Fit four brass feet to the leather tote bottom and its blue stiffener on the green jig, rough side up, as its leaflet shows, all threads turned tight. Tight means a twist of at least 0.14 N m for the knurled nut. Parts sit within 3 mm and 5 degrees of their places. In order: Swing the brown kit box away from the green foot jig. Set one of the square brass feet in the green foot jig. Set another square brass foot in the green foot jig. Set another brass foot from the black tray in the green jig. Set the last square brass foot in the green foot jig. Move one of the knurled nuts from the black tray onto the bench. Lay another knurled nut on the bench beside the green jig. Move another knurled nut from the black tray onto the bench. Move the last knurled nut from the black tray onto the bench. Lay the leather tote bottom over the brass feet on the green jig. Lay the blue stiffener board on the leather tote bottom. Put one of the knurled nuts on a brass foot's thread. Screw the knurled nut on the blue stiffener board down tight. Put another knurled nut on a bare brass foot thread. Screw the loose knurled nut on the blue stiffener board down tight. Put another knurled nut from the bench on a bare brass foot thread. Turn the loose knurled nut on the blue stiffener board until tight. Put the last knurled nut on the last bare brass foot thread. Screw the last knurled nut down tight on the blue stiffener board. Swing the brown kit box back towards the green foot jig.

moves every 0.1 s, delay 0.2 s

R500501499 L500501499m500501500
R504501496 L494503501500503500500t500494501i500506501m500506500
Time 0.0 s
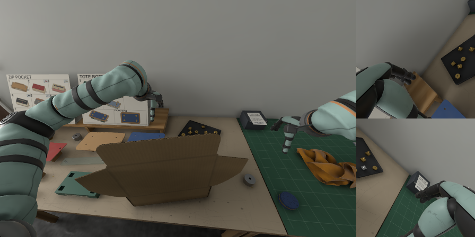C540 R582581318500600500525500597081t513490603i518589604m503590605e628544241 L476574351500600500476500403080t513510603i518411604m503411605e402553308 E514532

R512502492 L485507505500508500500t500489501i500511501m500512500
R520503488500499500500 L476512508500516500500t500488501i500512501m500512500
R527503484500498500500 L470516510500525500500t500488500i500511500m500512500
R532504481500497500500 L469517511500529500500t500489500i500511500m500512500
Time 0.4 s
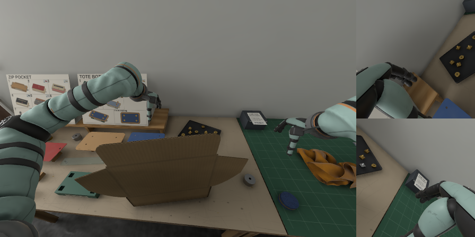C540 R587582315500600500524500597081t513490603i518589604m503590605e630543235 L470577354500600499463499407067t513501605i518421606m503421605e396556303 E514532

R534505480500497500500 L470517510501530500500t500495500i500503500m500502500
R536505480500497500500 L472519510501530500500t501482498i500511499m500506499e492520489
R536505480500497500500 L473521510500530500500t500497500i500503500m500503500e499521495
R535505480500497500500 L476527509500529500500t500489499i500508499m500506499e504521499
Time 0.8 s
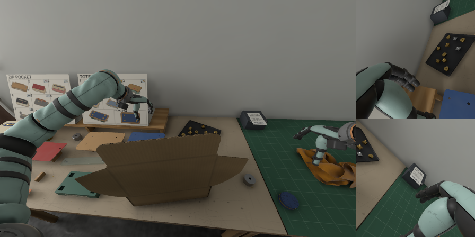C540 R602584307500600500519500598081t513490603i518589604m503590605e631538217 L457585359500600500426500433048t513490605i518430606m503429605e389565296 E514532

R534504481500498500500 L478534508501529501500t499505500i500498500m500501500
R528504484500498499500 L485534505501522501500
R522504487 L493529501500510501500
R514502491 L498520499
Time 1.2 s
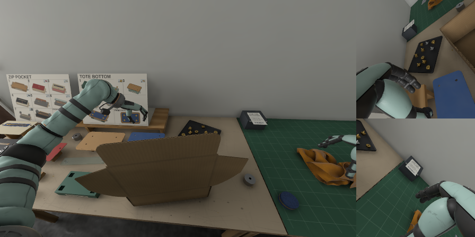C540 R618586299500600500515500599081t513490603i518589604m503590605e629530204 L448599363501600500405501469042t512487604i518433605m503433605e392574296 E514532

R505501496500500500500
L500502499
hold
hold
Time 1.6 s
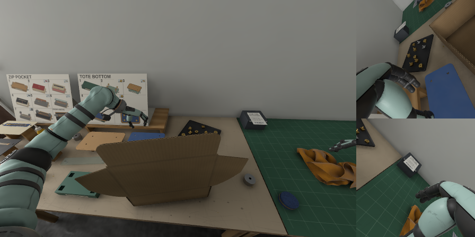C540 R620586297500600500515500599081t513490603i518589604m503590605e628529202 L447603363500600500405500470044t512489604i518432605m503432605e392576296 E514532

hold
hold
R499501498
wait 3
B496501498
B486503493
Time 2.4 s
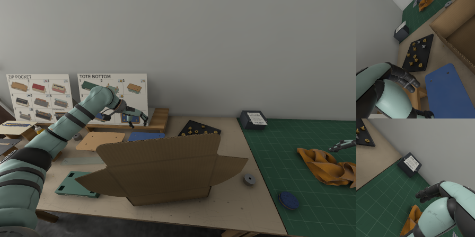C540 R620586297500600500515500599081t513490603i518589604m503590605e628529202 L447603363500600500405500470044t512489604i518432605m503432605e392576296 E514532

B474505486
L498498494 B462508480
B452510475
B446511471
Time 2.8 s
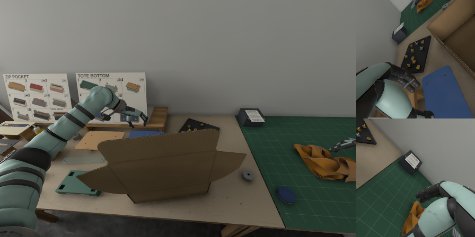C540 R620586296500600500515500599081t513490603i518589604m503590605e626528197 L447603362500600499405500470044t512489604i518432605m503432605e391576292 E514532

B443512469
B442513469
L499501500 B444512471
B451510474
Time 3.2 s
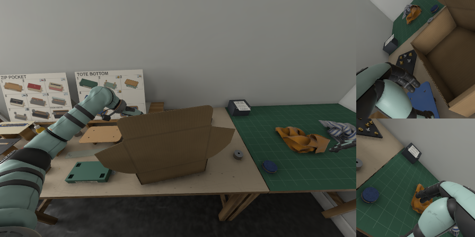C540 R620586297500600500515500599081t513490603i518589604m503590605e626528198 L447603362500600500405500470044t512489604i518432605m503432605e391576294 E514532

B460508479
L501503502500501500500 B470506485
B483503491
hold
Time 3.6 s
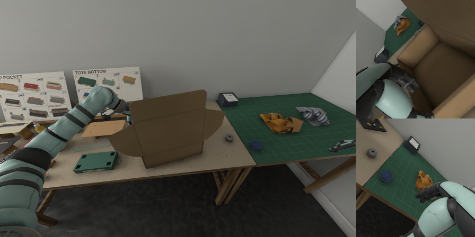C540 R620586297500600501515499599081t513490603i518589604m503590605e627529202 L447602363500600500405500470044t512489604i518432605m503432605e392576296 E514532

hold
hold
hold
hold
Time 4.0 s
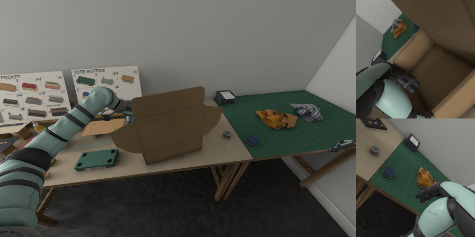C540 R620586297500600500515500599081t513490603i518589604m503590605e627528202 L447603362500600500404500471044t512489604i518432605m503432605e392576295 E514532

hold
hold
hold
L500500499
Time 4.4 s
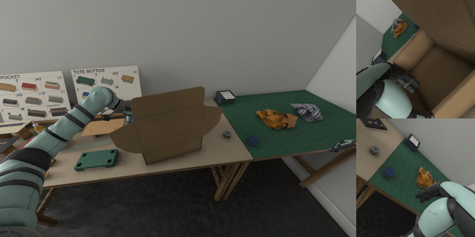C540 R620586297500600500515500599081t513490603i518589604m503590605e628529202 L447603362500600500404500471044t512489604i518432605m503432605e392576296 E514532

hold
L499505499t500495500i500505500m500504500
L498513499
L497520498i500505500m500504500
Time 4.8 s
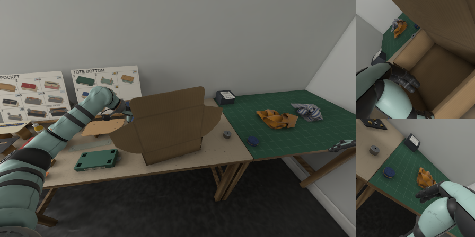C540 R620586297500600500515500599081t513490603i518589604m503590605e628529202 L447603362500600500404500471044t512489604i518433605m503432605e392576296 E514532

L497524498t501497500i500502500m500501500
L498525499t501487498i500508499m500504500
L499523499t500499500i500501500m500500501
L499520499t501490498i500508498m500504499
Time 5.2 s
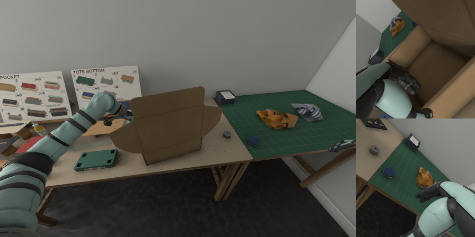C540 R620586297500600500515500599081t513490603i518589604m503590605e628529202 L446613362500600500404500471032t513482604i518439605m504437605e392581294 E514532

L500516499t500505501i500496500m500500501
L500511499
L500505499i500495501m500499500
hold
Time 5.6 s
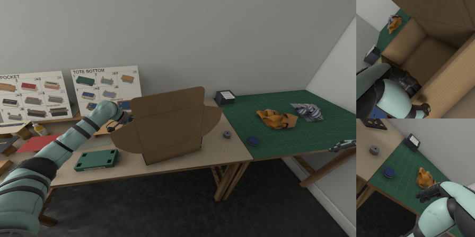C540 R620586297500600500515500599081t513490603i518589604m503590605e628529202 L446620362500600500404500471025t513478603i518442604m504439605e393585292 E514532

hold
Lt500498500i500501500m500502500
Lt500495500i500504500m500504500
hold
Lt500496500i500504500m500504500
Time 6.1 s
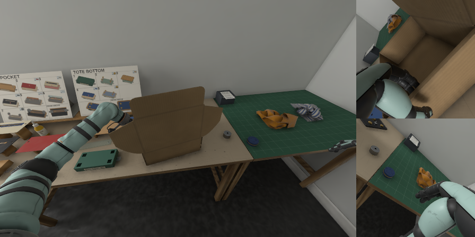C540 R620586297500600500515500599081t513490603i518589604m503590605e628529202 L446621362500600500404500471029t513481604i518439605m504440605e393585292 E514532

Lt500496500i500504500m500504500
Li500504500m500504500
Lt500497500i500504500m500504500
Lt500497500i500504500m500504500
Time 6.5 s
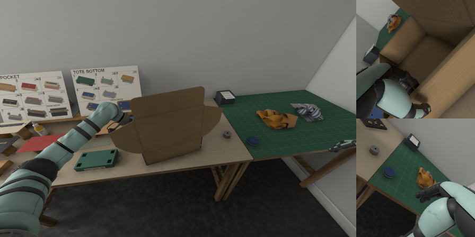C540 R620586297500600500515500599081t513490603i518589604m503590605e628529202 L446620362500600500404500471018t513476604i518445605m504445605e393585292 E514532

Lt499497500i500504500m500504500
Lt499496500i500504500m500504500
Lt500496500i500504500m500504500
Lt500496500i500505500m500499500
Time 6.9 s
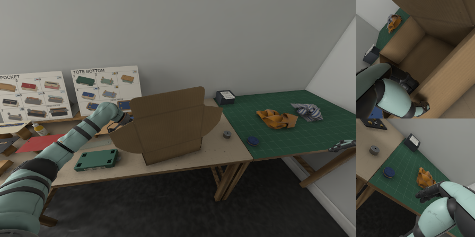C540 R620586297500600500515500599081t513490603i518589604m503590605e628529202 L446620362500600500404500471011t513473604i518449605m504449605e393585292 E514532

Lt500496500i500505500
Lt500496499i500503499m500502499
Lt502484494i499510496m500507498
Lt504473487i499518491m500511496
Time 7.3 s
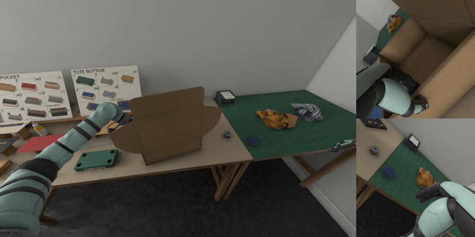C540 R620586297500600500515500599081t513490603i518589604m503590605e628529202 L446620362500600500404500471008t513470605i518451606m504449605e393585292 E514532

Lt504470483i499521489m500511495
L501500497500499500500t504470484i500521489m501511495
L502500495500498500500
L504500491500496500500
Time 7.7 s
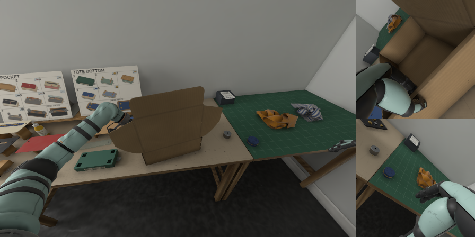C540 R620586297500600500515500599081t513490603i518589604m503590605e628528202 L446620362500600500405500470003t512468604i515452605m503452605e393585292 E514532

L506500487500494500500
L509500483500492500500
L512500479500491500500
L515500478500490500500
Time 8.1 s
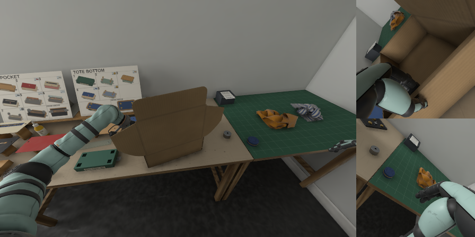C540 R620586297500600500515500599081t513490603i518589604m503590605e628529202 L450620355500600500408500460003t513469604i518453605m505452605e390585288 E514532

L516500479500490499500
L516500480500491499500
L516501480500490500500
L517500481500490500500e500505496
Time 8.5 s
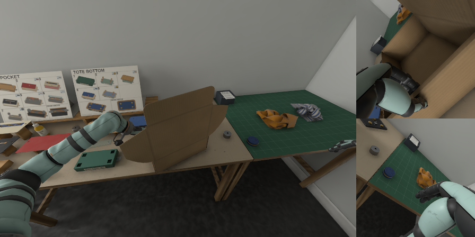C540 R620586297500600500515500599081t513490603i518589604m503590605e628529202 L456620347500600500414500448004t513469604i518453605m505452605e386585284 E514532

L518500481500490500500
L519501482500490500500
L520501483499490500500
L520500484499490499500
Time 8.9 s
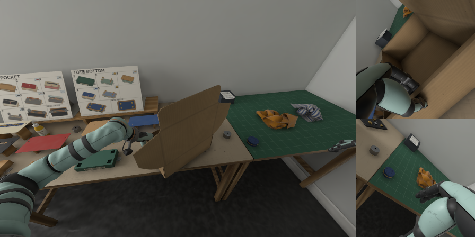C540 R620586297500600500515500599081t513490603i518589604m503590605e628529202 L465620339500600500425500434004t513469604i518453605m505452605e387588283 E514532

L520500485500490499500
L521501485500490500500
L522501486500490500500i499519491
L523500487500490500500
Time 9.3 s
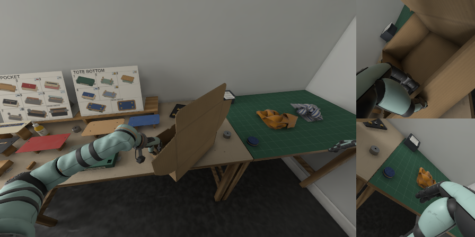C540 R620586297500600500515500599081t513490603i518589604m503590605e628529202 L473621333500600500435500424004t513469604i518453605m505452605e392591286 E514532

L523500488500490500500
L523500489500490500500
L523500490500490500500
L520500492500492500500
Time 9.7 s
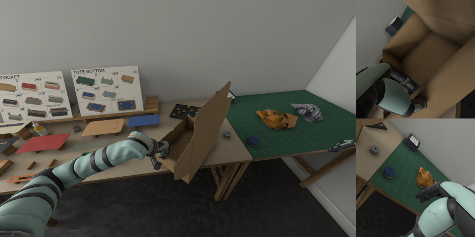C540 R620586297500600500515500599081t513490603i518589604m503590605e628529202 L484621328500600500448500415004t512469604i516453605m505452605e401597291 E514532

L516500494500494499500
L511501495500495499500
L506501497500497500500
L502500499
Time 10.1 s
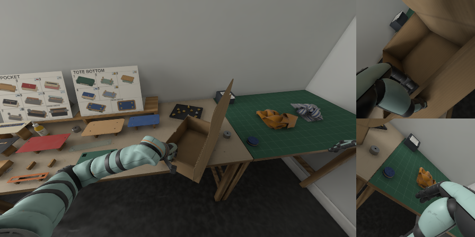C540 R620586297500600500515500599081t513490603i518589604m503590605e628529202 L491620325500600500457500410004t512469604i516453605m505452605e410600295 E514532

L500500499
hold
hold
L502501499500498500500
L505501498500497500500
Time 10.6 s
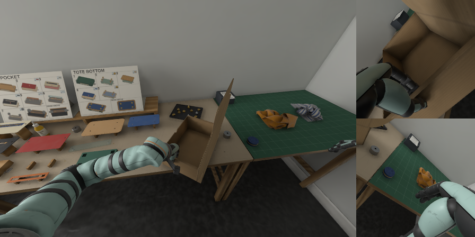C540 R620586297500600500515500599081t513490603i518589604m503590605e628529202 L492620325500600500458500409004t512469604i516453605m505452605e411600295 E514532

L509500497500495500500t506470484i500519490m499512494
L514500496500493500500
L519500496500491500500
L523501496500489500500i499518491m502510495
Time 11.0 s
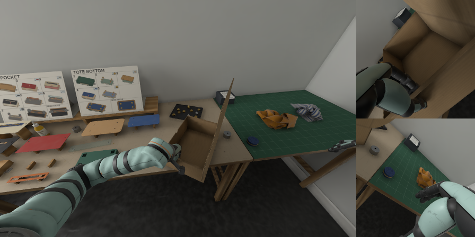C540 R620586297500600500515500599081t513490603i518589604m503590605e628529202 L496620324500600500465500407003t512469604i518453605m502452605e418602297 E514532

L525501496500488500500
L526500497501488500500
L526500498501488500500
L525500500500488500500m501511494
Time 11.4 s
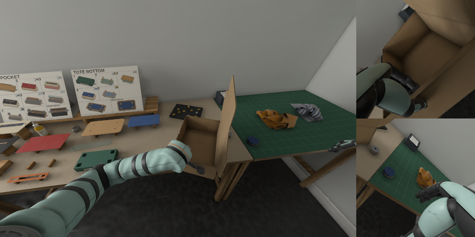C540 R620586297500600500515500599081t513490603i518589604m503590605e628529202 L509621323500600500484500401004t512469604i516453605m503452605e434606298 E514532

L525500501500489499500
L525500501501489499500
L525500502501488500500
L524500503500488500500
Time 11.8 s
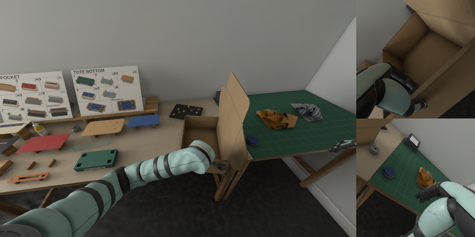C540 R620586297500600500515500599081t513490603i518589604m503590605e627529202 L519620323500600500499500400004t512469604i516453605m504452605e451608296 E514532

L520500503500490500500
L515501503501493500500
L509501502501495499500
L505500501501496499500
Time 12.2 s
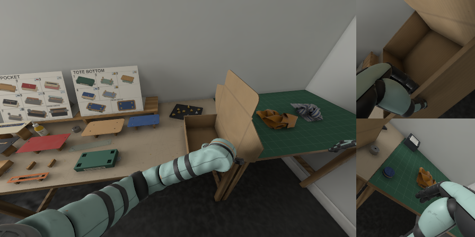C540 R620586297500600500515500599081t513490603i518589604m503590605e627529202 L528621325499600500514500401004t512469604i516453605m504452605e464608292 E514532

hold
hold
L499500500
hold
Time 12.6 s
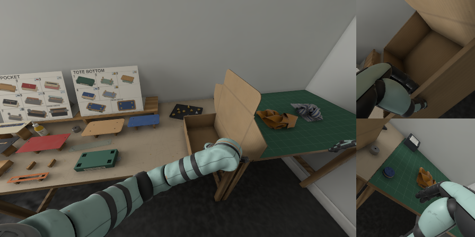C540 R620586297500600500515500599081t513490603i518589604m503590605e627529202 L530621325500600500518500402004t512469604i516453605m504452605e466607292 E514532

Le499497504
Le493488516
Le488475529
L499500499e487464535
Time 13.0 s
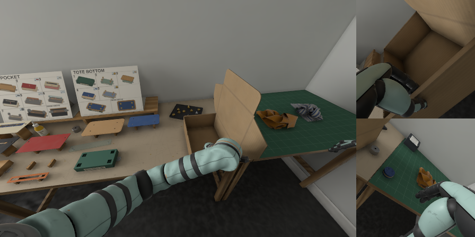C540 R620586297500600500515500599081t513490603i518589604m503590605e627529202 L530620326500600501518501402004t512469604i516453605m504452605e465605295 E514532

Le489456535
Le493451532
Le496448527
Lt503481492i500511495m500507497e499454519
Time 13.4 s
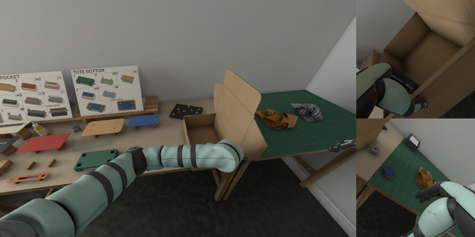C540 R620586297500600500515500599081t513490603i518589604m503590605e627528202 L530621325500600501518501402004t512469604i516453605m504452605e461587310 E514532

L499500500499501500500t501497499i500502499m500501499e500471510
L499500500499502500500t500501500i500499500m500499500e499488505
Lt500501500i500499500m500499500e498497502
L499500500499502499500t500502500i500498500m500498500
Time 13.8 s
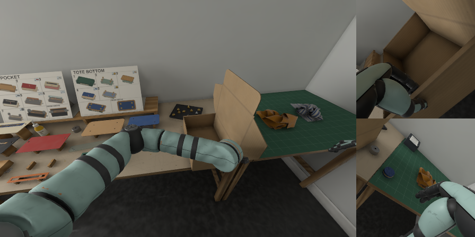C540 R620586297500600500515500599081t513490603i518589604m503590605e627528202 L530621325499600501516501401006t512470604i516452605m504451605e460574315 E514532

L499501499500502500500t500502500i500498500m500497500
L499496499t501508500i500493500m500493500
L499484499t501513500i500487500m500488500
L495472501t501514500i501486500m500487500
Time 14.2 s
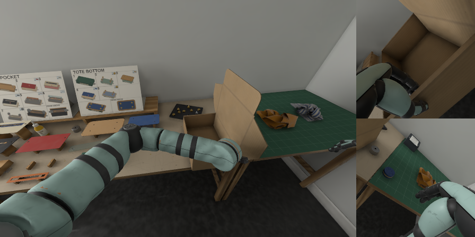C540 R620586297500600500515500599081t513490603i518589604m503590605e627528202 L530620325500600500514500401013t512473604i516449605m504447605e460573315 E514532

L486461503500501500500t500509500m500491500
L474462507500503500500e472476509
L458478511499506500500e454499505
L447493514499508500500e441515500
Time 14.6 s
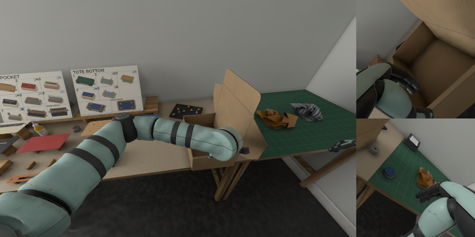C540 R620586297500600500515500599081t513490603i518589604m503590605e627528202 L524605327500600501512501401038t513486605i517435605m504435605e453563319 E514532

L443502516500509500500e436520493
L443504516500510501500e435519486
L444505515500511501500
L444505515500512500500
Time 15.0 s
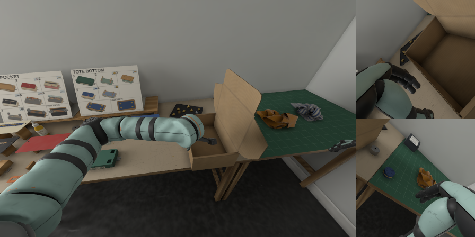C540 R620586297500600500515500599081t513490603i518589604m503590605e628528202 L500603334500600500498500400039t512487605i517435605m504435605e426570316 E514532

L443505516500513500500
L444505516500513501500
L444504515501512501500
L445504515501512500500
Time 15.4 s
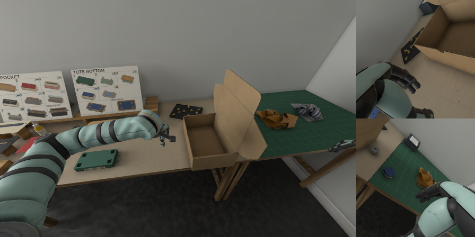C540 R620586297500600500515500599081t513490603i518589604m503590605e628528202 L476605341500600499479500402039t512487605i517435605m504435605e398572302 E514532

L445504515500512500500
L444504515500511500500
L445504515500510500500e476481469
L445504515500508500500
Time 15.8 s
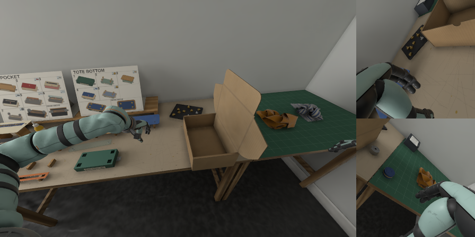C540 R620586297500600500515500599081t513490603i518589604m503590605e628529202 L448607350500600500460500408039t512487605i517435605m504435605e380564286 E514532

L445504515500505500500
L450504514500503501500
L461504511
L473502507
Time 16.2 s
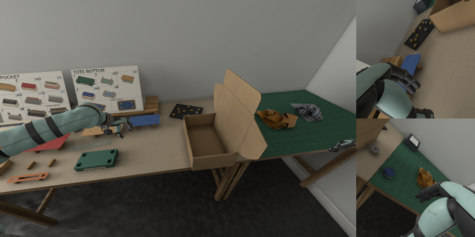C540 R620586297500600500515500599081t513490603i518589604m503590605e628529202 L425608356500600500453500412039t512487605i517435605m504435605e374557276 E514532

L487501502
hold
hold
hold
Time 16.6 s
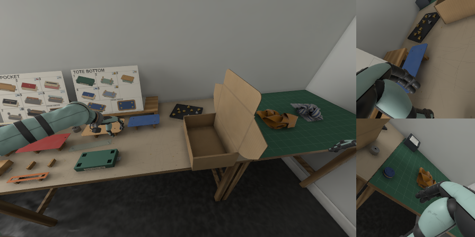C540 R620586297500600500515500599081t513490603i518589604m503590605e628529202 L420608358500600500453500412039t512487605i517435605m504435605e373555274 E514532

L500501499
hold
L500502499
hold
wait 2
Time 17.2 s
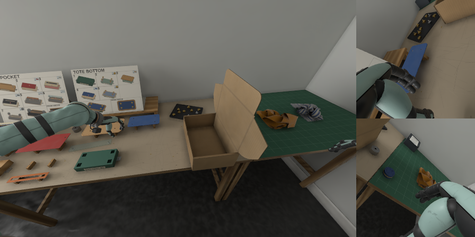C540 R620586297500600500515500599081t513490603i518589604m503590605e628529202 L420608358500600500453500412039t512487605i517435605m504435605e373556274 E514532

B505499497
B515498491
B526496484
L502503504500500500500 B537494477
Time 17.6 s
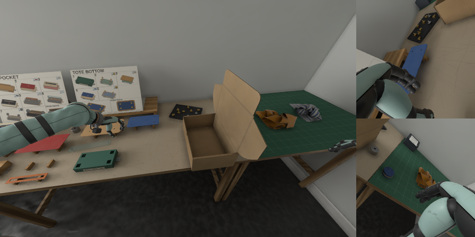C540 R620585297501600501515499599081t513490603i518589604m503590605e628529203 L421608358500600500453500412039t512487605i517435605m504435605e373556274 E514532

B546492471
B553490467
B558489464
B560489462
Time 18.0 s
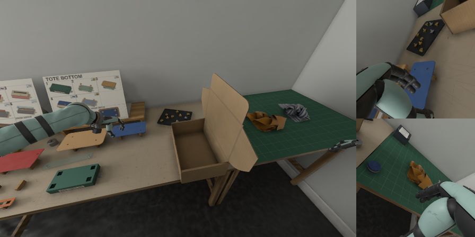C540 R620586297500600500515500599081t513490603i518589604m503590605e627529201 L421609358500600500453500412039t512487605i517435605m504435605e371556270 E514532

B559490463
B556490465
B551491468
B543493473
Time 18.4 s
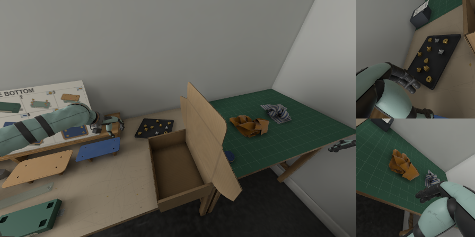C540 R620586297500600500515500599081t513490603i518589604m503590605e628528201 L421609357500600500453500412039t512487605i517435605m504435605e373555274 E514532

B533495479
B522496486
B510498494
hold
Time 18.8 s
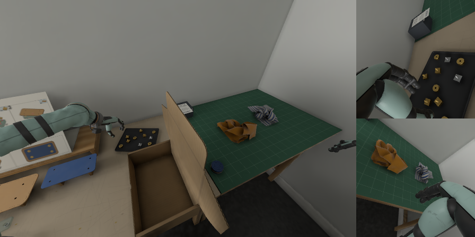C540 R620586296500600500515500599081t513490603i518589604m503590605e627528200 L420609357500600500453500412039t512487605i517435605m504435605e372555272 E514532

hold
hold
hold
hold
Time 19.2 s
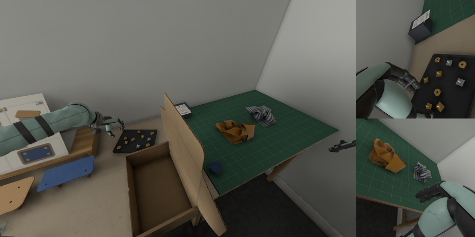C540 R620586297500600500515500599081t513490603i518589604m503590605e628528202 L421608358500600500453500412039t512487605i517435605m504435605e373556275 E514532

hold
hold
hold
hold
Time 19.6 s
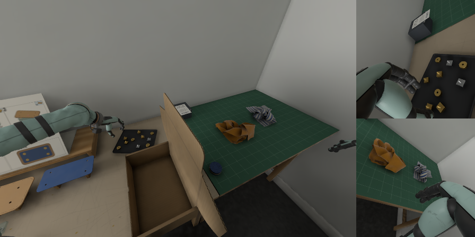C540 R620586297500600500515500599081t513490603i518589604m503590605e628529202 L421608358500600500453500412039t512487605i517435605m504435605e373556274 E514532

hold
Lt500502500i500498501m500499500
Lt500508501i501490502m500494501
Lt500517500i502484501m501486501
Lt500521499i502483499m501480500
Lt500517498i502485497m501481499
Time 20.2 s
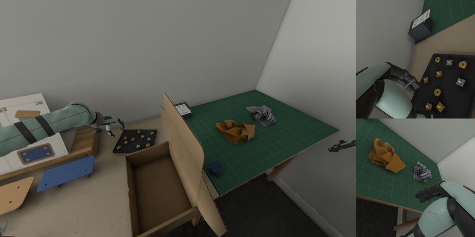C540 R620586297500600500515500599081t513490603i518589604m503590605e628529202 L421608358500600500453500412054t512494605i518425607m504429606e373556274 E514532

Li501491498m501488499
hold
hold
hold
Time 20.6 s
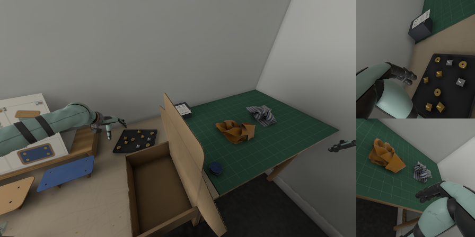C540 R620586297500600500515500599081t513490603i518589604m503590605e628529202 L421609358500600500453500412080t512510603i520411604m505411605e373556274 E514532

E514502
E541507
E575514
E603519
E618522
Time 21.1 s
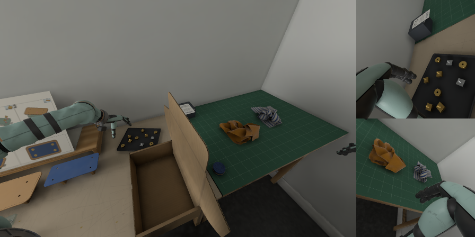C541 R629586279500600500529500596081t513490603i518589604m503590605e623528184 L440608368500600500441500419080t512510603i520411604m505410605e381555293 E523534

E616521
E597517
E563511
hold
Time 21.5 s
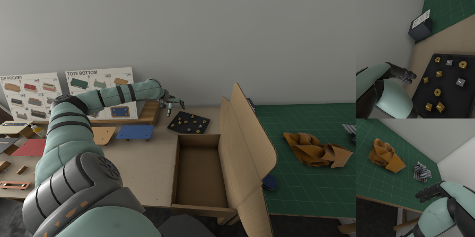C544 R638584212500600500571500570081t513490603i518589604m503590605e587527132 L514607380500600500410500457080t512510603i520411604m505410605e426554342 E551539

hold
hold
hold
hold
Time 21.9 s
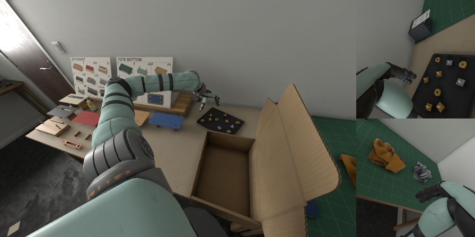C544 R635584197500600500578500562081t513490603i518589604m503590605e576527123 L531607378500600500406500467080t512510603i520411604m505410605e439554349 E557540

hold
L511500499500502500500t500499500i500502500m500502500
L524501499500507500500t500493501i500507501m500507500
L536502500500516500500t500488501i500512501m500512500
L545504499500525500500t500485501i500514501m500512500
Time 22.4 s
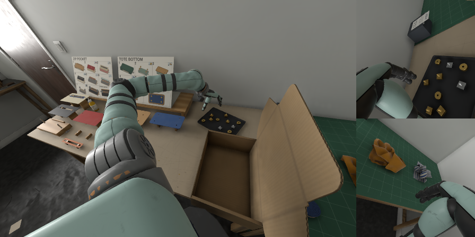C544 R635584197500600500578500562081t513490603i518589604m503590605e576527123 L536607378500600500404500472080t512508604i520414605m505413605e444559351 E557540

L544511498501530500500t500487500i500512500m500512500
L537520498501532499500t500488500i500511500m500512500
L524533499500531499500t500487500i500510500m500512500
L513543499501527500500t500488500i500511500m500512500
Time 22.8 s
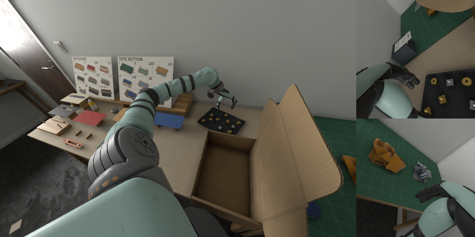C544 R635584197500600500578500562081t513490603i518589604m503590605e576527123 L555612377500600500401500516051t512493604i520429605m505428605e467572353 E557540

L505540499501517500500t500496500i500505500m500505500
L501530499501507499500t500497500i500505500m500505500
L499516499501502499500m500501500
Lt501488497i499508498m500506498
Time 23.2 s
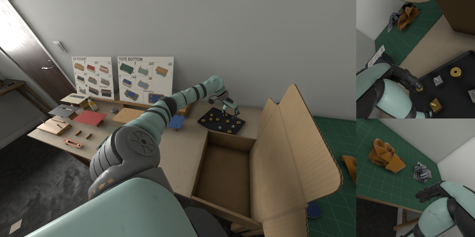C544 R635584197500600500578500562081t513490603i518589604m503590605e576527123 L559629377500600500410501543032t512483605i520439606m505438605e479581349 E557540

Lt500499500i500502500m500501500
Lt501489498i500506499m500506499
Lt500504501i501497501m500499501
hold
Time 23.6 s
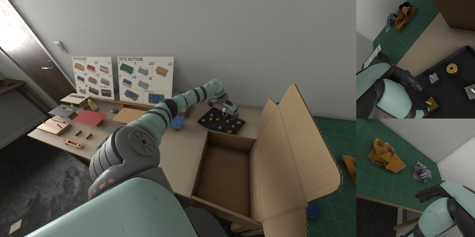C544 R635584197500600500578500562081t513490603i518589604m503590605e576527123 L559629377500600500410500543023t513478604i520443605m505441605e479582349 E557540

L499500500
L499500501
hold
hold
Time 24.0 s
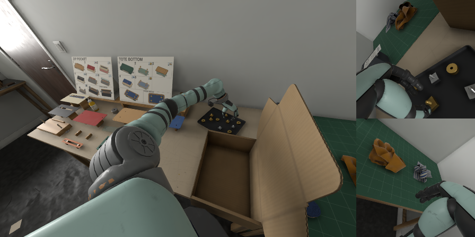C544 R635584197500600500578500562081t513490603i518589604m503590605e576527123 L559629377500600500409500543027t513480604i520441606m505441605e479582349 E557540

hold
L500504499
L500509500
L500513500500500501500
L500514499
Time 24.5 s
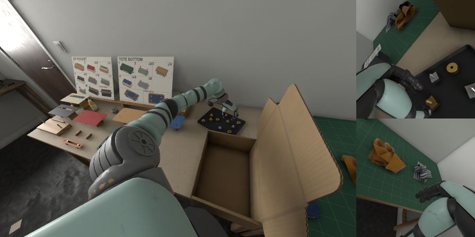C544 R635584197500600500578500562081t513490603i518589604m503590605e576527123 L559631377500600500409500542027t513481604i520441606m505441605e480582348 E557540

L500513500
L500510500
L499506499
hold
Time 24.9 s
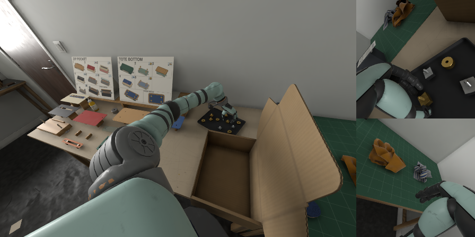C544 R635584197500600500578500562081t513490603i518589604m503590605e576527123 L559636378499600500410499543027t513481604i520441606m505441605e482584347 E557540

hold
hold
Lt500495500i500506500m500505500
hold
Lt500495500i500506500m500505500
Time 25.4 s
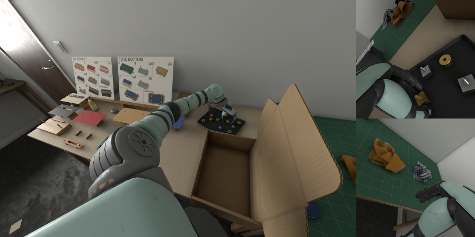C544 R635584197500600500578500562081t513490603i518589604m503590605e576527123 L559637378499600500409499542023t513479604i520443606m505443605e482585347 E557540

Lt500496500i500507500m500505500
Lt500497500i500506500m500505500
Lt500501500i499502499m500505500
Lt500498499i499503499m500501499
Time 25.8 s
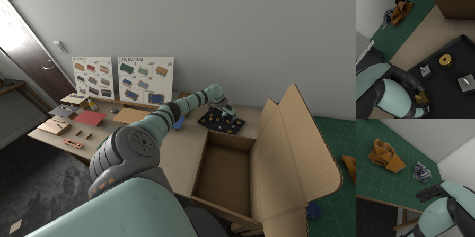C544 R635584197500600500578500562081t513490603i518589604m503590605e576527123 L559637378499600500409499542015t513476605i521449606m505447606e482585347 E557540

Lt501492498i499504499m500501499
Lt501487496i499506498m500502498
Lt501487497m500504498
L500493500i499507498m500505498
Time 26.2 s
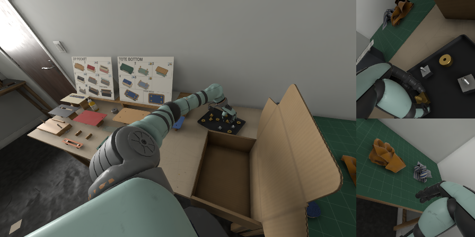C544 R635584197500600500578500562081t513490603i518589604m503590605e576527123 L559637378499600500409499543014t513476604i520449606m505448605e482585347 E557540

L500481500
L495468499
L487458497
L474461496500498500500
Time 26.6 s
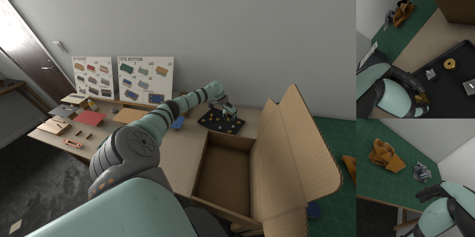C544 R635584197500600500578500562081t513490603i518589604m503590605e576527123 L558629378499600500409499542013t512475604i521450606m506448605e479581349 E557540

L459474495499493500500
L449487493499488500500
L446496492499485500500
L445500492499483500500
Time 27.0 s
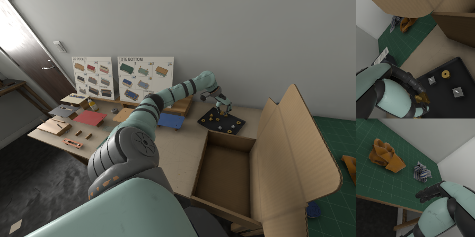C544 R635584197500600500578500562081t513490603i518589604m503590605e576527123 L542616375500600501405499533013t512475604i521450606m506448605e457574351 E557540

L444501492499480500500
L446501492499479500500
L450501491499479500500
Re500500500 L452501491499479500500e459473475
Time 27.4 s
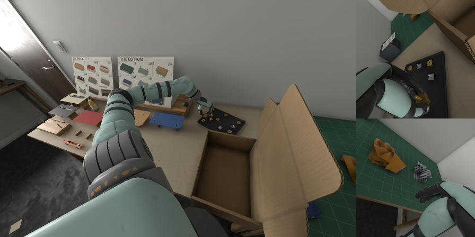C544 R635584197500600500578500562081t513490603i518589604m503590605e576527123 L519616372500600501400500504013t512475604i521450606m506448605e431559345 E557540

L451502491499478500500e457494468
L446501492499475501500e454502462
L444500493500474501500
L444500493500474501500e459517452
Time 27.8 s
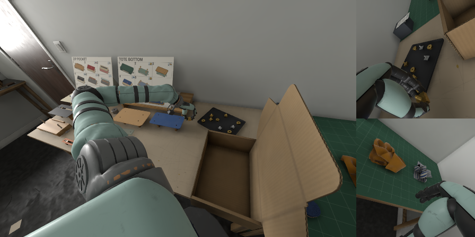C544 R636584197500600500578500562081t513490603i518589604m503590605e576527123 L494616368500600500406500465013t512475604i521450606m506448605e412553332 E557540

L445500493500474501500t503489497e463530446
L444501493500474501500e471538442
L444502492500475501500e480537442
L445502491500476501500e488537442
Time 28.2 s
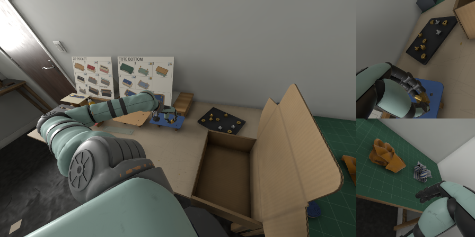C544 R635584197500600500578500562081t513490603i518589604m503590605e576527123 L473616366500600500424500435013t513475604i521450606m506448605e396565308 E557540

L446502489500478501500e494531444
L447502486499480501500e498523447
L447502482499481501500e504522448
L448502479500484501500e510526446
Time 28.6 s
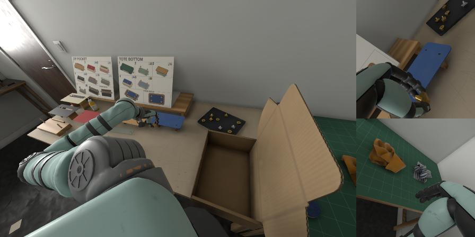C544 R636584197500600500578500562081t513490603i518589604m503590605e576527123 L449616361500600500449500414013t513475604i521450606m506449605e392579284 E557540

L449502477500489500500e513521450
L450506476499494500500e515517457
L453514477499497501500e516514463
L461523481
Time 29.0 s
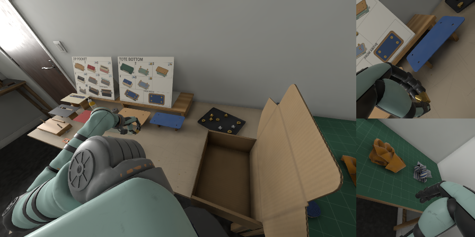C544 R635584197500600500578500562081t513490603i518589604m503590605e576527123 L425617350501600500465500406013t513475604i521450606m506449605e398588262 E557540

L477529489
L491527496
L498516499
hold
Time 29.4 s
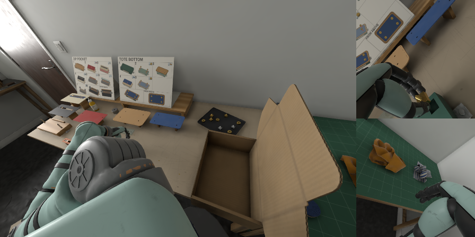C544 R636584197500600500578500562081t513490603i518589604m503590605e576527123 L416628346500600500466500406013t513475604i521450606m506449605e404594254 E557540

hold
hold
Lt500489497m499504499
hold
L501502500
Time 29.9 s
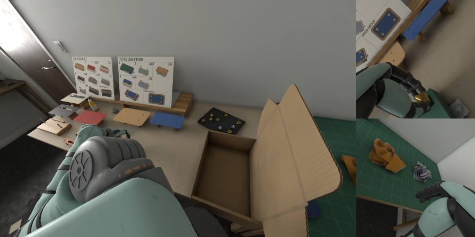C544 R636584197500600500578500562081t513490603i518589604m503590605e576527123 L416628346500600500466500406013t513475604i521450606m506448605e404594253 E557540

hold
hold
L499504501500498500500
L497507502500495500500
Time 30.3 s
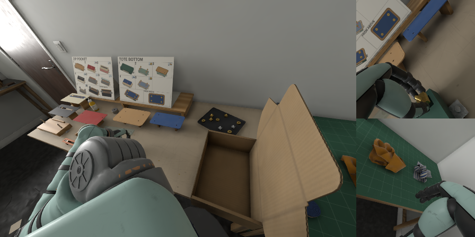C544 R636584197500600500578500562081t513490603i518589604m503590605e576527123 L416628346500600500466500406013t512475604i521450606m505448606e404594253 E557540

L498508501
L499508500
L499505500500499500500
L500502500
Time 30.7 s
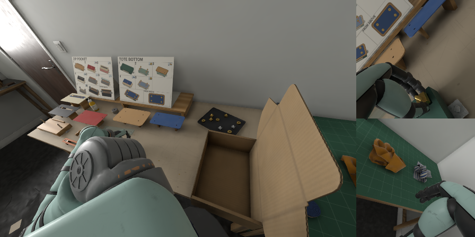C544 R636584197500600500578500562081t513490603i518589604m503590605e576527123 L416631346500600500470500405013t512475604i521450606m505448606e406596253 E557540

hold
hold
Lt501494499i499503499m500502499
L500502500500499500500t501500500i501500500m500501500
Lt500501500i500499500m500499500
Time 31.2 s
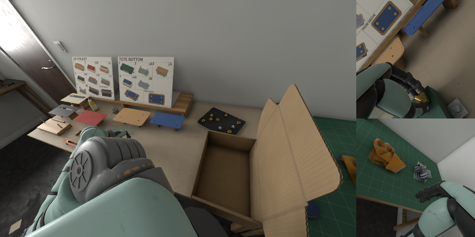C544 R636584197500600500578500562081t513490603i518589604m503590605e576527123 L416631347500600500471500404014t512475604i520450606m505448606e406596253 E557540

L500502500500499500500t500501500i500498500m500498500
Lt500501500i500497500m500497500
Lt500502500i500496500m500496500
L499502501t500506500i500489500m500494500
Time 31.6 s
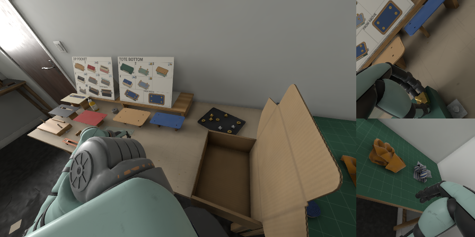C544 R636584197500600500578500562081t513490603i518589604m503590605e576527123 L416631346500600500472500404017t512478605i520449606m505446606e406597253 E557540

Lt500507500i500489500m500494500e502503501
Lt501506499i499490499
Lt501505499i500498499m500496499
L500499500t501498500i500504500m500502500
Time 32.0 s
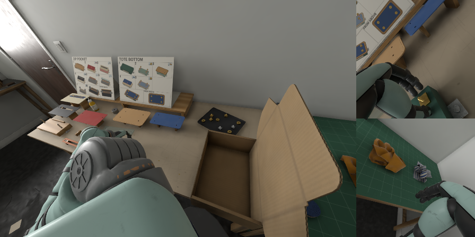C544 R636584197500600500578500562081t513490603i518589604m503590605e576527123 L416631347500600500472500404031t512483605i520438605m505440605e407598253 E557540

L501489501t500494500i500502500m500503499
L505478503t500489499i499503500m500505499
L518476511t500499500i500502500m500501500
L533480519t500501500i500501500e488495528
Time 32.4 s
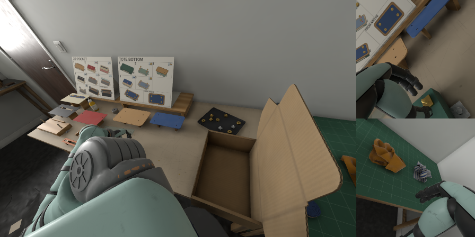C544 R636584197500600500578500562081t513490603i518589604m503590605e576527123 L418625348500600500472500404023t513477604i520441605m505443604e404594254 E557540

L542488525t500498500i500502500m500501500e494505537
L545496527t500501500i500499500m500499500e499510542
L546500526t500496500i500502500m500502500e503511544
L547501524t500501500i500501500m500500501e507511545
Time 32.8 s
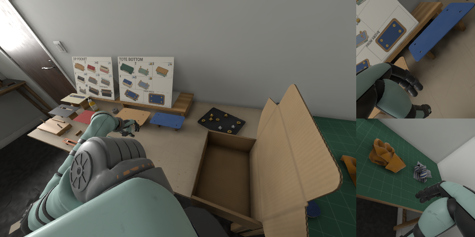C544 R636584197500600500578500562081t513490603i518589604m503590605e576527123 L434620357500600499472499404022t513478604i520442605m505443605e401595270 E557540

L548501522t500498500m500501500e511511545
L548501519t500502500m500499500e514510544
L550501516e517509543
L551500514e521509543
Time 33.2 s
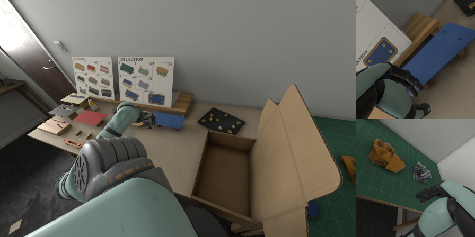C544 R636584197500600500578500562081t513490603i518589604m503590605e576527123 L455620367500600499472499404021t513477604i520443605m505443605e405600290 E557540

L551500513e525508542
L551500512e528507540
L551500511e532506538
L551501511
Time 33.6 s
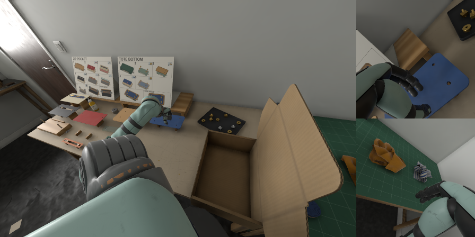C544 R636584197500600500578500562081t513490603i518589604m503590605e576527123 L481620373500600499472499404023t513479604i520443605m505443605e416603309 E557540

L551501511
L552500511
L552500511
L551500511501501499500
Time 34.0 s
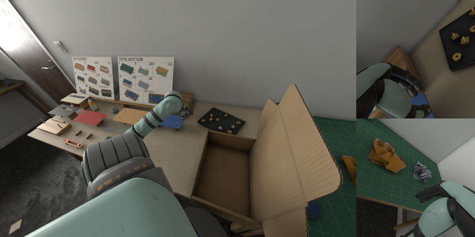C544 R636584197500600500578500562081t513490603i518589604m503590605e576527123 L504620378499600499472499404023t513479604i520443605m505442605e433605325 E557540

L551501511
L551501511
L551501511
L551501511
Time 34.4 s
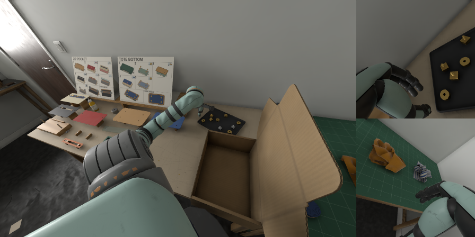C544 R635584197500600500578500562081t513490603i518589604m503590605e576527123 L527620384499600500472500404023t513479604i520443605m505442605e454604334 E557540

L551501511
L551503510
L549509510
L544516509
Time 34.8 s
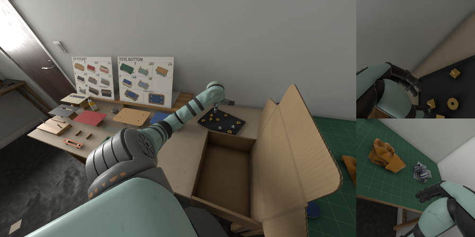C544 R635584197500600500578500562081t513490603i518589604m503590605e576527123 L547620389499600500472500404023t513479604i520443605m505442605e476601338 E557540

L528523505
L512527501
L502519499
hold
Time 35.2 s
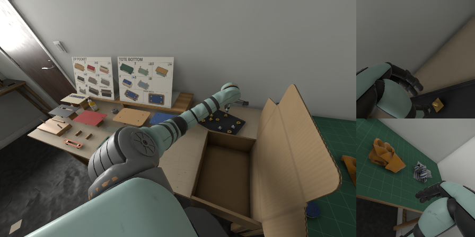C544 R635585197500600500578500562081t513490603i518589604m503590605e576527123 L561630391499600500472500404024t513479604i520443605m505442605e487598337 E557540

L499502499
hold
hold
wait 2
L498501499
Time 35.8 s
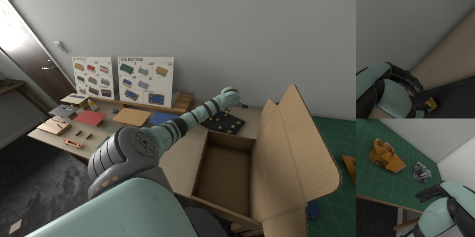C544 R635585197500600500578500562081t513490603i518589604m503590605e576527123 L561630391500600500472500404024t513479604i520443605m505442605e487599337 E557540

hold
hold
hold
L499506499500499500500
L499513498500497500500
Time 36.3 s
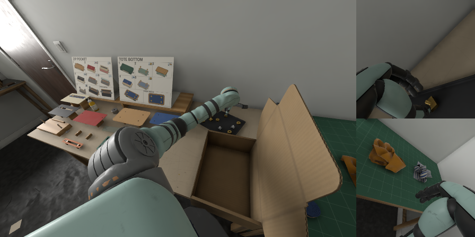C544 R635585197500600500578500562081t513490603i518589604m503590605e576527123 L560631391500600500472500404024t513479604i520443605m505442605e487599337 E557540

L500516499
L499515500
L499508499
L499503499
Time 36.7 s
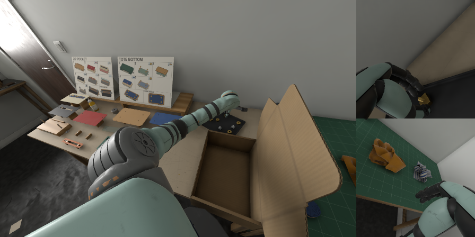C544 R635585197500600500578500562081t513490603i518589604m503590605e576527123 L560636391500600500474500403024t513479604i520443605m505442605e487600336 E557540

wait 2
Lt500498500i500502500m500502500
Lt500496500i500504500m500505500
Li500504500
Lt500497500i500504500m500505500
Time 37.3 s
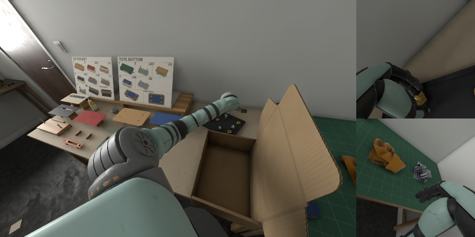C544 R635585197500600500578500562081t513490603i518589604m503590605e576527123 L560637391500600500474500403020t513478604i520444605m505444605e487601335 E557540

Lt500497500i500504500m500505500
Lt500502500i500505500m501500500
Lt500498500i500501500m500501500
Lt500493498i500501499m500502498
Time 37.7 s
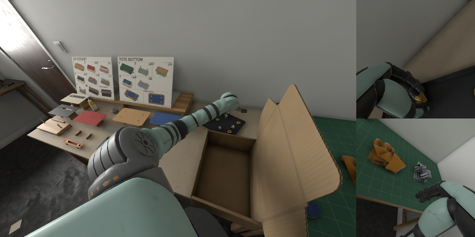C544 R635585197500600500578500562081t513490603i518589604m503590605e576527123 L560637391500600500474500403015t513476604i520448606m505448606e487601335 E557540

Lt501488497i499502499m500505498
hold
L499498500i499505498m500505498
L499487500m499506498
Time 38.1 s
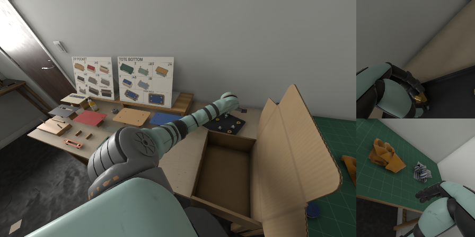C544 R635585197500600500578500562081t513490603i518589604m503590605e576527123 L560637391500600500474500403014t513475604i520448605m506448605e487601335 E557540

L498474500
L492463498
L483457496e490495507
L468467494
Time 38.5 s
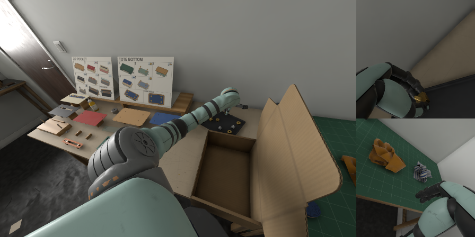C544 R635585197500600500578500562081t513490603i518589604m503590605e576527123 L559626390500600500474500403013t513475604i520448605m505449605e486599337 E557540

L455481492
L448492491
L446498491499500501500
L446501491499501501500
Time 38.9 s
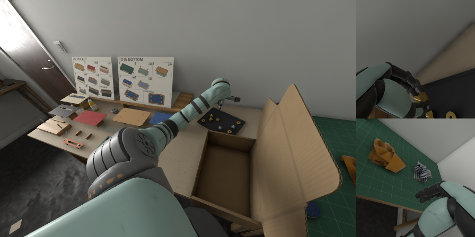C544 R635584197500600500578500562081t513490603i518589604m503590605e576527123 L541616387501600501474501403013t513475604i520448605m505449605e472603337 E557540

L446502490
L445501490
L446501490499501501500
L446501490
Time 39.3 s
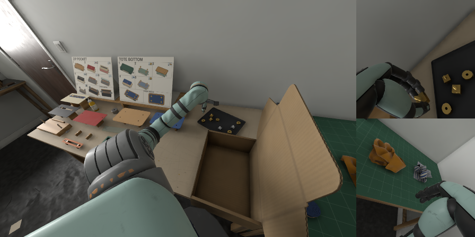C544 R635584197500600500578500562081t513490603i518589604m503590605e576527123 L518616383501600501473501404013t513475604i520448605m505449605e451606332 E557540

L446501490499501501500
L446502490
L446502490500501500500
L446501490500501500500
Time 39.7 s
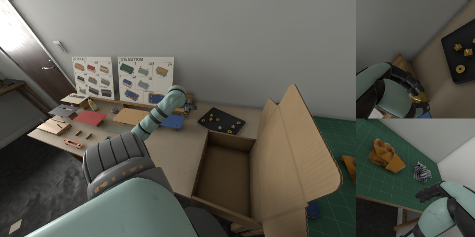C544 R636584197500600500578500562081t513490603i518589604m503590605e576527123 L495616379500600500471500404013t513475604i520448605m505449605e431605322 E557540

L446501490499501501500
L446502490499501501500
L446502490500501501500e474497462
L447501490500501501500e479497462
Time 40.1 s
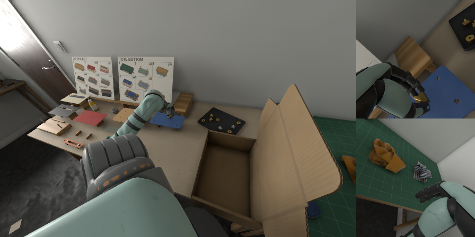C544 R636584197500600500578500562081t513490603i518589604m503590605e576527123 L468616374500600500469500405013t513475604i520448605m505449605e415603306 E557540

L447501490500501500500e481494464
L447501490500501500500e484493466
L447502490e487493469
L447501490500501501500e490492472
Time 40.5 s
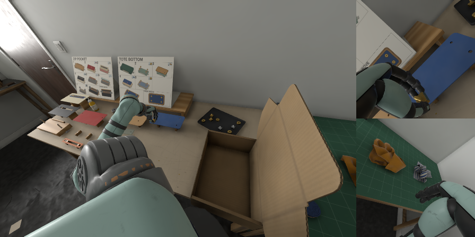C544 R635584197500600500578500562081t513490603i518589604m503590605e576527123 L447616370501600500467500406013t513475604i520448605m505449605e406601290 E557540

L447501490t499490497m500505498e492492475
L448502491499501500500e493492479
L448502491e493492482
L448501490e494492485
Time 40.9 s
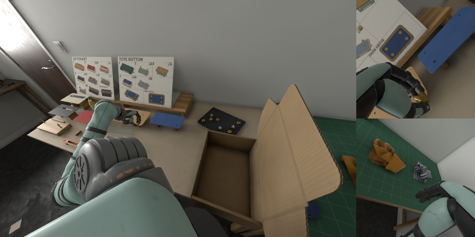C544 R636584197500600500578500562081t513490603i518589604m503590605e576527123 L424616366501600500465500406013t513475604i520448605m505449605e402598278 E557540

L448501490500500501500
L447501490
L448503490
L451511491e499499500
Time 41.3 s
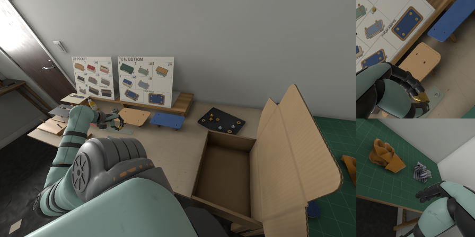C544 R636584197500600500578500562081t513490603i518589604m503590605e576527123 L400616362501600500465500406013t512475604i520448605m505448605e399594273 E557540

L457520493
L474527496
L490528498
L498518499
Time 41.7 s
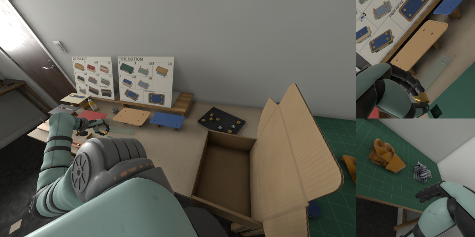C544 R635584197500600500578500562081t513490603i518589604m503590605e576527123 L382625359501600500465500406013t512475604i520448605m505448605e400594273 E557540

hold
Lt501490497i499504499
L501501501
hold
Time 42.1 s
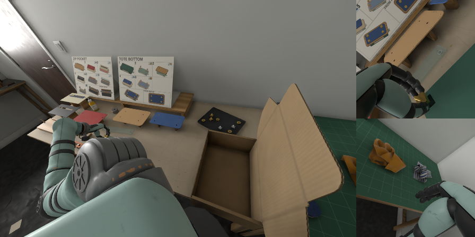C544 R635584197500600500578500562081t513490603i518589604m503590605e576527123 L382627358500600500465500406013t512475604i520448605m505448605e401596273 E557540

L501504501
L501508501
L501509501
L500508500
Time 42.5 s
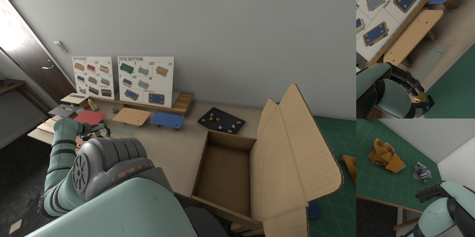C544 R635584197500600500578500562081t513490603i518589604m503590605e576527123 L382629359500600500465500406013t513475604i519448605m505448605e402597274 E557540

L500505500
L500503500
hold
hold
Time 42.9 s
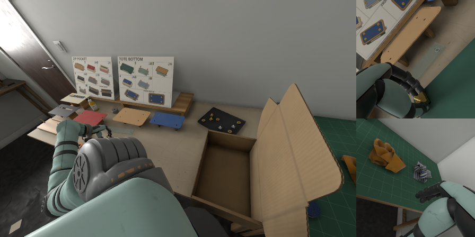C544 R635584197500600500578500562081t513490603i518589604m503590605e576527123 L382631359500600500465500406013t513475604i519448605m505449605e402598274 E557540

Lt501492498i500503499m500504498
L500501500500499500500t500497500i500501500m500501500
L500501500500498500500t500501500i500499500m500499500
Lt500501500i500498500m500498500
Lt500502500i500498500m500498500
Lt500502500i500497500m500497500
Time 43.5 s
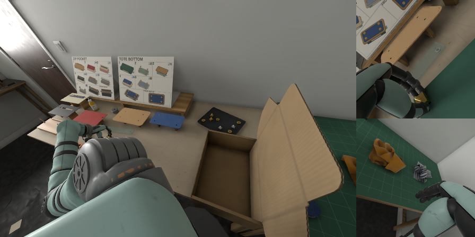C544 R635584197500600500578500562081t513490603i518589604m503590605e576527123 L382631359500600500467500406016t512477604i519447605m505447605e403598274 E557540

Lt500504500i500496500m500496500
hold
hold
hold
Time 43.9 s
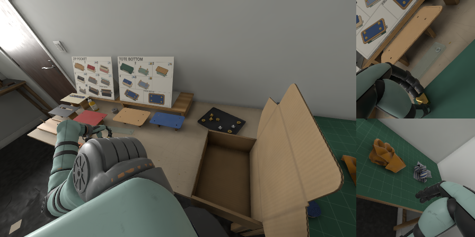C544 R635584197500600500578500562081t513490603i518589604m503590605e576527123 L382631359500600500467500406022t512479604i519444605m505444605e403598274 E557540

hold
L501502500
Lt500499500
hold
hold
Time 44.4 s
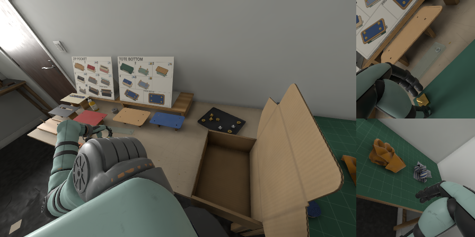C544 R635584197500600500578500562081t513490603i518589604m503590605e576527123 L382631359500600500467500406025t512481604i520443605m505443605e403598274 E557540

L500489501t501498500m500501500e497495499
L503475501t501494499i500502500m500503499e493490499
L516469503t501490498i500504499m500504498
L531470507t500500501i501500500m500499500
L542481510500501500500t500503501
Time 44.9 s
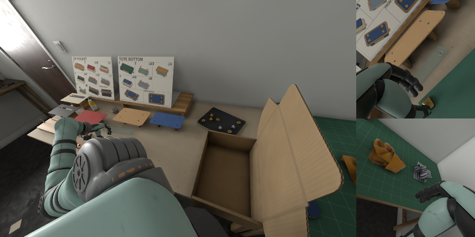C544 R636584197500600500578500562081t513490603i518589604m503590605e576527123 L384624359500600500467500406020t513477604i519444605m505445605e400595273 E557540

L549493511500502499500e502503506
L551499512500503499500e505508509
L552501512500503499500e506509513
L552501512500503499500e506509515
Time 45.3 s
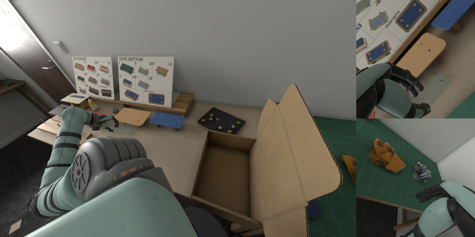C544 R636584197500600500578500562081t513490603i518589604m503590605e576527123 L403617364499600500465500406022t513478605i520443605m505443605e400595275 E557540

L552501512500503499500
L552501512500503499500
L552501512501503500500e508506524
L551501512501504500500e511508527
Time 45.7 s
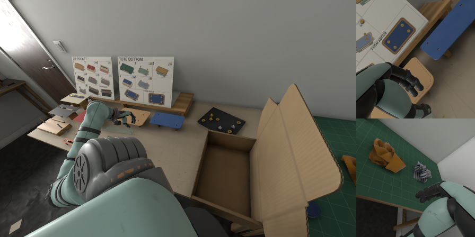C544 R635584197500600500578500562081t513490603i518589604m503590605e576527123 L430617370500600499461499408023t513479605i520443605m505443605e403598283 E557540

L551501511500504499500e511506530
L552501511500503499500e513505532
L552500512500504499500e515504533
L551500512500504499500e519504534
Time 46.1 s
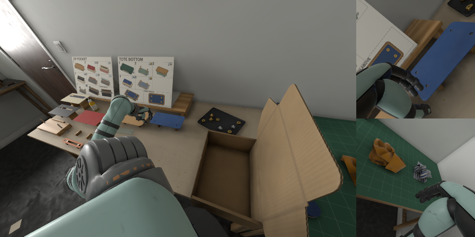C544 R635584197500600500578500562081t513490603i518589604m503590605e576527123 L450617374499600500456500410023t513479605i520443605m505443605e408600296 E557540

L551501511500503500500e521504534
L551501511501503500500e524503534
L551500512501504499500e527502534
L551500512500504499500e530501533
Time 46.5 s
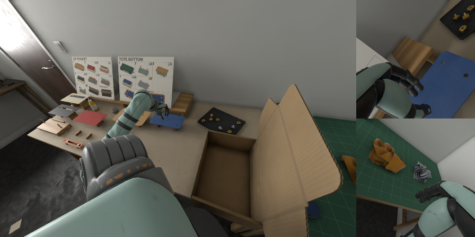C544 R635584197500600500578500562081t513490603i518589604m503590605e576527123 L476617380499600500451499413023t513479605i520443605m505443605e417602312 E557540

L551500511500503499500e533501531
L551500511500503499500e536500529
L552501511500503499500e539500526
L552501512501503499500e541500523
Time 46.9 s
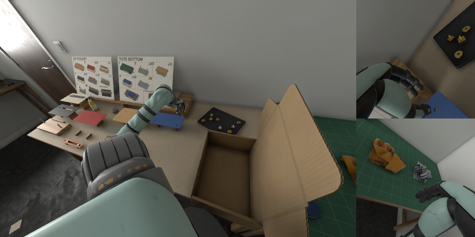C544 R635584197500600500578500562081t513490603i518589604m503590605e576527123 L496617384499600500448499415023t513479605i520443605m505443605e432602326 E557540

L551501511e543500520
L551501511500502499500e544499518
L550504511500502499500e545498514
L546515509
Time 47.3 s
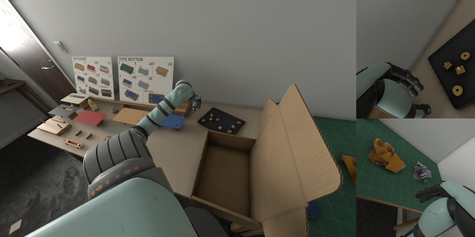C544 R635584197500600500578500562081t513490603i518589604m503590605e576527123 L519617390499600500445499417023t513479605i520443605m505443605e451601336 E557540

L539525507
L523530504
L508529501
L500519500
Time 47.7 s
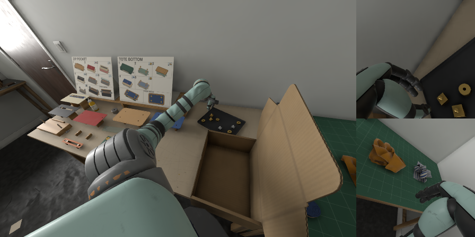C544 R635584197500600500578500562081t513490603i518589604m503590605e576527123 L538624394499600500444499417023t513479605i520443605m505443605e465602337 E557540

hold
hold
hold
hold
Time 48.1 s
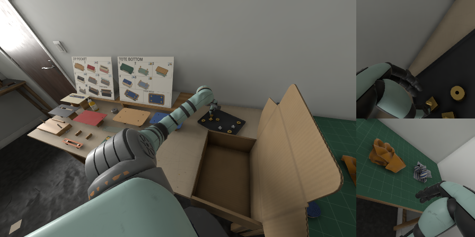C544 R635584197500600500578500562081t513490603i518589604m503590605e576527123 L539630394500600500444500417023t513479605i520443605m505443605e465604336 E557540

hold
L499500499
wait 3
L498508499
L498514498
L499516499
L499515500
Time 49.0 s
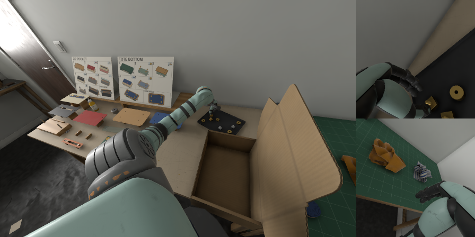C544 R635584197500600500578500562081t513490603i518589604m503590605e576527123 L539632394500600500444500417023t513479605i520443605m505443605e465605335 E557540

L499509499
L499503499
hold
hold
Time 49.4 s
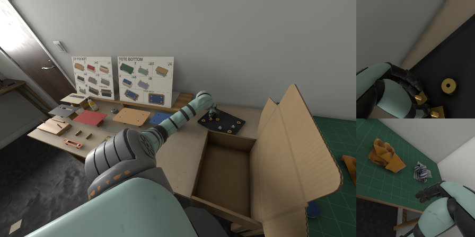C544 R635584197500600500578500562081t513490603i518589604m503590605e576527123 L539637394500600500444500417023t513479605i520443605m505443605e464606334 E557540

Lt500494500i500504500m500504500
hold
Lm500504500
Lt500497500i499504500m500505500
Lt500497499i499500500m500501500
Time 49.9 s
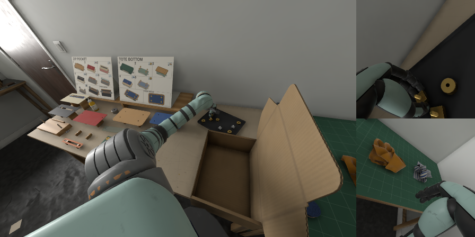C544 R635584197500600500578500562081t513490603i518589604m503590605e576527123 L539637394500600500444500417015t513475605i520446605m505446605e464606334 E557540

Lt501492498i499502500m500502499
Lt501488496i499503499m500503498
Li499505499m500504498
L499494500t501489497i499506498m500506498
L499482500
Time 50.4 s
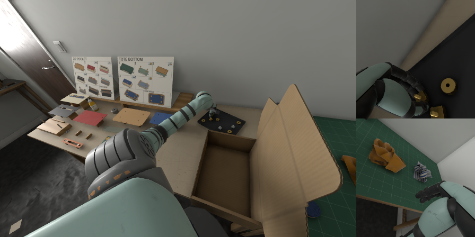C544 R635584197500600500578500562081t513490603i518589604m503590605e576527123 L539637394500600500444500417014t513473604i520446605m505446605e464606334 E557540

L496469498t500490497
L489459496
L477461491
L464473486
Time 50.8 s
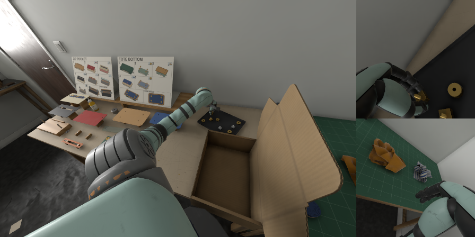C544 R635584197500600500578500562081t513490603i518589604m503590605e576527123 L537627393500600500444500417013t513473604i519447605m506447605e463603336 E557540

L455486483
L451495482
L449500481e456503480
L449501481e457503476
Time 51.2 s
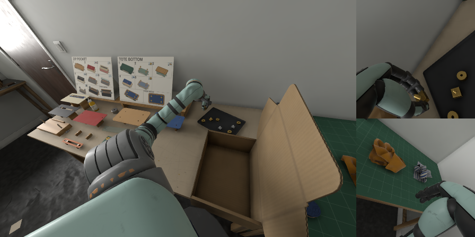C544 R635584197500600500578500562081t513490603i518589604m503590605e576527123 L521616387500600501443501418013t512473604i519447605m506447605e446602333 E557540

L450501481e458500474
L449501481e459498471
L449502481499499501500e461498467
L449502481499498501500e464498464
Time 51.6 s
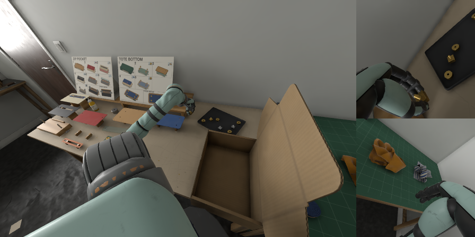C544 R635584197500600500578500562081t513490603i518589604m503590605e576527123 L499616379501600501443501418013t512473604i519447605m506447605e427603321 E557540

L449501481499497501500e467497461
L450501480500496500500e471496459
L450502480500496500500e474496456
L449502481499496501500e478495456
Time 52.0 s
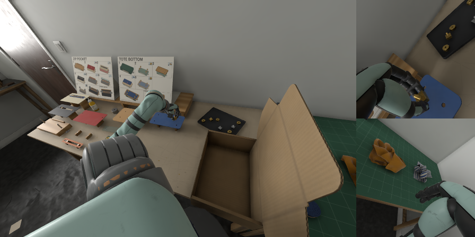C544 R636584197500600500578500562081t513490603i518589604m503590605e576527123 L477616371500600500446501416013t512473604i519447605m506447605e413603304 E557540

L450501481499495501500e482493457
L449501481500495501500e485492455
L450501479500495500500e488492454
L451502477499495500500e492492454
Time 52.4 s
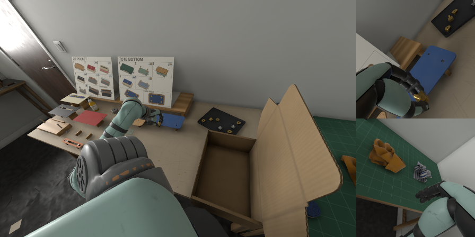C544 R636584197500600500578500562081t513490603i518589604m503590605e576527123 L452616361500600501453501412013t512473604i519447605m506447605e405600284 E557540

L453502474499495501500e496491455
L455501471500495501500e500490454
L457502469500496500500e503490455
L459502468499496500500e506490457
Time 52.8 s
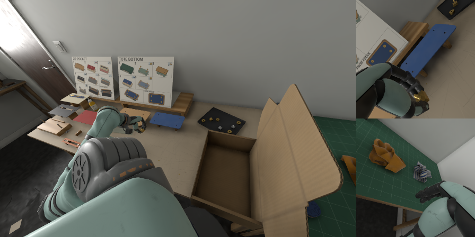C544 R636584197500600500578500562081t513490603i518589604m503590605e576527123 L432616350500600501459501409013t512473604i519447605m506447605e403597263 E557540

L460507468499496500500e512495461
L463516470499497501500
L473524478
L486528490
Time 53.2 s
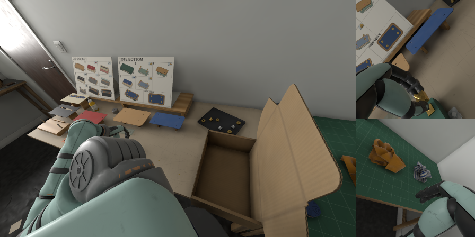C544 R636584197500600500578500562081t513490603i518589604m503590605e576527123 L416618338500600501464501407013t512473604i519447605m506447605e408595245 E557540

L496523497i500505499m499506497
L500512500
hold
hold
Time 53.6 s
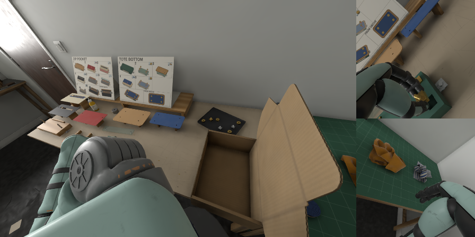C544 R635584197500600500578500562081t513490603i518589604m503590605e576527123 L410628333500600500464500407013t512473604i520447605m505447605e413598242 E557540

hold
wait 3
L501501501
hold
hold
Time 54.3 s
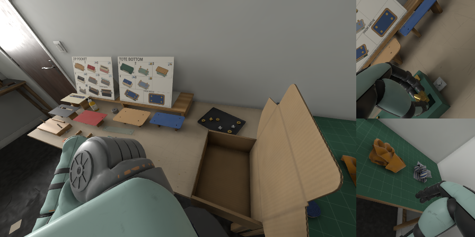C544 R635584197500600500578500562081t513490603i518589604m503590605e576527123 L410628333500600500465500406013t512473604i520447605m505447605e413598243 E557540

hold
L499504499500499500500
L499507499500498500500e502500497
L499508499e500497496
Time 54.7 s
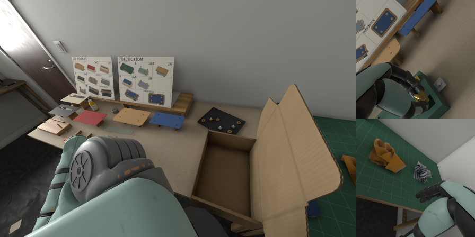C544 R635584197500600500578500562081t513490603i518589604m503590605e576527123 L411629333500600500466500406013t512473604i520447605m505447605e413599243 E557540

L499507499500499500500e499497497
L500505500e500499498
hold
hold
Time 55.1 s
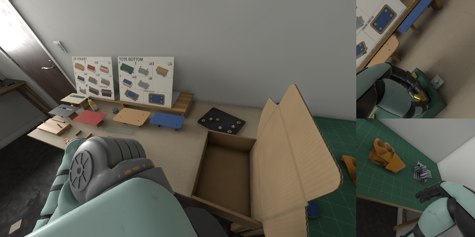C544 R635584197500600500578500562081t513490603i518589604m503590605e576527123 L410631333500600500467500406013t512473604i520447605m505447605e413598242 E557540

hold
Lt500495499i500502499m500503499
L500501500500499500500t501500500i500501500m500501500
L500501500500498500500t500501500i500499500m500499500e499497498
Lt500501500i500498500m500498500e497495498
Lt500502500i500497500m500497500
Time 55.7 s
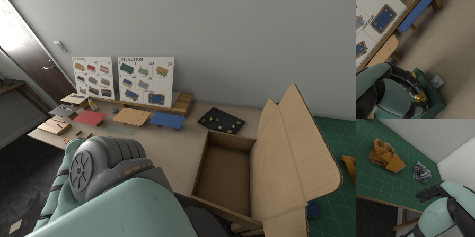C544 R636584197500600500578500562081t513490603i518589604m503590605e576527123 L410631333500600500468500405016t513475605i520446605m505446605e413597241 E557540

Lt500503500i500497500m500497500
Lt500507500i500496500m500495500
Lt500505500m500497500
hold
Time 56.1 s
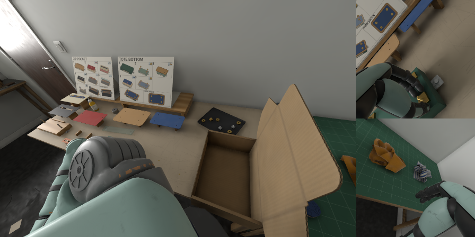C544 R636584197500600500578500562081t513490603i518589604m503590605e576527123 L411631333500600500468500405021t512477605i520443605m505443605e412597241 E557540

hold
L500490501t500498500i500502500m500502500
L504478504
L516475513500501499500
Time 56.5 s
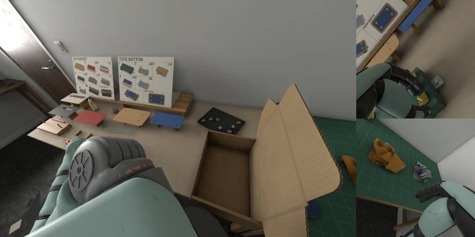C544 R636584197500600500578500562081t513490603i518589604m503590605e576527123 L410629333499600500469500405027t512481605i520441605m505441605e411595241 E557540

L529479522500503499500
L537488528500506500500e484502533
L540497531500507500500e489509540
L542500531501508500500e493510543
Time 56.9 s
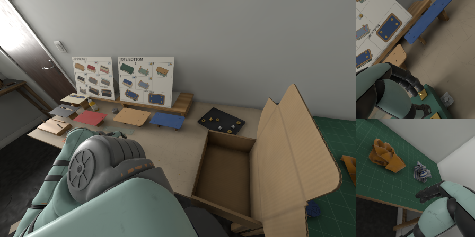C544 R636584197500600500578500562081t513490603i518589604m503590605e576527123 L420620340500600500465500406023t512479605i520443605m505443605e404592251 E557540

L544501528501509499500e496510543
L545501524500509499500e499510544
L546501522500510499500e502509544
L548501520501510499500e506508543
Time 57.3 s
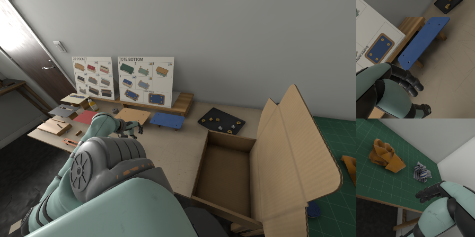C544 R635584197500600500578500562081t513490603i518589604m503590605e576527123 L441620354500600500452500412023t512479605i520443605m505443605e401596270 E557540

L549500517501511500500e509508543
L548500516501511500500e512507544
L549501516500511499500e515506544
L549501516500511499500e519505544
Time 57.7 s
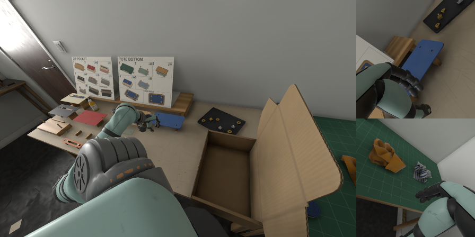C544 R635584197500600500578500562081t513490603i518589604m503590605e576527123 L463620362500600500438500421023t512479605i520443605m505443605e405599290 E557540

L549500516500511499500e523504543
L549501515500511499500e526503541
L549501515501511499500e529502539
L549501515501510499500e532502537
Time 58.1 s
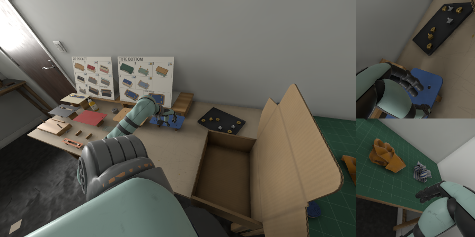C544 R636584197500600500578500562081t513490603i518589604m503590605e576527123 L483620368500600500427500431023t512479605i520443605m505443605e415601310 E557540

L549500515500509499500e535502535
L549500516500509499500e538501532
L549501516500509499500e541500529
L549501515500507499500e543500525
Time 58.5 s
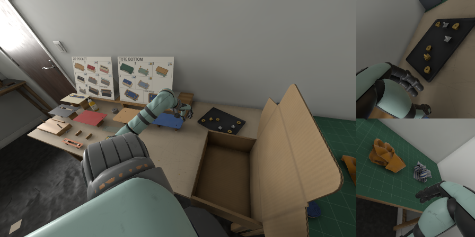C544 R635584197500600500578500562081t513490603i518589604m503590605e576527123 L504620375500600500418500443023t512479605i520443605m505443605e430601326 E557540

L549502515501506499500e545501521
L548509514501504499500e545503514
L543517512e541506507
L527523507501501499500e527509499
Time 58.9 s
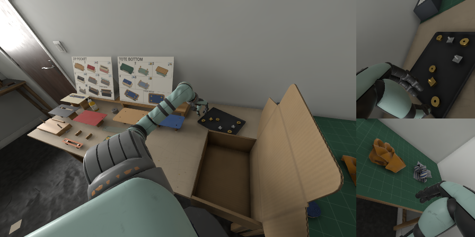C544 R635584197500600500578500562081t513490603i518589604m503590605e576527123 L529621383500600500412499452023t512479605i520443605m505443605e450601336 E557540

L510525502e511511493
L502516500
L499506499500500499500
hold
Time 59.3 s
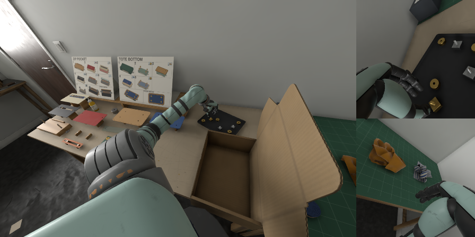C544 R635584197500600500578500562081t513490603i518589604m503590605e576527123 L536629385500600500412500453023t512479605i520443605m505443605e457604335 E557540

L500501499
L500501499
hold
hold
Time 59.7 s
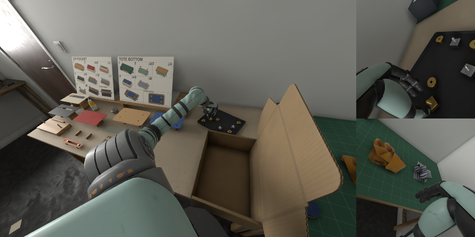C544 R635584197500600500578500562081t513490603i518589604m503590605e576527123 L536630385500600500412500453023t512479605i520443605m505443605e457604335 E557540

L499500499
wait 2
L499505500
L499509500
L499511500
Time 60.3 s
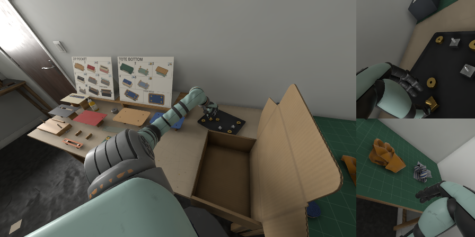C544 R635584197500600500578500562081t513490603i518589604m503590605e576527123 L536631385500600500412500453023t512479605i520443605m505443605e457605334 E557540

L499513499
L499512499
L499510499500500501500
L499506500
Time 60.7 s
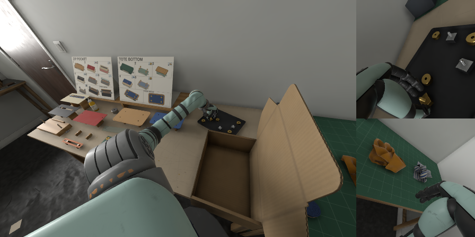C544 R635584197500600500578500562081t513490603i518589604m503590605e576527123 L536636385500600500412500453023t512479605i520443605m505443605e457606333 E557540

L500502500
hold
hold
Lt500497500i500503500m500502500
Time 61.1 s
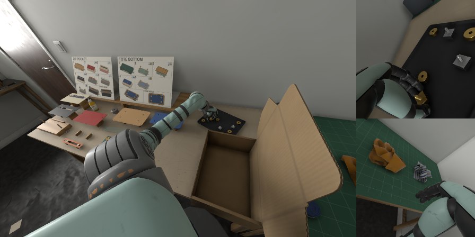C544 R635584197500600500578500562081t513490603i518589604m503590605e576527123 L536637385500600500412500453023t512479605i520443605m505443605e458606333 E557540

Lt500495500i500505500m500505500
Lt500495500i500505500
Lt500494500i500505500m500505500
Lt500499500i500501500m500503500
Lt501495498i499502499m500501499
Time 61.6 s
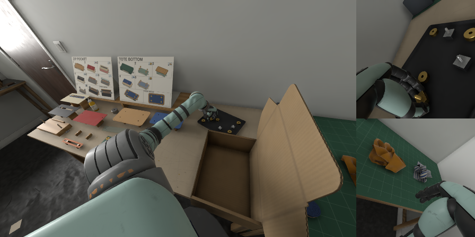C544 R635584197500600500578500562081t513490603i518589604m503590605e576527123 L536637385500600500412500453015t512475605i521447606m505447606e458606333 E557540

Lt501491497i499504498m500503498
Lt501487496i499506498m500504498
L499498499t501489497
L499488499m500505498
L498476500
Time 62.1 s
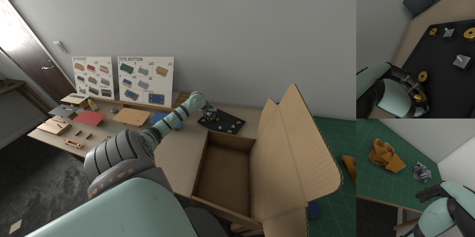C544 R635584197500600500578500562081t513490603i518589604m503590605e576527123 L536637385500600500412500453014t513474604i520448605m505447605e458606333 E557540

L492464498
L484458496
L470467492500499500500e473489502
L457480489499498500500e462494493
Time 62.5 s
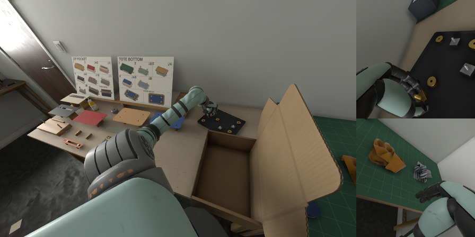C544 R635584197500600500578500562081t513490603i518589604m503590605e576527123 L534624385500600500412500453013t512474604i520448605m506447605e453601337 E557540

L451491488499496500500e457496486
L449498487499495500500e456498480
L448501487499494500500e457499475
L448502487500492501500e460499472
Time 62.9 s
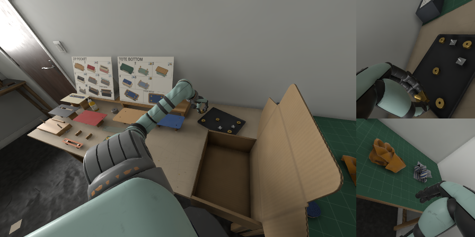C544 R635584197500600500578500562081t513490603i518589604m503590605e576527123 L516616380500600500414501449013t512474604i520448605m506447605e435599331 E557540

L448501487500492501500e463499469
L448501487499492501500e466499467
L448502487499491501500
L448502487499490500500
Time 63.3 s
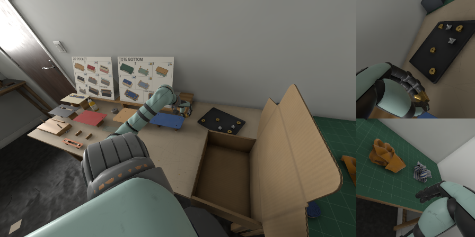C544 R636584197500600500578500562081t513490603i518589604m503590605e576527123 L493616375501600501420501440013t512474604i520448605m506447605e419600317 E557540

L448501487500490500500e474498460
L448501486500490501500e478498460
L448502486499490501500e481496460
L448502487499490501500e484495460
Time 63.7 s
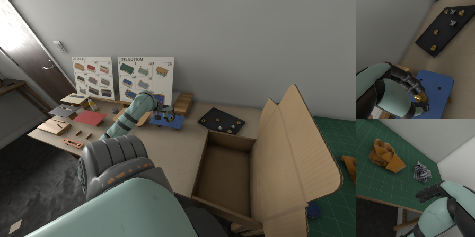C544 R635584197500600500578500562081t513490603i518589604m503590605e576527123 L471616369501600500430501429013t512474604i520448605m506447605e407599299 E557540

L448501487500490501500e488495461
L447502487500489501500e490494462
L447502487500490500500e492493464
L448502487500491500500e495494467
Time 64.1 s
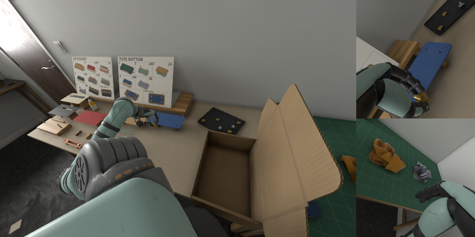C544 R636584197500600500578500562081t513490603i518589604m503590605e576527123 L445616363500600500443500418013t512474604i520448605m506447605e402597282 E557540

L449501487499491501500e496493471
L449501487499491501500e498494474
L449502487500492501500
L449502487500493500500
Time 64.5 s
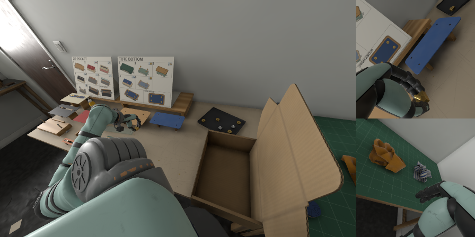C544 R635584197500600500578500562081t513490603i518589604m503590605e576527123 L425616358500600500454500411013t512474604i520448605m506447605e400594269 E557540

L449501487500494500500
L449501487500495501500e498493489
L450502487499496501500e498494493
L451504488e497494497
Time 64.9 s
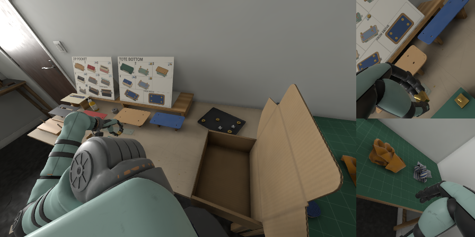C544 R635584197500600500578500562081t513490603i518589604m503590605e576527123 L402616352501600500463501407013t512474604i520448605m506447605e399591261 E557540

L454511489e499499501
L459520490
L475526494
L491527498
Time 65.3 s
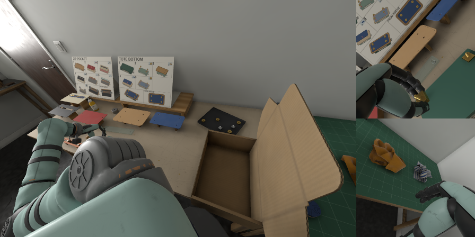C544 R635584197500600500578500562081t513490603i518589604m503590605e576527123 L381619347501600500465500406013t512474604i520448605m506447605e399590261 E557540

L499518500
hold
hold
hold
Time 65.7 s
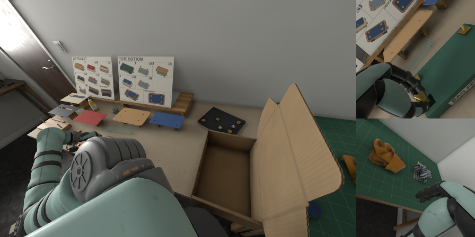C544 R635584197500600500578500562081t513490603i518589604m503590605e576527123 L376628345500600500465500406013t512474604i520448605m506447605e401593262 E557540

hold
hold
L500501501
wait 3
L501504500500498500500
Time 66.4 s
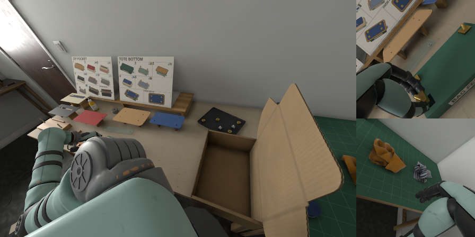C544 R635584197500600500578500562081t513490603i518589604m503590605e576527123 L377628346500600500465500406013t512474604i520448605m506447605e401593262 E557540

L500507500500497500500
L500508500501497500500
L500507500
L500505500t502489497m499505498
L500502500
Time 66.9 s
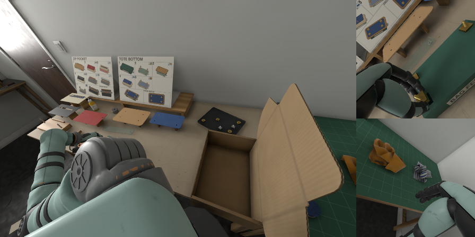C544 R635584197500600500578500562081t513490603i518589604m503590605e576527123 L377631346500600500469500405013t512474604i520448605m506447605e402595262 E557540

hold
hold
Lt501495498i499503499m500502499
L500501500500499500500t499500500i500501500m501500500
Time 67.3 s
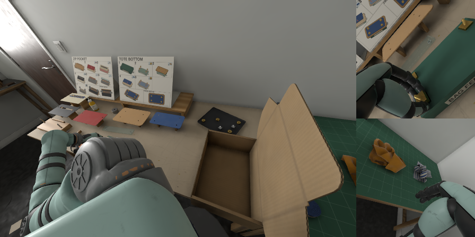C544 R635584197500600500578500562081t513490603i518589604m503590605e576527123 L377631346500600500469500405013t513474604i520448605m505447605e402595262 E557540

L500501500500498500500t500501500i500499500m500499500
Lt500501500i500498500m500498500
Lt500502500i500497500m500497500
Lt500503500i500497500m500497500
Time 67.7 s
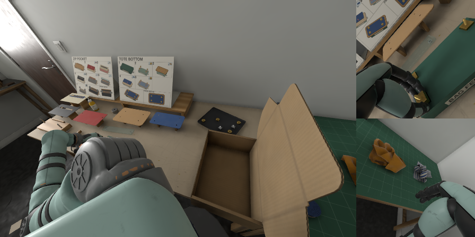C544 R635584197500600500578500562081t513490603i518589604m503590605e576527123 L377631346500600500470500404016t512476605i520447605m505446605e402595262 E557540

Lt500505500i500495500m500496500
hold
hold
L500489500m500499500
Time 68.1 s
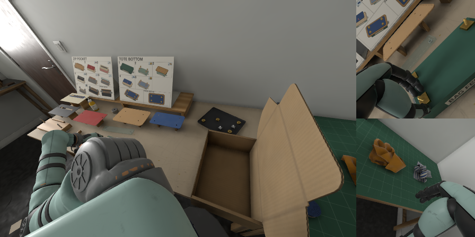C544 R635584197500600500578500562081t513490603i518589604m503590605e576527123 L377631346500600500470500404024t512479605i520443605m505442605e402595262 E557540

L501475500
L503463501500501500500e488480498
L508456502500503500500e487477499
L522461505500505499500e489480501
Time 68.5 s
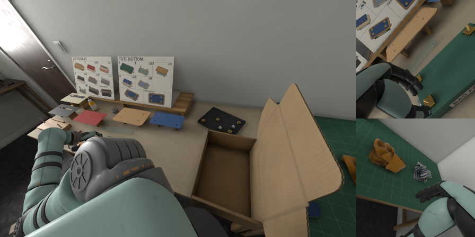C544 R635584197500600500578500562081t513490603i518589604m503590605e576527123 L377623346500600500470500405027t512481604i520441605m505441605e399590260 E557540

L535471508500507499500e496494504
L544484510500508500500e500503507
L549495511500508499500e501505507
L551500511500509499500e501506510
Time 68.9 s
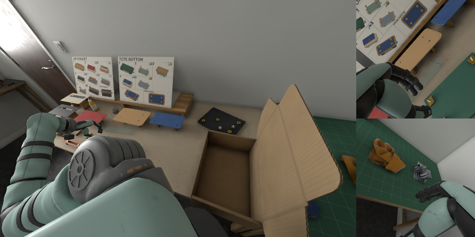C544 R636584197500600500578500562081t513490603i518589604m503590605e576527123 L389607348499600500462500407027t512481604i520441605m505441605e397586262 E557540

L551502511500511499500e501506514
L551502512500511499500e500505517
L551501512500511499500e500505520
L552501512500512499500e500505523
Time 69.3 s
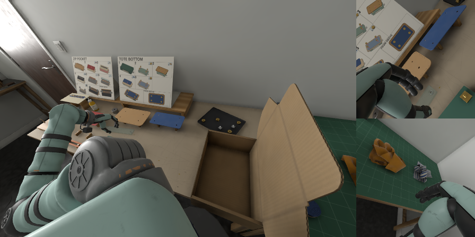C544 R636584197500600500578500562081t513490603i518589604m503590605e576527123 L414607354499600500448500415027t512481604i520441605m505441605e397588267 E557540

L552501511500512499500e501504527
L551502511500512499500e503505530
L551501512500512499500e504505533
L551500512501512499500e502497535
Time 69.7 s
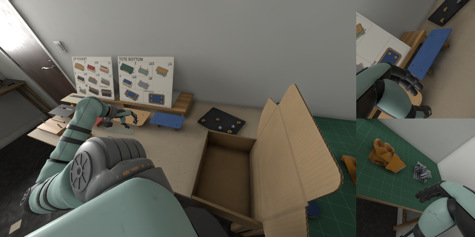C544 R635584197500600500578500562081t513490603i518589604m503590605e576527123 L434607358500600500435500424027t512481604i520441605m505441605e397590279 E557540

L551501511501512499500e504495537
L551501511500511500500e509498540
L551501511500511499500e514500542
L550501511500511499500e517500542
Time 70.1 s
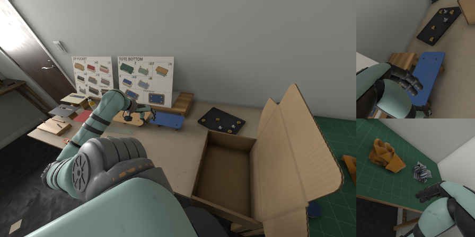C544 R635584197500600500578500562081t513490603i518589604m503590605e576527123 L457607363500600500422500437027t512481604i520441605m505441605e399588297 E557540

L550501512500511499500e521501542
L551500512501510499500e525499542
L551500511501509499500e527498540
L551500511500509499500e530497539
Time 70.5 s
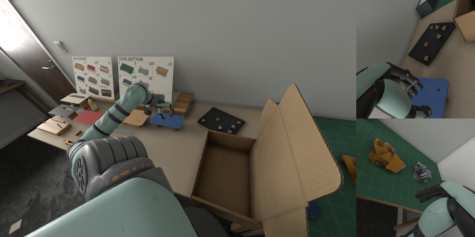C544 R635584197500600500578500562081t513490603i518589604m503590605e576527123 L482607368500600500412500453027t512481604i520441605m505441605e409588315 E557540

L551500511500508499500e533497537
L551501511501507499500e536497533
L551501512501506499500e538497530
L550500512e540499527
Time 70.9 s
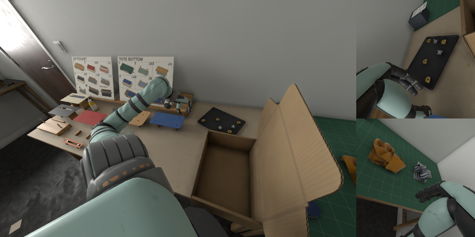C544 R635584197500600500578500562081t513490603i518589604m503590605e576527123 L502607372500600499407499463027t512481604i520441605m505441605e423586332 E557540

L549500510e541501523
L541500509
L530500507
L516500503
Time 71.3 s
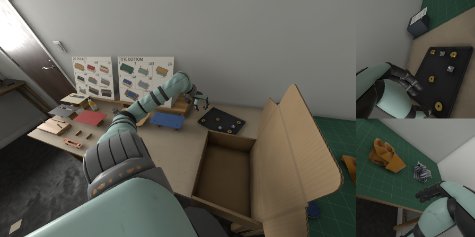C544 R635584197500600500578500562081t513490603i518589604m503590605e576527123 L526607378499600500406499467027t512481604i520441605m505441605e440585343 E557540

hold
hold
hold
hold
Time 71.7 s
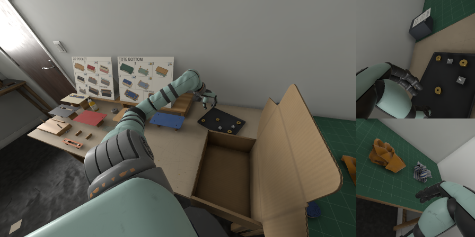C544 R635584197500600500578500562081t513490603i518589604m503590605e576527123 L530607379500600500406500466027t512481604i520441605m505441605e444585344 E557540

L500501500500501500500t500503501i499495501m500503498
Lt500512502i497486502m499514489
Lt500522500i495477500m499522473
L499500499t501525498i495476498m500519465
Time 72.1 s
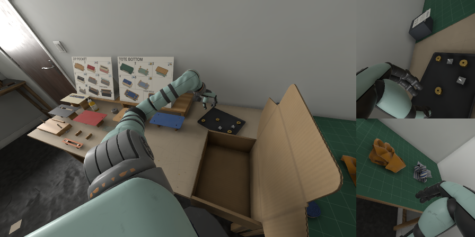C544 R635584197500600500578500562081t513490603i518589604m503590605e576527123 L530607379500600500405500467031t512484605i519436607m505445602e444585344 E557540

Lt501520497i495483496m501510472
Lm501502485
Li498497499m500501494
Lm500500496
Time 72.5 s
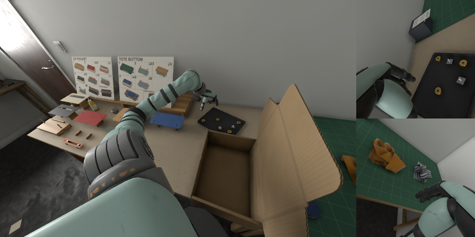C544 R635584197500600500578500562081t513490603i518589604m503590605e576527123 L530607379500600500405500467058t513509604i513412604m505464567e444585344 E557540

Lm500499497
L503501501t500495501i500510499
L511501504500501500500t500491500i500512497
L521503507500506500500t500488496i500511494
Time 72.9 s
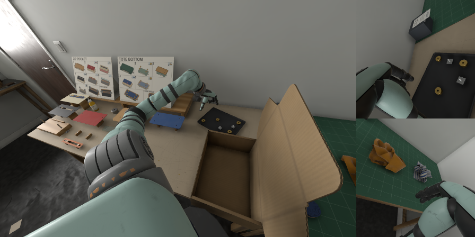C544 R635584197500600500578500562081t513490603i518589604m503590605e576527123 L532607379500600500405500467055t513508604i513417605m505463563e445585344 E557540

L530509510500513499500t500487490i500510488
L531519511500519499500t500488487i500511490
L524532508500523500500t500489490i501511493e538515497
L514541504501523500500t500491495i500502499
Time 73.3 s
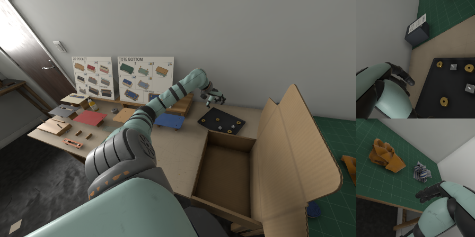C544 R635584197500600500578500562081t513490603i518589604m503590605e576527123 L542611383500600499401500485034t513494596i513430594m505463563e459587347 E557540

L505545501501521499500t499498499i500502499m500500499
L500541499501515499500t500498499i500502500
L499530499501507500500i500502499
L499519500t500496499i500504499m500500499
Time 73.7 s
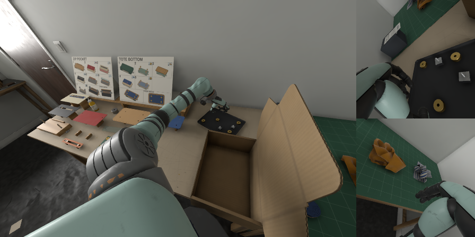C544 R635584197500600500578500562081t513490603i518589604m503590605e576527123 L546631384501600500401501517025t513487591i513436592m505463562e469594343 E557540

L499509500500500500500t501494499i501506499m500500497
Lt500498500i500501500m500500501
Li500501500m500500501
Li500498501m500500502
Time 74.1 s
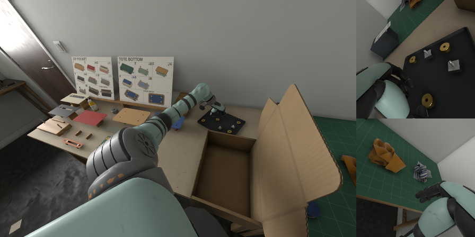C544 R635584197500600500578500562081t513490603i518589604m503590605e576527123 L546634385501600500402501517020t513483590i514439591m505463562e471595342 E557540

hold
hold
L499500499
hold
L499500499
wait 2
L499506500
L500511500500501500500
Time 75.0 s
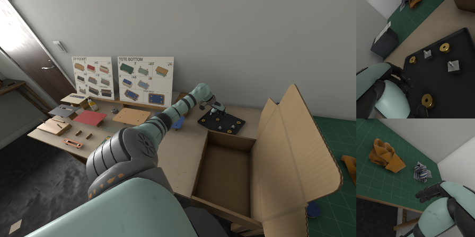C544 R635584197500600500578500562081t513490603i518589604m503590605e576527123 L546634384500600500401501517020t513484590i514438592m505463562e470595342 E557540

L500513500
L500513500
L499511500
L499508499501500501500
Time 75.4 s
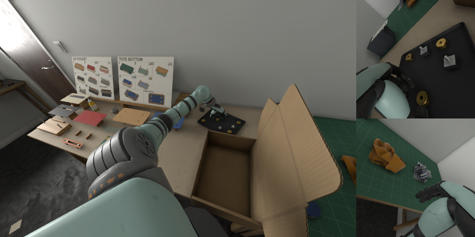C544 R635584197500600500578500562081t513490603i518589604m503590605e576527123 L546639385500600499402501518020t513484590i514438592m505463562e472597341 E557540

hold
L499501500500500500500
hold
hold
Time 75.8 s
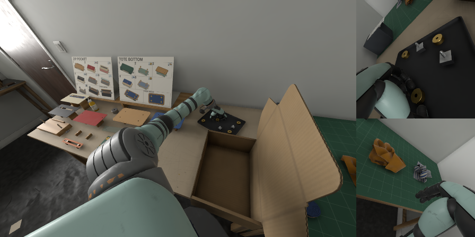C544 R635584197500600500578500562081t513490603i518589604m503590605e576527123 L546641385500600500402500518020t513484590i514438591m505463562e472597341 E557540

Lt501497500i500503500
Lt501495500i500505500
hold
Li501505500
Lt500498500i500505500
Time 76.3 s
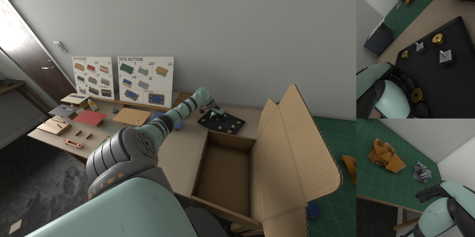C544 R635584197500600500578500562081t513490603i518589604m503590605e576527123 L546641385500600500402500518015t514480591i514442591m505463562e472597341 E557540

Lt500498500i500505500
L500501499t500498500i500505500
Lt500499500i500500501
Lt501497498i501503498m500500499
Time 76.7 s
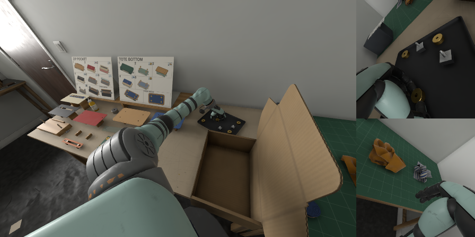C544 R635584197500600500578500562081t513490603i518589604m503590605e576527123 L546641385500600500402500518010t514478591i515447592m505463562e472597341 E557540

Lt501492496i501507496m500500497
L499499500t501489495i502510494
L499488500t501491496i502510495m500500497
L498476499t501489496i502512495m500500497
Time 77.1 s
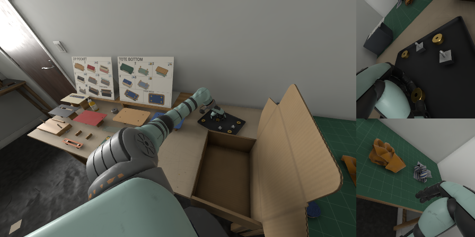C544 R635584197500600500578500562081t513490603i518589604m503590605e576527123 L546640385500600500402500518008t514476590i515447591m505463560e472597341 E557540

L493464497
L486458494m500500497
L473466488
L461478483e455496497
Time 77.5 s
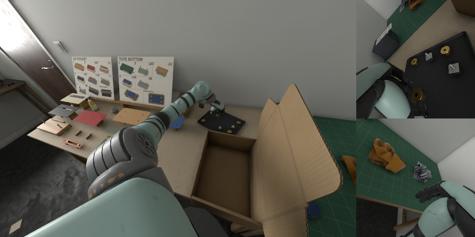C544 R635584197500600500578500562081t513490603i518589604m503590605e576527123 L543626383500600500402500518008t515476591i515447592m505463557e466592344 E557540

L454489480499499500500m500500498e450500490
L452497479
L451501478499499500500
L451502478499499500500m500499498
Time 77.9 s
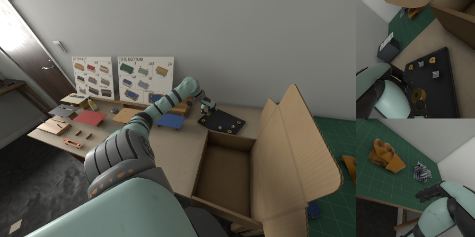C544 R635584197500600500578500562081t513490603i518589604m503590605e576527123 L525620375500600501401500517008t515476591i515447592m505463554e444591341 E557540

L451501478499499500500e455498475
L451501479499499501500e458499472
L451502479499499501500e460498469
L451501478499498501500e462497466
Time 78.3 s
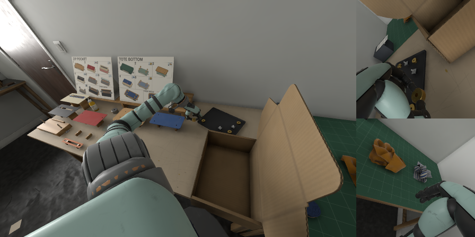C544 R635584197500600500578500562081t513490603i518589604m503590605e576527123 L501620365500600501401500514009t515476591i515447592m505462553e424591329 E557540

L451501478
L451502479499499500500
L451502479499499500500
L451501478499499501500e475495457
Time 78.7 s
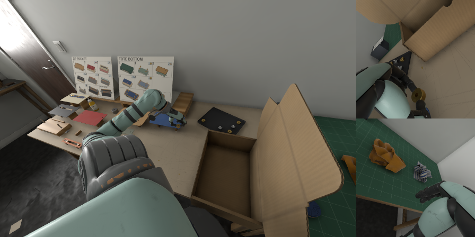C544 R635584197500600500578500562081t513490603i518589604m503590605e576527123 L479620355501600501401501512009t515476591i515447592m505462552e408589313 E557540

L451501478499499501500
L451503479499499501500
L452508480500499501500
L455515480
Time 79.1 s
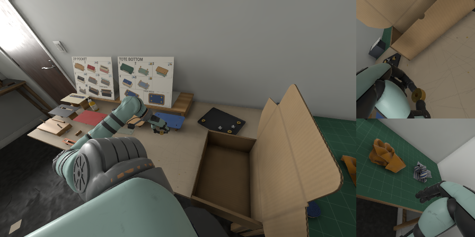C544 R636584197500600500578500562081t513490603i518589604m503590605e576527123 L458620346500600500401500510009t515476591i515447592m505462552e398587293 E557540

L465528484e501510466
L476540490e510521476
L487541495
L496534498
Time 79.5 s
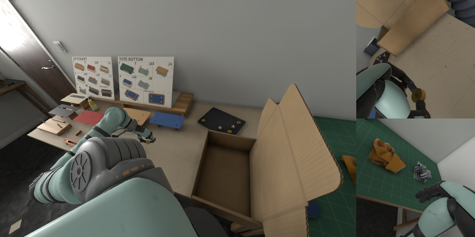C544 R635584197500600500578500562081t513490603i518589604m503590605e576527123 L446631341500600501400500510009t515476591i515447592m505462552e398591278 E557540

L499522500
L499512500
hold
L500502500
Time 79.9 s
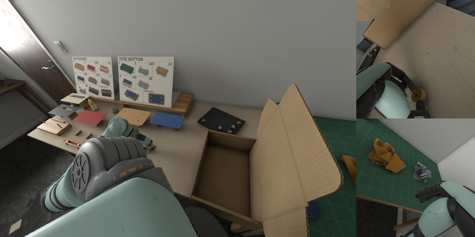C544 R635584197500600500578500562081t513490603i518589604m503590605e576527123 L445642340500600500400500510009t515476591i515447592m505462552e401597276 E557540

hold
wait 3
L500501500500498500500t500495498i501506497
L500501500500497500500t499500500i500501500
Lt500501500i500499500
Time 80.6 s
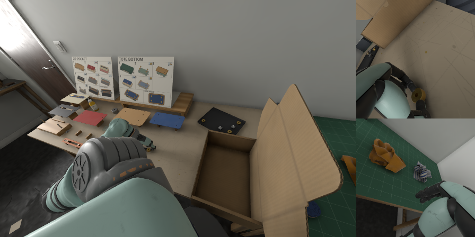C544 R635584197500600500578500562081t513490603i518589604m503590605e576527123 L445642340500600500400500509009t515476591i515447592m505462552e402597276 E557540

L500499500500498500500t500502500i500498500
L500490500t500503500i500498500
L501478500t500503500i500497500
L506466503500499499500t499505500i499494499m500501504e489483508
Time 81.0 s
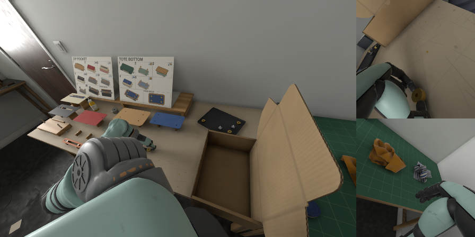C544 R635584197500600500578500562081t513490603i518589604m503590605e576527123 L445641340499600500400499506011t514478591i515445592m505462552e401596276 E557540

L513461508500498499500t499502499i499495499m500502506e490482516
L525470515499498500500t500501500m500501507e495488528
L536482521499498500500m500500505
L542492524500497499500m500500504
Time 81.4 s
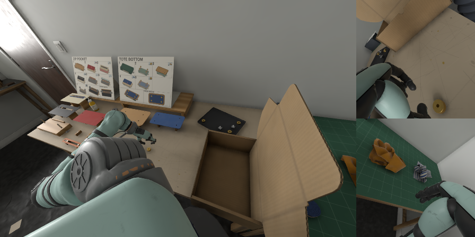C544 R636584197500600500578500562081t513490603i518589604m503590605e576527123 L449626343499600500400499504017t514482590i514440591m505464557e397589283 E557540

L544498525501497499500m500500503
L544500525501497500500e519510541
L544501525500496500500e523510540
L545501525500496499500e525508538
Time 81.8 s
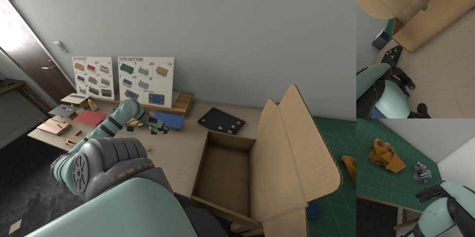C544 R635584197500600500578500562081t513490603i518589604m503590605e576527123 L470622354499600500400499499017t514482591i514439591m505464562e403591302 E557540

L544501525501496499500e527506536
L544501525501495499500e529506535
L544500525501495499500e531505533
L545500525501495499500e534504532
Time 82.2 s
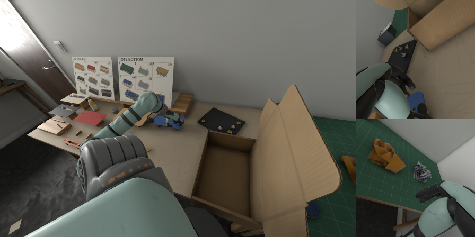C544 R636585197500600500578500562081t513490603i518589604m503590605e576527123 L488623364499600499400499494017t514482591i514439591m505464562e415593319 E557540

L544501525501495500500e537503529
L544502525501496500500e539503526
L544503524501497499500e541504523
L540512522501497499500e541508516
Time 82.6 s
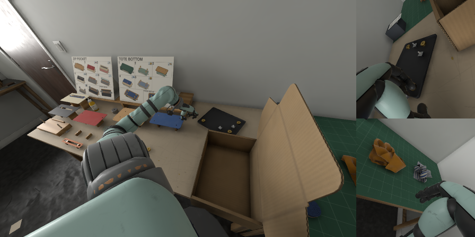C544 R635584197500600500578500562081t513490603i518589604m503590605e576527123 L507623375499600499401499487017t514482591i514439591m505464562e431594332 E557540

L535522519
L521526511
L507525503
L500516500
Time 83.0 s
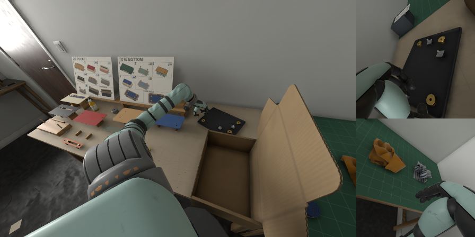C544 R635585197500600500578500562081t513490603i518589604m503590605e576527123 L524629384499600499401499484017t514482591i514439591m505464562e446598337 E557540

L499506499
hold
hold
L500506500
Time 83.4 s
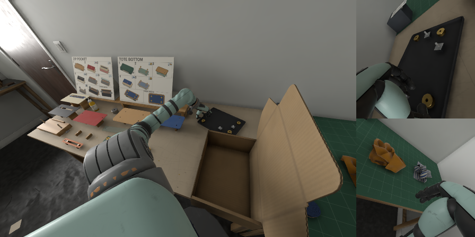C544 R636584197500600500578500562081t513490603i518589604m503590605e576527123 L525634385500600499401500484017t514482591i514439591m505464562e447600336 E557540

L500511500501500500500
L499513499
L499514499
L499511500
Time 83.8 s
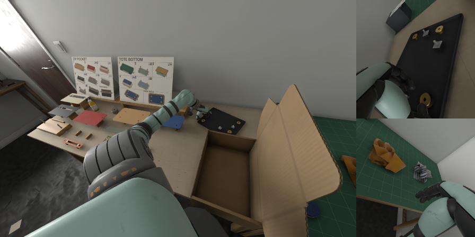C544 R636585197500600500578500562081t513490603i518589604m503590605e576527123 L525637385500600500401500484017t514482591i514439591m505464562e448601335 E557540

L499507500
L499504499
L500502499500499500500
hold
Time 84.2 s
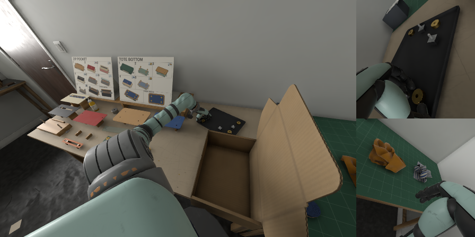C544 R636585197500600500578500562081t513490603i518589604m503590605e576527123 L525641385500600500401500484017t514482591i514439591m505464562e448602334 E557540

hold
Lt500497499i500503500
Lt501495499i501505500
Lt501495500
Li501505500
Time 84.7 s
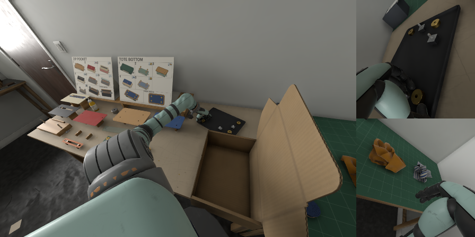C544 R636585197500600500578500562081t513490603i518589604m503590605e576527123 L525641385500600500401500483016t514481590i514441591m505464562e449602334 E557540

Li500505500
Lt500498500i500505500
Lt500500499i500502499
Lt500495497i501505497m500500498
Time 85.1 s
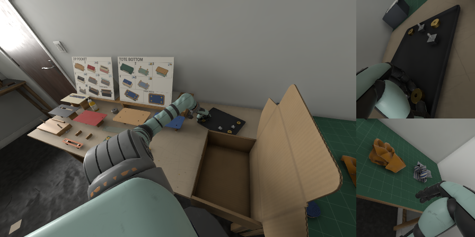C544 R636585197500600500578500562081t513490603i518589604m503590605e576527123 L525641385500600500401500483010t514478591i515446592m505464562e449603334 E557540

Lt501491496i502508495m500500497
Lt501490496i502509495
L499499500t501493498i501508497m500500497
L499488500t501496499i501505499m500500497
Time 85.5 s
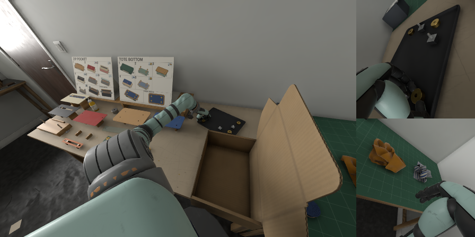C544 R636585197500600500578500562081t513490603i518589604m503590605e576527123 L525641385500600500401500483008t514477590i515447591m505464560e449603334 E557540

L498475499
L493462495i501505498m500500497e487486507
L485456490t500495498i500506497e479483505
L473466482t500494498i500507497m500500497
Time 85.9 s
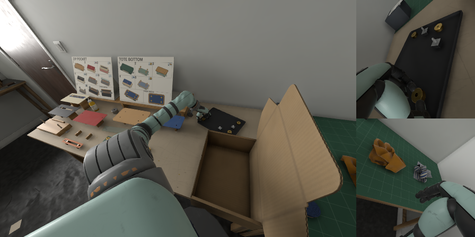C544 R635585197500600500578500562081t513490603i518589604m503590605e576527123 L524633385500600501402500483008t515476590i515447592m505464557e445598336 E557540

L462480475t500493497i501508496
L456491471t501492497i502509496m500499498
L454498470t501491496i502510495e457498470
L454501470t501490495i502511494e460501465
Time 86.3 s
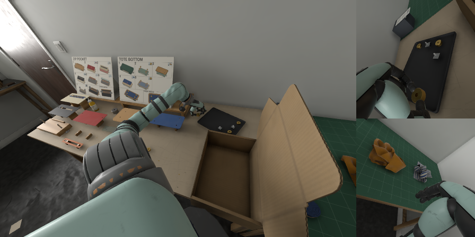C544 R635584197500600500578500562081t513490603i518589604m503590605e576527123 L511620376500600501402500482008t514476590i515447591m505464554e427593331 E557540

L454501470m500499499e462499462
L454501470e464497459
L453501469e467496455
L453502469e471495452
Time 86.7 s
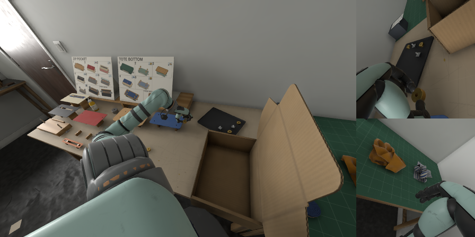C544 R635584197500600500578500562081t513490603i518589604m503590605e576527123 L491620363500600501402501483009t514476590i515447591m505462553e411593314 E557540

L454502470e474493451
L454502470e478491449
L454501470e482490447
L454501470e486488447
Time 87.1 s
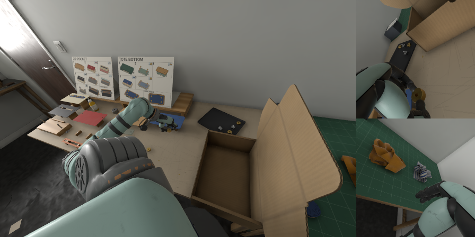C544 R635584197500600500578500562081t513490603i518589604m503590605e576527123 L470620350500600501402501483009t514476590i515447591m505462552e399591291 E557540

L453503470e491488447
L454506470e496488448
L456511471e502491453
L464526477e510504462
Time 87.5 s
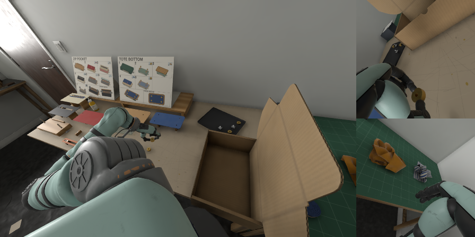C544 R635584197500600500578500562081t513490603i518589604m503590605e576527123 L450620337500600501402500483009t514476590i515447591m505462552e396586268 E557540

L475540484e516516474
L487542492e516520486
L495537497e514519495
L499525499e510514498
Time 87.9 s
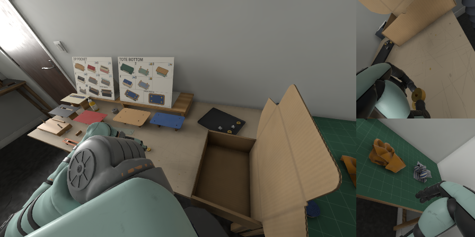C544 R636585197500600500578500562081t513490603i518589604m503590605e577527123 L437633328501600501402501483009t514476590i515447591m505462552e402592255 E557540

L500513500
L500506500t500492497i502510495
Lt500495498i501507497
Lt500497499i501506498
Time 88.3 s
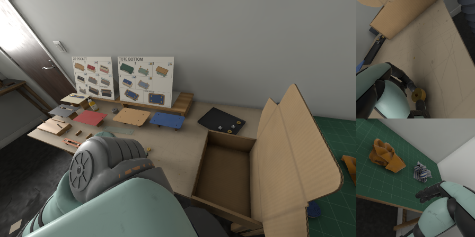C544 R635584197500600500578500562081t513490603i518589604m503590605e576527123 L436642327500600500401500483009t514476590i515447591m505462552e404596255 E557540

hold
hold
Li501506497
hold
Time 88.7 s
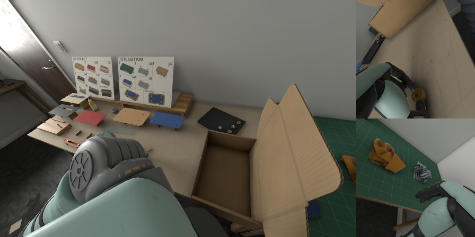C544 R635584197500600500578500562081t513490603i518589604m503590605e576527123 L436642327500600500402500483009t514476591i515447592m505462552e405596255 E557540

hold
hold
L500502500500499500500t500498499i501503499
L500502500500498500500t500499500i500500501
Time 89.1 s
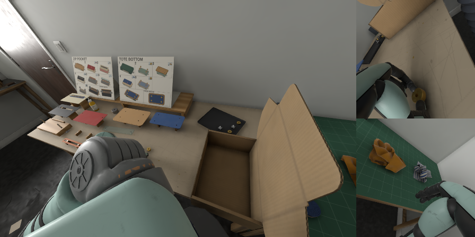C544 R635584197500600500578500562081t513490603i518589604m503590605e576527123 L436642327500600500402500483009t514477591i515447592m505462552e405596255 E557540

L500501500500498500500t500501500i500499500
L500500501500498500500t500502500i500498500
L500494501500498500500t500503500i500498499
L500487500t500504500i500498499
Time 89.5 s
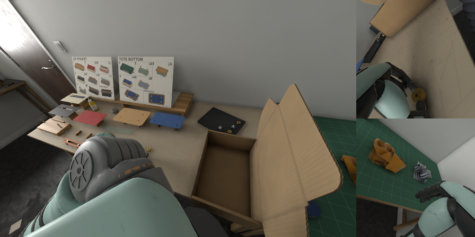C544 R635584197500600500578500562081t513490603i518589604m503590605e576527123 L436642327500600500402500480011t514477591i515446592m505462552e405596254 E557540

L500485500t499505500i499494500m500501504
L500486500t500503500m500502506
L500492500i499496500m500501507
L499498500m500500506
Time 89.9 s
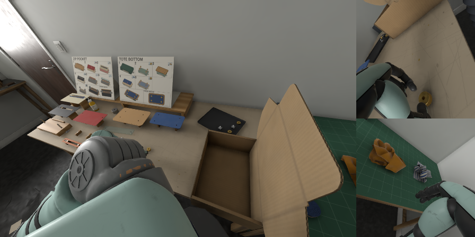C544 R635584197500600500578500562081t513490603i518589604m503590605e576527123 L436636328500600501402500479017t514482591i514442592m505463554e402592254 E557540

Lm500500504
hold
L501500500t500496499i500503500m500500502
L506493502t500494499i500505500m500500501
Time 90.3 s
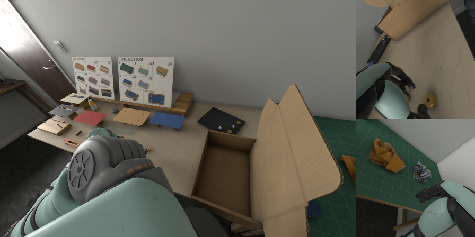C544 R635584197500600500578500562081t513490603i518589604m503590605e576527123 L436634328500600500402500479019t514483591i514439591m505463561e401591254 E557540

L514486505
L529488510t500497500i500505500e497504518
L542494515i500505500e501513528
L548498517t500499500i500505500e503516535
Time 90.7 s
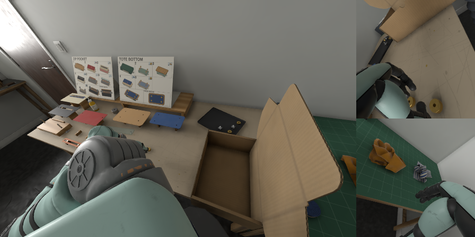C544 R635584197500600500578500562081t513490603i518589604m503590605e576527123 L441630329499600500402499479011t514478590i514443592m505464562e400591259 E557540

L549500518t501498500i501505500e506518538
L550501517t501497500i501505500e510518541
L549501517t500497500i500505500e513517543
L549501517t500496500i500503500e518518544
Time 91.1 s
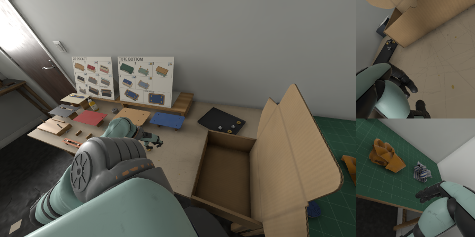C544 R636584197500600500578500562081t513490603i518589604m503590605e576527123 L465629337499600500402499479006t515475590i515450592m505464562e403598276 E557540

L550501517e522517544
L550500517t500497500e526514545
L549501517501501499500t500497500e529512544
L549501517501503499500t500499500e533511543
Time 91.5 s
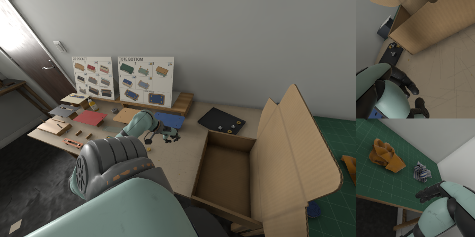C544 R636584197500600500578500562081t513490603i518589604m503590605e576527123 L487629345499600500402499479001t515472591i515452592m505464562e412605296 E557540

L549501517500505499500t500499499i500503499m500500499e537509541
L550501517500507499500t500499500i500501500m499500500e540506539
L549501517501507500500t500498499i500502499m499500500e543504535
L549500517501508500500t500498500i500499500m500500501e545502532
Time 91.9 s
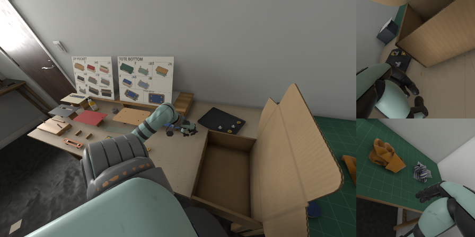C544 R635584197500600500578500562081t513490603i518589604m503590605e576527123 L506629351500600500401500485000t515470590i516453592m505464562e428608315 E557540

L550500517500509499500e547500528
L549501517500509499500e548499524
L549501516501508499500e549497521
L550501516501508499500e551495518
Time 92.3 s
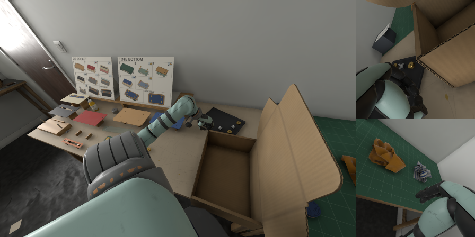C544 R636584197500600500578500562081t513490603i518589604m503590605e576527123 L529629359499600500400499497000t515468590i516453592m505464562e449608328 E557540

L549501516500508499500e553492514
L549501516500508499500e554489511
L549501516501507499500e555486508
L549503516501506499500
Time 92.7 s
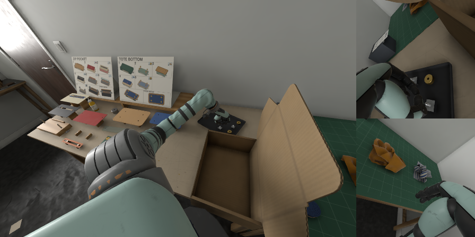C544 R635584197500600500578500562081t513490603i518589604m503590605e576527123 L553629368500600500401500511000t515468590i516453592m505464563e472604335 E557540

L547505515501504499500
L534512510501502500500
L519517505
L508512502
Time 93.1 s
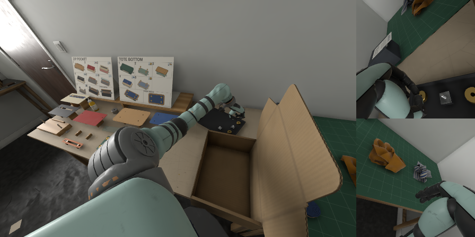C544 R635585197500600500578500562081t513490603i518589604m503590605e576527123 L572632374499600499401499517000t515468590i516453592m505464563e493596337 E557540

hold
hold
hold
L498505499500501499500
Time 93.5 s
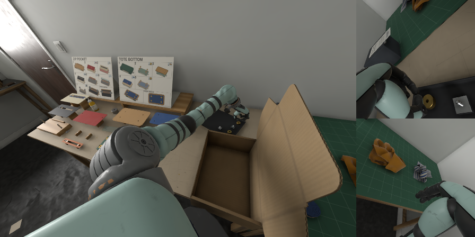C544 R635584197500600500578500562081t513490603i518589604m503590605e576527123 L575635375500600500402500517000t515468590i516453592m505464563e496595336 E557540

L497509500
L498510500
L499509500
L499508499
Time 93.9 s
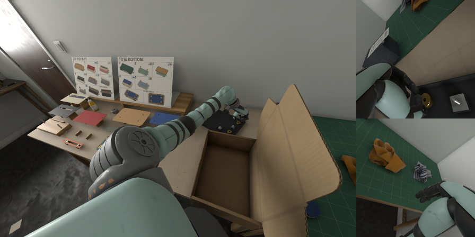C544 R635584197500600500578500562081t513490603i518589604m503590605e576527123 L574637375500600500402500518000t515468590i516453592m505464563e496596335 E557540

L499505499
L499503500
hold
L496502501
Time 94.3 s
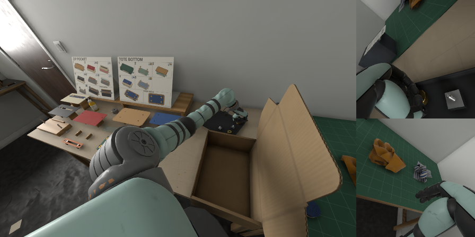C544 R635584197500600500578500562081t513490603i518589604m503590605e576527123 L574639375501600500402501518000t515468590i516453591m505464563e496596335 E557540

L493502502
L491502503i500500501
L490502503
L490502503
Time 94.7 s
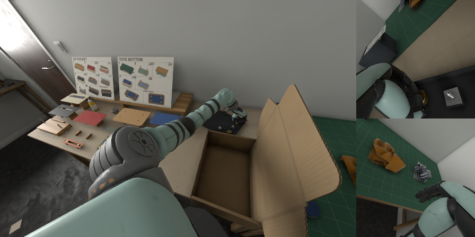C544 R635585197500600500578500562081t513490603i518589604m503590605e576527123 L573639375501600500402501518000t515468590i516453591m505464563e495597336 E557540

L491502503i499500501
hold
Li499500501
L498499500i499499502
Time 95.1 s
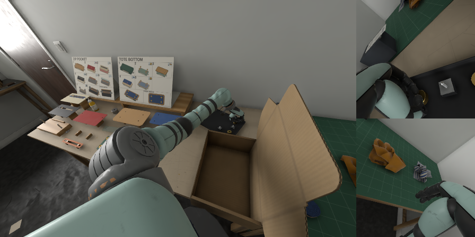C544 R635584197500600500578500562081t513490603i518589604m503590605e576527123 L570639377501600500402501518000t515468590i516453591m505464563e492598336 E557540

L498496500
L499493500
L499493500i500500499
L499496499
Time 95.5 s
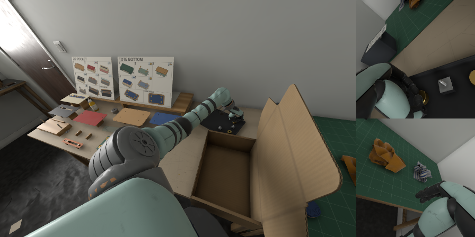C544 R635584197500600500578500562081t513490603i518589604m503590605e576527123 L569638377500600500402500518000t515468590i515452593m505464563e492597336 E557540

Li500501499
hold
hold
L500496500500491500500t500506500i500494499
L500492500500483500500t499512501i499489499
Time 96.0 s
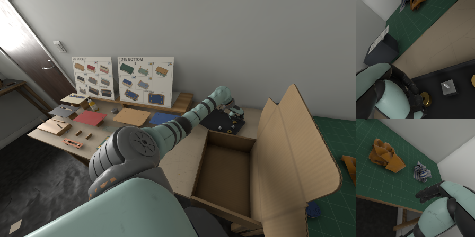C544 R635584197500600500578500562081t513490603i518589604m503590605e576527123 L569636376500600500402500518000t515468590i515453592m505464563e492597336 E557540

L501495499500478500500t499513500i498486500
L502500498501477500500t499511500
L501502498501486499500
L500501499500496499500i500498500
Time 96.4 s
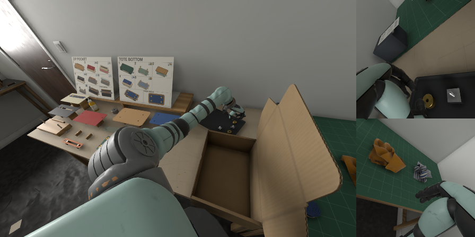C544 R635584197500600500578500562081t513490603i518589604m503590605e576527123 L570634376500600501401500487016t514480590i514440592m505464563e487601335 E557540

hold
hold
hold
hold
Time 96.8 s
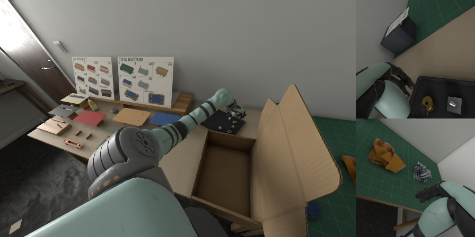C544 R635584197500600500578500562081t513490603i518589604m503590605e576527123 L570634376501600501401501484020t514483590i514438592m505464563e487602335 E557540

hold
L499501499
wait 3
L497505501
L496510501500499501500
L497512501499499501500
L498513501
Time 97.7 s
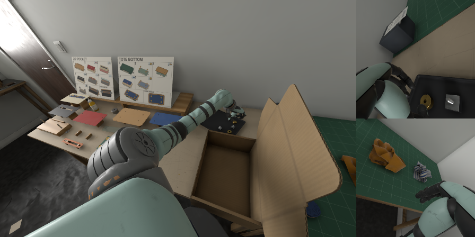C544 R635584197500600500578500562081t513490603i518589604m503590605e576527123 L569637376500600500401500483020t514483590i514438592m505464563e486602334 E557540

L499510500
L499507500
L499504500
hold
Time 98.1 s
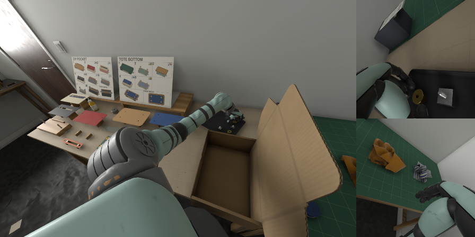C544 R635584197500600500578500562081t513490603i518589604m503590605e576527123 L569641377499600500401499483020t514483590i514438592m505464563e487603333 E557540

hold
Lt501495500i501505500
hold
Li500505500
Li500505500
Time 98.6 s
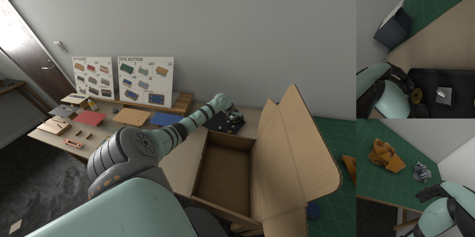C544 R635584197500600500578500562081t513490603i518589604m503590605e576527123 L569641377500600500401499483015t514480590i514441592m505464563e487603333 E557540

Lt500499500i500505500
Lt500498500i501505500
Lt500497500i501505500
Lt500499499i501502499
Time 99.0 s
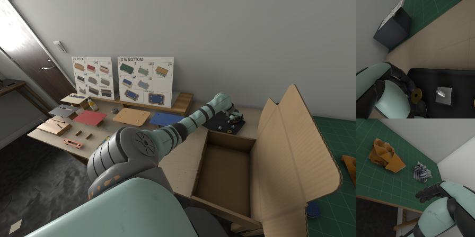C544 R635584197500600500578500562081t513490603i518589604m503590605e576527123 L569641377500600500401499483010t514478590i515446592m505464563e487603333 E557540

Lt500495498i501506497m500500498
Lt501491496i502509494m500500497
L499494499t501489496i502510495
L499482499t501488495i502512494m500500497
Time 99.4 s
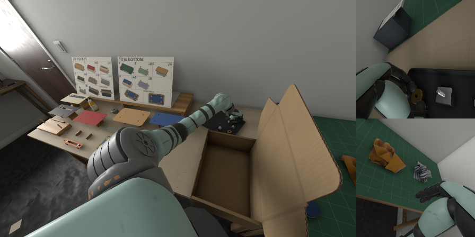C544 R635584197500600500578500562081t513490603i518589604m503590605e576527123 L569641376499600500401499483008t515477590i516447591m505464561e487603333 E557540

L494471498m500500497
L484463496e486498506
L470467493m500500497
L458481489
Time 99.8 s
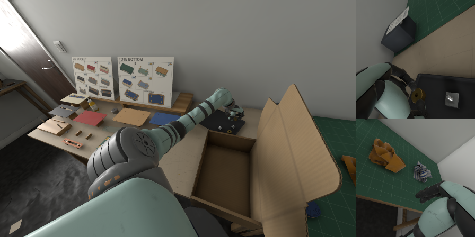C544 R635584197500600500578500562081t513490603i518589604m503590605e576527123 L566629376500600500401500483008t515476590i516447592m505464558e483602336 E557540

L451492488
L448498487m500500498
L448501487e452506490
L448502487e453505487
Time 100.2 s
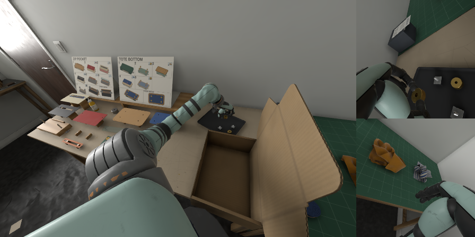C544 R635584197500600500578500562081t513490603i518589604m503590605e576527123 L546623371500600501402500483008t515476590i516447592m505464555e463604335 E557540

L448502487m500499498e452502485
L448501487e453499483
L449501487e454497480
L449502486e456496477
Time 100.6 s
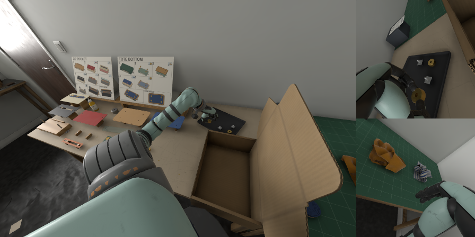C544 R635584197500600500578500562081t513490603i518589604m503590605e576527123 L521623364500600501401500483008t515476590i516447592m505463553e442606328 E557540

L448502486e457495473
L448501487e460494471
L448501487t502489495e463494468
L448502487e465493466
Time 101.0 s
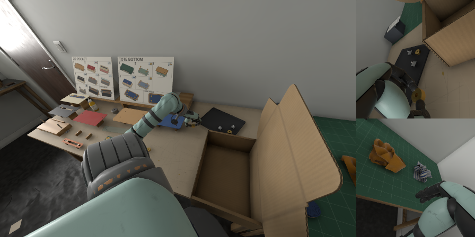C544 R636584197500600500578500562081t513490603i518589604m503590605e576527123 L501623359500600500401500483008t515476590i516447592m505463553e424605316 E557540

L448502487e468491464
L448502487e472490463
L448503487e476491462
L449505486e480491462
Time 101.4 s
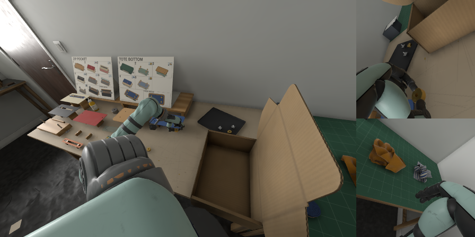C544 R636584197500600500578500562081t513490603i518589604m503590605e576527123 L479623354500600500401500483008t515476590i516447592m505463553e410602300 E557540

L453514488e487496463
L461528490e498506466
L473535493e507512474
L487534497
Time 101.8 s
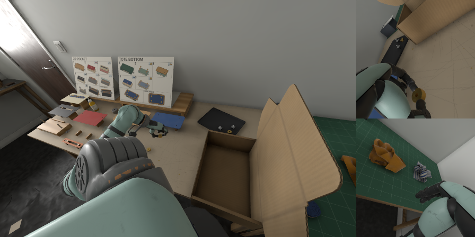C544 R635584197500600500578500562081t513490603i518589604m503590605e576527123 L459630349500600500401500483008t515476590i516447592m505463553e405601284 E557540

L496528499
L500518500
L500508500
hold
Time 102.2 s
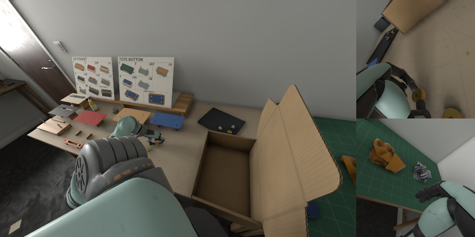C544 R636585197500600500578500562081t513490603i518589604m503590605e576527123 L456642348500600500401500483008t515476590i516447592m505463553e409606279 E557540

hold
L500501500
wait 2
L501501501
hold
L500501500
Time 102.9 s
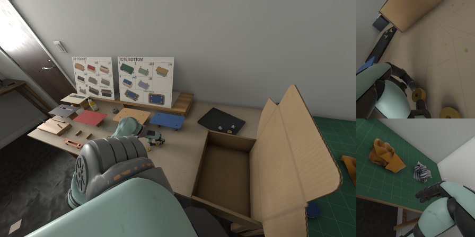C544 R636585197500600500578500562081t513490603i518589604m503590605e576527123 L456642348500600500401500483008t515476590i516447592m505463553e410606279 E557540

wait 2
L500501500500499500500t501494498i500507497
L500501500500498500500t500499500i500501500
L499501500500497500500t500501500i500499500
L499500500500497500500t500502500i501498500
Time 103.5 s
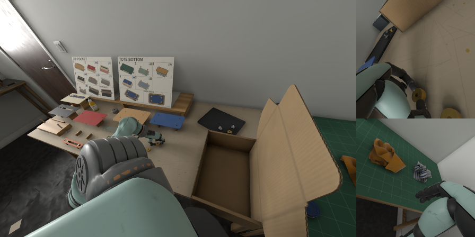C544 R636585197500600500578500562081t513490603i518589604m503590605e576527123 L456642348500600500402500482009t516476591i516447592m505463553e410607279 E557540

L500494499t499503499i500498499
L500487499t499503500i500497500
L500484500t499506500i499493500m500501504e494494504
L499486500t499504500i498494499m500501506
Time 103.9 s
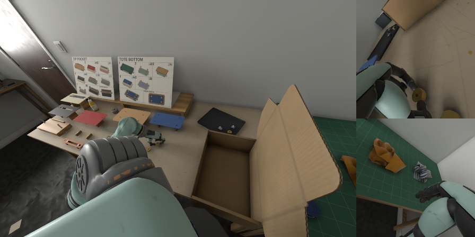C544 R636585197500600500578500562081t513490603i518589604m503590605e576527123 L456640348500600500402500479012t515479590i516445592m505463553e408605279 E557540

L500492500t499502500i498496499m500502506
Lm500500505
Lm500500504
Lm500499503
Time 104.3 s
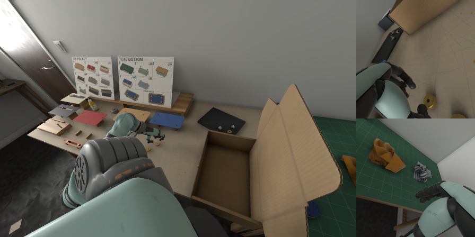C544 R636584197500600500578500562081t513490603i518589604m503590605e576527123 L456634348499600500402499479019t514483590i514438591m505464559e407603280 E557540

L499499500t500497500i500503500
L500490500t500495500i500505500
L502479500
L511471501i501505500
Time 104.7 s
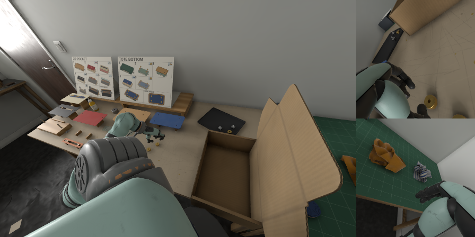C544 R635584197500600500578500562081t513490603i518589604m503590605e576527123 L456633348500600500402500479017t514482590i514440591m505463562e406602281 E557540

L524468503i501505500
L536477504t501499500i501505500e502495530
L545490505t500498500i500505500
L549497506t500497500i500505500
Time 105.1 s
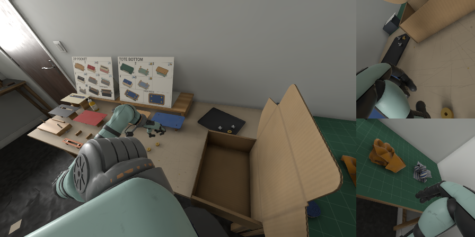C544 R636584197500600500578500562081t513490603i518589604m503590605e576527123 L464620349499600500402499479010t514478591i515446591m505463562e403596291 E557540

L550500506t500496500i500505500e520509536
L550501505t500496500e525510536
L550501506501502499500e528508536
L550501506501507499500t500497500i500501500e531505538
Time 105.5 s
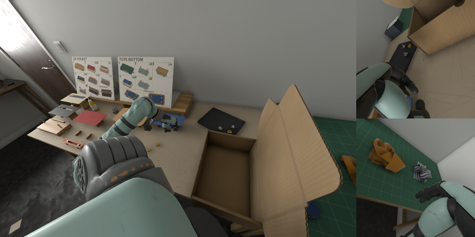C544 R635584197500600500578500562081t513490603i518589604m503590605e576527123 L485619351499600499402499479004t514474591i515451592m505463562e411599307 E557540

L550501505500513499500t500497500e535503539
L549501505500517499500t500497500e539501537
L550500506500520499500t500500499i500502499e544499535
L550500506500523499500t501498498i501504498m500500498e548499532
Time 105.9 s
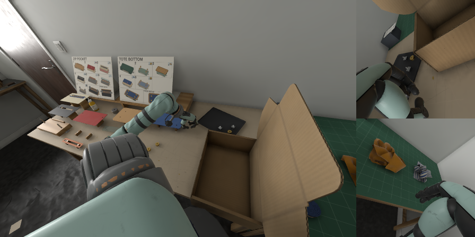C544 R635584197500600500578500562081t513490603i518589604m503590605e576527123 L510619354499600500400499496000t514471591i515453592m505463562e427600324 E557540

L550501505500524499500t500500499i500501500m500500501e552498529
L550501505500524499500t500497499i500502499m500500499e555497524
L550501505501524499500t500497499i500502499m500500498e558496519
L550503505501523499500t500499501i500498501m500500501
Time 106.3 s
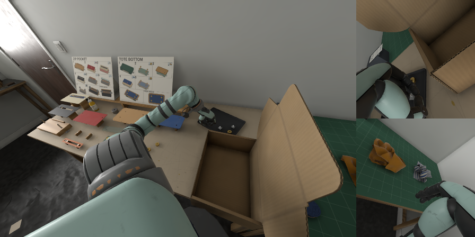C544 R635584197500600500578500562081t513490603i518589604m503590605e576527123 L530619356499600499404499527000t515470589i516455591m505464561e450598338 E557540

L549508505500521499500
L541520503500517499500m500500502
L530531501501514499500
L516533500501508499500
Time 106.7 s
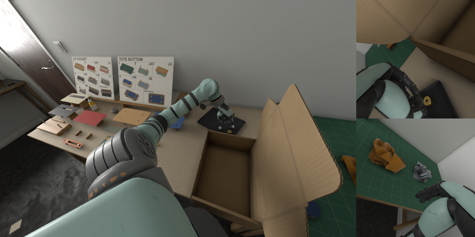C544 R635584197500600500578500562081t513490603i518589604m503590605e576527123 L551621359499600499418499557000t515468590i516453592m505464562e475596342 E557540

L505528499
L500516499
L499506499
hold
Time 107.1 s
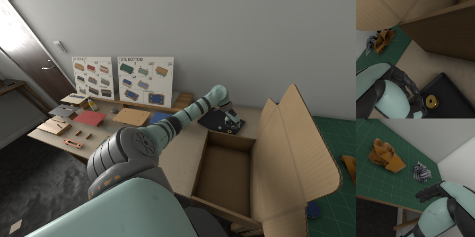C544 R635584197500600500578500562081t513490603i518589604m503590605e576527123 L557634359499600499423500564000t515468590i516453592m505464562e481599338 E557540

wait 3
L499500500
hold
hold
L499500499
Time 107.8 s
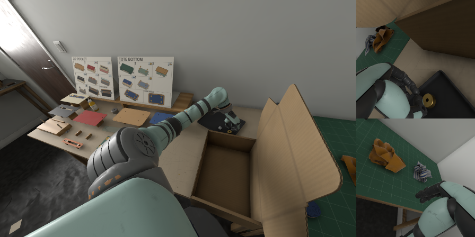C544 R635584197500600500578500562081t513490603i518589604m503590605e576527123 L557634359499600500423499564000t515468590i516453592m505464562e481599338 E557540

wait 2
L498505500500501499500
L498509500
L498510500
L499509500
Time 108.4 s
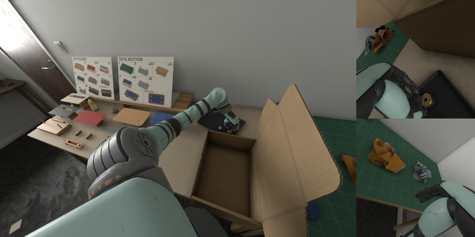C544 R635584197500600500578500562081t513490603i518589604m503590605e576527123 L557636359500600500424500565000t515468590i516453592m505464562e480600338 E557540

L499508500
L499506500
hold
hold
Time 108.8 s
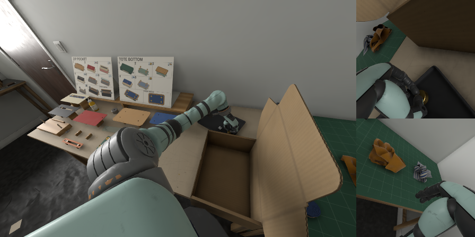C544 R635584197500600500578500562081t513490603i518589604m503590605e576527123 L557639359500600500424500565000t515468590i516453591m505464562e481601337 E557540

L497502502
L495502505
L494502507
L493502507i499500501
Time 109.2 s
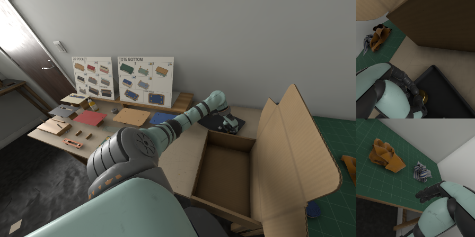C544 R635584197500600500578500562081t513490603i518589604m503590605e576527123 L556639360500600500424500565000t515468590i516453591m505464562e480601337 E557540

L493502507
L494502506
hold
L498501501
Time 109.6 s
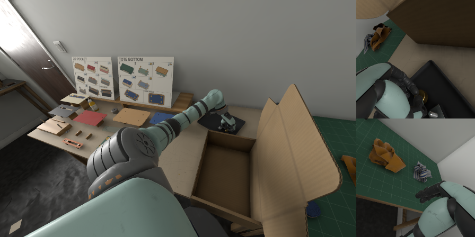C544 R635584197500600500578500562081t513490603i518589604m503590605e576527123 L554639363500600500424500565000t515469590i515453592m506464562e480600338 E557540

L498499501
L498496501e500501499
L499493500
L500493499
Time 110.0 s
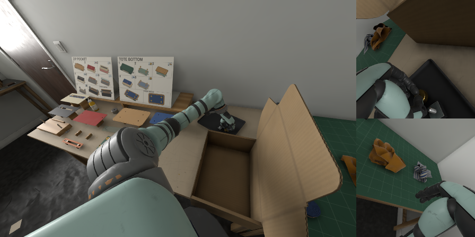C544 R635584197500600500578500562081t513490603i518589604m503590605e576527123 L553638363500600500424500565000t515469590i515453592m506464562e479600338 E557540

L500495499i500500499
hold
hold
L499501500
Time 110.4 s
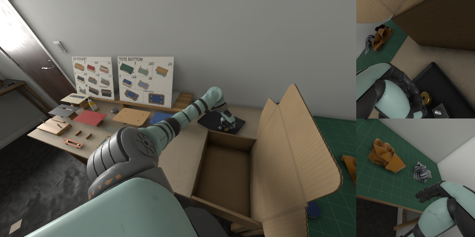C544 R635584197500600500578500562081t513490603i518589604m503590605e576527123 L553636363500600500424500565000t515469590i515453591m506464562e479599338 E557540

L499500500500501500500t500503500i500497500
L499496499500508499500t500509501i499491500
L500492499500517499500t499514501i498486500
L501496498500522500500t499512500
L502500496500522500500
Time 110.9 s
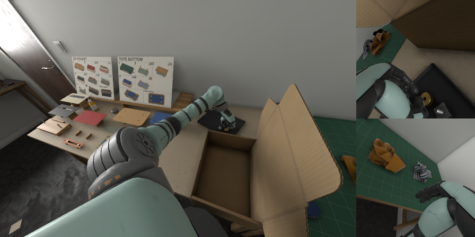C544 R635584197500600500578500562081t513490603i518589604m503590605e576527123 L553634363501600500433501574009t514476591i515445592m506464562e482597340 E557540

L501501497500514500500
Li500499500
L499501499t500501500
hold
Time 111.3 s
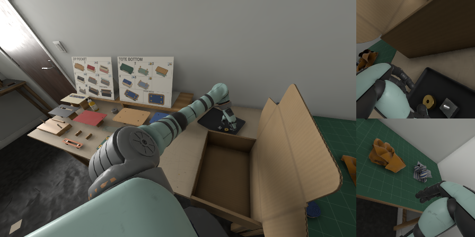C544 R635584197500600500578500562081t513490603i518589604m503590605e576527123 L554634362501600500450501587019t514483591i514438592m505464562e488594340 E557540

hold
hold
L499505501500501501500
L499510502
L499513502501500501500
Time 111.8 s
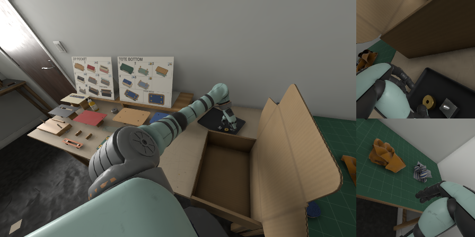C544 R635584197500600500578500562081t513490603i518589604m503590605e576527123 L554634362501600500450501587020t514483591i514438592m505464562e488594340 E557540

L499514501
L499512500
L499508499
hold
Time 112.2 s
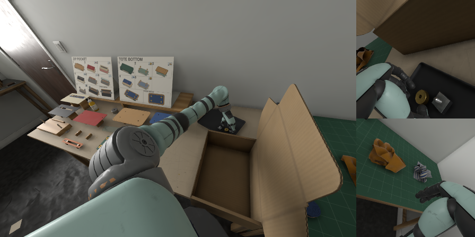C544 R635584197500600500578500562081t513490603i518589604m503590605e576527123 L554640363499600500451500587020t514483591i514438592m505464562e490594339 E557540

hold
hold
Lt501495500i501505500
hold
hold
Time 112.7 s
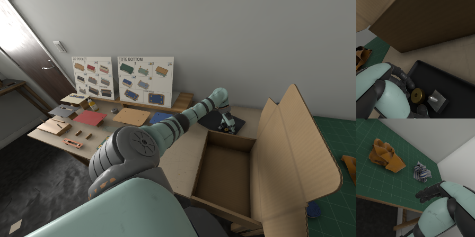C544 R635584197500600500578500562081t513490603i518589604m503590605e576527123 L554641363499600500451499587019t514483591i514439591m505464562e490595339 E557540

Li500505500
Lt500498500i500505500
Li500505500
Lt500497500i500503500
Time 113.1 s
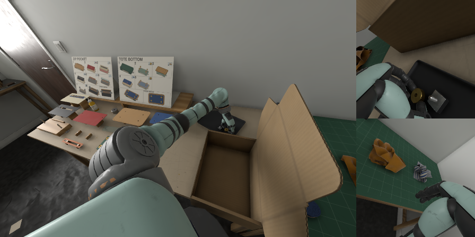C544 R635584197500600500578500562081t513490603i518589604m503590605e576527123 L554641363499600500451499587011t514478591i515446592m506464562e490595339 E557540

Lt500498498i501503498
Lt500493497i501507496m500500497
Lt501490495i502510494
L499494500
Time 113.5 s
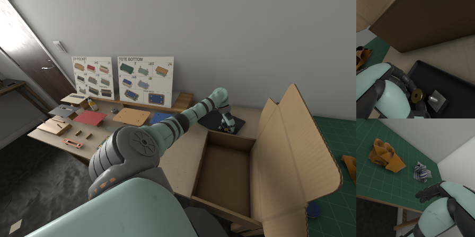C544 R635584197500600500578500562081t513490603i518589604m503590605e576527123 L554641363499600500451499587009t514477590i515447591m506464562e490595339 E557540

L499481500t501489496i502511495m500500497
L499468500
L499456499m500500497
L494451498i502512495m500500497
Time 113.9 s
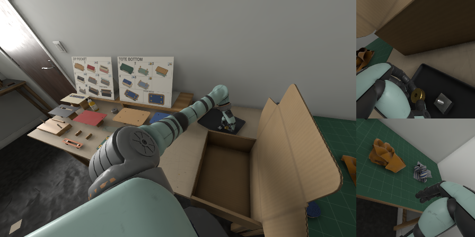C544 R635584197500600500578500562081t513490603i518589604m503590605e576527123 L554630363499600501451499587008t515476590i515447591m506463558e488593341 E557540

L485452495499502500500
L472462491499503500500
L459477487499504500500m500500498e458495508
L452490484499504500500e451500503
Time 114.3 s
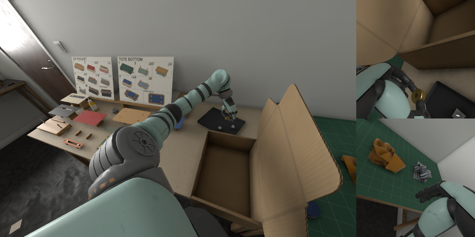C544 R635584197500600500578500562081t513490603i518589604m503590605e576527123 L547613361500600501453499588008t515476591i515447592m506463555e478585347 E557540

L449497483499505500500e449500499
L448500483498506501500e449498495
L448501483498506501500i502511494m500499499
L448501482499506501500
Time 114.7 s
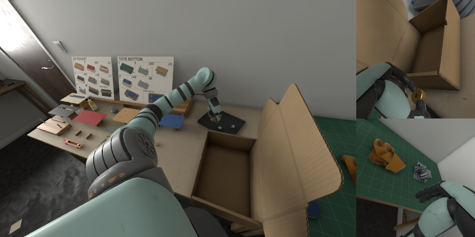C544 R635584197500600500578500562081t513490603i518589604m503590605e576527123 L526610354500600501459499591008t515476591i515447592m506463553e456585347 E557540

L448501482499506501500
L448502482499506501500e454494483
L449502482499506501500e456495479
L449501483499506501500e457492477
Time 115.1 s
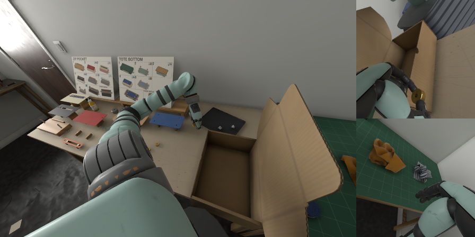C544 R635584197500600500578500562081t513490603i518589604m503590605e576527123 L503610346500600502467499594009t515476591i515447592m506462553e434583341 E557540

L448501483499506501500e457485475
L448502482499506501500e457480473
L448501483499505501500e458476470
L449503483499505501500e461476467
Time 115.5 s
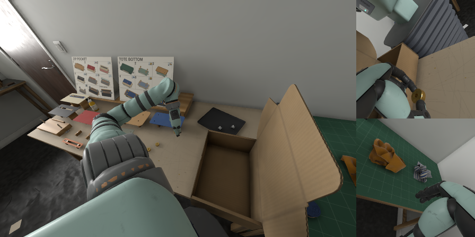C544 R635584197500600500578500562081t513490603i518589604m503590605e576527123 L478610337500600501476499597009t515476591i515447592m506462553e414578329 E557540

L449506483499505501500e465480463
L454516485499504501500e473489464
L463531488500503501500e483501469
L476544492500502501500e494520476
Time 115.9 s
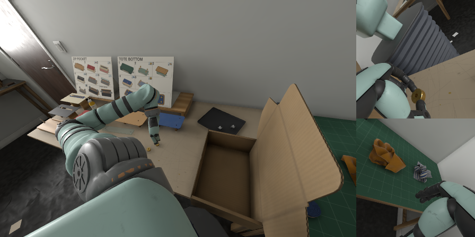C544 R636584197500600500578500562081t513490603i518589604m503590605e576527123 L459613331501600501482500598009t515476591i515447592m506462553e399571313 E557540

L489551497e504534483
L497548499e509536487
L499539499e510529490
L500529499e509522493
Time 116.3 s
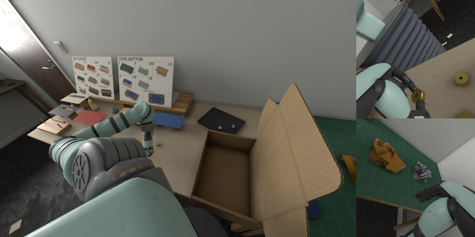C544 R635584197500600500578500562081t513490603i518589604m503590605e576527123 L453633329500600500483500599009t515476591i515447592m506462553e400583304 E557540

L500517500e505513495
L500508500e502505498
Le501502499
hold
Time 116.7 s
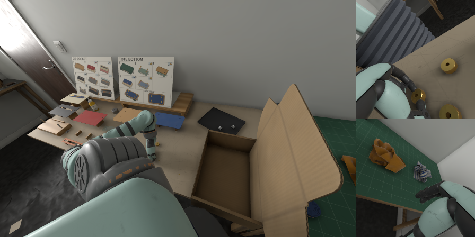C544 R635584197500600500578500562081t513490603i518589604m503590605e576527123 L453642329500600500483500599009t515476591i515447592m506462553e402590302 E557540

hold
R499496500 L499501500500499500500t501492496i502509495
R498491500501500499500 L499501500500498500500t500497499i500503499
R498490500501500498500 L500501500500497500500t500501500i500499500
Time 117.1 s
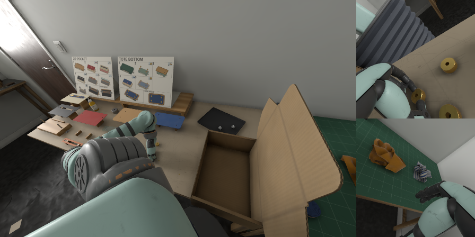C544 R635583197500600500579500562081t513490603i518589604m503590605e576527123 L453642329500600500483500599009t515476591i515447592m506462553e402590302 E557540

R498489500501500498500 L500499500t500502500
R498486501502500498500 L500489500500499500500t500503500i500498500
R497482501502500497500 L501478500t500503500i500498499
R497480500503500496500 L506467502t499506501i499493499m500500501
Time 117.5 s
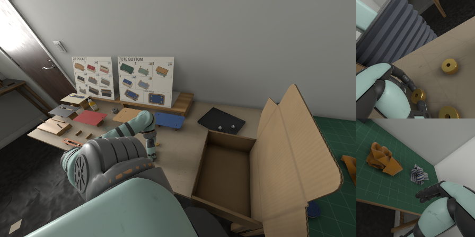C544 R635577198504600503578495562081t513490603i518589604m503590605e574525122 L453638329500600501480499598012t515479591i515445592m506462553e401588302 E557540

R496479501503500495500 L514459504500498500500t498510501i498489499m500501505e497474520
R496478501503500495500 L526462506500493500500t499507500i499491500m500502506
R497478501503500495500 L536468509499487499500t499503499m500501506
R497478501504500495500 L542474511499481499500m500500505
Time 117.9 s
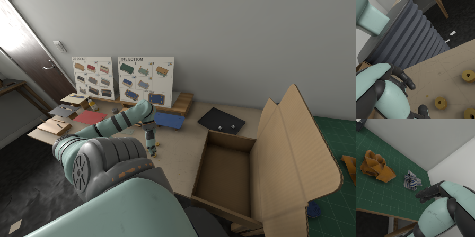C544 R633567198512599507578487561081t513490603i518589604m503590605e569521121 L461622331499600501473499596025t513487591i513435591m506464557e400578310 E557540

R497478501504500495500 L545479511500476499500m500499504
R496479500503500495500 L545480511500472499500
R496479500503500495500 L545480511500470499500e516506517
R497478501503500495500 L545480511500470499500e516505517
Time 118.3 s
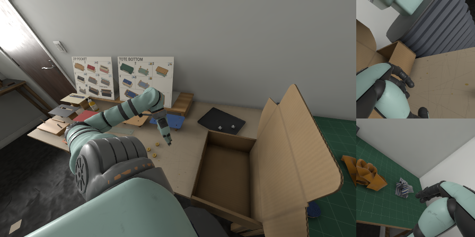C544 R632556199520597512576477560081t513490603i518589604m503590605e564518120 L481611336498600500439499579025t513487591i513435592m506463562e406576321 E557540

R497478501503500496500 L545480512500469498500e516500518
R497480500503500496500 L545481512500470498500e518496520
R497482500503500496500 L545480511501471499500e521491523
R498485501502499497500 L545479511501473499500
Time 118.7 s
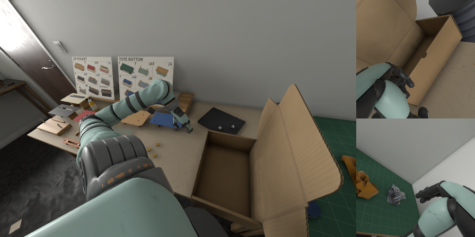C544 R631546199526595516575470559081t513490603i518589604m503590605e560517119 L501602341498600500411498545025t513487591i513435592m506463562e414575330 E557540

R498488500501499498500 L544480511500477498500
R498490500501500499500 L537484509500483498500
R498491500501500499500 L526489507501489498500
R498494500501500499500 L513494504
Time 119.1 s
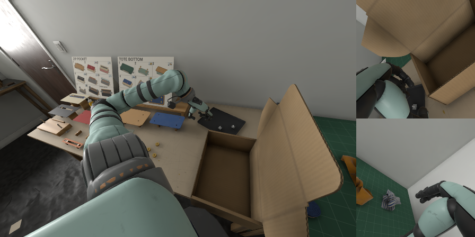C544 R630541200528594518574467559081t513490603i518589604m503590605e558516118 L517595345498600499402498518025t513487591i513435592m506463562e425565341 E557540

hold
hold
hold
hold
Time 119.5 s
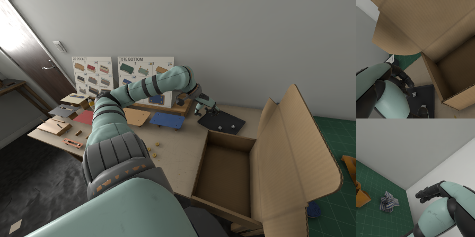C544 R630540200529594519573466559081t513490603i518589604m503590605e558516118 L520593346499600500401499513025t513487591i513435592m506463562e427563343 E557540

hold
R500501499 L500501499
R501501499 L501501499
hold
hold
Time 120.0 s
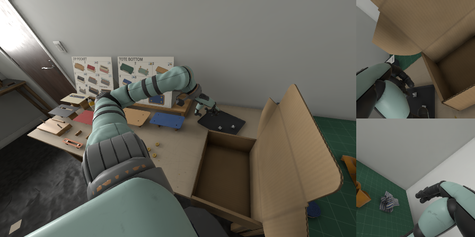C544 R631540200529594519573466559081t513490603i518589604m503590605e559516118 L521593346500600500401500513025t513487591i513435592m506463562e427563343 E557540

R499501500 L499501500
hold
R499498499 L499498499e499492500
R498490498e495485501 L499490499e496474500
R498481498e492473502 L499482499e496461499
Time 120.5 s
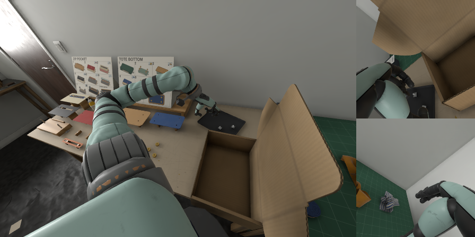C544 R631540200529594519573466559081t513490603i518589604m503590605e559516118 L521593346500600500401500513025t513487591i513435592m506463562e427562343 E557540

R498477498e495471502 L498477499e497458499
R499478500e498474501 L499477499e498460499
R500482500e500477500 L500482500e499465499
R501489501e500478500 L501488501e500470499
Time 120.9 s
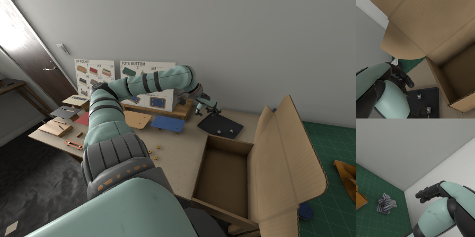C543 R634538202529594518573466559081t513490603i518589604m503590605e560514122 L525592348500600500401500514025t513487591i513435592m506463562e430554345 E557540

R501496501e500483501 Le500479499
hold
R500502500
L500501499
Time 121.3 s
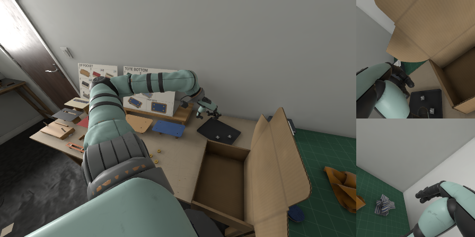C543 R637542203529594518573466559081t513490603i518589604m503590605e562513123 L527595350499600500401500514025t513487591i513435592m506463562e433551346 E557540

hold
hold
B492500500
B478500500
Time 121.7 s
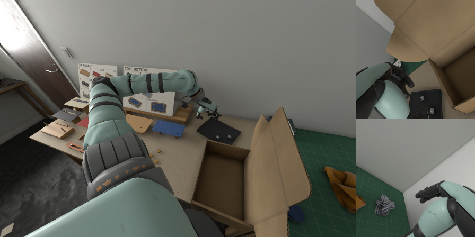C543 R637541203529594519573466559081t513490603i518589604m503590605e562513123 L527595350499600500401500514025t513487591i513435592m506463562e432551346 E557540

B467500500
B466500500
B475500500
B489501500
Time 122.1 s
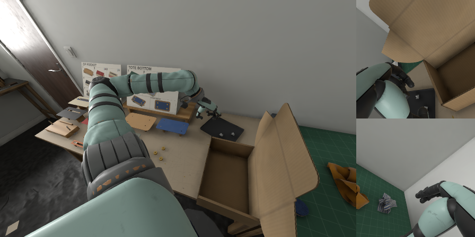C543 R637541203530594519573465558081t513490603i518589604m503590605e565513125 L527595350500600500401500514025t513487591i513435592m506463562e435551348 E557540

B497505503
B497511507
B494518512
B490524516
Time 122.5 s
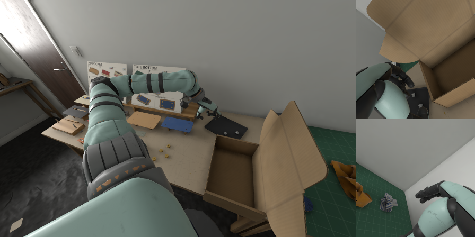C543 R636542203528594519574466559081t513490603i518589604m503590605e560513122 L526595350499600500401499514025t513487591i513435592m506463562e431550346 E557540

B487531521
B486537525
B484542528
B481547531
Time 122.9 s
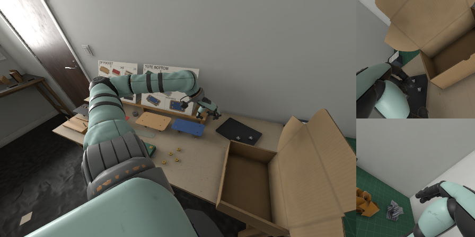C543 R637542203529594519573466558081t513490603i518589604m503590605e563513121 L527595350500600500401499514025t513487591i513435592m506463562e435551346 E557540

B479552535
L496500500 B477556537
B476559539
B475562541
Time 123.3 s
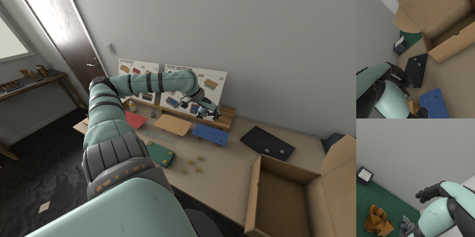C543 R636542203529594519573466559081t513490603i518589604m503590605e562513123 L527595350499600500401499514025t513487591i513435592m506463562e432551346 E557540

B474563543
B473564543
B473565543
B474565543
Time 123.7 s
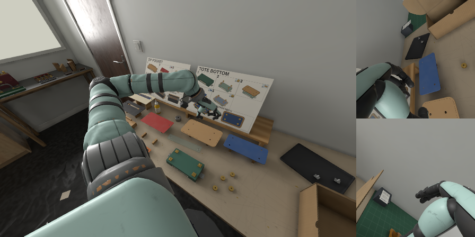C543 R636542203529594518573466559081t513490603i518589604m503590605e563513119 L527595350499600500401499514025t513487591i513435592m506463562e437551345 E557540

B474563543
B475562541
B476559539
B477556538
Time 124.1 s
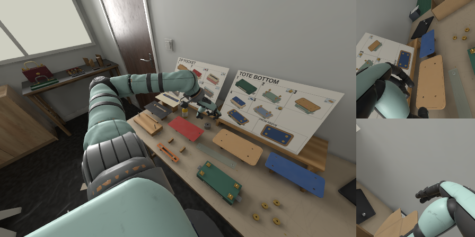C543 R637541203529594518573466559081t513490603i518589604m503590605e562513123 L527595350500600500401500514025t513487591i513435592m506463562e432551346 E557540

B479552535
B481548532
R501501498 B483542528
B485537525
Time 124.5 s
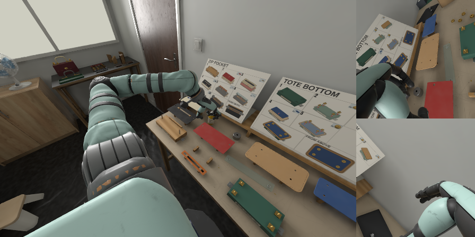C543 R637541203529594518573466559081t513490603i518589604m503590605e564513120 L527595350500600500401500514025t513487591i513435592m506463562e436551345 E557540

B487532521
B490525517
B493518512
B496512508
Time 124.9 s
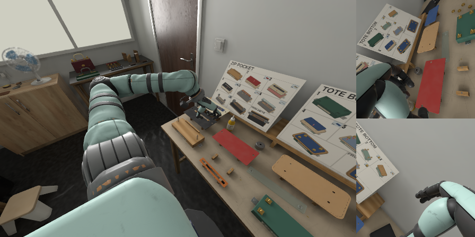C543 R637541203529594518573466559081t513490603i518589604m503590605e563513122 L527595350500600500401500514025t513487591i513435592m506463562e433551346 E557540

hold
hold
hold
hold
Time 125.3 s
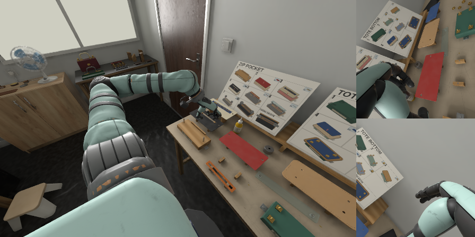C543 R637541203529594518573466559081t513490603i518589604m503590605e562513123 L527595350500600500401500514025t513487591i513435592m506463562e432551346 E557540

hold
hold
hold
hold
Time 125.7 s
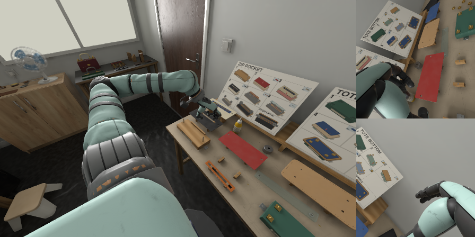C543 R637541203529594519573466559081t513490603i518589604m503590605e562513123 L527595350500600500401500514025t513487591i513435592m506463562e432551346 E557540

E499500
E486500
E461501
E429501
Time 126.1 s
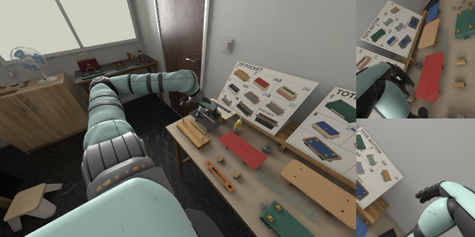C543 R637541205529594519573466560081t513490603i518589604m503590605e564513124 L525595350500600500401500512025t513487591i513435592m506463562e430551345 E557540

E398502
E373502
E358502
E353502
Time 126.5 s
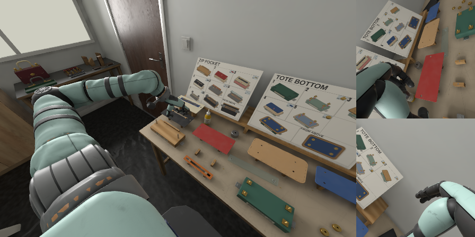C544 R636541259520594529545466583081t513490603i518589604m503590605e599512156 L477594351500600500404500474025t513487591i513435592m506463562e391550310 E534541

E359502
E376502
E402502
E436501
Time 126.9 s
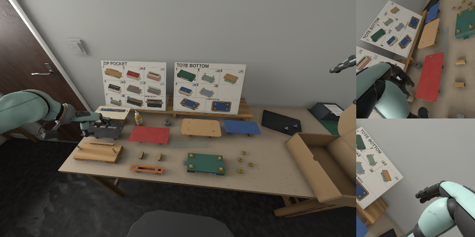C546 R592540333499594535488466593081t513490603i518589604m503590605e622512228 L410594315500600500437500422025t513487591i513435592m506463562e364549232 E498541

hold
hold
hold
hold
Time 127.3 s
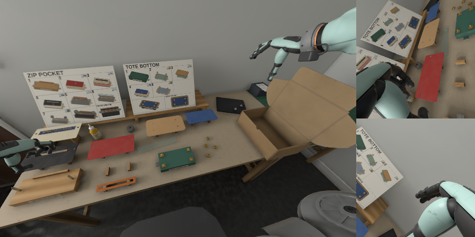C546 R568540351492594534468466588081t513490603i518589604m503590605e620512254 L394594294500600500455500411025t513487591i513435592m506463562e367549203 E486541

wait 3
R499501499500500501500
R494503499499499505500
R485506500497497511500
R474508500496495518500e504509512
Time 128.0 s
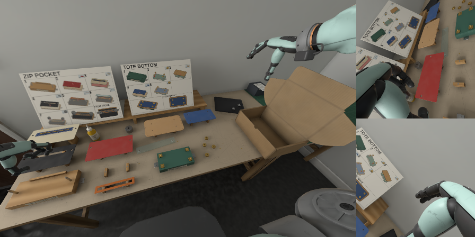C546 R566541351488594533468465588081t513490603i518589604m503590605e620512255 L393594293500600500456500410025t513487591i513435592m506463562e367549202 E486541

R466507499494494526500e504511514
R459505498491494534500e505517519
R454502498488495540500e506522524
R454496499484496546500
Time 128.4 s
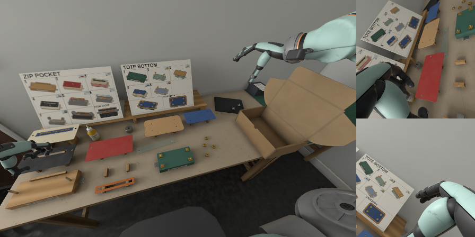C546 R550543350452585522475463589081t513490603i518589604m503590605e622518262 L393594293500600500456500410025t513487591i513435592m506463562e367549202 E486541

R458491502481499552500
R464489508476502556500
R472491515471506558500
R482499523465510558500e494539534
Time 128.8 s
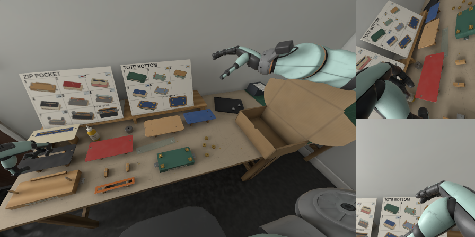C546 R530538351405531503497480598081t513490603i518589604m503590605e624531275 L393594293500600500456500410025t513487591i513435592m506463562e367550202 E486541

R489514528460513555500e490544534
R494535531455516550500
R494555527451519544500
R489574517448520536500
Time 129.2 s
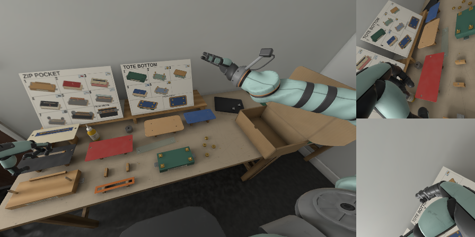C546 R524541364414458527507543590081t513489603i518589604m503590605e619549289 L393594293500600500456500410025t513487591i513435592m506463562e367549202 E486541

R482588503447520528500
R476594485447518518500
R472593466449514509500
R472584452453511502500e467535516
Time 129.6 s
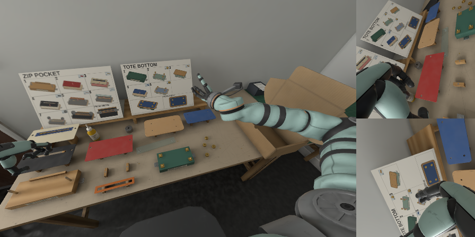C546 R518577367449470580495595531081t513489603i518589604m503590605e608567301 L393594293500600499456499410025t513487591i513435592m506463562e367549202 E486541

R473572442457507496500e467533512
R476559438463503493500e468527510
R481546439469500490500e470522508
R486534444474497489500e473519506
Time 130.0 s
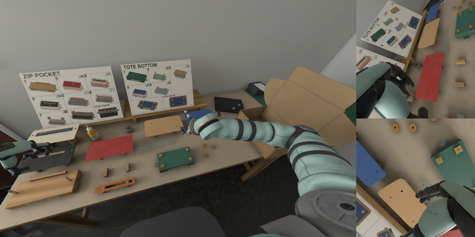C546 R507612344459527587497595469081t513489603i518589604m503590605e594582306 L393594293500600500456499410025t513487591i513435592m506463562e367549202 E486541

R490523452480496490500e477515504
R493516462485496492500e481511503
R496510472489496494500e486507502
R498506483494497496500e492505501
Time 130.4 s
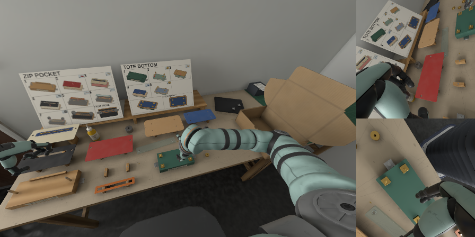C546 R502624322461558572512581442081t513489603i518589604m503590605e584589308 L393594293500600500456500410025t513487591i513435592m506463562e367549202 E486541

R499503493497499498500
hold
R501501499
hold
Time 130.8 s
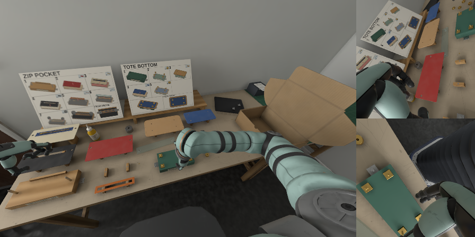C546 R501625318462563567517576438081t513489603i518589604m503590605e582590308 L393594293500600500456500410025t513487591i513435592m506463562e367549202 E486541

hold
hold
Ri501500500
Ri502500500m501500500
Rm502500500
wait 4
R500491500t500501500i500497501m500499500
R499481504501500501500t500506501i500491501m500493500
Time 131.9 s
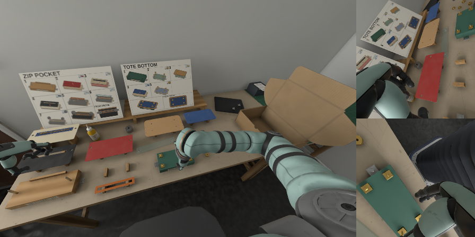C546 R501625318462563567517576438081t513490603i520589604m505590605e582590308 L393594293500600500456500410025t513487591i513435592m506463562e367549202 E486541

R494479517503500501500t500511501i500486501m500488500
R488482531506500502500t500515501i500488500m500488500
R485490539511500503500t500513500i500489500m500488500e489502503
R484498542514500504500t500512500i500489500m500488500e488512497
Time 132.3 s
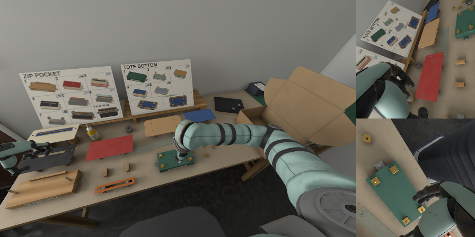C546 R497616328460558572515581443062t513502605i520575605m505578605e580584312 L393594293500600500456500410025t513487591i513435592m506463562e367549202 E486541

R484504542516500504500t500512500i500488500m500488500e489516494
R484511541517500505500t500512500i500489500m500488500
R487524534516500505500t500504500i500499500m500498500
R491536525515500504500t501515497i500493499m500493498
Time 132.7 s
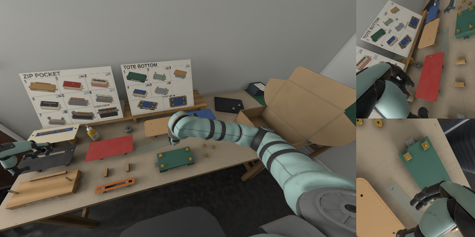C546 R491617345458540581510591460038t513514605i520563606m505565605e574591311 L393594293500600500456500410025t513487591i513435592m506463562e367549202 E486541

R495544514512500503500t500501500i500498500m500496500
R499546504508499503500t500504499i500496499m500496499
R501539498t501515496i499490498m500491498
R501528497t500501500i500499500m500499500
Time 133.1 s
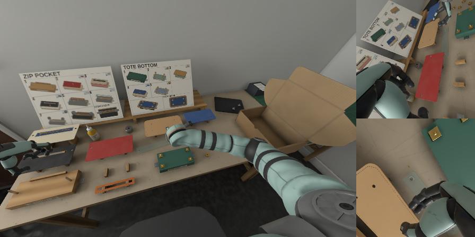C546 R488634353457524587506597476026t513521604i520559605m505560605e573600304 L393594293500600500456500410025t513487591i513435592m506463562e367549202 E486541

R501516498501500500500t501510498i500495499m500495499
Rt499490502i501506501m500504502
Rt499492502
hold
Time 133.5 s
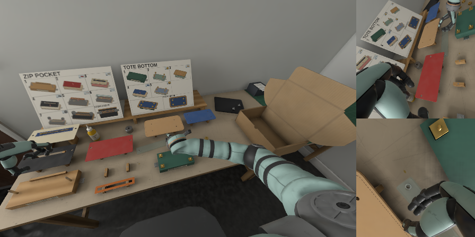C546 R488642353456523587506597477018t513526603i520556605m505557604e573602302 L393594293500600500456500410025t513487591i513435592m506463562e367549202 E486541

hold
R499500503
R497500508499500500500
R495501511
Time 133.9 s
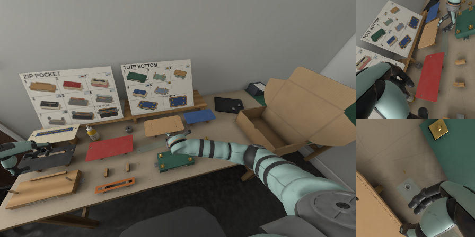C546 R487642353456523587506597478027t512519605i520559605m505559605e572602303 L393594293500600500456500410025t513487591i513435592m506463562e367549202 E486541

R495501512
R496500511
R498500508
R500500504
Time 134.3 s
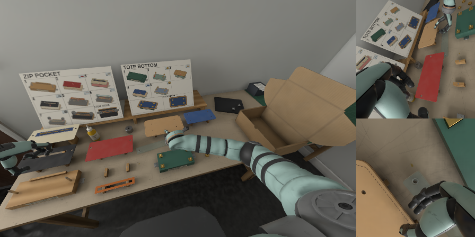C546 R485642359456524587506597476027t512519605i520559605m505559605e569600305 L393594293500600500456500410025t513487591i513435592m506463562e367549202 E486541

R500500501
hold
hold
Rt500505500i500498500m500497500
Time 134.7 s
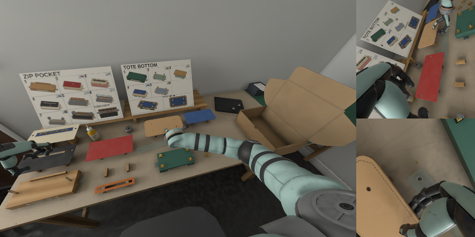C546 R485642360456524587506597477027t512519605i520559605m505559605e568600305 L393594293500600500456500410025t513487591i513435592m506463562e367549202 E486541

Rt500507500i500496500m500495500
Ri500496500m500495500
Rt500506500i500496500m500495500
Rt500505500i500496500m500495500
Rt500505500i500496500m500494500
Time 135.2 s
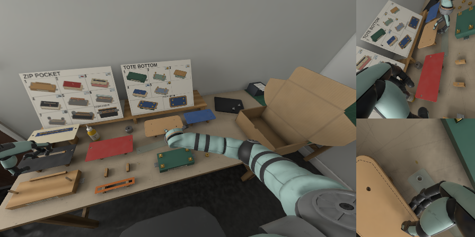C546 R485642360456524587506597477016t512526605i520555605m505554605e568600305 L393594293500600500456500410025t513487591i513435592m506463562e367549202 E486541

Rt500505500i500496500m500494500
Rt500505500i500495500m500494500
Rt500505500i500495500m500494500
Rt500501499i500495500m500494499
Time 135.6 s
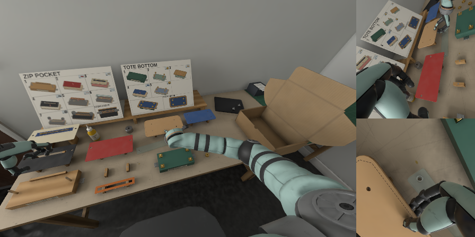C546 R485642360456524587506597477005t512531605i520551605m505547606e568600305 L393594293500600500456500410025t513487591i513435592m506463562e367549202 E486541

Rt500500499i500495500m500499499
Ri500495500
Rt501508498i499497499m500496498
Rt503522492i498492496m499489495
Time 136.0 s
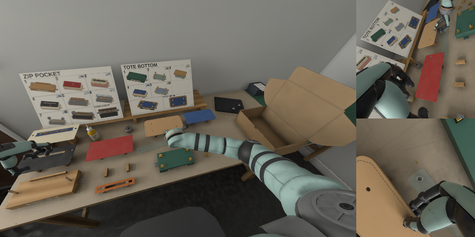C546 R485642360456524587506597477002t512530605i520545606m505546606e568600305 L393594293500600500456500410025t513487591i513435592m506463562e367549202 E486541

Rt505533483i496487493m498483491
Rt505535479i496484491m498481488
R501499499
R501492499
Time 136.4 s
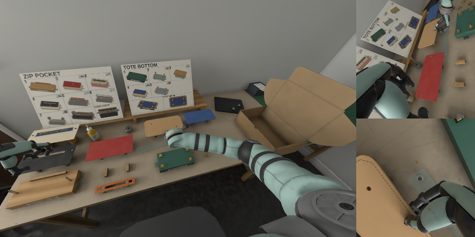C546 R485641360456524587506597477000t512534604i518544605m506545606e568600305 L393594293500600500456500410025t513487591i513435592m506463562e367549202 E486541

R502483497t506533480
R506477486502500500500
R510477474503500500500e515504493
R514485464503501501500
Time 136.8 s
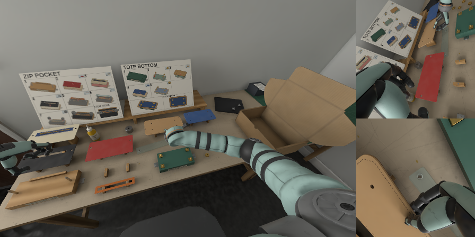C546 R486635357456523587506597477000t513534604i519545605m505544605e571598306 L393594293500600499456500410025t513487591i513435592m506463562e367549202 E486541

R516495457504501502500
R517500454504500501500t503534479i497483491m499484490
R517501455504500501500
R517501454504500501500
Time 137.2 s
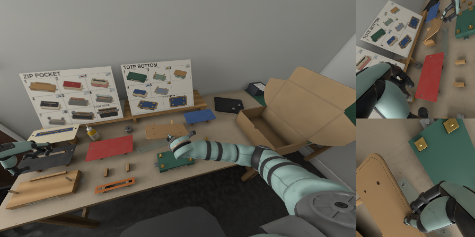C546 R493631340456518588505598482000t514534604i519545605m505543605e579604299 L393594293500600500456500410025t513487591i513435592m506463562e367549202 E486541

R517502454503500501500
R517503455
R516504458
R511508470501501500500
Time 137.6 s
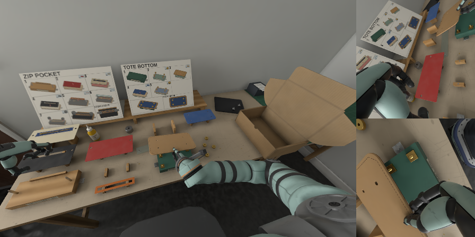C546 R500631320456515588503599485000t514534604i520545605m505543605e587609288 L393594293500600500456500410025t513487591i513435592m506463562e367549202 E486541

R507511483
R503508492
hold
hold
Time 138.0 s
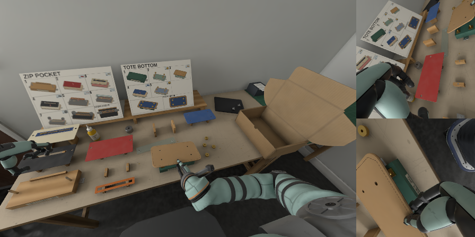C546 R503634311457514589503599486000t514534604i520544605m505543605e590612281 L393594293500600500456500410025t513487591i513435592m506463562e367549202 E486541

Rt502534479i496484492m499485491
R501502500501500500500
R500505500503499496500
R500509500505499492500
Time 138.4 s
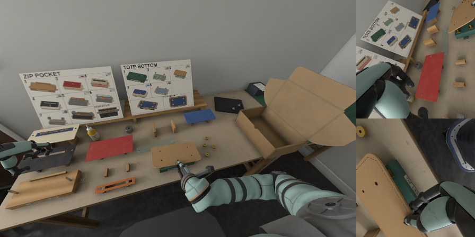C546 R503634311457514589503599487000t513534604i519545605m505543605e590612281 L393594293500600500456500410025t513487591i513435592m506463562e367549202 E486541

R500510501504499493500
R500510500502499496500
hold
hold
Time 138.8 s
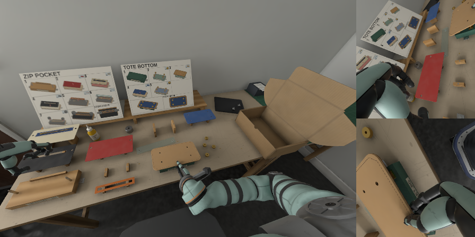C546 R503638311456513589513599492000t513534604i519545605m505543605e588613281 L393594293500600500456500410025t513487591i513435592m506463562e367549202 E486541

hold
R500504499501501499500
R500507499t501534479m499485491
R500508500
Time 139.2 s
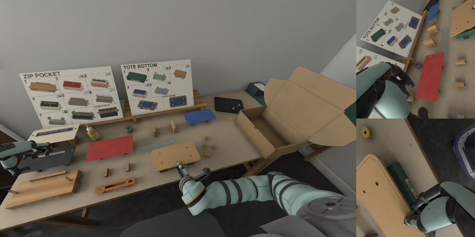C546 R503639311457513589514599492000t513534604i519545605m505543605e587614281 L393594293500600500456500410025t513487591i513435592m506463562e367549202 E486541

R501508500
R501508499
R501508499
R501508499
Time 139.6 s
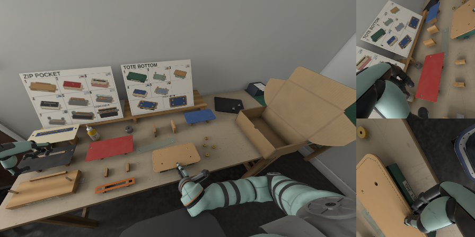C546 R503642311457513589514599493000t513534604i519545605m505543605e587614281 L393594293500600500456500410025t513487591i513435592m506463562e367549202 E486541

R500508499
R500508499
R501507499
R501505499
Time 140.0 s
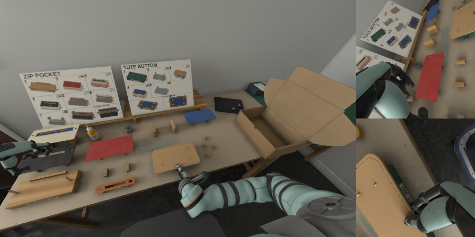C546 R503646311457513589514599493000t513534604i519545605m505543605e587614281 L393594293500600500456500410025t513487591i513435592m506463562e367549202 E486541

hold
hold
hold
R501501500500500499500t499502498i500499500m500499500
Rt500486500i500499500
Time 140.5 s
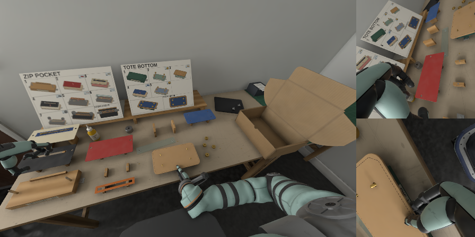C546 R503647311457513589514599493000t512534604i519545605m505544605e587614280 L393594293500600500456500410025t513487591i513435592m506463562e367549202 E486541

Rt501488499i500499500
R500501500t501487498
Rt499489499i500501500m500501500
Rt498495501i500501500
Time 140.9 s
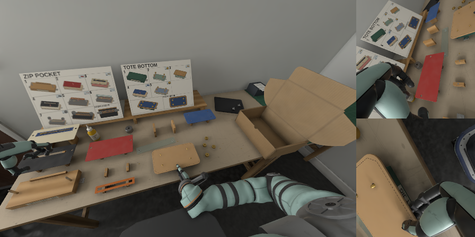C546 R503647311457513589515599493008t513523603i519544605m505543605e587614280 L393594293500600500456500410025t513487591i513435592m506463562e367549202 E486541

Rt498500502
Rt499503501
Rm500499500
hold
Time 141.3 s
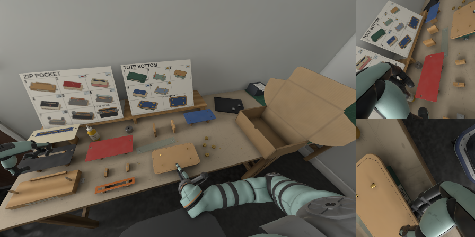C546 R503647311457513589515599493012t511519604i519545605m505544606e587614280 L393594293500600500456500410025t513487591i513435592m506463562e367549202 E486541

hold
R503498488497501500500t501503500i501513500m500513499
R506493479494501499500t501500500i502519500m500516500
R508477484490500497500i501513500
R509464497486500496500
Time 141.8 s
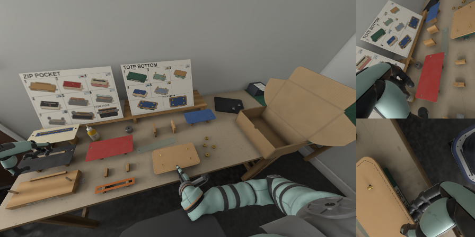C546 R504645306458518589516598488020t512521604i520554605m505552605e588616277 L393594293500600500456500410025t513487591i513435592m506463562e367549202 E486541

R514470519485500496500i499500500
R520482539487500497500
R523492547492500499500e521475523
R524498547498499501500i500499500e527473515
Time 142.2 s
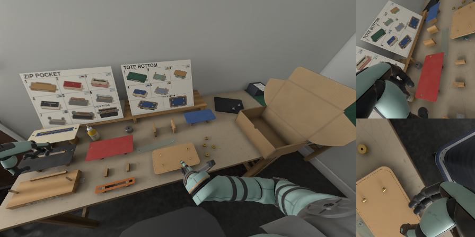C546 R511634313459539583521592467027t512520604i520560605m505559606e591612281 L393594293500600500456500410025t513487591i513435592m506463562e367549202 E486541

R525500546502499503500e529473508
R525501546503499505500e528474503
R525501547504498506500e525476500
R526501547505497506500e521479500
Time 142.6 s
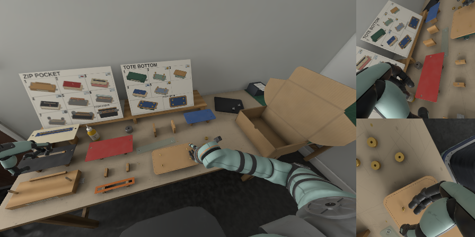C546 R521633334456538582517593467027t512519604i520559605m505559606e602601285 L393594293500600500456500410025t513487591i513435592m506463562e367549202 E486541

R526501547505497506500
R526501547505498506500
R525501546505498505500
R525503545504499504500
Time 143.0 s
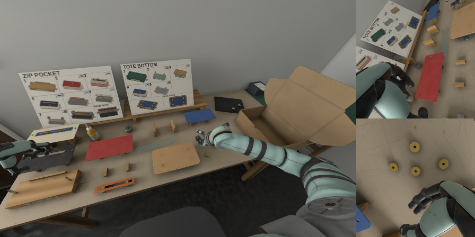C546 R532632355450528582510596473027t512519604i520559605m505559606e609592286 L393594293500600500456500410025t513487591i513435592m506463562e367549202 E486541

R524509545502499503500
R522515541e491498511
R515521526
R507524510
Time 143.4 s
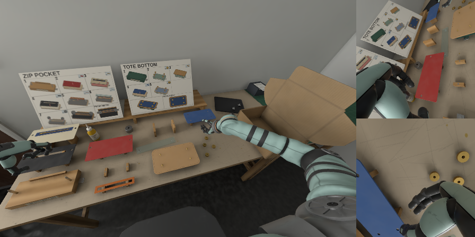C546 R542635375447523582505597477027t512519604i520559605m505559606e608588290 L393594293500600500456500410025t513487591i513435592m506463562e367549202 E486541

R502518501
hold
hold
hold
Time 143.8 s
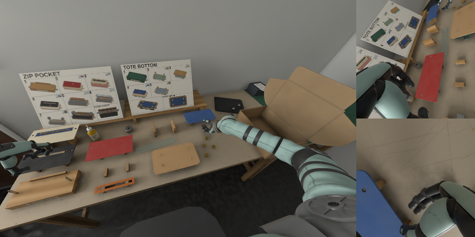C546 R544642378448523582506597477027t512519604i520559605m505559606e605591291 L393594293500600500456500410025t513487591i513435592m506463562e367549202 E486541

R498501505
R495500512
R495500514
R496500513
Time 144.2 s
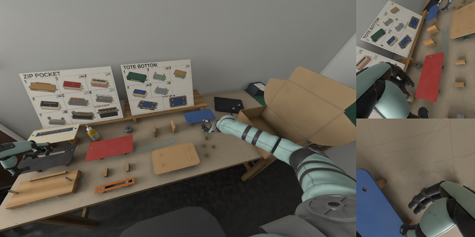C546 R542642381448523582506597477027t512519604i520559605m505559606e603591293 L393594293500600500456500410025t513487591i513435592m506463562e367549202 E486541

R498500508501501500500
hold
hold
hold
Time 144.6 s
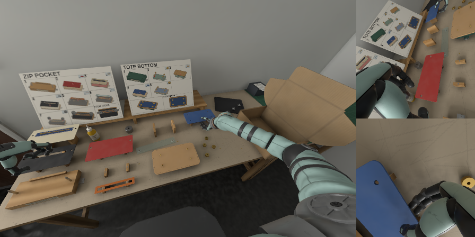C546 R541642385448522583506597477027t512519604i520559605m505559606e601591295 L393594293500600500456500410025t513487591i513435592m506463562e367549202 E486541

hold
Rt500502500i500498500m500496499
Rt500504500i500496500m500494499
hold
Rt500504500i500496500m500495500
Rt500504500i500496500m500496500
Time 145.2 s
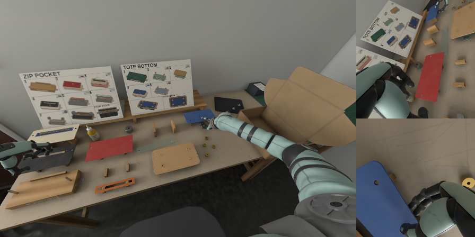C546 R541642385448522583506597477020t512522604i520556605m505554605e601591295 L393594293500600500456500410025t513487591i513435592m506463562e367549202 E486541

Ri500496500m500496500
Rt500503500i500496500m500496500
Rt500504500i500496500m500496500
Ri500496500m500496500
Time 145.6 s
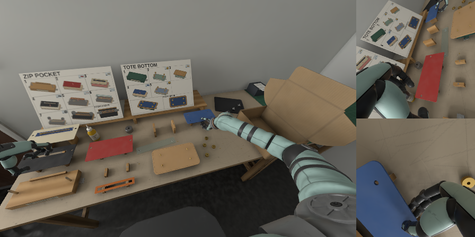C546 R541642385448522583506597477012t512526604i520552605m505550605e601591295 L393594293500600500456500410025t513487591i513435592m506463562e367549202 E486541

Rt500504500i500496500m500496500
Rt500504500i500496500m500496500
Rt500504500i500495500m500496500
Rt500504500i500495500m500499500
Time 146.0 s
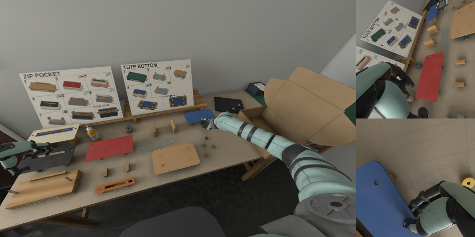C546 R541642385448522583506597477003t513530604i520546605m505545605e601591295 L393594293500600500456500410025t513487591i513435592m506463562e367549202 E486541

Rt501506498i499498499m500497498
Rt502519492i498493496m499491495
Rt504530483i496487492m498485490
R500499499t505532480i496485491m498483489
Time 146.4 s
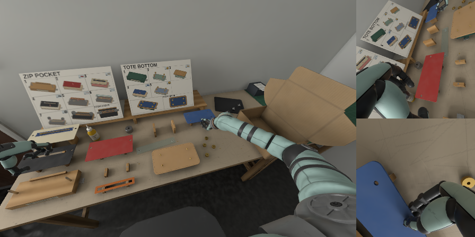C546 R541642385448522583506597477000t513533604i520544605m506545605e601591295 L393594293500600500456500410025t513487591i513435592m506463562e367549202 E486541

R500492499t505531481i495485492m498482489
R500484498i494486493
R495477489t505530482
R488476478i495484492
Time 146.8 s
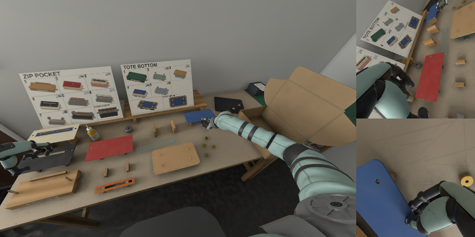C546 R541638384448522583506597477000t513535603i521544604m505544605e602589295 L393594293500600499456499410025t513487591i513435592m506463562e367549202 E486541

R483484468
R479494462m499485491e506508489
R478499460e503512488
R478501459499500500500e500513488
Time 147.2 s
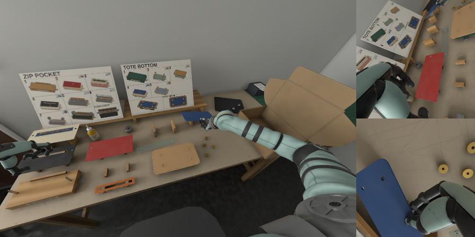C546 R534631372449522583506597477000t514534603i520544605m505542604e606589292 L393594293500600500456500410025t513487591i513435592m506463562e367549202 E486541

R478501459
R477501459
R477501459
R477501459
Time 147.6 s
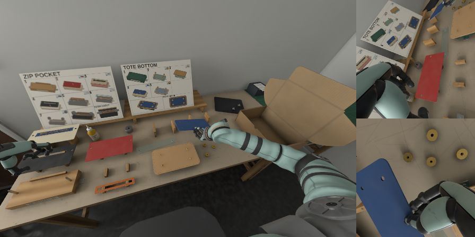C546 R524631354449523583506597477000t514534603i520544605m505542605e606595287 L393594293500600500456500410025t513487591i513435592m506463562e367549202 E486541

R478501459t503531482m499485490e489522489
R478501460e486523488
R478501460e483523488
R478501460e481523487
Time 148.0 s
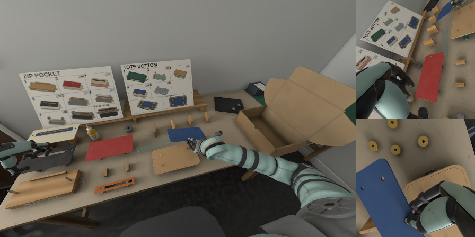C546 R514631336449523583506597476000t514534603i520544605m505542604e601604282 L393594293500600499456499410025t513487591i513435592m506463562e367549202 E486541

R478502461e479523485
R480502464e479521484
R485505473
R491508483
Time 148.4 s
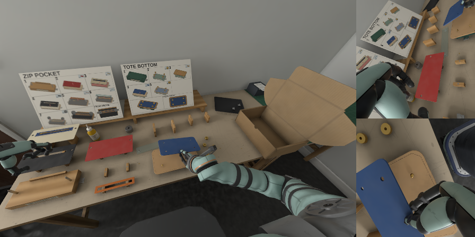C546 R505631319449523583506597477000t514534604i520544605m505542604e592614276 L393594293500600500456500410025t513487591i513435592m506463562e367549202 E486541

R496506492
hold
R501501499
Rt502531482
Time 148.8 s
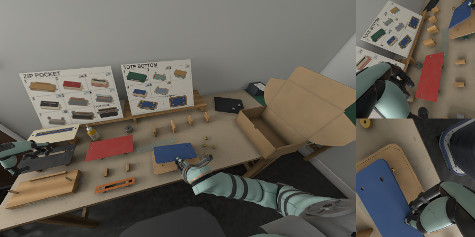C546 R502633314449523583506597476000t514534604i520544605m505542604e589617273 L393594293500600500456500410025t513487591i513435592m506463562e367549202 E486541

R501501500500500499500
R500504500499499492500
R500508500498499486500
R500511500498500488500
R500511500499500493500
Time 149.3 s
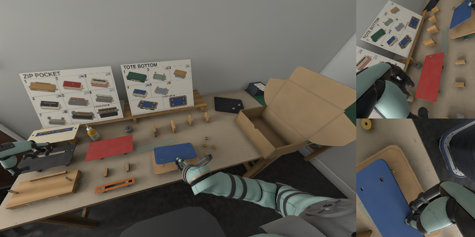C546 R502634314450528582514596476000t513534604i520544605m505542604e585618274 L393594293500600500456500410025t513487591i513435592m506463562e367549202 E486541

R500507500
hold
R501501499
hold
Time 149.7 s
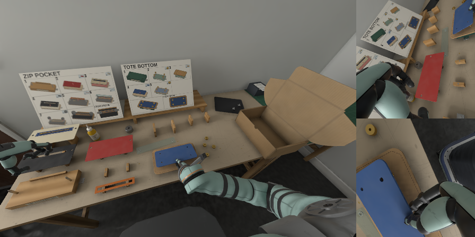C546 R502638314453534581523594474000t513534604i520544605m505542604e583619274 L393594293500600500456500410025t513487591i513435592m506463562e367549202 E486541

hold
R500502499499501501500
R500504499499501502500
R501505500
R501504500
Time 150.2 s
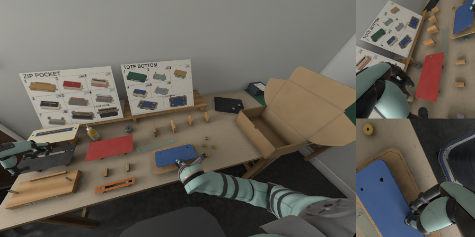C546 R502638314453534581522594473000t513534604i520544605m505542604e584619274 L393594293500600500456500410025t513487591i513435592m506463562e367549202 E486541

R501504500
R501504499
R500503499495500499500
R500502500490500498500
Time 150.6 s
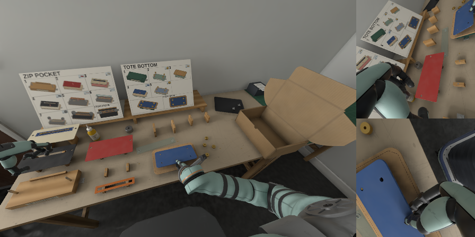C546 R502640314453535581522594472000t513534604i520544605m505542604e584618274 L393594293500600500456500410025t513487591i513435592m506463562e367549202 E486541

R500502500488500497500t501531482m499486491
R500502500488500497500
R501502500488500497500e488503503
R500501500489500497500m499484489
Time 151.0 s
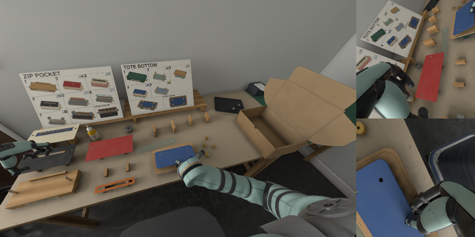C546 R502641314455549575525587458000t512534603i520544605m505543605e581619276 L393594293500600500456500410025t513487591i513435592m506463562e367549202 E486541

R500501500494500498500
R500501500498500499500
hold
hold
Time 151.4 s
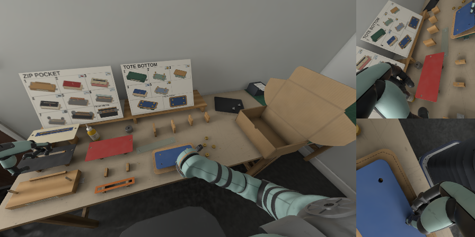C546 R502641314456558569527582449000t512535603i520544605m505544605e578620277 L393594293500600500456500410025t513487591i513435592m506463562e367549202 E486541

Rt501514493i500499500m500499499
Rt499485500i500499500m500499500
Rt500486500i500499500m500499500
Rt500485499
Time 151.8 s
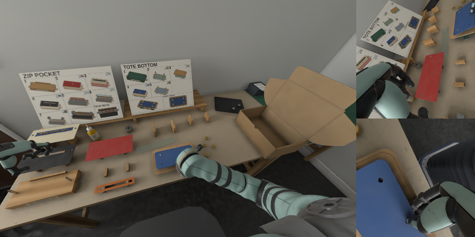C546 R502641314456558569527582449000t512534603i521546606m505546606e578620277 L393594293500600500456500410025t513487591i513435592m506463562e367549202 E486541

R501501500t499486500
Rt499496501
Rt499501501
hold
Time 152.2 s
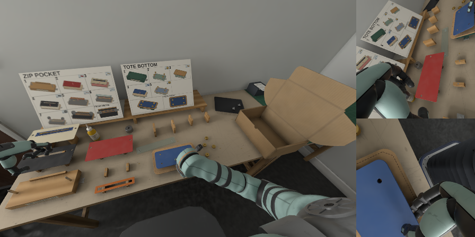C546 R502641314456558569527582449014t511517603i520544605m505544606e578620277 L393594293500600500456500410025t513487591i513435592m506463562e367549202 E486541

Rt500504500
hold
hold
R501501497
R502501495
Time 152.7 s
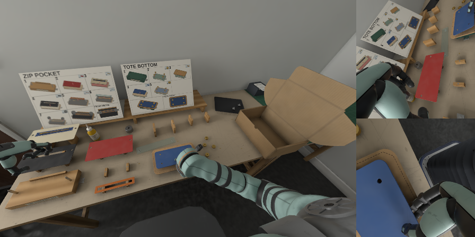C546 R502641314456558569527582449010t511522603i520544605m505544606e578620277 L393594293500600500456500410025t513487591i513435592m506463562e367549202 E486541

R502501495
R502501495
R502501494
R502500493
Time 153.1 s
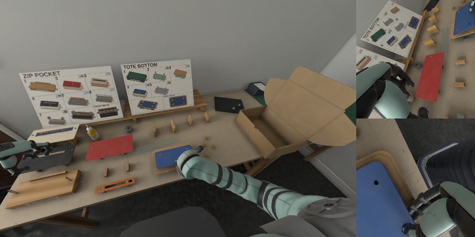C546 R503641312456558569527582449010t511522603i520544605m505544606e578620276 L393594293500600500456500410025t513487591i513435592m506463562e367549202 E486541

R504496488499500500500
R506489485497500499500
R511478497495500498500t500499501
R517472514492501498500t500498501e507482531
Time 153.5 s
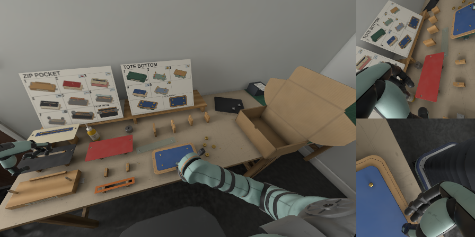C546 R505637307457560567528580446009t511522603i520544605m505544606e579620274 L393594293500600500456500410025t513487591i513435592m506463562e367549202 E486541

R523480525489508500500e518472537
R526491531487516501500t500498500e521474528
R524496528484521502500e516479519
R520498523483524502500e511483515
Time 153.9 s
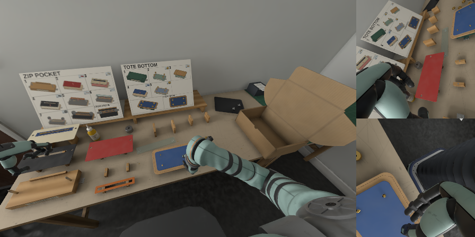C546 R515630318467572562517569429012t510520604i520544605m505544606e585611286 L393594293500600500456500410025t513487591i513435592m506463562e367549202 E486541

R517499520483526502500
R516500519483526502500
R515500519483525503500
R515500518483525503500
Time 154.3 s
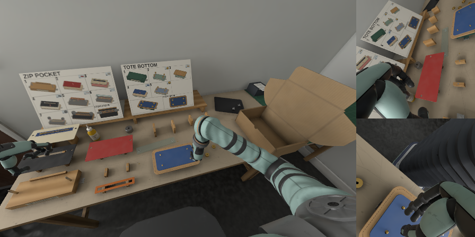C546 R523630326486586549483547413012t510519604i520544605m505544606e590604292 L393594293500600500456500410025t513487591i513435592m506463562e367549202 E486541

R515499518484525502500e505491506
R516499518484525502500
R516500519483525503500
R518501521483525503500
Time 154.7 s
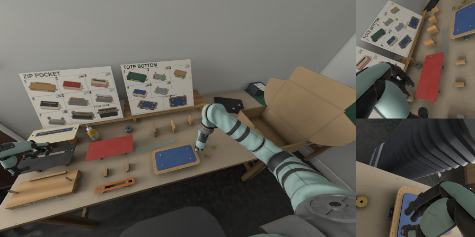C546 R529630333497595531452526416012t510519604i520544605m505544606e592599296 L393594293500600500456500410025t513487591i513435592m506463562e367549202 E486541

R520501523483525502500
R522501524485524502500
R520504522490517502500
R516506517495509501500
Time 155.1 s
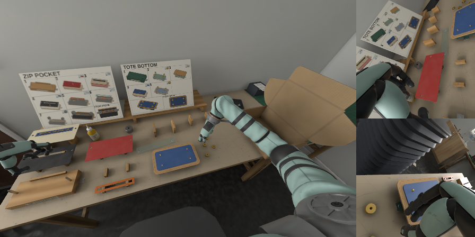C546 R539630344500600503421502439012t510519604i520544605m505544606e594594298 L393594293500600500456500410025t513487591i513435592m506463562e367549202 E486541

R510505509498504500500
hold
hold
hold
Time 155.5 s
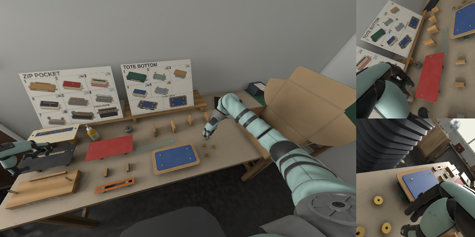C546 R542632347499600499417499444012t510519604i520544605m505544606e593593300 L393594293500600500456500410025t513487591i513435592m506463562e367549202 E486541

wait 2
Rt500497501i500507502m500498498
Rt501488502i501520503m499491487
Rt502481501i497533501m500489471
Rt502475499i494535498m500494463
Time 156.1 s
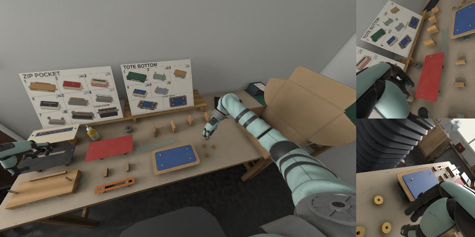C546 R542632347499600500417499444015t510518605i520547606m505543604e593593300 L393594293500600500456500410025t513487591i513435592m506463562e367549202 E486541

Rt502481497i495526496
Rt501488498i495515496
Rt501494499i497506498
Rm500502497
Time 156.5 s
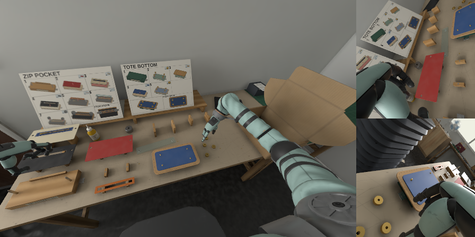C546 R542632347499600500417499444053t513493604i516585606m505534567e593593300 L393594293500600500456500410025t513487591i513435592m506463562e367549202 E486541

Rt500499500
hold
hold
R500500490500498500500t500508501i500495501e503504495
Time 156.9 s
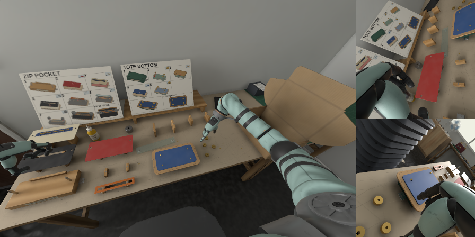C546 R542632347499600500417499444061t513489603i513589604m505536563e593593300 L393594293500600500456500410025t513487591i513435592m506463562e367549202 E486541

R501502480500495500500t500512497i500490498e507506490
R501508471500489500500t500513494i500489496
R502516466500483500500i499488489
R502529473500481500500i500489488
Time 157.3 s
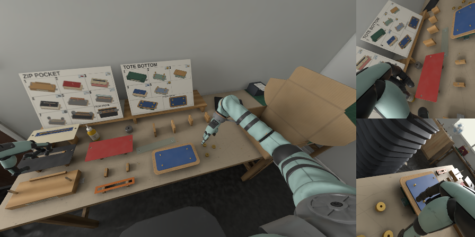C546 R542633340500600500423500436045t512500602i513579603m505536563e596595296 L393594293500600499456500410025t513487591i513435592m506463562e367549202 E486541

R500537485499482500500t496497492i500490491
R500533493499488500500i501491496
R500524498500495500500t498499487i500498499
R500513499t499506492i500497500
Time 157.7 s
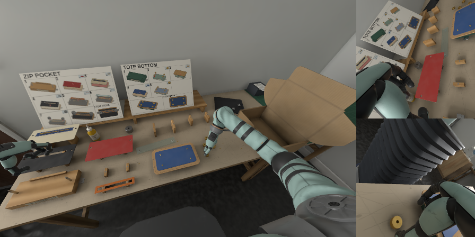C546 R543647332499600499441499419031t514507599i513566592m505536563e593601293 L393594293500600500456500410025t513487591i513435592m506463562e367549202 E486541

Rt500506497
Rt500504501i501493498m500500498
Rt500497500i500499500m500500499
Rt500501498
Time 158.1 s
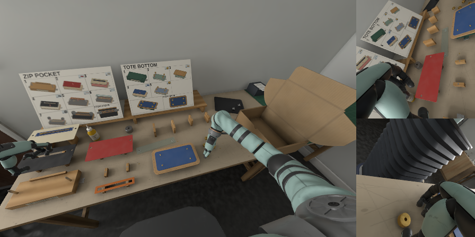C546 R543650332499600499442499419025t513512593i514562591m505536562e592602292 L393594293500600500456500410025t513487591i513435592m506463562e367549202 E486541

Rm500500501
hold
R501504499t501504499
R500509500501499499500t501506499i501494498m500500499
R500512500t501513497i502487495m500500497e493508497
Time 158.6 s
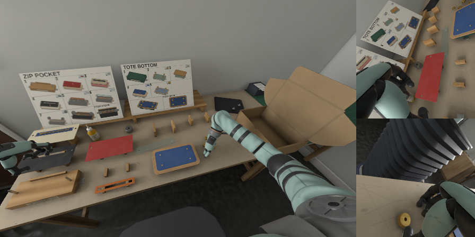C546 R543651332500600500442499419023t513514591i514562591m505536562e592602292 L393594293500600500456500410025t513487591i513435592m506463562e367549202 E486541

R500513499t500501500i500499500m501500500
R500512499i499505502m500500501
R500509500
R500505500
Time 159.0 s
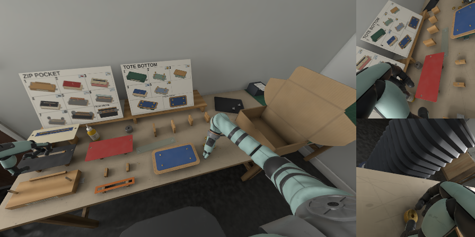C546 R543656332500600500442500418017t513518590i514559591m505536562e589605291 L393594293500600500456500410025t513487591i513435592m506463562e367549202 E486541

R500502499
Ri500502500
hold
Ri500501501
Rt501505500i500496501
hold
Ri501496501
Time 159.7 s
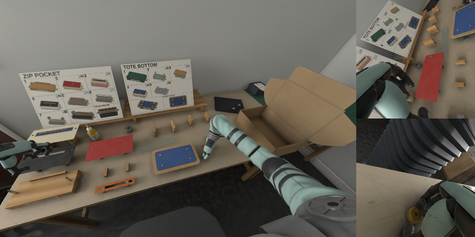C546 R542656332500600500442500418020t513516590i514561591m505536562e589606291 L393594293500600500456500410025t513487591i513435592m506463562e367549202 E486541

Rt500503500i500495500
Rt500502500i500495500
Rt500502500i500495500
Rt500502500i500496501
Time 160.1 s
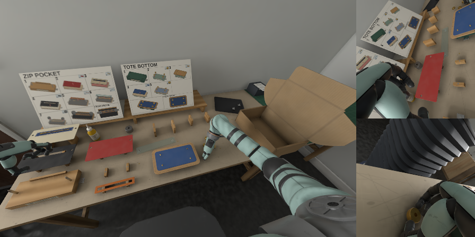C546 R542656332500600500442500418012t514522590i514556591m505536562e589606291 L393594293500600500456500410025t513487591i513435592m506463562e367549202 E486541

Rt500500499i500499499
Rt501505498i501495498m500500498
Rt501509496i502491495m500500497
R501494500500499500500t501510496i502490496
R501483500500498500500t501511496i502489495m500500497
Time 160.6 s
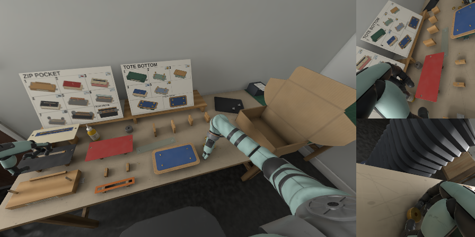C546 R542656332500600500442500418009t514523590i515553591m505536561e589606291 L393594293500600500456500410025t513487591i513435592m506463562e367549202 E486541

R499476500500490500500m500500497
R497472500500478500500
R494473500500471501500m500500497
R490477501500469500500e492471528
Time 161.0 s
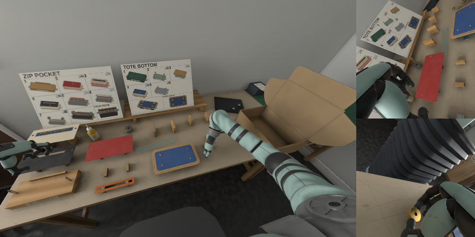C546 R541645332500600501463501407008t514524590i515553591m505537557e591599296 L393594293500600500456500410025t513487591i513435592m506463562e367549202 E486541

R487482501500469500500e488467530
R485487501499470500500t501511495i502488494m500500498e484468529
R483491501499470500500e479471526
R481494502500470500500e474475523
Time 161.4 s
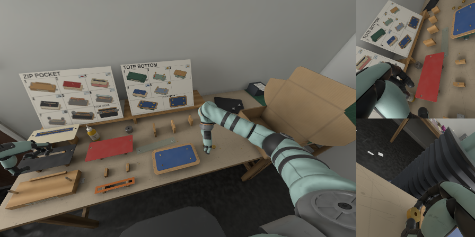C546 R535638333500600501510501400008t515524590i515553591m505537554e586586309 L393594293500600499456499410025t513487591i513435592m506463562e367549202 E486541

R479496502500470500500m500501499e471477520
R478499501500470500500e469481517
R476501502500470500500e467486513
R473502503500470500500e464490510
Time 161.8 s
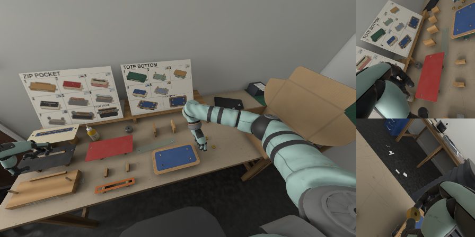C546 R527636334500600500549500413009t515524590i516553592m505537553e573576318 L393594293500600499456499410025t513487591i513435592m506463562e367549202 E486541

R474505502500476500500e467494506
R479509501500487501500e474500502
R488509501501494501500
R496505500
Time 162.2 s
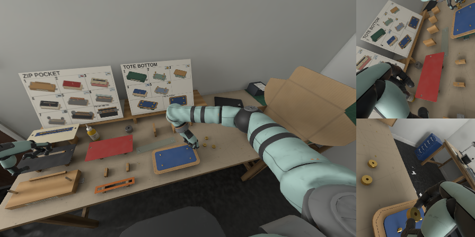C546 R516638335500600499576500435009t515524590i516553592m505538553e559574321 L393594293500600499456499410025t513487591i513435592m506463562e367549202 E486541

hold
hold
hold
R501504499
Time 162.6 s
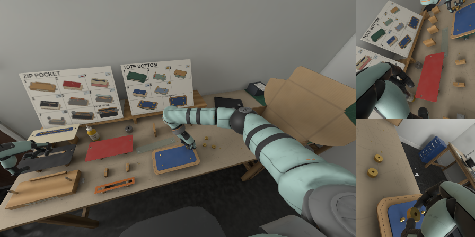C546 R515640335500600500577501436009t515524590i516553592m505538553e557575320 L393594293500600500456500410025t513487591i513435592m506463562e367549202 E486541

R501508499500501500500
R501510499
R501510500
R501508500500500500500
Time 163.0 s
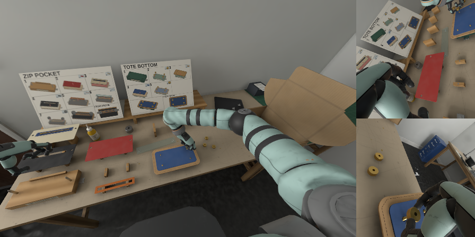C546 R515642335500600500576500435009t515524590i516553592m505538553e557577320 L393594293500600500456500410025t513487591i513435592m506463562e367549202 E486541

R501506499
R500505499
R500504499
R501503499
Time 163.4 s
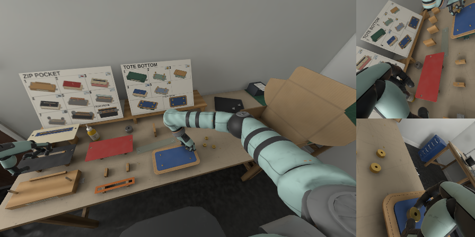C546 R515645335500600500576500435009t515524590i516553592m505538553e556579319 L393594293500600500456500410025t513487591i513435592m506463562e367549202 E486541

hold
hold
R501502500500513500500
R501501500500528500500
R500501500500541500500
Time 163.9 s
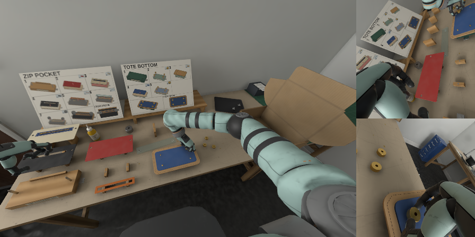C546 R515645335500600500575500433009t515524590i516553591m505538553e556579319 L393594293500600500456500410025t513487591i513435592m506463562e367549202 E486541

R500502500500550500500
R501502500500553501500
R501502500500554501500
R501502500500554500500
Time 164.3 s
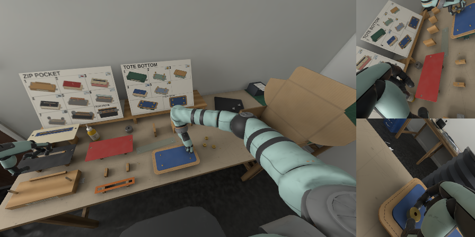C546 R515645336500600500518500402009t514524590i516553591m505538553e564579318 L393594293500600500456500410025t513487591i513435592m506463562e367549202 E486541

R501502500500554501500
R502502500500555501500
R502502500500555501500
R502502500500554501500
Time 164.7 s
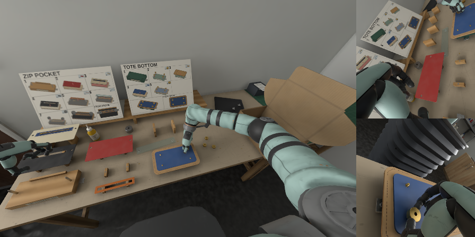C546 R514645336501600500440501420009t514524590i516553591m505538553e582582313 L393594293500600500456500410025t513487591i513435592m506463562e367549202 E486541

R502502500500554500500
R503502500501553500500
R503502499501552501500
R502502497500552501500e516518478
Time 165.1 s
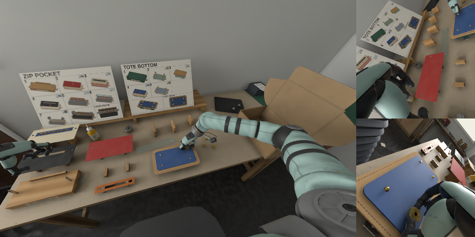C546 R515646337502600500400502500009t515524590i516553591m505538553e597580305 L393594293500600500456500410025t513487591i513435592m506463562e367549202 E486541

R501502497500553501500
R501502499501555501500
R501502499502555500500t503511496
R501502499502555500500
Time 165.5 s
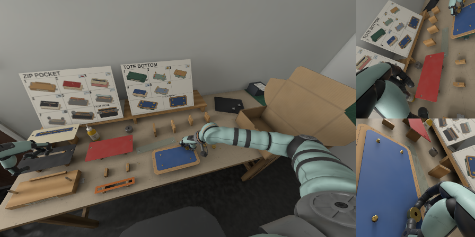C546 R515646336500600498430502572008t514524590i516553591m505538553e600591296 L393594293500600499456499410025t513487591i513435592m506463562e367549202 E486541

R501502499502554500500
R501501499501546499500
R501501499501535499500
R501501499501520499500
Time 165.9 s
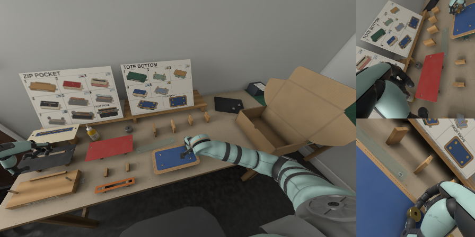C546 R515646336499600499494501600008t515524590i516552591m505538553e586610288 L393594293500600500456500410025t513487591i513435592m506463562e367549202 E486541

R500501499501507499500
hold
hold
R501500499t501509496i501491496
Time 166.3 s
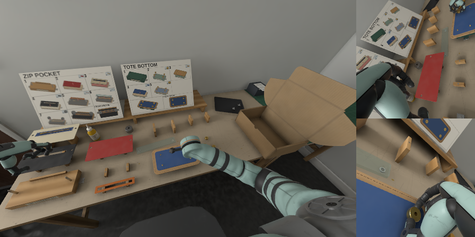C546 R515646336500600500519500598008t515524591i516552591m505538553e580615285 L393594293500600500456500410025t513487591i513435592m506463562e367549202 E486541

R501499499500498500500t500503499i500497499
R501499500500497500500t500499500i500501500
R501499500500496500500t500498500
R501500500500487500500t500498500i500501499
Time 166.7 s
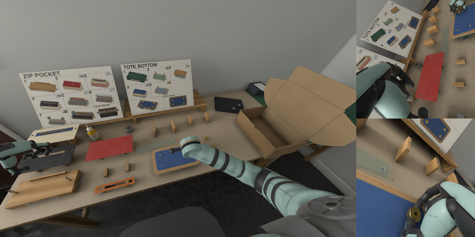C546 R515645336500600500516500599009t515524591i515553592m505538553e581614285 L393594293500600500456500410025t513487591i513435592m506463562e367549202 E486541

R501500500500475500500t500497500i500501499
R500500500500461500500t499496500i500503499
R500501500500451501500i500503500
R500501500499446501500t500499500
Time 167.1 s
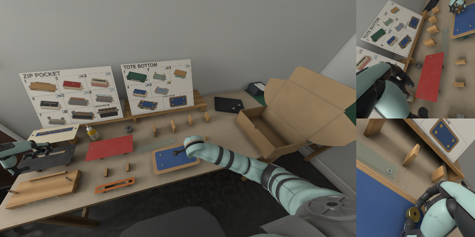C546 R515645336501600500479500598014t515520591i515555591m505538553e591605290 L393594293500600500456500410025t513487591i513435592m506463562e367549202 E486541

R500500499499445501500t500501500i499502501m500499504
R500500500499447501500m500500505
R501500501499448501500m500500505
R501499502499449501500m500500505
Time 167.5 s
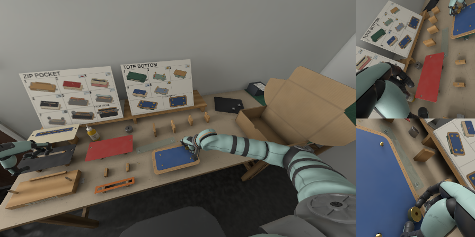C546 R515646336502600500420502560015t514519591i515558591m505537555e601586299 L393594293500600500456500410025t513487591i513435592m506463562e367549202 E486541

R500499502499450501500m500500504
R498499500499448502500m500500503
R498499498499446502500m500500502
R498499498499445501500
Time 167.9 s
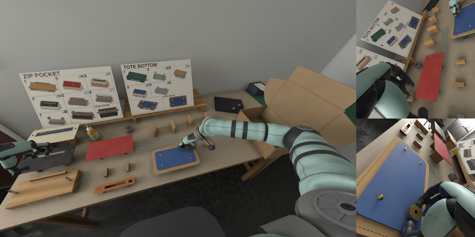C546 R515646337502600501401502487015t514520591i514558592m505537561e595580307 L393594293500600500456500410025t513487591i513435592m506463562e367549202 E486541

R498500498499445500500
R499500498500446499500
R500500498500446499500
R500500498500446499500
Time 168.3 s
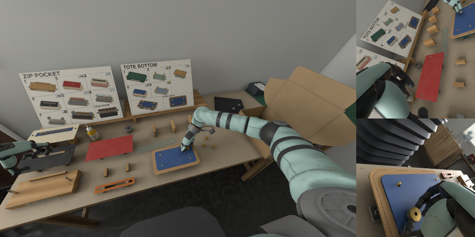C546 R514645336499600500443500418015t514520591i514558592m505537562e577581315 L393594293500600499456499410025t513487591i513435592m506463562e367549202 E486541

R500501499500446499500
R501501499500445499500
R501500499501446499500
R500500499501455499500
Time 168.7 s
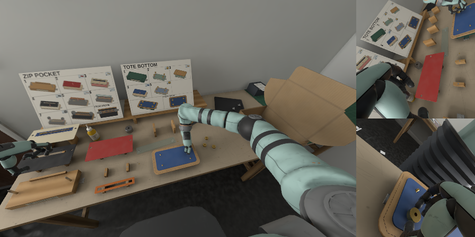C546 R515645336499600500522500402015t514520591i514558592m505537562e561580318 L393594293500600499456499410025t513487591i513435592m506463562e367549202 E486541

R500501498500465499500
R501501499500479499500
hold
hold
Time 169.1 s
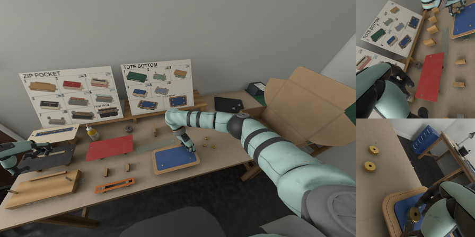C546 R515645335500600500576500435015t514520591i514558592m505537562e556579319 L393594293500600500456500410025t513487591i513435592m506463562e367549202 E486541

R500501499500501500500t500502500i500498500
R500501498500502500500t500505500i500495500
R500500499500503500500
R501500500500503500500t500504500i500495500
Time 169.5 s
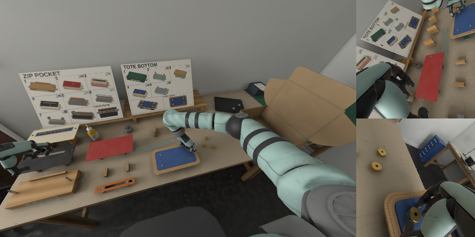C546 R515645335500600500575500434013t514521591i514557592m505537562e556579319 L393594293500600500456500410025t513487591i513435592m506463562e367549202 E486541

R501501499500503500500t500498499i500499499
R501501499500504501500t500502498i501495498m500500499
R501501500500513501500t501507496i502492495m500500497
R500501500501524500500t501511496i502489495
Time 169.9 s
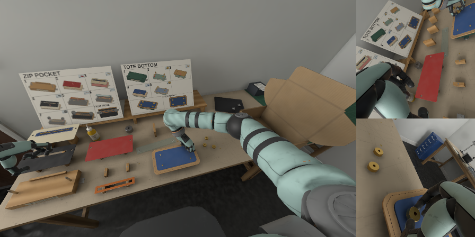C546 R515645335500600500573500431011t514522591i514554592m505537562e556579319 L393594293500600500456500410025t513487591i513435592m506463562e367549202 E486541

R500500500500537500500m500500497
R500500500500548500500t502511496i502489495m500500497
R500501500500553500500
R501501500500554500500m500500497
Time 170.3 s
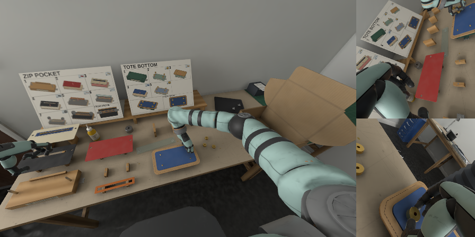C546 R514645335500600500525500403009t514524590i515553591m505537558e561579318 L393594293500600500456500410025t513487591i513435592m506463562e367549202 E486541

R501501500500554501500t501511495
R502501500500554501500e545502487
R502501500500554501500m500500498
R502501500500554501500
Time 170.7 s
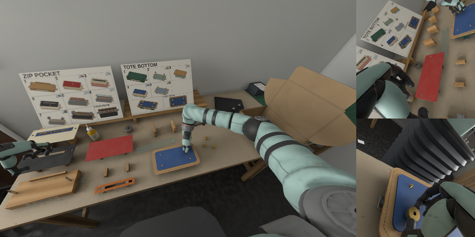C546 R514645336501600500455501411009t514524590i516553591m505537556e578581314 L393594293500600500456500410025t513487591i513435592m506463562e367549202 E486541

R502501499500554501500
R502501499501554500500t502511495m500501498
R503502499501553500500
R502502498501551501500e522500484
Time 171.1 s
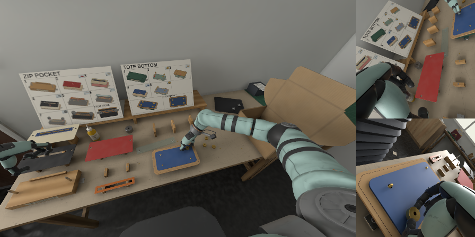C546 R514646337502600500404501473008t514524590i516553591m505537554e595580307 L393594293500600500456500410025t513487591i513435592m506463562e367549202 E486541

R502502497500551501500e515521477
R501502497501553501500
R501502498502554500500
R501501498502555500500
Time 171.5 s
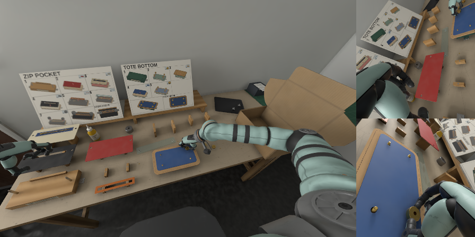C546 R515646336501600498419502558009t513524590i516553591m505538552e601587298 L393594293500600499456499410025t513487591i513435592m506463562e367549202 E486541

R501501498502555500500
R500501498502553500500
R500501498501544499500
R500501498501532499500
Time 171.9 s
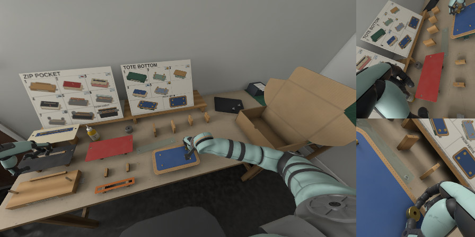C546 R515646336499600499478501598009t514524590i516553591m505538552e590606290 L393594293500600500456500410025t513487591i513435592m506463562e367549202 E486541

R500501498501518499500t503511495
hold
hold
Rt503510496i501490496
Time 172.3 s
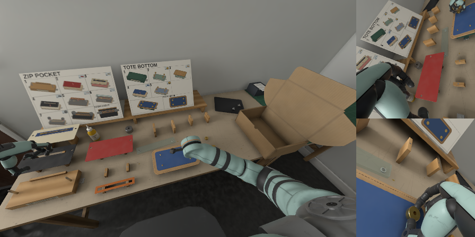C546 R516646336499600499519501598009t514524590i516553591m505538552e580614285 L393594293500600500456500410025t513487591i513435592m506463562e367549202 E486541

Rt502508497i501492497
Rt501503499i500497499
R500501499500498500500t500499500i500501500
R500500499500497500500
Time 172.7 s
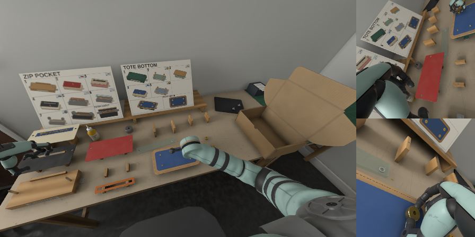C546 R516646336500600500519500598009t515524590i516553592m505538552e580614285 L393594293500600500456500410025t513487591i513435592m506463562e367549202 E486541

R500500499500496500500t499498500i500501500
R500500500500488500500t499497500i500502499
R500500500500476500500t499496501i500503500e526477515
R501501500500463500500t500497500i500503500
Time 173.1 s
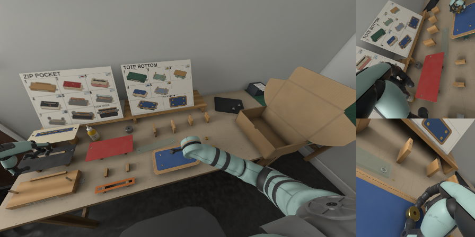C546 R515646336500600500512500599012t514522591i516556592m505538552e584612287 L393594293500600500456500410025t513487591i513435592m506463562e367549202 E486541

R501501500500452500500t500499500i499502500m500499504
R500500500499447501500m500498506
R500500500499445501500m500499507
R500500500499446501500m500500505
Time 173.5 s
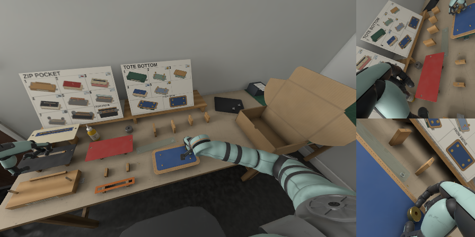C546 R515646336502600500453501588016t514519591i515558592m505537554e598595295 L393594293500600500456500410025t513487591i513435592m506463562e367549202 E486541

R500500501499448501500i499500500m500500504
R501499502499449501500m500500503
R500499502499450501500
R499499500499448501500
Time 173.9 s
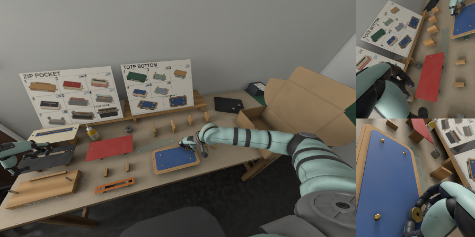C546 R515646336502600500404502526015t514520591i514559591m505536561e599578304 L393594293500600500456500410025t513487591i513435592m506463562e367549202 E486541

R498499498499446502500
R498499498499445501500
R498500498499446500500
R499500498499446500500
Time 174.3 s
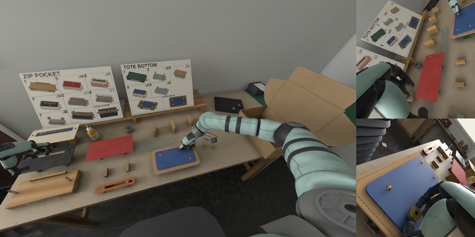C546 R515646336500600501414501449015t514520591i514559591m505536562e587580311 L393594293500600500456499410025t513487591i513435592m506463562e367549202 E486541

R500501498500445499500
R500501498500445499500
R500500498500446499500
R500500498500446499500
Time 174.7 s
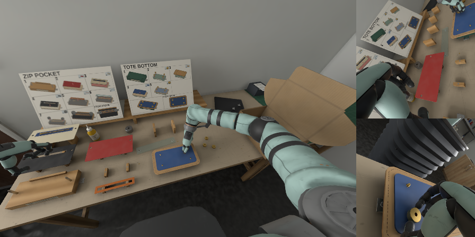C546 R515646336499600500479500402015t514520591i514559591m505536562e568580317 L393594293500600499456499410025t513487591i513435592m506463562e367549202 E486541

R501500499501446499500
R501500499501453499500
R500501498500464499500
R500501499500478499500
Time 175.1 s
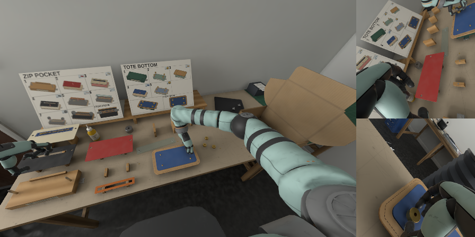C546 R515645335499600500556500417015t514520591i514559591m505536562e557579319 L393594293500600499456499410025t513487591i513435592m506463562e367549202 E486541

hold
R501501499500498500500
hold
Rt500501500i500499500
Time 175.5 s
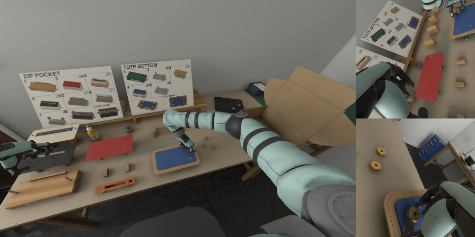C546 R515646335500600500576500436015t514520591i514559591m505536562e556579319 L393594293500600500456500410025t513487591i513435592m506463562e367549202 E486541

R501500500501501500500t501505500i501495500
R500501500501502500500
R500501499500503500500i501495500
R501501499500503500500t500498500i500499500
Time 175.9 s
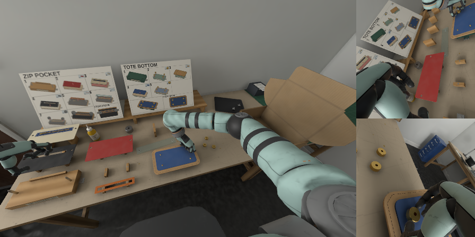C546 R515646335500600500576500435012t514522591i514556592m505536562e556579319 L393594293500600500456500410025t513487591i513435592m506463562e367549202 E486541

R501501499500503500500t500503498i501496498m500500499
R501501499500503500500t500508496i501492496m500500497
R500500500500510500500t501511495i502490495
R500500500500520500500m500500497
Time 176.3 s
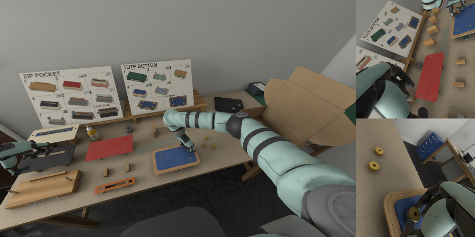C546 R515646335500600500573500431010t514522590i515554591m505536562e556579319 L393594293500600500456500410025t513487591i513435592m506463562e367549202 E486541

R500501500500534500500t502511496i502489495m500500497
R500501500500546501500t502511496
R501500500500552501500m500500497
R501501500500553500500
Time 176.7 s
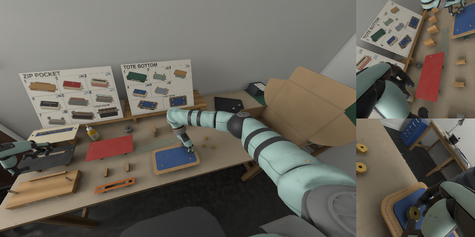C546 R514646335500600500540500408008t514524590i516553591m505536558e560579319 L393594293500600500456500410025t513487591i513435592m506463562e367549202 E486541

R501501500500553500500
R501501500500554501500m500500498e544502489
R501501500501554501500
R502501499500554501500
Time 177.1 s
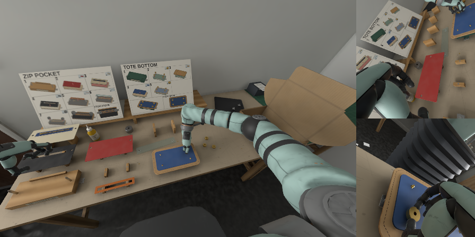C546 R514646336501600500460500408008t514524590i516553591m505536556e576580315 L393594293500600500456500410025t513487591i513435592m506463562e367549202 E486541

R502501499500554501500m500501498
R502501499501554500500
R502502499501552500500
R502502498501549501500
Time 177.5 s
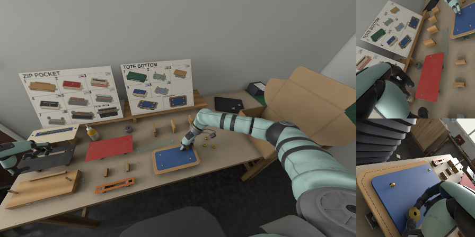C546 R514646336502600500405502468008t514524591i516553591m505537553e594579308 L393594293500600500456500410025t513487591i513435592m506463562e367549202 E486541

R502502497500548501500e517512481
R501502497500549501500
R501502497501552500500
R501501498502554500500
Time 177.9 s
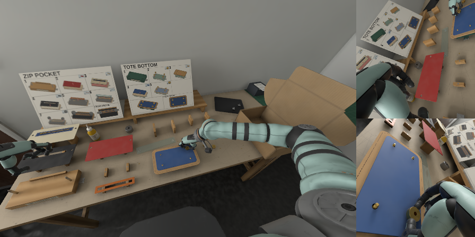C546 R515646336501600498414502550009t513524590i516553591m505537553e601583300 L393594293500600499456499410025t513487591i513435592m506463562e367549202 E486541

R501501498502555500500
R501501498502554500500
R501501498502549499500
R500501498501539499500
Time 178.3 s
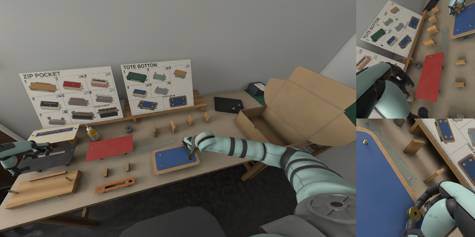C546 R515646336499600498478501598008t514524590i516553591m505537553e593602292 L393594293500600499456500410025t513487591i513435592m506463562e367549202 E486541

R500501498501525499500
R500501498501511498500t503511495
hold
hold
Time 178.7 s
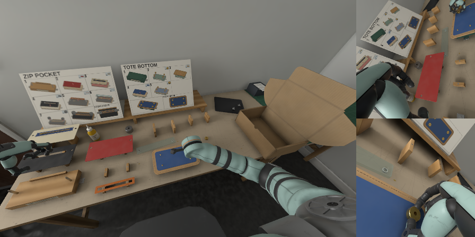C546 R516646336499600499518501598008t514524590i516553591m505537553e581612287 L393594293500600500456500410025t513487591i513435592m506463562e367549202 E486541

R500500499500499500500t503509496i501491496
R500500499500498500500t501503499i500496499
R500500499501497500500t500499500i500501500
R500500499500495500500
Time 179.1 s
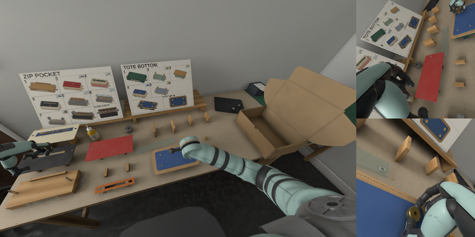C546 R515646336500600499518501598009t515524590i516553591m505537553e581612287 L393594293500600500456500410025t513487591i513435592m506463562e367549202 E486541

R500500499500487500500t499498500i500502500
R500501500500475500500t499497500i500502499
R501501500500461500500t499496501i500503500
R501500500500451500500t500497500
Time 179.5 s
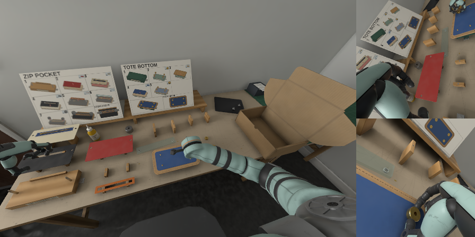C546 R515646336500600500496500600012t514522591i515556592m505537553e588607290 L393594293500600500456500410025t513487591i513435592m506463562e367549202 E486541

R500500500499447501500t500499500i499502500m500499504
R500500500499446501500m500499506
R500500500499448501500m500499507
R501500501499450501500m500500505
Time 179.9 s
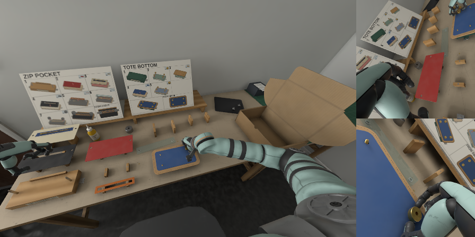C546 R515646336502600500434501575015t514519591i515558591m505537554e600589298 L393594293500600500456500410025t513487591i513435592m506463562e367549202 E486541

R501499502499451501500
R500499502499452501500m500500502
R499499501499450501500
R498499499499447501500
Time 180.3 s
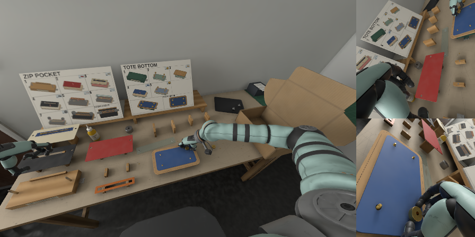C546 R515646336502600501400502508015t514520591i515558591m505536560e597576307 L393594293500600500456500410025t513487591i513435592m506463562e367549202 E486541

R498500498499446501500m500500501
R498500498499446500500
R499500498499445500500
R499500498500445499500
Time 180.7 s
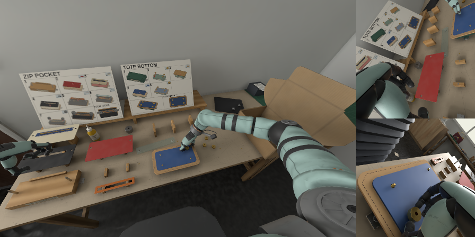C546 R515646336500600501424500435015t514520591i515559591m505536562e583580313 L393594293500600499456499410025t513487591i513435592m506463562e367549202 E486541

R500501498500446499500
R500500498500446499500
R500500498501445499500
R501501499501445499500
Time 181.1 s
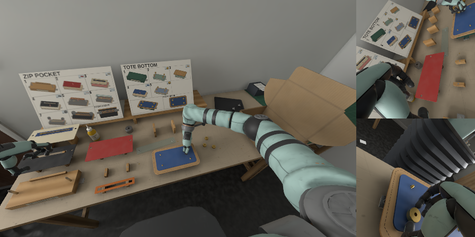C546 R515646335499600500497500400015t514520591i515559591m505536562e564579318 L393594293500600499456499410025t513487591i513435592m506463562e367549202 E486541

R501501499500452499500
R501500499500463499500
R500500499501477499500
hold
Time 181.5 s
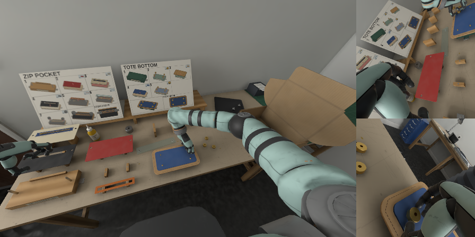C546 R515646335499600500566500425015t514520591i515559591m505536562e556579319 L393594293500600499456500410025t513487591i513435592m506463562e367549202 E486541

R501501499500498500500
hold
Rt501501499
R500501499500501500500t501505500i500495501
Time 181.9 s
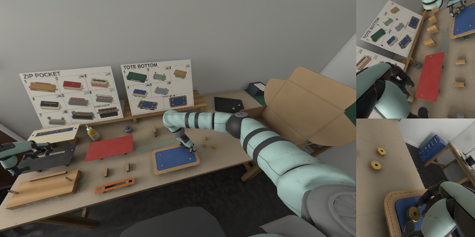C546 R515646335500600500576500435015t514520591i515559591m505536562e556579319 L393594293500600500456500410025t513487591i513435592m506463562e367549202 E486541

R500501499500502500500i500495500
R501500500500502500500i500495500
R501500500500503500500t500498500i501495500
R501501499500503500500t500500499i501497499
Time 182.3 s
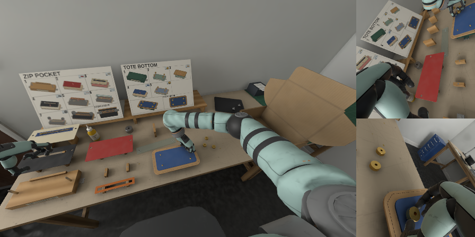C546 R515646335500600500575500434010t514523591i514555592m505536562e556579319 L393594293500600500456500410025t513487591i513435592m506463562e367549202 E486541

R501501499500502500500t500505497i501494496m500500498
R500501500500509500500t501511496i502491495m500500497
R500501500500520500500t501511495i501491495
R500500500500532500500t502512496i502489496m500500497
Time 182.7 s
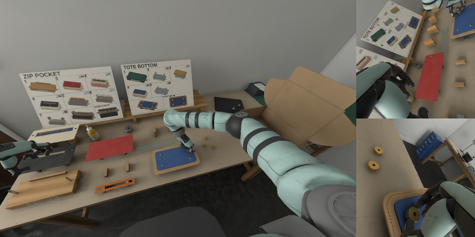C546 R515646335500600500572500430009t514523590i515552591m505536561e556579319 L393594293500600500456500410025t513487591i513435592m506463562e367549202 E486541

R500501500500545500500i502489495m500500497
R500501500501552501500
R501501500501553500500m500500497e534501496
R502501500500553500500
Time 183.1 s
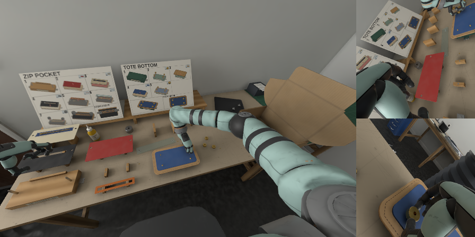C546 R514646335500600500523500403008t514524590i516553592m505536557e563579318 L393594293500600500456500410025t513487591i513435592m506463562e367549202 E486541

R502501500500554501500
R502502500500554501500m500501498
R502502500500554501500e545499483
R502502499500554501500
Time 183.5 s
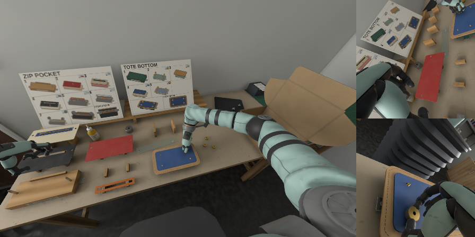C546 R514646336501600500444501417008t514524591i517553592m505536555e581580314 L393594293500600500456500410025t513487591i513435592m506463562e367549202 E486541

R503502499501554501500
R503502499501552500500
R503502498501549501500
R502502496500547501500e518509483
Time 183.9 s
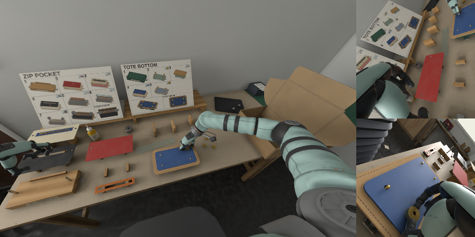C546 R515646337502600500401502485008t514524591i517553592m505537554e596576308 L393594293500600500456500410025t513487591i513435592m506463562e367549202 E486541

R501502496500548501500e512530476
R501502497501551500500
R501502498502553500500t504511495m500501499
R501502498502555500500
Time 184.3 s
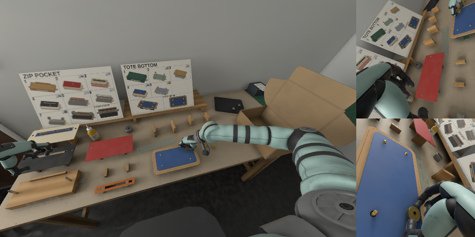C546 R515646336501600498417502555008t513524591i517553592m505537554e601585299 L393594293500600499456499410025t513487591i513435592m506463562e367549202 E486541

R501502497502555500500
R500501498502551500500
R500501498501541499500
R500501498501528498500e470525489
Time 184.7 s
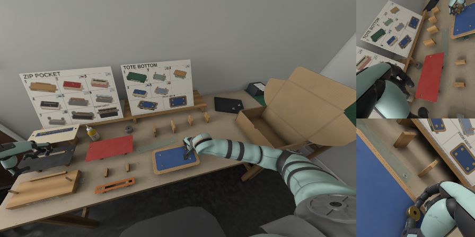C546 R515646336499600499484501599008t515524590i517553591m505538553e589605291 L393594293500600500456500410025t513487591i513435592m506463562e367549202 E486541

R500500498501514499500
R500500499501504499500
hold
hold
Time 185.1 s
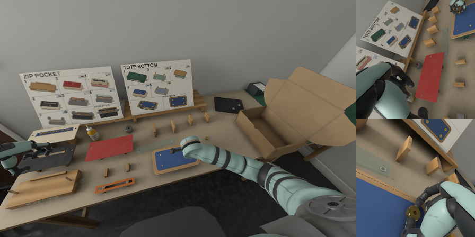C546 R516646336500600500519500598008t515524590i517553591m505538553e582611288 L393594293500600499456500410025t513487591i513435592m506463562e367549202 E486541

hold
R500500499500499500500t502510496
R500500499500498500500t501505498i500495498
R500500499500497500500t500499500i500500501
R500500499500495500500i500501500
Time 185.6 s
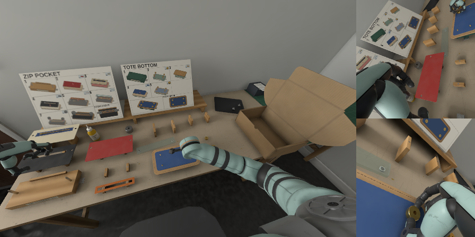C546 R516646336500600500518500598008t515524590i517553591m505538553e582611288 L393594293500600500456500410025t513487591i513435592m506463562e367549202 E486541

R500500500500487500500t500498500i500501500
R500501500500475500500t500497500i500502499
R500501500500462500500t499496500i500503499
R500501500500451501500i500503499
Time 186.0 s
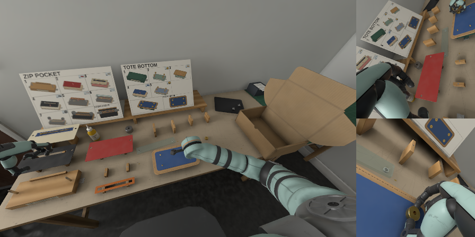C546 R515646336500600500502500600011t515523591i517555592m505538553e588606291 L393594293500600500456500410025t513487591i513435592m506463562e367549202 E486541

R501501499499446501500t499499500i499503500m500499502
R501500499499446501500m500499505
R500500500499449501500i498501501
R500500501499452501500m500500505e497454528
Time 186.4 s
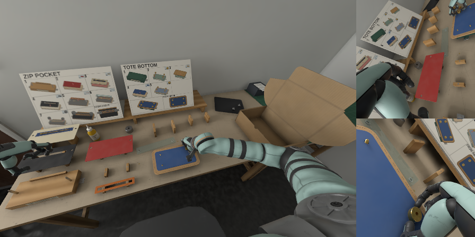C546 R515646336501600500426501568016t514520591i516558591m505537554e601587298 L393594293500600500456500410025t513487591i513435592m506463562e367549202 E486541

R501500502499454501500i499501500m500500503
R501500502499455500500
R500500501499454500500
R498500499499450501500
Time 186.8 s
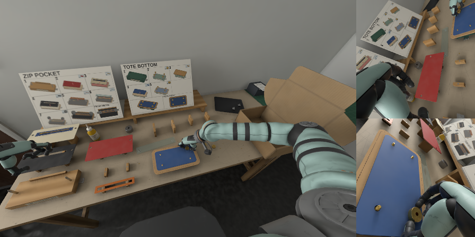C546 R515646336502600501400502503016t514520591i515559591m505537559e597573308 L393594293500600500456500410025t513487591i513435592m506463562e367549202 E486541

R498500498499447501500m500500501
R499500497499446500500m500499502
R499500498499446500500
R499501498499446500500m500500502
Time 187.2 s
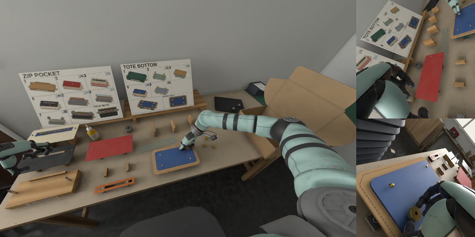C546 R515646336500600501428501431016t514520591i515559591m505537560e584578313 L393594293500600499456499410025t513487591i513435592m506463562e367549202 E486541

R500501498500445499500
R500500497500445499500e457494510
R500500498500446499500
R501501498501446499500
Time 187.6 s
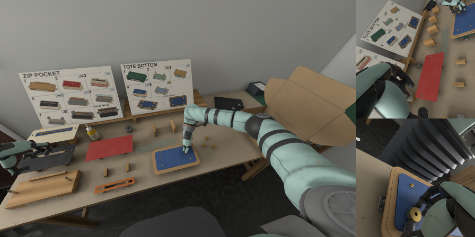C546 R514646335499600500492500400016t514520591i515559591m505537562e566577319 L393594293500600499456499410025t513487591i513435592m506463562e367549202 E486541

R501501498501449499500
R501500499500459499500e484495502
R501500499500472499500
R501501499500487499500
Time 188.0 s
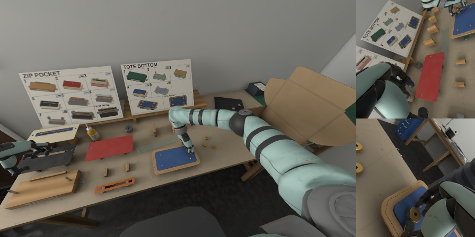C546 R515646335499600500563500423016t514520591i515559591m505537562e556576320 L393594293500600499456500410025t513487591i513435592m506463562e367549202 E486541

hold
hold
R500501499501501500500t500502500i499499500
R500501499501502500500t501505500i500495500
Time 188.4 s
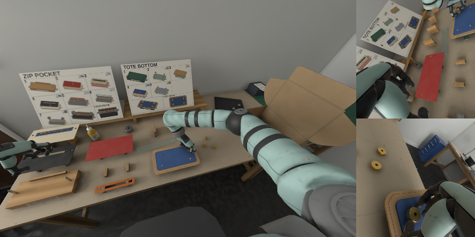C546 R515646335500600499576500435016t514520591i515559591m505537562e555576320 L393594293500600500456500410025t513487591i513435592m506463562e367549202 E486541

R500501499500503500500
R500500500500503500500i501495500
R501500500500502500500t500497500i501495501
R501501499500504500500t499499499i500498499
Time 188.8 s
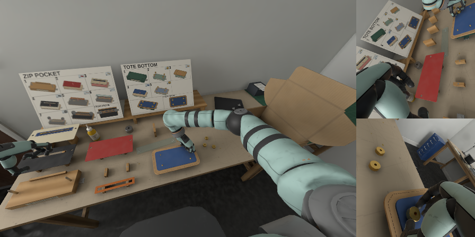C546 R514646335500600500574500432010t515523591i515555591m505537562e555576320 L393594293500600500456500410025t513487591i513435592m506463562e367549202 E486541

R501501499500513500500t500504497i501495497m500500498
R500501500500524500500t501511496i501492495m500500497
R500501500500538500500t501511496
R500500500500548501500t501508497m500500497
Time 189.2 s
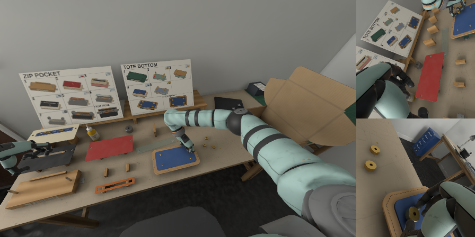C546 R514646335500600500563500422009t514523590i515553591m505537561e556576320 L393594293500600500456500410025t513487591i513435592m506463562e367549202 E486541

R501501500500552501500t502509496i502492496
R501501500500554500500m500500497
R501501500500554500500t502511496i502489496e542500492
R502501499500554501500m500500497
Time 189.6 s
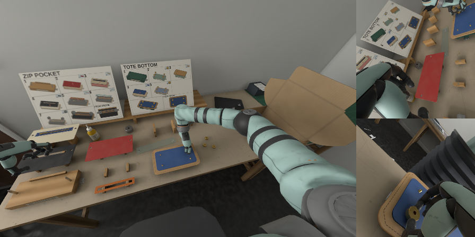C546 R514646336500600500495500400008t514524590i515553591m505537558e568577319 L393594293500600500456500410025t513487591i513435592m506463562e367549202 E486541

R502501499500554501500
R502502499500554501500
R502502499500554501500t503512495m500500498e540491484
R503502499501553500500
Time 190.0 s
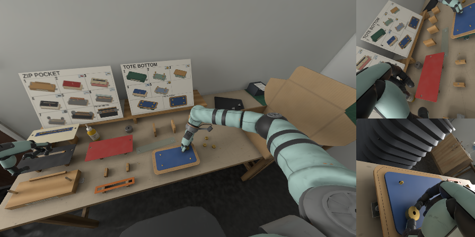C546 R514646336501600500423501436008t513524590i515553592m505537555e587576313 L393594293500600500456500410025t513487591i513435592m506463562e367549202 E486541

R503502499501548500500
R502502498501543501500
R501502495500541502500e516511485
R500502495500543502500e517541472
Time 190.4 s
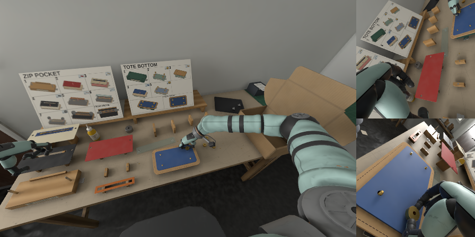C546 R515646337502600500400502508008t513524591i515553592m505537553e597569310 L393594293500600500456500410025t513487591i513435592m506463562e367549202 E486541

R501503497501548500500e508550471
R501502497501552500500
R500502497502554500500
R500502498502555500500
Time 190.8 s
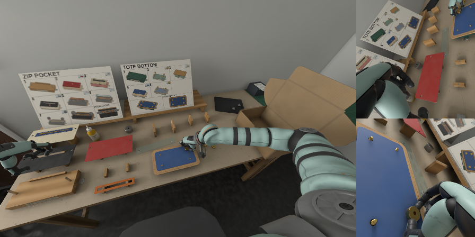C546 R515646336501600498428502570008t513524590i515553592m505537553e600587299 L393594293500600499456499410025t513487591i513435592m506463562e367549202 E486541

R500502498501552500500
R499502498501542499500
R499502498501529498500t502511495i502489494m500501499e470527490
R499501498501515499500
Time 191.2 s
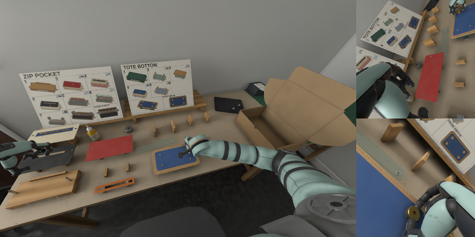C546 R515646336499600499499501600008t513524591i515553592m505537553e587605293 L393594293500600500456500410025t513487591i513435592m506463562e367549202 E486541

hold
hold
R500501499500499499500t502508497i501492496
R499501499500498499500t500502499i500497499
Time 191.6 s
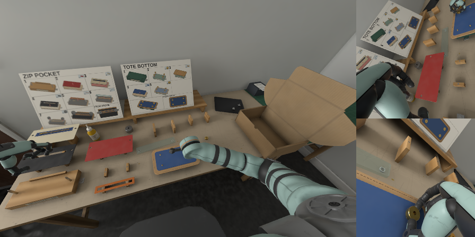C546 R515646336499600500519500598008t513524591i515553592m505538552e583609291 L393594293500600500456500410025t513487591i513435592m506463562e367549202 E486541

R499501499500497500500t500499500i500501500
R500501499500495500500t500498500
R500501499500486500500t500497500i500502500
R500500500500475500500t500497500i500502500
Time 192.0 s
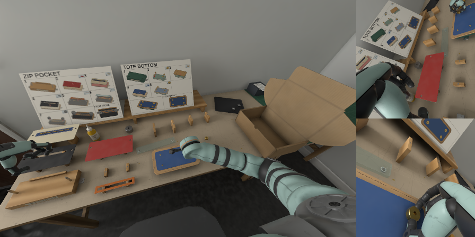C546 R515646336500600500515500599010t512524591i515554592m505538552e584607292 L393594293500600500456500410025t513487591i513435592m506463562e367549202 E486541

R500500500500462500500t500496500i500504500
R500501500500451500500t500498500e534456514
R500501500499446500500m500499503
R501501500499446501500i499502500
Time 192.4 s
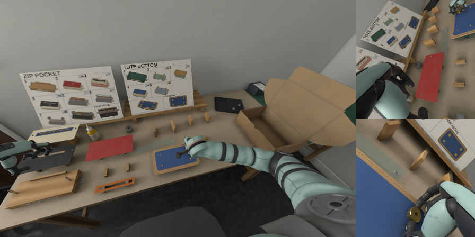C546 R515646336501600500470500595015t512520591i515557592m505538552e596594297 L393594293500600500456500410025t513487591i513435592m506463562e367549202 E486541

R501501500499451501500i499502500
R500500500499455501500
R500500500499457501500i500502501e489462524
R500500502499459501500i500501501e486482517
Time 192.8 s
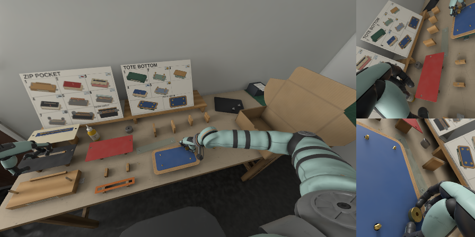C546 R515646336501600500408501538016t512519591i514559591m505537555e600576305 L393594293500600500456500410025t513487591i513435592m506463562e367549202 E486541

R500500502499459500500
R499500499499453501500i500500501
R499501498499448501500
R499501498499446500500i500499500
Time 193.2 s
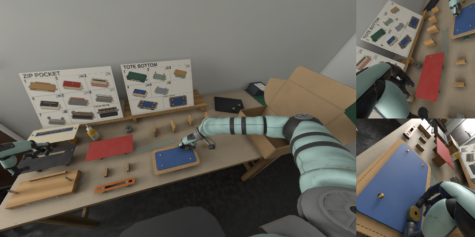C546 R515646336501600501401501483016t512519591i514560591m505537555e593574311 L393594293500600500456500410025t513487591i513435592m506463562e367549202 E486541

R499501498500446500500
R499501498500446500500
R499501498500445499500e453497514
R500500498500445499500
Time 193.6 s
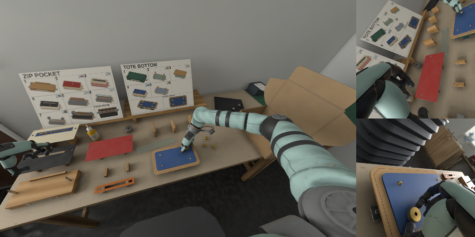C546 R514646336499600500445500417016t512519591i514559591m505537555e576577316 L393594293500600499456499410025t513487591i513435592m506463562e367549202 E486541

R501500498501446498500
R501501498501446498500t501500500m500500501
R501501499501446499500m500500503
R501501499500455499500m500500504
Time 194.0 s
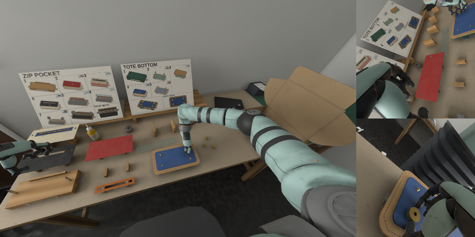C546 R514646335499600500524500403016t512519591i514559592m505537555e560576320 L393594293500600499456499410025t513487591i513435592m506463562e367549202 E486541

R501501499500467499500
R501501499501481499500
hold
hold
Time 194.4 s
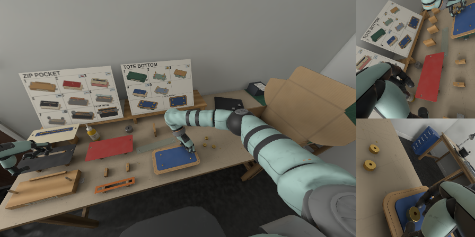C546 R515646335500600499575500433016t513520591i514559591m505537559e555576320 L393594293500600500456500410025t513487591i513435592m506463562e367549202 E486541

R500501500500501500500t501502500i500498500m500500503
R500501500500502500500t501505500i500495500
R500501499500503500500
R501501499500503500500t501504500i501495500
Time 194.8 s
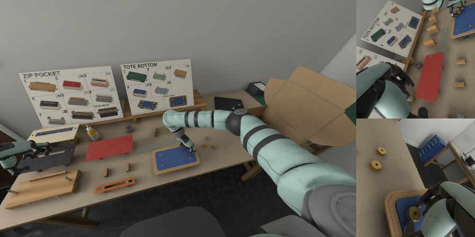C546 R514646335500600500575500434013t513521591i514557591m505537561e555576320 L393594293500600500456500410025t513487591i513435592m506463562e367549202 E486541

R501501499500503500500t501500500i501495500
R501501500500504500500t501505497i501493497m500500499
R501501500500513500500t501513494i502487493m500500497
R500501500500524500500t502520489i503483488
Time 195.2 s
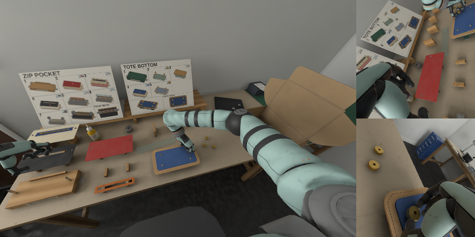C546 R514646335500600500572499430010t514523591i515553592m505537562e555576320 L393594293500600500456500410025t513487591i513435592m506463562e367549202 E486541

R500501500501537501500t502519490m500500497
R500501500501548501500t503521489i504481488m500500497
R501501500500553500500
R501501500500554500500m500500497e535500495
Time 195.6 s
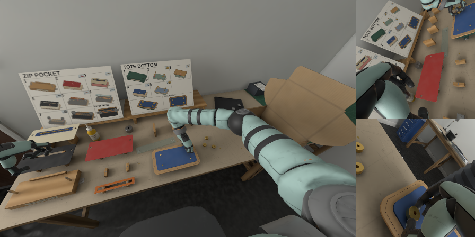C546 R514646335500600501526501403008t513524590i517553591m505537558e560576320 L393594293500600500456500410025t513487591i513435592m506463562e367549202 E486541

R501501500500554501500
R501501499500554501500
R501501499500554501500m500500498e545499486
R502502499500554501500
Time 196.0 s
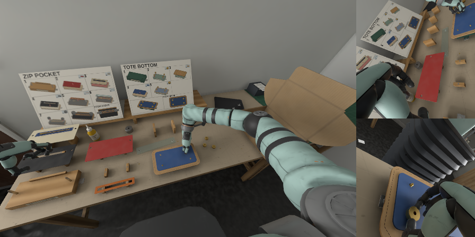C546 R514646336501600500455501411008t513524591i515553591m505537555e577577316 L393594293500600500456500410025t513487591i513435592m506463562e367549202 E486541

R502502499500554501500
R502502499501553500500m500501498
R502502499501548500500
R502502498500542501500
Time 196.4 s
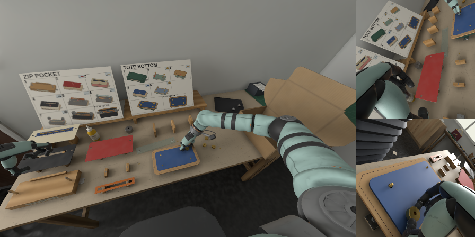C546 R514646337502600500404502473008t513524591i515553591m505537554e594574310 L393594293500600500456500410025t513487591i513435592m506463562e367549202 E486541

R501502496500540502500e515508487
R500502496500544501500e515537475
R501502497501549500500e507548472
R501502497502552500500
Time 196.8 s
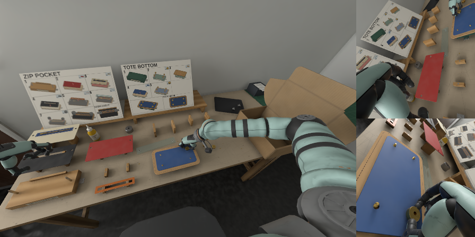C546 R515646336501600499407501538008t512524591i515553591m505538552e600577304 L393594293500600499456499410025t513487591i513435592m506463562e367549202 E486541

R500502497502554500500
R500502498501554500500
R500502498501551500500
R499501498501542499500
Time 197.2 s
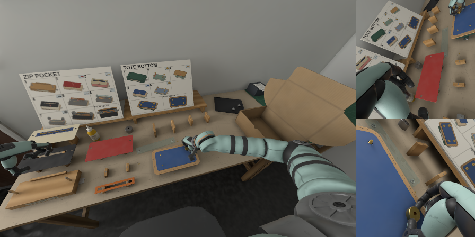C546 R515646336500600499463501593008t513525591i515553591m505538552e594597296 L393594293500600500456500410025t513487591i513435592m506463562e367549202 E486541

R499501498501529499500e470527490
R499501498501515499500
hold
hold
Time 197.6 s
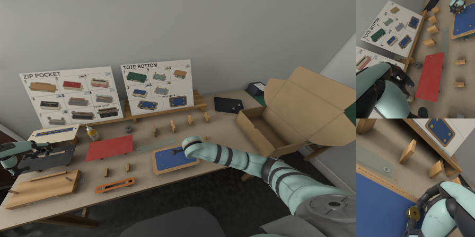C546 R515646336499600500517500599008t512525591i515553591m505538552e583609291 L393594293500600499456500410025t513487591i513435592m506463562e367549202 E486541

Rt504519490i504481488
Rt502510496i502490496
R499501499500498500500t500499500i500499500
R499501499500497500500i500501500
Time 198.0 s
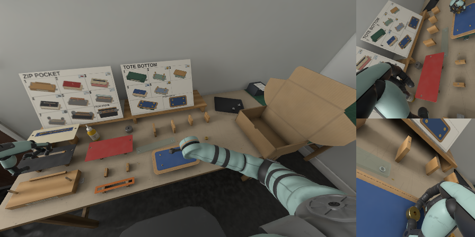C546 R515646336500600500519500598008t512525591i515553592m505538552e583609291 L393594293500600500456500410025t513487591i513435592m506463562e367549202 E486541

R499501499500495499500t500498500i500502500
R500501499500486499500t500498500i500502500
R500501500500475500500t500496501i500503500
R500501500500461501500t499496500i499504500
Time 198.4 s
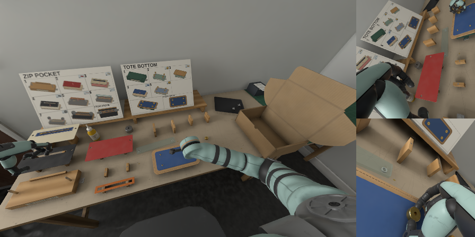C546 R515646336500600500511500599011t512523591i515555592m505538552e586606292 L393594293500600500456500410025t513487591i513435592m506463562e367549202 E486541

R501501500499451500500e535455515
R501501499499447500500t499497499i499503500
R500501500499446501500t500499500
R500501500499450501500t500501500
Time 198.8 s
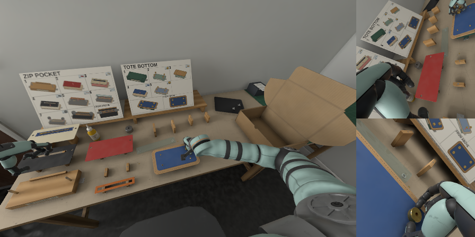C546 R515646336502600500451501587016t512519591i514558591m505538552e599589299 L393594293500600500456500410025t513487591i513435592m506463562e367549202 E486541

R500501500499455501500e497457524
R500501501499457501500t502501500m500499510
R501501502499459501500t502504499i500497500m500499509
R501500501500458500500t503506498i501494499m500499505
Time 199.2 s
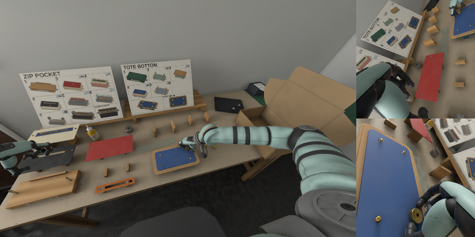C546 R514646336501600500405501531016t512519591i514559591m505538552e598572308 L393594293500600500456500410025t513487591i513435592m506463562e367549202 E486541

R499500499499453500500m500500497
R498500498499448501500t501498501i500502501m500500502
R498500498499446501500t500496501i499504501
R499500498499446500500t499495502i499505502
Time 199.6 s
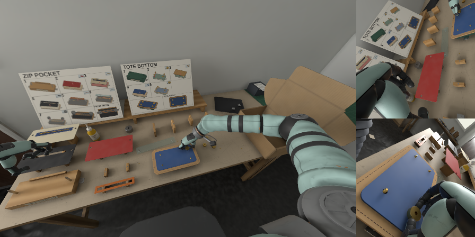C546 R514646336500600501411501455010t515523589i515555590m505536558e589575312 L393594293500600500456499410025t513487591i513435592m506463562e367549202 E486541

R499500498500446499500t499497501i499503501
R499501498500445499500t500499500
R500501497500445499500
R501501498500446499500t500501499
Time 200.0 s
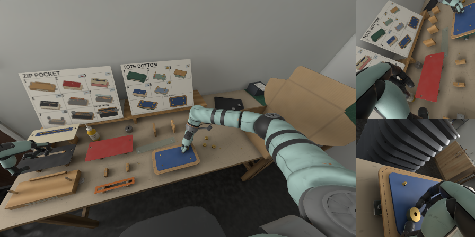C546 R514646336499600500463500407016t514519591i514559592m505537562e571577318 L393594293500600499456499410025t513487591i513435592m506463562e367549202 E486541

R501501499500445499500t500501500e465495505
R501502499501446499500i500499500
R501502498501455499500
R501501498501467499500
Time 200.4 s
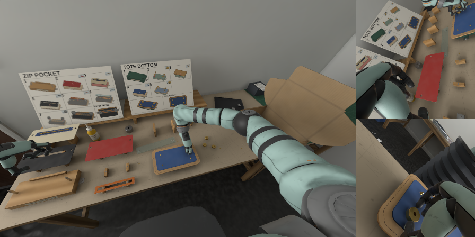C546 R514646335499600499543500410016t514520590i514560591m505537562e557576320 L393594293500600500456500410025t513487591i513435592m506463562e367549202 E486541

R501501500500481499500
hold
hold
R501502499501501500500t500502500i500498501
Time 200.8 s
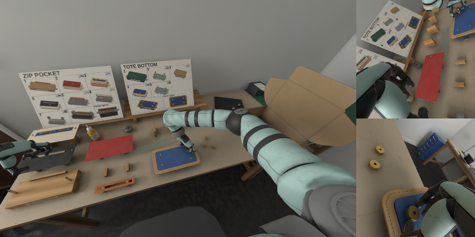C546 R514646335500600499576499435015t514520591i514559591m505537562e554576320 L393594293500600500456500410025t513487591i513435592m506463562e367549202 E486541

R501502500501502500500t500504500i500495500
R501502500500503501500
R501502500500503501500t500504500i500495500
R501502500500502500500t500501500i500500501
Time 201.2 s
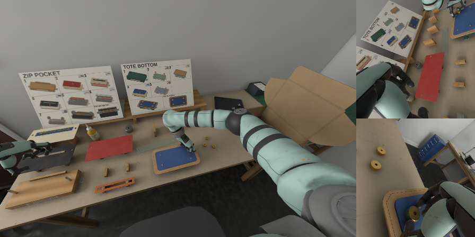C546 R515646335500600500574500433011t514523591i514555591m505537562e555576320 L393594293500600500456500410025t513487591i513435592m506463562e367549202 E486541

R501502499500504500500t501506497i501493497m500500499
R500502499500514500500t502513494i503486493m500500497
R500502500500526500500t503519490i504482489
R501501500500539500500m500500497
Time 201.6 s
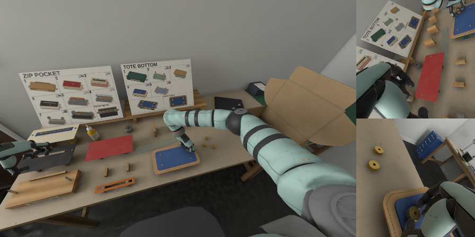C546 R515646335500600500566500425008t514524590i515553591m505537561e555576320 L393594293500600500456500410025t513487591i513435592m506463562e367549202 E486541

R501501500500549500500t503520490i503481489m500500497
R501501499500553500500t503520489
R501501499500554501500m500500497
R502502499500554501500
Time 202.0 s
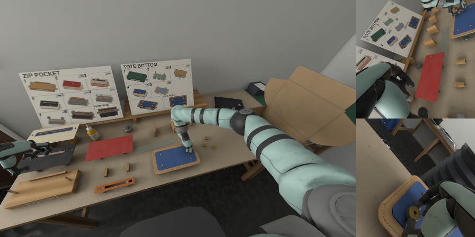C546 R514646335501600500514500401008t514524590i515553591m505537558e564576319 L393594293500600500456500410025t513487591i513435592m506463562e367549202 E486541

R502502499500555501500e545499488
R502502499500554501500m500500498
R502502498500554501500
R502502498500554501500
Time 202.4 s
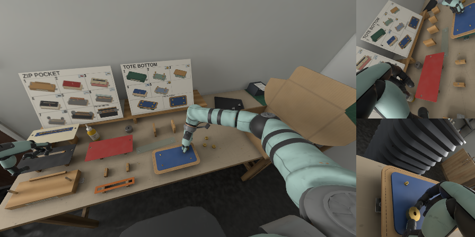C546 R514646336501600501429501430008t512524591i515553591m505537555e582577315 L393594293500600500456500410025t513487591i513435592m506463562e367549202 E486541

R501502498500554500500t506521488m500501498
R501502498500549500500
R501502497500544502500
R500502496500539502500e515510486
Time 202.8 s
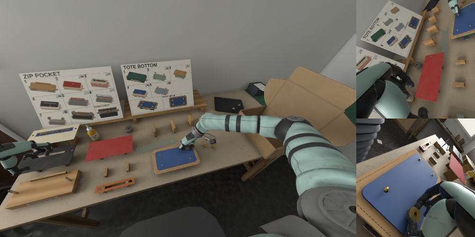C546 R514646337502600500400502502008t510524591i516553591m505538553e596572310 L393594293500600500456500410025t513487591i513435592m506463562e367549202 E486541

R500502496500534501500e512525482
R500502497501533500500t511520488
R500502497501537500500
R500502498501538501500
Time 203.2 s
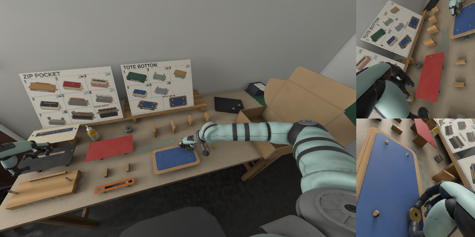C546 R514646336501600499415501553008t507525591i516553591m505538553e600579303 L393594293500600499456499410025t513487591i513435592m506463562e367549202 E486541

R500502499501534501500
R500502499501525500500
R500502499501513500500t512521487
hold
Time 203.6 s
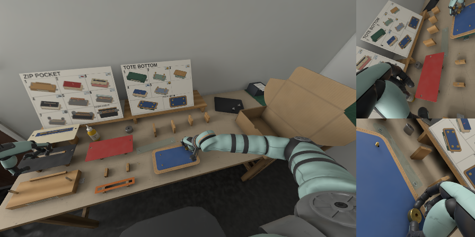C546 R514646336500600500450500586008t508525591i516553592m505538553e598590299 L393594293500600500456500410025t513487591i513435592m506463562e367549202 E486541

hold
R500502499500500499500t510518491i502483490
R500502499500499499500t505507497i500493497
R500502499500498500500t500499500i500501500
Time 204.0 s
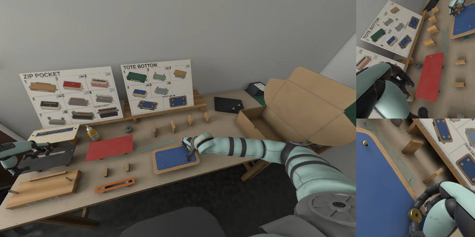C546 R514646336500600500452500588008t507525591i516553592m505538553e598591298 L393594293500600500456500410025t513487591i513435592m506463562e367549202 E486541

R501500499500498500500
R502492500500498500500t500498500i501502500
R505483503500496500500t499497500i500503500
R517482511500487500500t500494501i500506500m500500501
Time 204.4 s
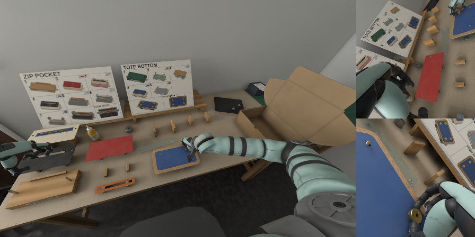C546 R515645336500600500448500586010t507524591i516555592m505538553e599589299 L393594293500600500456500410025t513487591i513435592m506463562e367549202 E486541

R528487519499477499500t503493501i498507500m500499505
R531493522499472500500t505495500
R531497522500471501500t505498499m500500505
R529498522500471501500t504500499i499501499m500500505
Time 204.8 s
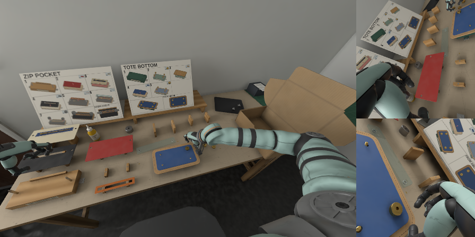C546 R524639343501600499425501566020t509517591i515561592m505537556e607574300 L393594293500600500456500410025t513487591i513435592m506463562e367549202 E486541

R528500522500471500500m500500505
R528501522500471500500i499500500
R528504521500471500500t501500500
R527513520500472501500
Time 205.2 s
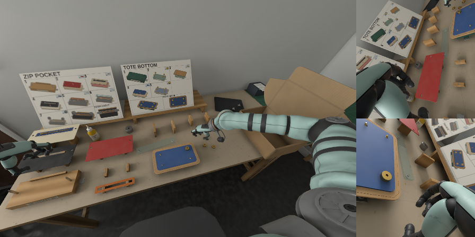C546 R536639352501600500406501533020t513517591i514562591m505537561e607567302 L393594293500600500456500410025t513487591i513435592m506463562e367549202 E486541

R524522518500475501500
R514525510500485500500
R505524503
R501515499
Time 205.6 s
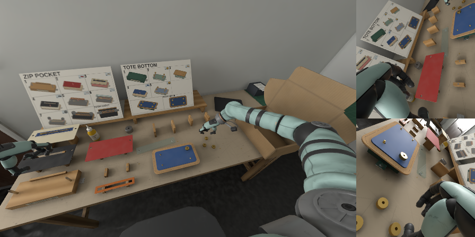C546 R546645360499600500400499494020t513517591i514562592m505537562e600577305 L393594293500600500456500410025t513487591i513435592m506463562e367549202 E486541

hold
hold
hold
R499506500
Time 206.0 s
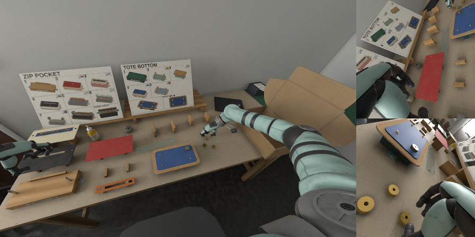C546 R547650360500600500400500493020t513517591i514562592m505537562e599579305 L393594293500600500456500410025t513487591i513435592m506463562e367549202 E486541

R498511500501499500500
R499513499
R500513499
R500511499
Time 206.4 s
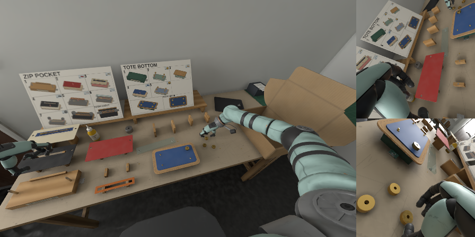C546 R547653360500600500400500492020t513517591i514562592m505537562e597581305 L393594293500600500456500410025t513487591i513435592m506463562e367549202 E486541

R500507499
hold
R500502499
hold
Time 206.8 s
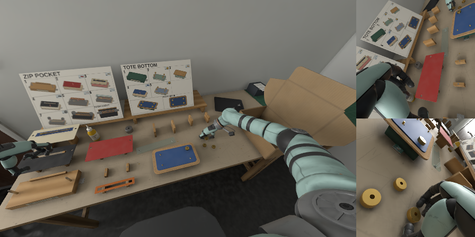C546 R546657360500600501400500492020t513517591i514562591m505537562e596583305 L393594293500600500456500410025t513487591i513435592m506463562e367549202 E486541

hold
Rt500503500i500498501
Rt501505500i501496501
R501502500500500500500i501495501
Rt501504500i501495500
Ri500495500
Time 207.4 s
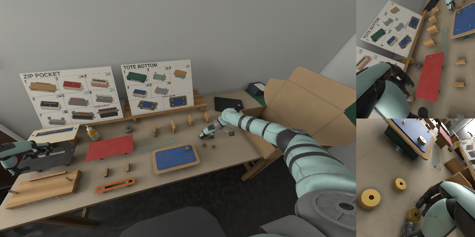C546 R546657361500600500400500492015t514520591i514558591m505537562e595583305 L393594293500600500456500410025t513487591i513435592m506463562e367549202 E486541

R501502499i500495500
Rt500502500
Rt500499500i500499500
Rt500504498i501496498m500500498
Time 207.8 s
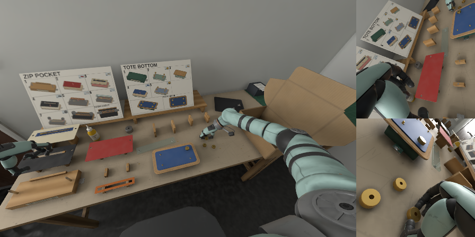C546 R546657360500600500400500492011t514522591i515554591m505537562e595583305 L393594293500600500456500410025t513487591i513435592m506463562e367549202 E486541

Rt501509496i502492496m500500497
R501499500t501510496i502491496
R501488500t501511496i502489496m500500497
R499475499500499500500m500500497
R494464494500491500500t501511496i501488495
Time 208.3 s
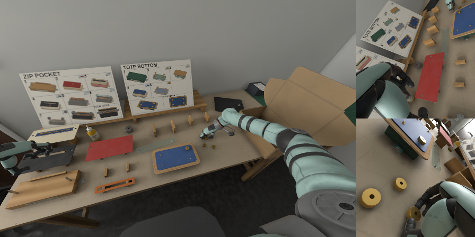C546 R547654360500600501400500492009t515524590i516553591m505537559e596582305 L393594293500600499456499410025t513487591i513435592m506463562e367549202 E486541

R488459489500481501500m500500497e503477508
R479467484499474501500
R473481479499469500500
R472492478500467500500m500500498
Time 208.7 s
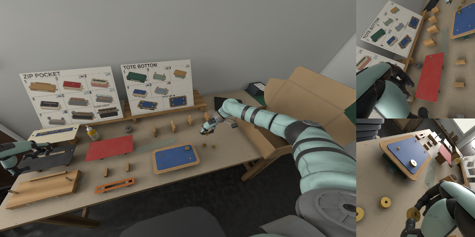C546 R541639356499600501405500468008t515524591i515553592m505537556e598573308 L393594293500600500456500410025t513487591i513435592m506463562e367549202 E486541

R473497478500467500500
R474500479499468500500
R475500480499468500500m500501498
R475501481500468499500
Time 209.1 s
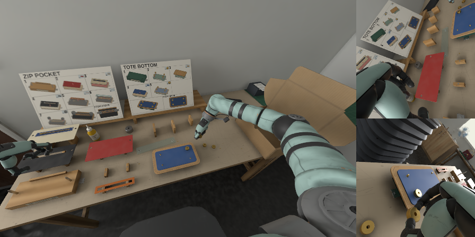C546 R529636347499600500433500426008t515524591i515553592m505537554e588574313 L393594293500600499456499410025t513487591i513435592m506463562e367549202 E486541

R476501482500468499500
R477500482500468500500
R477500481500468500500e468497509
R476501480500468500500e467497508
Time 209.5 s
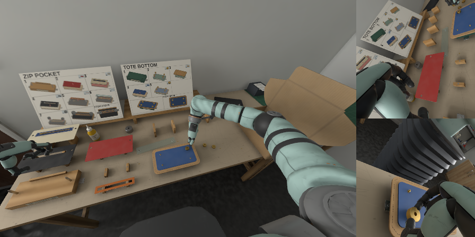C546 R518636339499600500476500403009t515524591i515552592m505538552e574575318 L393594293500600499456499410025t513487591i513435592m506463562e367549202 E486541

R476501481500469500500
R475500480500469500500
R474500479500468499500
R473500478500468499500
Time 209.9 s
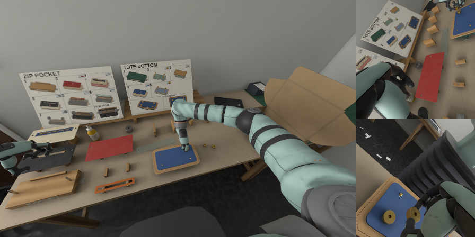C546 R507636331499600500525500403009t515524591i515552592m505538552e560575320 L393594293500600499456499410025t513487591i513435592m506463562e367549202 E486541

R470501476500469500500
R465502473500471500500
R463503471500475500500
R471507476500485501500
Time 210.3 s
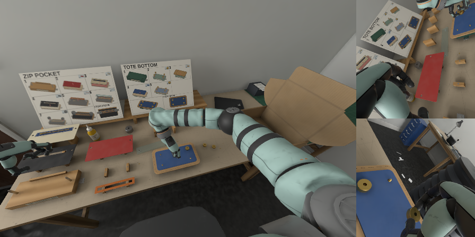C546 R493636320500600499567499426009t515524591i515552592m505538552e542575319 L393594293500600499456499410025t513487591i513435592m506463562e367549202 E486541

R481510484500495501500
R492508492
hold
R501501499
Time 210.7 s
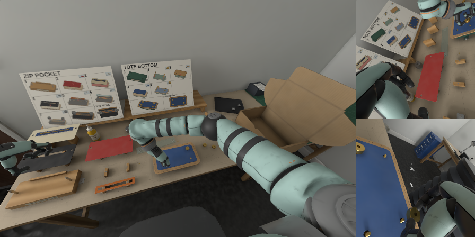C546 R484640313500600499577499436009t515524591i515552592m505538552e532577315 L393594293500600500456500410025t513487591i513435592m506463562e367549202 E486541

hold
hold
R501504499
R501508499501500500500
R501510499
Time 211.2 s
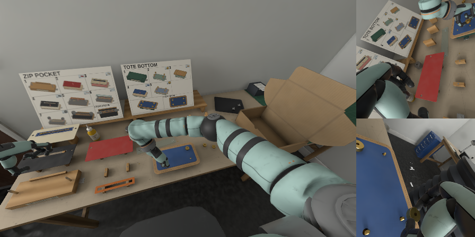C546 R484640313500600499577500436009t515524591i515552592m505538552e532578315 L393594293500600500456500410025t513487591i513435592m506463562e367549202 E486541

R502510499
R502508500
R501506500
R500505499
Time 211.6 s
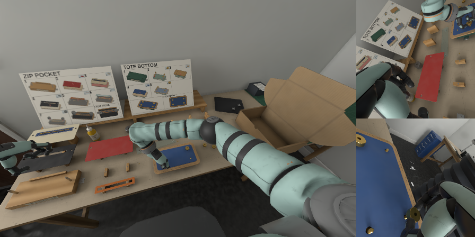C546 R484644313500600500577500436009t515524591i515552592m505538552e531581314 L393594293500600500456500410025t513487591i513435592m506463562e367549202 E486541

R501504499
hold
hold
R501502500501514500500
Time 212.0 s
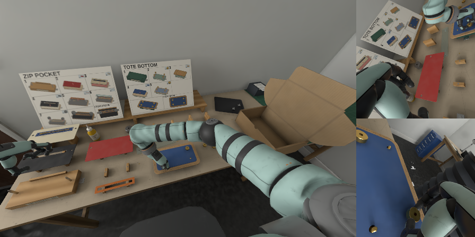C546 R484645313500600500577500436009t515524591i515552592m505538552e531581313 L393594293500600500456500410025t513487591i513435592m506463562e367549202 E486541

R500502500501529500500
R500502500500540500500
R500502500500549501500
R501502500500554501500
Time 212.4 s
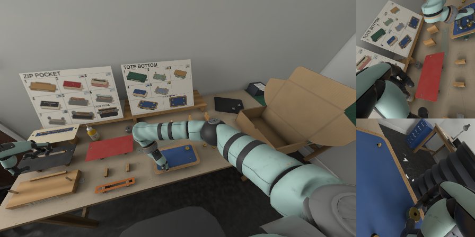C546 R483645313500600501555501416009t515524591i515553592m505538552e536582315 L393594293500600500456500410025t513487591i513435592m506463562e367549202 E486541

R501502501500554501500
R501502501500554500500
R501502501500555500500
R502502501500555501500
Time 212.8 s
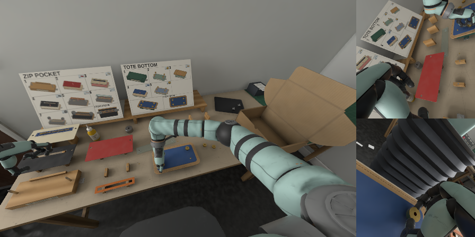C546 R483645313501600501478501402009t515524591i515552592m505538552e555587315 L393594293500600500456500410025t513487591i513435592m506463562e367549202 E486541

R502502501500554501500
R502502501500554501500
R502502500500554501500e532512485
R502502499500554501500
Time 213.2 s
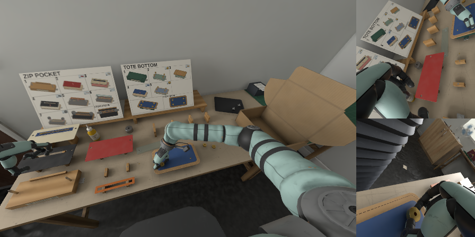C546 R483646314502600501413502451009t515524591i515552591m505538552e573590312 L393594293500600500456500410025t513487591i513435592m506463562e367549202 E486541

R502502499500554501500
R502501499501554502500e502539466
R501501500502554501500
R501501500501555501500
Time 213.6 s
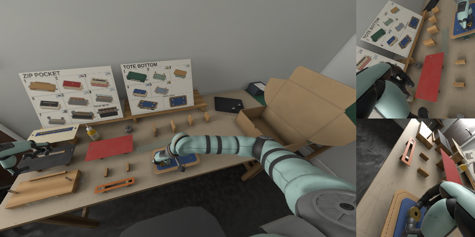C546 R484646314502600499405502530008t514524590i515552591m505538552e578602301 L393594293500600499456500410025t513487591i513435592m506463562e367549202 E486541

R501501499501555501500
R501501499502555500500
R501501499502554499500
R501501499501545499500
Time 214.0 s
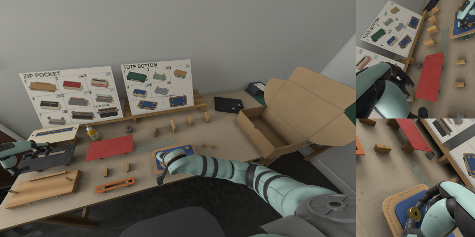C546 R484646314499600498457501590008t515524590i515552591m505538552e564620281 L393594293500600500456500410025t513487591i513435592m506463562e367549202 E486541

R501501498501534499500
R501501499501519499500e477503482
hold
hold
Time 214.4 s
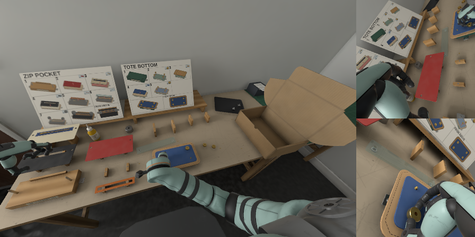C546 R484646314499600499516501599008t514524590i515552592m505538552e547626265 L393594293500600500456500410025t513487591i513435592m506463562e367549202 E486541

hold
R501500499t501508497i502491495
R501499499500498500500t500503499i500497499
R501499500500497500500t500499500i500501500
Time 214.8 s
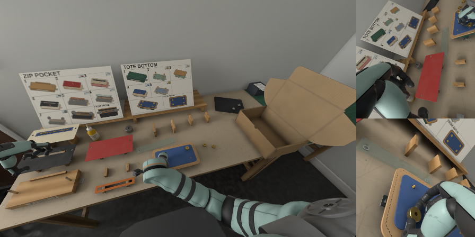C546 R484646314500600500518500598008t514524590i515552592m505538552e547626265 L393594293500600500456500410025t513487591i513435592m506463562e367549202 E486541

R501499500500496500500t500498500i500501500
R501500500500487500500t500498500i500501499
R500500500500475500500t500497500i500502499e531493528
R500500501500462501500t499496501i499504500
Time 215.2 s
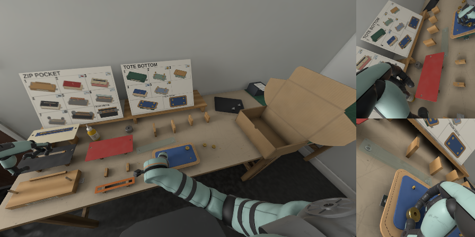C546 R484645314500600499511501599011t514522591i515554592m505538552e550626268 L393594293500600500456500410025t513487591i513435592m506463562e367549202 E486541

R501501501499451501500t499496500
R501501500499446500500t500499499i500503500m500499503e551461556
R500500500499446500500t500501499m500499505
R500500500498446501500
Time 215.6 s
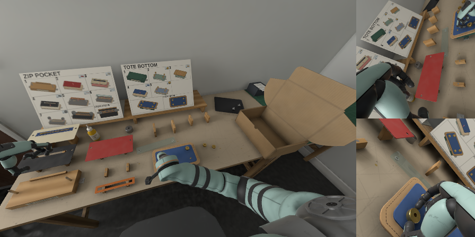C546 R484645314501600500451500587017t514518591i514558592m505538552e570614289 L393594293500600500456500410025t513487591i513435592m506463562e367549202 E486541

R500500500498445501500m500500505
R501500500498445501500m500500505
R501500501499446501500m500500505
R499499501499447501500e482473523
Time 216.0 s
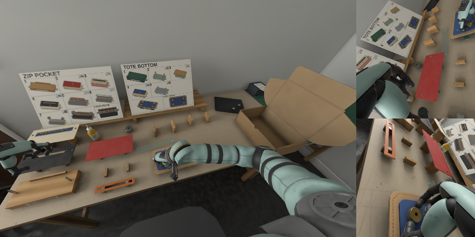C546 R484646313502600500401502511016t514520590i514559591m505537559e579595306 L393594293500600500456500410025t513487591i513435592m506463562e367549202 E486541

R499499500498447500500
R499499499498446500500
R499500499499446501500
R499500498499445501500
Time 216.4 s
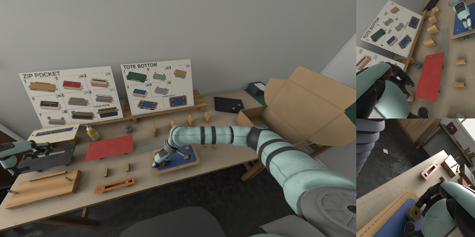C546 R484645314502600501417502444015t514520590i514559591m505537562e568586314 L393594293500600500456499410025t513487591i513435592m506463562e367549202 E486541

R499500497499445500500
R500500498500446499500
R500500498501446499500
R501501498501446499500
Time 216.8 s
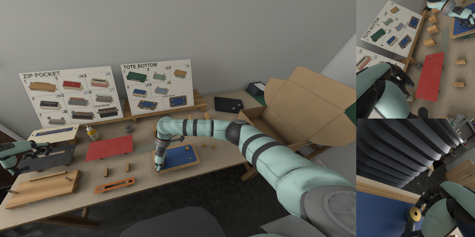C546 R483645313499600500486500401016t514520590i514559591m505537562e548583316 L393594293500600499456499410025t513487591i513435592m506463562e367549202 E486541

R501501498500447499500
R501500499500456499500
R501500499501468500500
R501501499501483500500
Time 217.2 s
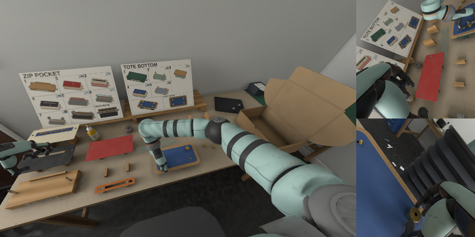C546 R484645313500600500560500420016t514520590i514559591m505537562e533581314 L393594293500600499456499410025t513487591i513435592m506463562e367549202 E486541

hold
R500501499500499499500
hold
R501500499
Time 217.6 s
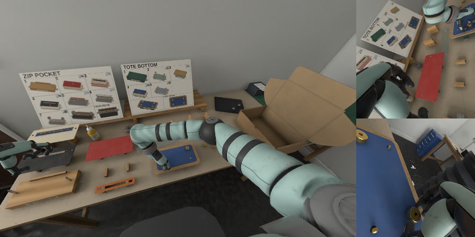C546 R484645313500600500576500435016t514520590i514559591m505537562e531580314 L393594293500600500456500410025t513487591i513435592m506463562e367549202 E486541

hold
Rt501503500i500497500
R501501499500501501500t501505500i500495500
R501501499500502501500
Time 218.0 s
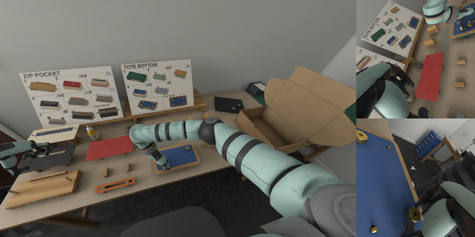C546 R484645313500600500577500436015t514520590i514559591m505537562e531580314 L393594293500600500456500410025t513487591i513435592m506463562e367549202 E486541

R501501500500503500500i500495500
R501501500500503500500t499498500i500499500
R501500499500503500500t500502498i501496498m500500499
R501501499500504500500t501507497i502492496m500500497
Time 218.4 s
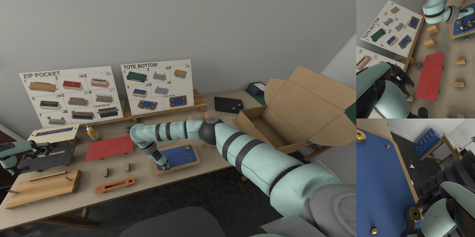C546 R484645313500600500574500433010t515523591i514555592m505537562e531580314 L393594293500600500456500410025t513487591i513435592m506463562e367549202 E486541

R501501500500513500500t501511496i502490495
R500500500500524500500m500500497
R501501500500537500500t502512495i502489495m500500497
R501501500500549500500
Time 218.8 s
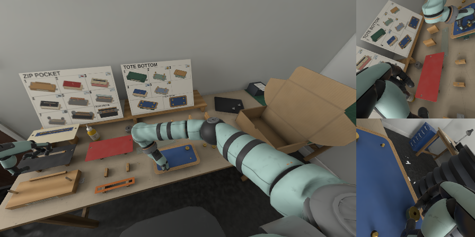C546 R484645313500600500563500422009t514524590i515553591m505537560e534581315 L393594293500600500456500410025t513487591i513435592m506463562e367549202 E486541

R501501500500553500500m500500497
R501501501500554501500
R502501501500554501500
R502501500500554501500m500500498
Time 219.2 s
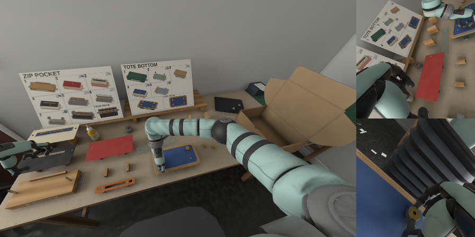C546 R483645313501600501495501400008t514524590i516553591m506537556e550584316 L393594293500600500456500410025t513487591i513435592m506463562e367549202 E486541

R502502500500554501500
R502502500500554501500
R503502500500554501500m500501498
R503502499500554501500
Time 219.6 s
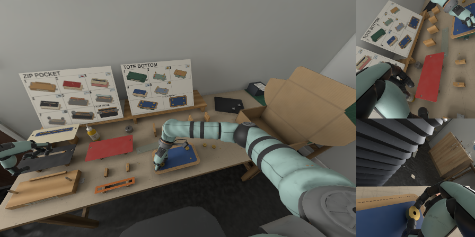C546 R483645314502600500417501445008t514524590i516553591m506537554e570587314 L393594293500600500456500410025t513487591i513435592m506463562e367549202 E486541

R503502498500554501500
R502502498500553501500
R502502498501554500500e500543468
R501502498501555500500
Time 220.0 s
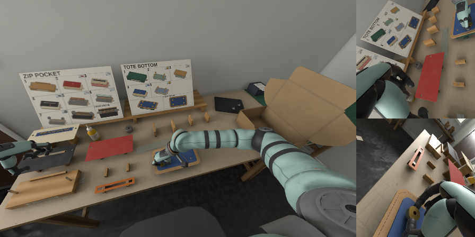C546 R484645314501600499401502513009t513524590i516554591m506538553e579594307 L393594293500600499456500410025t513487591i513435592m506463562e367549202 E486541

R501501498502555501500t504511495
R501501498502554500500
R500501498501554500500
R500501498501553499500
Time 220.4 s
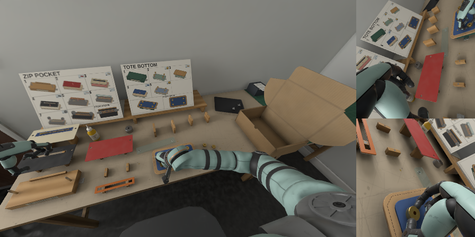C546 R484646314500600499442501582009t514524590i516553592m506538553e570614290 L393594293500600499456500410025t513487591i513435592m506463562e367549202 E486541

R500501498501543499500
R500501498501531499500
R500501498501517499500
hold
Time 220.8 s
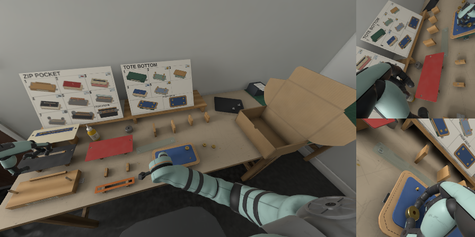C546 R485645314499600499509501600009t515524590i516553592m506538553e550625269 L393594293500600500456500410025t513487591i513435592m506463562e367549202 E486541

hold
hold
Rt502508497i500491496
R500501499500498500500t501503499i500497499
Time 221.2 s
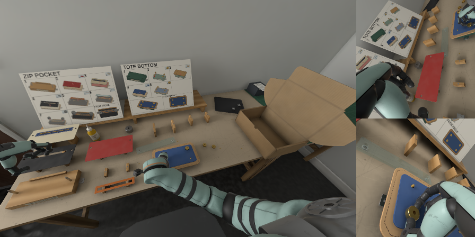C546 R485645313499600499518501598009t515524590i516554592m506538553e548625267 L393594293500600500456500410025t513487591i513435592m506463562e367549202 E486541

R500501499500497500500t500499500i500501500e504498507
R500500500500495500500t500498500
R500500500500486500500t500497500i501502500
R500501500500475500500i500502500
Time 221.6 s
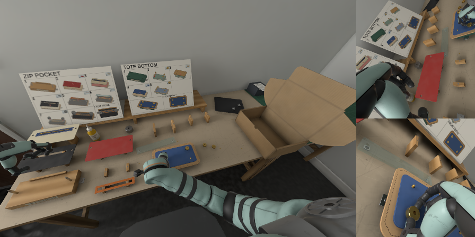C546 R485646313500600499515501599010t515524590i516555592m506538553e550625270 L393594293500600500456500410025t513487591i513435592m506463562e367549202 E486541

R500501501500462500500t499497500i500503500e543479546
R501500501500451500500i500503500m500500501
R501500501499447500500t499499500i499502500m500499504
R500500500498446501500m500498506
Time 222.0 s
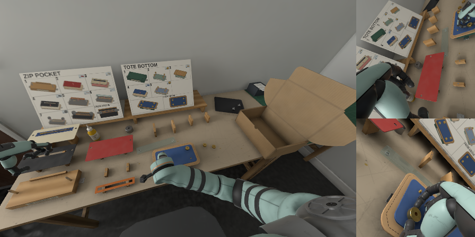C546 R484645314501600500469500595015t515520590i516557592m506538553e567616288 L393594293500600500456500410025t513487591i513435592m506463562e367549202 E486541

R500500500498445501500i498500499m500499506
R500500500499446501500m500500505
R500500500499446501500m500500504
R500500501498446500500
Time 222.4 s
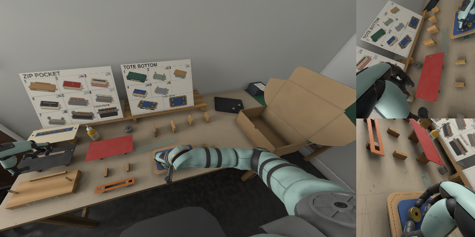C546 R484646313502600500409501542015t514520590i515559592m506536559e579596305 L393594293500600500456500410025t513487591i513435592m506463562e367549202 E486541

R500499502498447500500
R499499501499447501500
R499499499499446501500
R499499498498445500500
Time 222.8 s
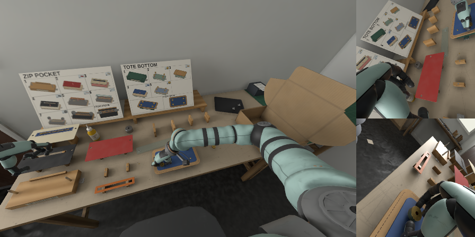C546 R484646314501600501412502453015t514520590i514559591m506536562e572583316 L393594293500600499456499410025t513487591i513435592m506463562e367549202 E486541

R499500497498445500500
R499501497499446500500
R500501498500445500500
R500500498500445500500
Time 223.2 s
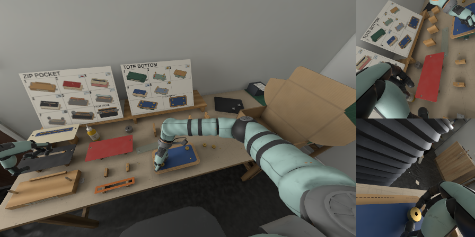C546 R484646313500600500475500403015t514520590i514559591m506536562e553582317 L393594293500600499456499410025t513487591i513435592m506463562e367549202 E486541

R500500498501446499500
R501500498501447499500
R501500498501456499500
R500501499501468499500
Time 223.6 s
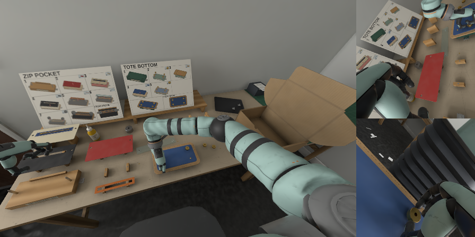C546 R484645313499600500554500416015t514520590i514559591m506536562e535579316 L393594293500600499456499410025t513487591i513435592m506463562e367549202 E486541

R501501499500483500500
R501501499500494500500
hold
hold
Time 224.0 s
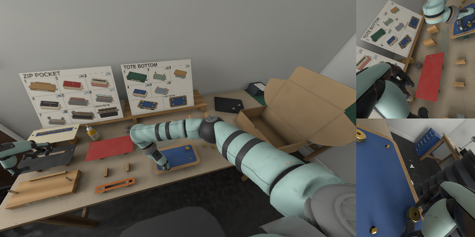C546 R484646313500600500576500435015t514520590i514559591m506536562e531579314 L393594293500600500456500410025t513487591i513435592m506463562e367549202 E486541

R500500499500502500500t500503500i500498500
R500500499500503500500t501505500i501496500
R501501500500503500500i501496500
R501501500500502500500i500496500
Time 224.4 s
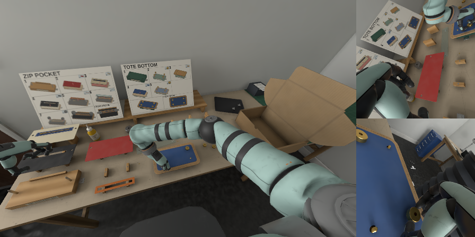C546 R484645313500600500576500435013t514521590i514558591m506536562e531579314 L393594293500600500456500410025t513487591i513435592m506463562e367549202 E486541

R501501499500502500500t500497500
R501501499500505500500t500501499i500497499
R501501500500513500500t500507497i501493497m500500498
R501501500500524501500t501512495i502491495m500500497
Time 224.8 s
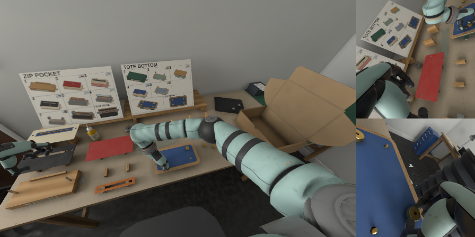C546 R484646313500600500573500432011t514522591i515554591m506536562e531579314 L393594293500600500456500410025t513487591i513435592m506463562e367549202 E486541

R500501500500538501500t501510496
R500501500500548500500t502511496i502489495m500500497
R501501500500553500500m500500497
R501501500500554500500e546505505
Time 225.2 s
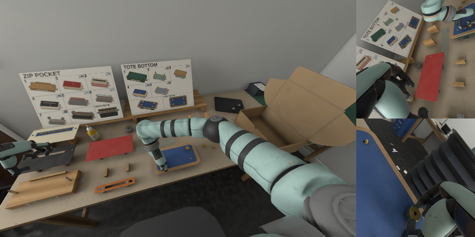C546 R483646313500600500535500406008t514524590i515554591m506536559e540581316 L393594293500600500456500410025t513487591i513435592m506463562e367549202 E486541

R501501500500554500500m500500497
R502501500500554501500
R502501500500554501500
R502501500500554501500m500501498
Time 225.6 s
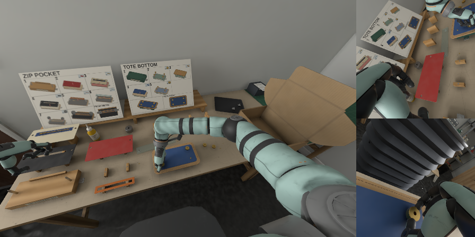C546 R483645313501600501446501416008t514524590i515553591m506536555e560583317 L393594293500600500456500410025t513487591i513435592m506463562e367549202 E486541

R502502500501554501500
R503502499500553501500e528503491
R502502498500553501500
R502502498500553501500
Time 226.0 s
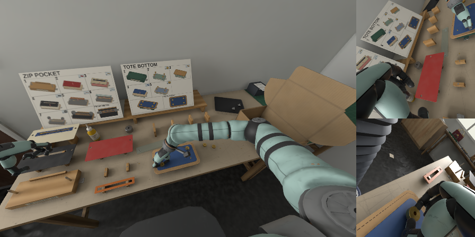C546 R483646314502600501404502473008t514524590i515553591m506537554e575583315 L393594293500600500456500410025t513487591i513435592m506463562e367549202 E486541

R502502498501554501500
R501501498501555501500
R501501498501555501500
R501501498502555500500
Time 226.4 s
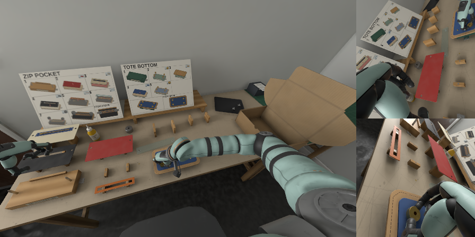C546 R484646314501600498414502551008t514524590i515553591m506537553e577599303 L393594293500600500456500410025t513487591i513435592m506463562e367549202 E486541

R500501498502555499500
R500501498501553499500
R500501498501543499500
R500501498502530499500
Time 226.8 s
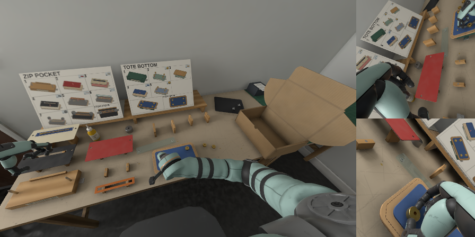C546 R484646314499600498480502598008t514524590i515553591m506537553e559620283 L393594293500600500456499410025t513487591i513435592m506463562e367549202 E486541

R500501498501516499500
R501501499501506499500
hold
R500501499t502509496i502491496m500501499
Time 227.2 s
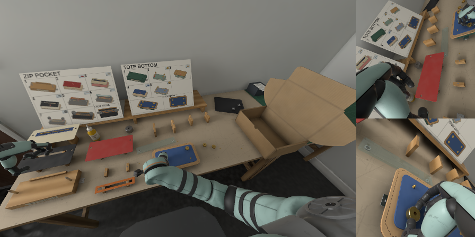C546 R485646313500600499518501598008t514524590i515553591m506537553e550624272 L393594293500600500456500410025t513487591i513435592m506463562e367549202 E486541

Rt501506498i501495498
R500501499500499500500t500502499i500498499m500500499
R500501500500498501500t500499500i499500500m500499501
R500500500500497501500t500498500i500501500
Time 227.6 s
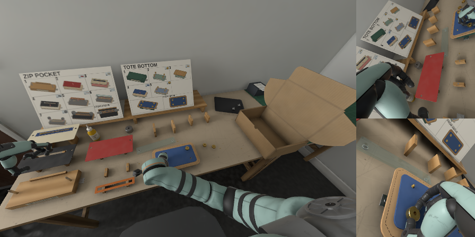C546 R484646313500600500518500598009t514524590i515554591m506538552e549624272 L393594293500600500456500410025t513487591i513435592m506463562e367549202 E486541

R500500500500495500500t500497500i500502500
R501501500500486500500t500497500e516494519
R501501500500475500500t500497500i500503500
R500500500500462500500e541473548
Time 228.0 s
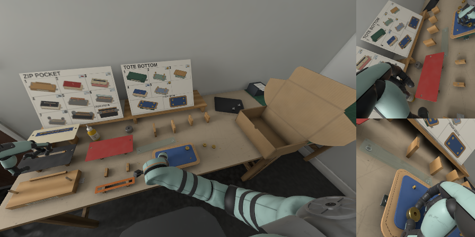C546 R484646313500600500511500599012t514522590i515556592m506537554e554623277 L393594293500600500456500410025t513487591i513435592m506463562e367549202 E486541

R500500501499451500500t500499500m500500501
R501501501499447500500m500499504
R501500500499446501500m500500505
R500500500498445501500i500501500m500500505
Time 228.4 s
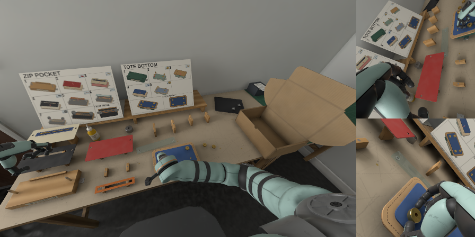C546 R484646314501600501451500587015t514519590i515558592m506537554e572608297 L393594293500600500456500410025t513487591i513435592m506463562e367549202 E486541

R500500500498445500500m500500505
R500500500498447500500i499501500
R500500500498448501500
R500500501499449501500
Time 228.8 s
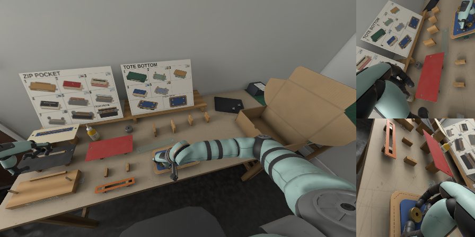C546 R484646313502600501402502522015t514519591i515559591m506536560e577587312 L393594293500600500456500410025t513487591i513435592m506463562e367549202 E486541

R500499502499450501500
R499499500499448501500
R499500498499446501500
R499500497499446500500
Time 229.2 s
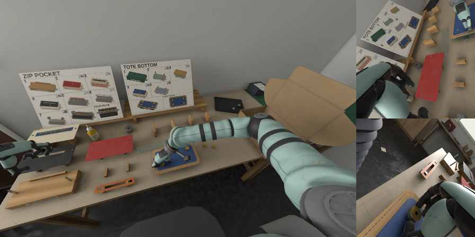C546 R484646314501600501421501439016t514519591i514559591m506536562e568578318 L393594293500600500456499410025t513487591i513435592m506463562e367549202 E486541

R499500497499445499500
R500500498500445499500m500500501
R500500498500446500500
R500500498500446499500
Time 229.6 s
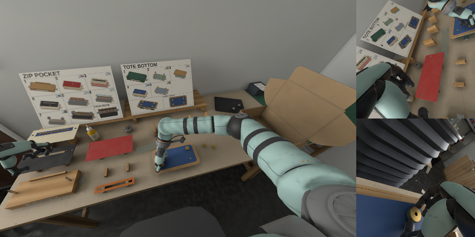C546 R483646313500600500482500402016t514519590i514559592m506536562e548579318 L393594293500600499456499410025t513487591i513435592m506463562e367549202 E486541

R501500498501446499500
R501501499501454499500
R501501499500465499500
R501501499500480500500
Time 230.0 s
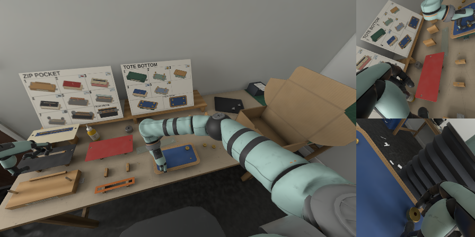C546 R484646313499600500558500418016t514519591i514559592m506536562e533577315 L393594293500600499456499410025t513487591i513435592m506463562e367549202 E486541

R501501499501493500500
hold
hold
hold
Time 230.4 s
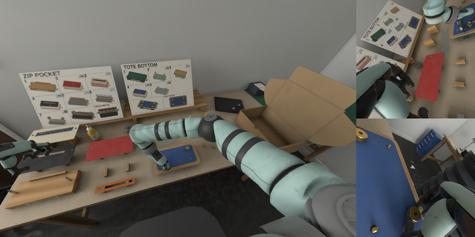C546 R484646313500600500576500435016t514519591i514559592m506536563e530577315 L393594293500600500456500410025t513487591i513435592m506463562e367549202 E486541

hold
R500500499500501500500t500505500i500496500
R500500499500502500500i501495500
R501501499500503500500
R501501500500503500500i501495500
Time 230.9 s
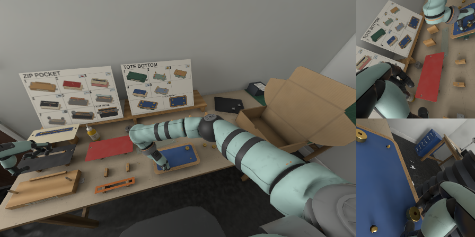C546 R483646313500600500575500434011t514522591i514556592m506536563e530577315 L393594293500600500456500410025t513487591i513435592m506463562e367549202 E486541

R501501500500502500500t500498500i500499500
R501501499500504500500t500502498i500496498m500500499
R501501500500513500500t501507497i501492496m500500497
R500501500500524501500t501511496i502490495
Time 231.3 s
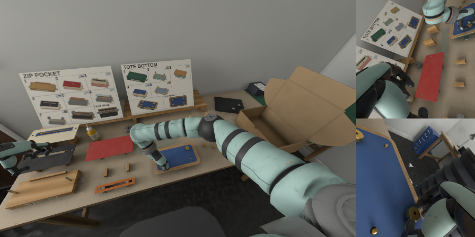C546 R483646313500600500570500429010t514523590i515554591m506536562e530577315 L393594293500600500456500410025t513487591i513435592m506463562e367549202 E486541

R500501500500537501500m500500497e521500507
R500501500500548500500t501511496i502489495m500500497
R501501501500553500500t502511496
R501501501500554501500m500500497
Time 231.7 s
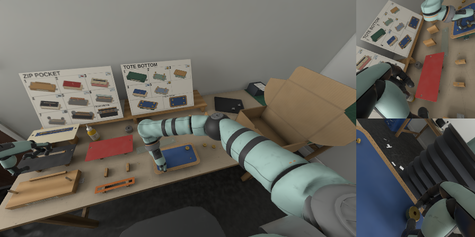C546 R483646313501600501526501403008t514524590i515553591m506536559e539578317 L393594293500600500456500410025t513487591i513435592m506463562e367549202 E486541

R501501500500554501500
R502501500500554501500e548501500
R502501500500554501500m500500498
R502502500500554500500
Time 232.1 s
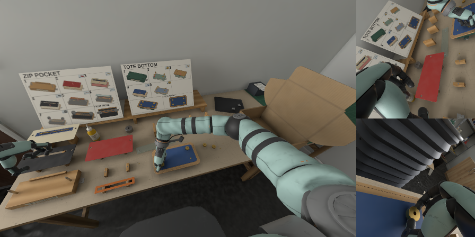C546 R483646314501600501438502422008t514524590i515553591m506536556e559580318 L393594293500600500456500410025t513487591i513435592m506463562e367549202 E486541

R502502500500552501500
R502502499500549501500m500501498e526501494
R502502497500550501500e525525483
R502502497500552501500
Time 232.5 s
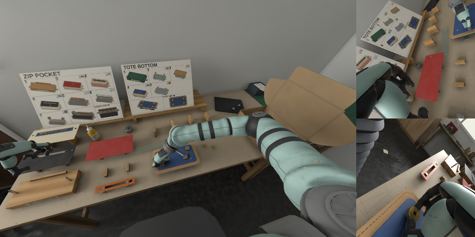C546 R483646314502600500402502479008t514524590i515553591m506537554e573578317 L393594293500600500456500410025t513487591i513435592m506463562e367549202 E486541

R502502498501554501500
R501501498501555501500
R501501498502555501500
R501501498502555500500
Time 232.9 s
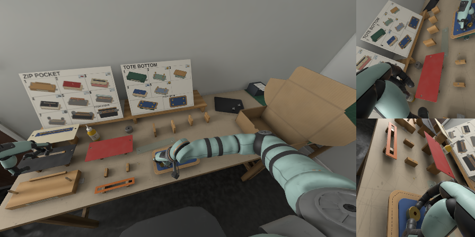C546 R484646314501600498418502557008t513524590i515553591m506537553e577596306 L393594293500600500456500410025t513487591i513435592m506463562e367549202 E486541

R500501498501555500500
R500501498501553499500
R500501497501545499500e453533452
R500501497502534499500
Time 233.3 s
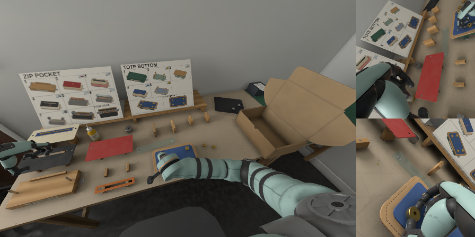C546 R484646314499600498486502599008t514524590i515553591m506537553e561617287 L393594293500600500456499410025t513487591i513435592m506463562e367549202 E486541

R500501498501519499500
hold
R500501499501501499500
hold
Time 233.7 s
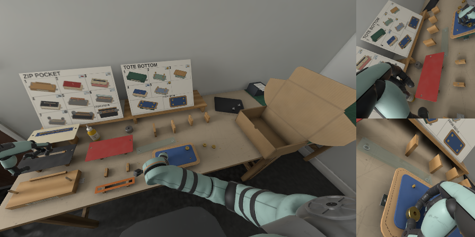C546 R484646313499600499518501598008t514524590i515553591m506537553e551623276 L393594293500600500456500410025t513487591i513435592m506463562e367549202 E486541

Rt502509496i502490496
R500501499500499500500t501504498i501496498
R500501499500498500500t500499500i500500499
R499501499500498500500i500501500
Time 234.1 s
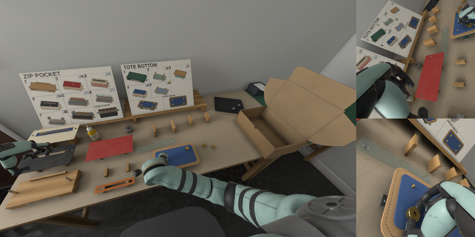C546 R484646313500600500518500598009t514524590i515553592m506537553e551623276 L393594293500600500456500410025t513487591i513435592m506463562e367549202 E486541

R500500499500497500500t500497500i500502500
R501500500500488500500t500497500i500502500e514493518
R500500500500477500500t499496500i499503500
R500501501500464500500t499498500
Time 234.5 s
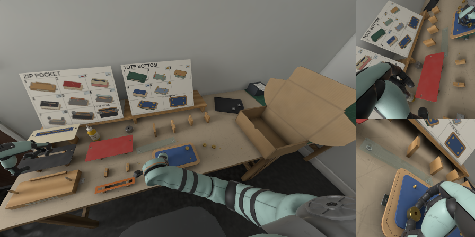C546 R484646313500600500509500600012t514522590i515556592m506537553e554621280 L393594293500600500456500410025t513487591i513435592m506463562e367549202 E486541

R501501501499453500500t500499500e545456555
R501501501499447500500i500501500m500499504
R501500501499446500500m500500505
R501500500498445501500i500501500m500500505
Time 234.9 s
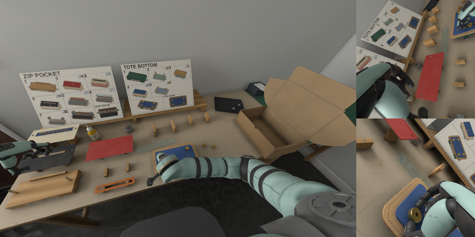C546 R484646314501600501437500578015t513520590i514558591m506537555e571605300 L393594293500600500456500410025t513487591i513435592m506463562e367549202 E486541

R500500499498445501500m500500503
R500500500498447501500
R500500500498450500500
R500500501499452500500
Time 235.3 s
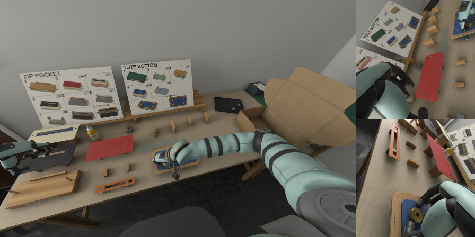C546 R483646313502600500401501516015t514520590i514558591m506537558e577584314 L393594293500600500456500410025t513487591i513435592m506463562e367549202 E486541

R500500502500453501500
R499500501499452501500i500501501
R499500499498449500500
R499500498499446500500
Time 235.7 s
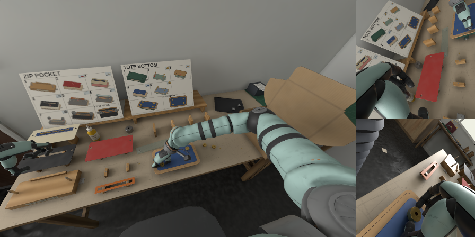C546 R484646314501600501415502447015t514520590i514559591m506537559e568574320 L393594293500600500456500410025t513487591i513435592m506463562e367549202 E486541

R499500497499446500500
R499500497499446500500
R500501498500445500500
R501501498501445500500m500500502
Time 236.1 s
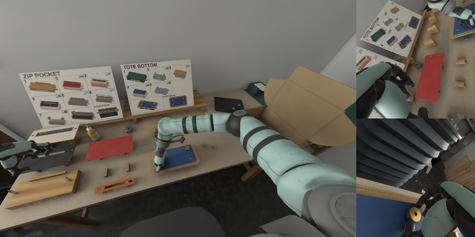C546 R483646313500600500491500400016t514520590i514559592m506537559e550577319 L393594293500600499456499410025t513487591i513435592m506463562e367548202 E486541

R501501498501446499500e457493493
R501501499501450499500
R501501499500459499500m500500501
R501501499500472499500i500499500
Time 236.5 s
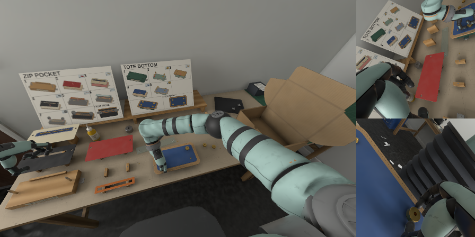C546 R483646313499600500557500418016t514520590i514559592m506537560e533575316 L393594293500600499456500410025t513487591i513435592m506463562e367548202 E486541

R501501499501487500500
hold
hold
R501501500500501500500t501504500i500495500m500500502
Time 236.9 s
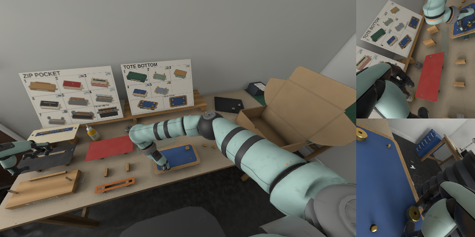C546 R483646313500600500576500435015t514520590i514558592m506537561e529575315 L393594293500600500456500410025t513487591i513435592m506463562e367548202 E486541

R501500500500502500500t501505500
R501500499500503500500i501495500
R501501499500503500500
R501501499500502500500t500500499i501497498
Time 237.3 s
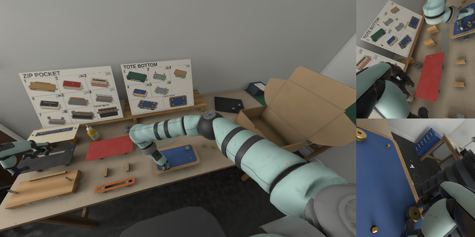C546 R483646312500600500574500433010t514523591i515554592m506537563e529575315 L393594293500600500456500410025t513487591i513435592m506463562e367548202 E486541

R501501499500504500500t500504498i501493497m500500498
R500501500500513500500t501509496i502490495m500500497
R500501500500524500500t501510496
R500501500500538500500t502511496i502489495m500500497
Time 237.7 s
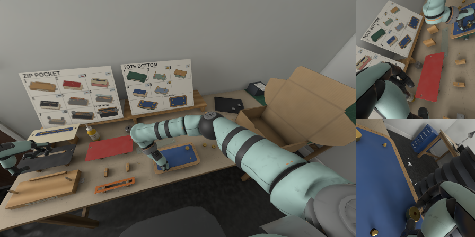C546 R483646313500600500563500422009t514524590i515553591m506537561e531575316 L393594293500600500456500410025t513487591i513435592m506463562e367548202 E486541

R501501501500548500500i501488495m500500497
R501501501500553500500e541501508
R501501500500554501500m500500497
R501501500500554501500
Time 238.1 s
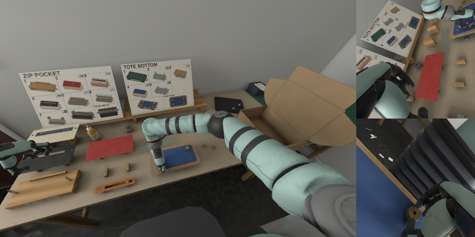C546 R483646313501600500505500400008t515524590i515553592m506537558e543576319 L393594293500600500456500410025t513487591i513435592m506463562e367549202 E486541

R502501501500554500500
R502502500500554500500m500500498e544495500
R502502500500554501500
R503502500501550501500
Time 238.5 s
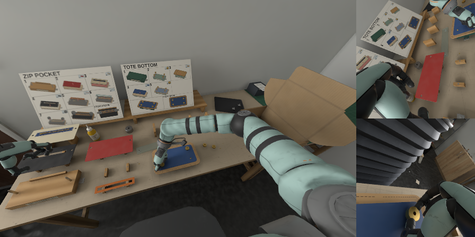C546 R483646314502600501430502429008t515524591i515552592m506537555e563576320 L393594293500600500456500410025t513487591i513435592m506463562e367549202 E486541

R503502499500545501500t501511495m500501498e520489500
R502502497499544501500e523516490
R502502496500547501500
R502502497501551501500
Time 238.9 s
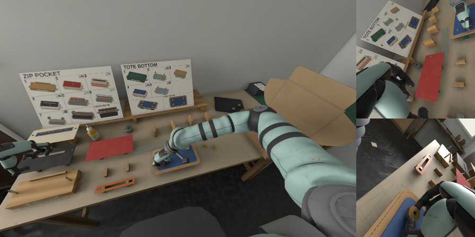C546 R484646314502600499400502493008t513524590i515552592m506538553e574575318 L393594293500600499456500410025t513487591i513435592m506463562e367548202 E486541

R501502498502554501500
R501502498502555501500
R500501498501555500500
R500501498501554500500
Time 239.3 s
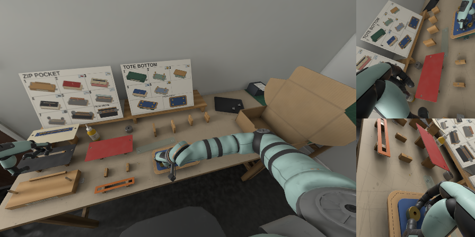C546 R484646314500600498426501567008t513524590i515552591m506538553e575596307 L393594293500600500456500410025t513487591i513435592m506463562e367548202 E486541

R500501497502554500500
R500501497502549499500
R499501498501538499500e460529457
R499501498501525499500 Le500503501
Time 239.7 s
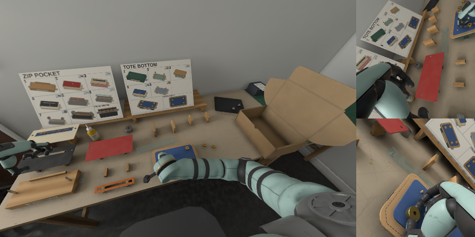C546 R484646314499600498503502600008t513524590i515552592m506538553e559617288 L393594293500600499456499410025t513487591i513435592m506463562e367548202 E486541

R499501498501511499500
R499501499501503499500
hold
hold
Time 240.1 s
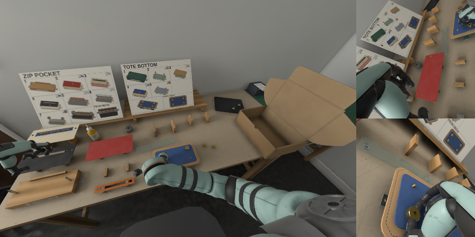C546 R484646313500600499519501598008t513524590i515552592m506538553e552621280 L393594293500600500456500410025t513487591i513435592m506463562e367549202 E486541

R500501499500499500500t502506497i501494497
R500501499500498500500t500501500i500499500
R499500499500497499500t500499500i500501500
R499500499500495499500t500498500i500501500
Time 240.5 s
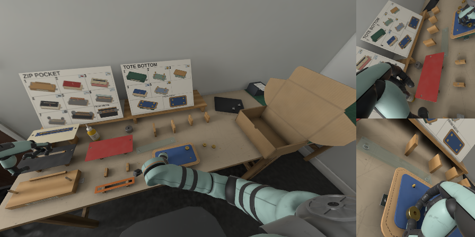C546 R484646313499600499517501599008t513524590i515553592m506538553e553621281 L393594293500600500456500410025t513487591i513435592m506463562e367549202 E486541

R499500500501486500500t500497500i500502500e515488522
R499500500501474500500t500496500i500503500
R499500500500461499500t499496500i499504500
R500501501499451499500t499498500
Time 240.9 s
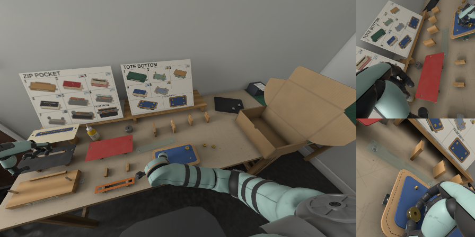C546 R484646313500600500495500600013t513521590i515555592m506538553e559616290 L393594293500600500456500410025t513487591i513435592m506463562e367549202 E486541

R501501501499447500500t500499500i499503500m500499502e538447544
R501500500499446501500t501501500m500499503
R501500500498445500500i500502500
R500501499498446500500i500502500
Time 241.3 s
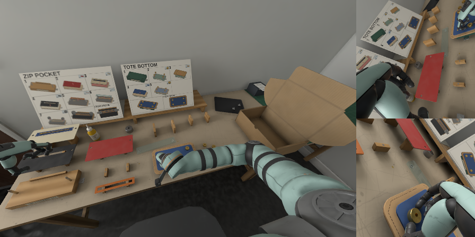C546 R484646314501600501427500568016t512519590i514558591m506537554e574595308 L393594293500600500456500410025t513487591i513435592m506463562e367549202 E486541

R500501499499451501500
R500500499499455501500e482445526
R500500500499459500500i500501501
R500500504499463500500e480479510
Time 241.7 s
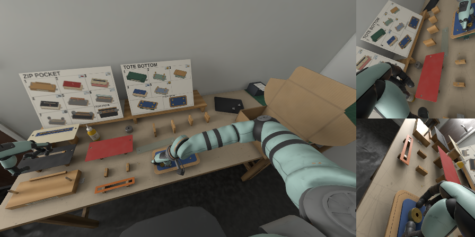C546 R483646313501600500400501498015t513520590i514560591m506537556e573573319 L393594293500600500456500410025t513487591i513435592m506463562e367549202 E486541

R499500502499463500500i500501502e489511499
R500500498499458500500i499500501
R500501497499452500500i499500501
R499501497499447500500
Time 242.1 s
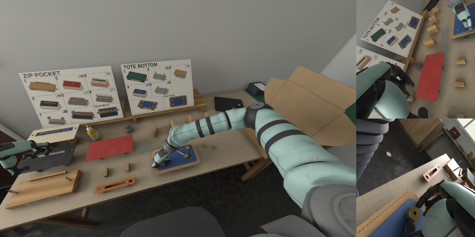C546 R483646314501600501418501443016t513520590i514560592m506537556e566572321 L393594293500600500456500410025t513487591i513435592m506463562e367549202 E486541

R499501498500446500500
R500501498500446500500i500499500
R501501498501446499500e451496495
R501502499501446499500
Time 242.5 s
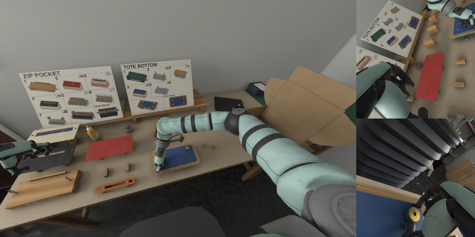C546 R483646313499600499486499401016t513520590i514560592m506537556e549576320 L393594293500600499456499410025t513487591i513435592m506463562e367549202 E486541

R502502499501446499500
R502501499502452499500m500500501
R501501500502462499500
R501501500501475499500
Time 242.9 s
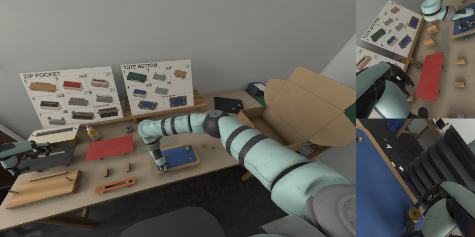C546 R484646313499600499560500420015t513520590i514559592m506537556e532575316 L393594293500600500456500410025t513487591i513435592m506463562e367549202 E486541

hold
R501501499501498500500
hold
Ri500501500
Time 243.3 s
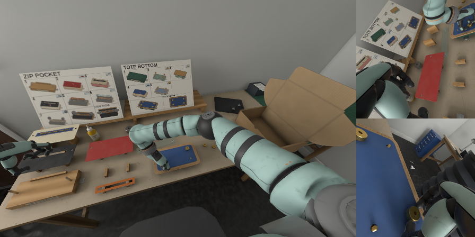C546 R483646313500600500576500435015t513520590i514559592m506537557e529575315 L393594293500600500456500410025t513487591i513435592m506463562e367549202 E486541

R501501500t502505500i501495500m500500506
R501501500500502500500
hold
R501501499501502500500t500499500i500495500
R501501499501503500500t500505498i501493497m500500499
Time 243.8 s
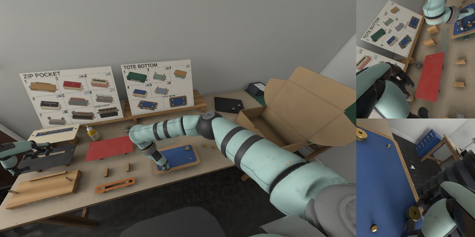C546 R483646313500600500575500434010t514523591i515555592m506537562e529575315 L393594293500600500456500410025t513487591i513435592m506463562e367549202 E486541

R501501500500503500500t501513494i503486492m500500497
R501501500500508500500t502520489i504482488
R500501500500518500500m500500497
R501501500500531501500t503521489i503480488m500500497e516499507
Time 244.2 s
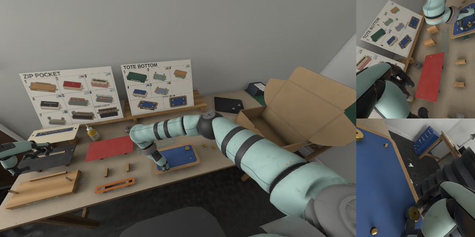C546 R483646313500600500572500431008t514524590i516553592m506537560e529575316 L393594293500600500456500410025t513487591i513435592m506463562e367549202 E486541

R501501500500544501500
R501501500500552500500m500500497
R501502500500554500500t503521488
R501502500500554501500e546502506
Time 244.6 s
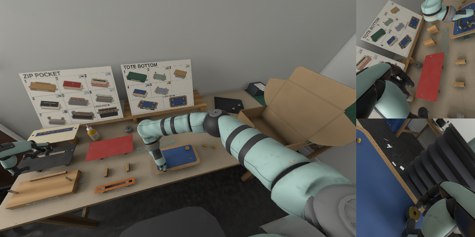C546 R483646313500600501526501403008t514524591i515553592m506537557e541575319 L393594293500600500456500410025t513487591i513435592m506463562e367549202 E486541

R502502500500554501500m500500498
R502502500500554501500
R502502500500554501500e540490501
R502502500500551501500m500501498
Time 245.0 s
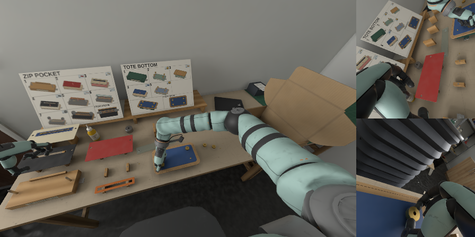C546 R483646313501600501446502416008t514524591i515553592m506537555e560575320 L393594293500600500456500410025t513487591i513435592m506463562e367549202 E486541

R502502499500544501500
R502502497499539501500e515495498
R501502496499540501500e526531485
R501502497500545501500e527552476
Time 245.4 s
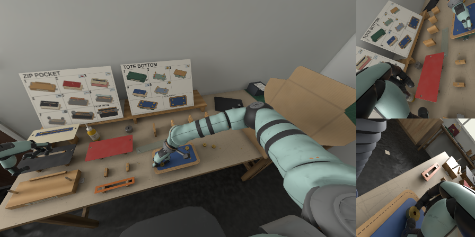C546 R483646314502600501404502473008t514525591i515552592m506538553e570568321 L393594293500600500456500410025t513487591i513435592m506463562e367549202 E486541

R502502498501551501500
R501502498502554501500
R501502499502554500500
R501502498501554500500
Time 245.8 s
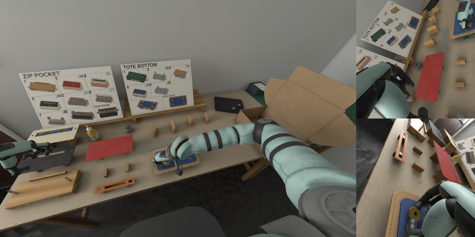C546 R484646314501600498414502552007t512525591i515552591m506538553e577590310 L393594293500600500456500410025t513487591i513435592m506463562e367549202 E486541

R500502498502555500500
R500502498502555500500
R500502498501548500500e457543450
R500501498501537499500e462528460
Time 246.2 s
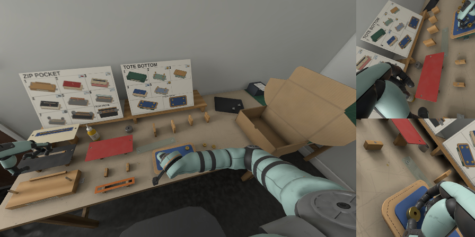C546 R484646314500600498470501595007t512525591i515552591m506538553e564612294 L393594293500600500456499410025t513487591i513435592m506463562e367549202 E486541

R500501498501524499500
R500501499501511499500
hold
hold
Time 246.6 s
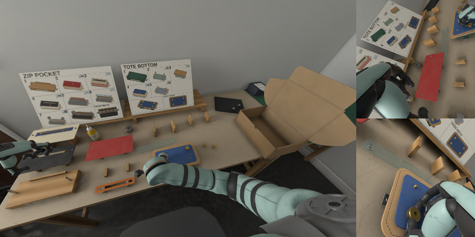C546 R484646313499600499518502598007t512525591i515552591m506538553e552620281 L393594293500600500456500410025t513487591i513435592m506463562e367549202 E486541

R500501499501499500500t503516492i503485491
R500501499501497500500t501506498i501494498
Rt500499500i499500500
R500500499500496500500t499498500i499501500
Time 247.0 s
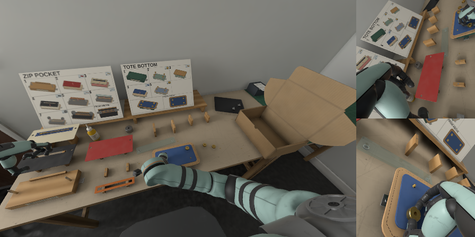C546 R484646313499600500518500598007t512525591i515552592m506538553e553620282 L393594293500600500456500410025t513487591i513435592m506463562e367549202 E486541

R500500499500486500500t500498500i500502500e515487522
R500500500500475500500t500497500i500502500
R500500501500462500500t500495500i499505500m500500501
R500501501500451499500t501496500i499505500m500499505
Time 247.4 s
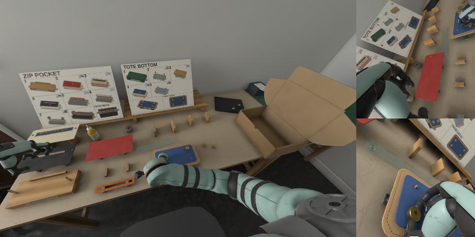C546 R484646313499600500502500600011t512523591i515555592m506538553e559615291 L393594293500600500456500410025t513487591i513435592m506463562e367549202 E486541

R501501500499446500500t502499500i499505500m500498506e536448543
R501501500499445500500m500499506
R500501500499446500500i499503500m500500505
R500501500498446501500
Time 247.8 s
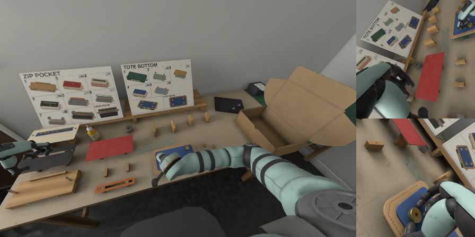C546 R484646313501600500434501575016t513519591i514559591m506536557e574594309 L393594293500600500456500410025t513487591i513435592m506463562e367549202 E486541

R500501500498451501500m500500503e495447525
R500501499498456501500t500501500
R500500500499460500500t500504499i500497500m499500500
R500500503500464500500t501508497i501493498m500500497e477475511
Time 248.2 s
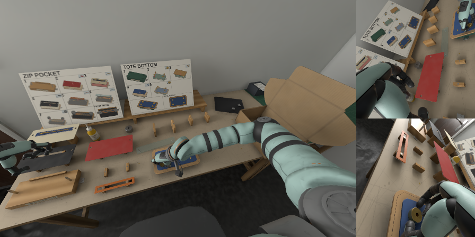C546 R483646313501600500400501507016t514520591i514561590m506536562e572572319 L393594293500600500456499410025t513487591i513435592m506463562e367549202 E486541

R499500502500465500500t501510496i501490497e490508500
R499500499499462500500t500497501i500501501m500500501
R499500498499454500500t499494502
R499500497499448500500t499493502i499504503
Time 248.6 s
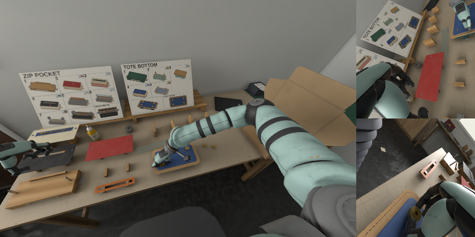C546 R484646314501600501412502452009t515525589i515555589m505536560e566570321 L393594293500600500456500410025t513487591i513435592m506463562e367549202 E486541

R499501497499446500500t500496500i500502501
R499501497499446500500t500499500i500501501e452502497
R500501497500446499500t500501499
R501501498501446499500t500501500
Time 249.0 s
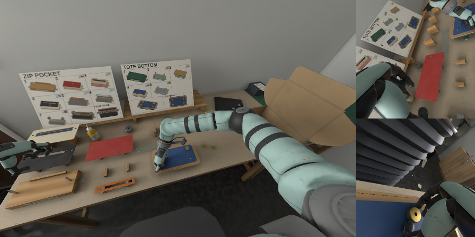C546 R483646313500600500471500404016t514519591i514559591m505536562e549575320 L393594293500600499456499410025t513487591i513435592m506463562e367549202 E486541

R501502498501445499500
R501502499501449499500
R501501499501460499500e476495493
R502502499501473499500i499500500
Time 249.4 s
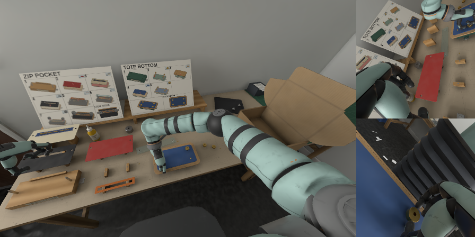C546 R483646313499600500551500414016t514519590i514559591m505536562e532574317 L393594293500600500456500410025t513487591i513435592m506463562e367549202 E486541

R501502500501486500500
R501501500
hold
hold
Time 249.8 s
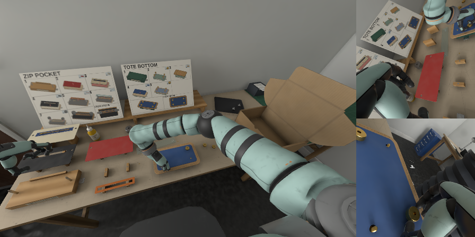C546 R483646313500600500577500436015t514520591i514559591m505536562e528573316 L393594293500600500456500410025t513487591i513435592m506463562e367549202 E486541

R501502500500501500500t500504500i500496500
R502502500500502500500t501505500i501495500
R502502500500503500500
R501502500500503500500t500499500i500496501
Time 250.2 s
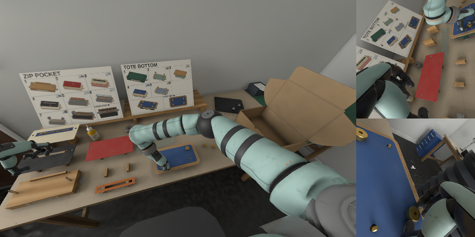C546 R484646313500600500576500435012t514522591i514556591m505536562e528573316 L393594293500600500456500410025t513487591i513435592m506463562e367549202 E486541

R501501500500503500500t500498500i500496501
R501501499500505500500t500502499i500497499
R501502500500514500500t501511495i502490494m500500498
R501502500500526500500t502519491i503484490m500500497
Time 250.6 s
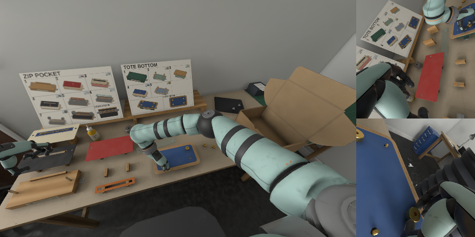C546 R484646313500600500572500430011t514521591i515553592m505536562e529573316 L393594293500600500456500410025t513487591i513435592m506463562e367549202 E486541

R500501500500539501500t502519491i503483490
R500501500500549501500t503521490i504481489m500500497
R501501500500553500500m500500497e540501509
R501501500500554500500
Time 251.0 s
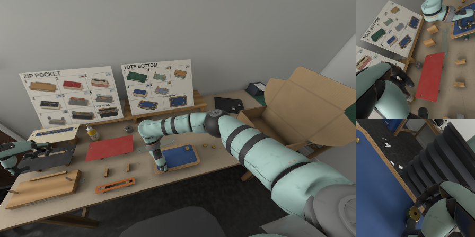C546 R483646313500600501524500403008t513524590i517553591m505536559e539575318 L393594293500600500456500410025t513487591i513435592m506463562e367549202 E486541

R501502500500554501500t503521489i504481488m500500497
R502502500500554501500e547497503
R502502500500554501500
R502502500500553500500m500500498
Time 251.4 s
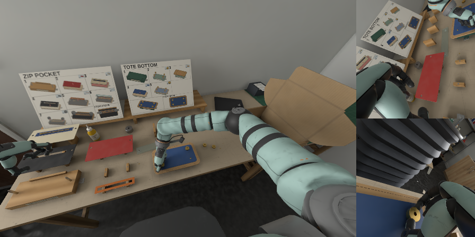C546 R483646313501600501445501417008t514524591i515553591m505537556e558574321 L393594293500600500456500410025t513487591i513435592m506463562e367549202 E486541

R502502500500546501500
R502502499500539501500
R502502497499537501500m500501499e516505496
R501503496499541501500e530545481
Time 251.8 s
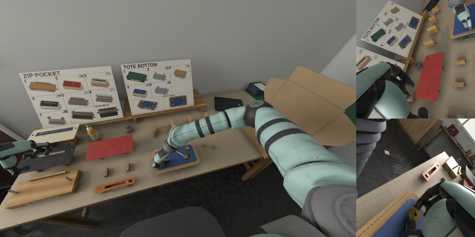C546 R483646314502600501404502473008t513524591i515553591m505537554e567565322 L393594293500600500456500410025t513487591i513435592m506463562e367549202 E486541

R501503497500547500500e526560473
R501502498501544501500
R501502499502537501500
R501502498501536500500
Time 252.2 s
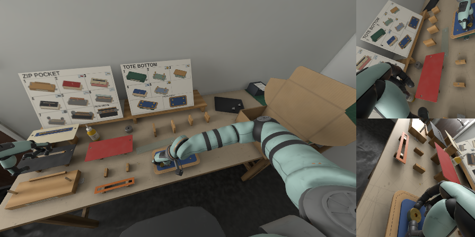C546 R483646313501600499407501536008t509524591i516553592m505537553e576585313 L393594293500600500456500410025t513487591i513435592m506463562e367549202 E486541

R501502499501539500500
R501502499501536500500
R501502498501530500500e483525483
R500502498501518500500
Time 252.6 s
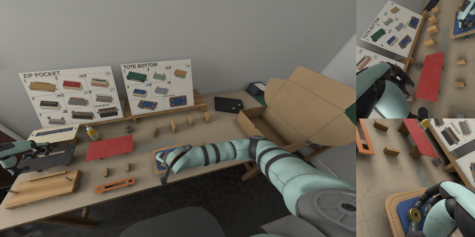C546 R484646314500600499443501582008t507525591i516553592m505537553e572599305 L393594293500600499456499410025t513487591i513435592m506463562e367549202 E486541

hold
hold
hold
R500502498500500500500t507512495i501489494
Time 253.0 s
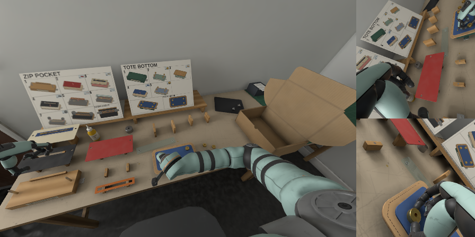C546 R484646314500600499452500588007t506525591i516553592m505537553e570603303 L393594293500600500456500410025t513487591i513435592m506463562e367549202 E486541

R500502498500499500500t501501500i500499500
R500502498500498500500t500499500i500501500
R501500498500498500500t500498500i500502500
R503491499t500497500i500502500
R507482502501498500500t500497500i500502500
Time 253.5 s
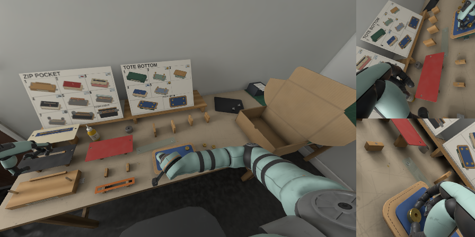C546 R484646313500600499449501586009t505524591i516554592m505537553e570602303 L393594293500600500456500410025t513487591i513435592m506463562e367549202 E486541

R522481509501492500500t502493500i499508499m500499503
R538486516500486500500t505494500i499507500m500499506
R546493520499480500500t506496500m500499506
R548499521499476500500t506499500i499502500m500500505
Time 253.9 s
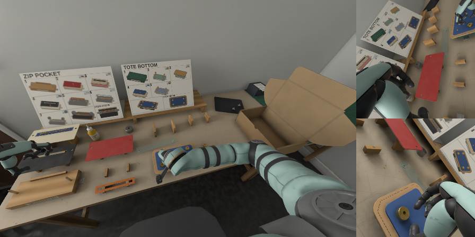C546 R491639316500600500442500582016t506519591i515559591m505537555e582594306 L393594293500600500456500410025t513487591i513435592m506463562e367549202 E486541

R548501521500473500500m500500504
R547501520500471500500
R544500519499472500500t501500500
R542500519499473500500
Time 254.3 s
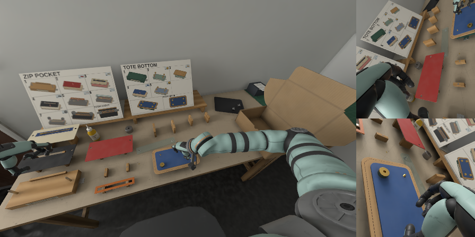C546 R513638326501600500413501549020t513517591i514562591m505536561e603574303 L393594293500600500456500410025t513487591i513435592m506463562e367549202 E486541

R541500519500475500500
R540500520500476500500
R541501520500476500500
R543502520500475501500
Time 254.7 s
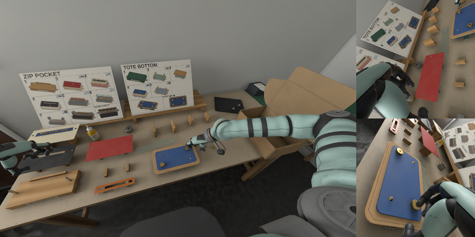C546 R529638333502600500401502517020t513517591i514562591m505536562e609559302 L393594293500600500456500410025t513487591i513435592m506463562e367549202 E486541

R544506519499477501500
R541516517499483500500
R532524514500489500500
R517527507
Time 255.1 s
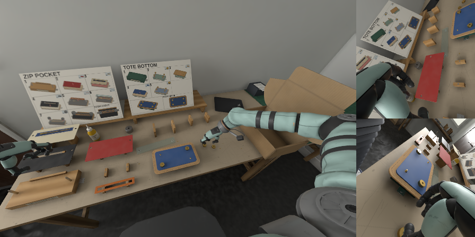C546 R548640342500600500402500482020t513517591i514562591m505536562e610564299 L393594293500600500456500410025t513487591i513435592m506463562e367549202 E486541

R506523501500498499500
R501512499
R500504499501500499500
hold
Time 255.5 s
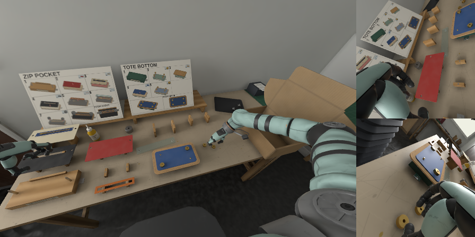C546 R555650345500600499403499475020t513517591i514562591m505536562e608571300 L393594293500600500456500410025t513487591i513435592m506463562e367549202 E486541

hold
R500506500
R500511501
R500513501
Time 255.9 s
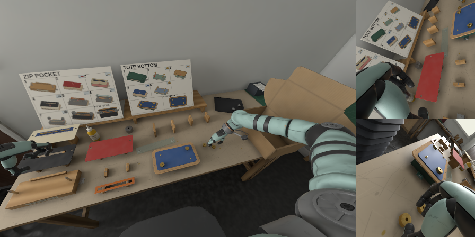C546 R555650345500600500403500475020t513517591i514562591m505536562e608571300 L393594293500600500456500410025t513487591i513435592m506463562e367549202 E486541

R500513500
R500511500
R500507499
R500504499
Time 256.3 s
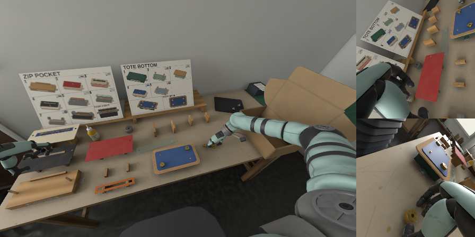C546 R555656346500600500403500475020t513517591i514562591m505536562e606575300 L393594293500600500456500410025t513487591i513435592m506463562e367549202 E486541

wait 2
Rt501503500i500498501
Rt501505500i500496501
hold
Ri500495501
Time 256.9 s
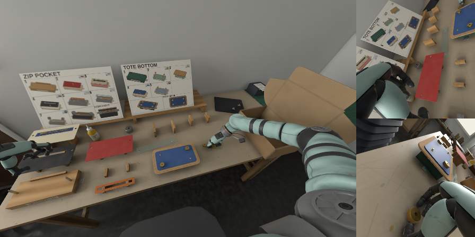C546 R554657346500600500403500475018t514518591i514562591m505536562e606575301 L393594293500600500456500410025t513487591i513435592m506463562e367549202 E486541

Rt500502500i500495500
hold
Rt500502500i500495500
Rt500502500
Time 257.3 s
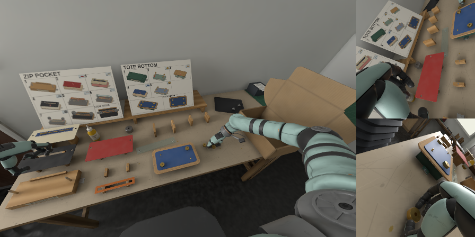C546 R554657346500600500403500475012t514522591i514556591m505536562e606575301 L393594293500600500456500410025t513487591i513435592m506463562e367549202 E486541

Ri500501501
Rt500502499i500497499
Rt501506497i501493497m500500498
Rt501510495i502490495m500500497
R501500499t501509496
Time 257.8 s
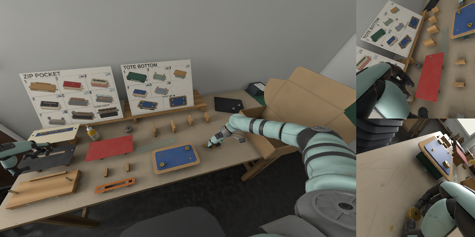C546 R554657346500600500403500475009t514524590i515554591m505536561e606575300 L393594293500600500456500410025t513487591i513435592m506463562e367549202 E486541

R501490499t501511496i502489496m500500497
R499478499500499500500m500500497
R494466498500492500500i502489495
R487459496500484500500m500500497
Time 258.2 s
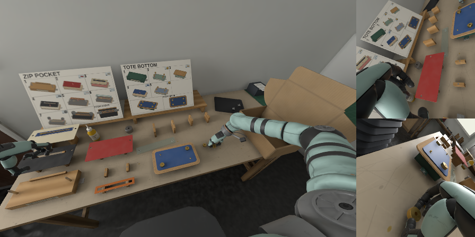C546 R554650345501600500404501473008t514524590i515553592m505536557e607572300 L393594293500600499456499410025t513487591i513435592m506463562e367549202 E486541

R477466493500477500500e489484515
R469479492499472500500e479493520
R466490491499470500500m500501498e472502522
R466497491500469500500
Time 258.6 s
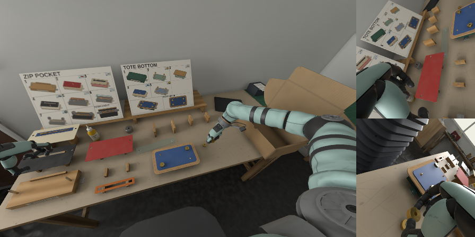C546 R545637343500600501417501445008t514524590i515553591m505536555e603566306 L393594293500600500456499410025t513487591i513435592m506463562e367549202 E486541

R468499491500470500500
R470500491499470500500
R471500492500470500500
R471501492500470500500
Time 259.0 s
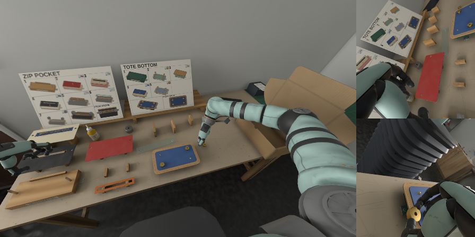C546 R529636339500600500456500410008t514524590i515553591m505537553e588569314 L393594293500600499456499410025t513487591i513435592m506463562e367549202 E486541

R472501491500470500500
R472500492500470500500
R471500492501470500500
R471500491501471500500
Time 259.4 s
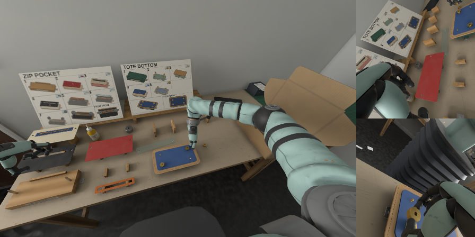C546 R518636336500600500496500400008t514524590i515553591m505537553e571571320 L393594293500600499456499410025t513487591i513435592m506463562e367549202 E486541

R470501491500471499500
R468501491500470500500
R466500490501470500500
R463500489501471500500
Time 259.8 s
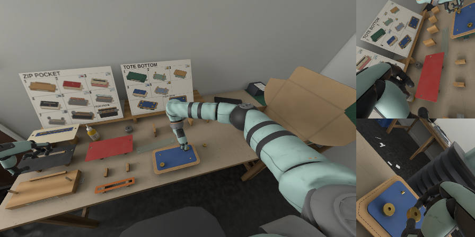C546 R504636333500600500541500409008t514524590i515553591m505537553e552571321 L393594293500600499456499410025t513487591i513435592m506463562e367549202 E486541

R459502488500473500500
R457503488500477500500
R466507490501487500500
R479511493
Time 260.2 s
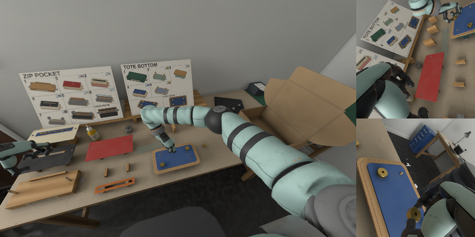C546 R486637328500600499574499433008t514524590i515553591m505537553e530572316 L393594293500600499456499410025t513487591i513435592m506463562e367549202 E486541

R491508496501500501500
hold
R501501499
hold
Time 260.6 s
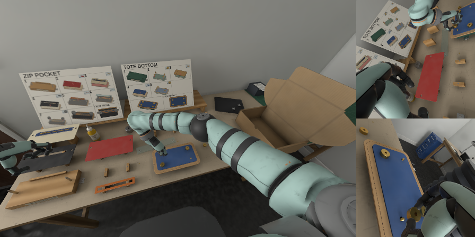C546 R480640326500600500577500436008t514524590i515553591m505537553e523574313 L393594293500600500456500410025t513487591i513435592m506463562e367549202 E486541

R501501500
R501505500
R501509500
R501510500
R501509500
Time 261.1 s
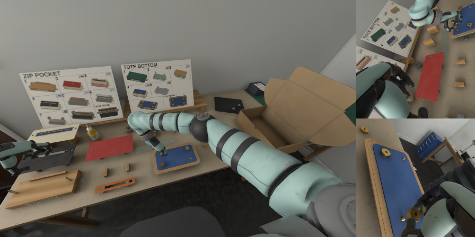C546 R480642326500600500576500435008t514524590i515553591m505537553e522576312 L393594293500600500456500410025t513487591i513435592m506463562e367549202 E486541

R501508500
R501506500
R501504499
R501504499
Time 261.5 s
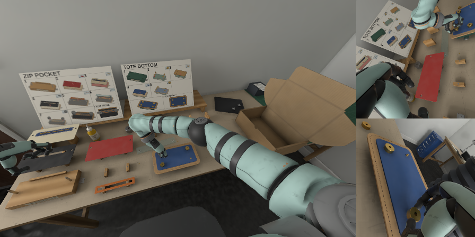C546 R480645327500600500576500436008t514524590i515553591m505537553e521578310 L393594293500600500456500410025t513487591i513435592m506463562e367549202 E486541

hold
R501502500
hold
hold
R501502500500513500500
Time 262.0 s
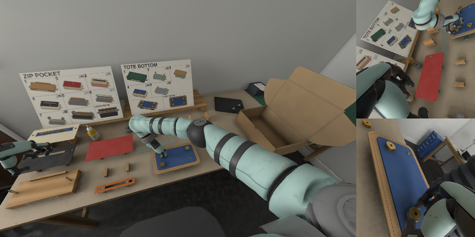C546 R480646327500600500576500436008t514524590i515553591m505537553e521578310 L393594293500600500456500410025t513487591i513435592m506463562e367549202 E486541

R501502500500528501500
R501502500500541501500t502511495m500501499e518499510
R501502500500550500500
R501502501500553500500
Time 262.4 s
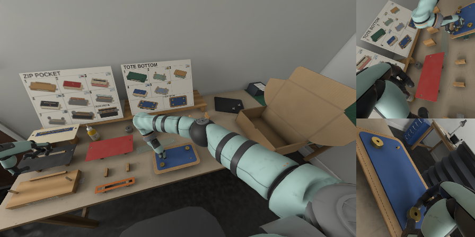C546 R480646327500600501547501412009t514524590i515553591m505538553e525578312 L393594293500600500456500410025t513487591i513435592m506463562e367549202 E486541

R501502501500554501500
R502502501500554501500e554504511
R502502500499554501500
R502502500499555501500
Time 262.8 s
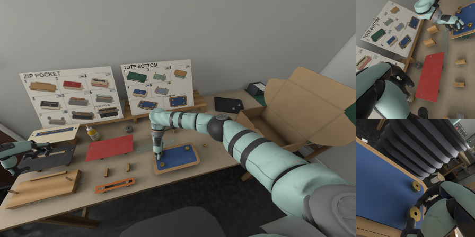C546 R480646327501600501468502405009t515524590i515553591m505538553e544579318 L393594293500600500456500410025t513487591i513435592m506463562e367549202 E486541

R502502500500555501500e549497502
R502503501501555501500
R502503501500554501500
R502502499499549501500e520490500
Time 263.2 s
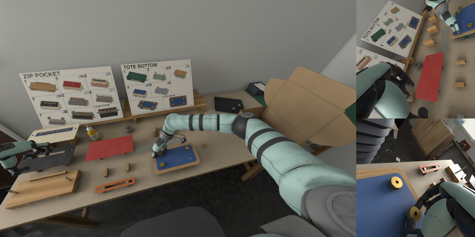C546 R480646328502600502408502460009t515524590i515553591m505538553e564577319 L393594293500600500456500410025t513487591i513435592m506463562e367549202 E486541

R502502497499544501500e519517490
R501502497500545501500
R501502499501551501500
R501502499501554501500
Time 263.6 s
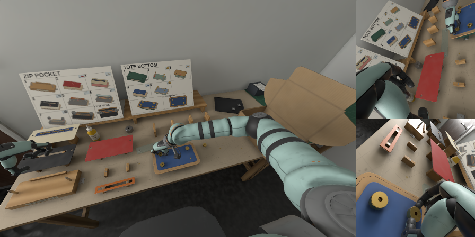C546 R480646327502600499405502530009t514524590i515553591m505538553e572582316 L393594293500600499456500410025t513487591i513435592m506463562e367549202 E486541

R501502499501555501500
R500502499501555500500
R500502499501555500500
R500502499502549500500
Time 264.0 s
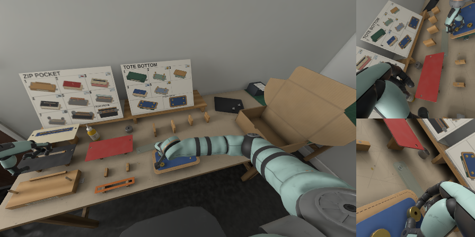C546 R480646327500600498458502591009t515524590i515553591m505538553e565600306 L393594293500600500456500410025t513487591i513435592m506463562e367549202 E486541

R500502499502540499500
R500502499501527499500
hold
hold
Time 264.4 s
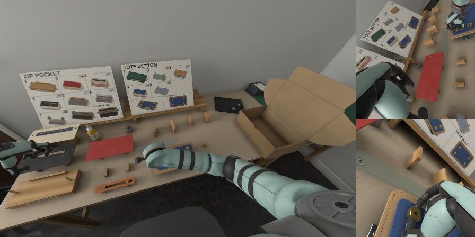C546 R481646327500600499516501599009t514524590i515553591m505538553e551613293 L393594293500600500456500410025t513487591i513435592m506463562e367549202 E486541

hold
R501500500t501505499i500495498
R501500500500499500500t500500501i500501500
R501499501500497500500t500499500
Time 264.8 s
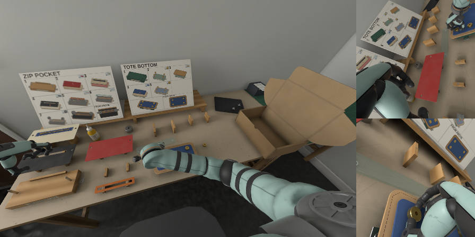C546 R481646327500600500518500598009t514524590i515553591m505538553e550613293 L393594293500600500456500410025t513487591i513435592m506463562e367549202 E486541

R501499500500495500500t500498500i500502500
R501500500500487500500t500497499i500502500
R501501500500475500500t500497500i500503500
R501501501500462500500t500497500e535469532
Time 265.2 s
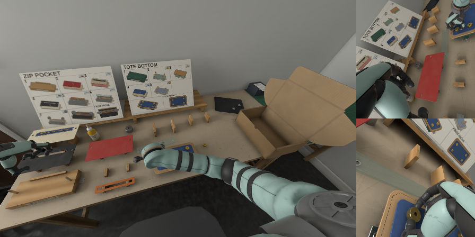C546 R481645327500600500507500600012t514522590i515555591m505538553e553611295 L393594293500600500456500410025t513487591i513435592m506463562e367549202 E486541

R501501501499451500500t500499500i500503500m500499502
R500500500499446500500i499502500m500499505
R500500499499446501500
R500500499498445501500m500500505
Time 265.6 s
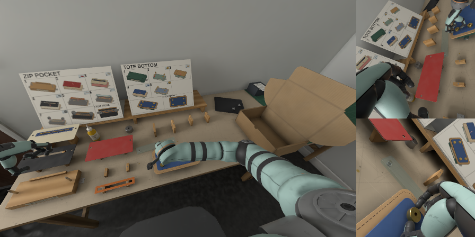C546 R480646327502600501434501575016t514520590i515559591m505537556e568597308 L393594293500600500456500410025t513487591i513435592m506463562e367549202 E486541

R500500499498446501500m500500505
R500499500498450501500
R500499501499453501500m500499503
R500499502499453501500
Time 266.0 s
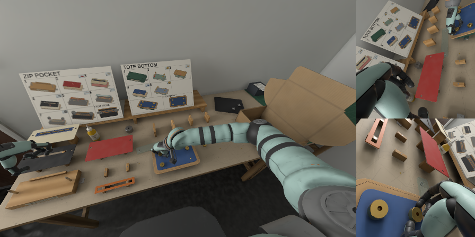C546 R480646327502600500401502514015t514520590i514559591m505537561e571579317 L393594293500600500456500410025t513487591i513435592m506463562e367549202 E486541

R499499501499450501500
R499499498499446501500
R499500497498445501500
R499500497499446500500
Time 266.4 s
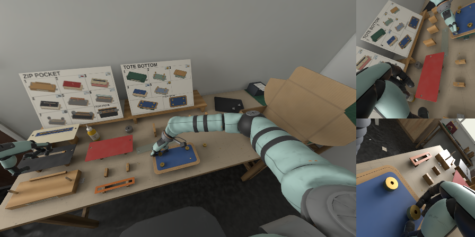C546 R480646328501600502419502442015t514520590i514559591m505536562e561579319 L393594293500600500456499410025t513487591i513435592m506463562e367549202 E486541

R499500497500446500500
R499500498500446499500
R500500498500446499500
R501500497500446499500e451492486
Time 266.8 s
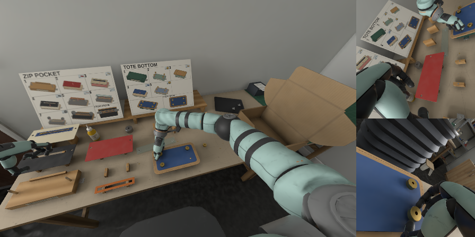C546 R480646327499600500488500401015t514520590i514559591m505536562e539579317 L393594293500600499456499410025t513487591i513435592m506463562e367549202 E486541

R501500498501445499500
R501500499501452499500
R501501498500463499500
R501501499500477499500
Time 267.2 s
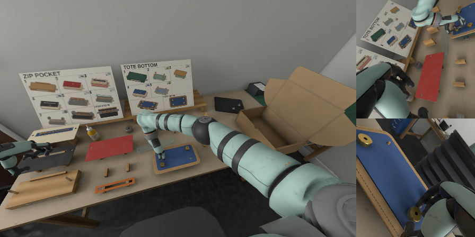C546 R480646327499600500561500421015t514520590i514559591m505536562e523578311 L393594293500600500456500410025t513487591i513435592m506463562e367549202 E486541

R501500499501491500500
R501500499501498500500
hold
hold
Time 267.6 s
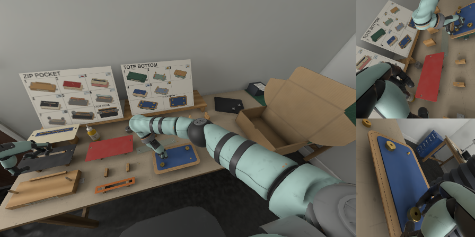C546 R480646327500600500576500436015t514520590i514559591m505536562e521578310 L393594293500600500456500410025t513487591i513435592m506463562e367549202 E486541

Rt501505500i501495500
R500501499500502500500
R500501499500503500500
R501501499500503500500i500497500
Rt499500499i500497499
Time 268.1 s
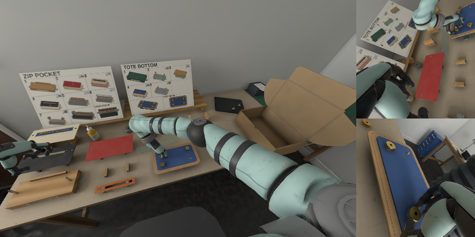C546 R480646326500600500575500434010t515523590i515555592m505536562e520578310 L393594293500600500456500410025t513487591i513435592m506463562e367549202 E486541

R501501499500502500500t500504498i501493497m500500498
R501501499500510500500t501509496i502490495m500500497
R500500500500520501500
R500500500500532501500t501511496i502489495m500500497
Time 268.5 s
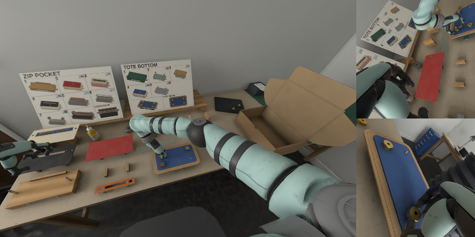C546 R480646326500600500572500430009t514524590i515554591m505536561e521578310 L393594293500600500456500410025t513487591i513435592m506463562e367549202 E486541

R501501500500545500500m500500497
R501501501500552500500e537501516
R501501501500553500500m500500497
R501501501500554501500
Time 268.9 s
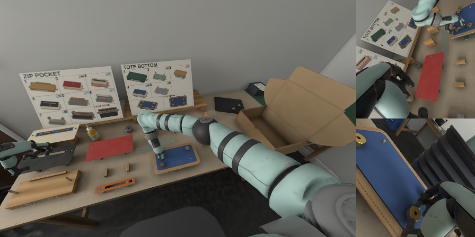C546 R480646326500600501523500403008t514524590i516554591m505536557e532578315 L393594293500600500456500410025t513487591i513435592m506463562e367549202 E486541

R501501501500554501500
R502501500500554501500m500500498e553500505
R502501500500554501500
R502501501500553501500
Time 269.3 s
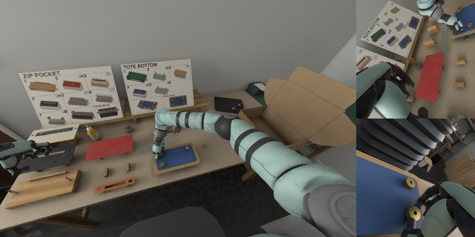C546 R479646327501600501444502417008t515524590i516554591m505536555e554579319 L393594293500600500456500410025t513487591i513435592m506463562e367549202 E486541

R502502501500551501500
R502502500500548501500t501511495m500501499
R502501497500544501500e519504495
R501501497500543501500e519534483
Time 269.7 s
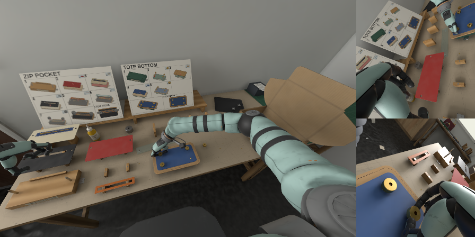C546 R480646328502600501402502482008t515524590i516553591m505536554e567573320 L393594293500600500456500410025t513487591i513435592m506463562e367549202 E486541

R501501499500547501500
R502501499501552501500
R501500499502555500500
R501500499502555500500
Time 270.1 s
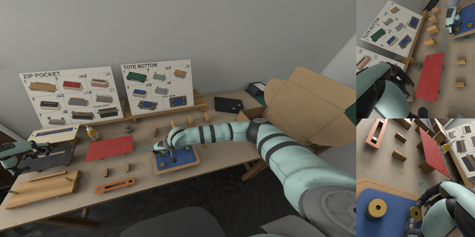C546 R480646327501600498413502550008t514525590i516553591m505537553e572589312 L393594293500600500456500410025t513487591i513435592m506463562e367549202 E486541

R501501499502554500500
R501501499501552499500
R501500498501544499500
R500501498501532499500t503511496i501489495e468520478
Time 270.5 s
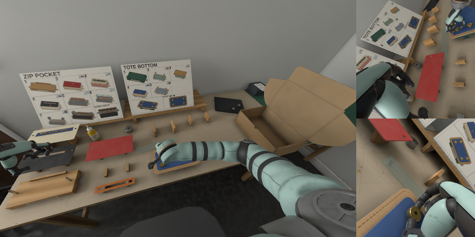C546 R481646327499600499478501598008t514525590i516553591m505537553e559607300 L393594293500600500456500410025t513487591i513435592m506463562e367549202 E486541

R501501498501518498500
hold
hold
R501501499500500500500
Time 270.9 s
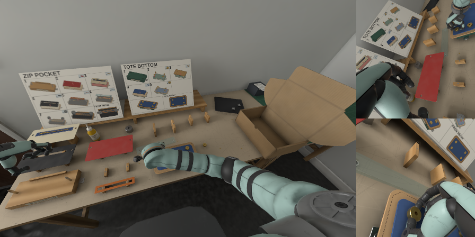C546 R481646327500600500519500598008t515525590i515553592m505537553e550612293 L393594293500600499456500410025t513487591i513435592m506463562e367548202 E486541

hold
Rt501509496i501491496
R500500500500499500500t501504499i501496499
R500500500500498500500t500499500i500501500
R500500500500497500500t500499500
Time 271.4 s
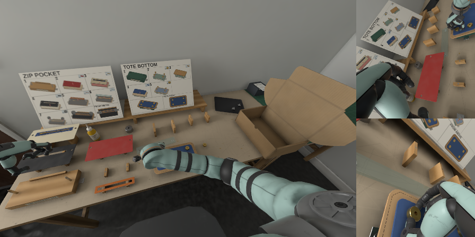C546 R481646327500600500518500598008t515524590i515553592m505537553e550612294 L393594293500600500456500410025t513487591i513435592m506463562e367549202 E486541

R501500500500496500500t500498500i500502500
R501500500500488500500t500497500i500502499e513488514
R500500500500476500500t499496499i499504499
R501501500499463500500
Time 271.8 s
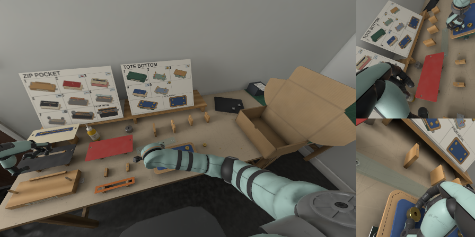C546 R481645327500600500508500600012t515522591i515555592m505537553e553610297 L393594293500600500456500410025t513487591i513435592m506463562e367549202 E486541

R501501500499452500500t499499500m500499504
R501501500499447500500m500499506
R500501500499445501500m500499506e530458524
R500500500499445501500m500500505
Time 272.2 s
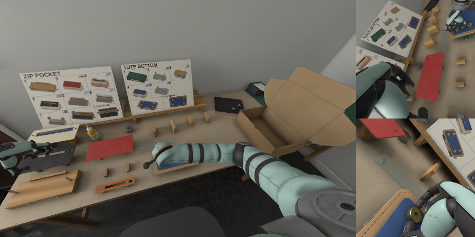C546 R480646327501600500453500588016t514519590i514558591m505537555e567596308 L393594293500600500456500410025t513487591i513435592m506463562e367549202 E486541

R500500499498446501500m500500504
R500500499498450501500e493451523
R501499501499456501500i500501501
R501499503500457500500e485487507
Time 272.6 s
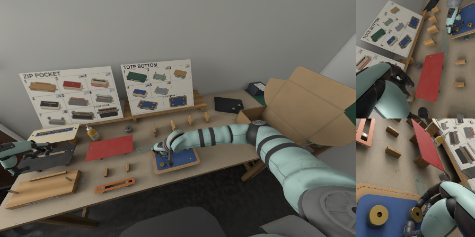C546 R480646327502600500403502525015t514520591i514558591m505536561e570576318 L393594293500600500456500410025t513487591i513435592m506463562e367549202 E486541

R499499501499452500500
R499500498498448501500
R499500498499446501500
R499500498499446500500
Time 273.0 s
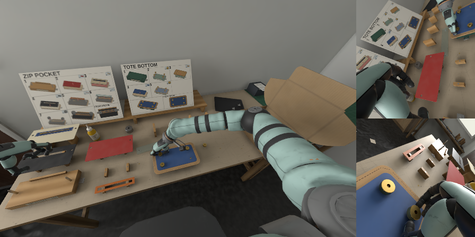C546 R480646328501600501410502456015t514520591i514559592m505536562e562577319 L393594293500600500456500410025t513487591i513435592m506463562e367549202 E486541

R499501497499446499500
R500501497500446499500
R501500498501446499500
R501500498501446499500e449493487
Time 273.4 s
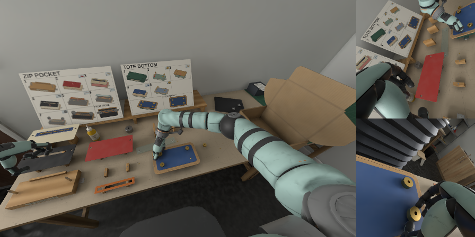C546 R480646327499600500471500404015t514520591i514559592m505536562e541579317 L393594293500600499456499410025t513487591i513435592m506463562e367548202 E486541

R501501499501445499500
R502501499501450499500
R502501499501460499500
R502500500502472499500
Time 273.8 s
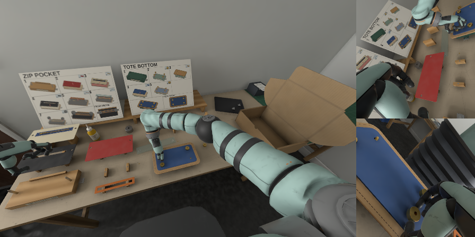C546 R480646326499600499558500418015t514520591i514559592m505536562e523577312 L393594293500600499456500410025t513487591i513435592m506463562e367548202 E486541

R501500500501487499500
R501501499501497499500
R501501499
hold
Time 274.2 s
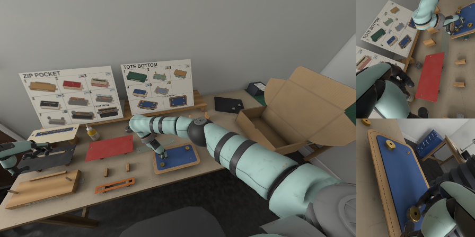C546 R480646326500600500576500436015t514520591i514559592m505536562e521577310 L393594293500600500456500410025t513487591i513435592m506463562e367549202 E486541

Rt500505500i500495500
R501501499500501500500t501505500
R501501499500502500500i501495500
R501501499500503500500t501501500i501495500
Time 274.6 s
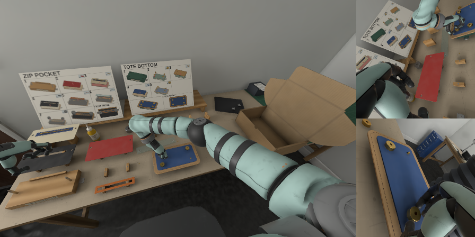C546 R480646326500600500576500435011t514522591i514556592m505536562e521577310 L393594293500600500456500410025t513487591i513435592m506463562e367549202 E486541

R501500500500503500500t499498499i500498499
R501500500500503500500t500503498i501495497m500500499
R501501500500506501500t500508496i501491495m500500497
R501501500500516501500t501510496i502489494
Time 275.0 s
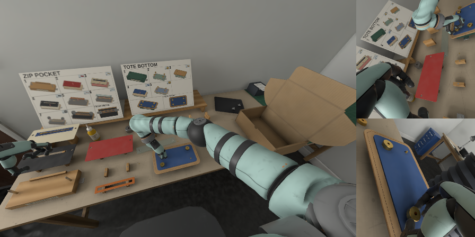C546 R480646326500600500572500431009t514523590i515554591m505536561e521577310 L393594293500600500456500410025t513487591i513435592m506463562e367549202 E486541

R500500500500528500500i502490495m500500497
R500500500500541500500t501510497i502488495m500500497e519498510
R500500500500550500500
R501500500500553500500t501510496m500500497
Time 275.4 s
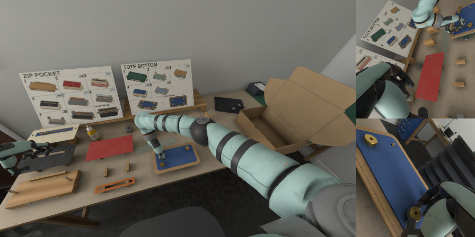C546 R480646326500600501530501405008t514524590i515553591m505536557e526577313 L393594293500600500456500410025t513487591i513435592m506463562e367549202 E486541

R501501500500554501500
R501501501500554501500e554502511
R502501501499554501500t501511495m500500498
R502501500500554501500
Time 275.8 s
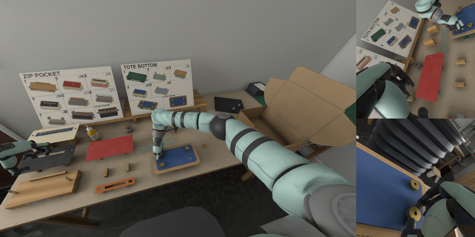C546 R479646327501600501459502409008t514524590i515552592m505536555e547578318 L393594293500600500456500410025t513487591i513435592m506463562e367549202 E486541

R502501500500553501500e544491502
R502501500500550501500
R502501500500548501500m500501499
R502501499500544501500e516491500
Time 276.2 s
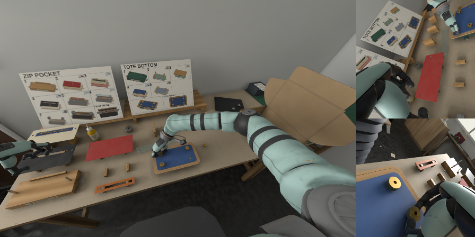C546 R480646328502600501406502466007t514524590i515553592m505536554e564574320 L393594293500600500456500410025t513487591i513435592m506463562e367549202 E486541

R501501497500540501500e520523489 Le500503500
R502502498500541501500
R502502499501547501500
R501501499502553500500
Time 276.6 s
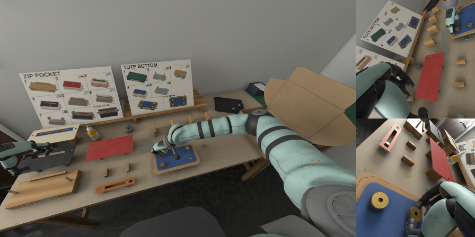C546 R480646327502600499405502530008t513525590i515553592m505537553e572579317 L393594293500600499456500410025t513487591i513435592m506463562e367549202 E486541

R501501499502555500500
R501501499502555500500
R501501499502554500500
R500501498502549500500
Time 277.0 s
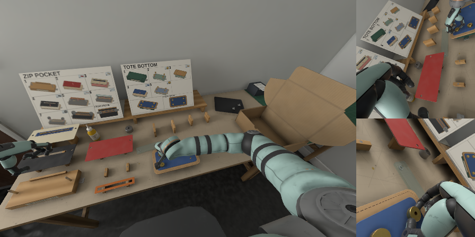C546 R481646327500600498457502590008t514524590i515553592m505537553e566597308 L393594293500600500456500410025t513487591i513435592m506463562e367549202 E486541

R500501498502539499500
R501501499501527498500
R501501499501513499500
hold
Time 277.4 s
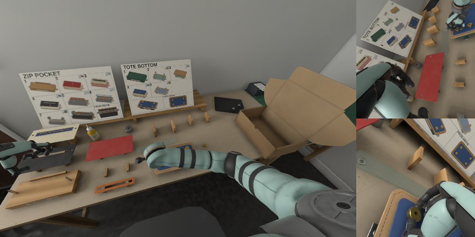C546 R481646327500600499516501599008t514524590i515553592m505537553e552611296 L393594293500600500456500410025t513487591i513435592m506463562e367549202 E486541

hold
R501501500500499499500t501507498i501493497
R500500500500498499500t500501500i500499500
R500500500501497500500t500499500i500501500
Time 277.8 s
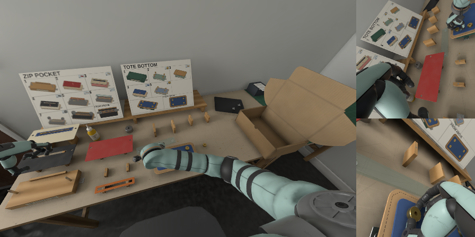C546 R481646327500600499518501598008t514524590i515553592m505537553e550611295 L393594293500600500456500410025t513487591i513435592m506463562e367549202 E486541

R501500499501495500500t500498500i500501500
R501500500500487500500t500498499i500502499
R500501500499475500500t500497499i500502499
R500501500499461500500t499496500i500503500e534469530
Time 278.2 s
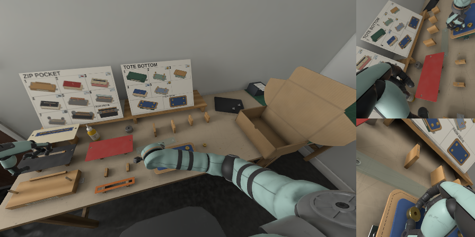C546 R481646327501600500507500600011t514522590i514555592m505537553e554609298 L393594293500600500456500410025t513487591i513435592m506463562e367549202 E486541

R501500501499451501500
R501500500499447501500t500499500i500503500m500499503
R500500500499446501500t500501500e528458523
R500501499499445501500i499502500
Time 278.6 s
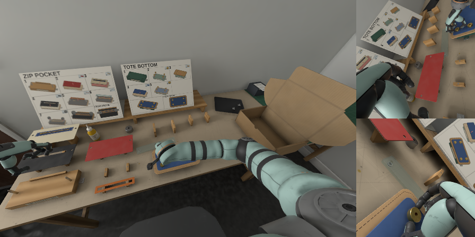C546 R480646327502600500434501575016t513519590i515558592m505537554e568595309 L393594293500600500456500410025t513487591i513435592m506463562e367549202 E486541

R500501499499446501500m500500502
R500500500498452501500e491451522
R501500502499458500500
R500500503500459500500e485488506
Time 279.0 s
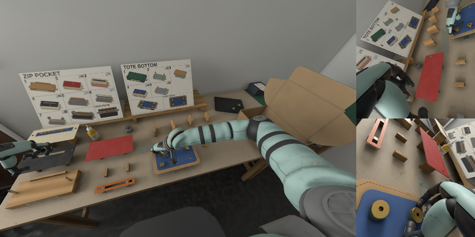C546 R480646327501600500401501515015t513520590i514559591m505536556e570575319 L393594293500600500456500410025t513487591i513435592m506463562e367549202 E486541

R499500501499454500500
R499500498498449501500
R499500497499447501500
R499501497499446500500m500500501
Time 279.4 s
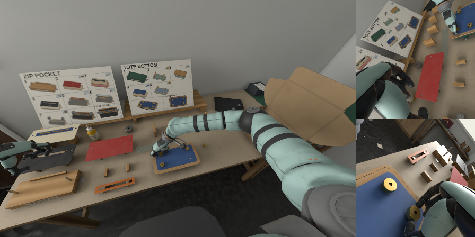C546 R480646327500600501420501440015t513520590i514560592m505536557e562576320 L393594293500600500456499410025t513487591i513435592m506463562e367549202 E486541

R500501497499446499500i500499500m500500503
R500500498500446499500m500500504
R500501498501446500500e445494490
R501501498501446499500t501500500m500500502
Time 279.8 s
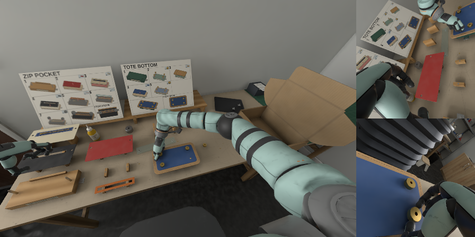C546 R480646327499600500480500402015t513520590i514559592m505536559e541579317 L393594293500600499456499410025t513487591i513435592m506463562e367549202 E486541

R501500498501446499500
R501500499501449499500m500500501
R501501499502459499500
R502501499502471499500m500500501
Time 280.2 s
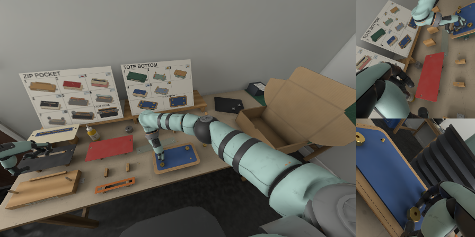C546 R480646326498600499557500418015t514520590i514559592m505536561e523577312 L393594293500600499456500410025t513487591i513435592m506463562e367549202 E486541

R502501500501485499500
R501501500
hold
hold
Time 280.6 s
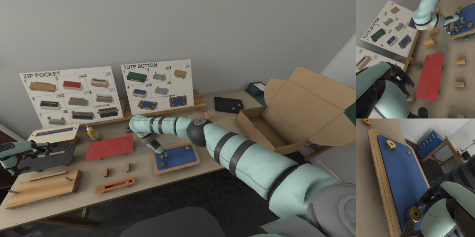C546 R480646326499600499577500436015t514520590i514559592m505536562e521577310 L393594293500600500456500410025t513487591i513435592m506463562e367549202 E486541

R501501499501501500500t500504500i500496500
R501501499500502500500t501505500i501495500
R501501499500503500500t500504500
R501500499500503500500t500501500i501495500
R501500500500503500500t500499499i500498499
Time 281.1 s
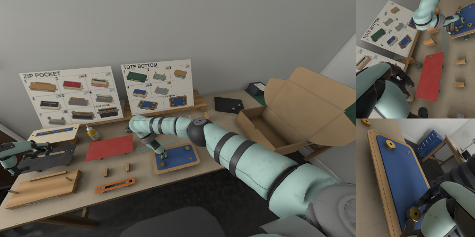C546 R480646326500600500575500434010t515523591i515555592m505536562e521577310 L393594293500600500456500410025t513487591i513435592m506463562e367549202 E486541

R501501500500504500500t500504498i500495497m500500499
R501501499500513500500t501509496i502491495m500500497
R500501500500524500500t501511496i502490495
R500501500500537500500t502512496i502489496m500500497
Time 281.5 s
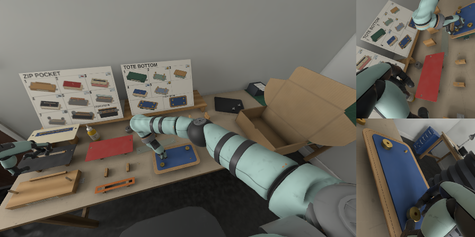C546 R480646326500600500570500429009t514523590i515553591m505536562e521577311 L393594293500600500456500410025t513487591i513435592m506463562e367549202 E486541

R501500501501549500500m500500497e532499516
R501500501500553501500i502489495
R502501501500554501500m500500497
R502501500500554501500e554501511
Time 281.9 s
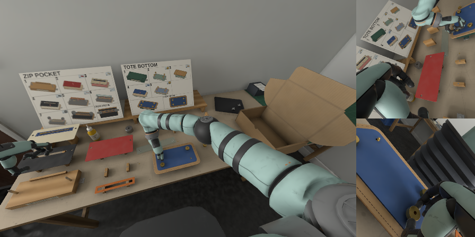C546 R480646326501600501516501401008t514524590i515553592m505536558e534577316 L393594293500600500456500410025t513487591i513435592m506463562e367549202 E486541

R502501500499554501500
R503501500499555501500t502511495m500500498
R503501500500554501500e547493503
R503501500501551501500
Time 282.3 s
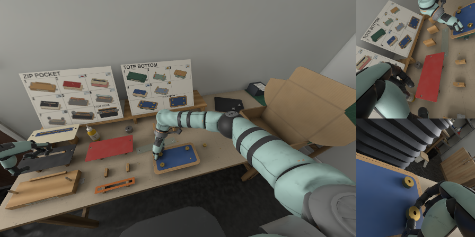C546 R479646327501600501430501429007t513524590i516552591m505536555e556578319 L393594293500600500456500410025t513487591i513435592m506463562e367549202 E486541

R503501500501549501500m500501499
R503501498500544501500e515481504
R502501496499539502500e517509495
R502501496500539502500e520536485
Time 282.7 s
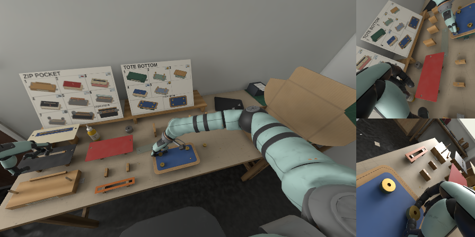C546 R480646328502600501401502487007t513525590i516552591m505537554e567570321 L393594293500600500456500410025t513487591i513435592m506463562e367549202 E486541

R502502497501545500500e513546479
R501501498501551500500
R501501498502554501500t505510495m500501499
R501501498502555501500
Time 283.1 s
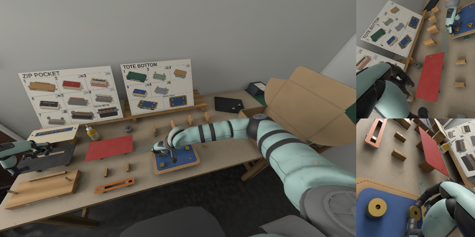C546 R480646327502600499413502550007t512525590i516553591m505537553e571586313 L393594293500600499456499410025t513487591i513435592m506463562e367549202 E486541

R500501498501554500500
R499501497501553499500e459538473
R499501497502544499500
R499500498502532499500
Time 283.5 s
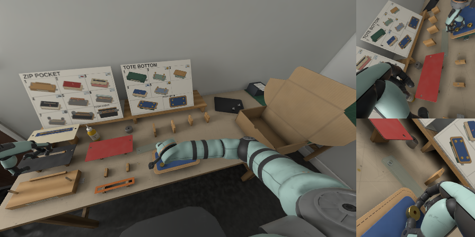C546 R481646327499600498478502598008t514525590i516552591m505538552e559604303 L393594293500600500456499410025t513487591i513435592m506463562e367549202 E486541

R499500498501518499500
R499501499
hold
hold
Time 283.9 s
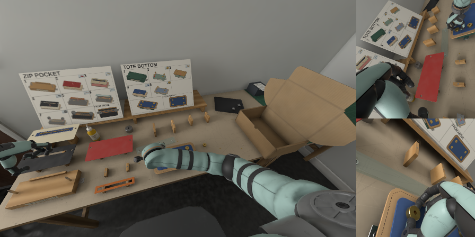C546 R481646327500600499518501598008t514525590i516553591m505538552e551611296 L393594293500600500456500410025t513487591i513435592m506463562e367549202 E486541

R499500499500499499500t503509496i501492496
R499500499500498500500t501503499i500497499
R499500499500497500500t500499500i500501500
R499500500500495500500
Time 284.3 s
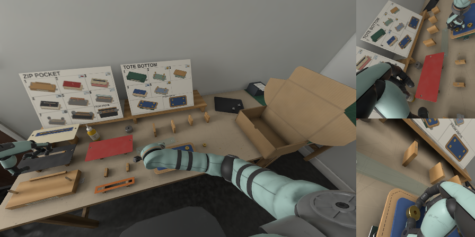C546 R481646327500600500517500598008t514525590i516553591m505538552e551611296 L393594293500600500456500410025t513487591i513435592m506463562e367549202 E486541

R499500500500486500500t500498500i500501500e512488515
R500500500500475500500t500497500i500501499
R500501500500462500500t500495501i500503500
R500500500500451500500t500496500i500503500
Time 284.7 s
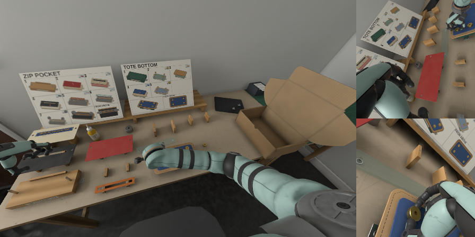C546 R481646327500600500495500600012t514522590i516555592m505538552e557605302 L393594293500600500456500410025t513487591i513435592m506463562e367549202 E486541

R501500500499446500500t500499499m500500501e535458526
R501500500499446500500m500499502
R500501500499446500500t500501500i499501500m500499503
R500501499498446501500
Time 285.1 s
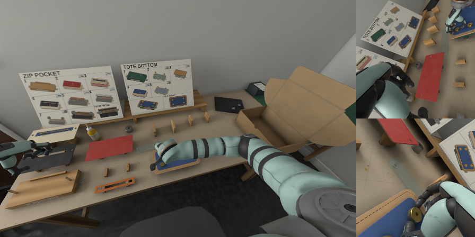C546 R480646327502600501426501568016t514519590i516558591m505538553e570589312 L393594293500600500456500410025t513487591i513435592m506463562e367549202 E486541

R500500499498452501500e490448522
R501500501499459501500
R501500503500460500500i500502501e485486507
R500500502500456500500i500501501
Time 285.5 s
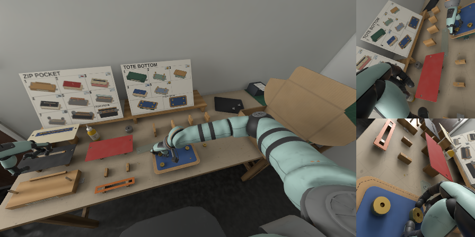C546 R480646327501600500400501501015t514520590i515558591m505537555e568570321 L393594293500600500456499410025t513487591i513435592m506463562e367549202 E486541

R499500498498450501500
R499500497498447501500
R499501497499446500500m500500501
R499501498500446500500m500500502
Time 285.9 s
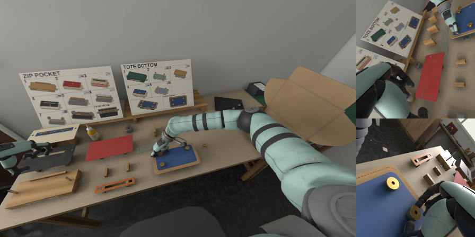C546 R480646327500600501419501442016t514520590i515559592m505537555e558577320 L393594293500600500456499410025t513487591i513435592m506463562e367549202 E486541

R500501498500446499500m500499503e445497493
R501501497501445499500
R501501498501446499500i499500500m500500502
R501501498501446499500
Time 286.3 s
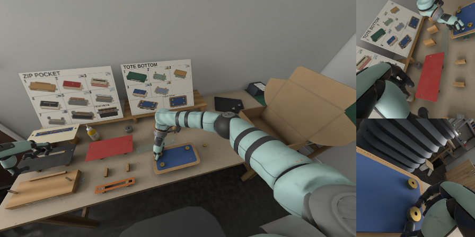C546 R480646327499600500488500401015t514520590i515559592m505537558e536577317 L393594293500600499456499410025t513487591i513435592m506463562e367549202 E486541

R501501498501448499500m500500501
R502501499502458499500
R502501500502470499500
R501501500501484499500
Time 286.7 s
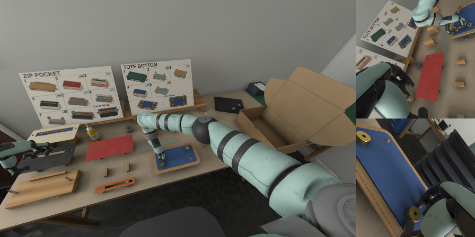C546 R480646326498600499562500421015t514520590i514559591m505537559e522577311 L393594293500600499456500410025t513487591i513435592m506463562e367549202 E486541

R501501500501495499500e495496499
Ri501500500
R501501499
Rt500503500i500497500m500500503
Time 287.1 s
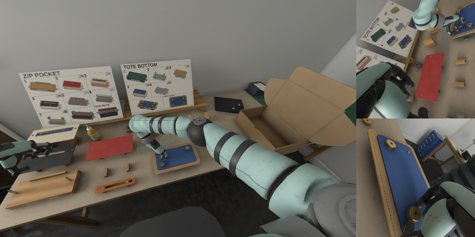C546 R480646326500600500577500436015t514520590i514559591m505537559e520576310 L393594293500600500456500410025t513487591i513435592m506463562e367549202 E486541

R501501499500501500500t501505500i500495500
R501501499500502500500
R501501499500503500500i500496500
R501501500500503500500t500498500
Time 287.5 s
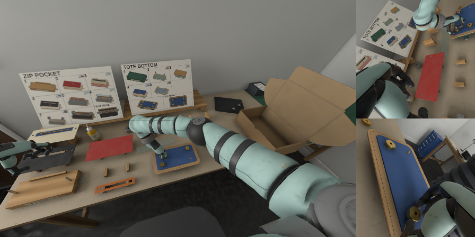C546 R480646326500600500576500435010t514523591i515555591m505536562e520576310 L393594293500600500456500410025t513487591i513435592m506463562e367549202 E486541

R501501500500503500500t500502499i501497499m500500499
R501501499500505500500t500507497i501493497m500500497
R501501500500514500500t501511495i502490495
R500500500500525500500m500500497
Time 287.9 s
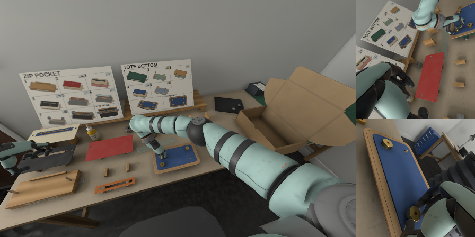C546 R480646326500600500569500428009t514523590i515553591m505536560e520576310 L393594293500600500456500410025t513487591i513435592m506463562e367549202 E486541

R500500500500539501500t502511495i502489495m500500497
R501501500501549501500t501511496
R501501500500553500500m500500497
R501501501500554500500e548500515
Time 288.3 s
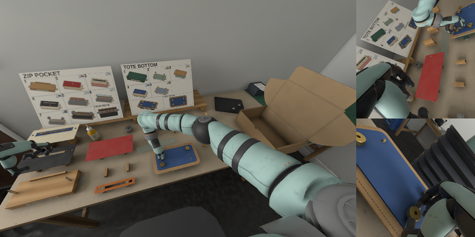C546 R480646326500600501524501403008t515524590i515553591m505537557e529577314 L393594293500600500456500410025t513487591i513435592m506463562e367549202 E486541

R501501501500554501500
R502501500500554501500m500500498
R502501500500554501500e551497504
R502501500500553501500
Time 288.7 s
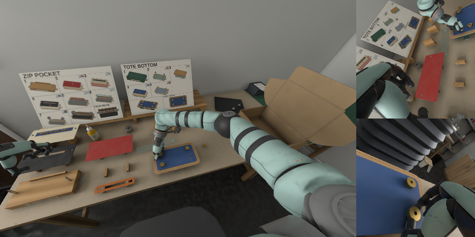C546 R479646327501600501436501423008t514524590i515553591m505537555e551578319 L393594293500600500456500410025t513487591i513435592m506463562e367549202 E486541

R502501500500550501500m500501498
R502502500501546501500
R502502499501542501500
R502501497499537501500e514502498
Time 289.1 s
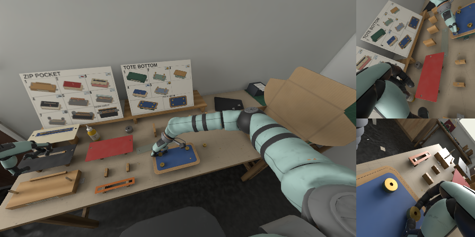C546 R480647328502600501401502487008t514524590i515553591m505537553e565571321 L393594293500600500456500410025t513487591i513435592m506463562e367549202 E486541

R501502497499535501500e520534487
R502502498501541500500
R502502498501549500500
R501502498501554500500
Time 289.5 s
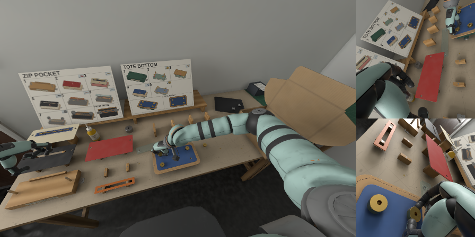C546 R480646327501600499407502537008t513524590i515553591m505538553e571579317 L393594293500600499456499410025t513487591i513435592m506463562e367549202 E486541

R501501498502555500500
R501501498502554500500
R500501498501553499500
R500501497501546499500e462533473
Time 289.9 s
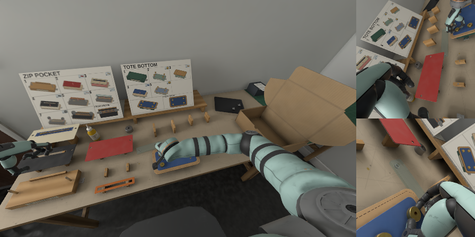C546 R481646327500600499465501594008t514524590i515553591m505538553e564598308 L393594293500600499456500410025t513487591i513435592m506463562e367549202 E486541

R500501497501535499500
R500501498501520499500
R500501498501508499500
hold
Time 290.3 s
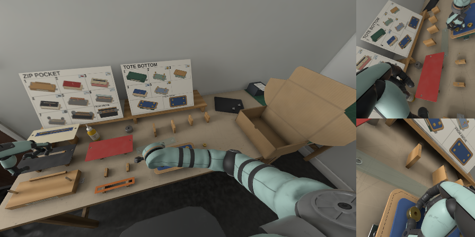C546 R481646327500600499517501599008t513524591i515553591m505538553e552609298 L393594293500600499456500410025t513487591i513435592m506463562e367549202 E486541

hold
R500501499500498500500t503510496i502490496
R500501499500497500500t502505498i501495498
R500500499500497500500t499500500i499500500
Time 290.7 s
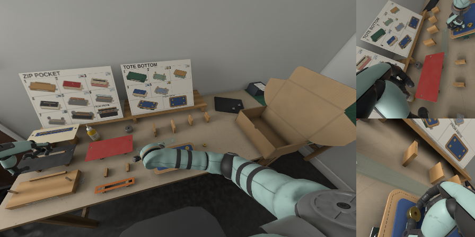C546 R481646327500600499518501598008t513524591i515553591m505538553e551609298 L393594293500600500456500410025t513487591i513435592m506463562e367549202 E486541

R500500499500495500500t499499500i499501500
R500500499500486499500t499498500i500502500
R500501500500475500500t500497500i500502500
R500501500500462500500t500496500i500503500e531469527
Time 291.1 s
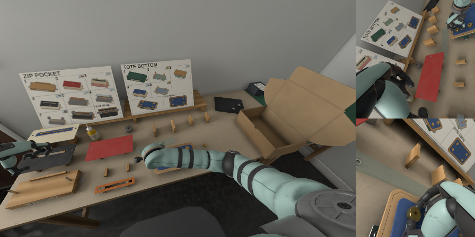C546 R481646327501600500501500600011t513522591i514555592m505538553e554607300 L393594293500600500456500410025t513487591i513435592m506463562e367549202 E486541

R501501500500451500500i500503500
R501501500499447500500
R500501500499446500500i499502500
R500501500499445501500e516456521
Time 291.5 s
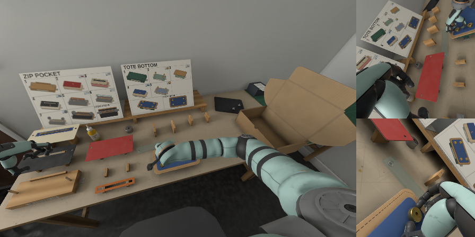C546 R480646327502600500442501581016t513519591i515557591m505538553e567593311 L393594293500600500456500410025t513487591i513435592m506463562e367549202 E486541

R501501500498446501500
R501501500498454501500t499500500
R500500501499461501500e481458516
R500501502500463500500e484484507
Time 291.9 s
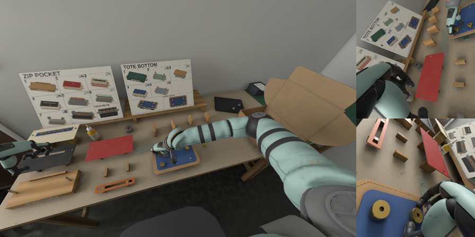C546 R480646326501600500400501509016t513519590i514558590m505538553e569573320 L393594293500600500456500410025t513487591i513435592m506463562e367549202 E486541

R500501502500458500500t500501500i500500501e490519496
R500500499499450500500
R500501497498446501500
R499501497499445500500i500501501m500500501
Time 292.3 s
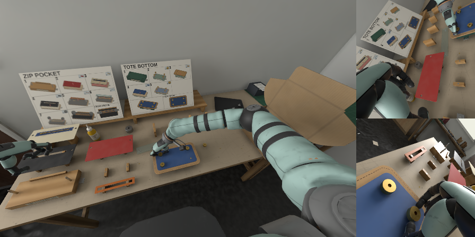C546 R480646327501600501417501444015t512520590i514558591m505538553e562575320 L393594293500600500456499410025t513487591i513435592m506463562e367549202 E486541

R499501497500446500500
R500501498500446499500
R501501498500446499500
R501501498501446499500
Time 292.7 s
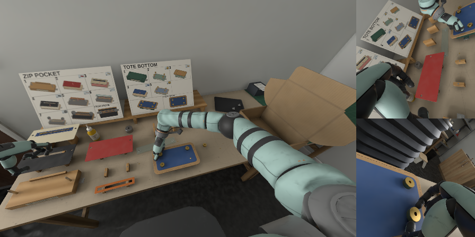C546 R480646327499600500475500403015t513520590i514559591m505538553e543578318 L393594293500600499456499410025t513487591i513435592m506463562e367549202 E486541

R501502498502446499500e453494485
R502502498501447498500
R502501499501456498500
R501501500502468499500i499501500
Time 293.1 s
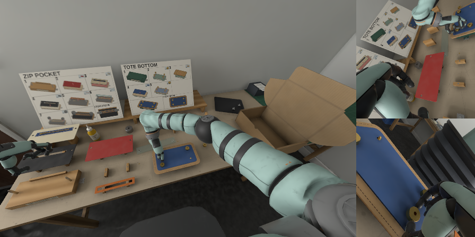C546 R480646326499600499554500416015t513520590i514558591m505538553e523577312 L393594293500600500456500410025t513487591i513435592m506463562e367549202 E486541

R502502500501483500500
hold
R501501499501499499500
hold
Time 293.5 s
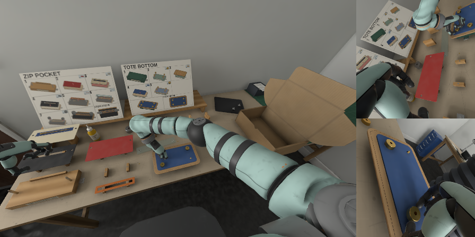C546 R480646326499600499576500435015t513520590i514559591m505538553e521577310 L393594293500600500456500410025t513487591i513435592m506463562e367549202 E486541

Ri499500501
Rt502503500i500498501m500499509
R501501499500501501500t502505500i500496501
R501501500500502501500i501495500
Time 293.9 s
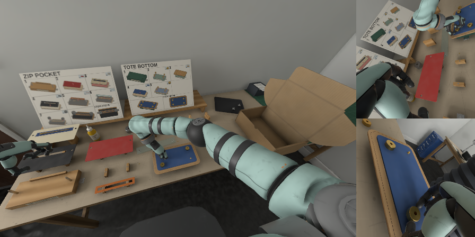C546 R480646326500600500577500436014t513521590i514559591m505537555e520577310 L393594293500600500456500410025t513487591i513435592m506463562e367549202 E486541

R501502500500503500500t501499500i501495500
R501502499500503500500t500498500i501495500
R501501499500503500500t500501499i500497499
R501501500500504500500t501511495i501491495m500500498
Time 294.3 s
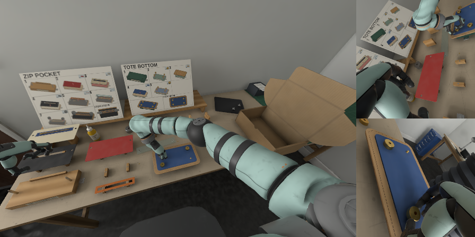C546 R480646326500600500574500433011t514522591i515554591m505537562e521577310 L393594293500600500456500410025t513487591i513435592m506463562e367549202 E486541

R500501500500513500500t502519491i503484490m500500497
R500501500500524500500t503519491i504483489
R500501500500538501500t503520490i504481488m500500497
R500501500500549501500m500500497e531500515
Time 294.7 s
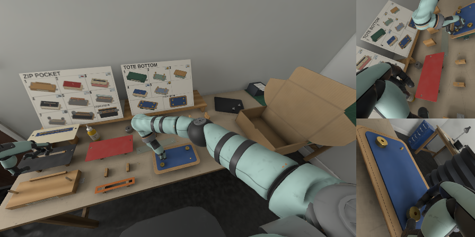C546 R480646326500600500559500419008t514524590i515553591m505537560e522577311 L393594293500600500456500410025t513487591i513435592m506463562e367549202 E486541

R501501500500552500500
R501501500500553500500m500500497
R501502500500554500500
R502502500500554501500e554501508
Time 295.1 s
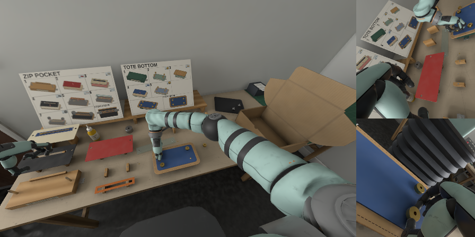C546 R479646326501600501485501401008t514524590i515553591m505537557e539578317 L393594293500600500456500410025t513487591i513435592m506463562e367549202 E486541

R502502500500554501500m500500498
R502502500500553501500
R502502499500550501500e535486503
R502502499500547501500m500501499
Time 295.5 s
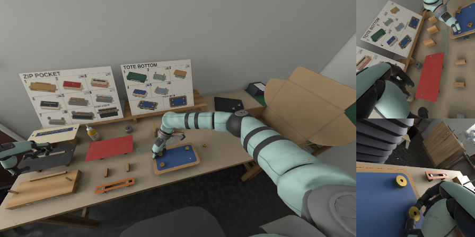C546 R479646328502600501412502453008t514524590i515553591m505537554e560577320 L393594293500600500456500410025t513487591i513435592m506463562e367549202 E486541

R502502498500542501500e512478505
R502502496500538501500e515504497
R501502496500537501500e520533486
R502503497500542500500e515546480
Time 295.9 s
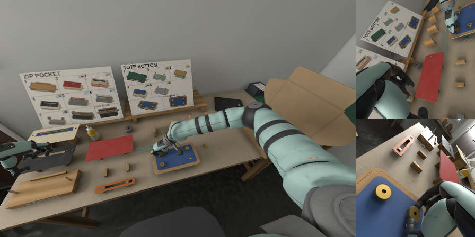C546 R480646327501600500401501514008t513524591i515553591m505538553e568571320 L393594293500600499456500410025t513487591i513435592m506463562e367549202 E486541

R502503497501549500500
R501502497502553500500
R501502497501555500500
R500502497501555500500
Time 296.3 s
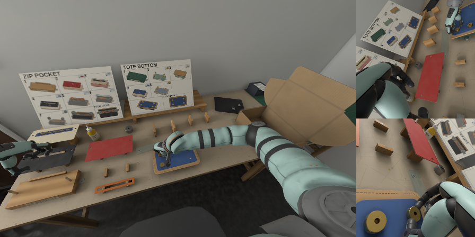C546 R480646327501600499430501571008t513524591i515553591m505538553e570590312 L393594293500600500456500410025t513487591i513435592m506463562e367549202 E486541

R500502497502554499500e460539473
R500502497501545499500
R499502497501534499500
R500502498501521499500
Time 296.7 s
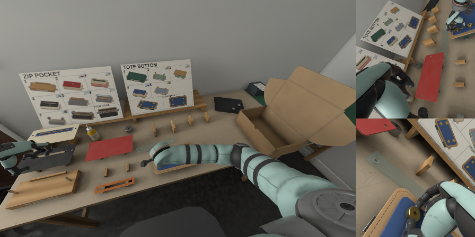C546 R481646327499600499500501600008t514524591i515553591m505538553e556606301 L393594293500600499456500410025t513487591i513435592m506463562e367549202 E486541

hold
hold
R500502498500499499500t503518490i503482489
R499501499500498499500t501509496i501491496
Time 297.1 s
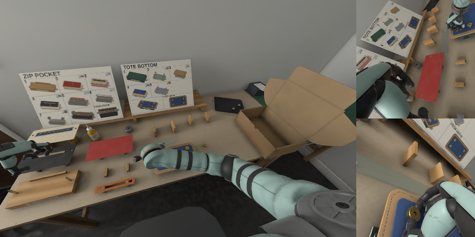C546 R481646327499600500519501598008t513524591i515553591m505538553e551611296 L393594293500600500456500410025t513487591i513435592m506463562e367549202 E486541

R499501499500497499500t500499500i500499500
R499501499500495500500i500501500
R500501499500486500500t500498500i500502500
R500501499500475500500t500497500i500502500e523479523
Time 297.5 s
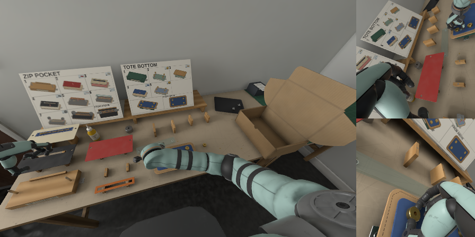C546 R481646327500600499514501599010t513524591i515554591m505538553e552610297 L393594293500600500456500410025t513487591i513435592m506463562e367549202 E486541

R500501500500462500500t500496500i500503500
R500501500500451500500i500503500
R501501500499446500500i500503500
R501501500499446500500t499499500e527458522
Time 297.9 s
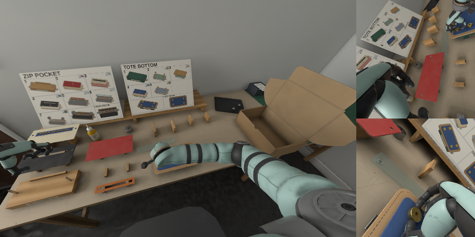C546 R480646327501600500460500592014t513520590i515557591m505538553e564598308 L393594293500600500456500410025t513487591i513435592m506463562e367549202 E486541

R500502500499445500500i499502501
R500501500499446501500
R500501500498453501500e490451521
R501501501499460501500i500502502
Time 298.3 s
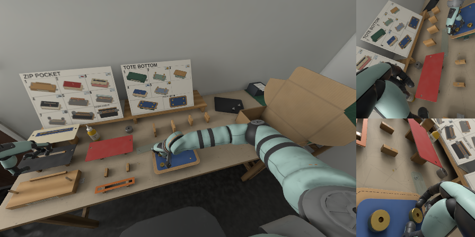C546 R480647326501600500403501524016t513519590i514558590m505538553e571579317 L393594293500600500456500410025t513487591i513435592m506463562e367549202 E486541

R501501503500462500500e486488506
R500501502500456499500e488521496
R500502498499449500500
R500502497498445501500i500500501
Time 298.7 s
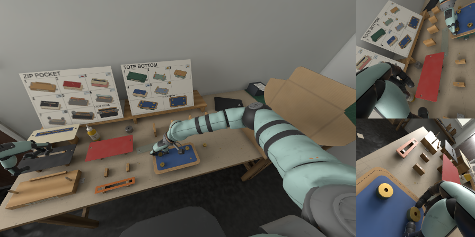C546 R480646328502600502405502470017t512519590i515559591m505538553e565573320 L393594293500600500456500410025t513487591i513435592m506463562e367549202 E486541

R499502497499445500500
R499502497500445500500
R500502497500445499500
R500502497500446499500
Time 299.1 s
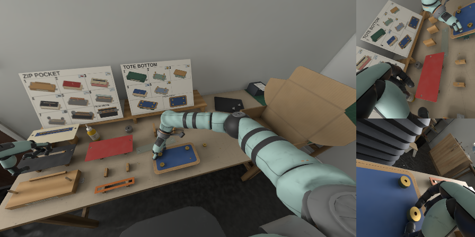C546 R480646327499600501458500409016t512519590i515558591m505538553e548579318 L393594293500600499456499410025t513487591i513435592m506463562e367549202 E486541

R501502497500445499500e447494486
R502502498501445499500
R502502499501448499500i500501502
R501502498501457499500
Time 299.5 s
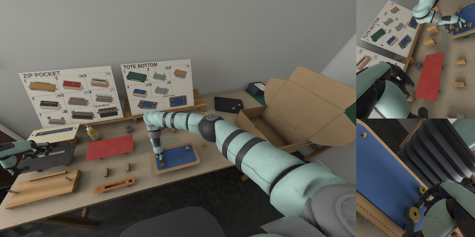C546 R480646326499600500547500412016t512519590i515558591m505538553e527577313 L393594293500600500456500410025t513487591i513435592m506463562e367549202 E486541

R501502499501469499500
R502502500501483499500
hold
R501503499500499500500
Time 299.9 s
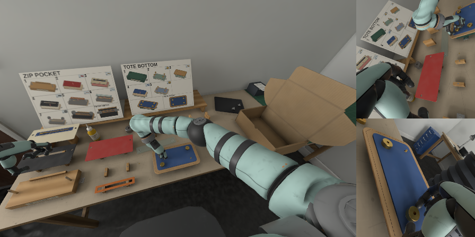C546 R480646326500600500576500435016t512519590i515558592m505538553e521577310 L393594293500600500456500410025t513487591i513435592m506463562e367549202 E486541

hold
Rt502503500i500497500m500499509
R501503500500501500500t502505500i500495500
R501503500500502500500
R501502499500502500500i500495500
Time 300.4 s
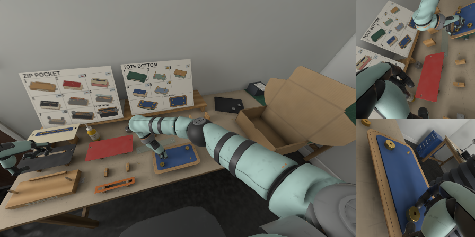C546 R480646326500600500576500435014t513520590i515557592m505536557e520577310 L393594293500600500456500410025t513487591i513435592m506463562e367549202 E486541

R501502499500502500500t500498500i499500500
R501502499500502501500t501507497i501492497m500500499
R501502499500505501500t502515493i503486492m500500497
R501502500500515500500t503520490i504482489
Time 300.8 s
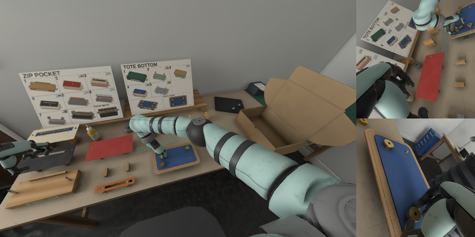C546 R480646326500600500573500432010t514523590i515554591m505537562e521577310 L393594293500600500456500410025t513487591i513435592m506463562e367549202 E486541

R501502500500527500500m500500497
R501502500500540500500t503520490i504481489m500500497e519499509
R501502500500550500500i504481489
R501502500500554500500m500500497
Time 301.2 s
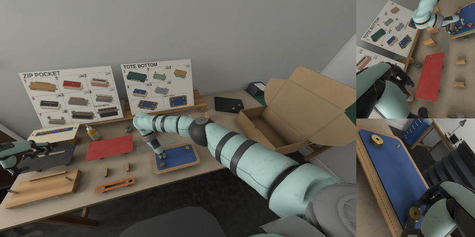C546 R480646326500600500550501413008t515524590i515553591m505537559e526577313 L393594293500600500456500410025t513487591i513435592m506463562e367549202 E486541

R501502499500554500500t502520489
R502502499500554501500e554503511
R502502499499554501500m500500498
R502502499499554501500
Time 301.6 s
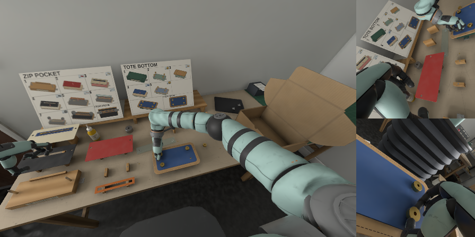C546 R479646327501600501471502404008t515524591i515553591m505537555e546578318 L393594293500600500456500410025t513487591i513435592m506463562e367549202 E486541

R502503499500553501500e544493502
R502503499500550501500i504481488m500501499
R502503499500547500500
R501503498500543500500e513485503
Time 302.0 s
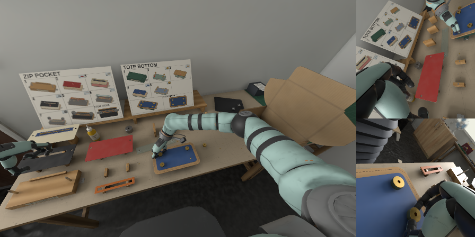C546 R479646327501600501411502455008t511524591i515553591m506537554e564575320 L393594293500600500456500410025t513487591i513435592m506463562e367549202 E486541

R501503496499540501500e517515493
R501503497499539502500e519539483
R501503498501536501500
R501502499501533500500t512520488m500500499
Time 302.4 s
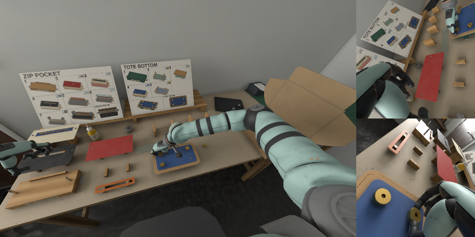C546 R480646326501600499401501517008t507525590i516553591m505538553e571578317 L393594293500600499456500410025t513487591i513435592m506463562e367549202 E486541

R501503499501536500500
R501503500501540500500
R501502500501537500500
R501502500501530500500
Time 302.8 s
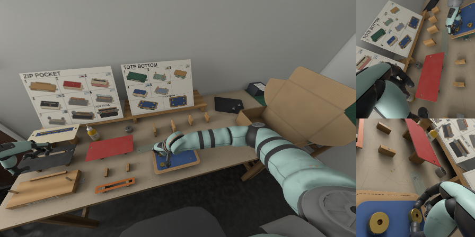C546 R480646327501600500424501565008t506525590i516553591m506538552e570591311 L393594293500600500456500410025t513487591i513435592m506463562e367549202 E486541

R502502500500519500500t515520487
hold
hold
R503502500501501500500t513518491i501483491
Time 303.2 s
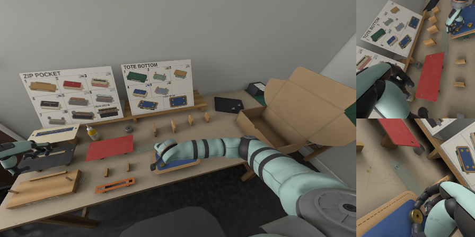C546 R480646327500600499451501587007t504526590i517553591m506538552e566598308 L393594293500600500456500410025t513487591i513435592m506463562e367549202 E486541

R503503500501500500500t506507497i500493497
R502503500500499500500t500499500i499500500
R502501500500498500500t499498500i499501500
R504492500t499497500i499502500
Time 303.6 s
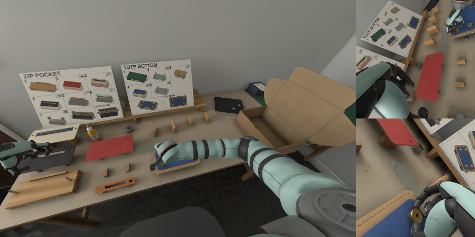C546 R480646327500600500450500587007t504526590i517553592m506538552e567597308 L393594293500600500456500410025t513487591i513435592m506463562e367549202 E486541

R508483502500498500500t499497500i500503500
R523482507500492500500t500495500i500505499m500500501
R538486512500485500500t505493501i499507500m500499505
R546493515499479500500t508494501i498506500
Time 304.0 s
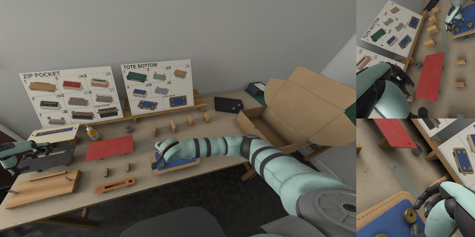C546 R483641328500600500446500584011t503522590i516556592m506538552e573593309 L393594293500600500456500410025t513487591i513435592m506463562e367549202 E486541

R549498516499475499500t508497500m500500505
R549500516500473500500t506499500i498501500m500500505e545457496
R549501515499471500500m500500505e537454496
R547501515499470500500t502500500
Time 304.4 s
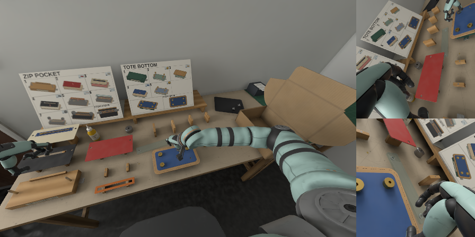C546 R505638335501600500418501557020t511516591i514562592m506537558e594577308 L393594293500600500456500410025t513487591i513435592m506463562e367549202 E486541

R546500517500471500500
R547500518500474500500
R547502517500475501500
R544511515499478501500
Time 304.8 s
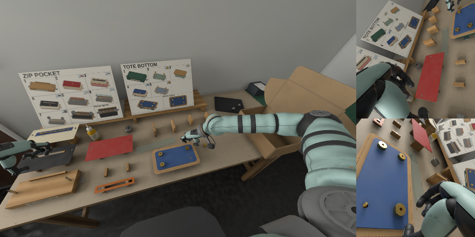C546 R523638341502600501403501522020t513516591i514562591m506537562e604563305 L393594293500600500456500410025t513487591i513435592m506463562e367548202 E486541

R538521513499483501500
R524526508500491500500
R509526502
R501516499
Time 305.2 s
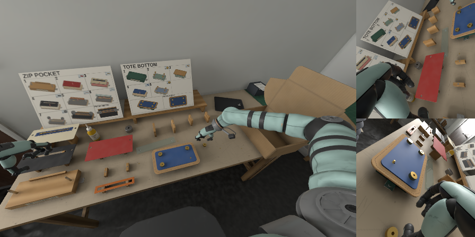C546 R541644347500600500400500493020t513516591i514562592m505537562e606570302 L393594293500600500456500410025t513487591i513435592m506463562e367548202 E486541

R500506499
hold
hold
hold
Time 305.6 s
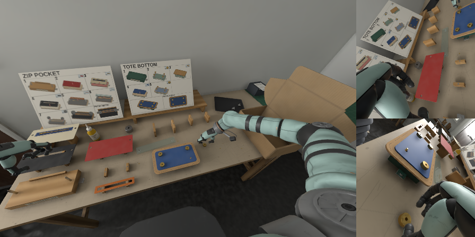C546 R542650348500600500400500492020t513516591i514562591m505537562e605573302 L393594293500600500456500410025t513487591i513435592m506463562e367548202 E486541

hold
R500500499
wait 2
R500505500
R500510501500499501500
R500513500
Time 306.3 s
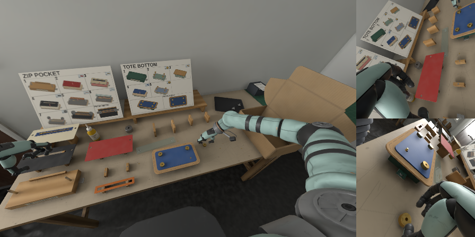C546 R542650348500600500400500493020t513516591i514562592m505537562e605573302 L393594293500600500456500410025t513487591i513435592m506463562e367548202 E486541

R501513500
R501510499
R500507499
R500504499
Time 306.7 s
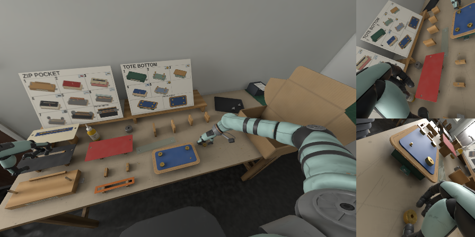C546 R542655348500600500400500492020t513516591i514562591m505537562e603577302 L393594293500600500456500410025t513487591i513435592m506463562e367548202 E486541

hold
hold
Rt501503499i500497500
Rt501505499i501495500
Rt501505500
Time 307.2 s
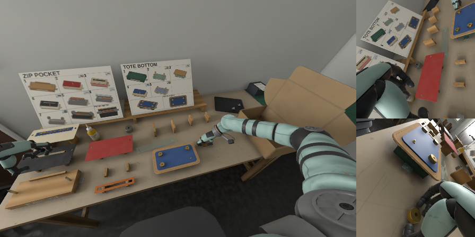C546 R542656348500600500400500492020t513517591i514562591m505537562e603577302 L393594293500600500456500410025t513487591i513435592m506463562e367548202 E486541

Ri500495500
Ri500496500
Rt500502500i500496501
Rt500502500i500496501
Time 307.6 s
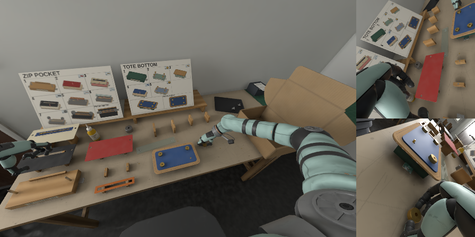C546 R542656348500600500400500492012t514521591i514556591m506537562e603577302 L393594293500600500456500410025t513487591i513435592m506463562e367548202 E486541

Rt500503500i500495501
Rt500501499i500498499
R501502500t500506497i501494496m500500498
Rt501510495i502491494m500500497
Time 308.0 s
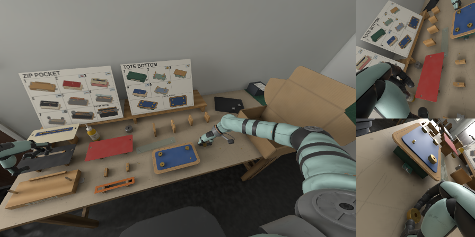C546 R542656348500600500400500492010t514522591i515553592m506537562e603577302 L393594293500600500456500410025t513487591i513435592m506463562e367548202 E486541

Rt501511496i502491495
R500499499t501512495i502489495m500500497
R500490499m500500497
R500480499500497500500
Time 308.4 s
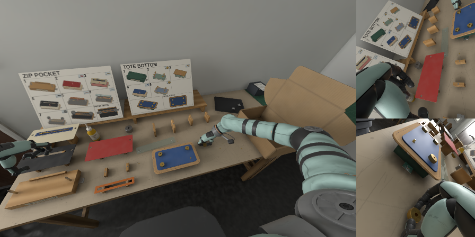C546 R542655348500600500400500492009t514524590i515553591m506537558e603577302 L393594293500600499456500410025t513487591i513435592m506463562e367548202 E486541

R500476498500486500500t501511495m500500497e499485506
R498475498500476500500
R497478496499471500500
R495483494499470500500m500500498
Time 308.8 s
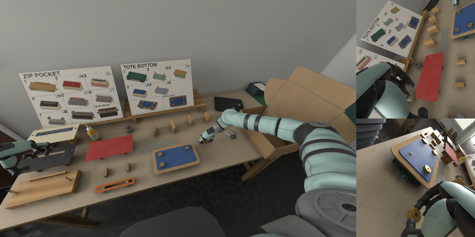C546 R541645347500600500406500467009t514524591i515553591m506537555e602572305 L393594293500600500456500410025t513487591i513435592m506463562e367549202 E486541

R493486493500470500500
R492488491500469500500
R492490490499469500500
R491493489499470499500m500501499
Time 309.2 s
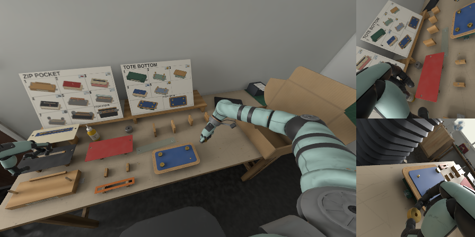C546 R539639345499600500427500432008t514524591i515553591m506537554e596571310 L393594293500600499456499410025t513487591i513435592m506463562e367549202 E486541

R490495488500470499500e480495513
R490496488500469500500
R490498488500469500500
R490499488500470500500
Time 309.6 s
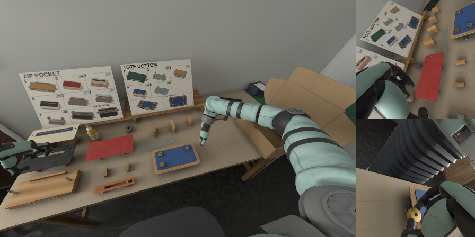C546 R534636340500600500465500406009t514524591i515553591m506538553e588569315 L393594293500600499456499410025t513487591i513435592m506463562e367548202 E486541

R490500488500470499500
R490501488500470499500
R490500488500470500500
R490501487500471500500
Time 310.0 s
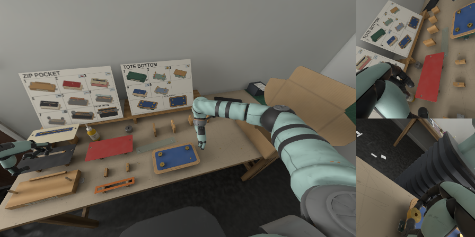C546 R529636334500600500517500401009t514524591i515553591m506538553e579569318 L393594293500600499456499410025t513487591i513435592m506463562e367548202 E486541

R489501486500471500500
R488501484500470499500
R486501483500470499500
R485503482500472500500
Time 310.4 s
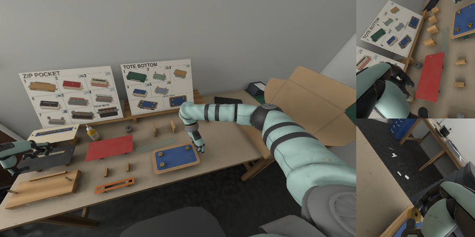C546 R525636329500600500554500416009t514524591i515553591m506538553e572570320 L393594293500600499456499410025t513487591i513435592m506463562e367548202 E486541

R486508484500482500500
R489511487499492500500
R495508492499497500500
R499503497
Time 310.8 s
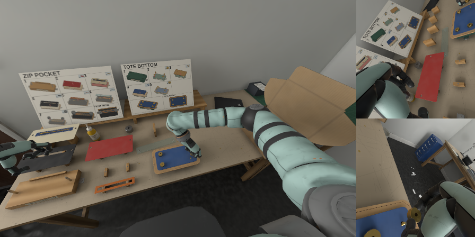C546 R519639322501600500576499435009t514524591i515553591m506538553e565572321 L393594293500600500456500410025t513487591i513435592m506463562e367548202 E486541

hold
hold
R502505500501500501500
R503509501
R502510501
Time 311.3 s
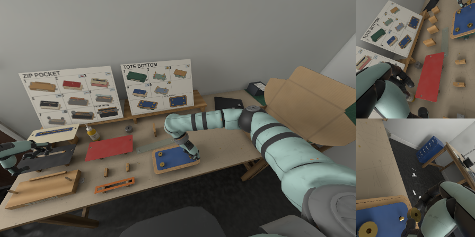C546 R518640322500600500577500436009t514524591i515553591m506538553e565574320 L393594293500600500456500410025t513487591i513435592m506463562e367548202 E486541

R501510500
R501508499
R501506499
R501505499
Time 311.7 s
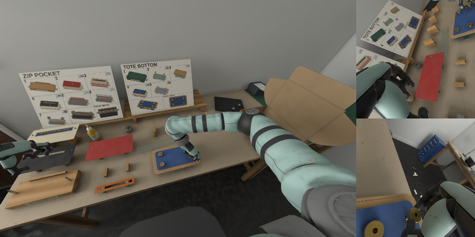C546 R519644322500600500577500436009t514524591i515553591m506538553e564577319 L393594293500600500456500410025t513487591i513435592m506463562e367548202 E486541

R500504500
R500503500
hold
hold
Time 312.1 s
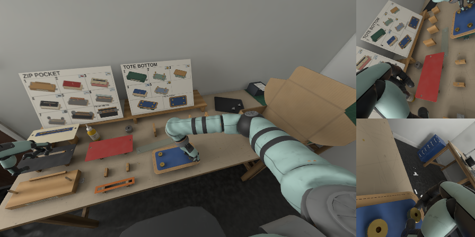C546 R519645322500600500577500436009t514524591i515553592m506538553e564578319 L393594293500600500456500410025t513487591i513435592m506463562e367548202 E486541

R501502499501514500500
R501501499501529500500
R501501500500541501500
R501502500500549501500
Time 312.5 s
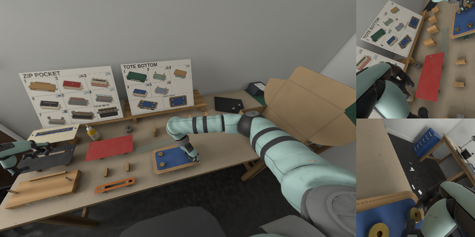C546 R519645322500600501555501416009t514524591i515553592m506538553e566577319 L393594293500600500456500410025t513487591i513435592m506463562e367548202 E486541

R501502500500553500500
R501501500500554500500
R501501500500555501500
R501502500500555501500
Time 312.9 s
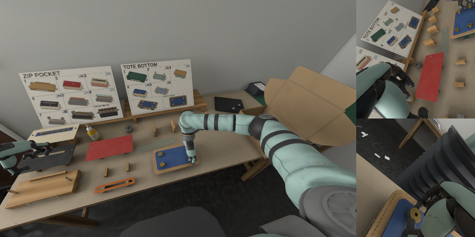C546 R518645322501600501488501401009t514524591i515553591m506538553e579579315 L393594293500600500456500410025t513487591i513435592m506463562e367549202 E486541

R502502500500554501500
R502502500500554501500
R502502500500554501500
R502502500500554500500
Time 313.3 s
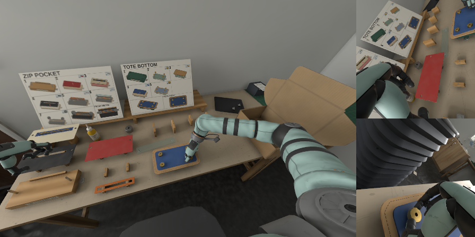C546 R518645323501600500419501442009t514524590i515553591m506538553e596580306 L393594293500600500456500410025t513487591i513435592m506463562e367549202 E486541

R502502499500554500500
R502502498501554501500
R501501498501554501500
R501501499501554501500
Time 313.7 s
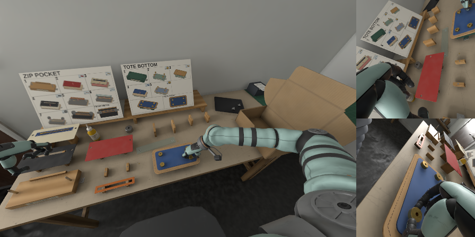C546 R519646322503600499405503530008t513525590i515553591m506538553e607579298 L393594293500600500456500410025t513487591i513435592m506463562e367549202 E486541

R501501500501555502500e492550468
R501501500502555501500t503510496
R501501500502555500500
R501501499502553500500
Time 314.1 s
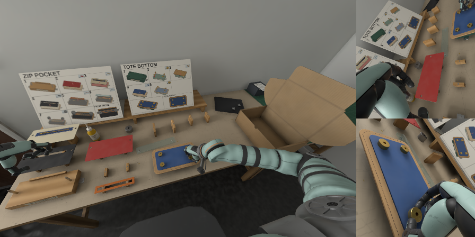C546 R519646323500600498448502585008t514525590i515553591m506538553e603599286 L393594293500600500456500410025t513487591i513435592m506463562e367549202 E486541

R501501499501545499500
R501501499501534499500
R501501499501519499500
R501501500501507499500
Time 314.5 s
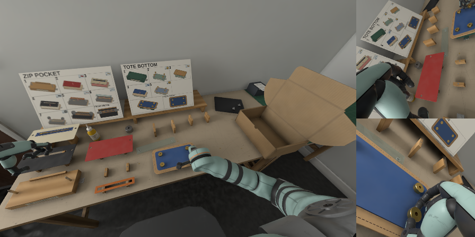C546 R519646323499600499512501599008t515524590i515553591m506538553e585619273 L393594293500600500456500410025t513487591i513435592m506463562e367548202 E486541

hold
hold
R501500500500499500500t501505498i501494498
R502499500500498500500t499500500i500499500
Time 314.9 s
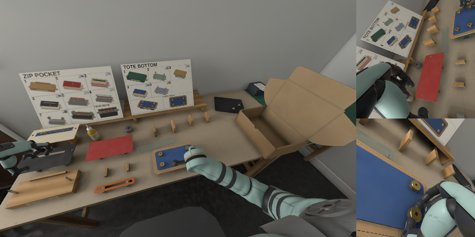C546 R519646323500600499518501598008t515524590i515553591m506538553e582620272 L393594293500600500456500410025t513487591i513435592m506463562e367548202 E486541

R502499500500497500500t500499500i500501500
R502499500500496500500t500498500i500502500e509493506
R501500500500487500500t500497500i500502499e521484514 Le500503500
R501500500500475500500t500497500i500502499
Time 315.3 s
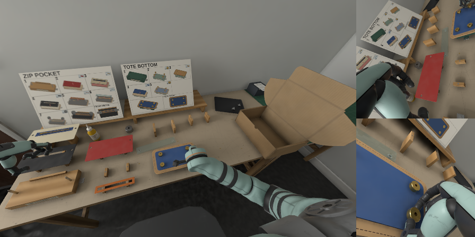C546 R519645323500600499511501599011t515522591i515555592m506538553e584619273 L393594293500600500456500410025t513487591i513435592m506463562e367549202 E486541

R500501500500461501500t499496499i499503499
R500501500500451501500t499499500i499503500m500500501
R500500500499447501500m500499504
R500501499498445501500m500499506
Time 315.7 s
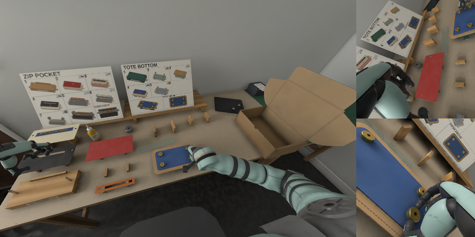C546 R519646323501600500460500592016t514519590i514558591m506538553e600603284 L393594293500600500456500410025t513487591i513435592m506463562e367550202 E486541

R500501499499445501500m500499506
R500500500499446501500m500500505
R500499501499447501500m500500504
R500499502499449501500
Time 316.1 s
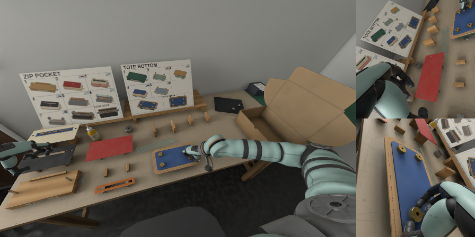C546 R519646322502600500405502532015t514520591i514559591m506536559e607581296 L393594293500600500456500410025t513487591i513435592m506463562e367550202 E486541

R499499502499448501500
R498499499498446501500
R498499498498446501500
R499500498499446501500
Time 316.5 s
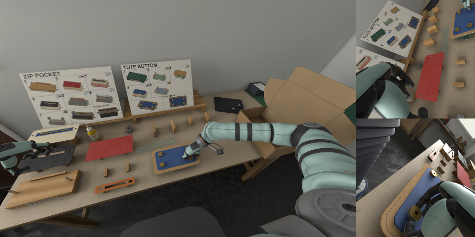C546 R519646323502600501411502454015t514520591i514559591m506537562e598576306 L393594293500600500456499410025t513487591i513435592m506463562e367549202 E486541

R499501498499445500500
R499501498500445499500
R500501498500446499500
R500500498500446499500
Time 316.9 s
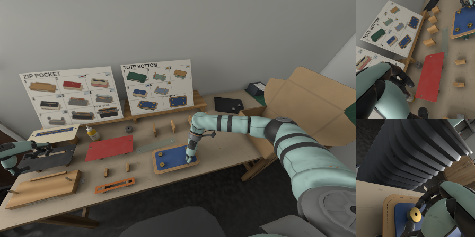C546 R518646322500600501474501404015t514520591i514559591m506537562e582578314 L393594293500600499456499410025t513487591i513435592m506463562e367549202 E486541

R500500498500445499500
R501501498500447499500
R500501498500456499500
R500501499500466500500
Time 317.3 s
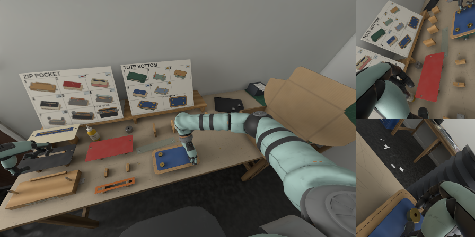C546 R519645322499600500552500415015t514520591i514559591m506537562e568577319 L393594293500600499456499410025t513487591i513435592m506463562e367549202 E486541

R501501499500481500500
R501501500501494499500
hold
R500501499500500500500
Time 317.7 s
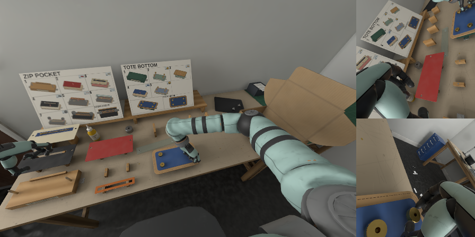C546 R519646322500600500576500436015t514520591i514559591m506537562e564576319 L393594293500600500456500410025t513487591i513435592m506463562e367550202 E486541

Rt500503500i500498500
R501500499500501500500t501505500i501495500
R501500498500502500500
R500501499500503500500i501495500
R500501499500503500500t500498499i500495500
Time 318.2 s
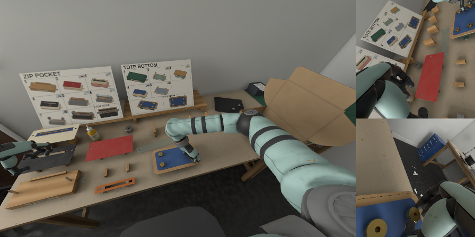C546 R519645322500600500576500435010t514523591i515555591m506537562e564576319 L393594293500600500456500410025t513487591i513435592m506463562e367550202 E486541

R501501499500502500500t500500499i500498499
R501501499500504500500t500505497i501495497m500500498
R500501500500512500500t501511496i502492495m500500497
R500501500501523500500t501511496i502491496
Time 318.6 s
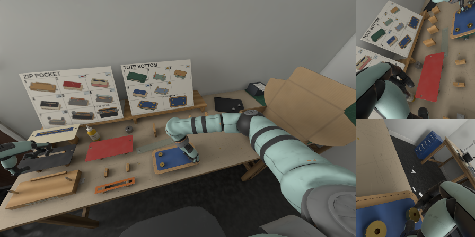C546 R518645322500600500572500431010t514522590i515553591m506537562e564576319 L393594293500600500456500410025t513487591i513435592m506463562e367550202 E486541

R501501500501536501500t502512496i502489496m500500497
R501501500500547501500i501489495m500500497
R501501501500553500500i501489495
R501501501500554500500m500500497
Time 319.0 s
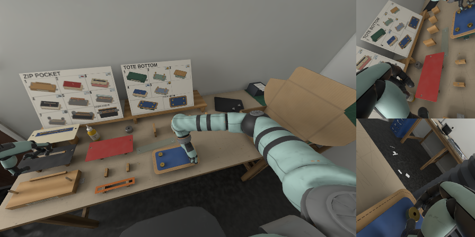C546 R518645322500600501528501404008t514523591i516553591m506537558e571577318 L393594293500600500456500410025t513487591i513435592m506463562e367550202 E486541

R501501501500554501500
R502502500500554501500
R502502500500554501500m500500498
R502502500501554501500e539495480
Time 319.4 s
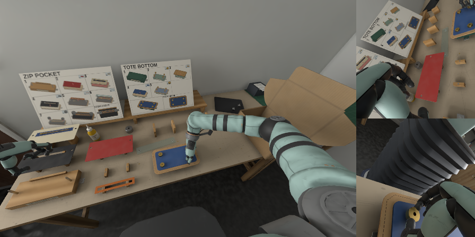C546 R518646323501600500439501420008t514524591i515553591m506537555e587578312 L393594293500600500456500410025t513487591i513435592m506463562e367550202 E486541

R503502500501554500500
R503502500500554500500
R503502499500553501500t501511495m500501499e525496481
R503502498501551501500e521516474
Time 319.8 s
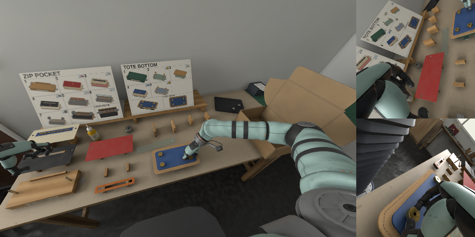C546 R518645323502600500402502481008t515524591i515553591m506537553e602575304 L393594293500600500456500410025t513487591i513435592m506463562e367549202 E486541

R502502497501551501500
R502502497501553501500
R501502498501555501500
R501502498501555500500
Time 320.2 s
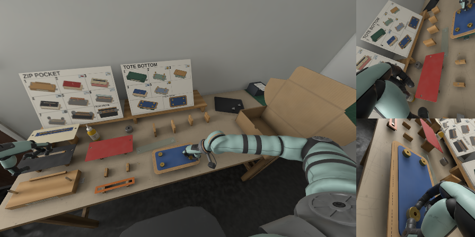C546 R519645323501600498424502564008t514525590i515553591m506538553e607586292 L393594293500600499456500410025t513487591i513435592m506463562e367549202 E486541

R501501498501555500500
R501501498502554500500
R501501498502545499500
R501501498501533498500
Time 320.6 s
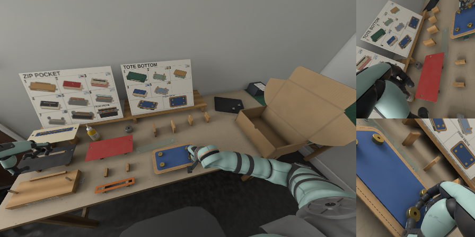C546 R519645323499600498486501599008t514524590i515553591m506538553e595609281 L393594293500600499456500410025t513487591i513435592m506463562e367549202 E486541

R501501498500519499500
R501501499501507499500
R501501499501502499500
hold
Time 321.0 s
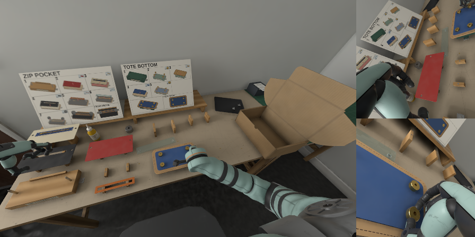C546 R519645323500600499518501598008t515524590i515553591m506538553e584619274 L393594293500600500456500410025t513487591i513435592m506463562e367549202 E486541

Rt501509496i502490495
R501501499500499500500t500504498i501496498
R501501499500498500500t500499500i500501500
R500500499500497500500
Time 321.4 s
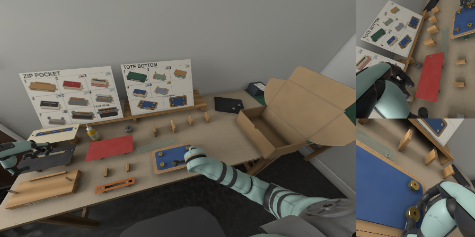C546 R519645323500600499518501598008t515524590i515553591m506538553e583619274 L393594293500600500456500410025t513487591i513435592m506463562e367549202 E486541

R500500500500497500500t500498500i500501500
R501500500500489501500t500497500i500502500
R501500500500477501500t499496500i499503500
R500501500500464500500i499503500
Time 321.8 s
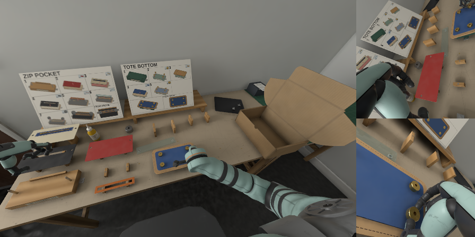C546 R519645323500600499509501600012t515522590i515555592m506538553e587616276 L393594293500600500456500410025t513487591i513435592m506463562e367549202 E486541

R500501500500453500500t499499500m500499502
R500501500499447501500m500499506
R500501500499445501500i500501500m500498506
R500500500499445501500m500499506
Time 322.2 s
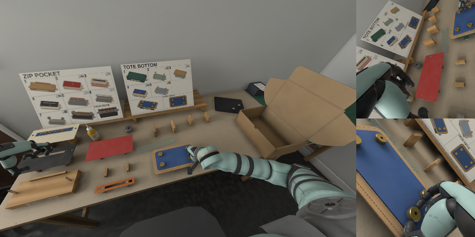C546 R519646322501600500445501584015t514520590i514558592m506537555e604598286 L393594293500600500456500410025t513487591i513435592m506463562e367549202 E486541

R500500500499446501500m500500504
R500499502499447501500m500501503
R501499503499449501500
R500499502499449501500
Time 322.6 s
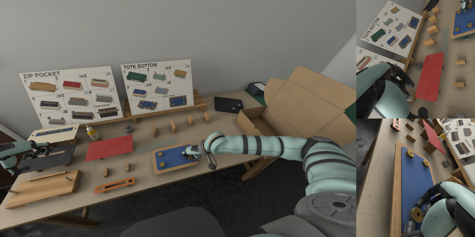C546 R519646322502600500401502516015t514520590i514559592m506536561e606577300 L393594293500600500456500410025t513487591i513435592m506463562e367549202 E486541

R498499499499446501500
R498499498498445501500
R498500498499445500500m500500501
R498500498499446500500
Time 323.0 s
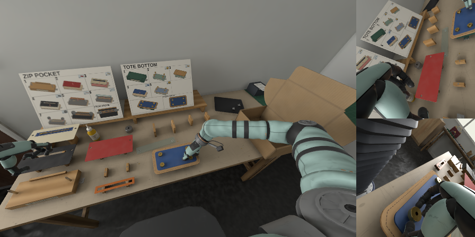C546 R518645323501600501420501440015t514520590i514559592m506537562e595576308 L393594293500600500456499410025t513487591i513435592m506463562e367549202 E486541

R499500499499446499500
R500500499500446499500
R500501498500446499500
R500501498500445499500
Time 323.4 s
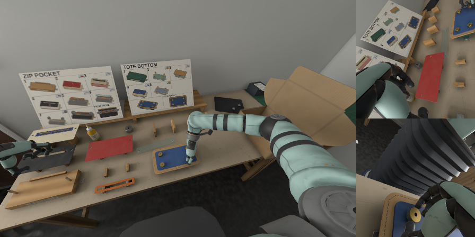C546 R518645322500600501489500401015t514520590i514559592m506537563e578577316 L393594293500600499456499410025t513487591i513435592m506463562e367549202 E486541

R501500499501446500500
R501500499501453500500
R501501499500464499500
R500501499500478499500
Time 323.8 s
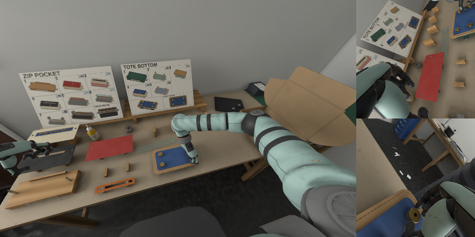C546 R519645322499600501563501422015t514520590i514559592m506537563e566576319 L393594293500600499456500410025t513487591i513435592m506463562e367549202 E486541

hold
hold
hold
hold
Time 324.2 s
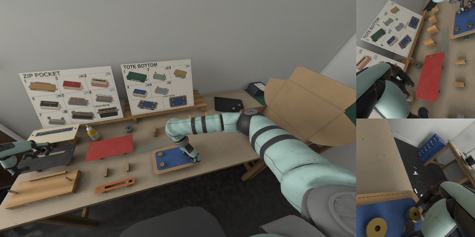C546 R518646322500600500576501435015t514520590i514559592m506537563e564576320 L393594293500600500456500410025t513487591i513435592m506463562e367549202 E486541

R501501499
hold
R501501499
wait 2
R501501499500501500500t501504500i500496500
R501501499500502500500t501505500i500495500
R501500499500502500500i501495500
R501500499500502500500t500498500i501495500
R501501499500503500500i501495500
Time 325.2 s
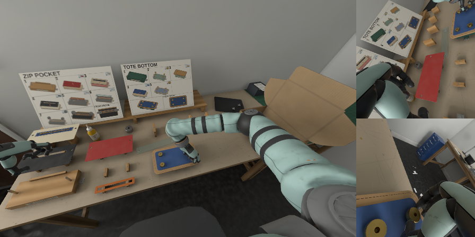C546 R519646322500600500575500434011t514522591i514555592m506537563e564576320 L393594293500600500456500410025t513487591i513435592m506463562e367549202 E486541

R501501499500505500500t500499500i500499500
R500501500501513500500t500505498i500497498m500500499
R500501500501524500500t501510497i501493496m500500497
R500501500500537501500t502513495i502490494
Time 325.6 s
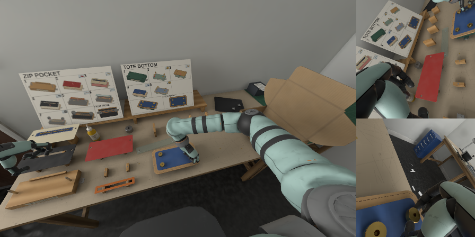C546 R518646322500600500570500428012t514520591i515552592m506537563e565576320 L393594293500600500456500410025t513487591i513435592m506463562e367549202 E486541

R500501500500548501500t502511496m500500497
R501501500500553500500t502512495i502489494m500500497
R501501500500554500500
R502501500500554501500m500500497e540500486
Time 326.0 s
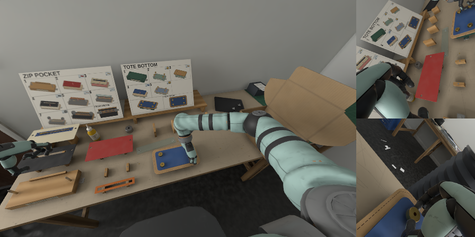C546 R518646322500600501516501401009t514523591i515552591m506537559e575577317 L393594293500600500456500410025t513487591i513435592m506463562e367549202 E486541

R502501500500554501500
R502501500500554501500
R503501500500554501500m500500498
R503501499500554501500
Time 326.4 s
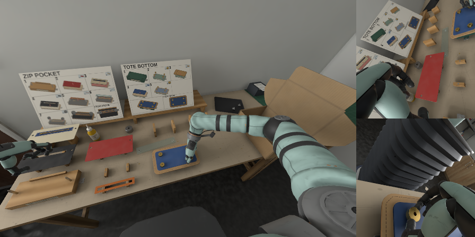C546 R518646322501600501438501422008t514523591i515553591m506537556e592577310 L393594293500600500456500410025t513487591i513435592m506463562e367549202 E486541

R503502499501553500500
R503502498501551500500m500501498
R502501497500550501500e520514476
R501501496500550502500
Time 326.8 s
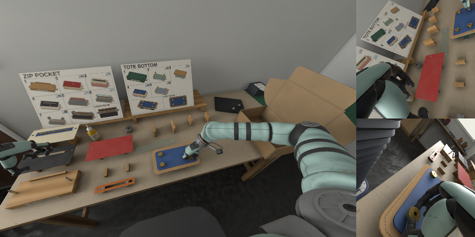C546 R519646323503600500400503492008t514524590i515553591m506537554e604574303 L393594293500600500456500410025t513487591i513435592m506463562e367549202 E486541

R502501497501552501500
R501501497502554501500
R501501498502555500500
R501500498502555500500
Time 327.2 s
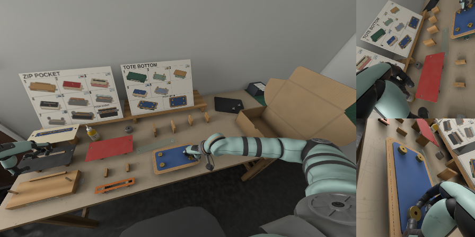C546 R519646323501600498424502564008t513525590i515553591m506538553e606591290 L393594293500600499456500410025t513487591i513435592m506463562e367549202 E486541

R501500498502554500500
R500500498502545499500
R500500498501534499500
R500500498501520499500
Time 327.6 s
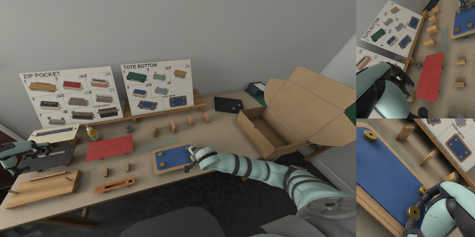C546 R519646323499600498494502600008t514525590i515553591m506538553e591613279 L393594293500600500456500410025t513487591i513435592m506463562e367549202 E486541

hold
hold
Rt501509497i502489495
Rt501505498i502492497
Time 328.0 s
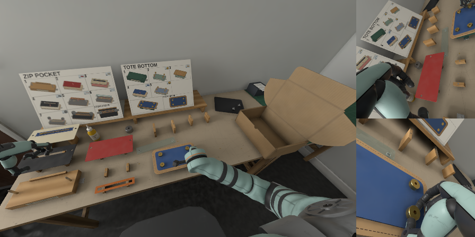C546 R519646322500600499518501598008t514525590i515553591m506538553e584618274 L393594293500600500456500410025t513487591i513435592m506463562e367549202 E486541

Rt501503499i501495498
R500500499500499500500t500501500i500499500
R500500499500498500500t500499500i499500500
R500500499500497500500t500498500i500501500
R500500500500493500500t500497500i500501499
R500501500500483500500t500497500i500502499
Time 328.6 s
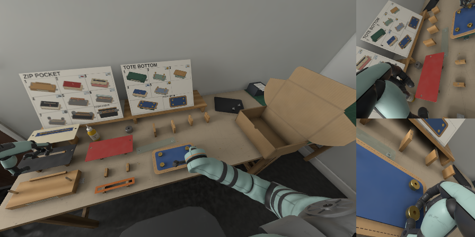C546 R519646322500600499516501599010t514524591i514555592m506538553e585618275 L393594293500600500456500410025t513487591i513435592m506463562e367549202 E486541

R500501500500471501500t499497499i499503499e536467524
R501501500500458501500t500499499
R500501500499449500500i500502500m500500501
R500500500499446500500m500499504
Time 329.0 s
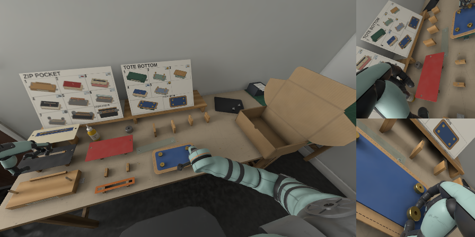C546 R519646322500600500482501598015t514520590i514557591m506538553e598605284 L393594293500600500456500410025t513487591i513435592m506463562e367549202 E486541

R500500500499445501500t500500501m500500505
R500500500499445501500m500500505
R500500500499447501500m500500505
R501500502499450501500
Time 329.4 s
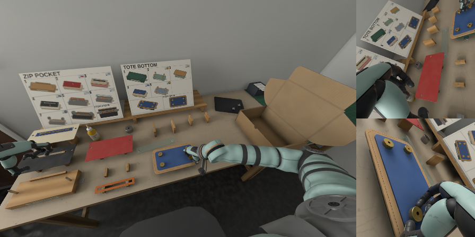C546 R519646322502600500416502553015t514520590i514558591m506537557e607582295 L393594293500600500456500410025t513487591i513435592m506463562e367549202 E486541

R501500503499451501500
R499499501499449501500
R498499499498447501500
R499500498498446500500m500500501
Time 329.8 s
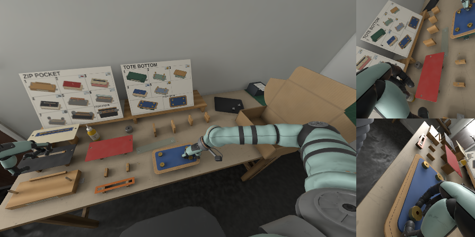C546 R519646323502600501405502469015t514520591i514559591m506537561e600573306 L393594293500600500456499410025t513487591i513435592m506463562e367549202 E486541

R499500498499445500500
R499500498500445500500
R499500498500446500500
R500501498500446499500
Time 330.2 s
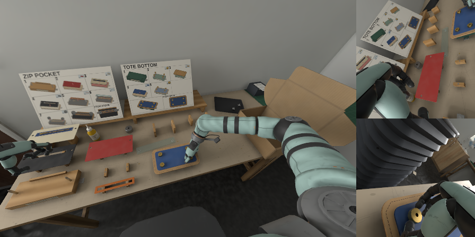C546 R518646322500600501449501414015t514520591i514559591m506537562e585576314 L393594293500600499456499410025t513487591i513435592m506463562e367549202 E486541

R500501499500446499500
R500500499500445499500
R501501499501448499500
R501501499501458499500
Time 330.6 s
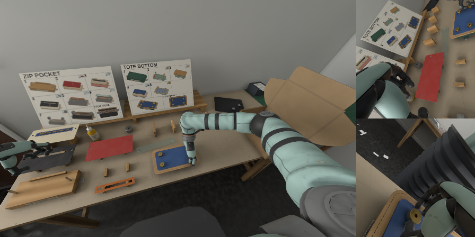C546 R518646322499600500538501408015t514520591i514559591m506537562e569576319 L393594293500600499456499410025t513487591i513435592m506463562e367549202 E486541

R501500499500469499500
R500501499500483499500
R500501499
hold
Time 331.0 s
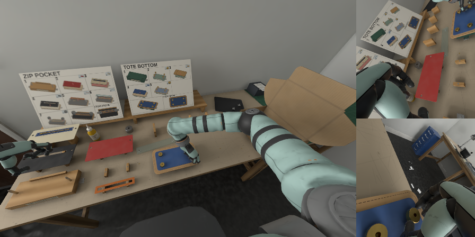C546 R519646322499600500575500434015t514520591i514559591m506537562e563575320 L393594293500600500456500410025t513487591i513435592m506463562e367549202 E486541

hold
R501501499500501500500t500504500i500497500
R500501499500502500500t500505500i500495500
R500501500500503500500t500502500
R501501500500503500500t500499499i501495500
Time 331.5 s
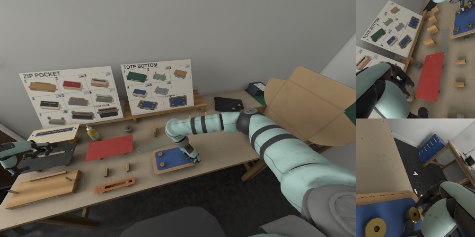C546 R519646322500600500576500435014t514521591i514557591m506537562e563575320 L393594293500600500456500410025t513487591i513435592m506463562e367549202 E486541

R501501499501503500500i501495500
R501501499501504500500t500502499i500498499
R501500500500513501500t501507498i501496497m500500498
R500501500500524501500t501509497i501494496m500500497
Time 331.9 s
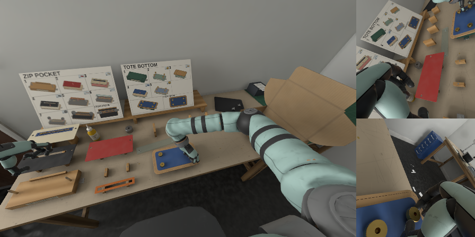C546 R518646322500600501573500431011t514521590i515553592m506537562e564575320 L393594293500600500456500410025t513487591i513435592m506463562e367549202 E486541

R500501500500538500500t501509497
R500500500500548500500t501509497i501492497m500500497
R501501500500553500500t501507497i501493497
R501501500500554501500t501508496i501492496m500500497e537500490
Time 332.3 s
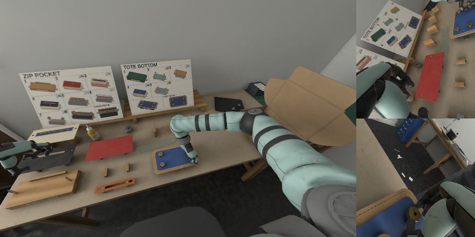C546 R518646322500600501535501406009t514523590i515553591m506537559e571576318 L393594293500600500456500410025t513487591i513435592m506463562e367549202 E486541

R501501500500554501500t502509496i502491496
R502501500500554501500i502491495m500500497
R502501499500554501500
R502501499500554500500m500500498
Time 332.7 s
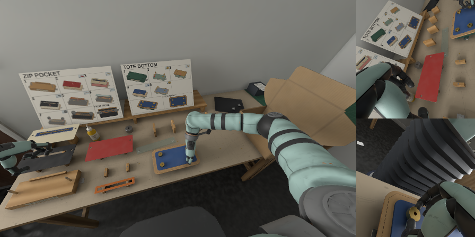C546 R518646322501600501455501411009t514524590i515553591m506537556e587576313 L393594293500600500456500410025t513487591i513435592m506463562e367549202 E486541

R503501499500554500500
R503502499501553500500t502509496m500501498
R503502498501550501500
R502501497500547502500e520512478
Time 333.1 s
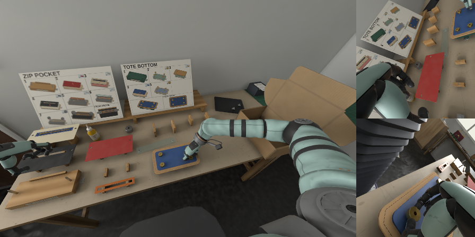C546 R518646323503600500404502473009t514524590i515553591m506537554e601573305 L393594293500600500456500410025t513487591i513435592m506463562e367549202 E486541

R501502496500548501500
R501502497501552500500
R501501497502554500500
R501501498502555501500
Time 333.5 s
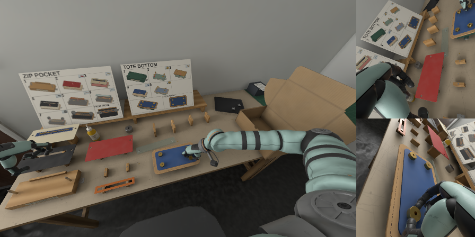C546 R519646323502600498411502546009t514524590i515554591m506538552e607583294 L393594293500600499456499410025t513487591i513435592m506463562e367549202 E486541

R501501498502555501500
R501501498501554500500
R500501498501546499500
R500501498501535498500
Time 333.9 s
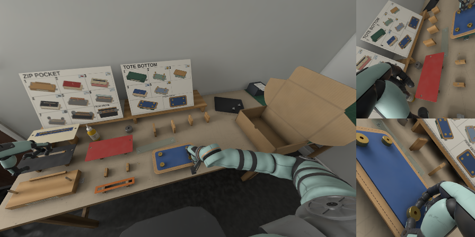C546 R519646323499600498474501597009t515524590i515554591m506538552e597606283 L393594293500600500456500410025t513487591i513435592m506463562e367549202 E486541

R500501498501521499500
R500501498501508499500
hold
hold
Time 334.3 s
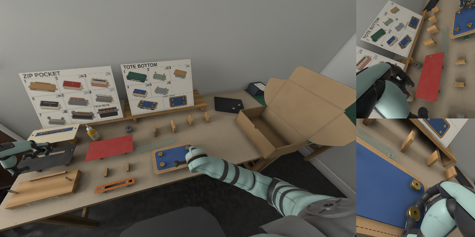C546 R519646322499600499518501598009t515524590i515554591m506538552e585617276 L393594293500600500456500410025t513487591i513435592m506463562e367549202 E486541

R500500499500499500500t501508497i501491496
R500500499500498500500t500503499i500496499
R500500499500497500500t500499500i501500500
R500500499500495500500i500501500
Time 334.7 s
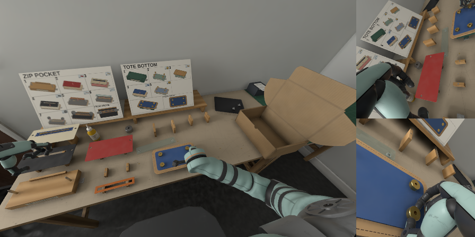C546 R519646322500600499517501598009t515524590i515554591m506538552e585617276 L393594293500600500456500410025t513487591i513435592m506463562e367549202 E486541

R500500499500486500500t500498500i500502500
R501500500500475500500t500497500i500502499e530471521
R500501501500462500500i500502499
R500501500500451500500
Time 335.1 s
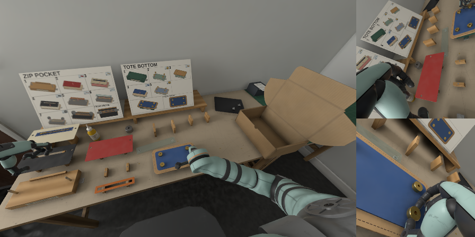C546 R519646322500600499495501600012t515522590i515557591m506538552e593610281 L393594293500600500456500410025t513487591i513435592m506463562e367549202 E486541

R500500500499446501500m500499503
R500500500499445501500i499501501m500499505
R500500500499446501500t499499500
R500500500498446501500m500500505e499446533
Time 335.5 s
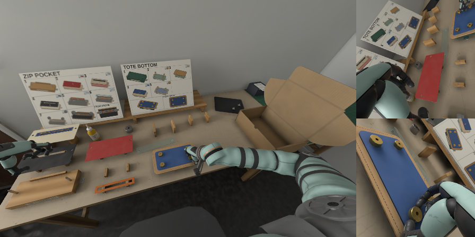C546 R518646322502600500426501567014t515520590i515558591m506537555e606588292 L393594293500600500456500410025t513487591i513435592m506463562e367549202 E486541

R500500501499450501500m500500505
R501500503499455501500
R500500502499453500500i500501500
R499500499499449501500
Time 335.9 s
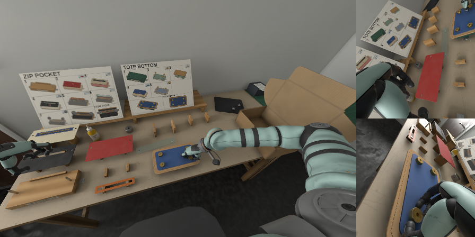C546 R519646323502600501401502489015t514520590i514558591m506537561e603571304 L393594293500600500456499410025t513487591i513435592m506463562e367549202 E486541

R498500498498446501500
R498500498499445500500
R498500498499445500500e460503520
R499501497499446499500m499500501
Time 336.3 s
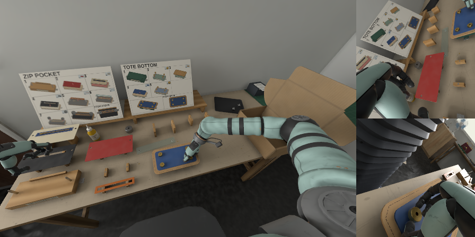C546 R518646322500600501440501420016t514520590i514559591m506537561e591574311 L393594293500600499456499410025t513487591i513435592m506463562e367549202 E486541

R500501497500446499500
R500500498500445499500
R500500499500445499500
R500501498500446499500e467495508
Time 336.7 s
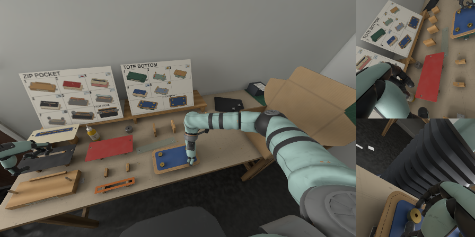C546 R518646322499600501508501400016t514520590i514559591m505537562e574574318 L393594293500600499456499410025t513487591i513435592m506463562e367549202 E486541

R501501498501452499500
R501500499501463499500
R500501499500477499500
R500501499500490500500
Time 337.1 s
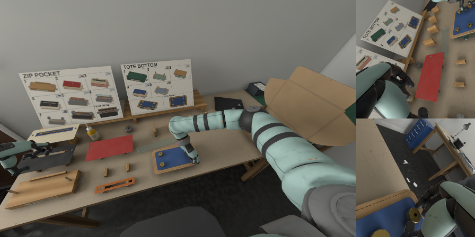C546 R519646322499600501571501429016t514520590i514559591m505537562e564573321 L393594293500600499456500410025t513487591i513435592m506463562e367549202 E486541

hold
hold
R501501500500501500500t500503500i500497500
R500501500500503500500t501505500i501495500
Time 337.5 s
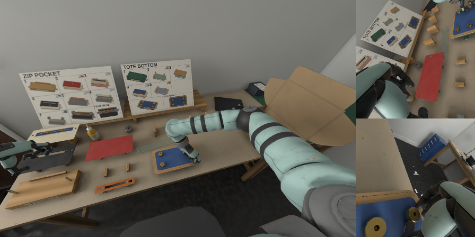C546 R518646321499600500577501436016t514520590i514559591m505537562e563573321 L393594293500600500456500410025t513487591i513435592m506463562e367549202 E486541

R500501500500503500500
R501500499500502500500i501495500
R501500499500503500500t500497500i500495500
R501501499500505500500i500495500
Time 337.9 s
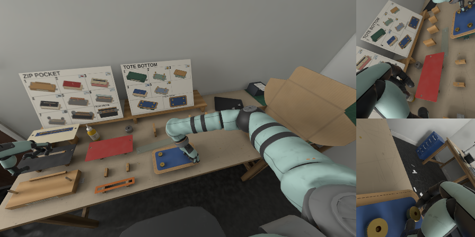C546 R518646322499600500574501433010t514523591i515555591m505537562e563573321 L393594293500600500456500410025t513487591i513435592m506463562e367549202 E486541

R501501500500513500500t500503498i500497498m500500499
R500501500500524500500t501508497i501494496m501500497
R499501500500537500500t501512496i502491494
R499501500500548500500m500500497
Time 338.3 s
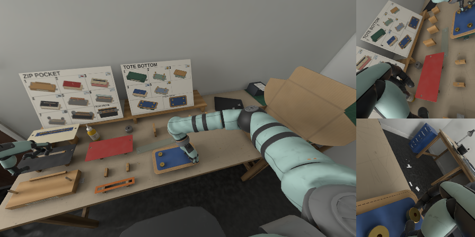C546 R518646322500600500552500415009t514523590i515553591m505537560e565573320 L393594293500600500456500410025t513487591i513435592m506463562e367549202 E486541

R500501500500553500500t501511496i502488495m500500497
R501501500500554500500
R501501500500554501500m500500497
R501501500501553501500
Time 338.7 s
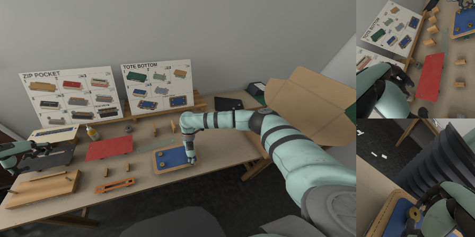C546 R518646322501600500474501403009t514524590i515553592m505537557e578574317 L393594293500600500456500410025t513487591i513435592m506463562e367549202 E486541

R502502500501553500500e540495483
R502502500500554500500m500500498
R502502500500554501500
R503502500501553501500
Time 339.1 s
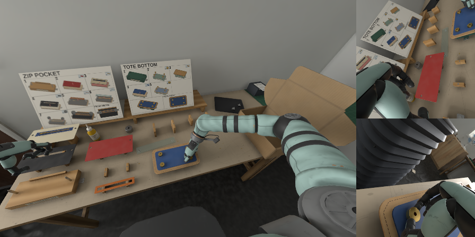C546 R518646323502600500417502445008t514524591i515553592m505537555e595572310 L393594293500600500456500410025t513487591i513435592m506463562e367549202 E486541

R503502499501549500500i502489494m500501498e520492487
R502502497500545501500e520517477
R501502497500546501500e519540467
R501502498501551500500
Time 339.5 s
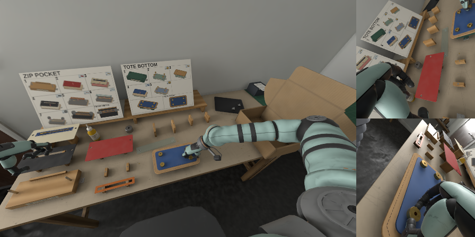C546 R519646323502600499402502517008t514524590i515552591m505538553e605572302 L393594293500600499456500410025t513487591i513435592m506463562e367549202 E486541

R502501499502554500500
R502501499502555501500
R501501499502555500500
R501501498502555499500
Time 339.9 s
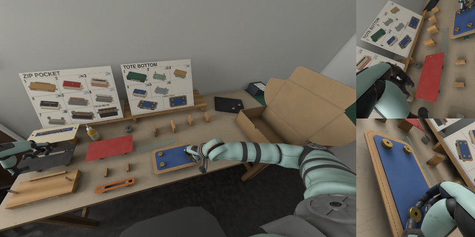C546 R519646323500600498444502583008t514524590i515553591m505538553e605593290 L393594293500600500456500410025t513487591i513435592m506463562e367549202 E486541

R501501498502547499500
R501501498502536499500
R501501498501522499500
hold
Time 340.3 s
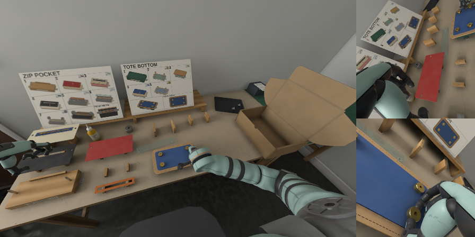C546 R519646322499600499515501599008t515524590i515553591m505538553e589614279 L393594293500600500456500410025t513487591i513435592m506463562e367549202 E486541

R501501499501502499500
hold
Ri502490495
R501501499500499499500t500505498i501495498
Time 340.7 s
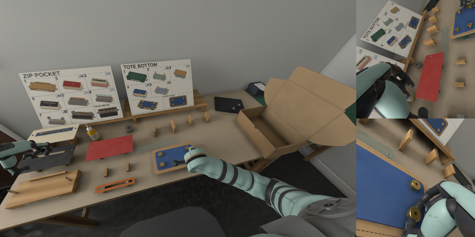C546 R519646322499600499519501598008t514524590i515553591m505538553e585617277 L393594293500600500456500410025t513487591i513435592m506463562e367549202 E486541

R501500499500498499500t500499500i500499500
R501500499500497500500i500501500
R501500499500497500500t500498500i500502500
R501500500500491500500t500497500i500503500e513488510
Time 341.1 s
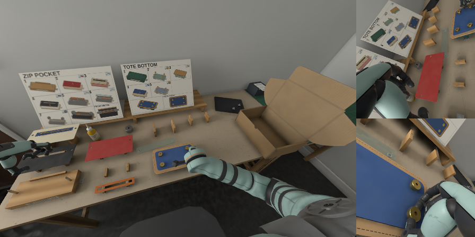C546 R519646322500600499516501599009t514523590i515553591m505538553e586616277 L393594293500600500456500410025t513487591i513435592m506463562e367549202 E486541

R500500500501480500500t499496500i499504500
R500500500500467500500i499504500
R500501501500454500500t500499500
R500500501499447501500m500500501
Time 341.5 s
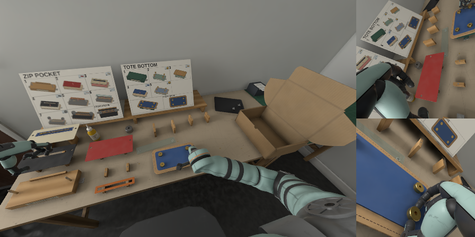C546 R519646322501600499486501599015t514520590i514557591m505538553e595607284 L393594293500600500456500410025t513487591i513435592m506463562e367549202 E486541

R500500500499445501500i500501500m500499502
R500501499499446501500
R500501499499448501500
R500500500499450501500i500501501m500500501e491448535
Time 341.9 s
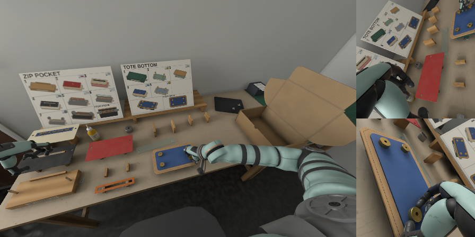C546 R518646322502600500418502558015t514520590i514558591m505537554e607585294 L393594293500600500456500410025t513487591i513435592m506463562e367549202 E486541

R500500502499453501500
R501500504499455500500
R500500501499451500500i499501501
R498500498499447501500
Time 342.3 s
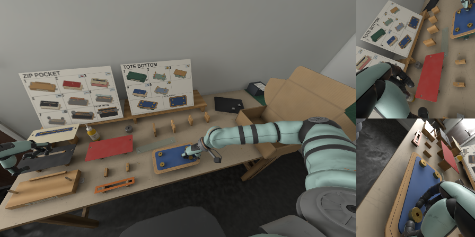C546 R519646323502600501401502489015t514520590i514558591m505537555e602568306 L393594293500600500456500410025t513487591i513435592m506463562e367549202 E486541

R498500498499446501500
R499501498499445500500
R499501498499445500500
R499501498500446499500m500500501e457500517
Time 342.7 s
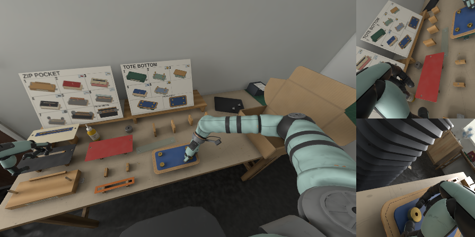C546 R518646322500600501440501420016t514520590i514559591m505537555e589573313 L393594293500600500456499410025t513487591i513435592m506463562e367549202 E486541

R500501498500446499500
R500501498500445499500
R500501498500445499500m500500501
R501501499501448499500
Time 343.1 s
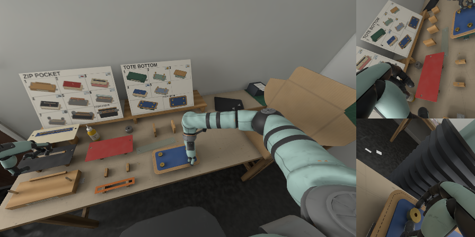C546 R518646322499600500529501404016t514520590i514559591m505537556e572573319 L393594293500600500456499410025t513487591i513435592m506463562e367549202 E486541

R501501499501458499500
R501501499500469499500
R500501499500483500500
hold
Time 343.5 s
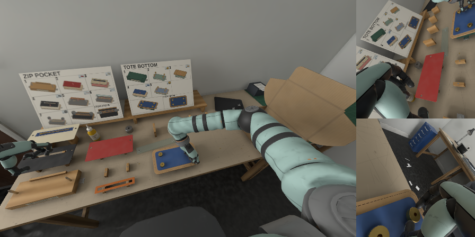C546 R518646322500600500574500433016t514520590i514559592m505537557e563573321 L393594293500600500456500410025t513487591i513435592m506463562e367549202 E486541

Ri500499500
hold
Rt500503500i500496500m500499506
R501501500500502500500t501505500i501495500
Ri501495500
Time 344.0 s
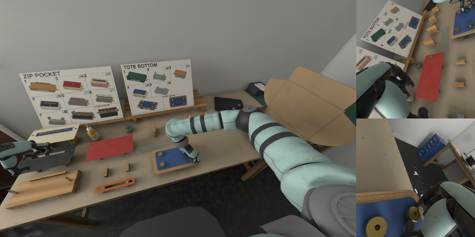C546 R518646322499600500577501436015t514520590i514558592m505537558e562573321 L393594293500600500456500410025t513487591i513435592m506463562e367549202 E486541

R501501499500502500500t500503500i500495500
R501501499500503500500t500498500i500499500
R501501499500503500500t500507497i501492496m500500499
R501501499500505500500t501515493i503486492m500500497
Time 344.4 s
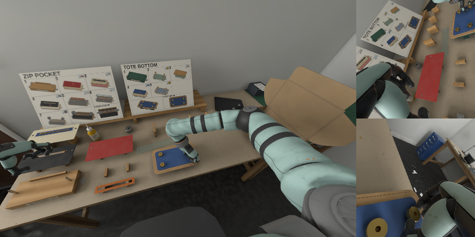C546 R518646322500600500574500433010t514522591i515554592m505536562e563573321 L393594293500600500456500410025t513487591i513435592m506463562e367549202 E486541

R500501500500514500500t502520490i504482489
R500501500500526500500m500500497
R501501500501539500500t503521489i503481488m500500497
R501501500501549500500i504481488
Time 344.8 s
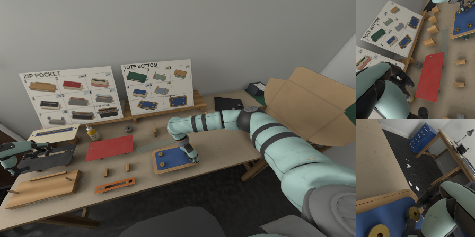C546 R518646322500600500551500414008t514524590i515553591m505536559e565573320 L393594293500600500456500410025t513487591i513435592m506463562e367549202 E486541

R501501500500553501500m500500497e533500493
R501502500500554501500
R501502500500554501500
R502502500500554501500m500500498
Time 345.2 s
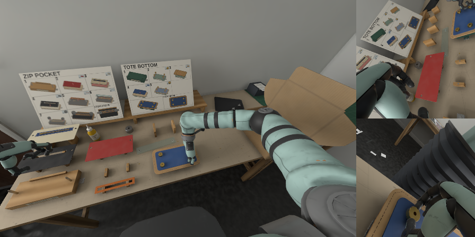C546 R518646322501600501472501404008t514524591i515553591m505536556e578573317 L393594293500600500456500410025t513487591i513435592m506463562e367549202 E486541

R502502500500554501500e540495483
R502502499500554500500
R503502499500554500500m500501499
R503503499501552500500
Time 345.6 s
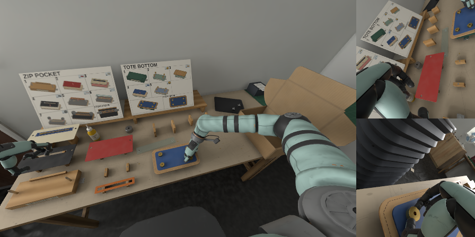C546 R518646323502600500410502456008t514524591i515553591m505536554e595571310 L393594293500600500456500410025t513487591i513435592m506463562e367549202 E486541

R503502498501548501500e520495486
R502502497500544502500e521521476
R501503496500545501500e519541468
R502503497501550500500e511549466
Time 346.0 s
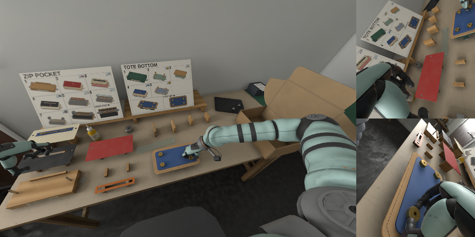C546 R519646323502600499402502518008t514524591i515553592m505537554e605571303 L393594293500600500456500410025t513487591i513435592m506463562e367549202 E486541

R502502498501554500500
R501502498502555500500
R501502498502555500500
R501502498501555500500
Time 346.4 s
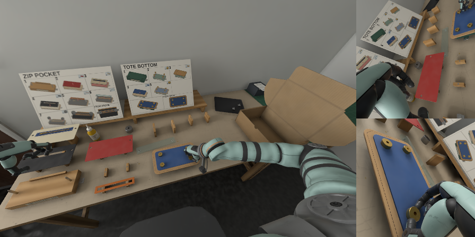C546 R519646323501600498444502583008t514525591i515553592m505537554e605592291 L393594293500600500456500410025t513487591i513435592m506463562e367549202 E486541

R500502498501547500500
R500502498501536499500
R500502498501522499500
R500502498501509499500
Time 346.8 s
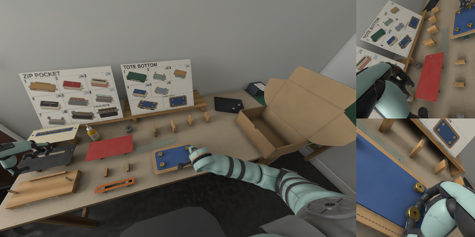C546 R519646323499600499514501599008t514525591i515553592m505537554e589613280 L393594293500600500456500410025t513487591i513435592m506463562e367549202 E486541

hold
hold
Rt502519490i504481488m500501499
R500501499500499499500t501510496i502490496
R500501499500498499500t500499500i500499500m500499500
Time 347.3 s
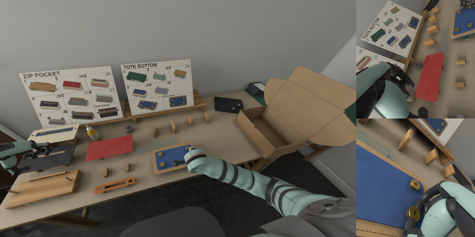C546 R519646323499600499518501598008t514525591i515553592m505537553e586616278 L393594293500600500456500410025t513487591i513435592m506463562e367549202 E486541

R500501499500497500500i500501500m500499501e504495505
R500501499500495500500t500498500i500502500e507493507
R500501499500486500500t500498500i500502500e517484512
R500501500500475500500t500496500i500503500
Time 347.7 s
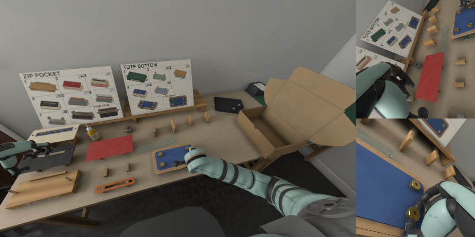C546 R519646323500600499514500599010t514523591i515555592m505537554e587614279 L393594293500600500456500410025t513487591i513435592m506463562e367549202 E486541

R500501501500462500500i499503500
R500501500499451501500i499504500
R500501500499446501500
R500501500499446501500
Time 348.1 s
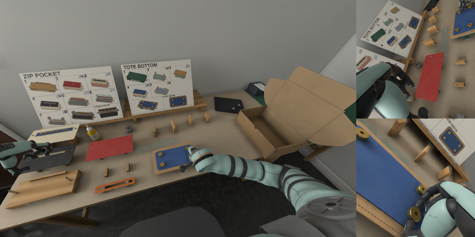C546 R519646323501600500469501595015t514520591i515557591m505537554e601598289 L393594293500600500456500410025t513487591i513435592m506463562e367549202 E486541

R500501500499447501500t499500500
R500501500499448501500i500501501
R500501501499451501500e486450535
R501501502499456500500
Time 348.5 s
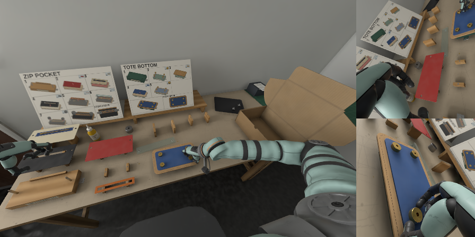C546 R518646322502600500409502542016t514520591i514559591m505537554e606577299 L393594293500600500456500410025t513487591i513435592m506463562e367549202 E486541

R501501503500456500500i500501502
R499501500499450500500i500500502
R499501498498446500500
R499501497499445501500
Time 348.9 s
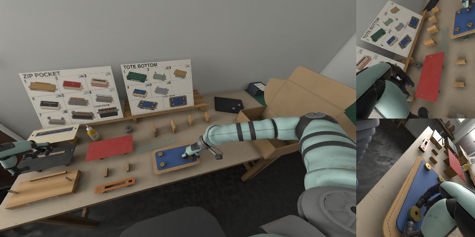C546 R519646323502600501403502474016t513519591i514559591m505537554e598569309 L393594293500600500456500410025t513487591i513435592m506463562e367549202 E486541

R498502497499446500500
R499502498500446499500
R500502498500445499500e457499517
R500502498500445499500
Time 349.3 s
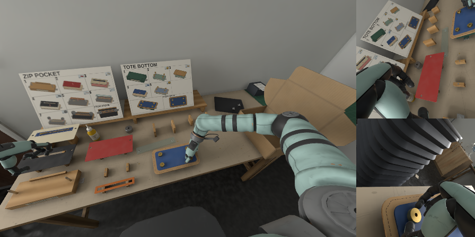C546 R518646322500600501454500411016t513519591i514558592m505537554e583573316 L393594293500600499456499410025t513487591i513435592m506463562e367549202 E486541

R501502498500445499500
R501502499501445499500
R501502499501450499500
R501502499500461499500
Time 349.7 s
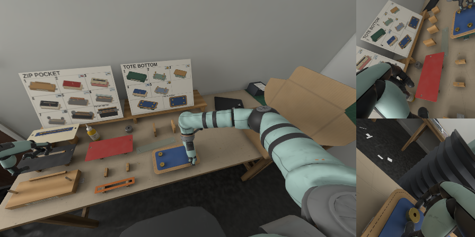C546 R518646322499600500535501406016t513519591i514558592m505537554e567572320 L393594293500600499456500410025t513487591i513435592m506463562e367549202 E486541

R501502500500474500500
R501502499501487500500
hold
Ri500501500
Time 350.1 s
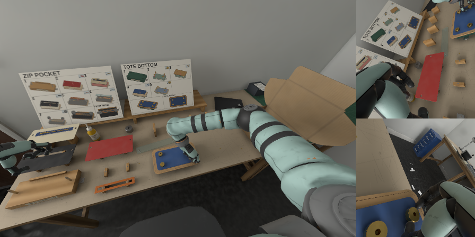C546 R519646322499600500576501435016t513519591i514559592m505537554e562572321 L393594293500600500456500410025t513487591i513435592m506463562e367549202 E486541

hold
R501502500500500500500t501505500i500495500m500500509
R501502501500501500500
R501502500500502500500m500500507
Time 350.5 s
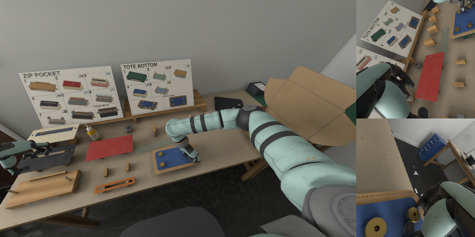C546 R519646322500600501576501436015t513520591i514558592m505537555e562572321 L393594293500600500456500410025t513487591i513435592m506463562e367549202 E486541

R500502499500503500500t500498499i500495500
R500502500500503500500t500501499i500498499
R501502500500503500500t502509496i502491496m500500498
R501502500500508500500t502518492i503485491m500500497
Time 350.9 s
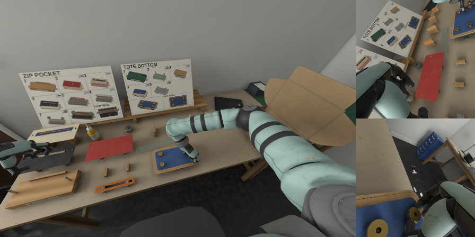C546 R519646322500600500573500432011t514522590i515553591m505537562e562572321 L393594293500600500456500410025t513487591i513435592m506463562e367549202 E486541

R500501500500518500500t503520490i504482489
R500501500500531501500t503520490i503481488m500500497
R501501500500544501500t504520490m500500497
R501501500500551500500
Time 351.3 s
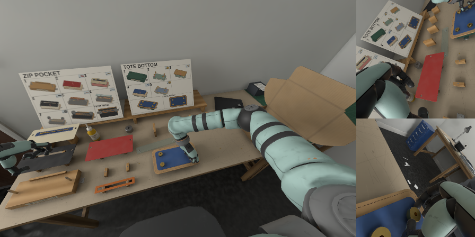C546 R518646322500600500544500410009t514524590i515553591m505537558e566572321 L393594293500600500456500410025t513487591i513435592m506463562e367549202 E486541

R501502500500553500500t503520489m500500497e534500492
R501502500500554500500
R501502499500554500500
R502502499501554501500m500500498
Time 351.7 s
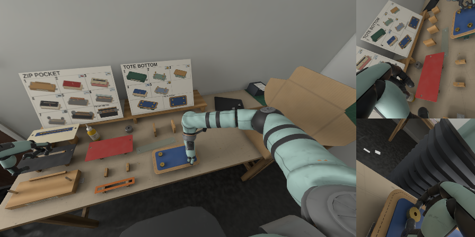C546 R518646322501600500475501403008t514524591i515553591m505537555e579572317 L393594293500600500456500410025t513487591i513435592m506463562e367549202 E486541

R502502499501554501500e540494482
R502502499500555501500
R502503500500555500500
R502503500501552500500i503480488m500501499
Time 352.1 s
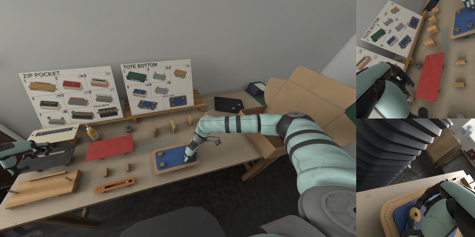C546 R518646323502600500407502463008t511524591i516553591m505537554e596570310 L393594293500600500456500410025t513487591i513435592m506463562e367549202 E486541

R501502498500546501500e519501485
R501502497499541502500e521528473
R501502499501538501500
R501502499501534500500t510520488
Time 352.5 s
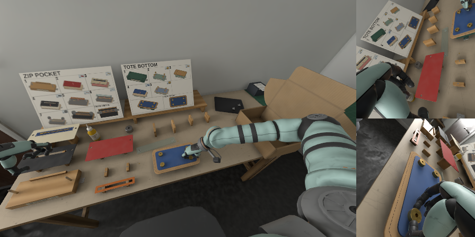C546 R518646322501600498404501529008t508525591i516553592m505538553e605572302 L393594293500600499456500410025t513487591i513435592m506463562e367549202 E486541

R501502499501535500500
R501502500501539500500
R502502500501537500500
R502502500501531500500
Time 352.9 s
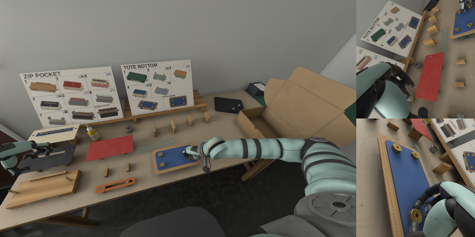C546 R518646322501600499428501569008t507525591i517553592m505538553e606586294 L393594293500600500456500410025t513487591i513435592m506463562e367549202 E486541

R502502501501520500500
hold
R503502501
Rt510520488i503480487
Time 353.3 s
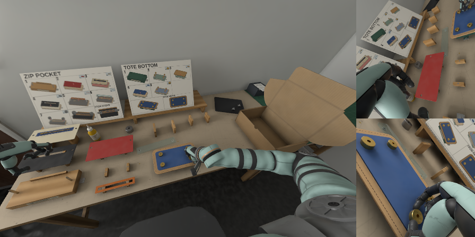C546 R518646323500600499451500587008t510525591i517553592m505538553e603595290 L393594293500600500456500410025t513487591i513435592m506463562e367549203 E486541

hold
Lt500501502i500498503m500500502
Lt501506509i500492510m499498515
Lt501514513i502483513m498482534
Lt501520510i503482509m498463538
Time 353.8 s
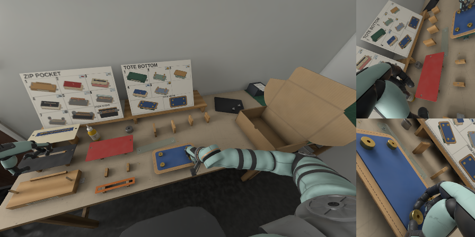C546 R518646322500600499451500587008t514524591i515553592m505538553e603595290 L393594293500600500456500410028t513488593i513432596m505464566e367549202 E486541

Lt502518505i504486503m499454529
Lt500511500i503494500m500467512
Lt498505500i502497500m500480502
Lm500489499
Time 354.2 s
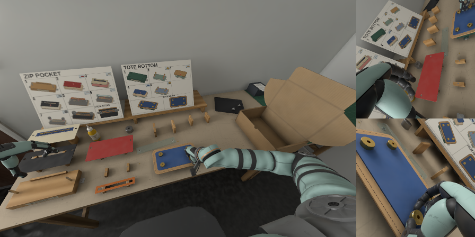C546 R518646322500600499451500587008t514524591i515553592m505538553e603595290 L393594293500600500456500410076t515507604i516412604m503426605e367549202 E486541

hold
hold
Rt505515493i502486492 Lt500497501i500503501m500504500
R505502501500500499500t502505498i501495498 Lt500492501i500509501m500510500
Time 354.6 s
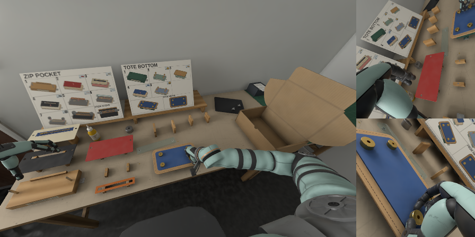C546 R518646322500600499451501587008t514524591i515553592m505538553e603595290 L393594293500600500456500410080t513510603i518412605m503411605e367549202 E486541

R505502501500498499500t500499500i500501500 Lt500487501i500512500m500512500
R505500501500498500500t499498500 L504500501t500487501m500512500
R504492501t499497500i500502500 L512502505500498500500t500489500i500504498m500512500
R503481500t499497500i500502500 L521505510500495500500t500490500i500505499m500510500
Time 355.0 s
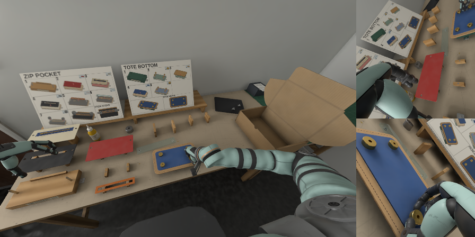C546 R518646323500600499449501586010t515523591i515554592m505538553e604594291 L394594293500600500456500410062t513499605i517425606m503422605e367549203 E486541

R507469500t499494500i499506499m500499502 L529508515500491500500t500497500m500505500e496507523
R514462501500498500500t499490501i498511500m500499505 L537510519500488500500t500496500i500506500m500503500e496525533
R525466502500491500500t499492501 L542511522501485500500t500500499i500501500m500501500e498535543
R536474502500484500500t500496499m500500505 L544511523501483500500t500493499i500504500m500503499e503539550
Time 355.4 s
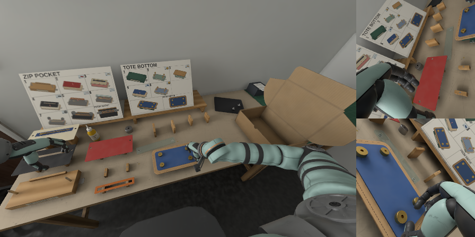C546 R522633323500600499448501585019t513517591i514560592m505537555e608585293 L406597299500600498467499405048t513491605i517430605m503431605e365552213 E486541

R543480502499478500500m500500505 L545510523501481500500t500499500i500502500m500501500
R546486502499474500500 L545510523501480500500t500493500i500506500m500503500
R544488503500473500500m500500503 L543510522501480500500t500501500i500501500m500499500
R542489503500473500500 L541510521501481500500i500499500m500499500
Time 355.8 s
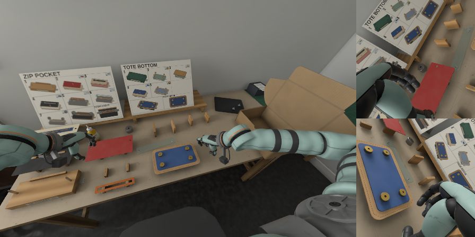C546 R539624324501600499424501565025t513513590i513566592m505537561e622559284 L424602310500600499495499400042t513488604i517433605m503433605e369568237 E486541

R542490504500474501500 L540509521501481501500t500503500
R542490505500475501500 L540509520501481501500
R543489505500476500500 L541510520501482500500
R545488504499477500500 L542511521501482500500
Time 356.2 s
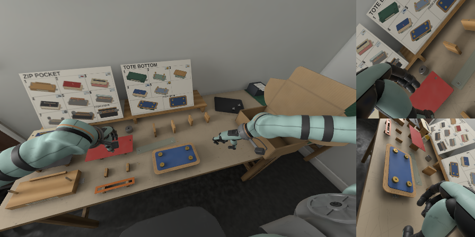C546 R558619325501600500405501530025t513513590i513566592m505537562e626540276 L442606319500600499525499403043t513488604i517432605m503432605e383575262 E486541

R539489503499481501500 L543511522501483500500
R529492502500487501500 L543510522501485500500
R518496500500493500500 L543511521500488500500e550503529
R507499499 L542511521500491499500
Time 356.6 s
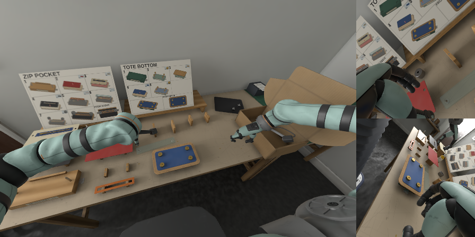C546 R575614327500600500400500502025t513513590i513566592m505537562e625535272 L463611331499600499551500414043t513489604i517432605m503432605e404575281 E486541

L536509518501495499500
L527507513
L516505507
L506503502
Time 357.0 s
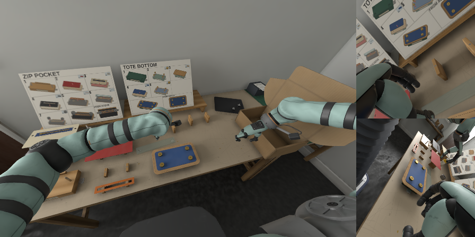C546 R576613327501600500400501501025t513513590i513566592m505537562e625535272 L477614338499600499556500417043t513489604i517432605m503432605e422576288 E486541

hold
hold
hold
hold
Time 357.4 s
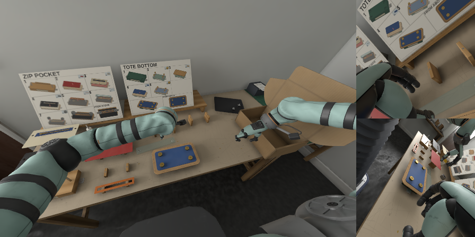C546 R576613327501600500400501501025t513513590i513566592m505537562e625535272 L479615339500600500556500417043t513489604i517432605m503432605e424577289 E486541

hold
L498500498
L497500498
hold
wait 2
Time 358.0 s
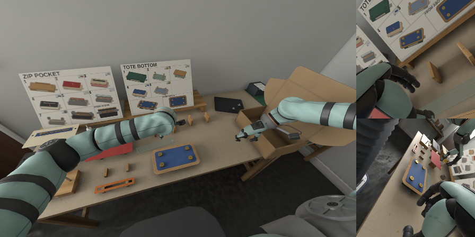C546 R576613327501600500400501501025t513513590i513566592m505537562e625535272 L478615338500600500556500417043t513489604i517432605m503432605e423577289 E486541

B495500500
B483500500
B468500500
B456500500
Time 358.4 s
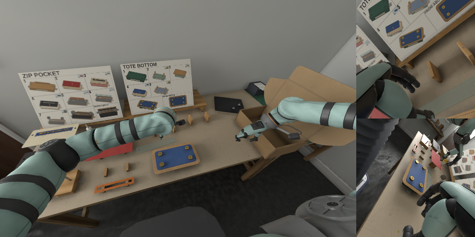C546 R576614326501600499400501501025t513513590i513566592m505537562e625535271 L479615337500600499556499417043t513489604i517432605m503432605e423576288 E486541

B450500499
B450500499
B457500500
B470500500
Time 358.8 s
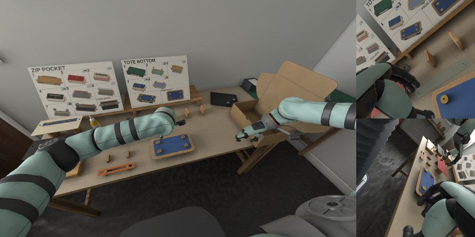C546 R576613327501600500400501501025t513513590i513566592m505537562e625535273 L478614339500600500556500417043t513489604i517432605m503432605e423577290 E486541

B485500500
B497497498
B502490495
B503481491
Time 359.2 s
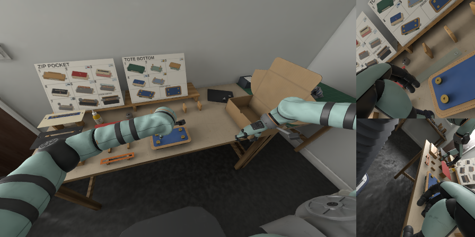C546 R576613327501600500400501501025t513513590i513566592m505537562e626535273 L479615339500600500556500417043t513489604i517432605m503432605e423577289 E486541

B504472487
B505465484
B505458481
B506451478
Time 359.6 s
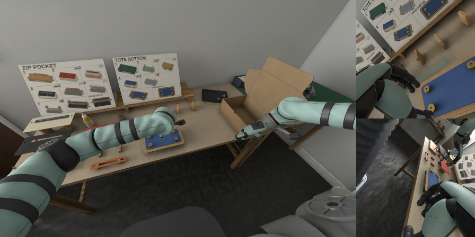C546 R576613327501600500400501501025t513513590i513566592m505537562e623535273 L478615339500600500556500417043t513489604i517432605m503432605e421577288 E486541

B507445475
B507441473
B508437471
B508435470
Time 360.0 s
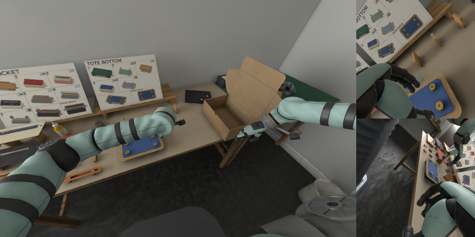C546 R576613327501600500400501501025t513513590i513566592m505537562e622535272 L478615338500600500556500417043t513489604i517432605m503432605e419577286 E486541

B507434470
B507434470
B508435470
B508437471
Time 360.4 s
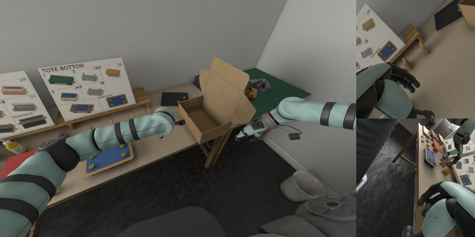C546 R576613327501600500400501501025t513513590i513566592m505537562e625535272 L478615338500600500556500417043t513489604i517432605m503432605e423577288 E486541

B507440472
B506444474
B506450477
B506456480
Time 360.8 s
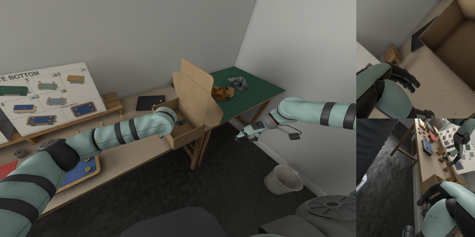C546 R575614327500600500400500501025t513513590i513566592m505537562e625535272 L478615338500600500556500417043t513489604i517432605m503432605e423577288 E486541

B505463483
B503471487
B502480491
B502488494
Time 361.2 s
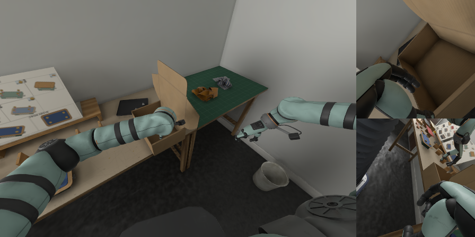C546 R575614327500600500400500501025t513513590i513566592m505537562e623535271 L478615338500600500556500417043t513489604i517432605m503432605e421577287 E486541

hold
L498501499
hold
hold
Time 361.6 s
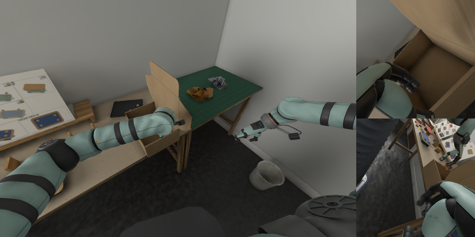C546 R575613327501600500400501501025t513513590i513566592m505537562e625535272 L478615338500600500556500417043t513489604i517432605m503432605e423577288 E486541

hold
R500501499
hold
hold
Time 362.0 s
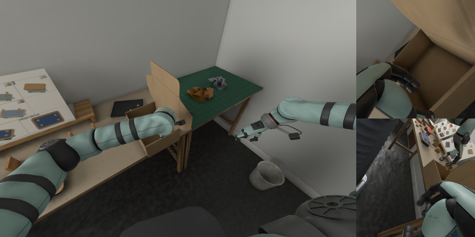C546 R575613327501600500400501501025t513513590i513566592m505537562e625535272 L478615338500600500556500417043t513489604i517432605m503432605e423577289 E486541

hold
hold
L499510499t500496500i500504500m500504500
L498519499t500495500i500505500m500505500
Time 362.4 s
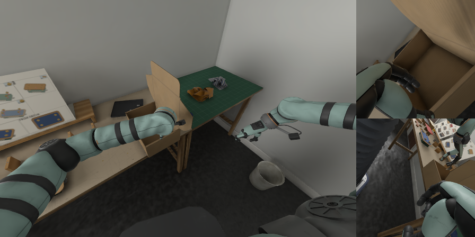C546 R576613327501600500400501501025t513513590i513566592m505537562e625535272 L478615338500600500556500417043t513489604i517432605m503432605e423577289 E486541

L497524499i500505500
L497526499t500496500i500502500m500501500
L498526499t500490498i500506499m500502499
L499523499t500498500i500502500m500501500
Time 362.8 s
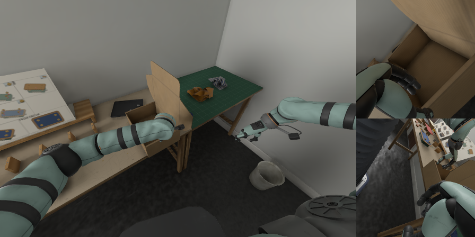C546 R576613327501600500400501501025t513513590i513566592m505537562e625535272 L478625339500600500556500417034t513484604i517437605m503437605e423582286 E486541

L500519498t500501500i501500500
L500515498i500498501
L499509499
hold
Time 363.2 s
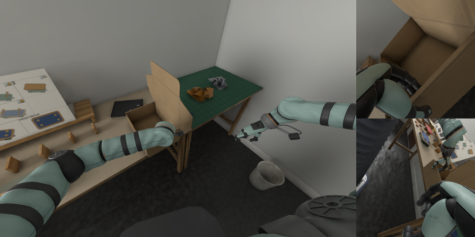C546 R575613327501600500400501501025t513513590i513566592m505537562e625535272 L478634338500600500556500417031t513482604i518438606m504438605e424586285 E486541

Lt500501500
hold
Lt500498500i500505499m500502500
Lt500495500i500507499m500505500
hold
Li500504500m500505500
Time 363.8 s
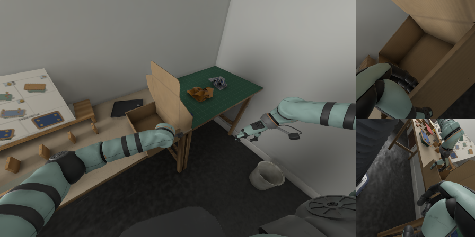C546 R576613327501600500400501501025t513513590i513566592m505537562e625535272 L478634338500600500556500417028t513481604i517442605m504440605e424586285 E486541

Lt500497500i500504500m500505500
Lt500497500m500505500
Lt500496500i500504500m500505500
Li500504500m500505500
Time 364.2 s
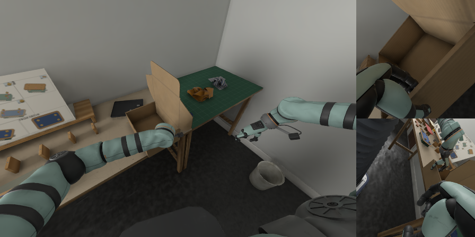C546 R575613327501600500400501501025t513513590i513566592m505537562e625535272 L478634338500600500556500417019t513478604i517446605m504445605e424586285 E486541

Lt500496500i500504500m500505500
Lt500496500i500504500m500505500
Lt500496500i500505500m500505500
Lt500496500i500505500m500501500
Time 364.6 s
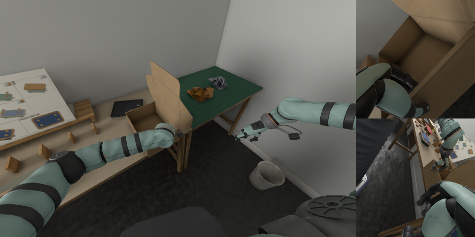C546 R575613327501600500400501501025t513513590i513566592m505537562e625535272 L478634338500600500556500417011t513474604i517450605m504451605e424586285 E486541

Lt500495499i500503499m500502499
Lt502483493i499510495m500506496
Lt503472486i499517490m500510494
Lt504470484i499519489m501511494
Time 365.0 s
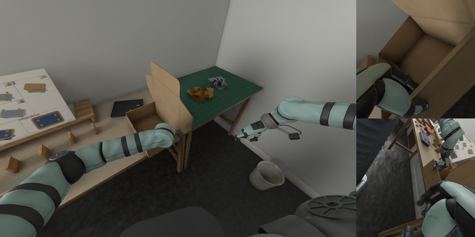C546 R576613327501600500400501501025t513513590i513566592m505537562e625535272 L478634338500600500556500417006t513471604i517453605m503453605e424586285 E486541

Li499520490m501511495
L498500497500501500500
L496499495500503500500
L492499492500505500500
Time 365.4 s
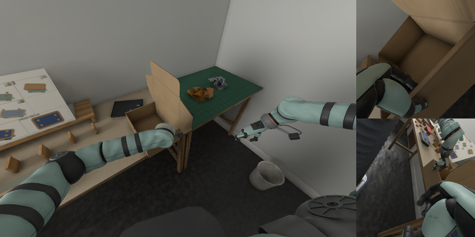C546 R575613327501600500400501501025t513513590i513566592m505537562e625535272 L477634338500600500556500417003t513469604i518453605m504453605e423586284 E486541

L487500488500507500500
L482501485500510500500
L478501483500512500500
L477501483500512499500
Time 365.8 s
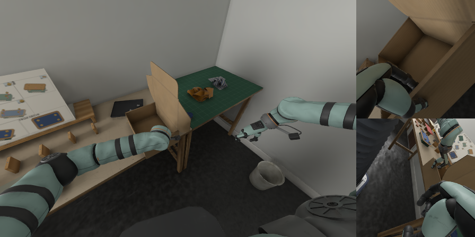C546 R575613327501600500400501501025t513513590i513566592m505537562e625535272 L473634334500600500548500412003t514470604i518453605m503454605e415586281 E486541

L476501483499512500500
L475500485499512500500e467489484
L475500486500512500500e467487482
L474501487500512500500
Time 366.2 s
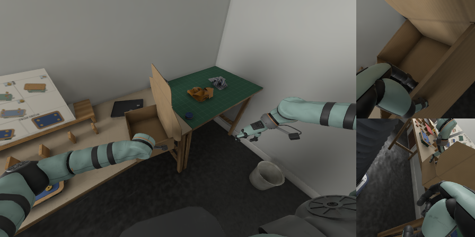C546 R576613327501600500400501501025t513513590i513566592m505537562e625535272 L463634327500600500530500405003t514470604i518453605m503454605e399583274 E486541

L473501488499512500500
L473501489499512500500
L473500490500512500500
L472500492500512500500
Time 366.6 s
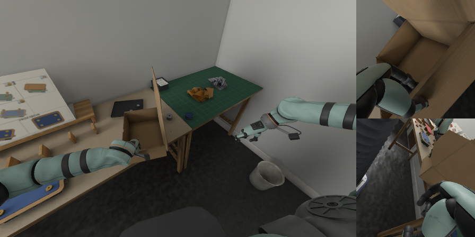C546 R576614327501600500400501501025t513513590i513566592m505537562e625535272 L450634322500600500509500400003t514470604i518453605m503454605e386578265 E486541

L472501493500513499500t501472485
L472501494500512499500
L472500495500511500500
L471500496499511500500
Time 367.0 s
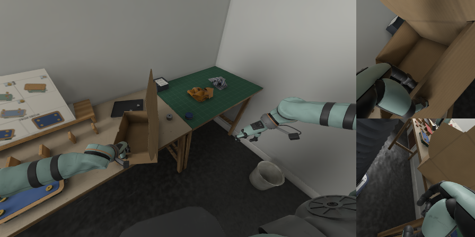C546 R576614327501600500400501501025t513513590i513566592m505537562e626535272 L439634319500600501492501400003t514470604i518453605m503454605e376571254 E486541

L471501498499511500500
L472501499500511500500
L472501500500512500500e493478491
L472500501500512500500
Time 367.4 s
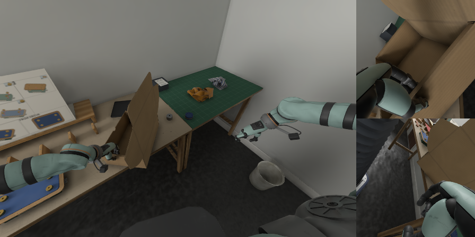C546 R576614327501600500400501501025t513513590i513566592m505537562e626535272 L427634318500600500476500403003t514470604i518453605m503454605e371564246 E486541

L472500502500511500500
L472501504499511500500
L472501505499511500500
L473500506500512501500
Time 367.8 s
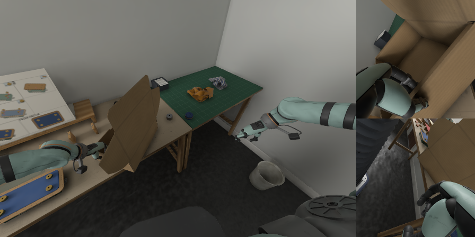C546 R576613327501600500400501501025t513513590i513566592m505537562e626535272 L414634319500600500459500409003t514470604i518453605m503454605e369554244 E486541

L473500508500512501500
L473500509500511500500
L474500509500512500500
L475500510500512500500
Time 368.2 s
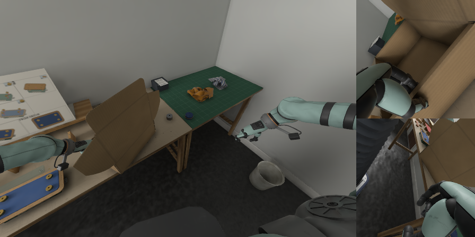C546 R576613327501600500400501501025t513513590i513566592m505537562e626535272 L402634323500600500444500417003t514470604i518453605m503454605e369555244 E486541

L476501511500511500500
L480501510500509500500
L485500508501507500500
L491500505501505500500
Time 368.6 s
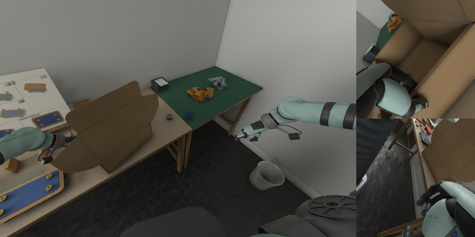C546 R576613327501600500400501501025t513513590i513566592m505537562e626535272 L391634328500600500431500428003t514470604i518453605m503454605e371562247 E486541

L494500503500503501500
hold
hold
hold
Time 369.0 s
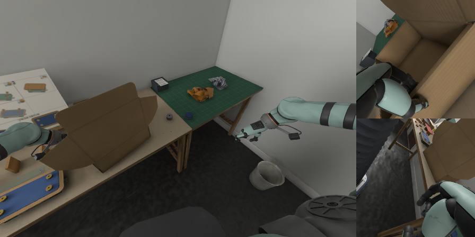C546 R576613327501600500400501501025t513513590i513566592m505537562e626535272 L387634331500600500426500433003t514470604i518453605m503454605e373564250 E486541

hold
hold
L501500499
Lt500472486i498521489
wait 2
L500501499500499500500t500485494i499511495m501505497
L500502499500498500500t501500500i501500500m500501500
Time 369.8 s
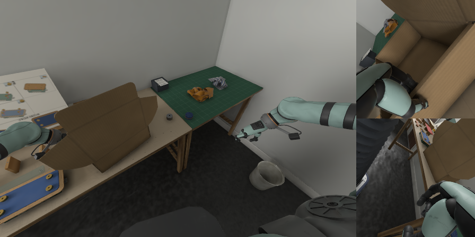C546 R576613327501600500400501501025t513513590i513566592m505537562e626535272 L387634330500600500426500433003t513470604i517453605m503454605e373563250 E486541

L500501499500497500500t501501500i501499500m500499500
L500500500500497500500t500501500i501498500m500498500
L500500499500497500500t500501500i500498500m500498500
L501498499500497500500t500502500i500497500m500497500
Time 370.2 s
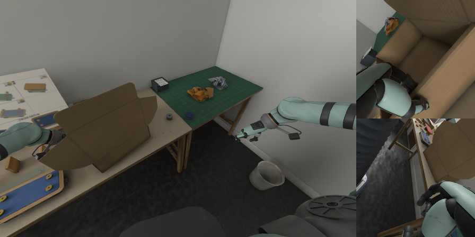C546 R576613327501600500400501501025t513513590i513566592m505537562e626535272 L387634330500600500429500430007t514472604i518452605m503453605e372563249 E486541

L501488499500498500500t500508500i500492500m500490500
L499475498t499514500i500487500m500485500
L493463494t499515500i500484500m500485500
L486456489t499510500m500489500
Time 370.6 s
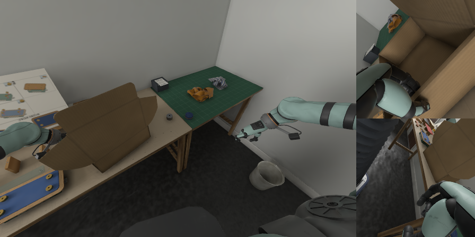C546 R576613327501600500400501501025t513513590i513566592m505537562e626535272 L387628330500600500431500427022t514479604i518444605m503444605e371559247 E486541

L475462481m500494500
L465472474e493482477
L460481470500499499500e494485476
L458487468500497500500e495488475
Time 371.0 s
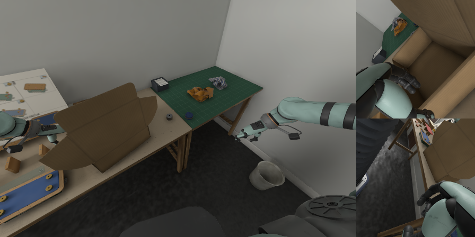C546 R576613327501600500400501501025t513513590i513566592m505537562e625535272 L378613324500600500431500427043t513489604i518433605m503433605e367550238 E486541

L458491465500496500500e496489475
L461493462499496500500
L464494459499495500500
L467496457500495500500
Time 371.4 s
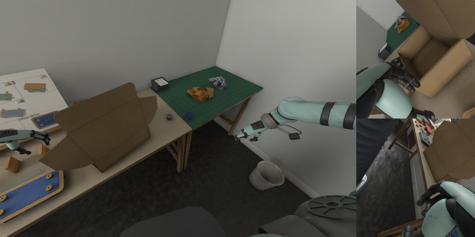C546 R576613327501600500400501501025t513513590i513566592m505537562e626535272 L360607310500600500435500424044t513489604i518433605m503433605e366545227 E486541

L471499458500495500500e501494471
L474501459500494500500e500504471
L475502459499495500500e501508472
L475501458499495500500e502508473
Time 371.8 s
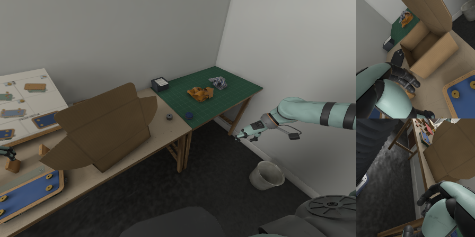C546 R576613327501600500400501501025t513513590i513566592m505537562e626535272 L346605292500600501441501419044t513489604i518433605m503433605e366543213 E486541

L475501458500495500500e502511474
L474501455500495500500e503512474
L475501457499496500500e503513479
L480501465499497500500e502514485
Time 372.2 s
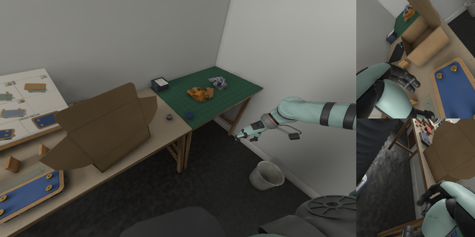C546 R576613327501600500400501501025t513513590i513566592m505537562e626535272 L333605271500600501448501415044t513489604i518433605m503433605e367547201 E486541

L487502476e501512491
L494502489
hold
hold
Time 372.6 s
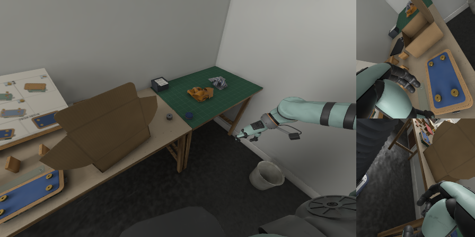C546 R576613327501600500400501501025t513513590i513566592m505537562e626535273 L327605260500600500450500413044t513489604i518433605m503433605e368551197 E486541

hold
hold
hold
L501502500
hold
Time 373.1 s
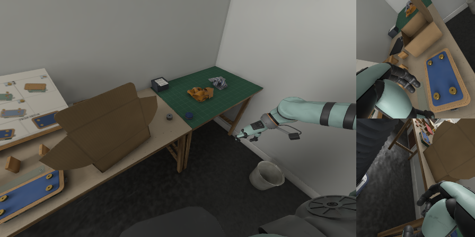C546 R576613327501600500400501501025t513513590i513566592m505537562e626535272 L326605260500600500450500413044t513489604i518433605m503433605e368551197 E486541

hold
hold
hold
hold
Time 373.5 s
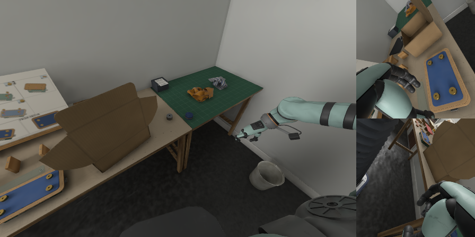C546 R576613327501600500400501501025t513513590i513566592m505537562e626535272 L327606260500600500450500413044t513489604i518433605m503433605e368551197 E486541

hold
hold
hold
hold
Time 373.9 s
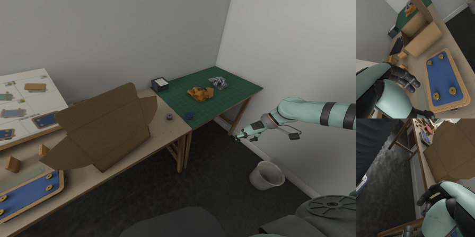C546 R576613327501600500400501501025t513513590i513566592m505537562e626535272 L327606260500600500450500413044t513489604i518433605m503433605e368551197 E486541

hold
hold
hold
hold
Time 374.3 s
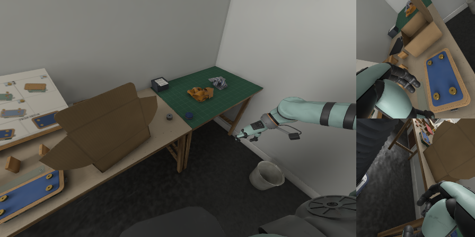C546 R576613327501600500400501501025t513513590i513566592m505537562e626535272 L327606260500600500450500413044t513489604i518433605m503433605e368551197 E486541

done
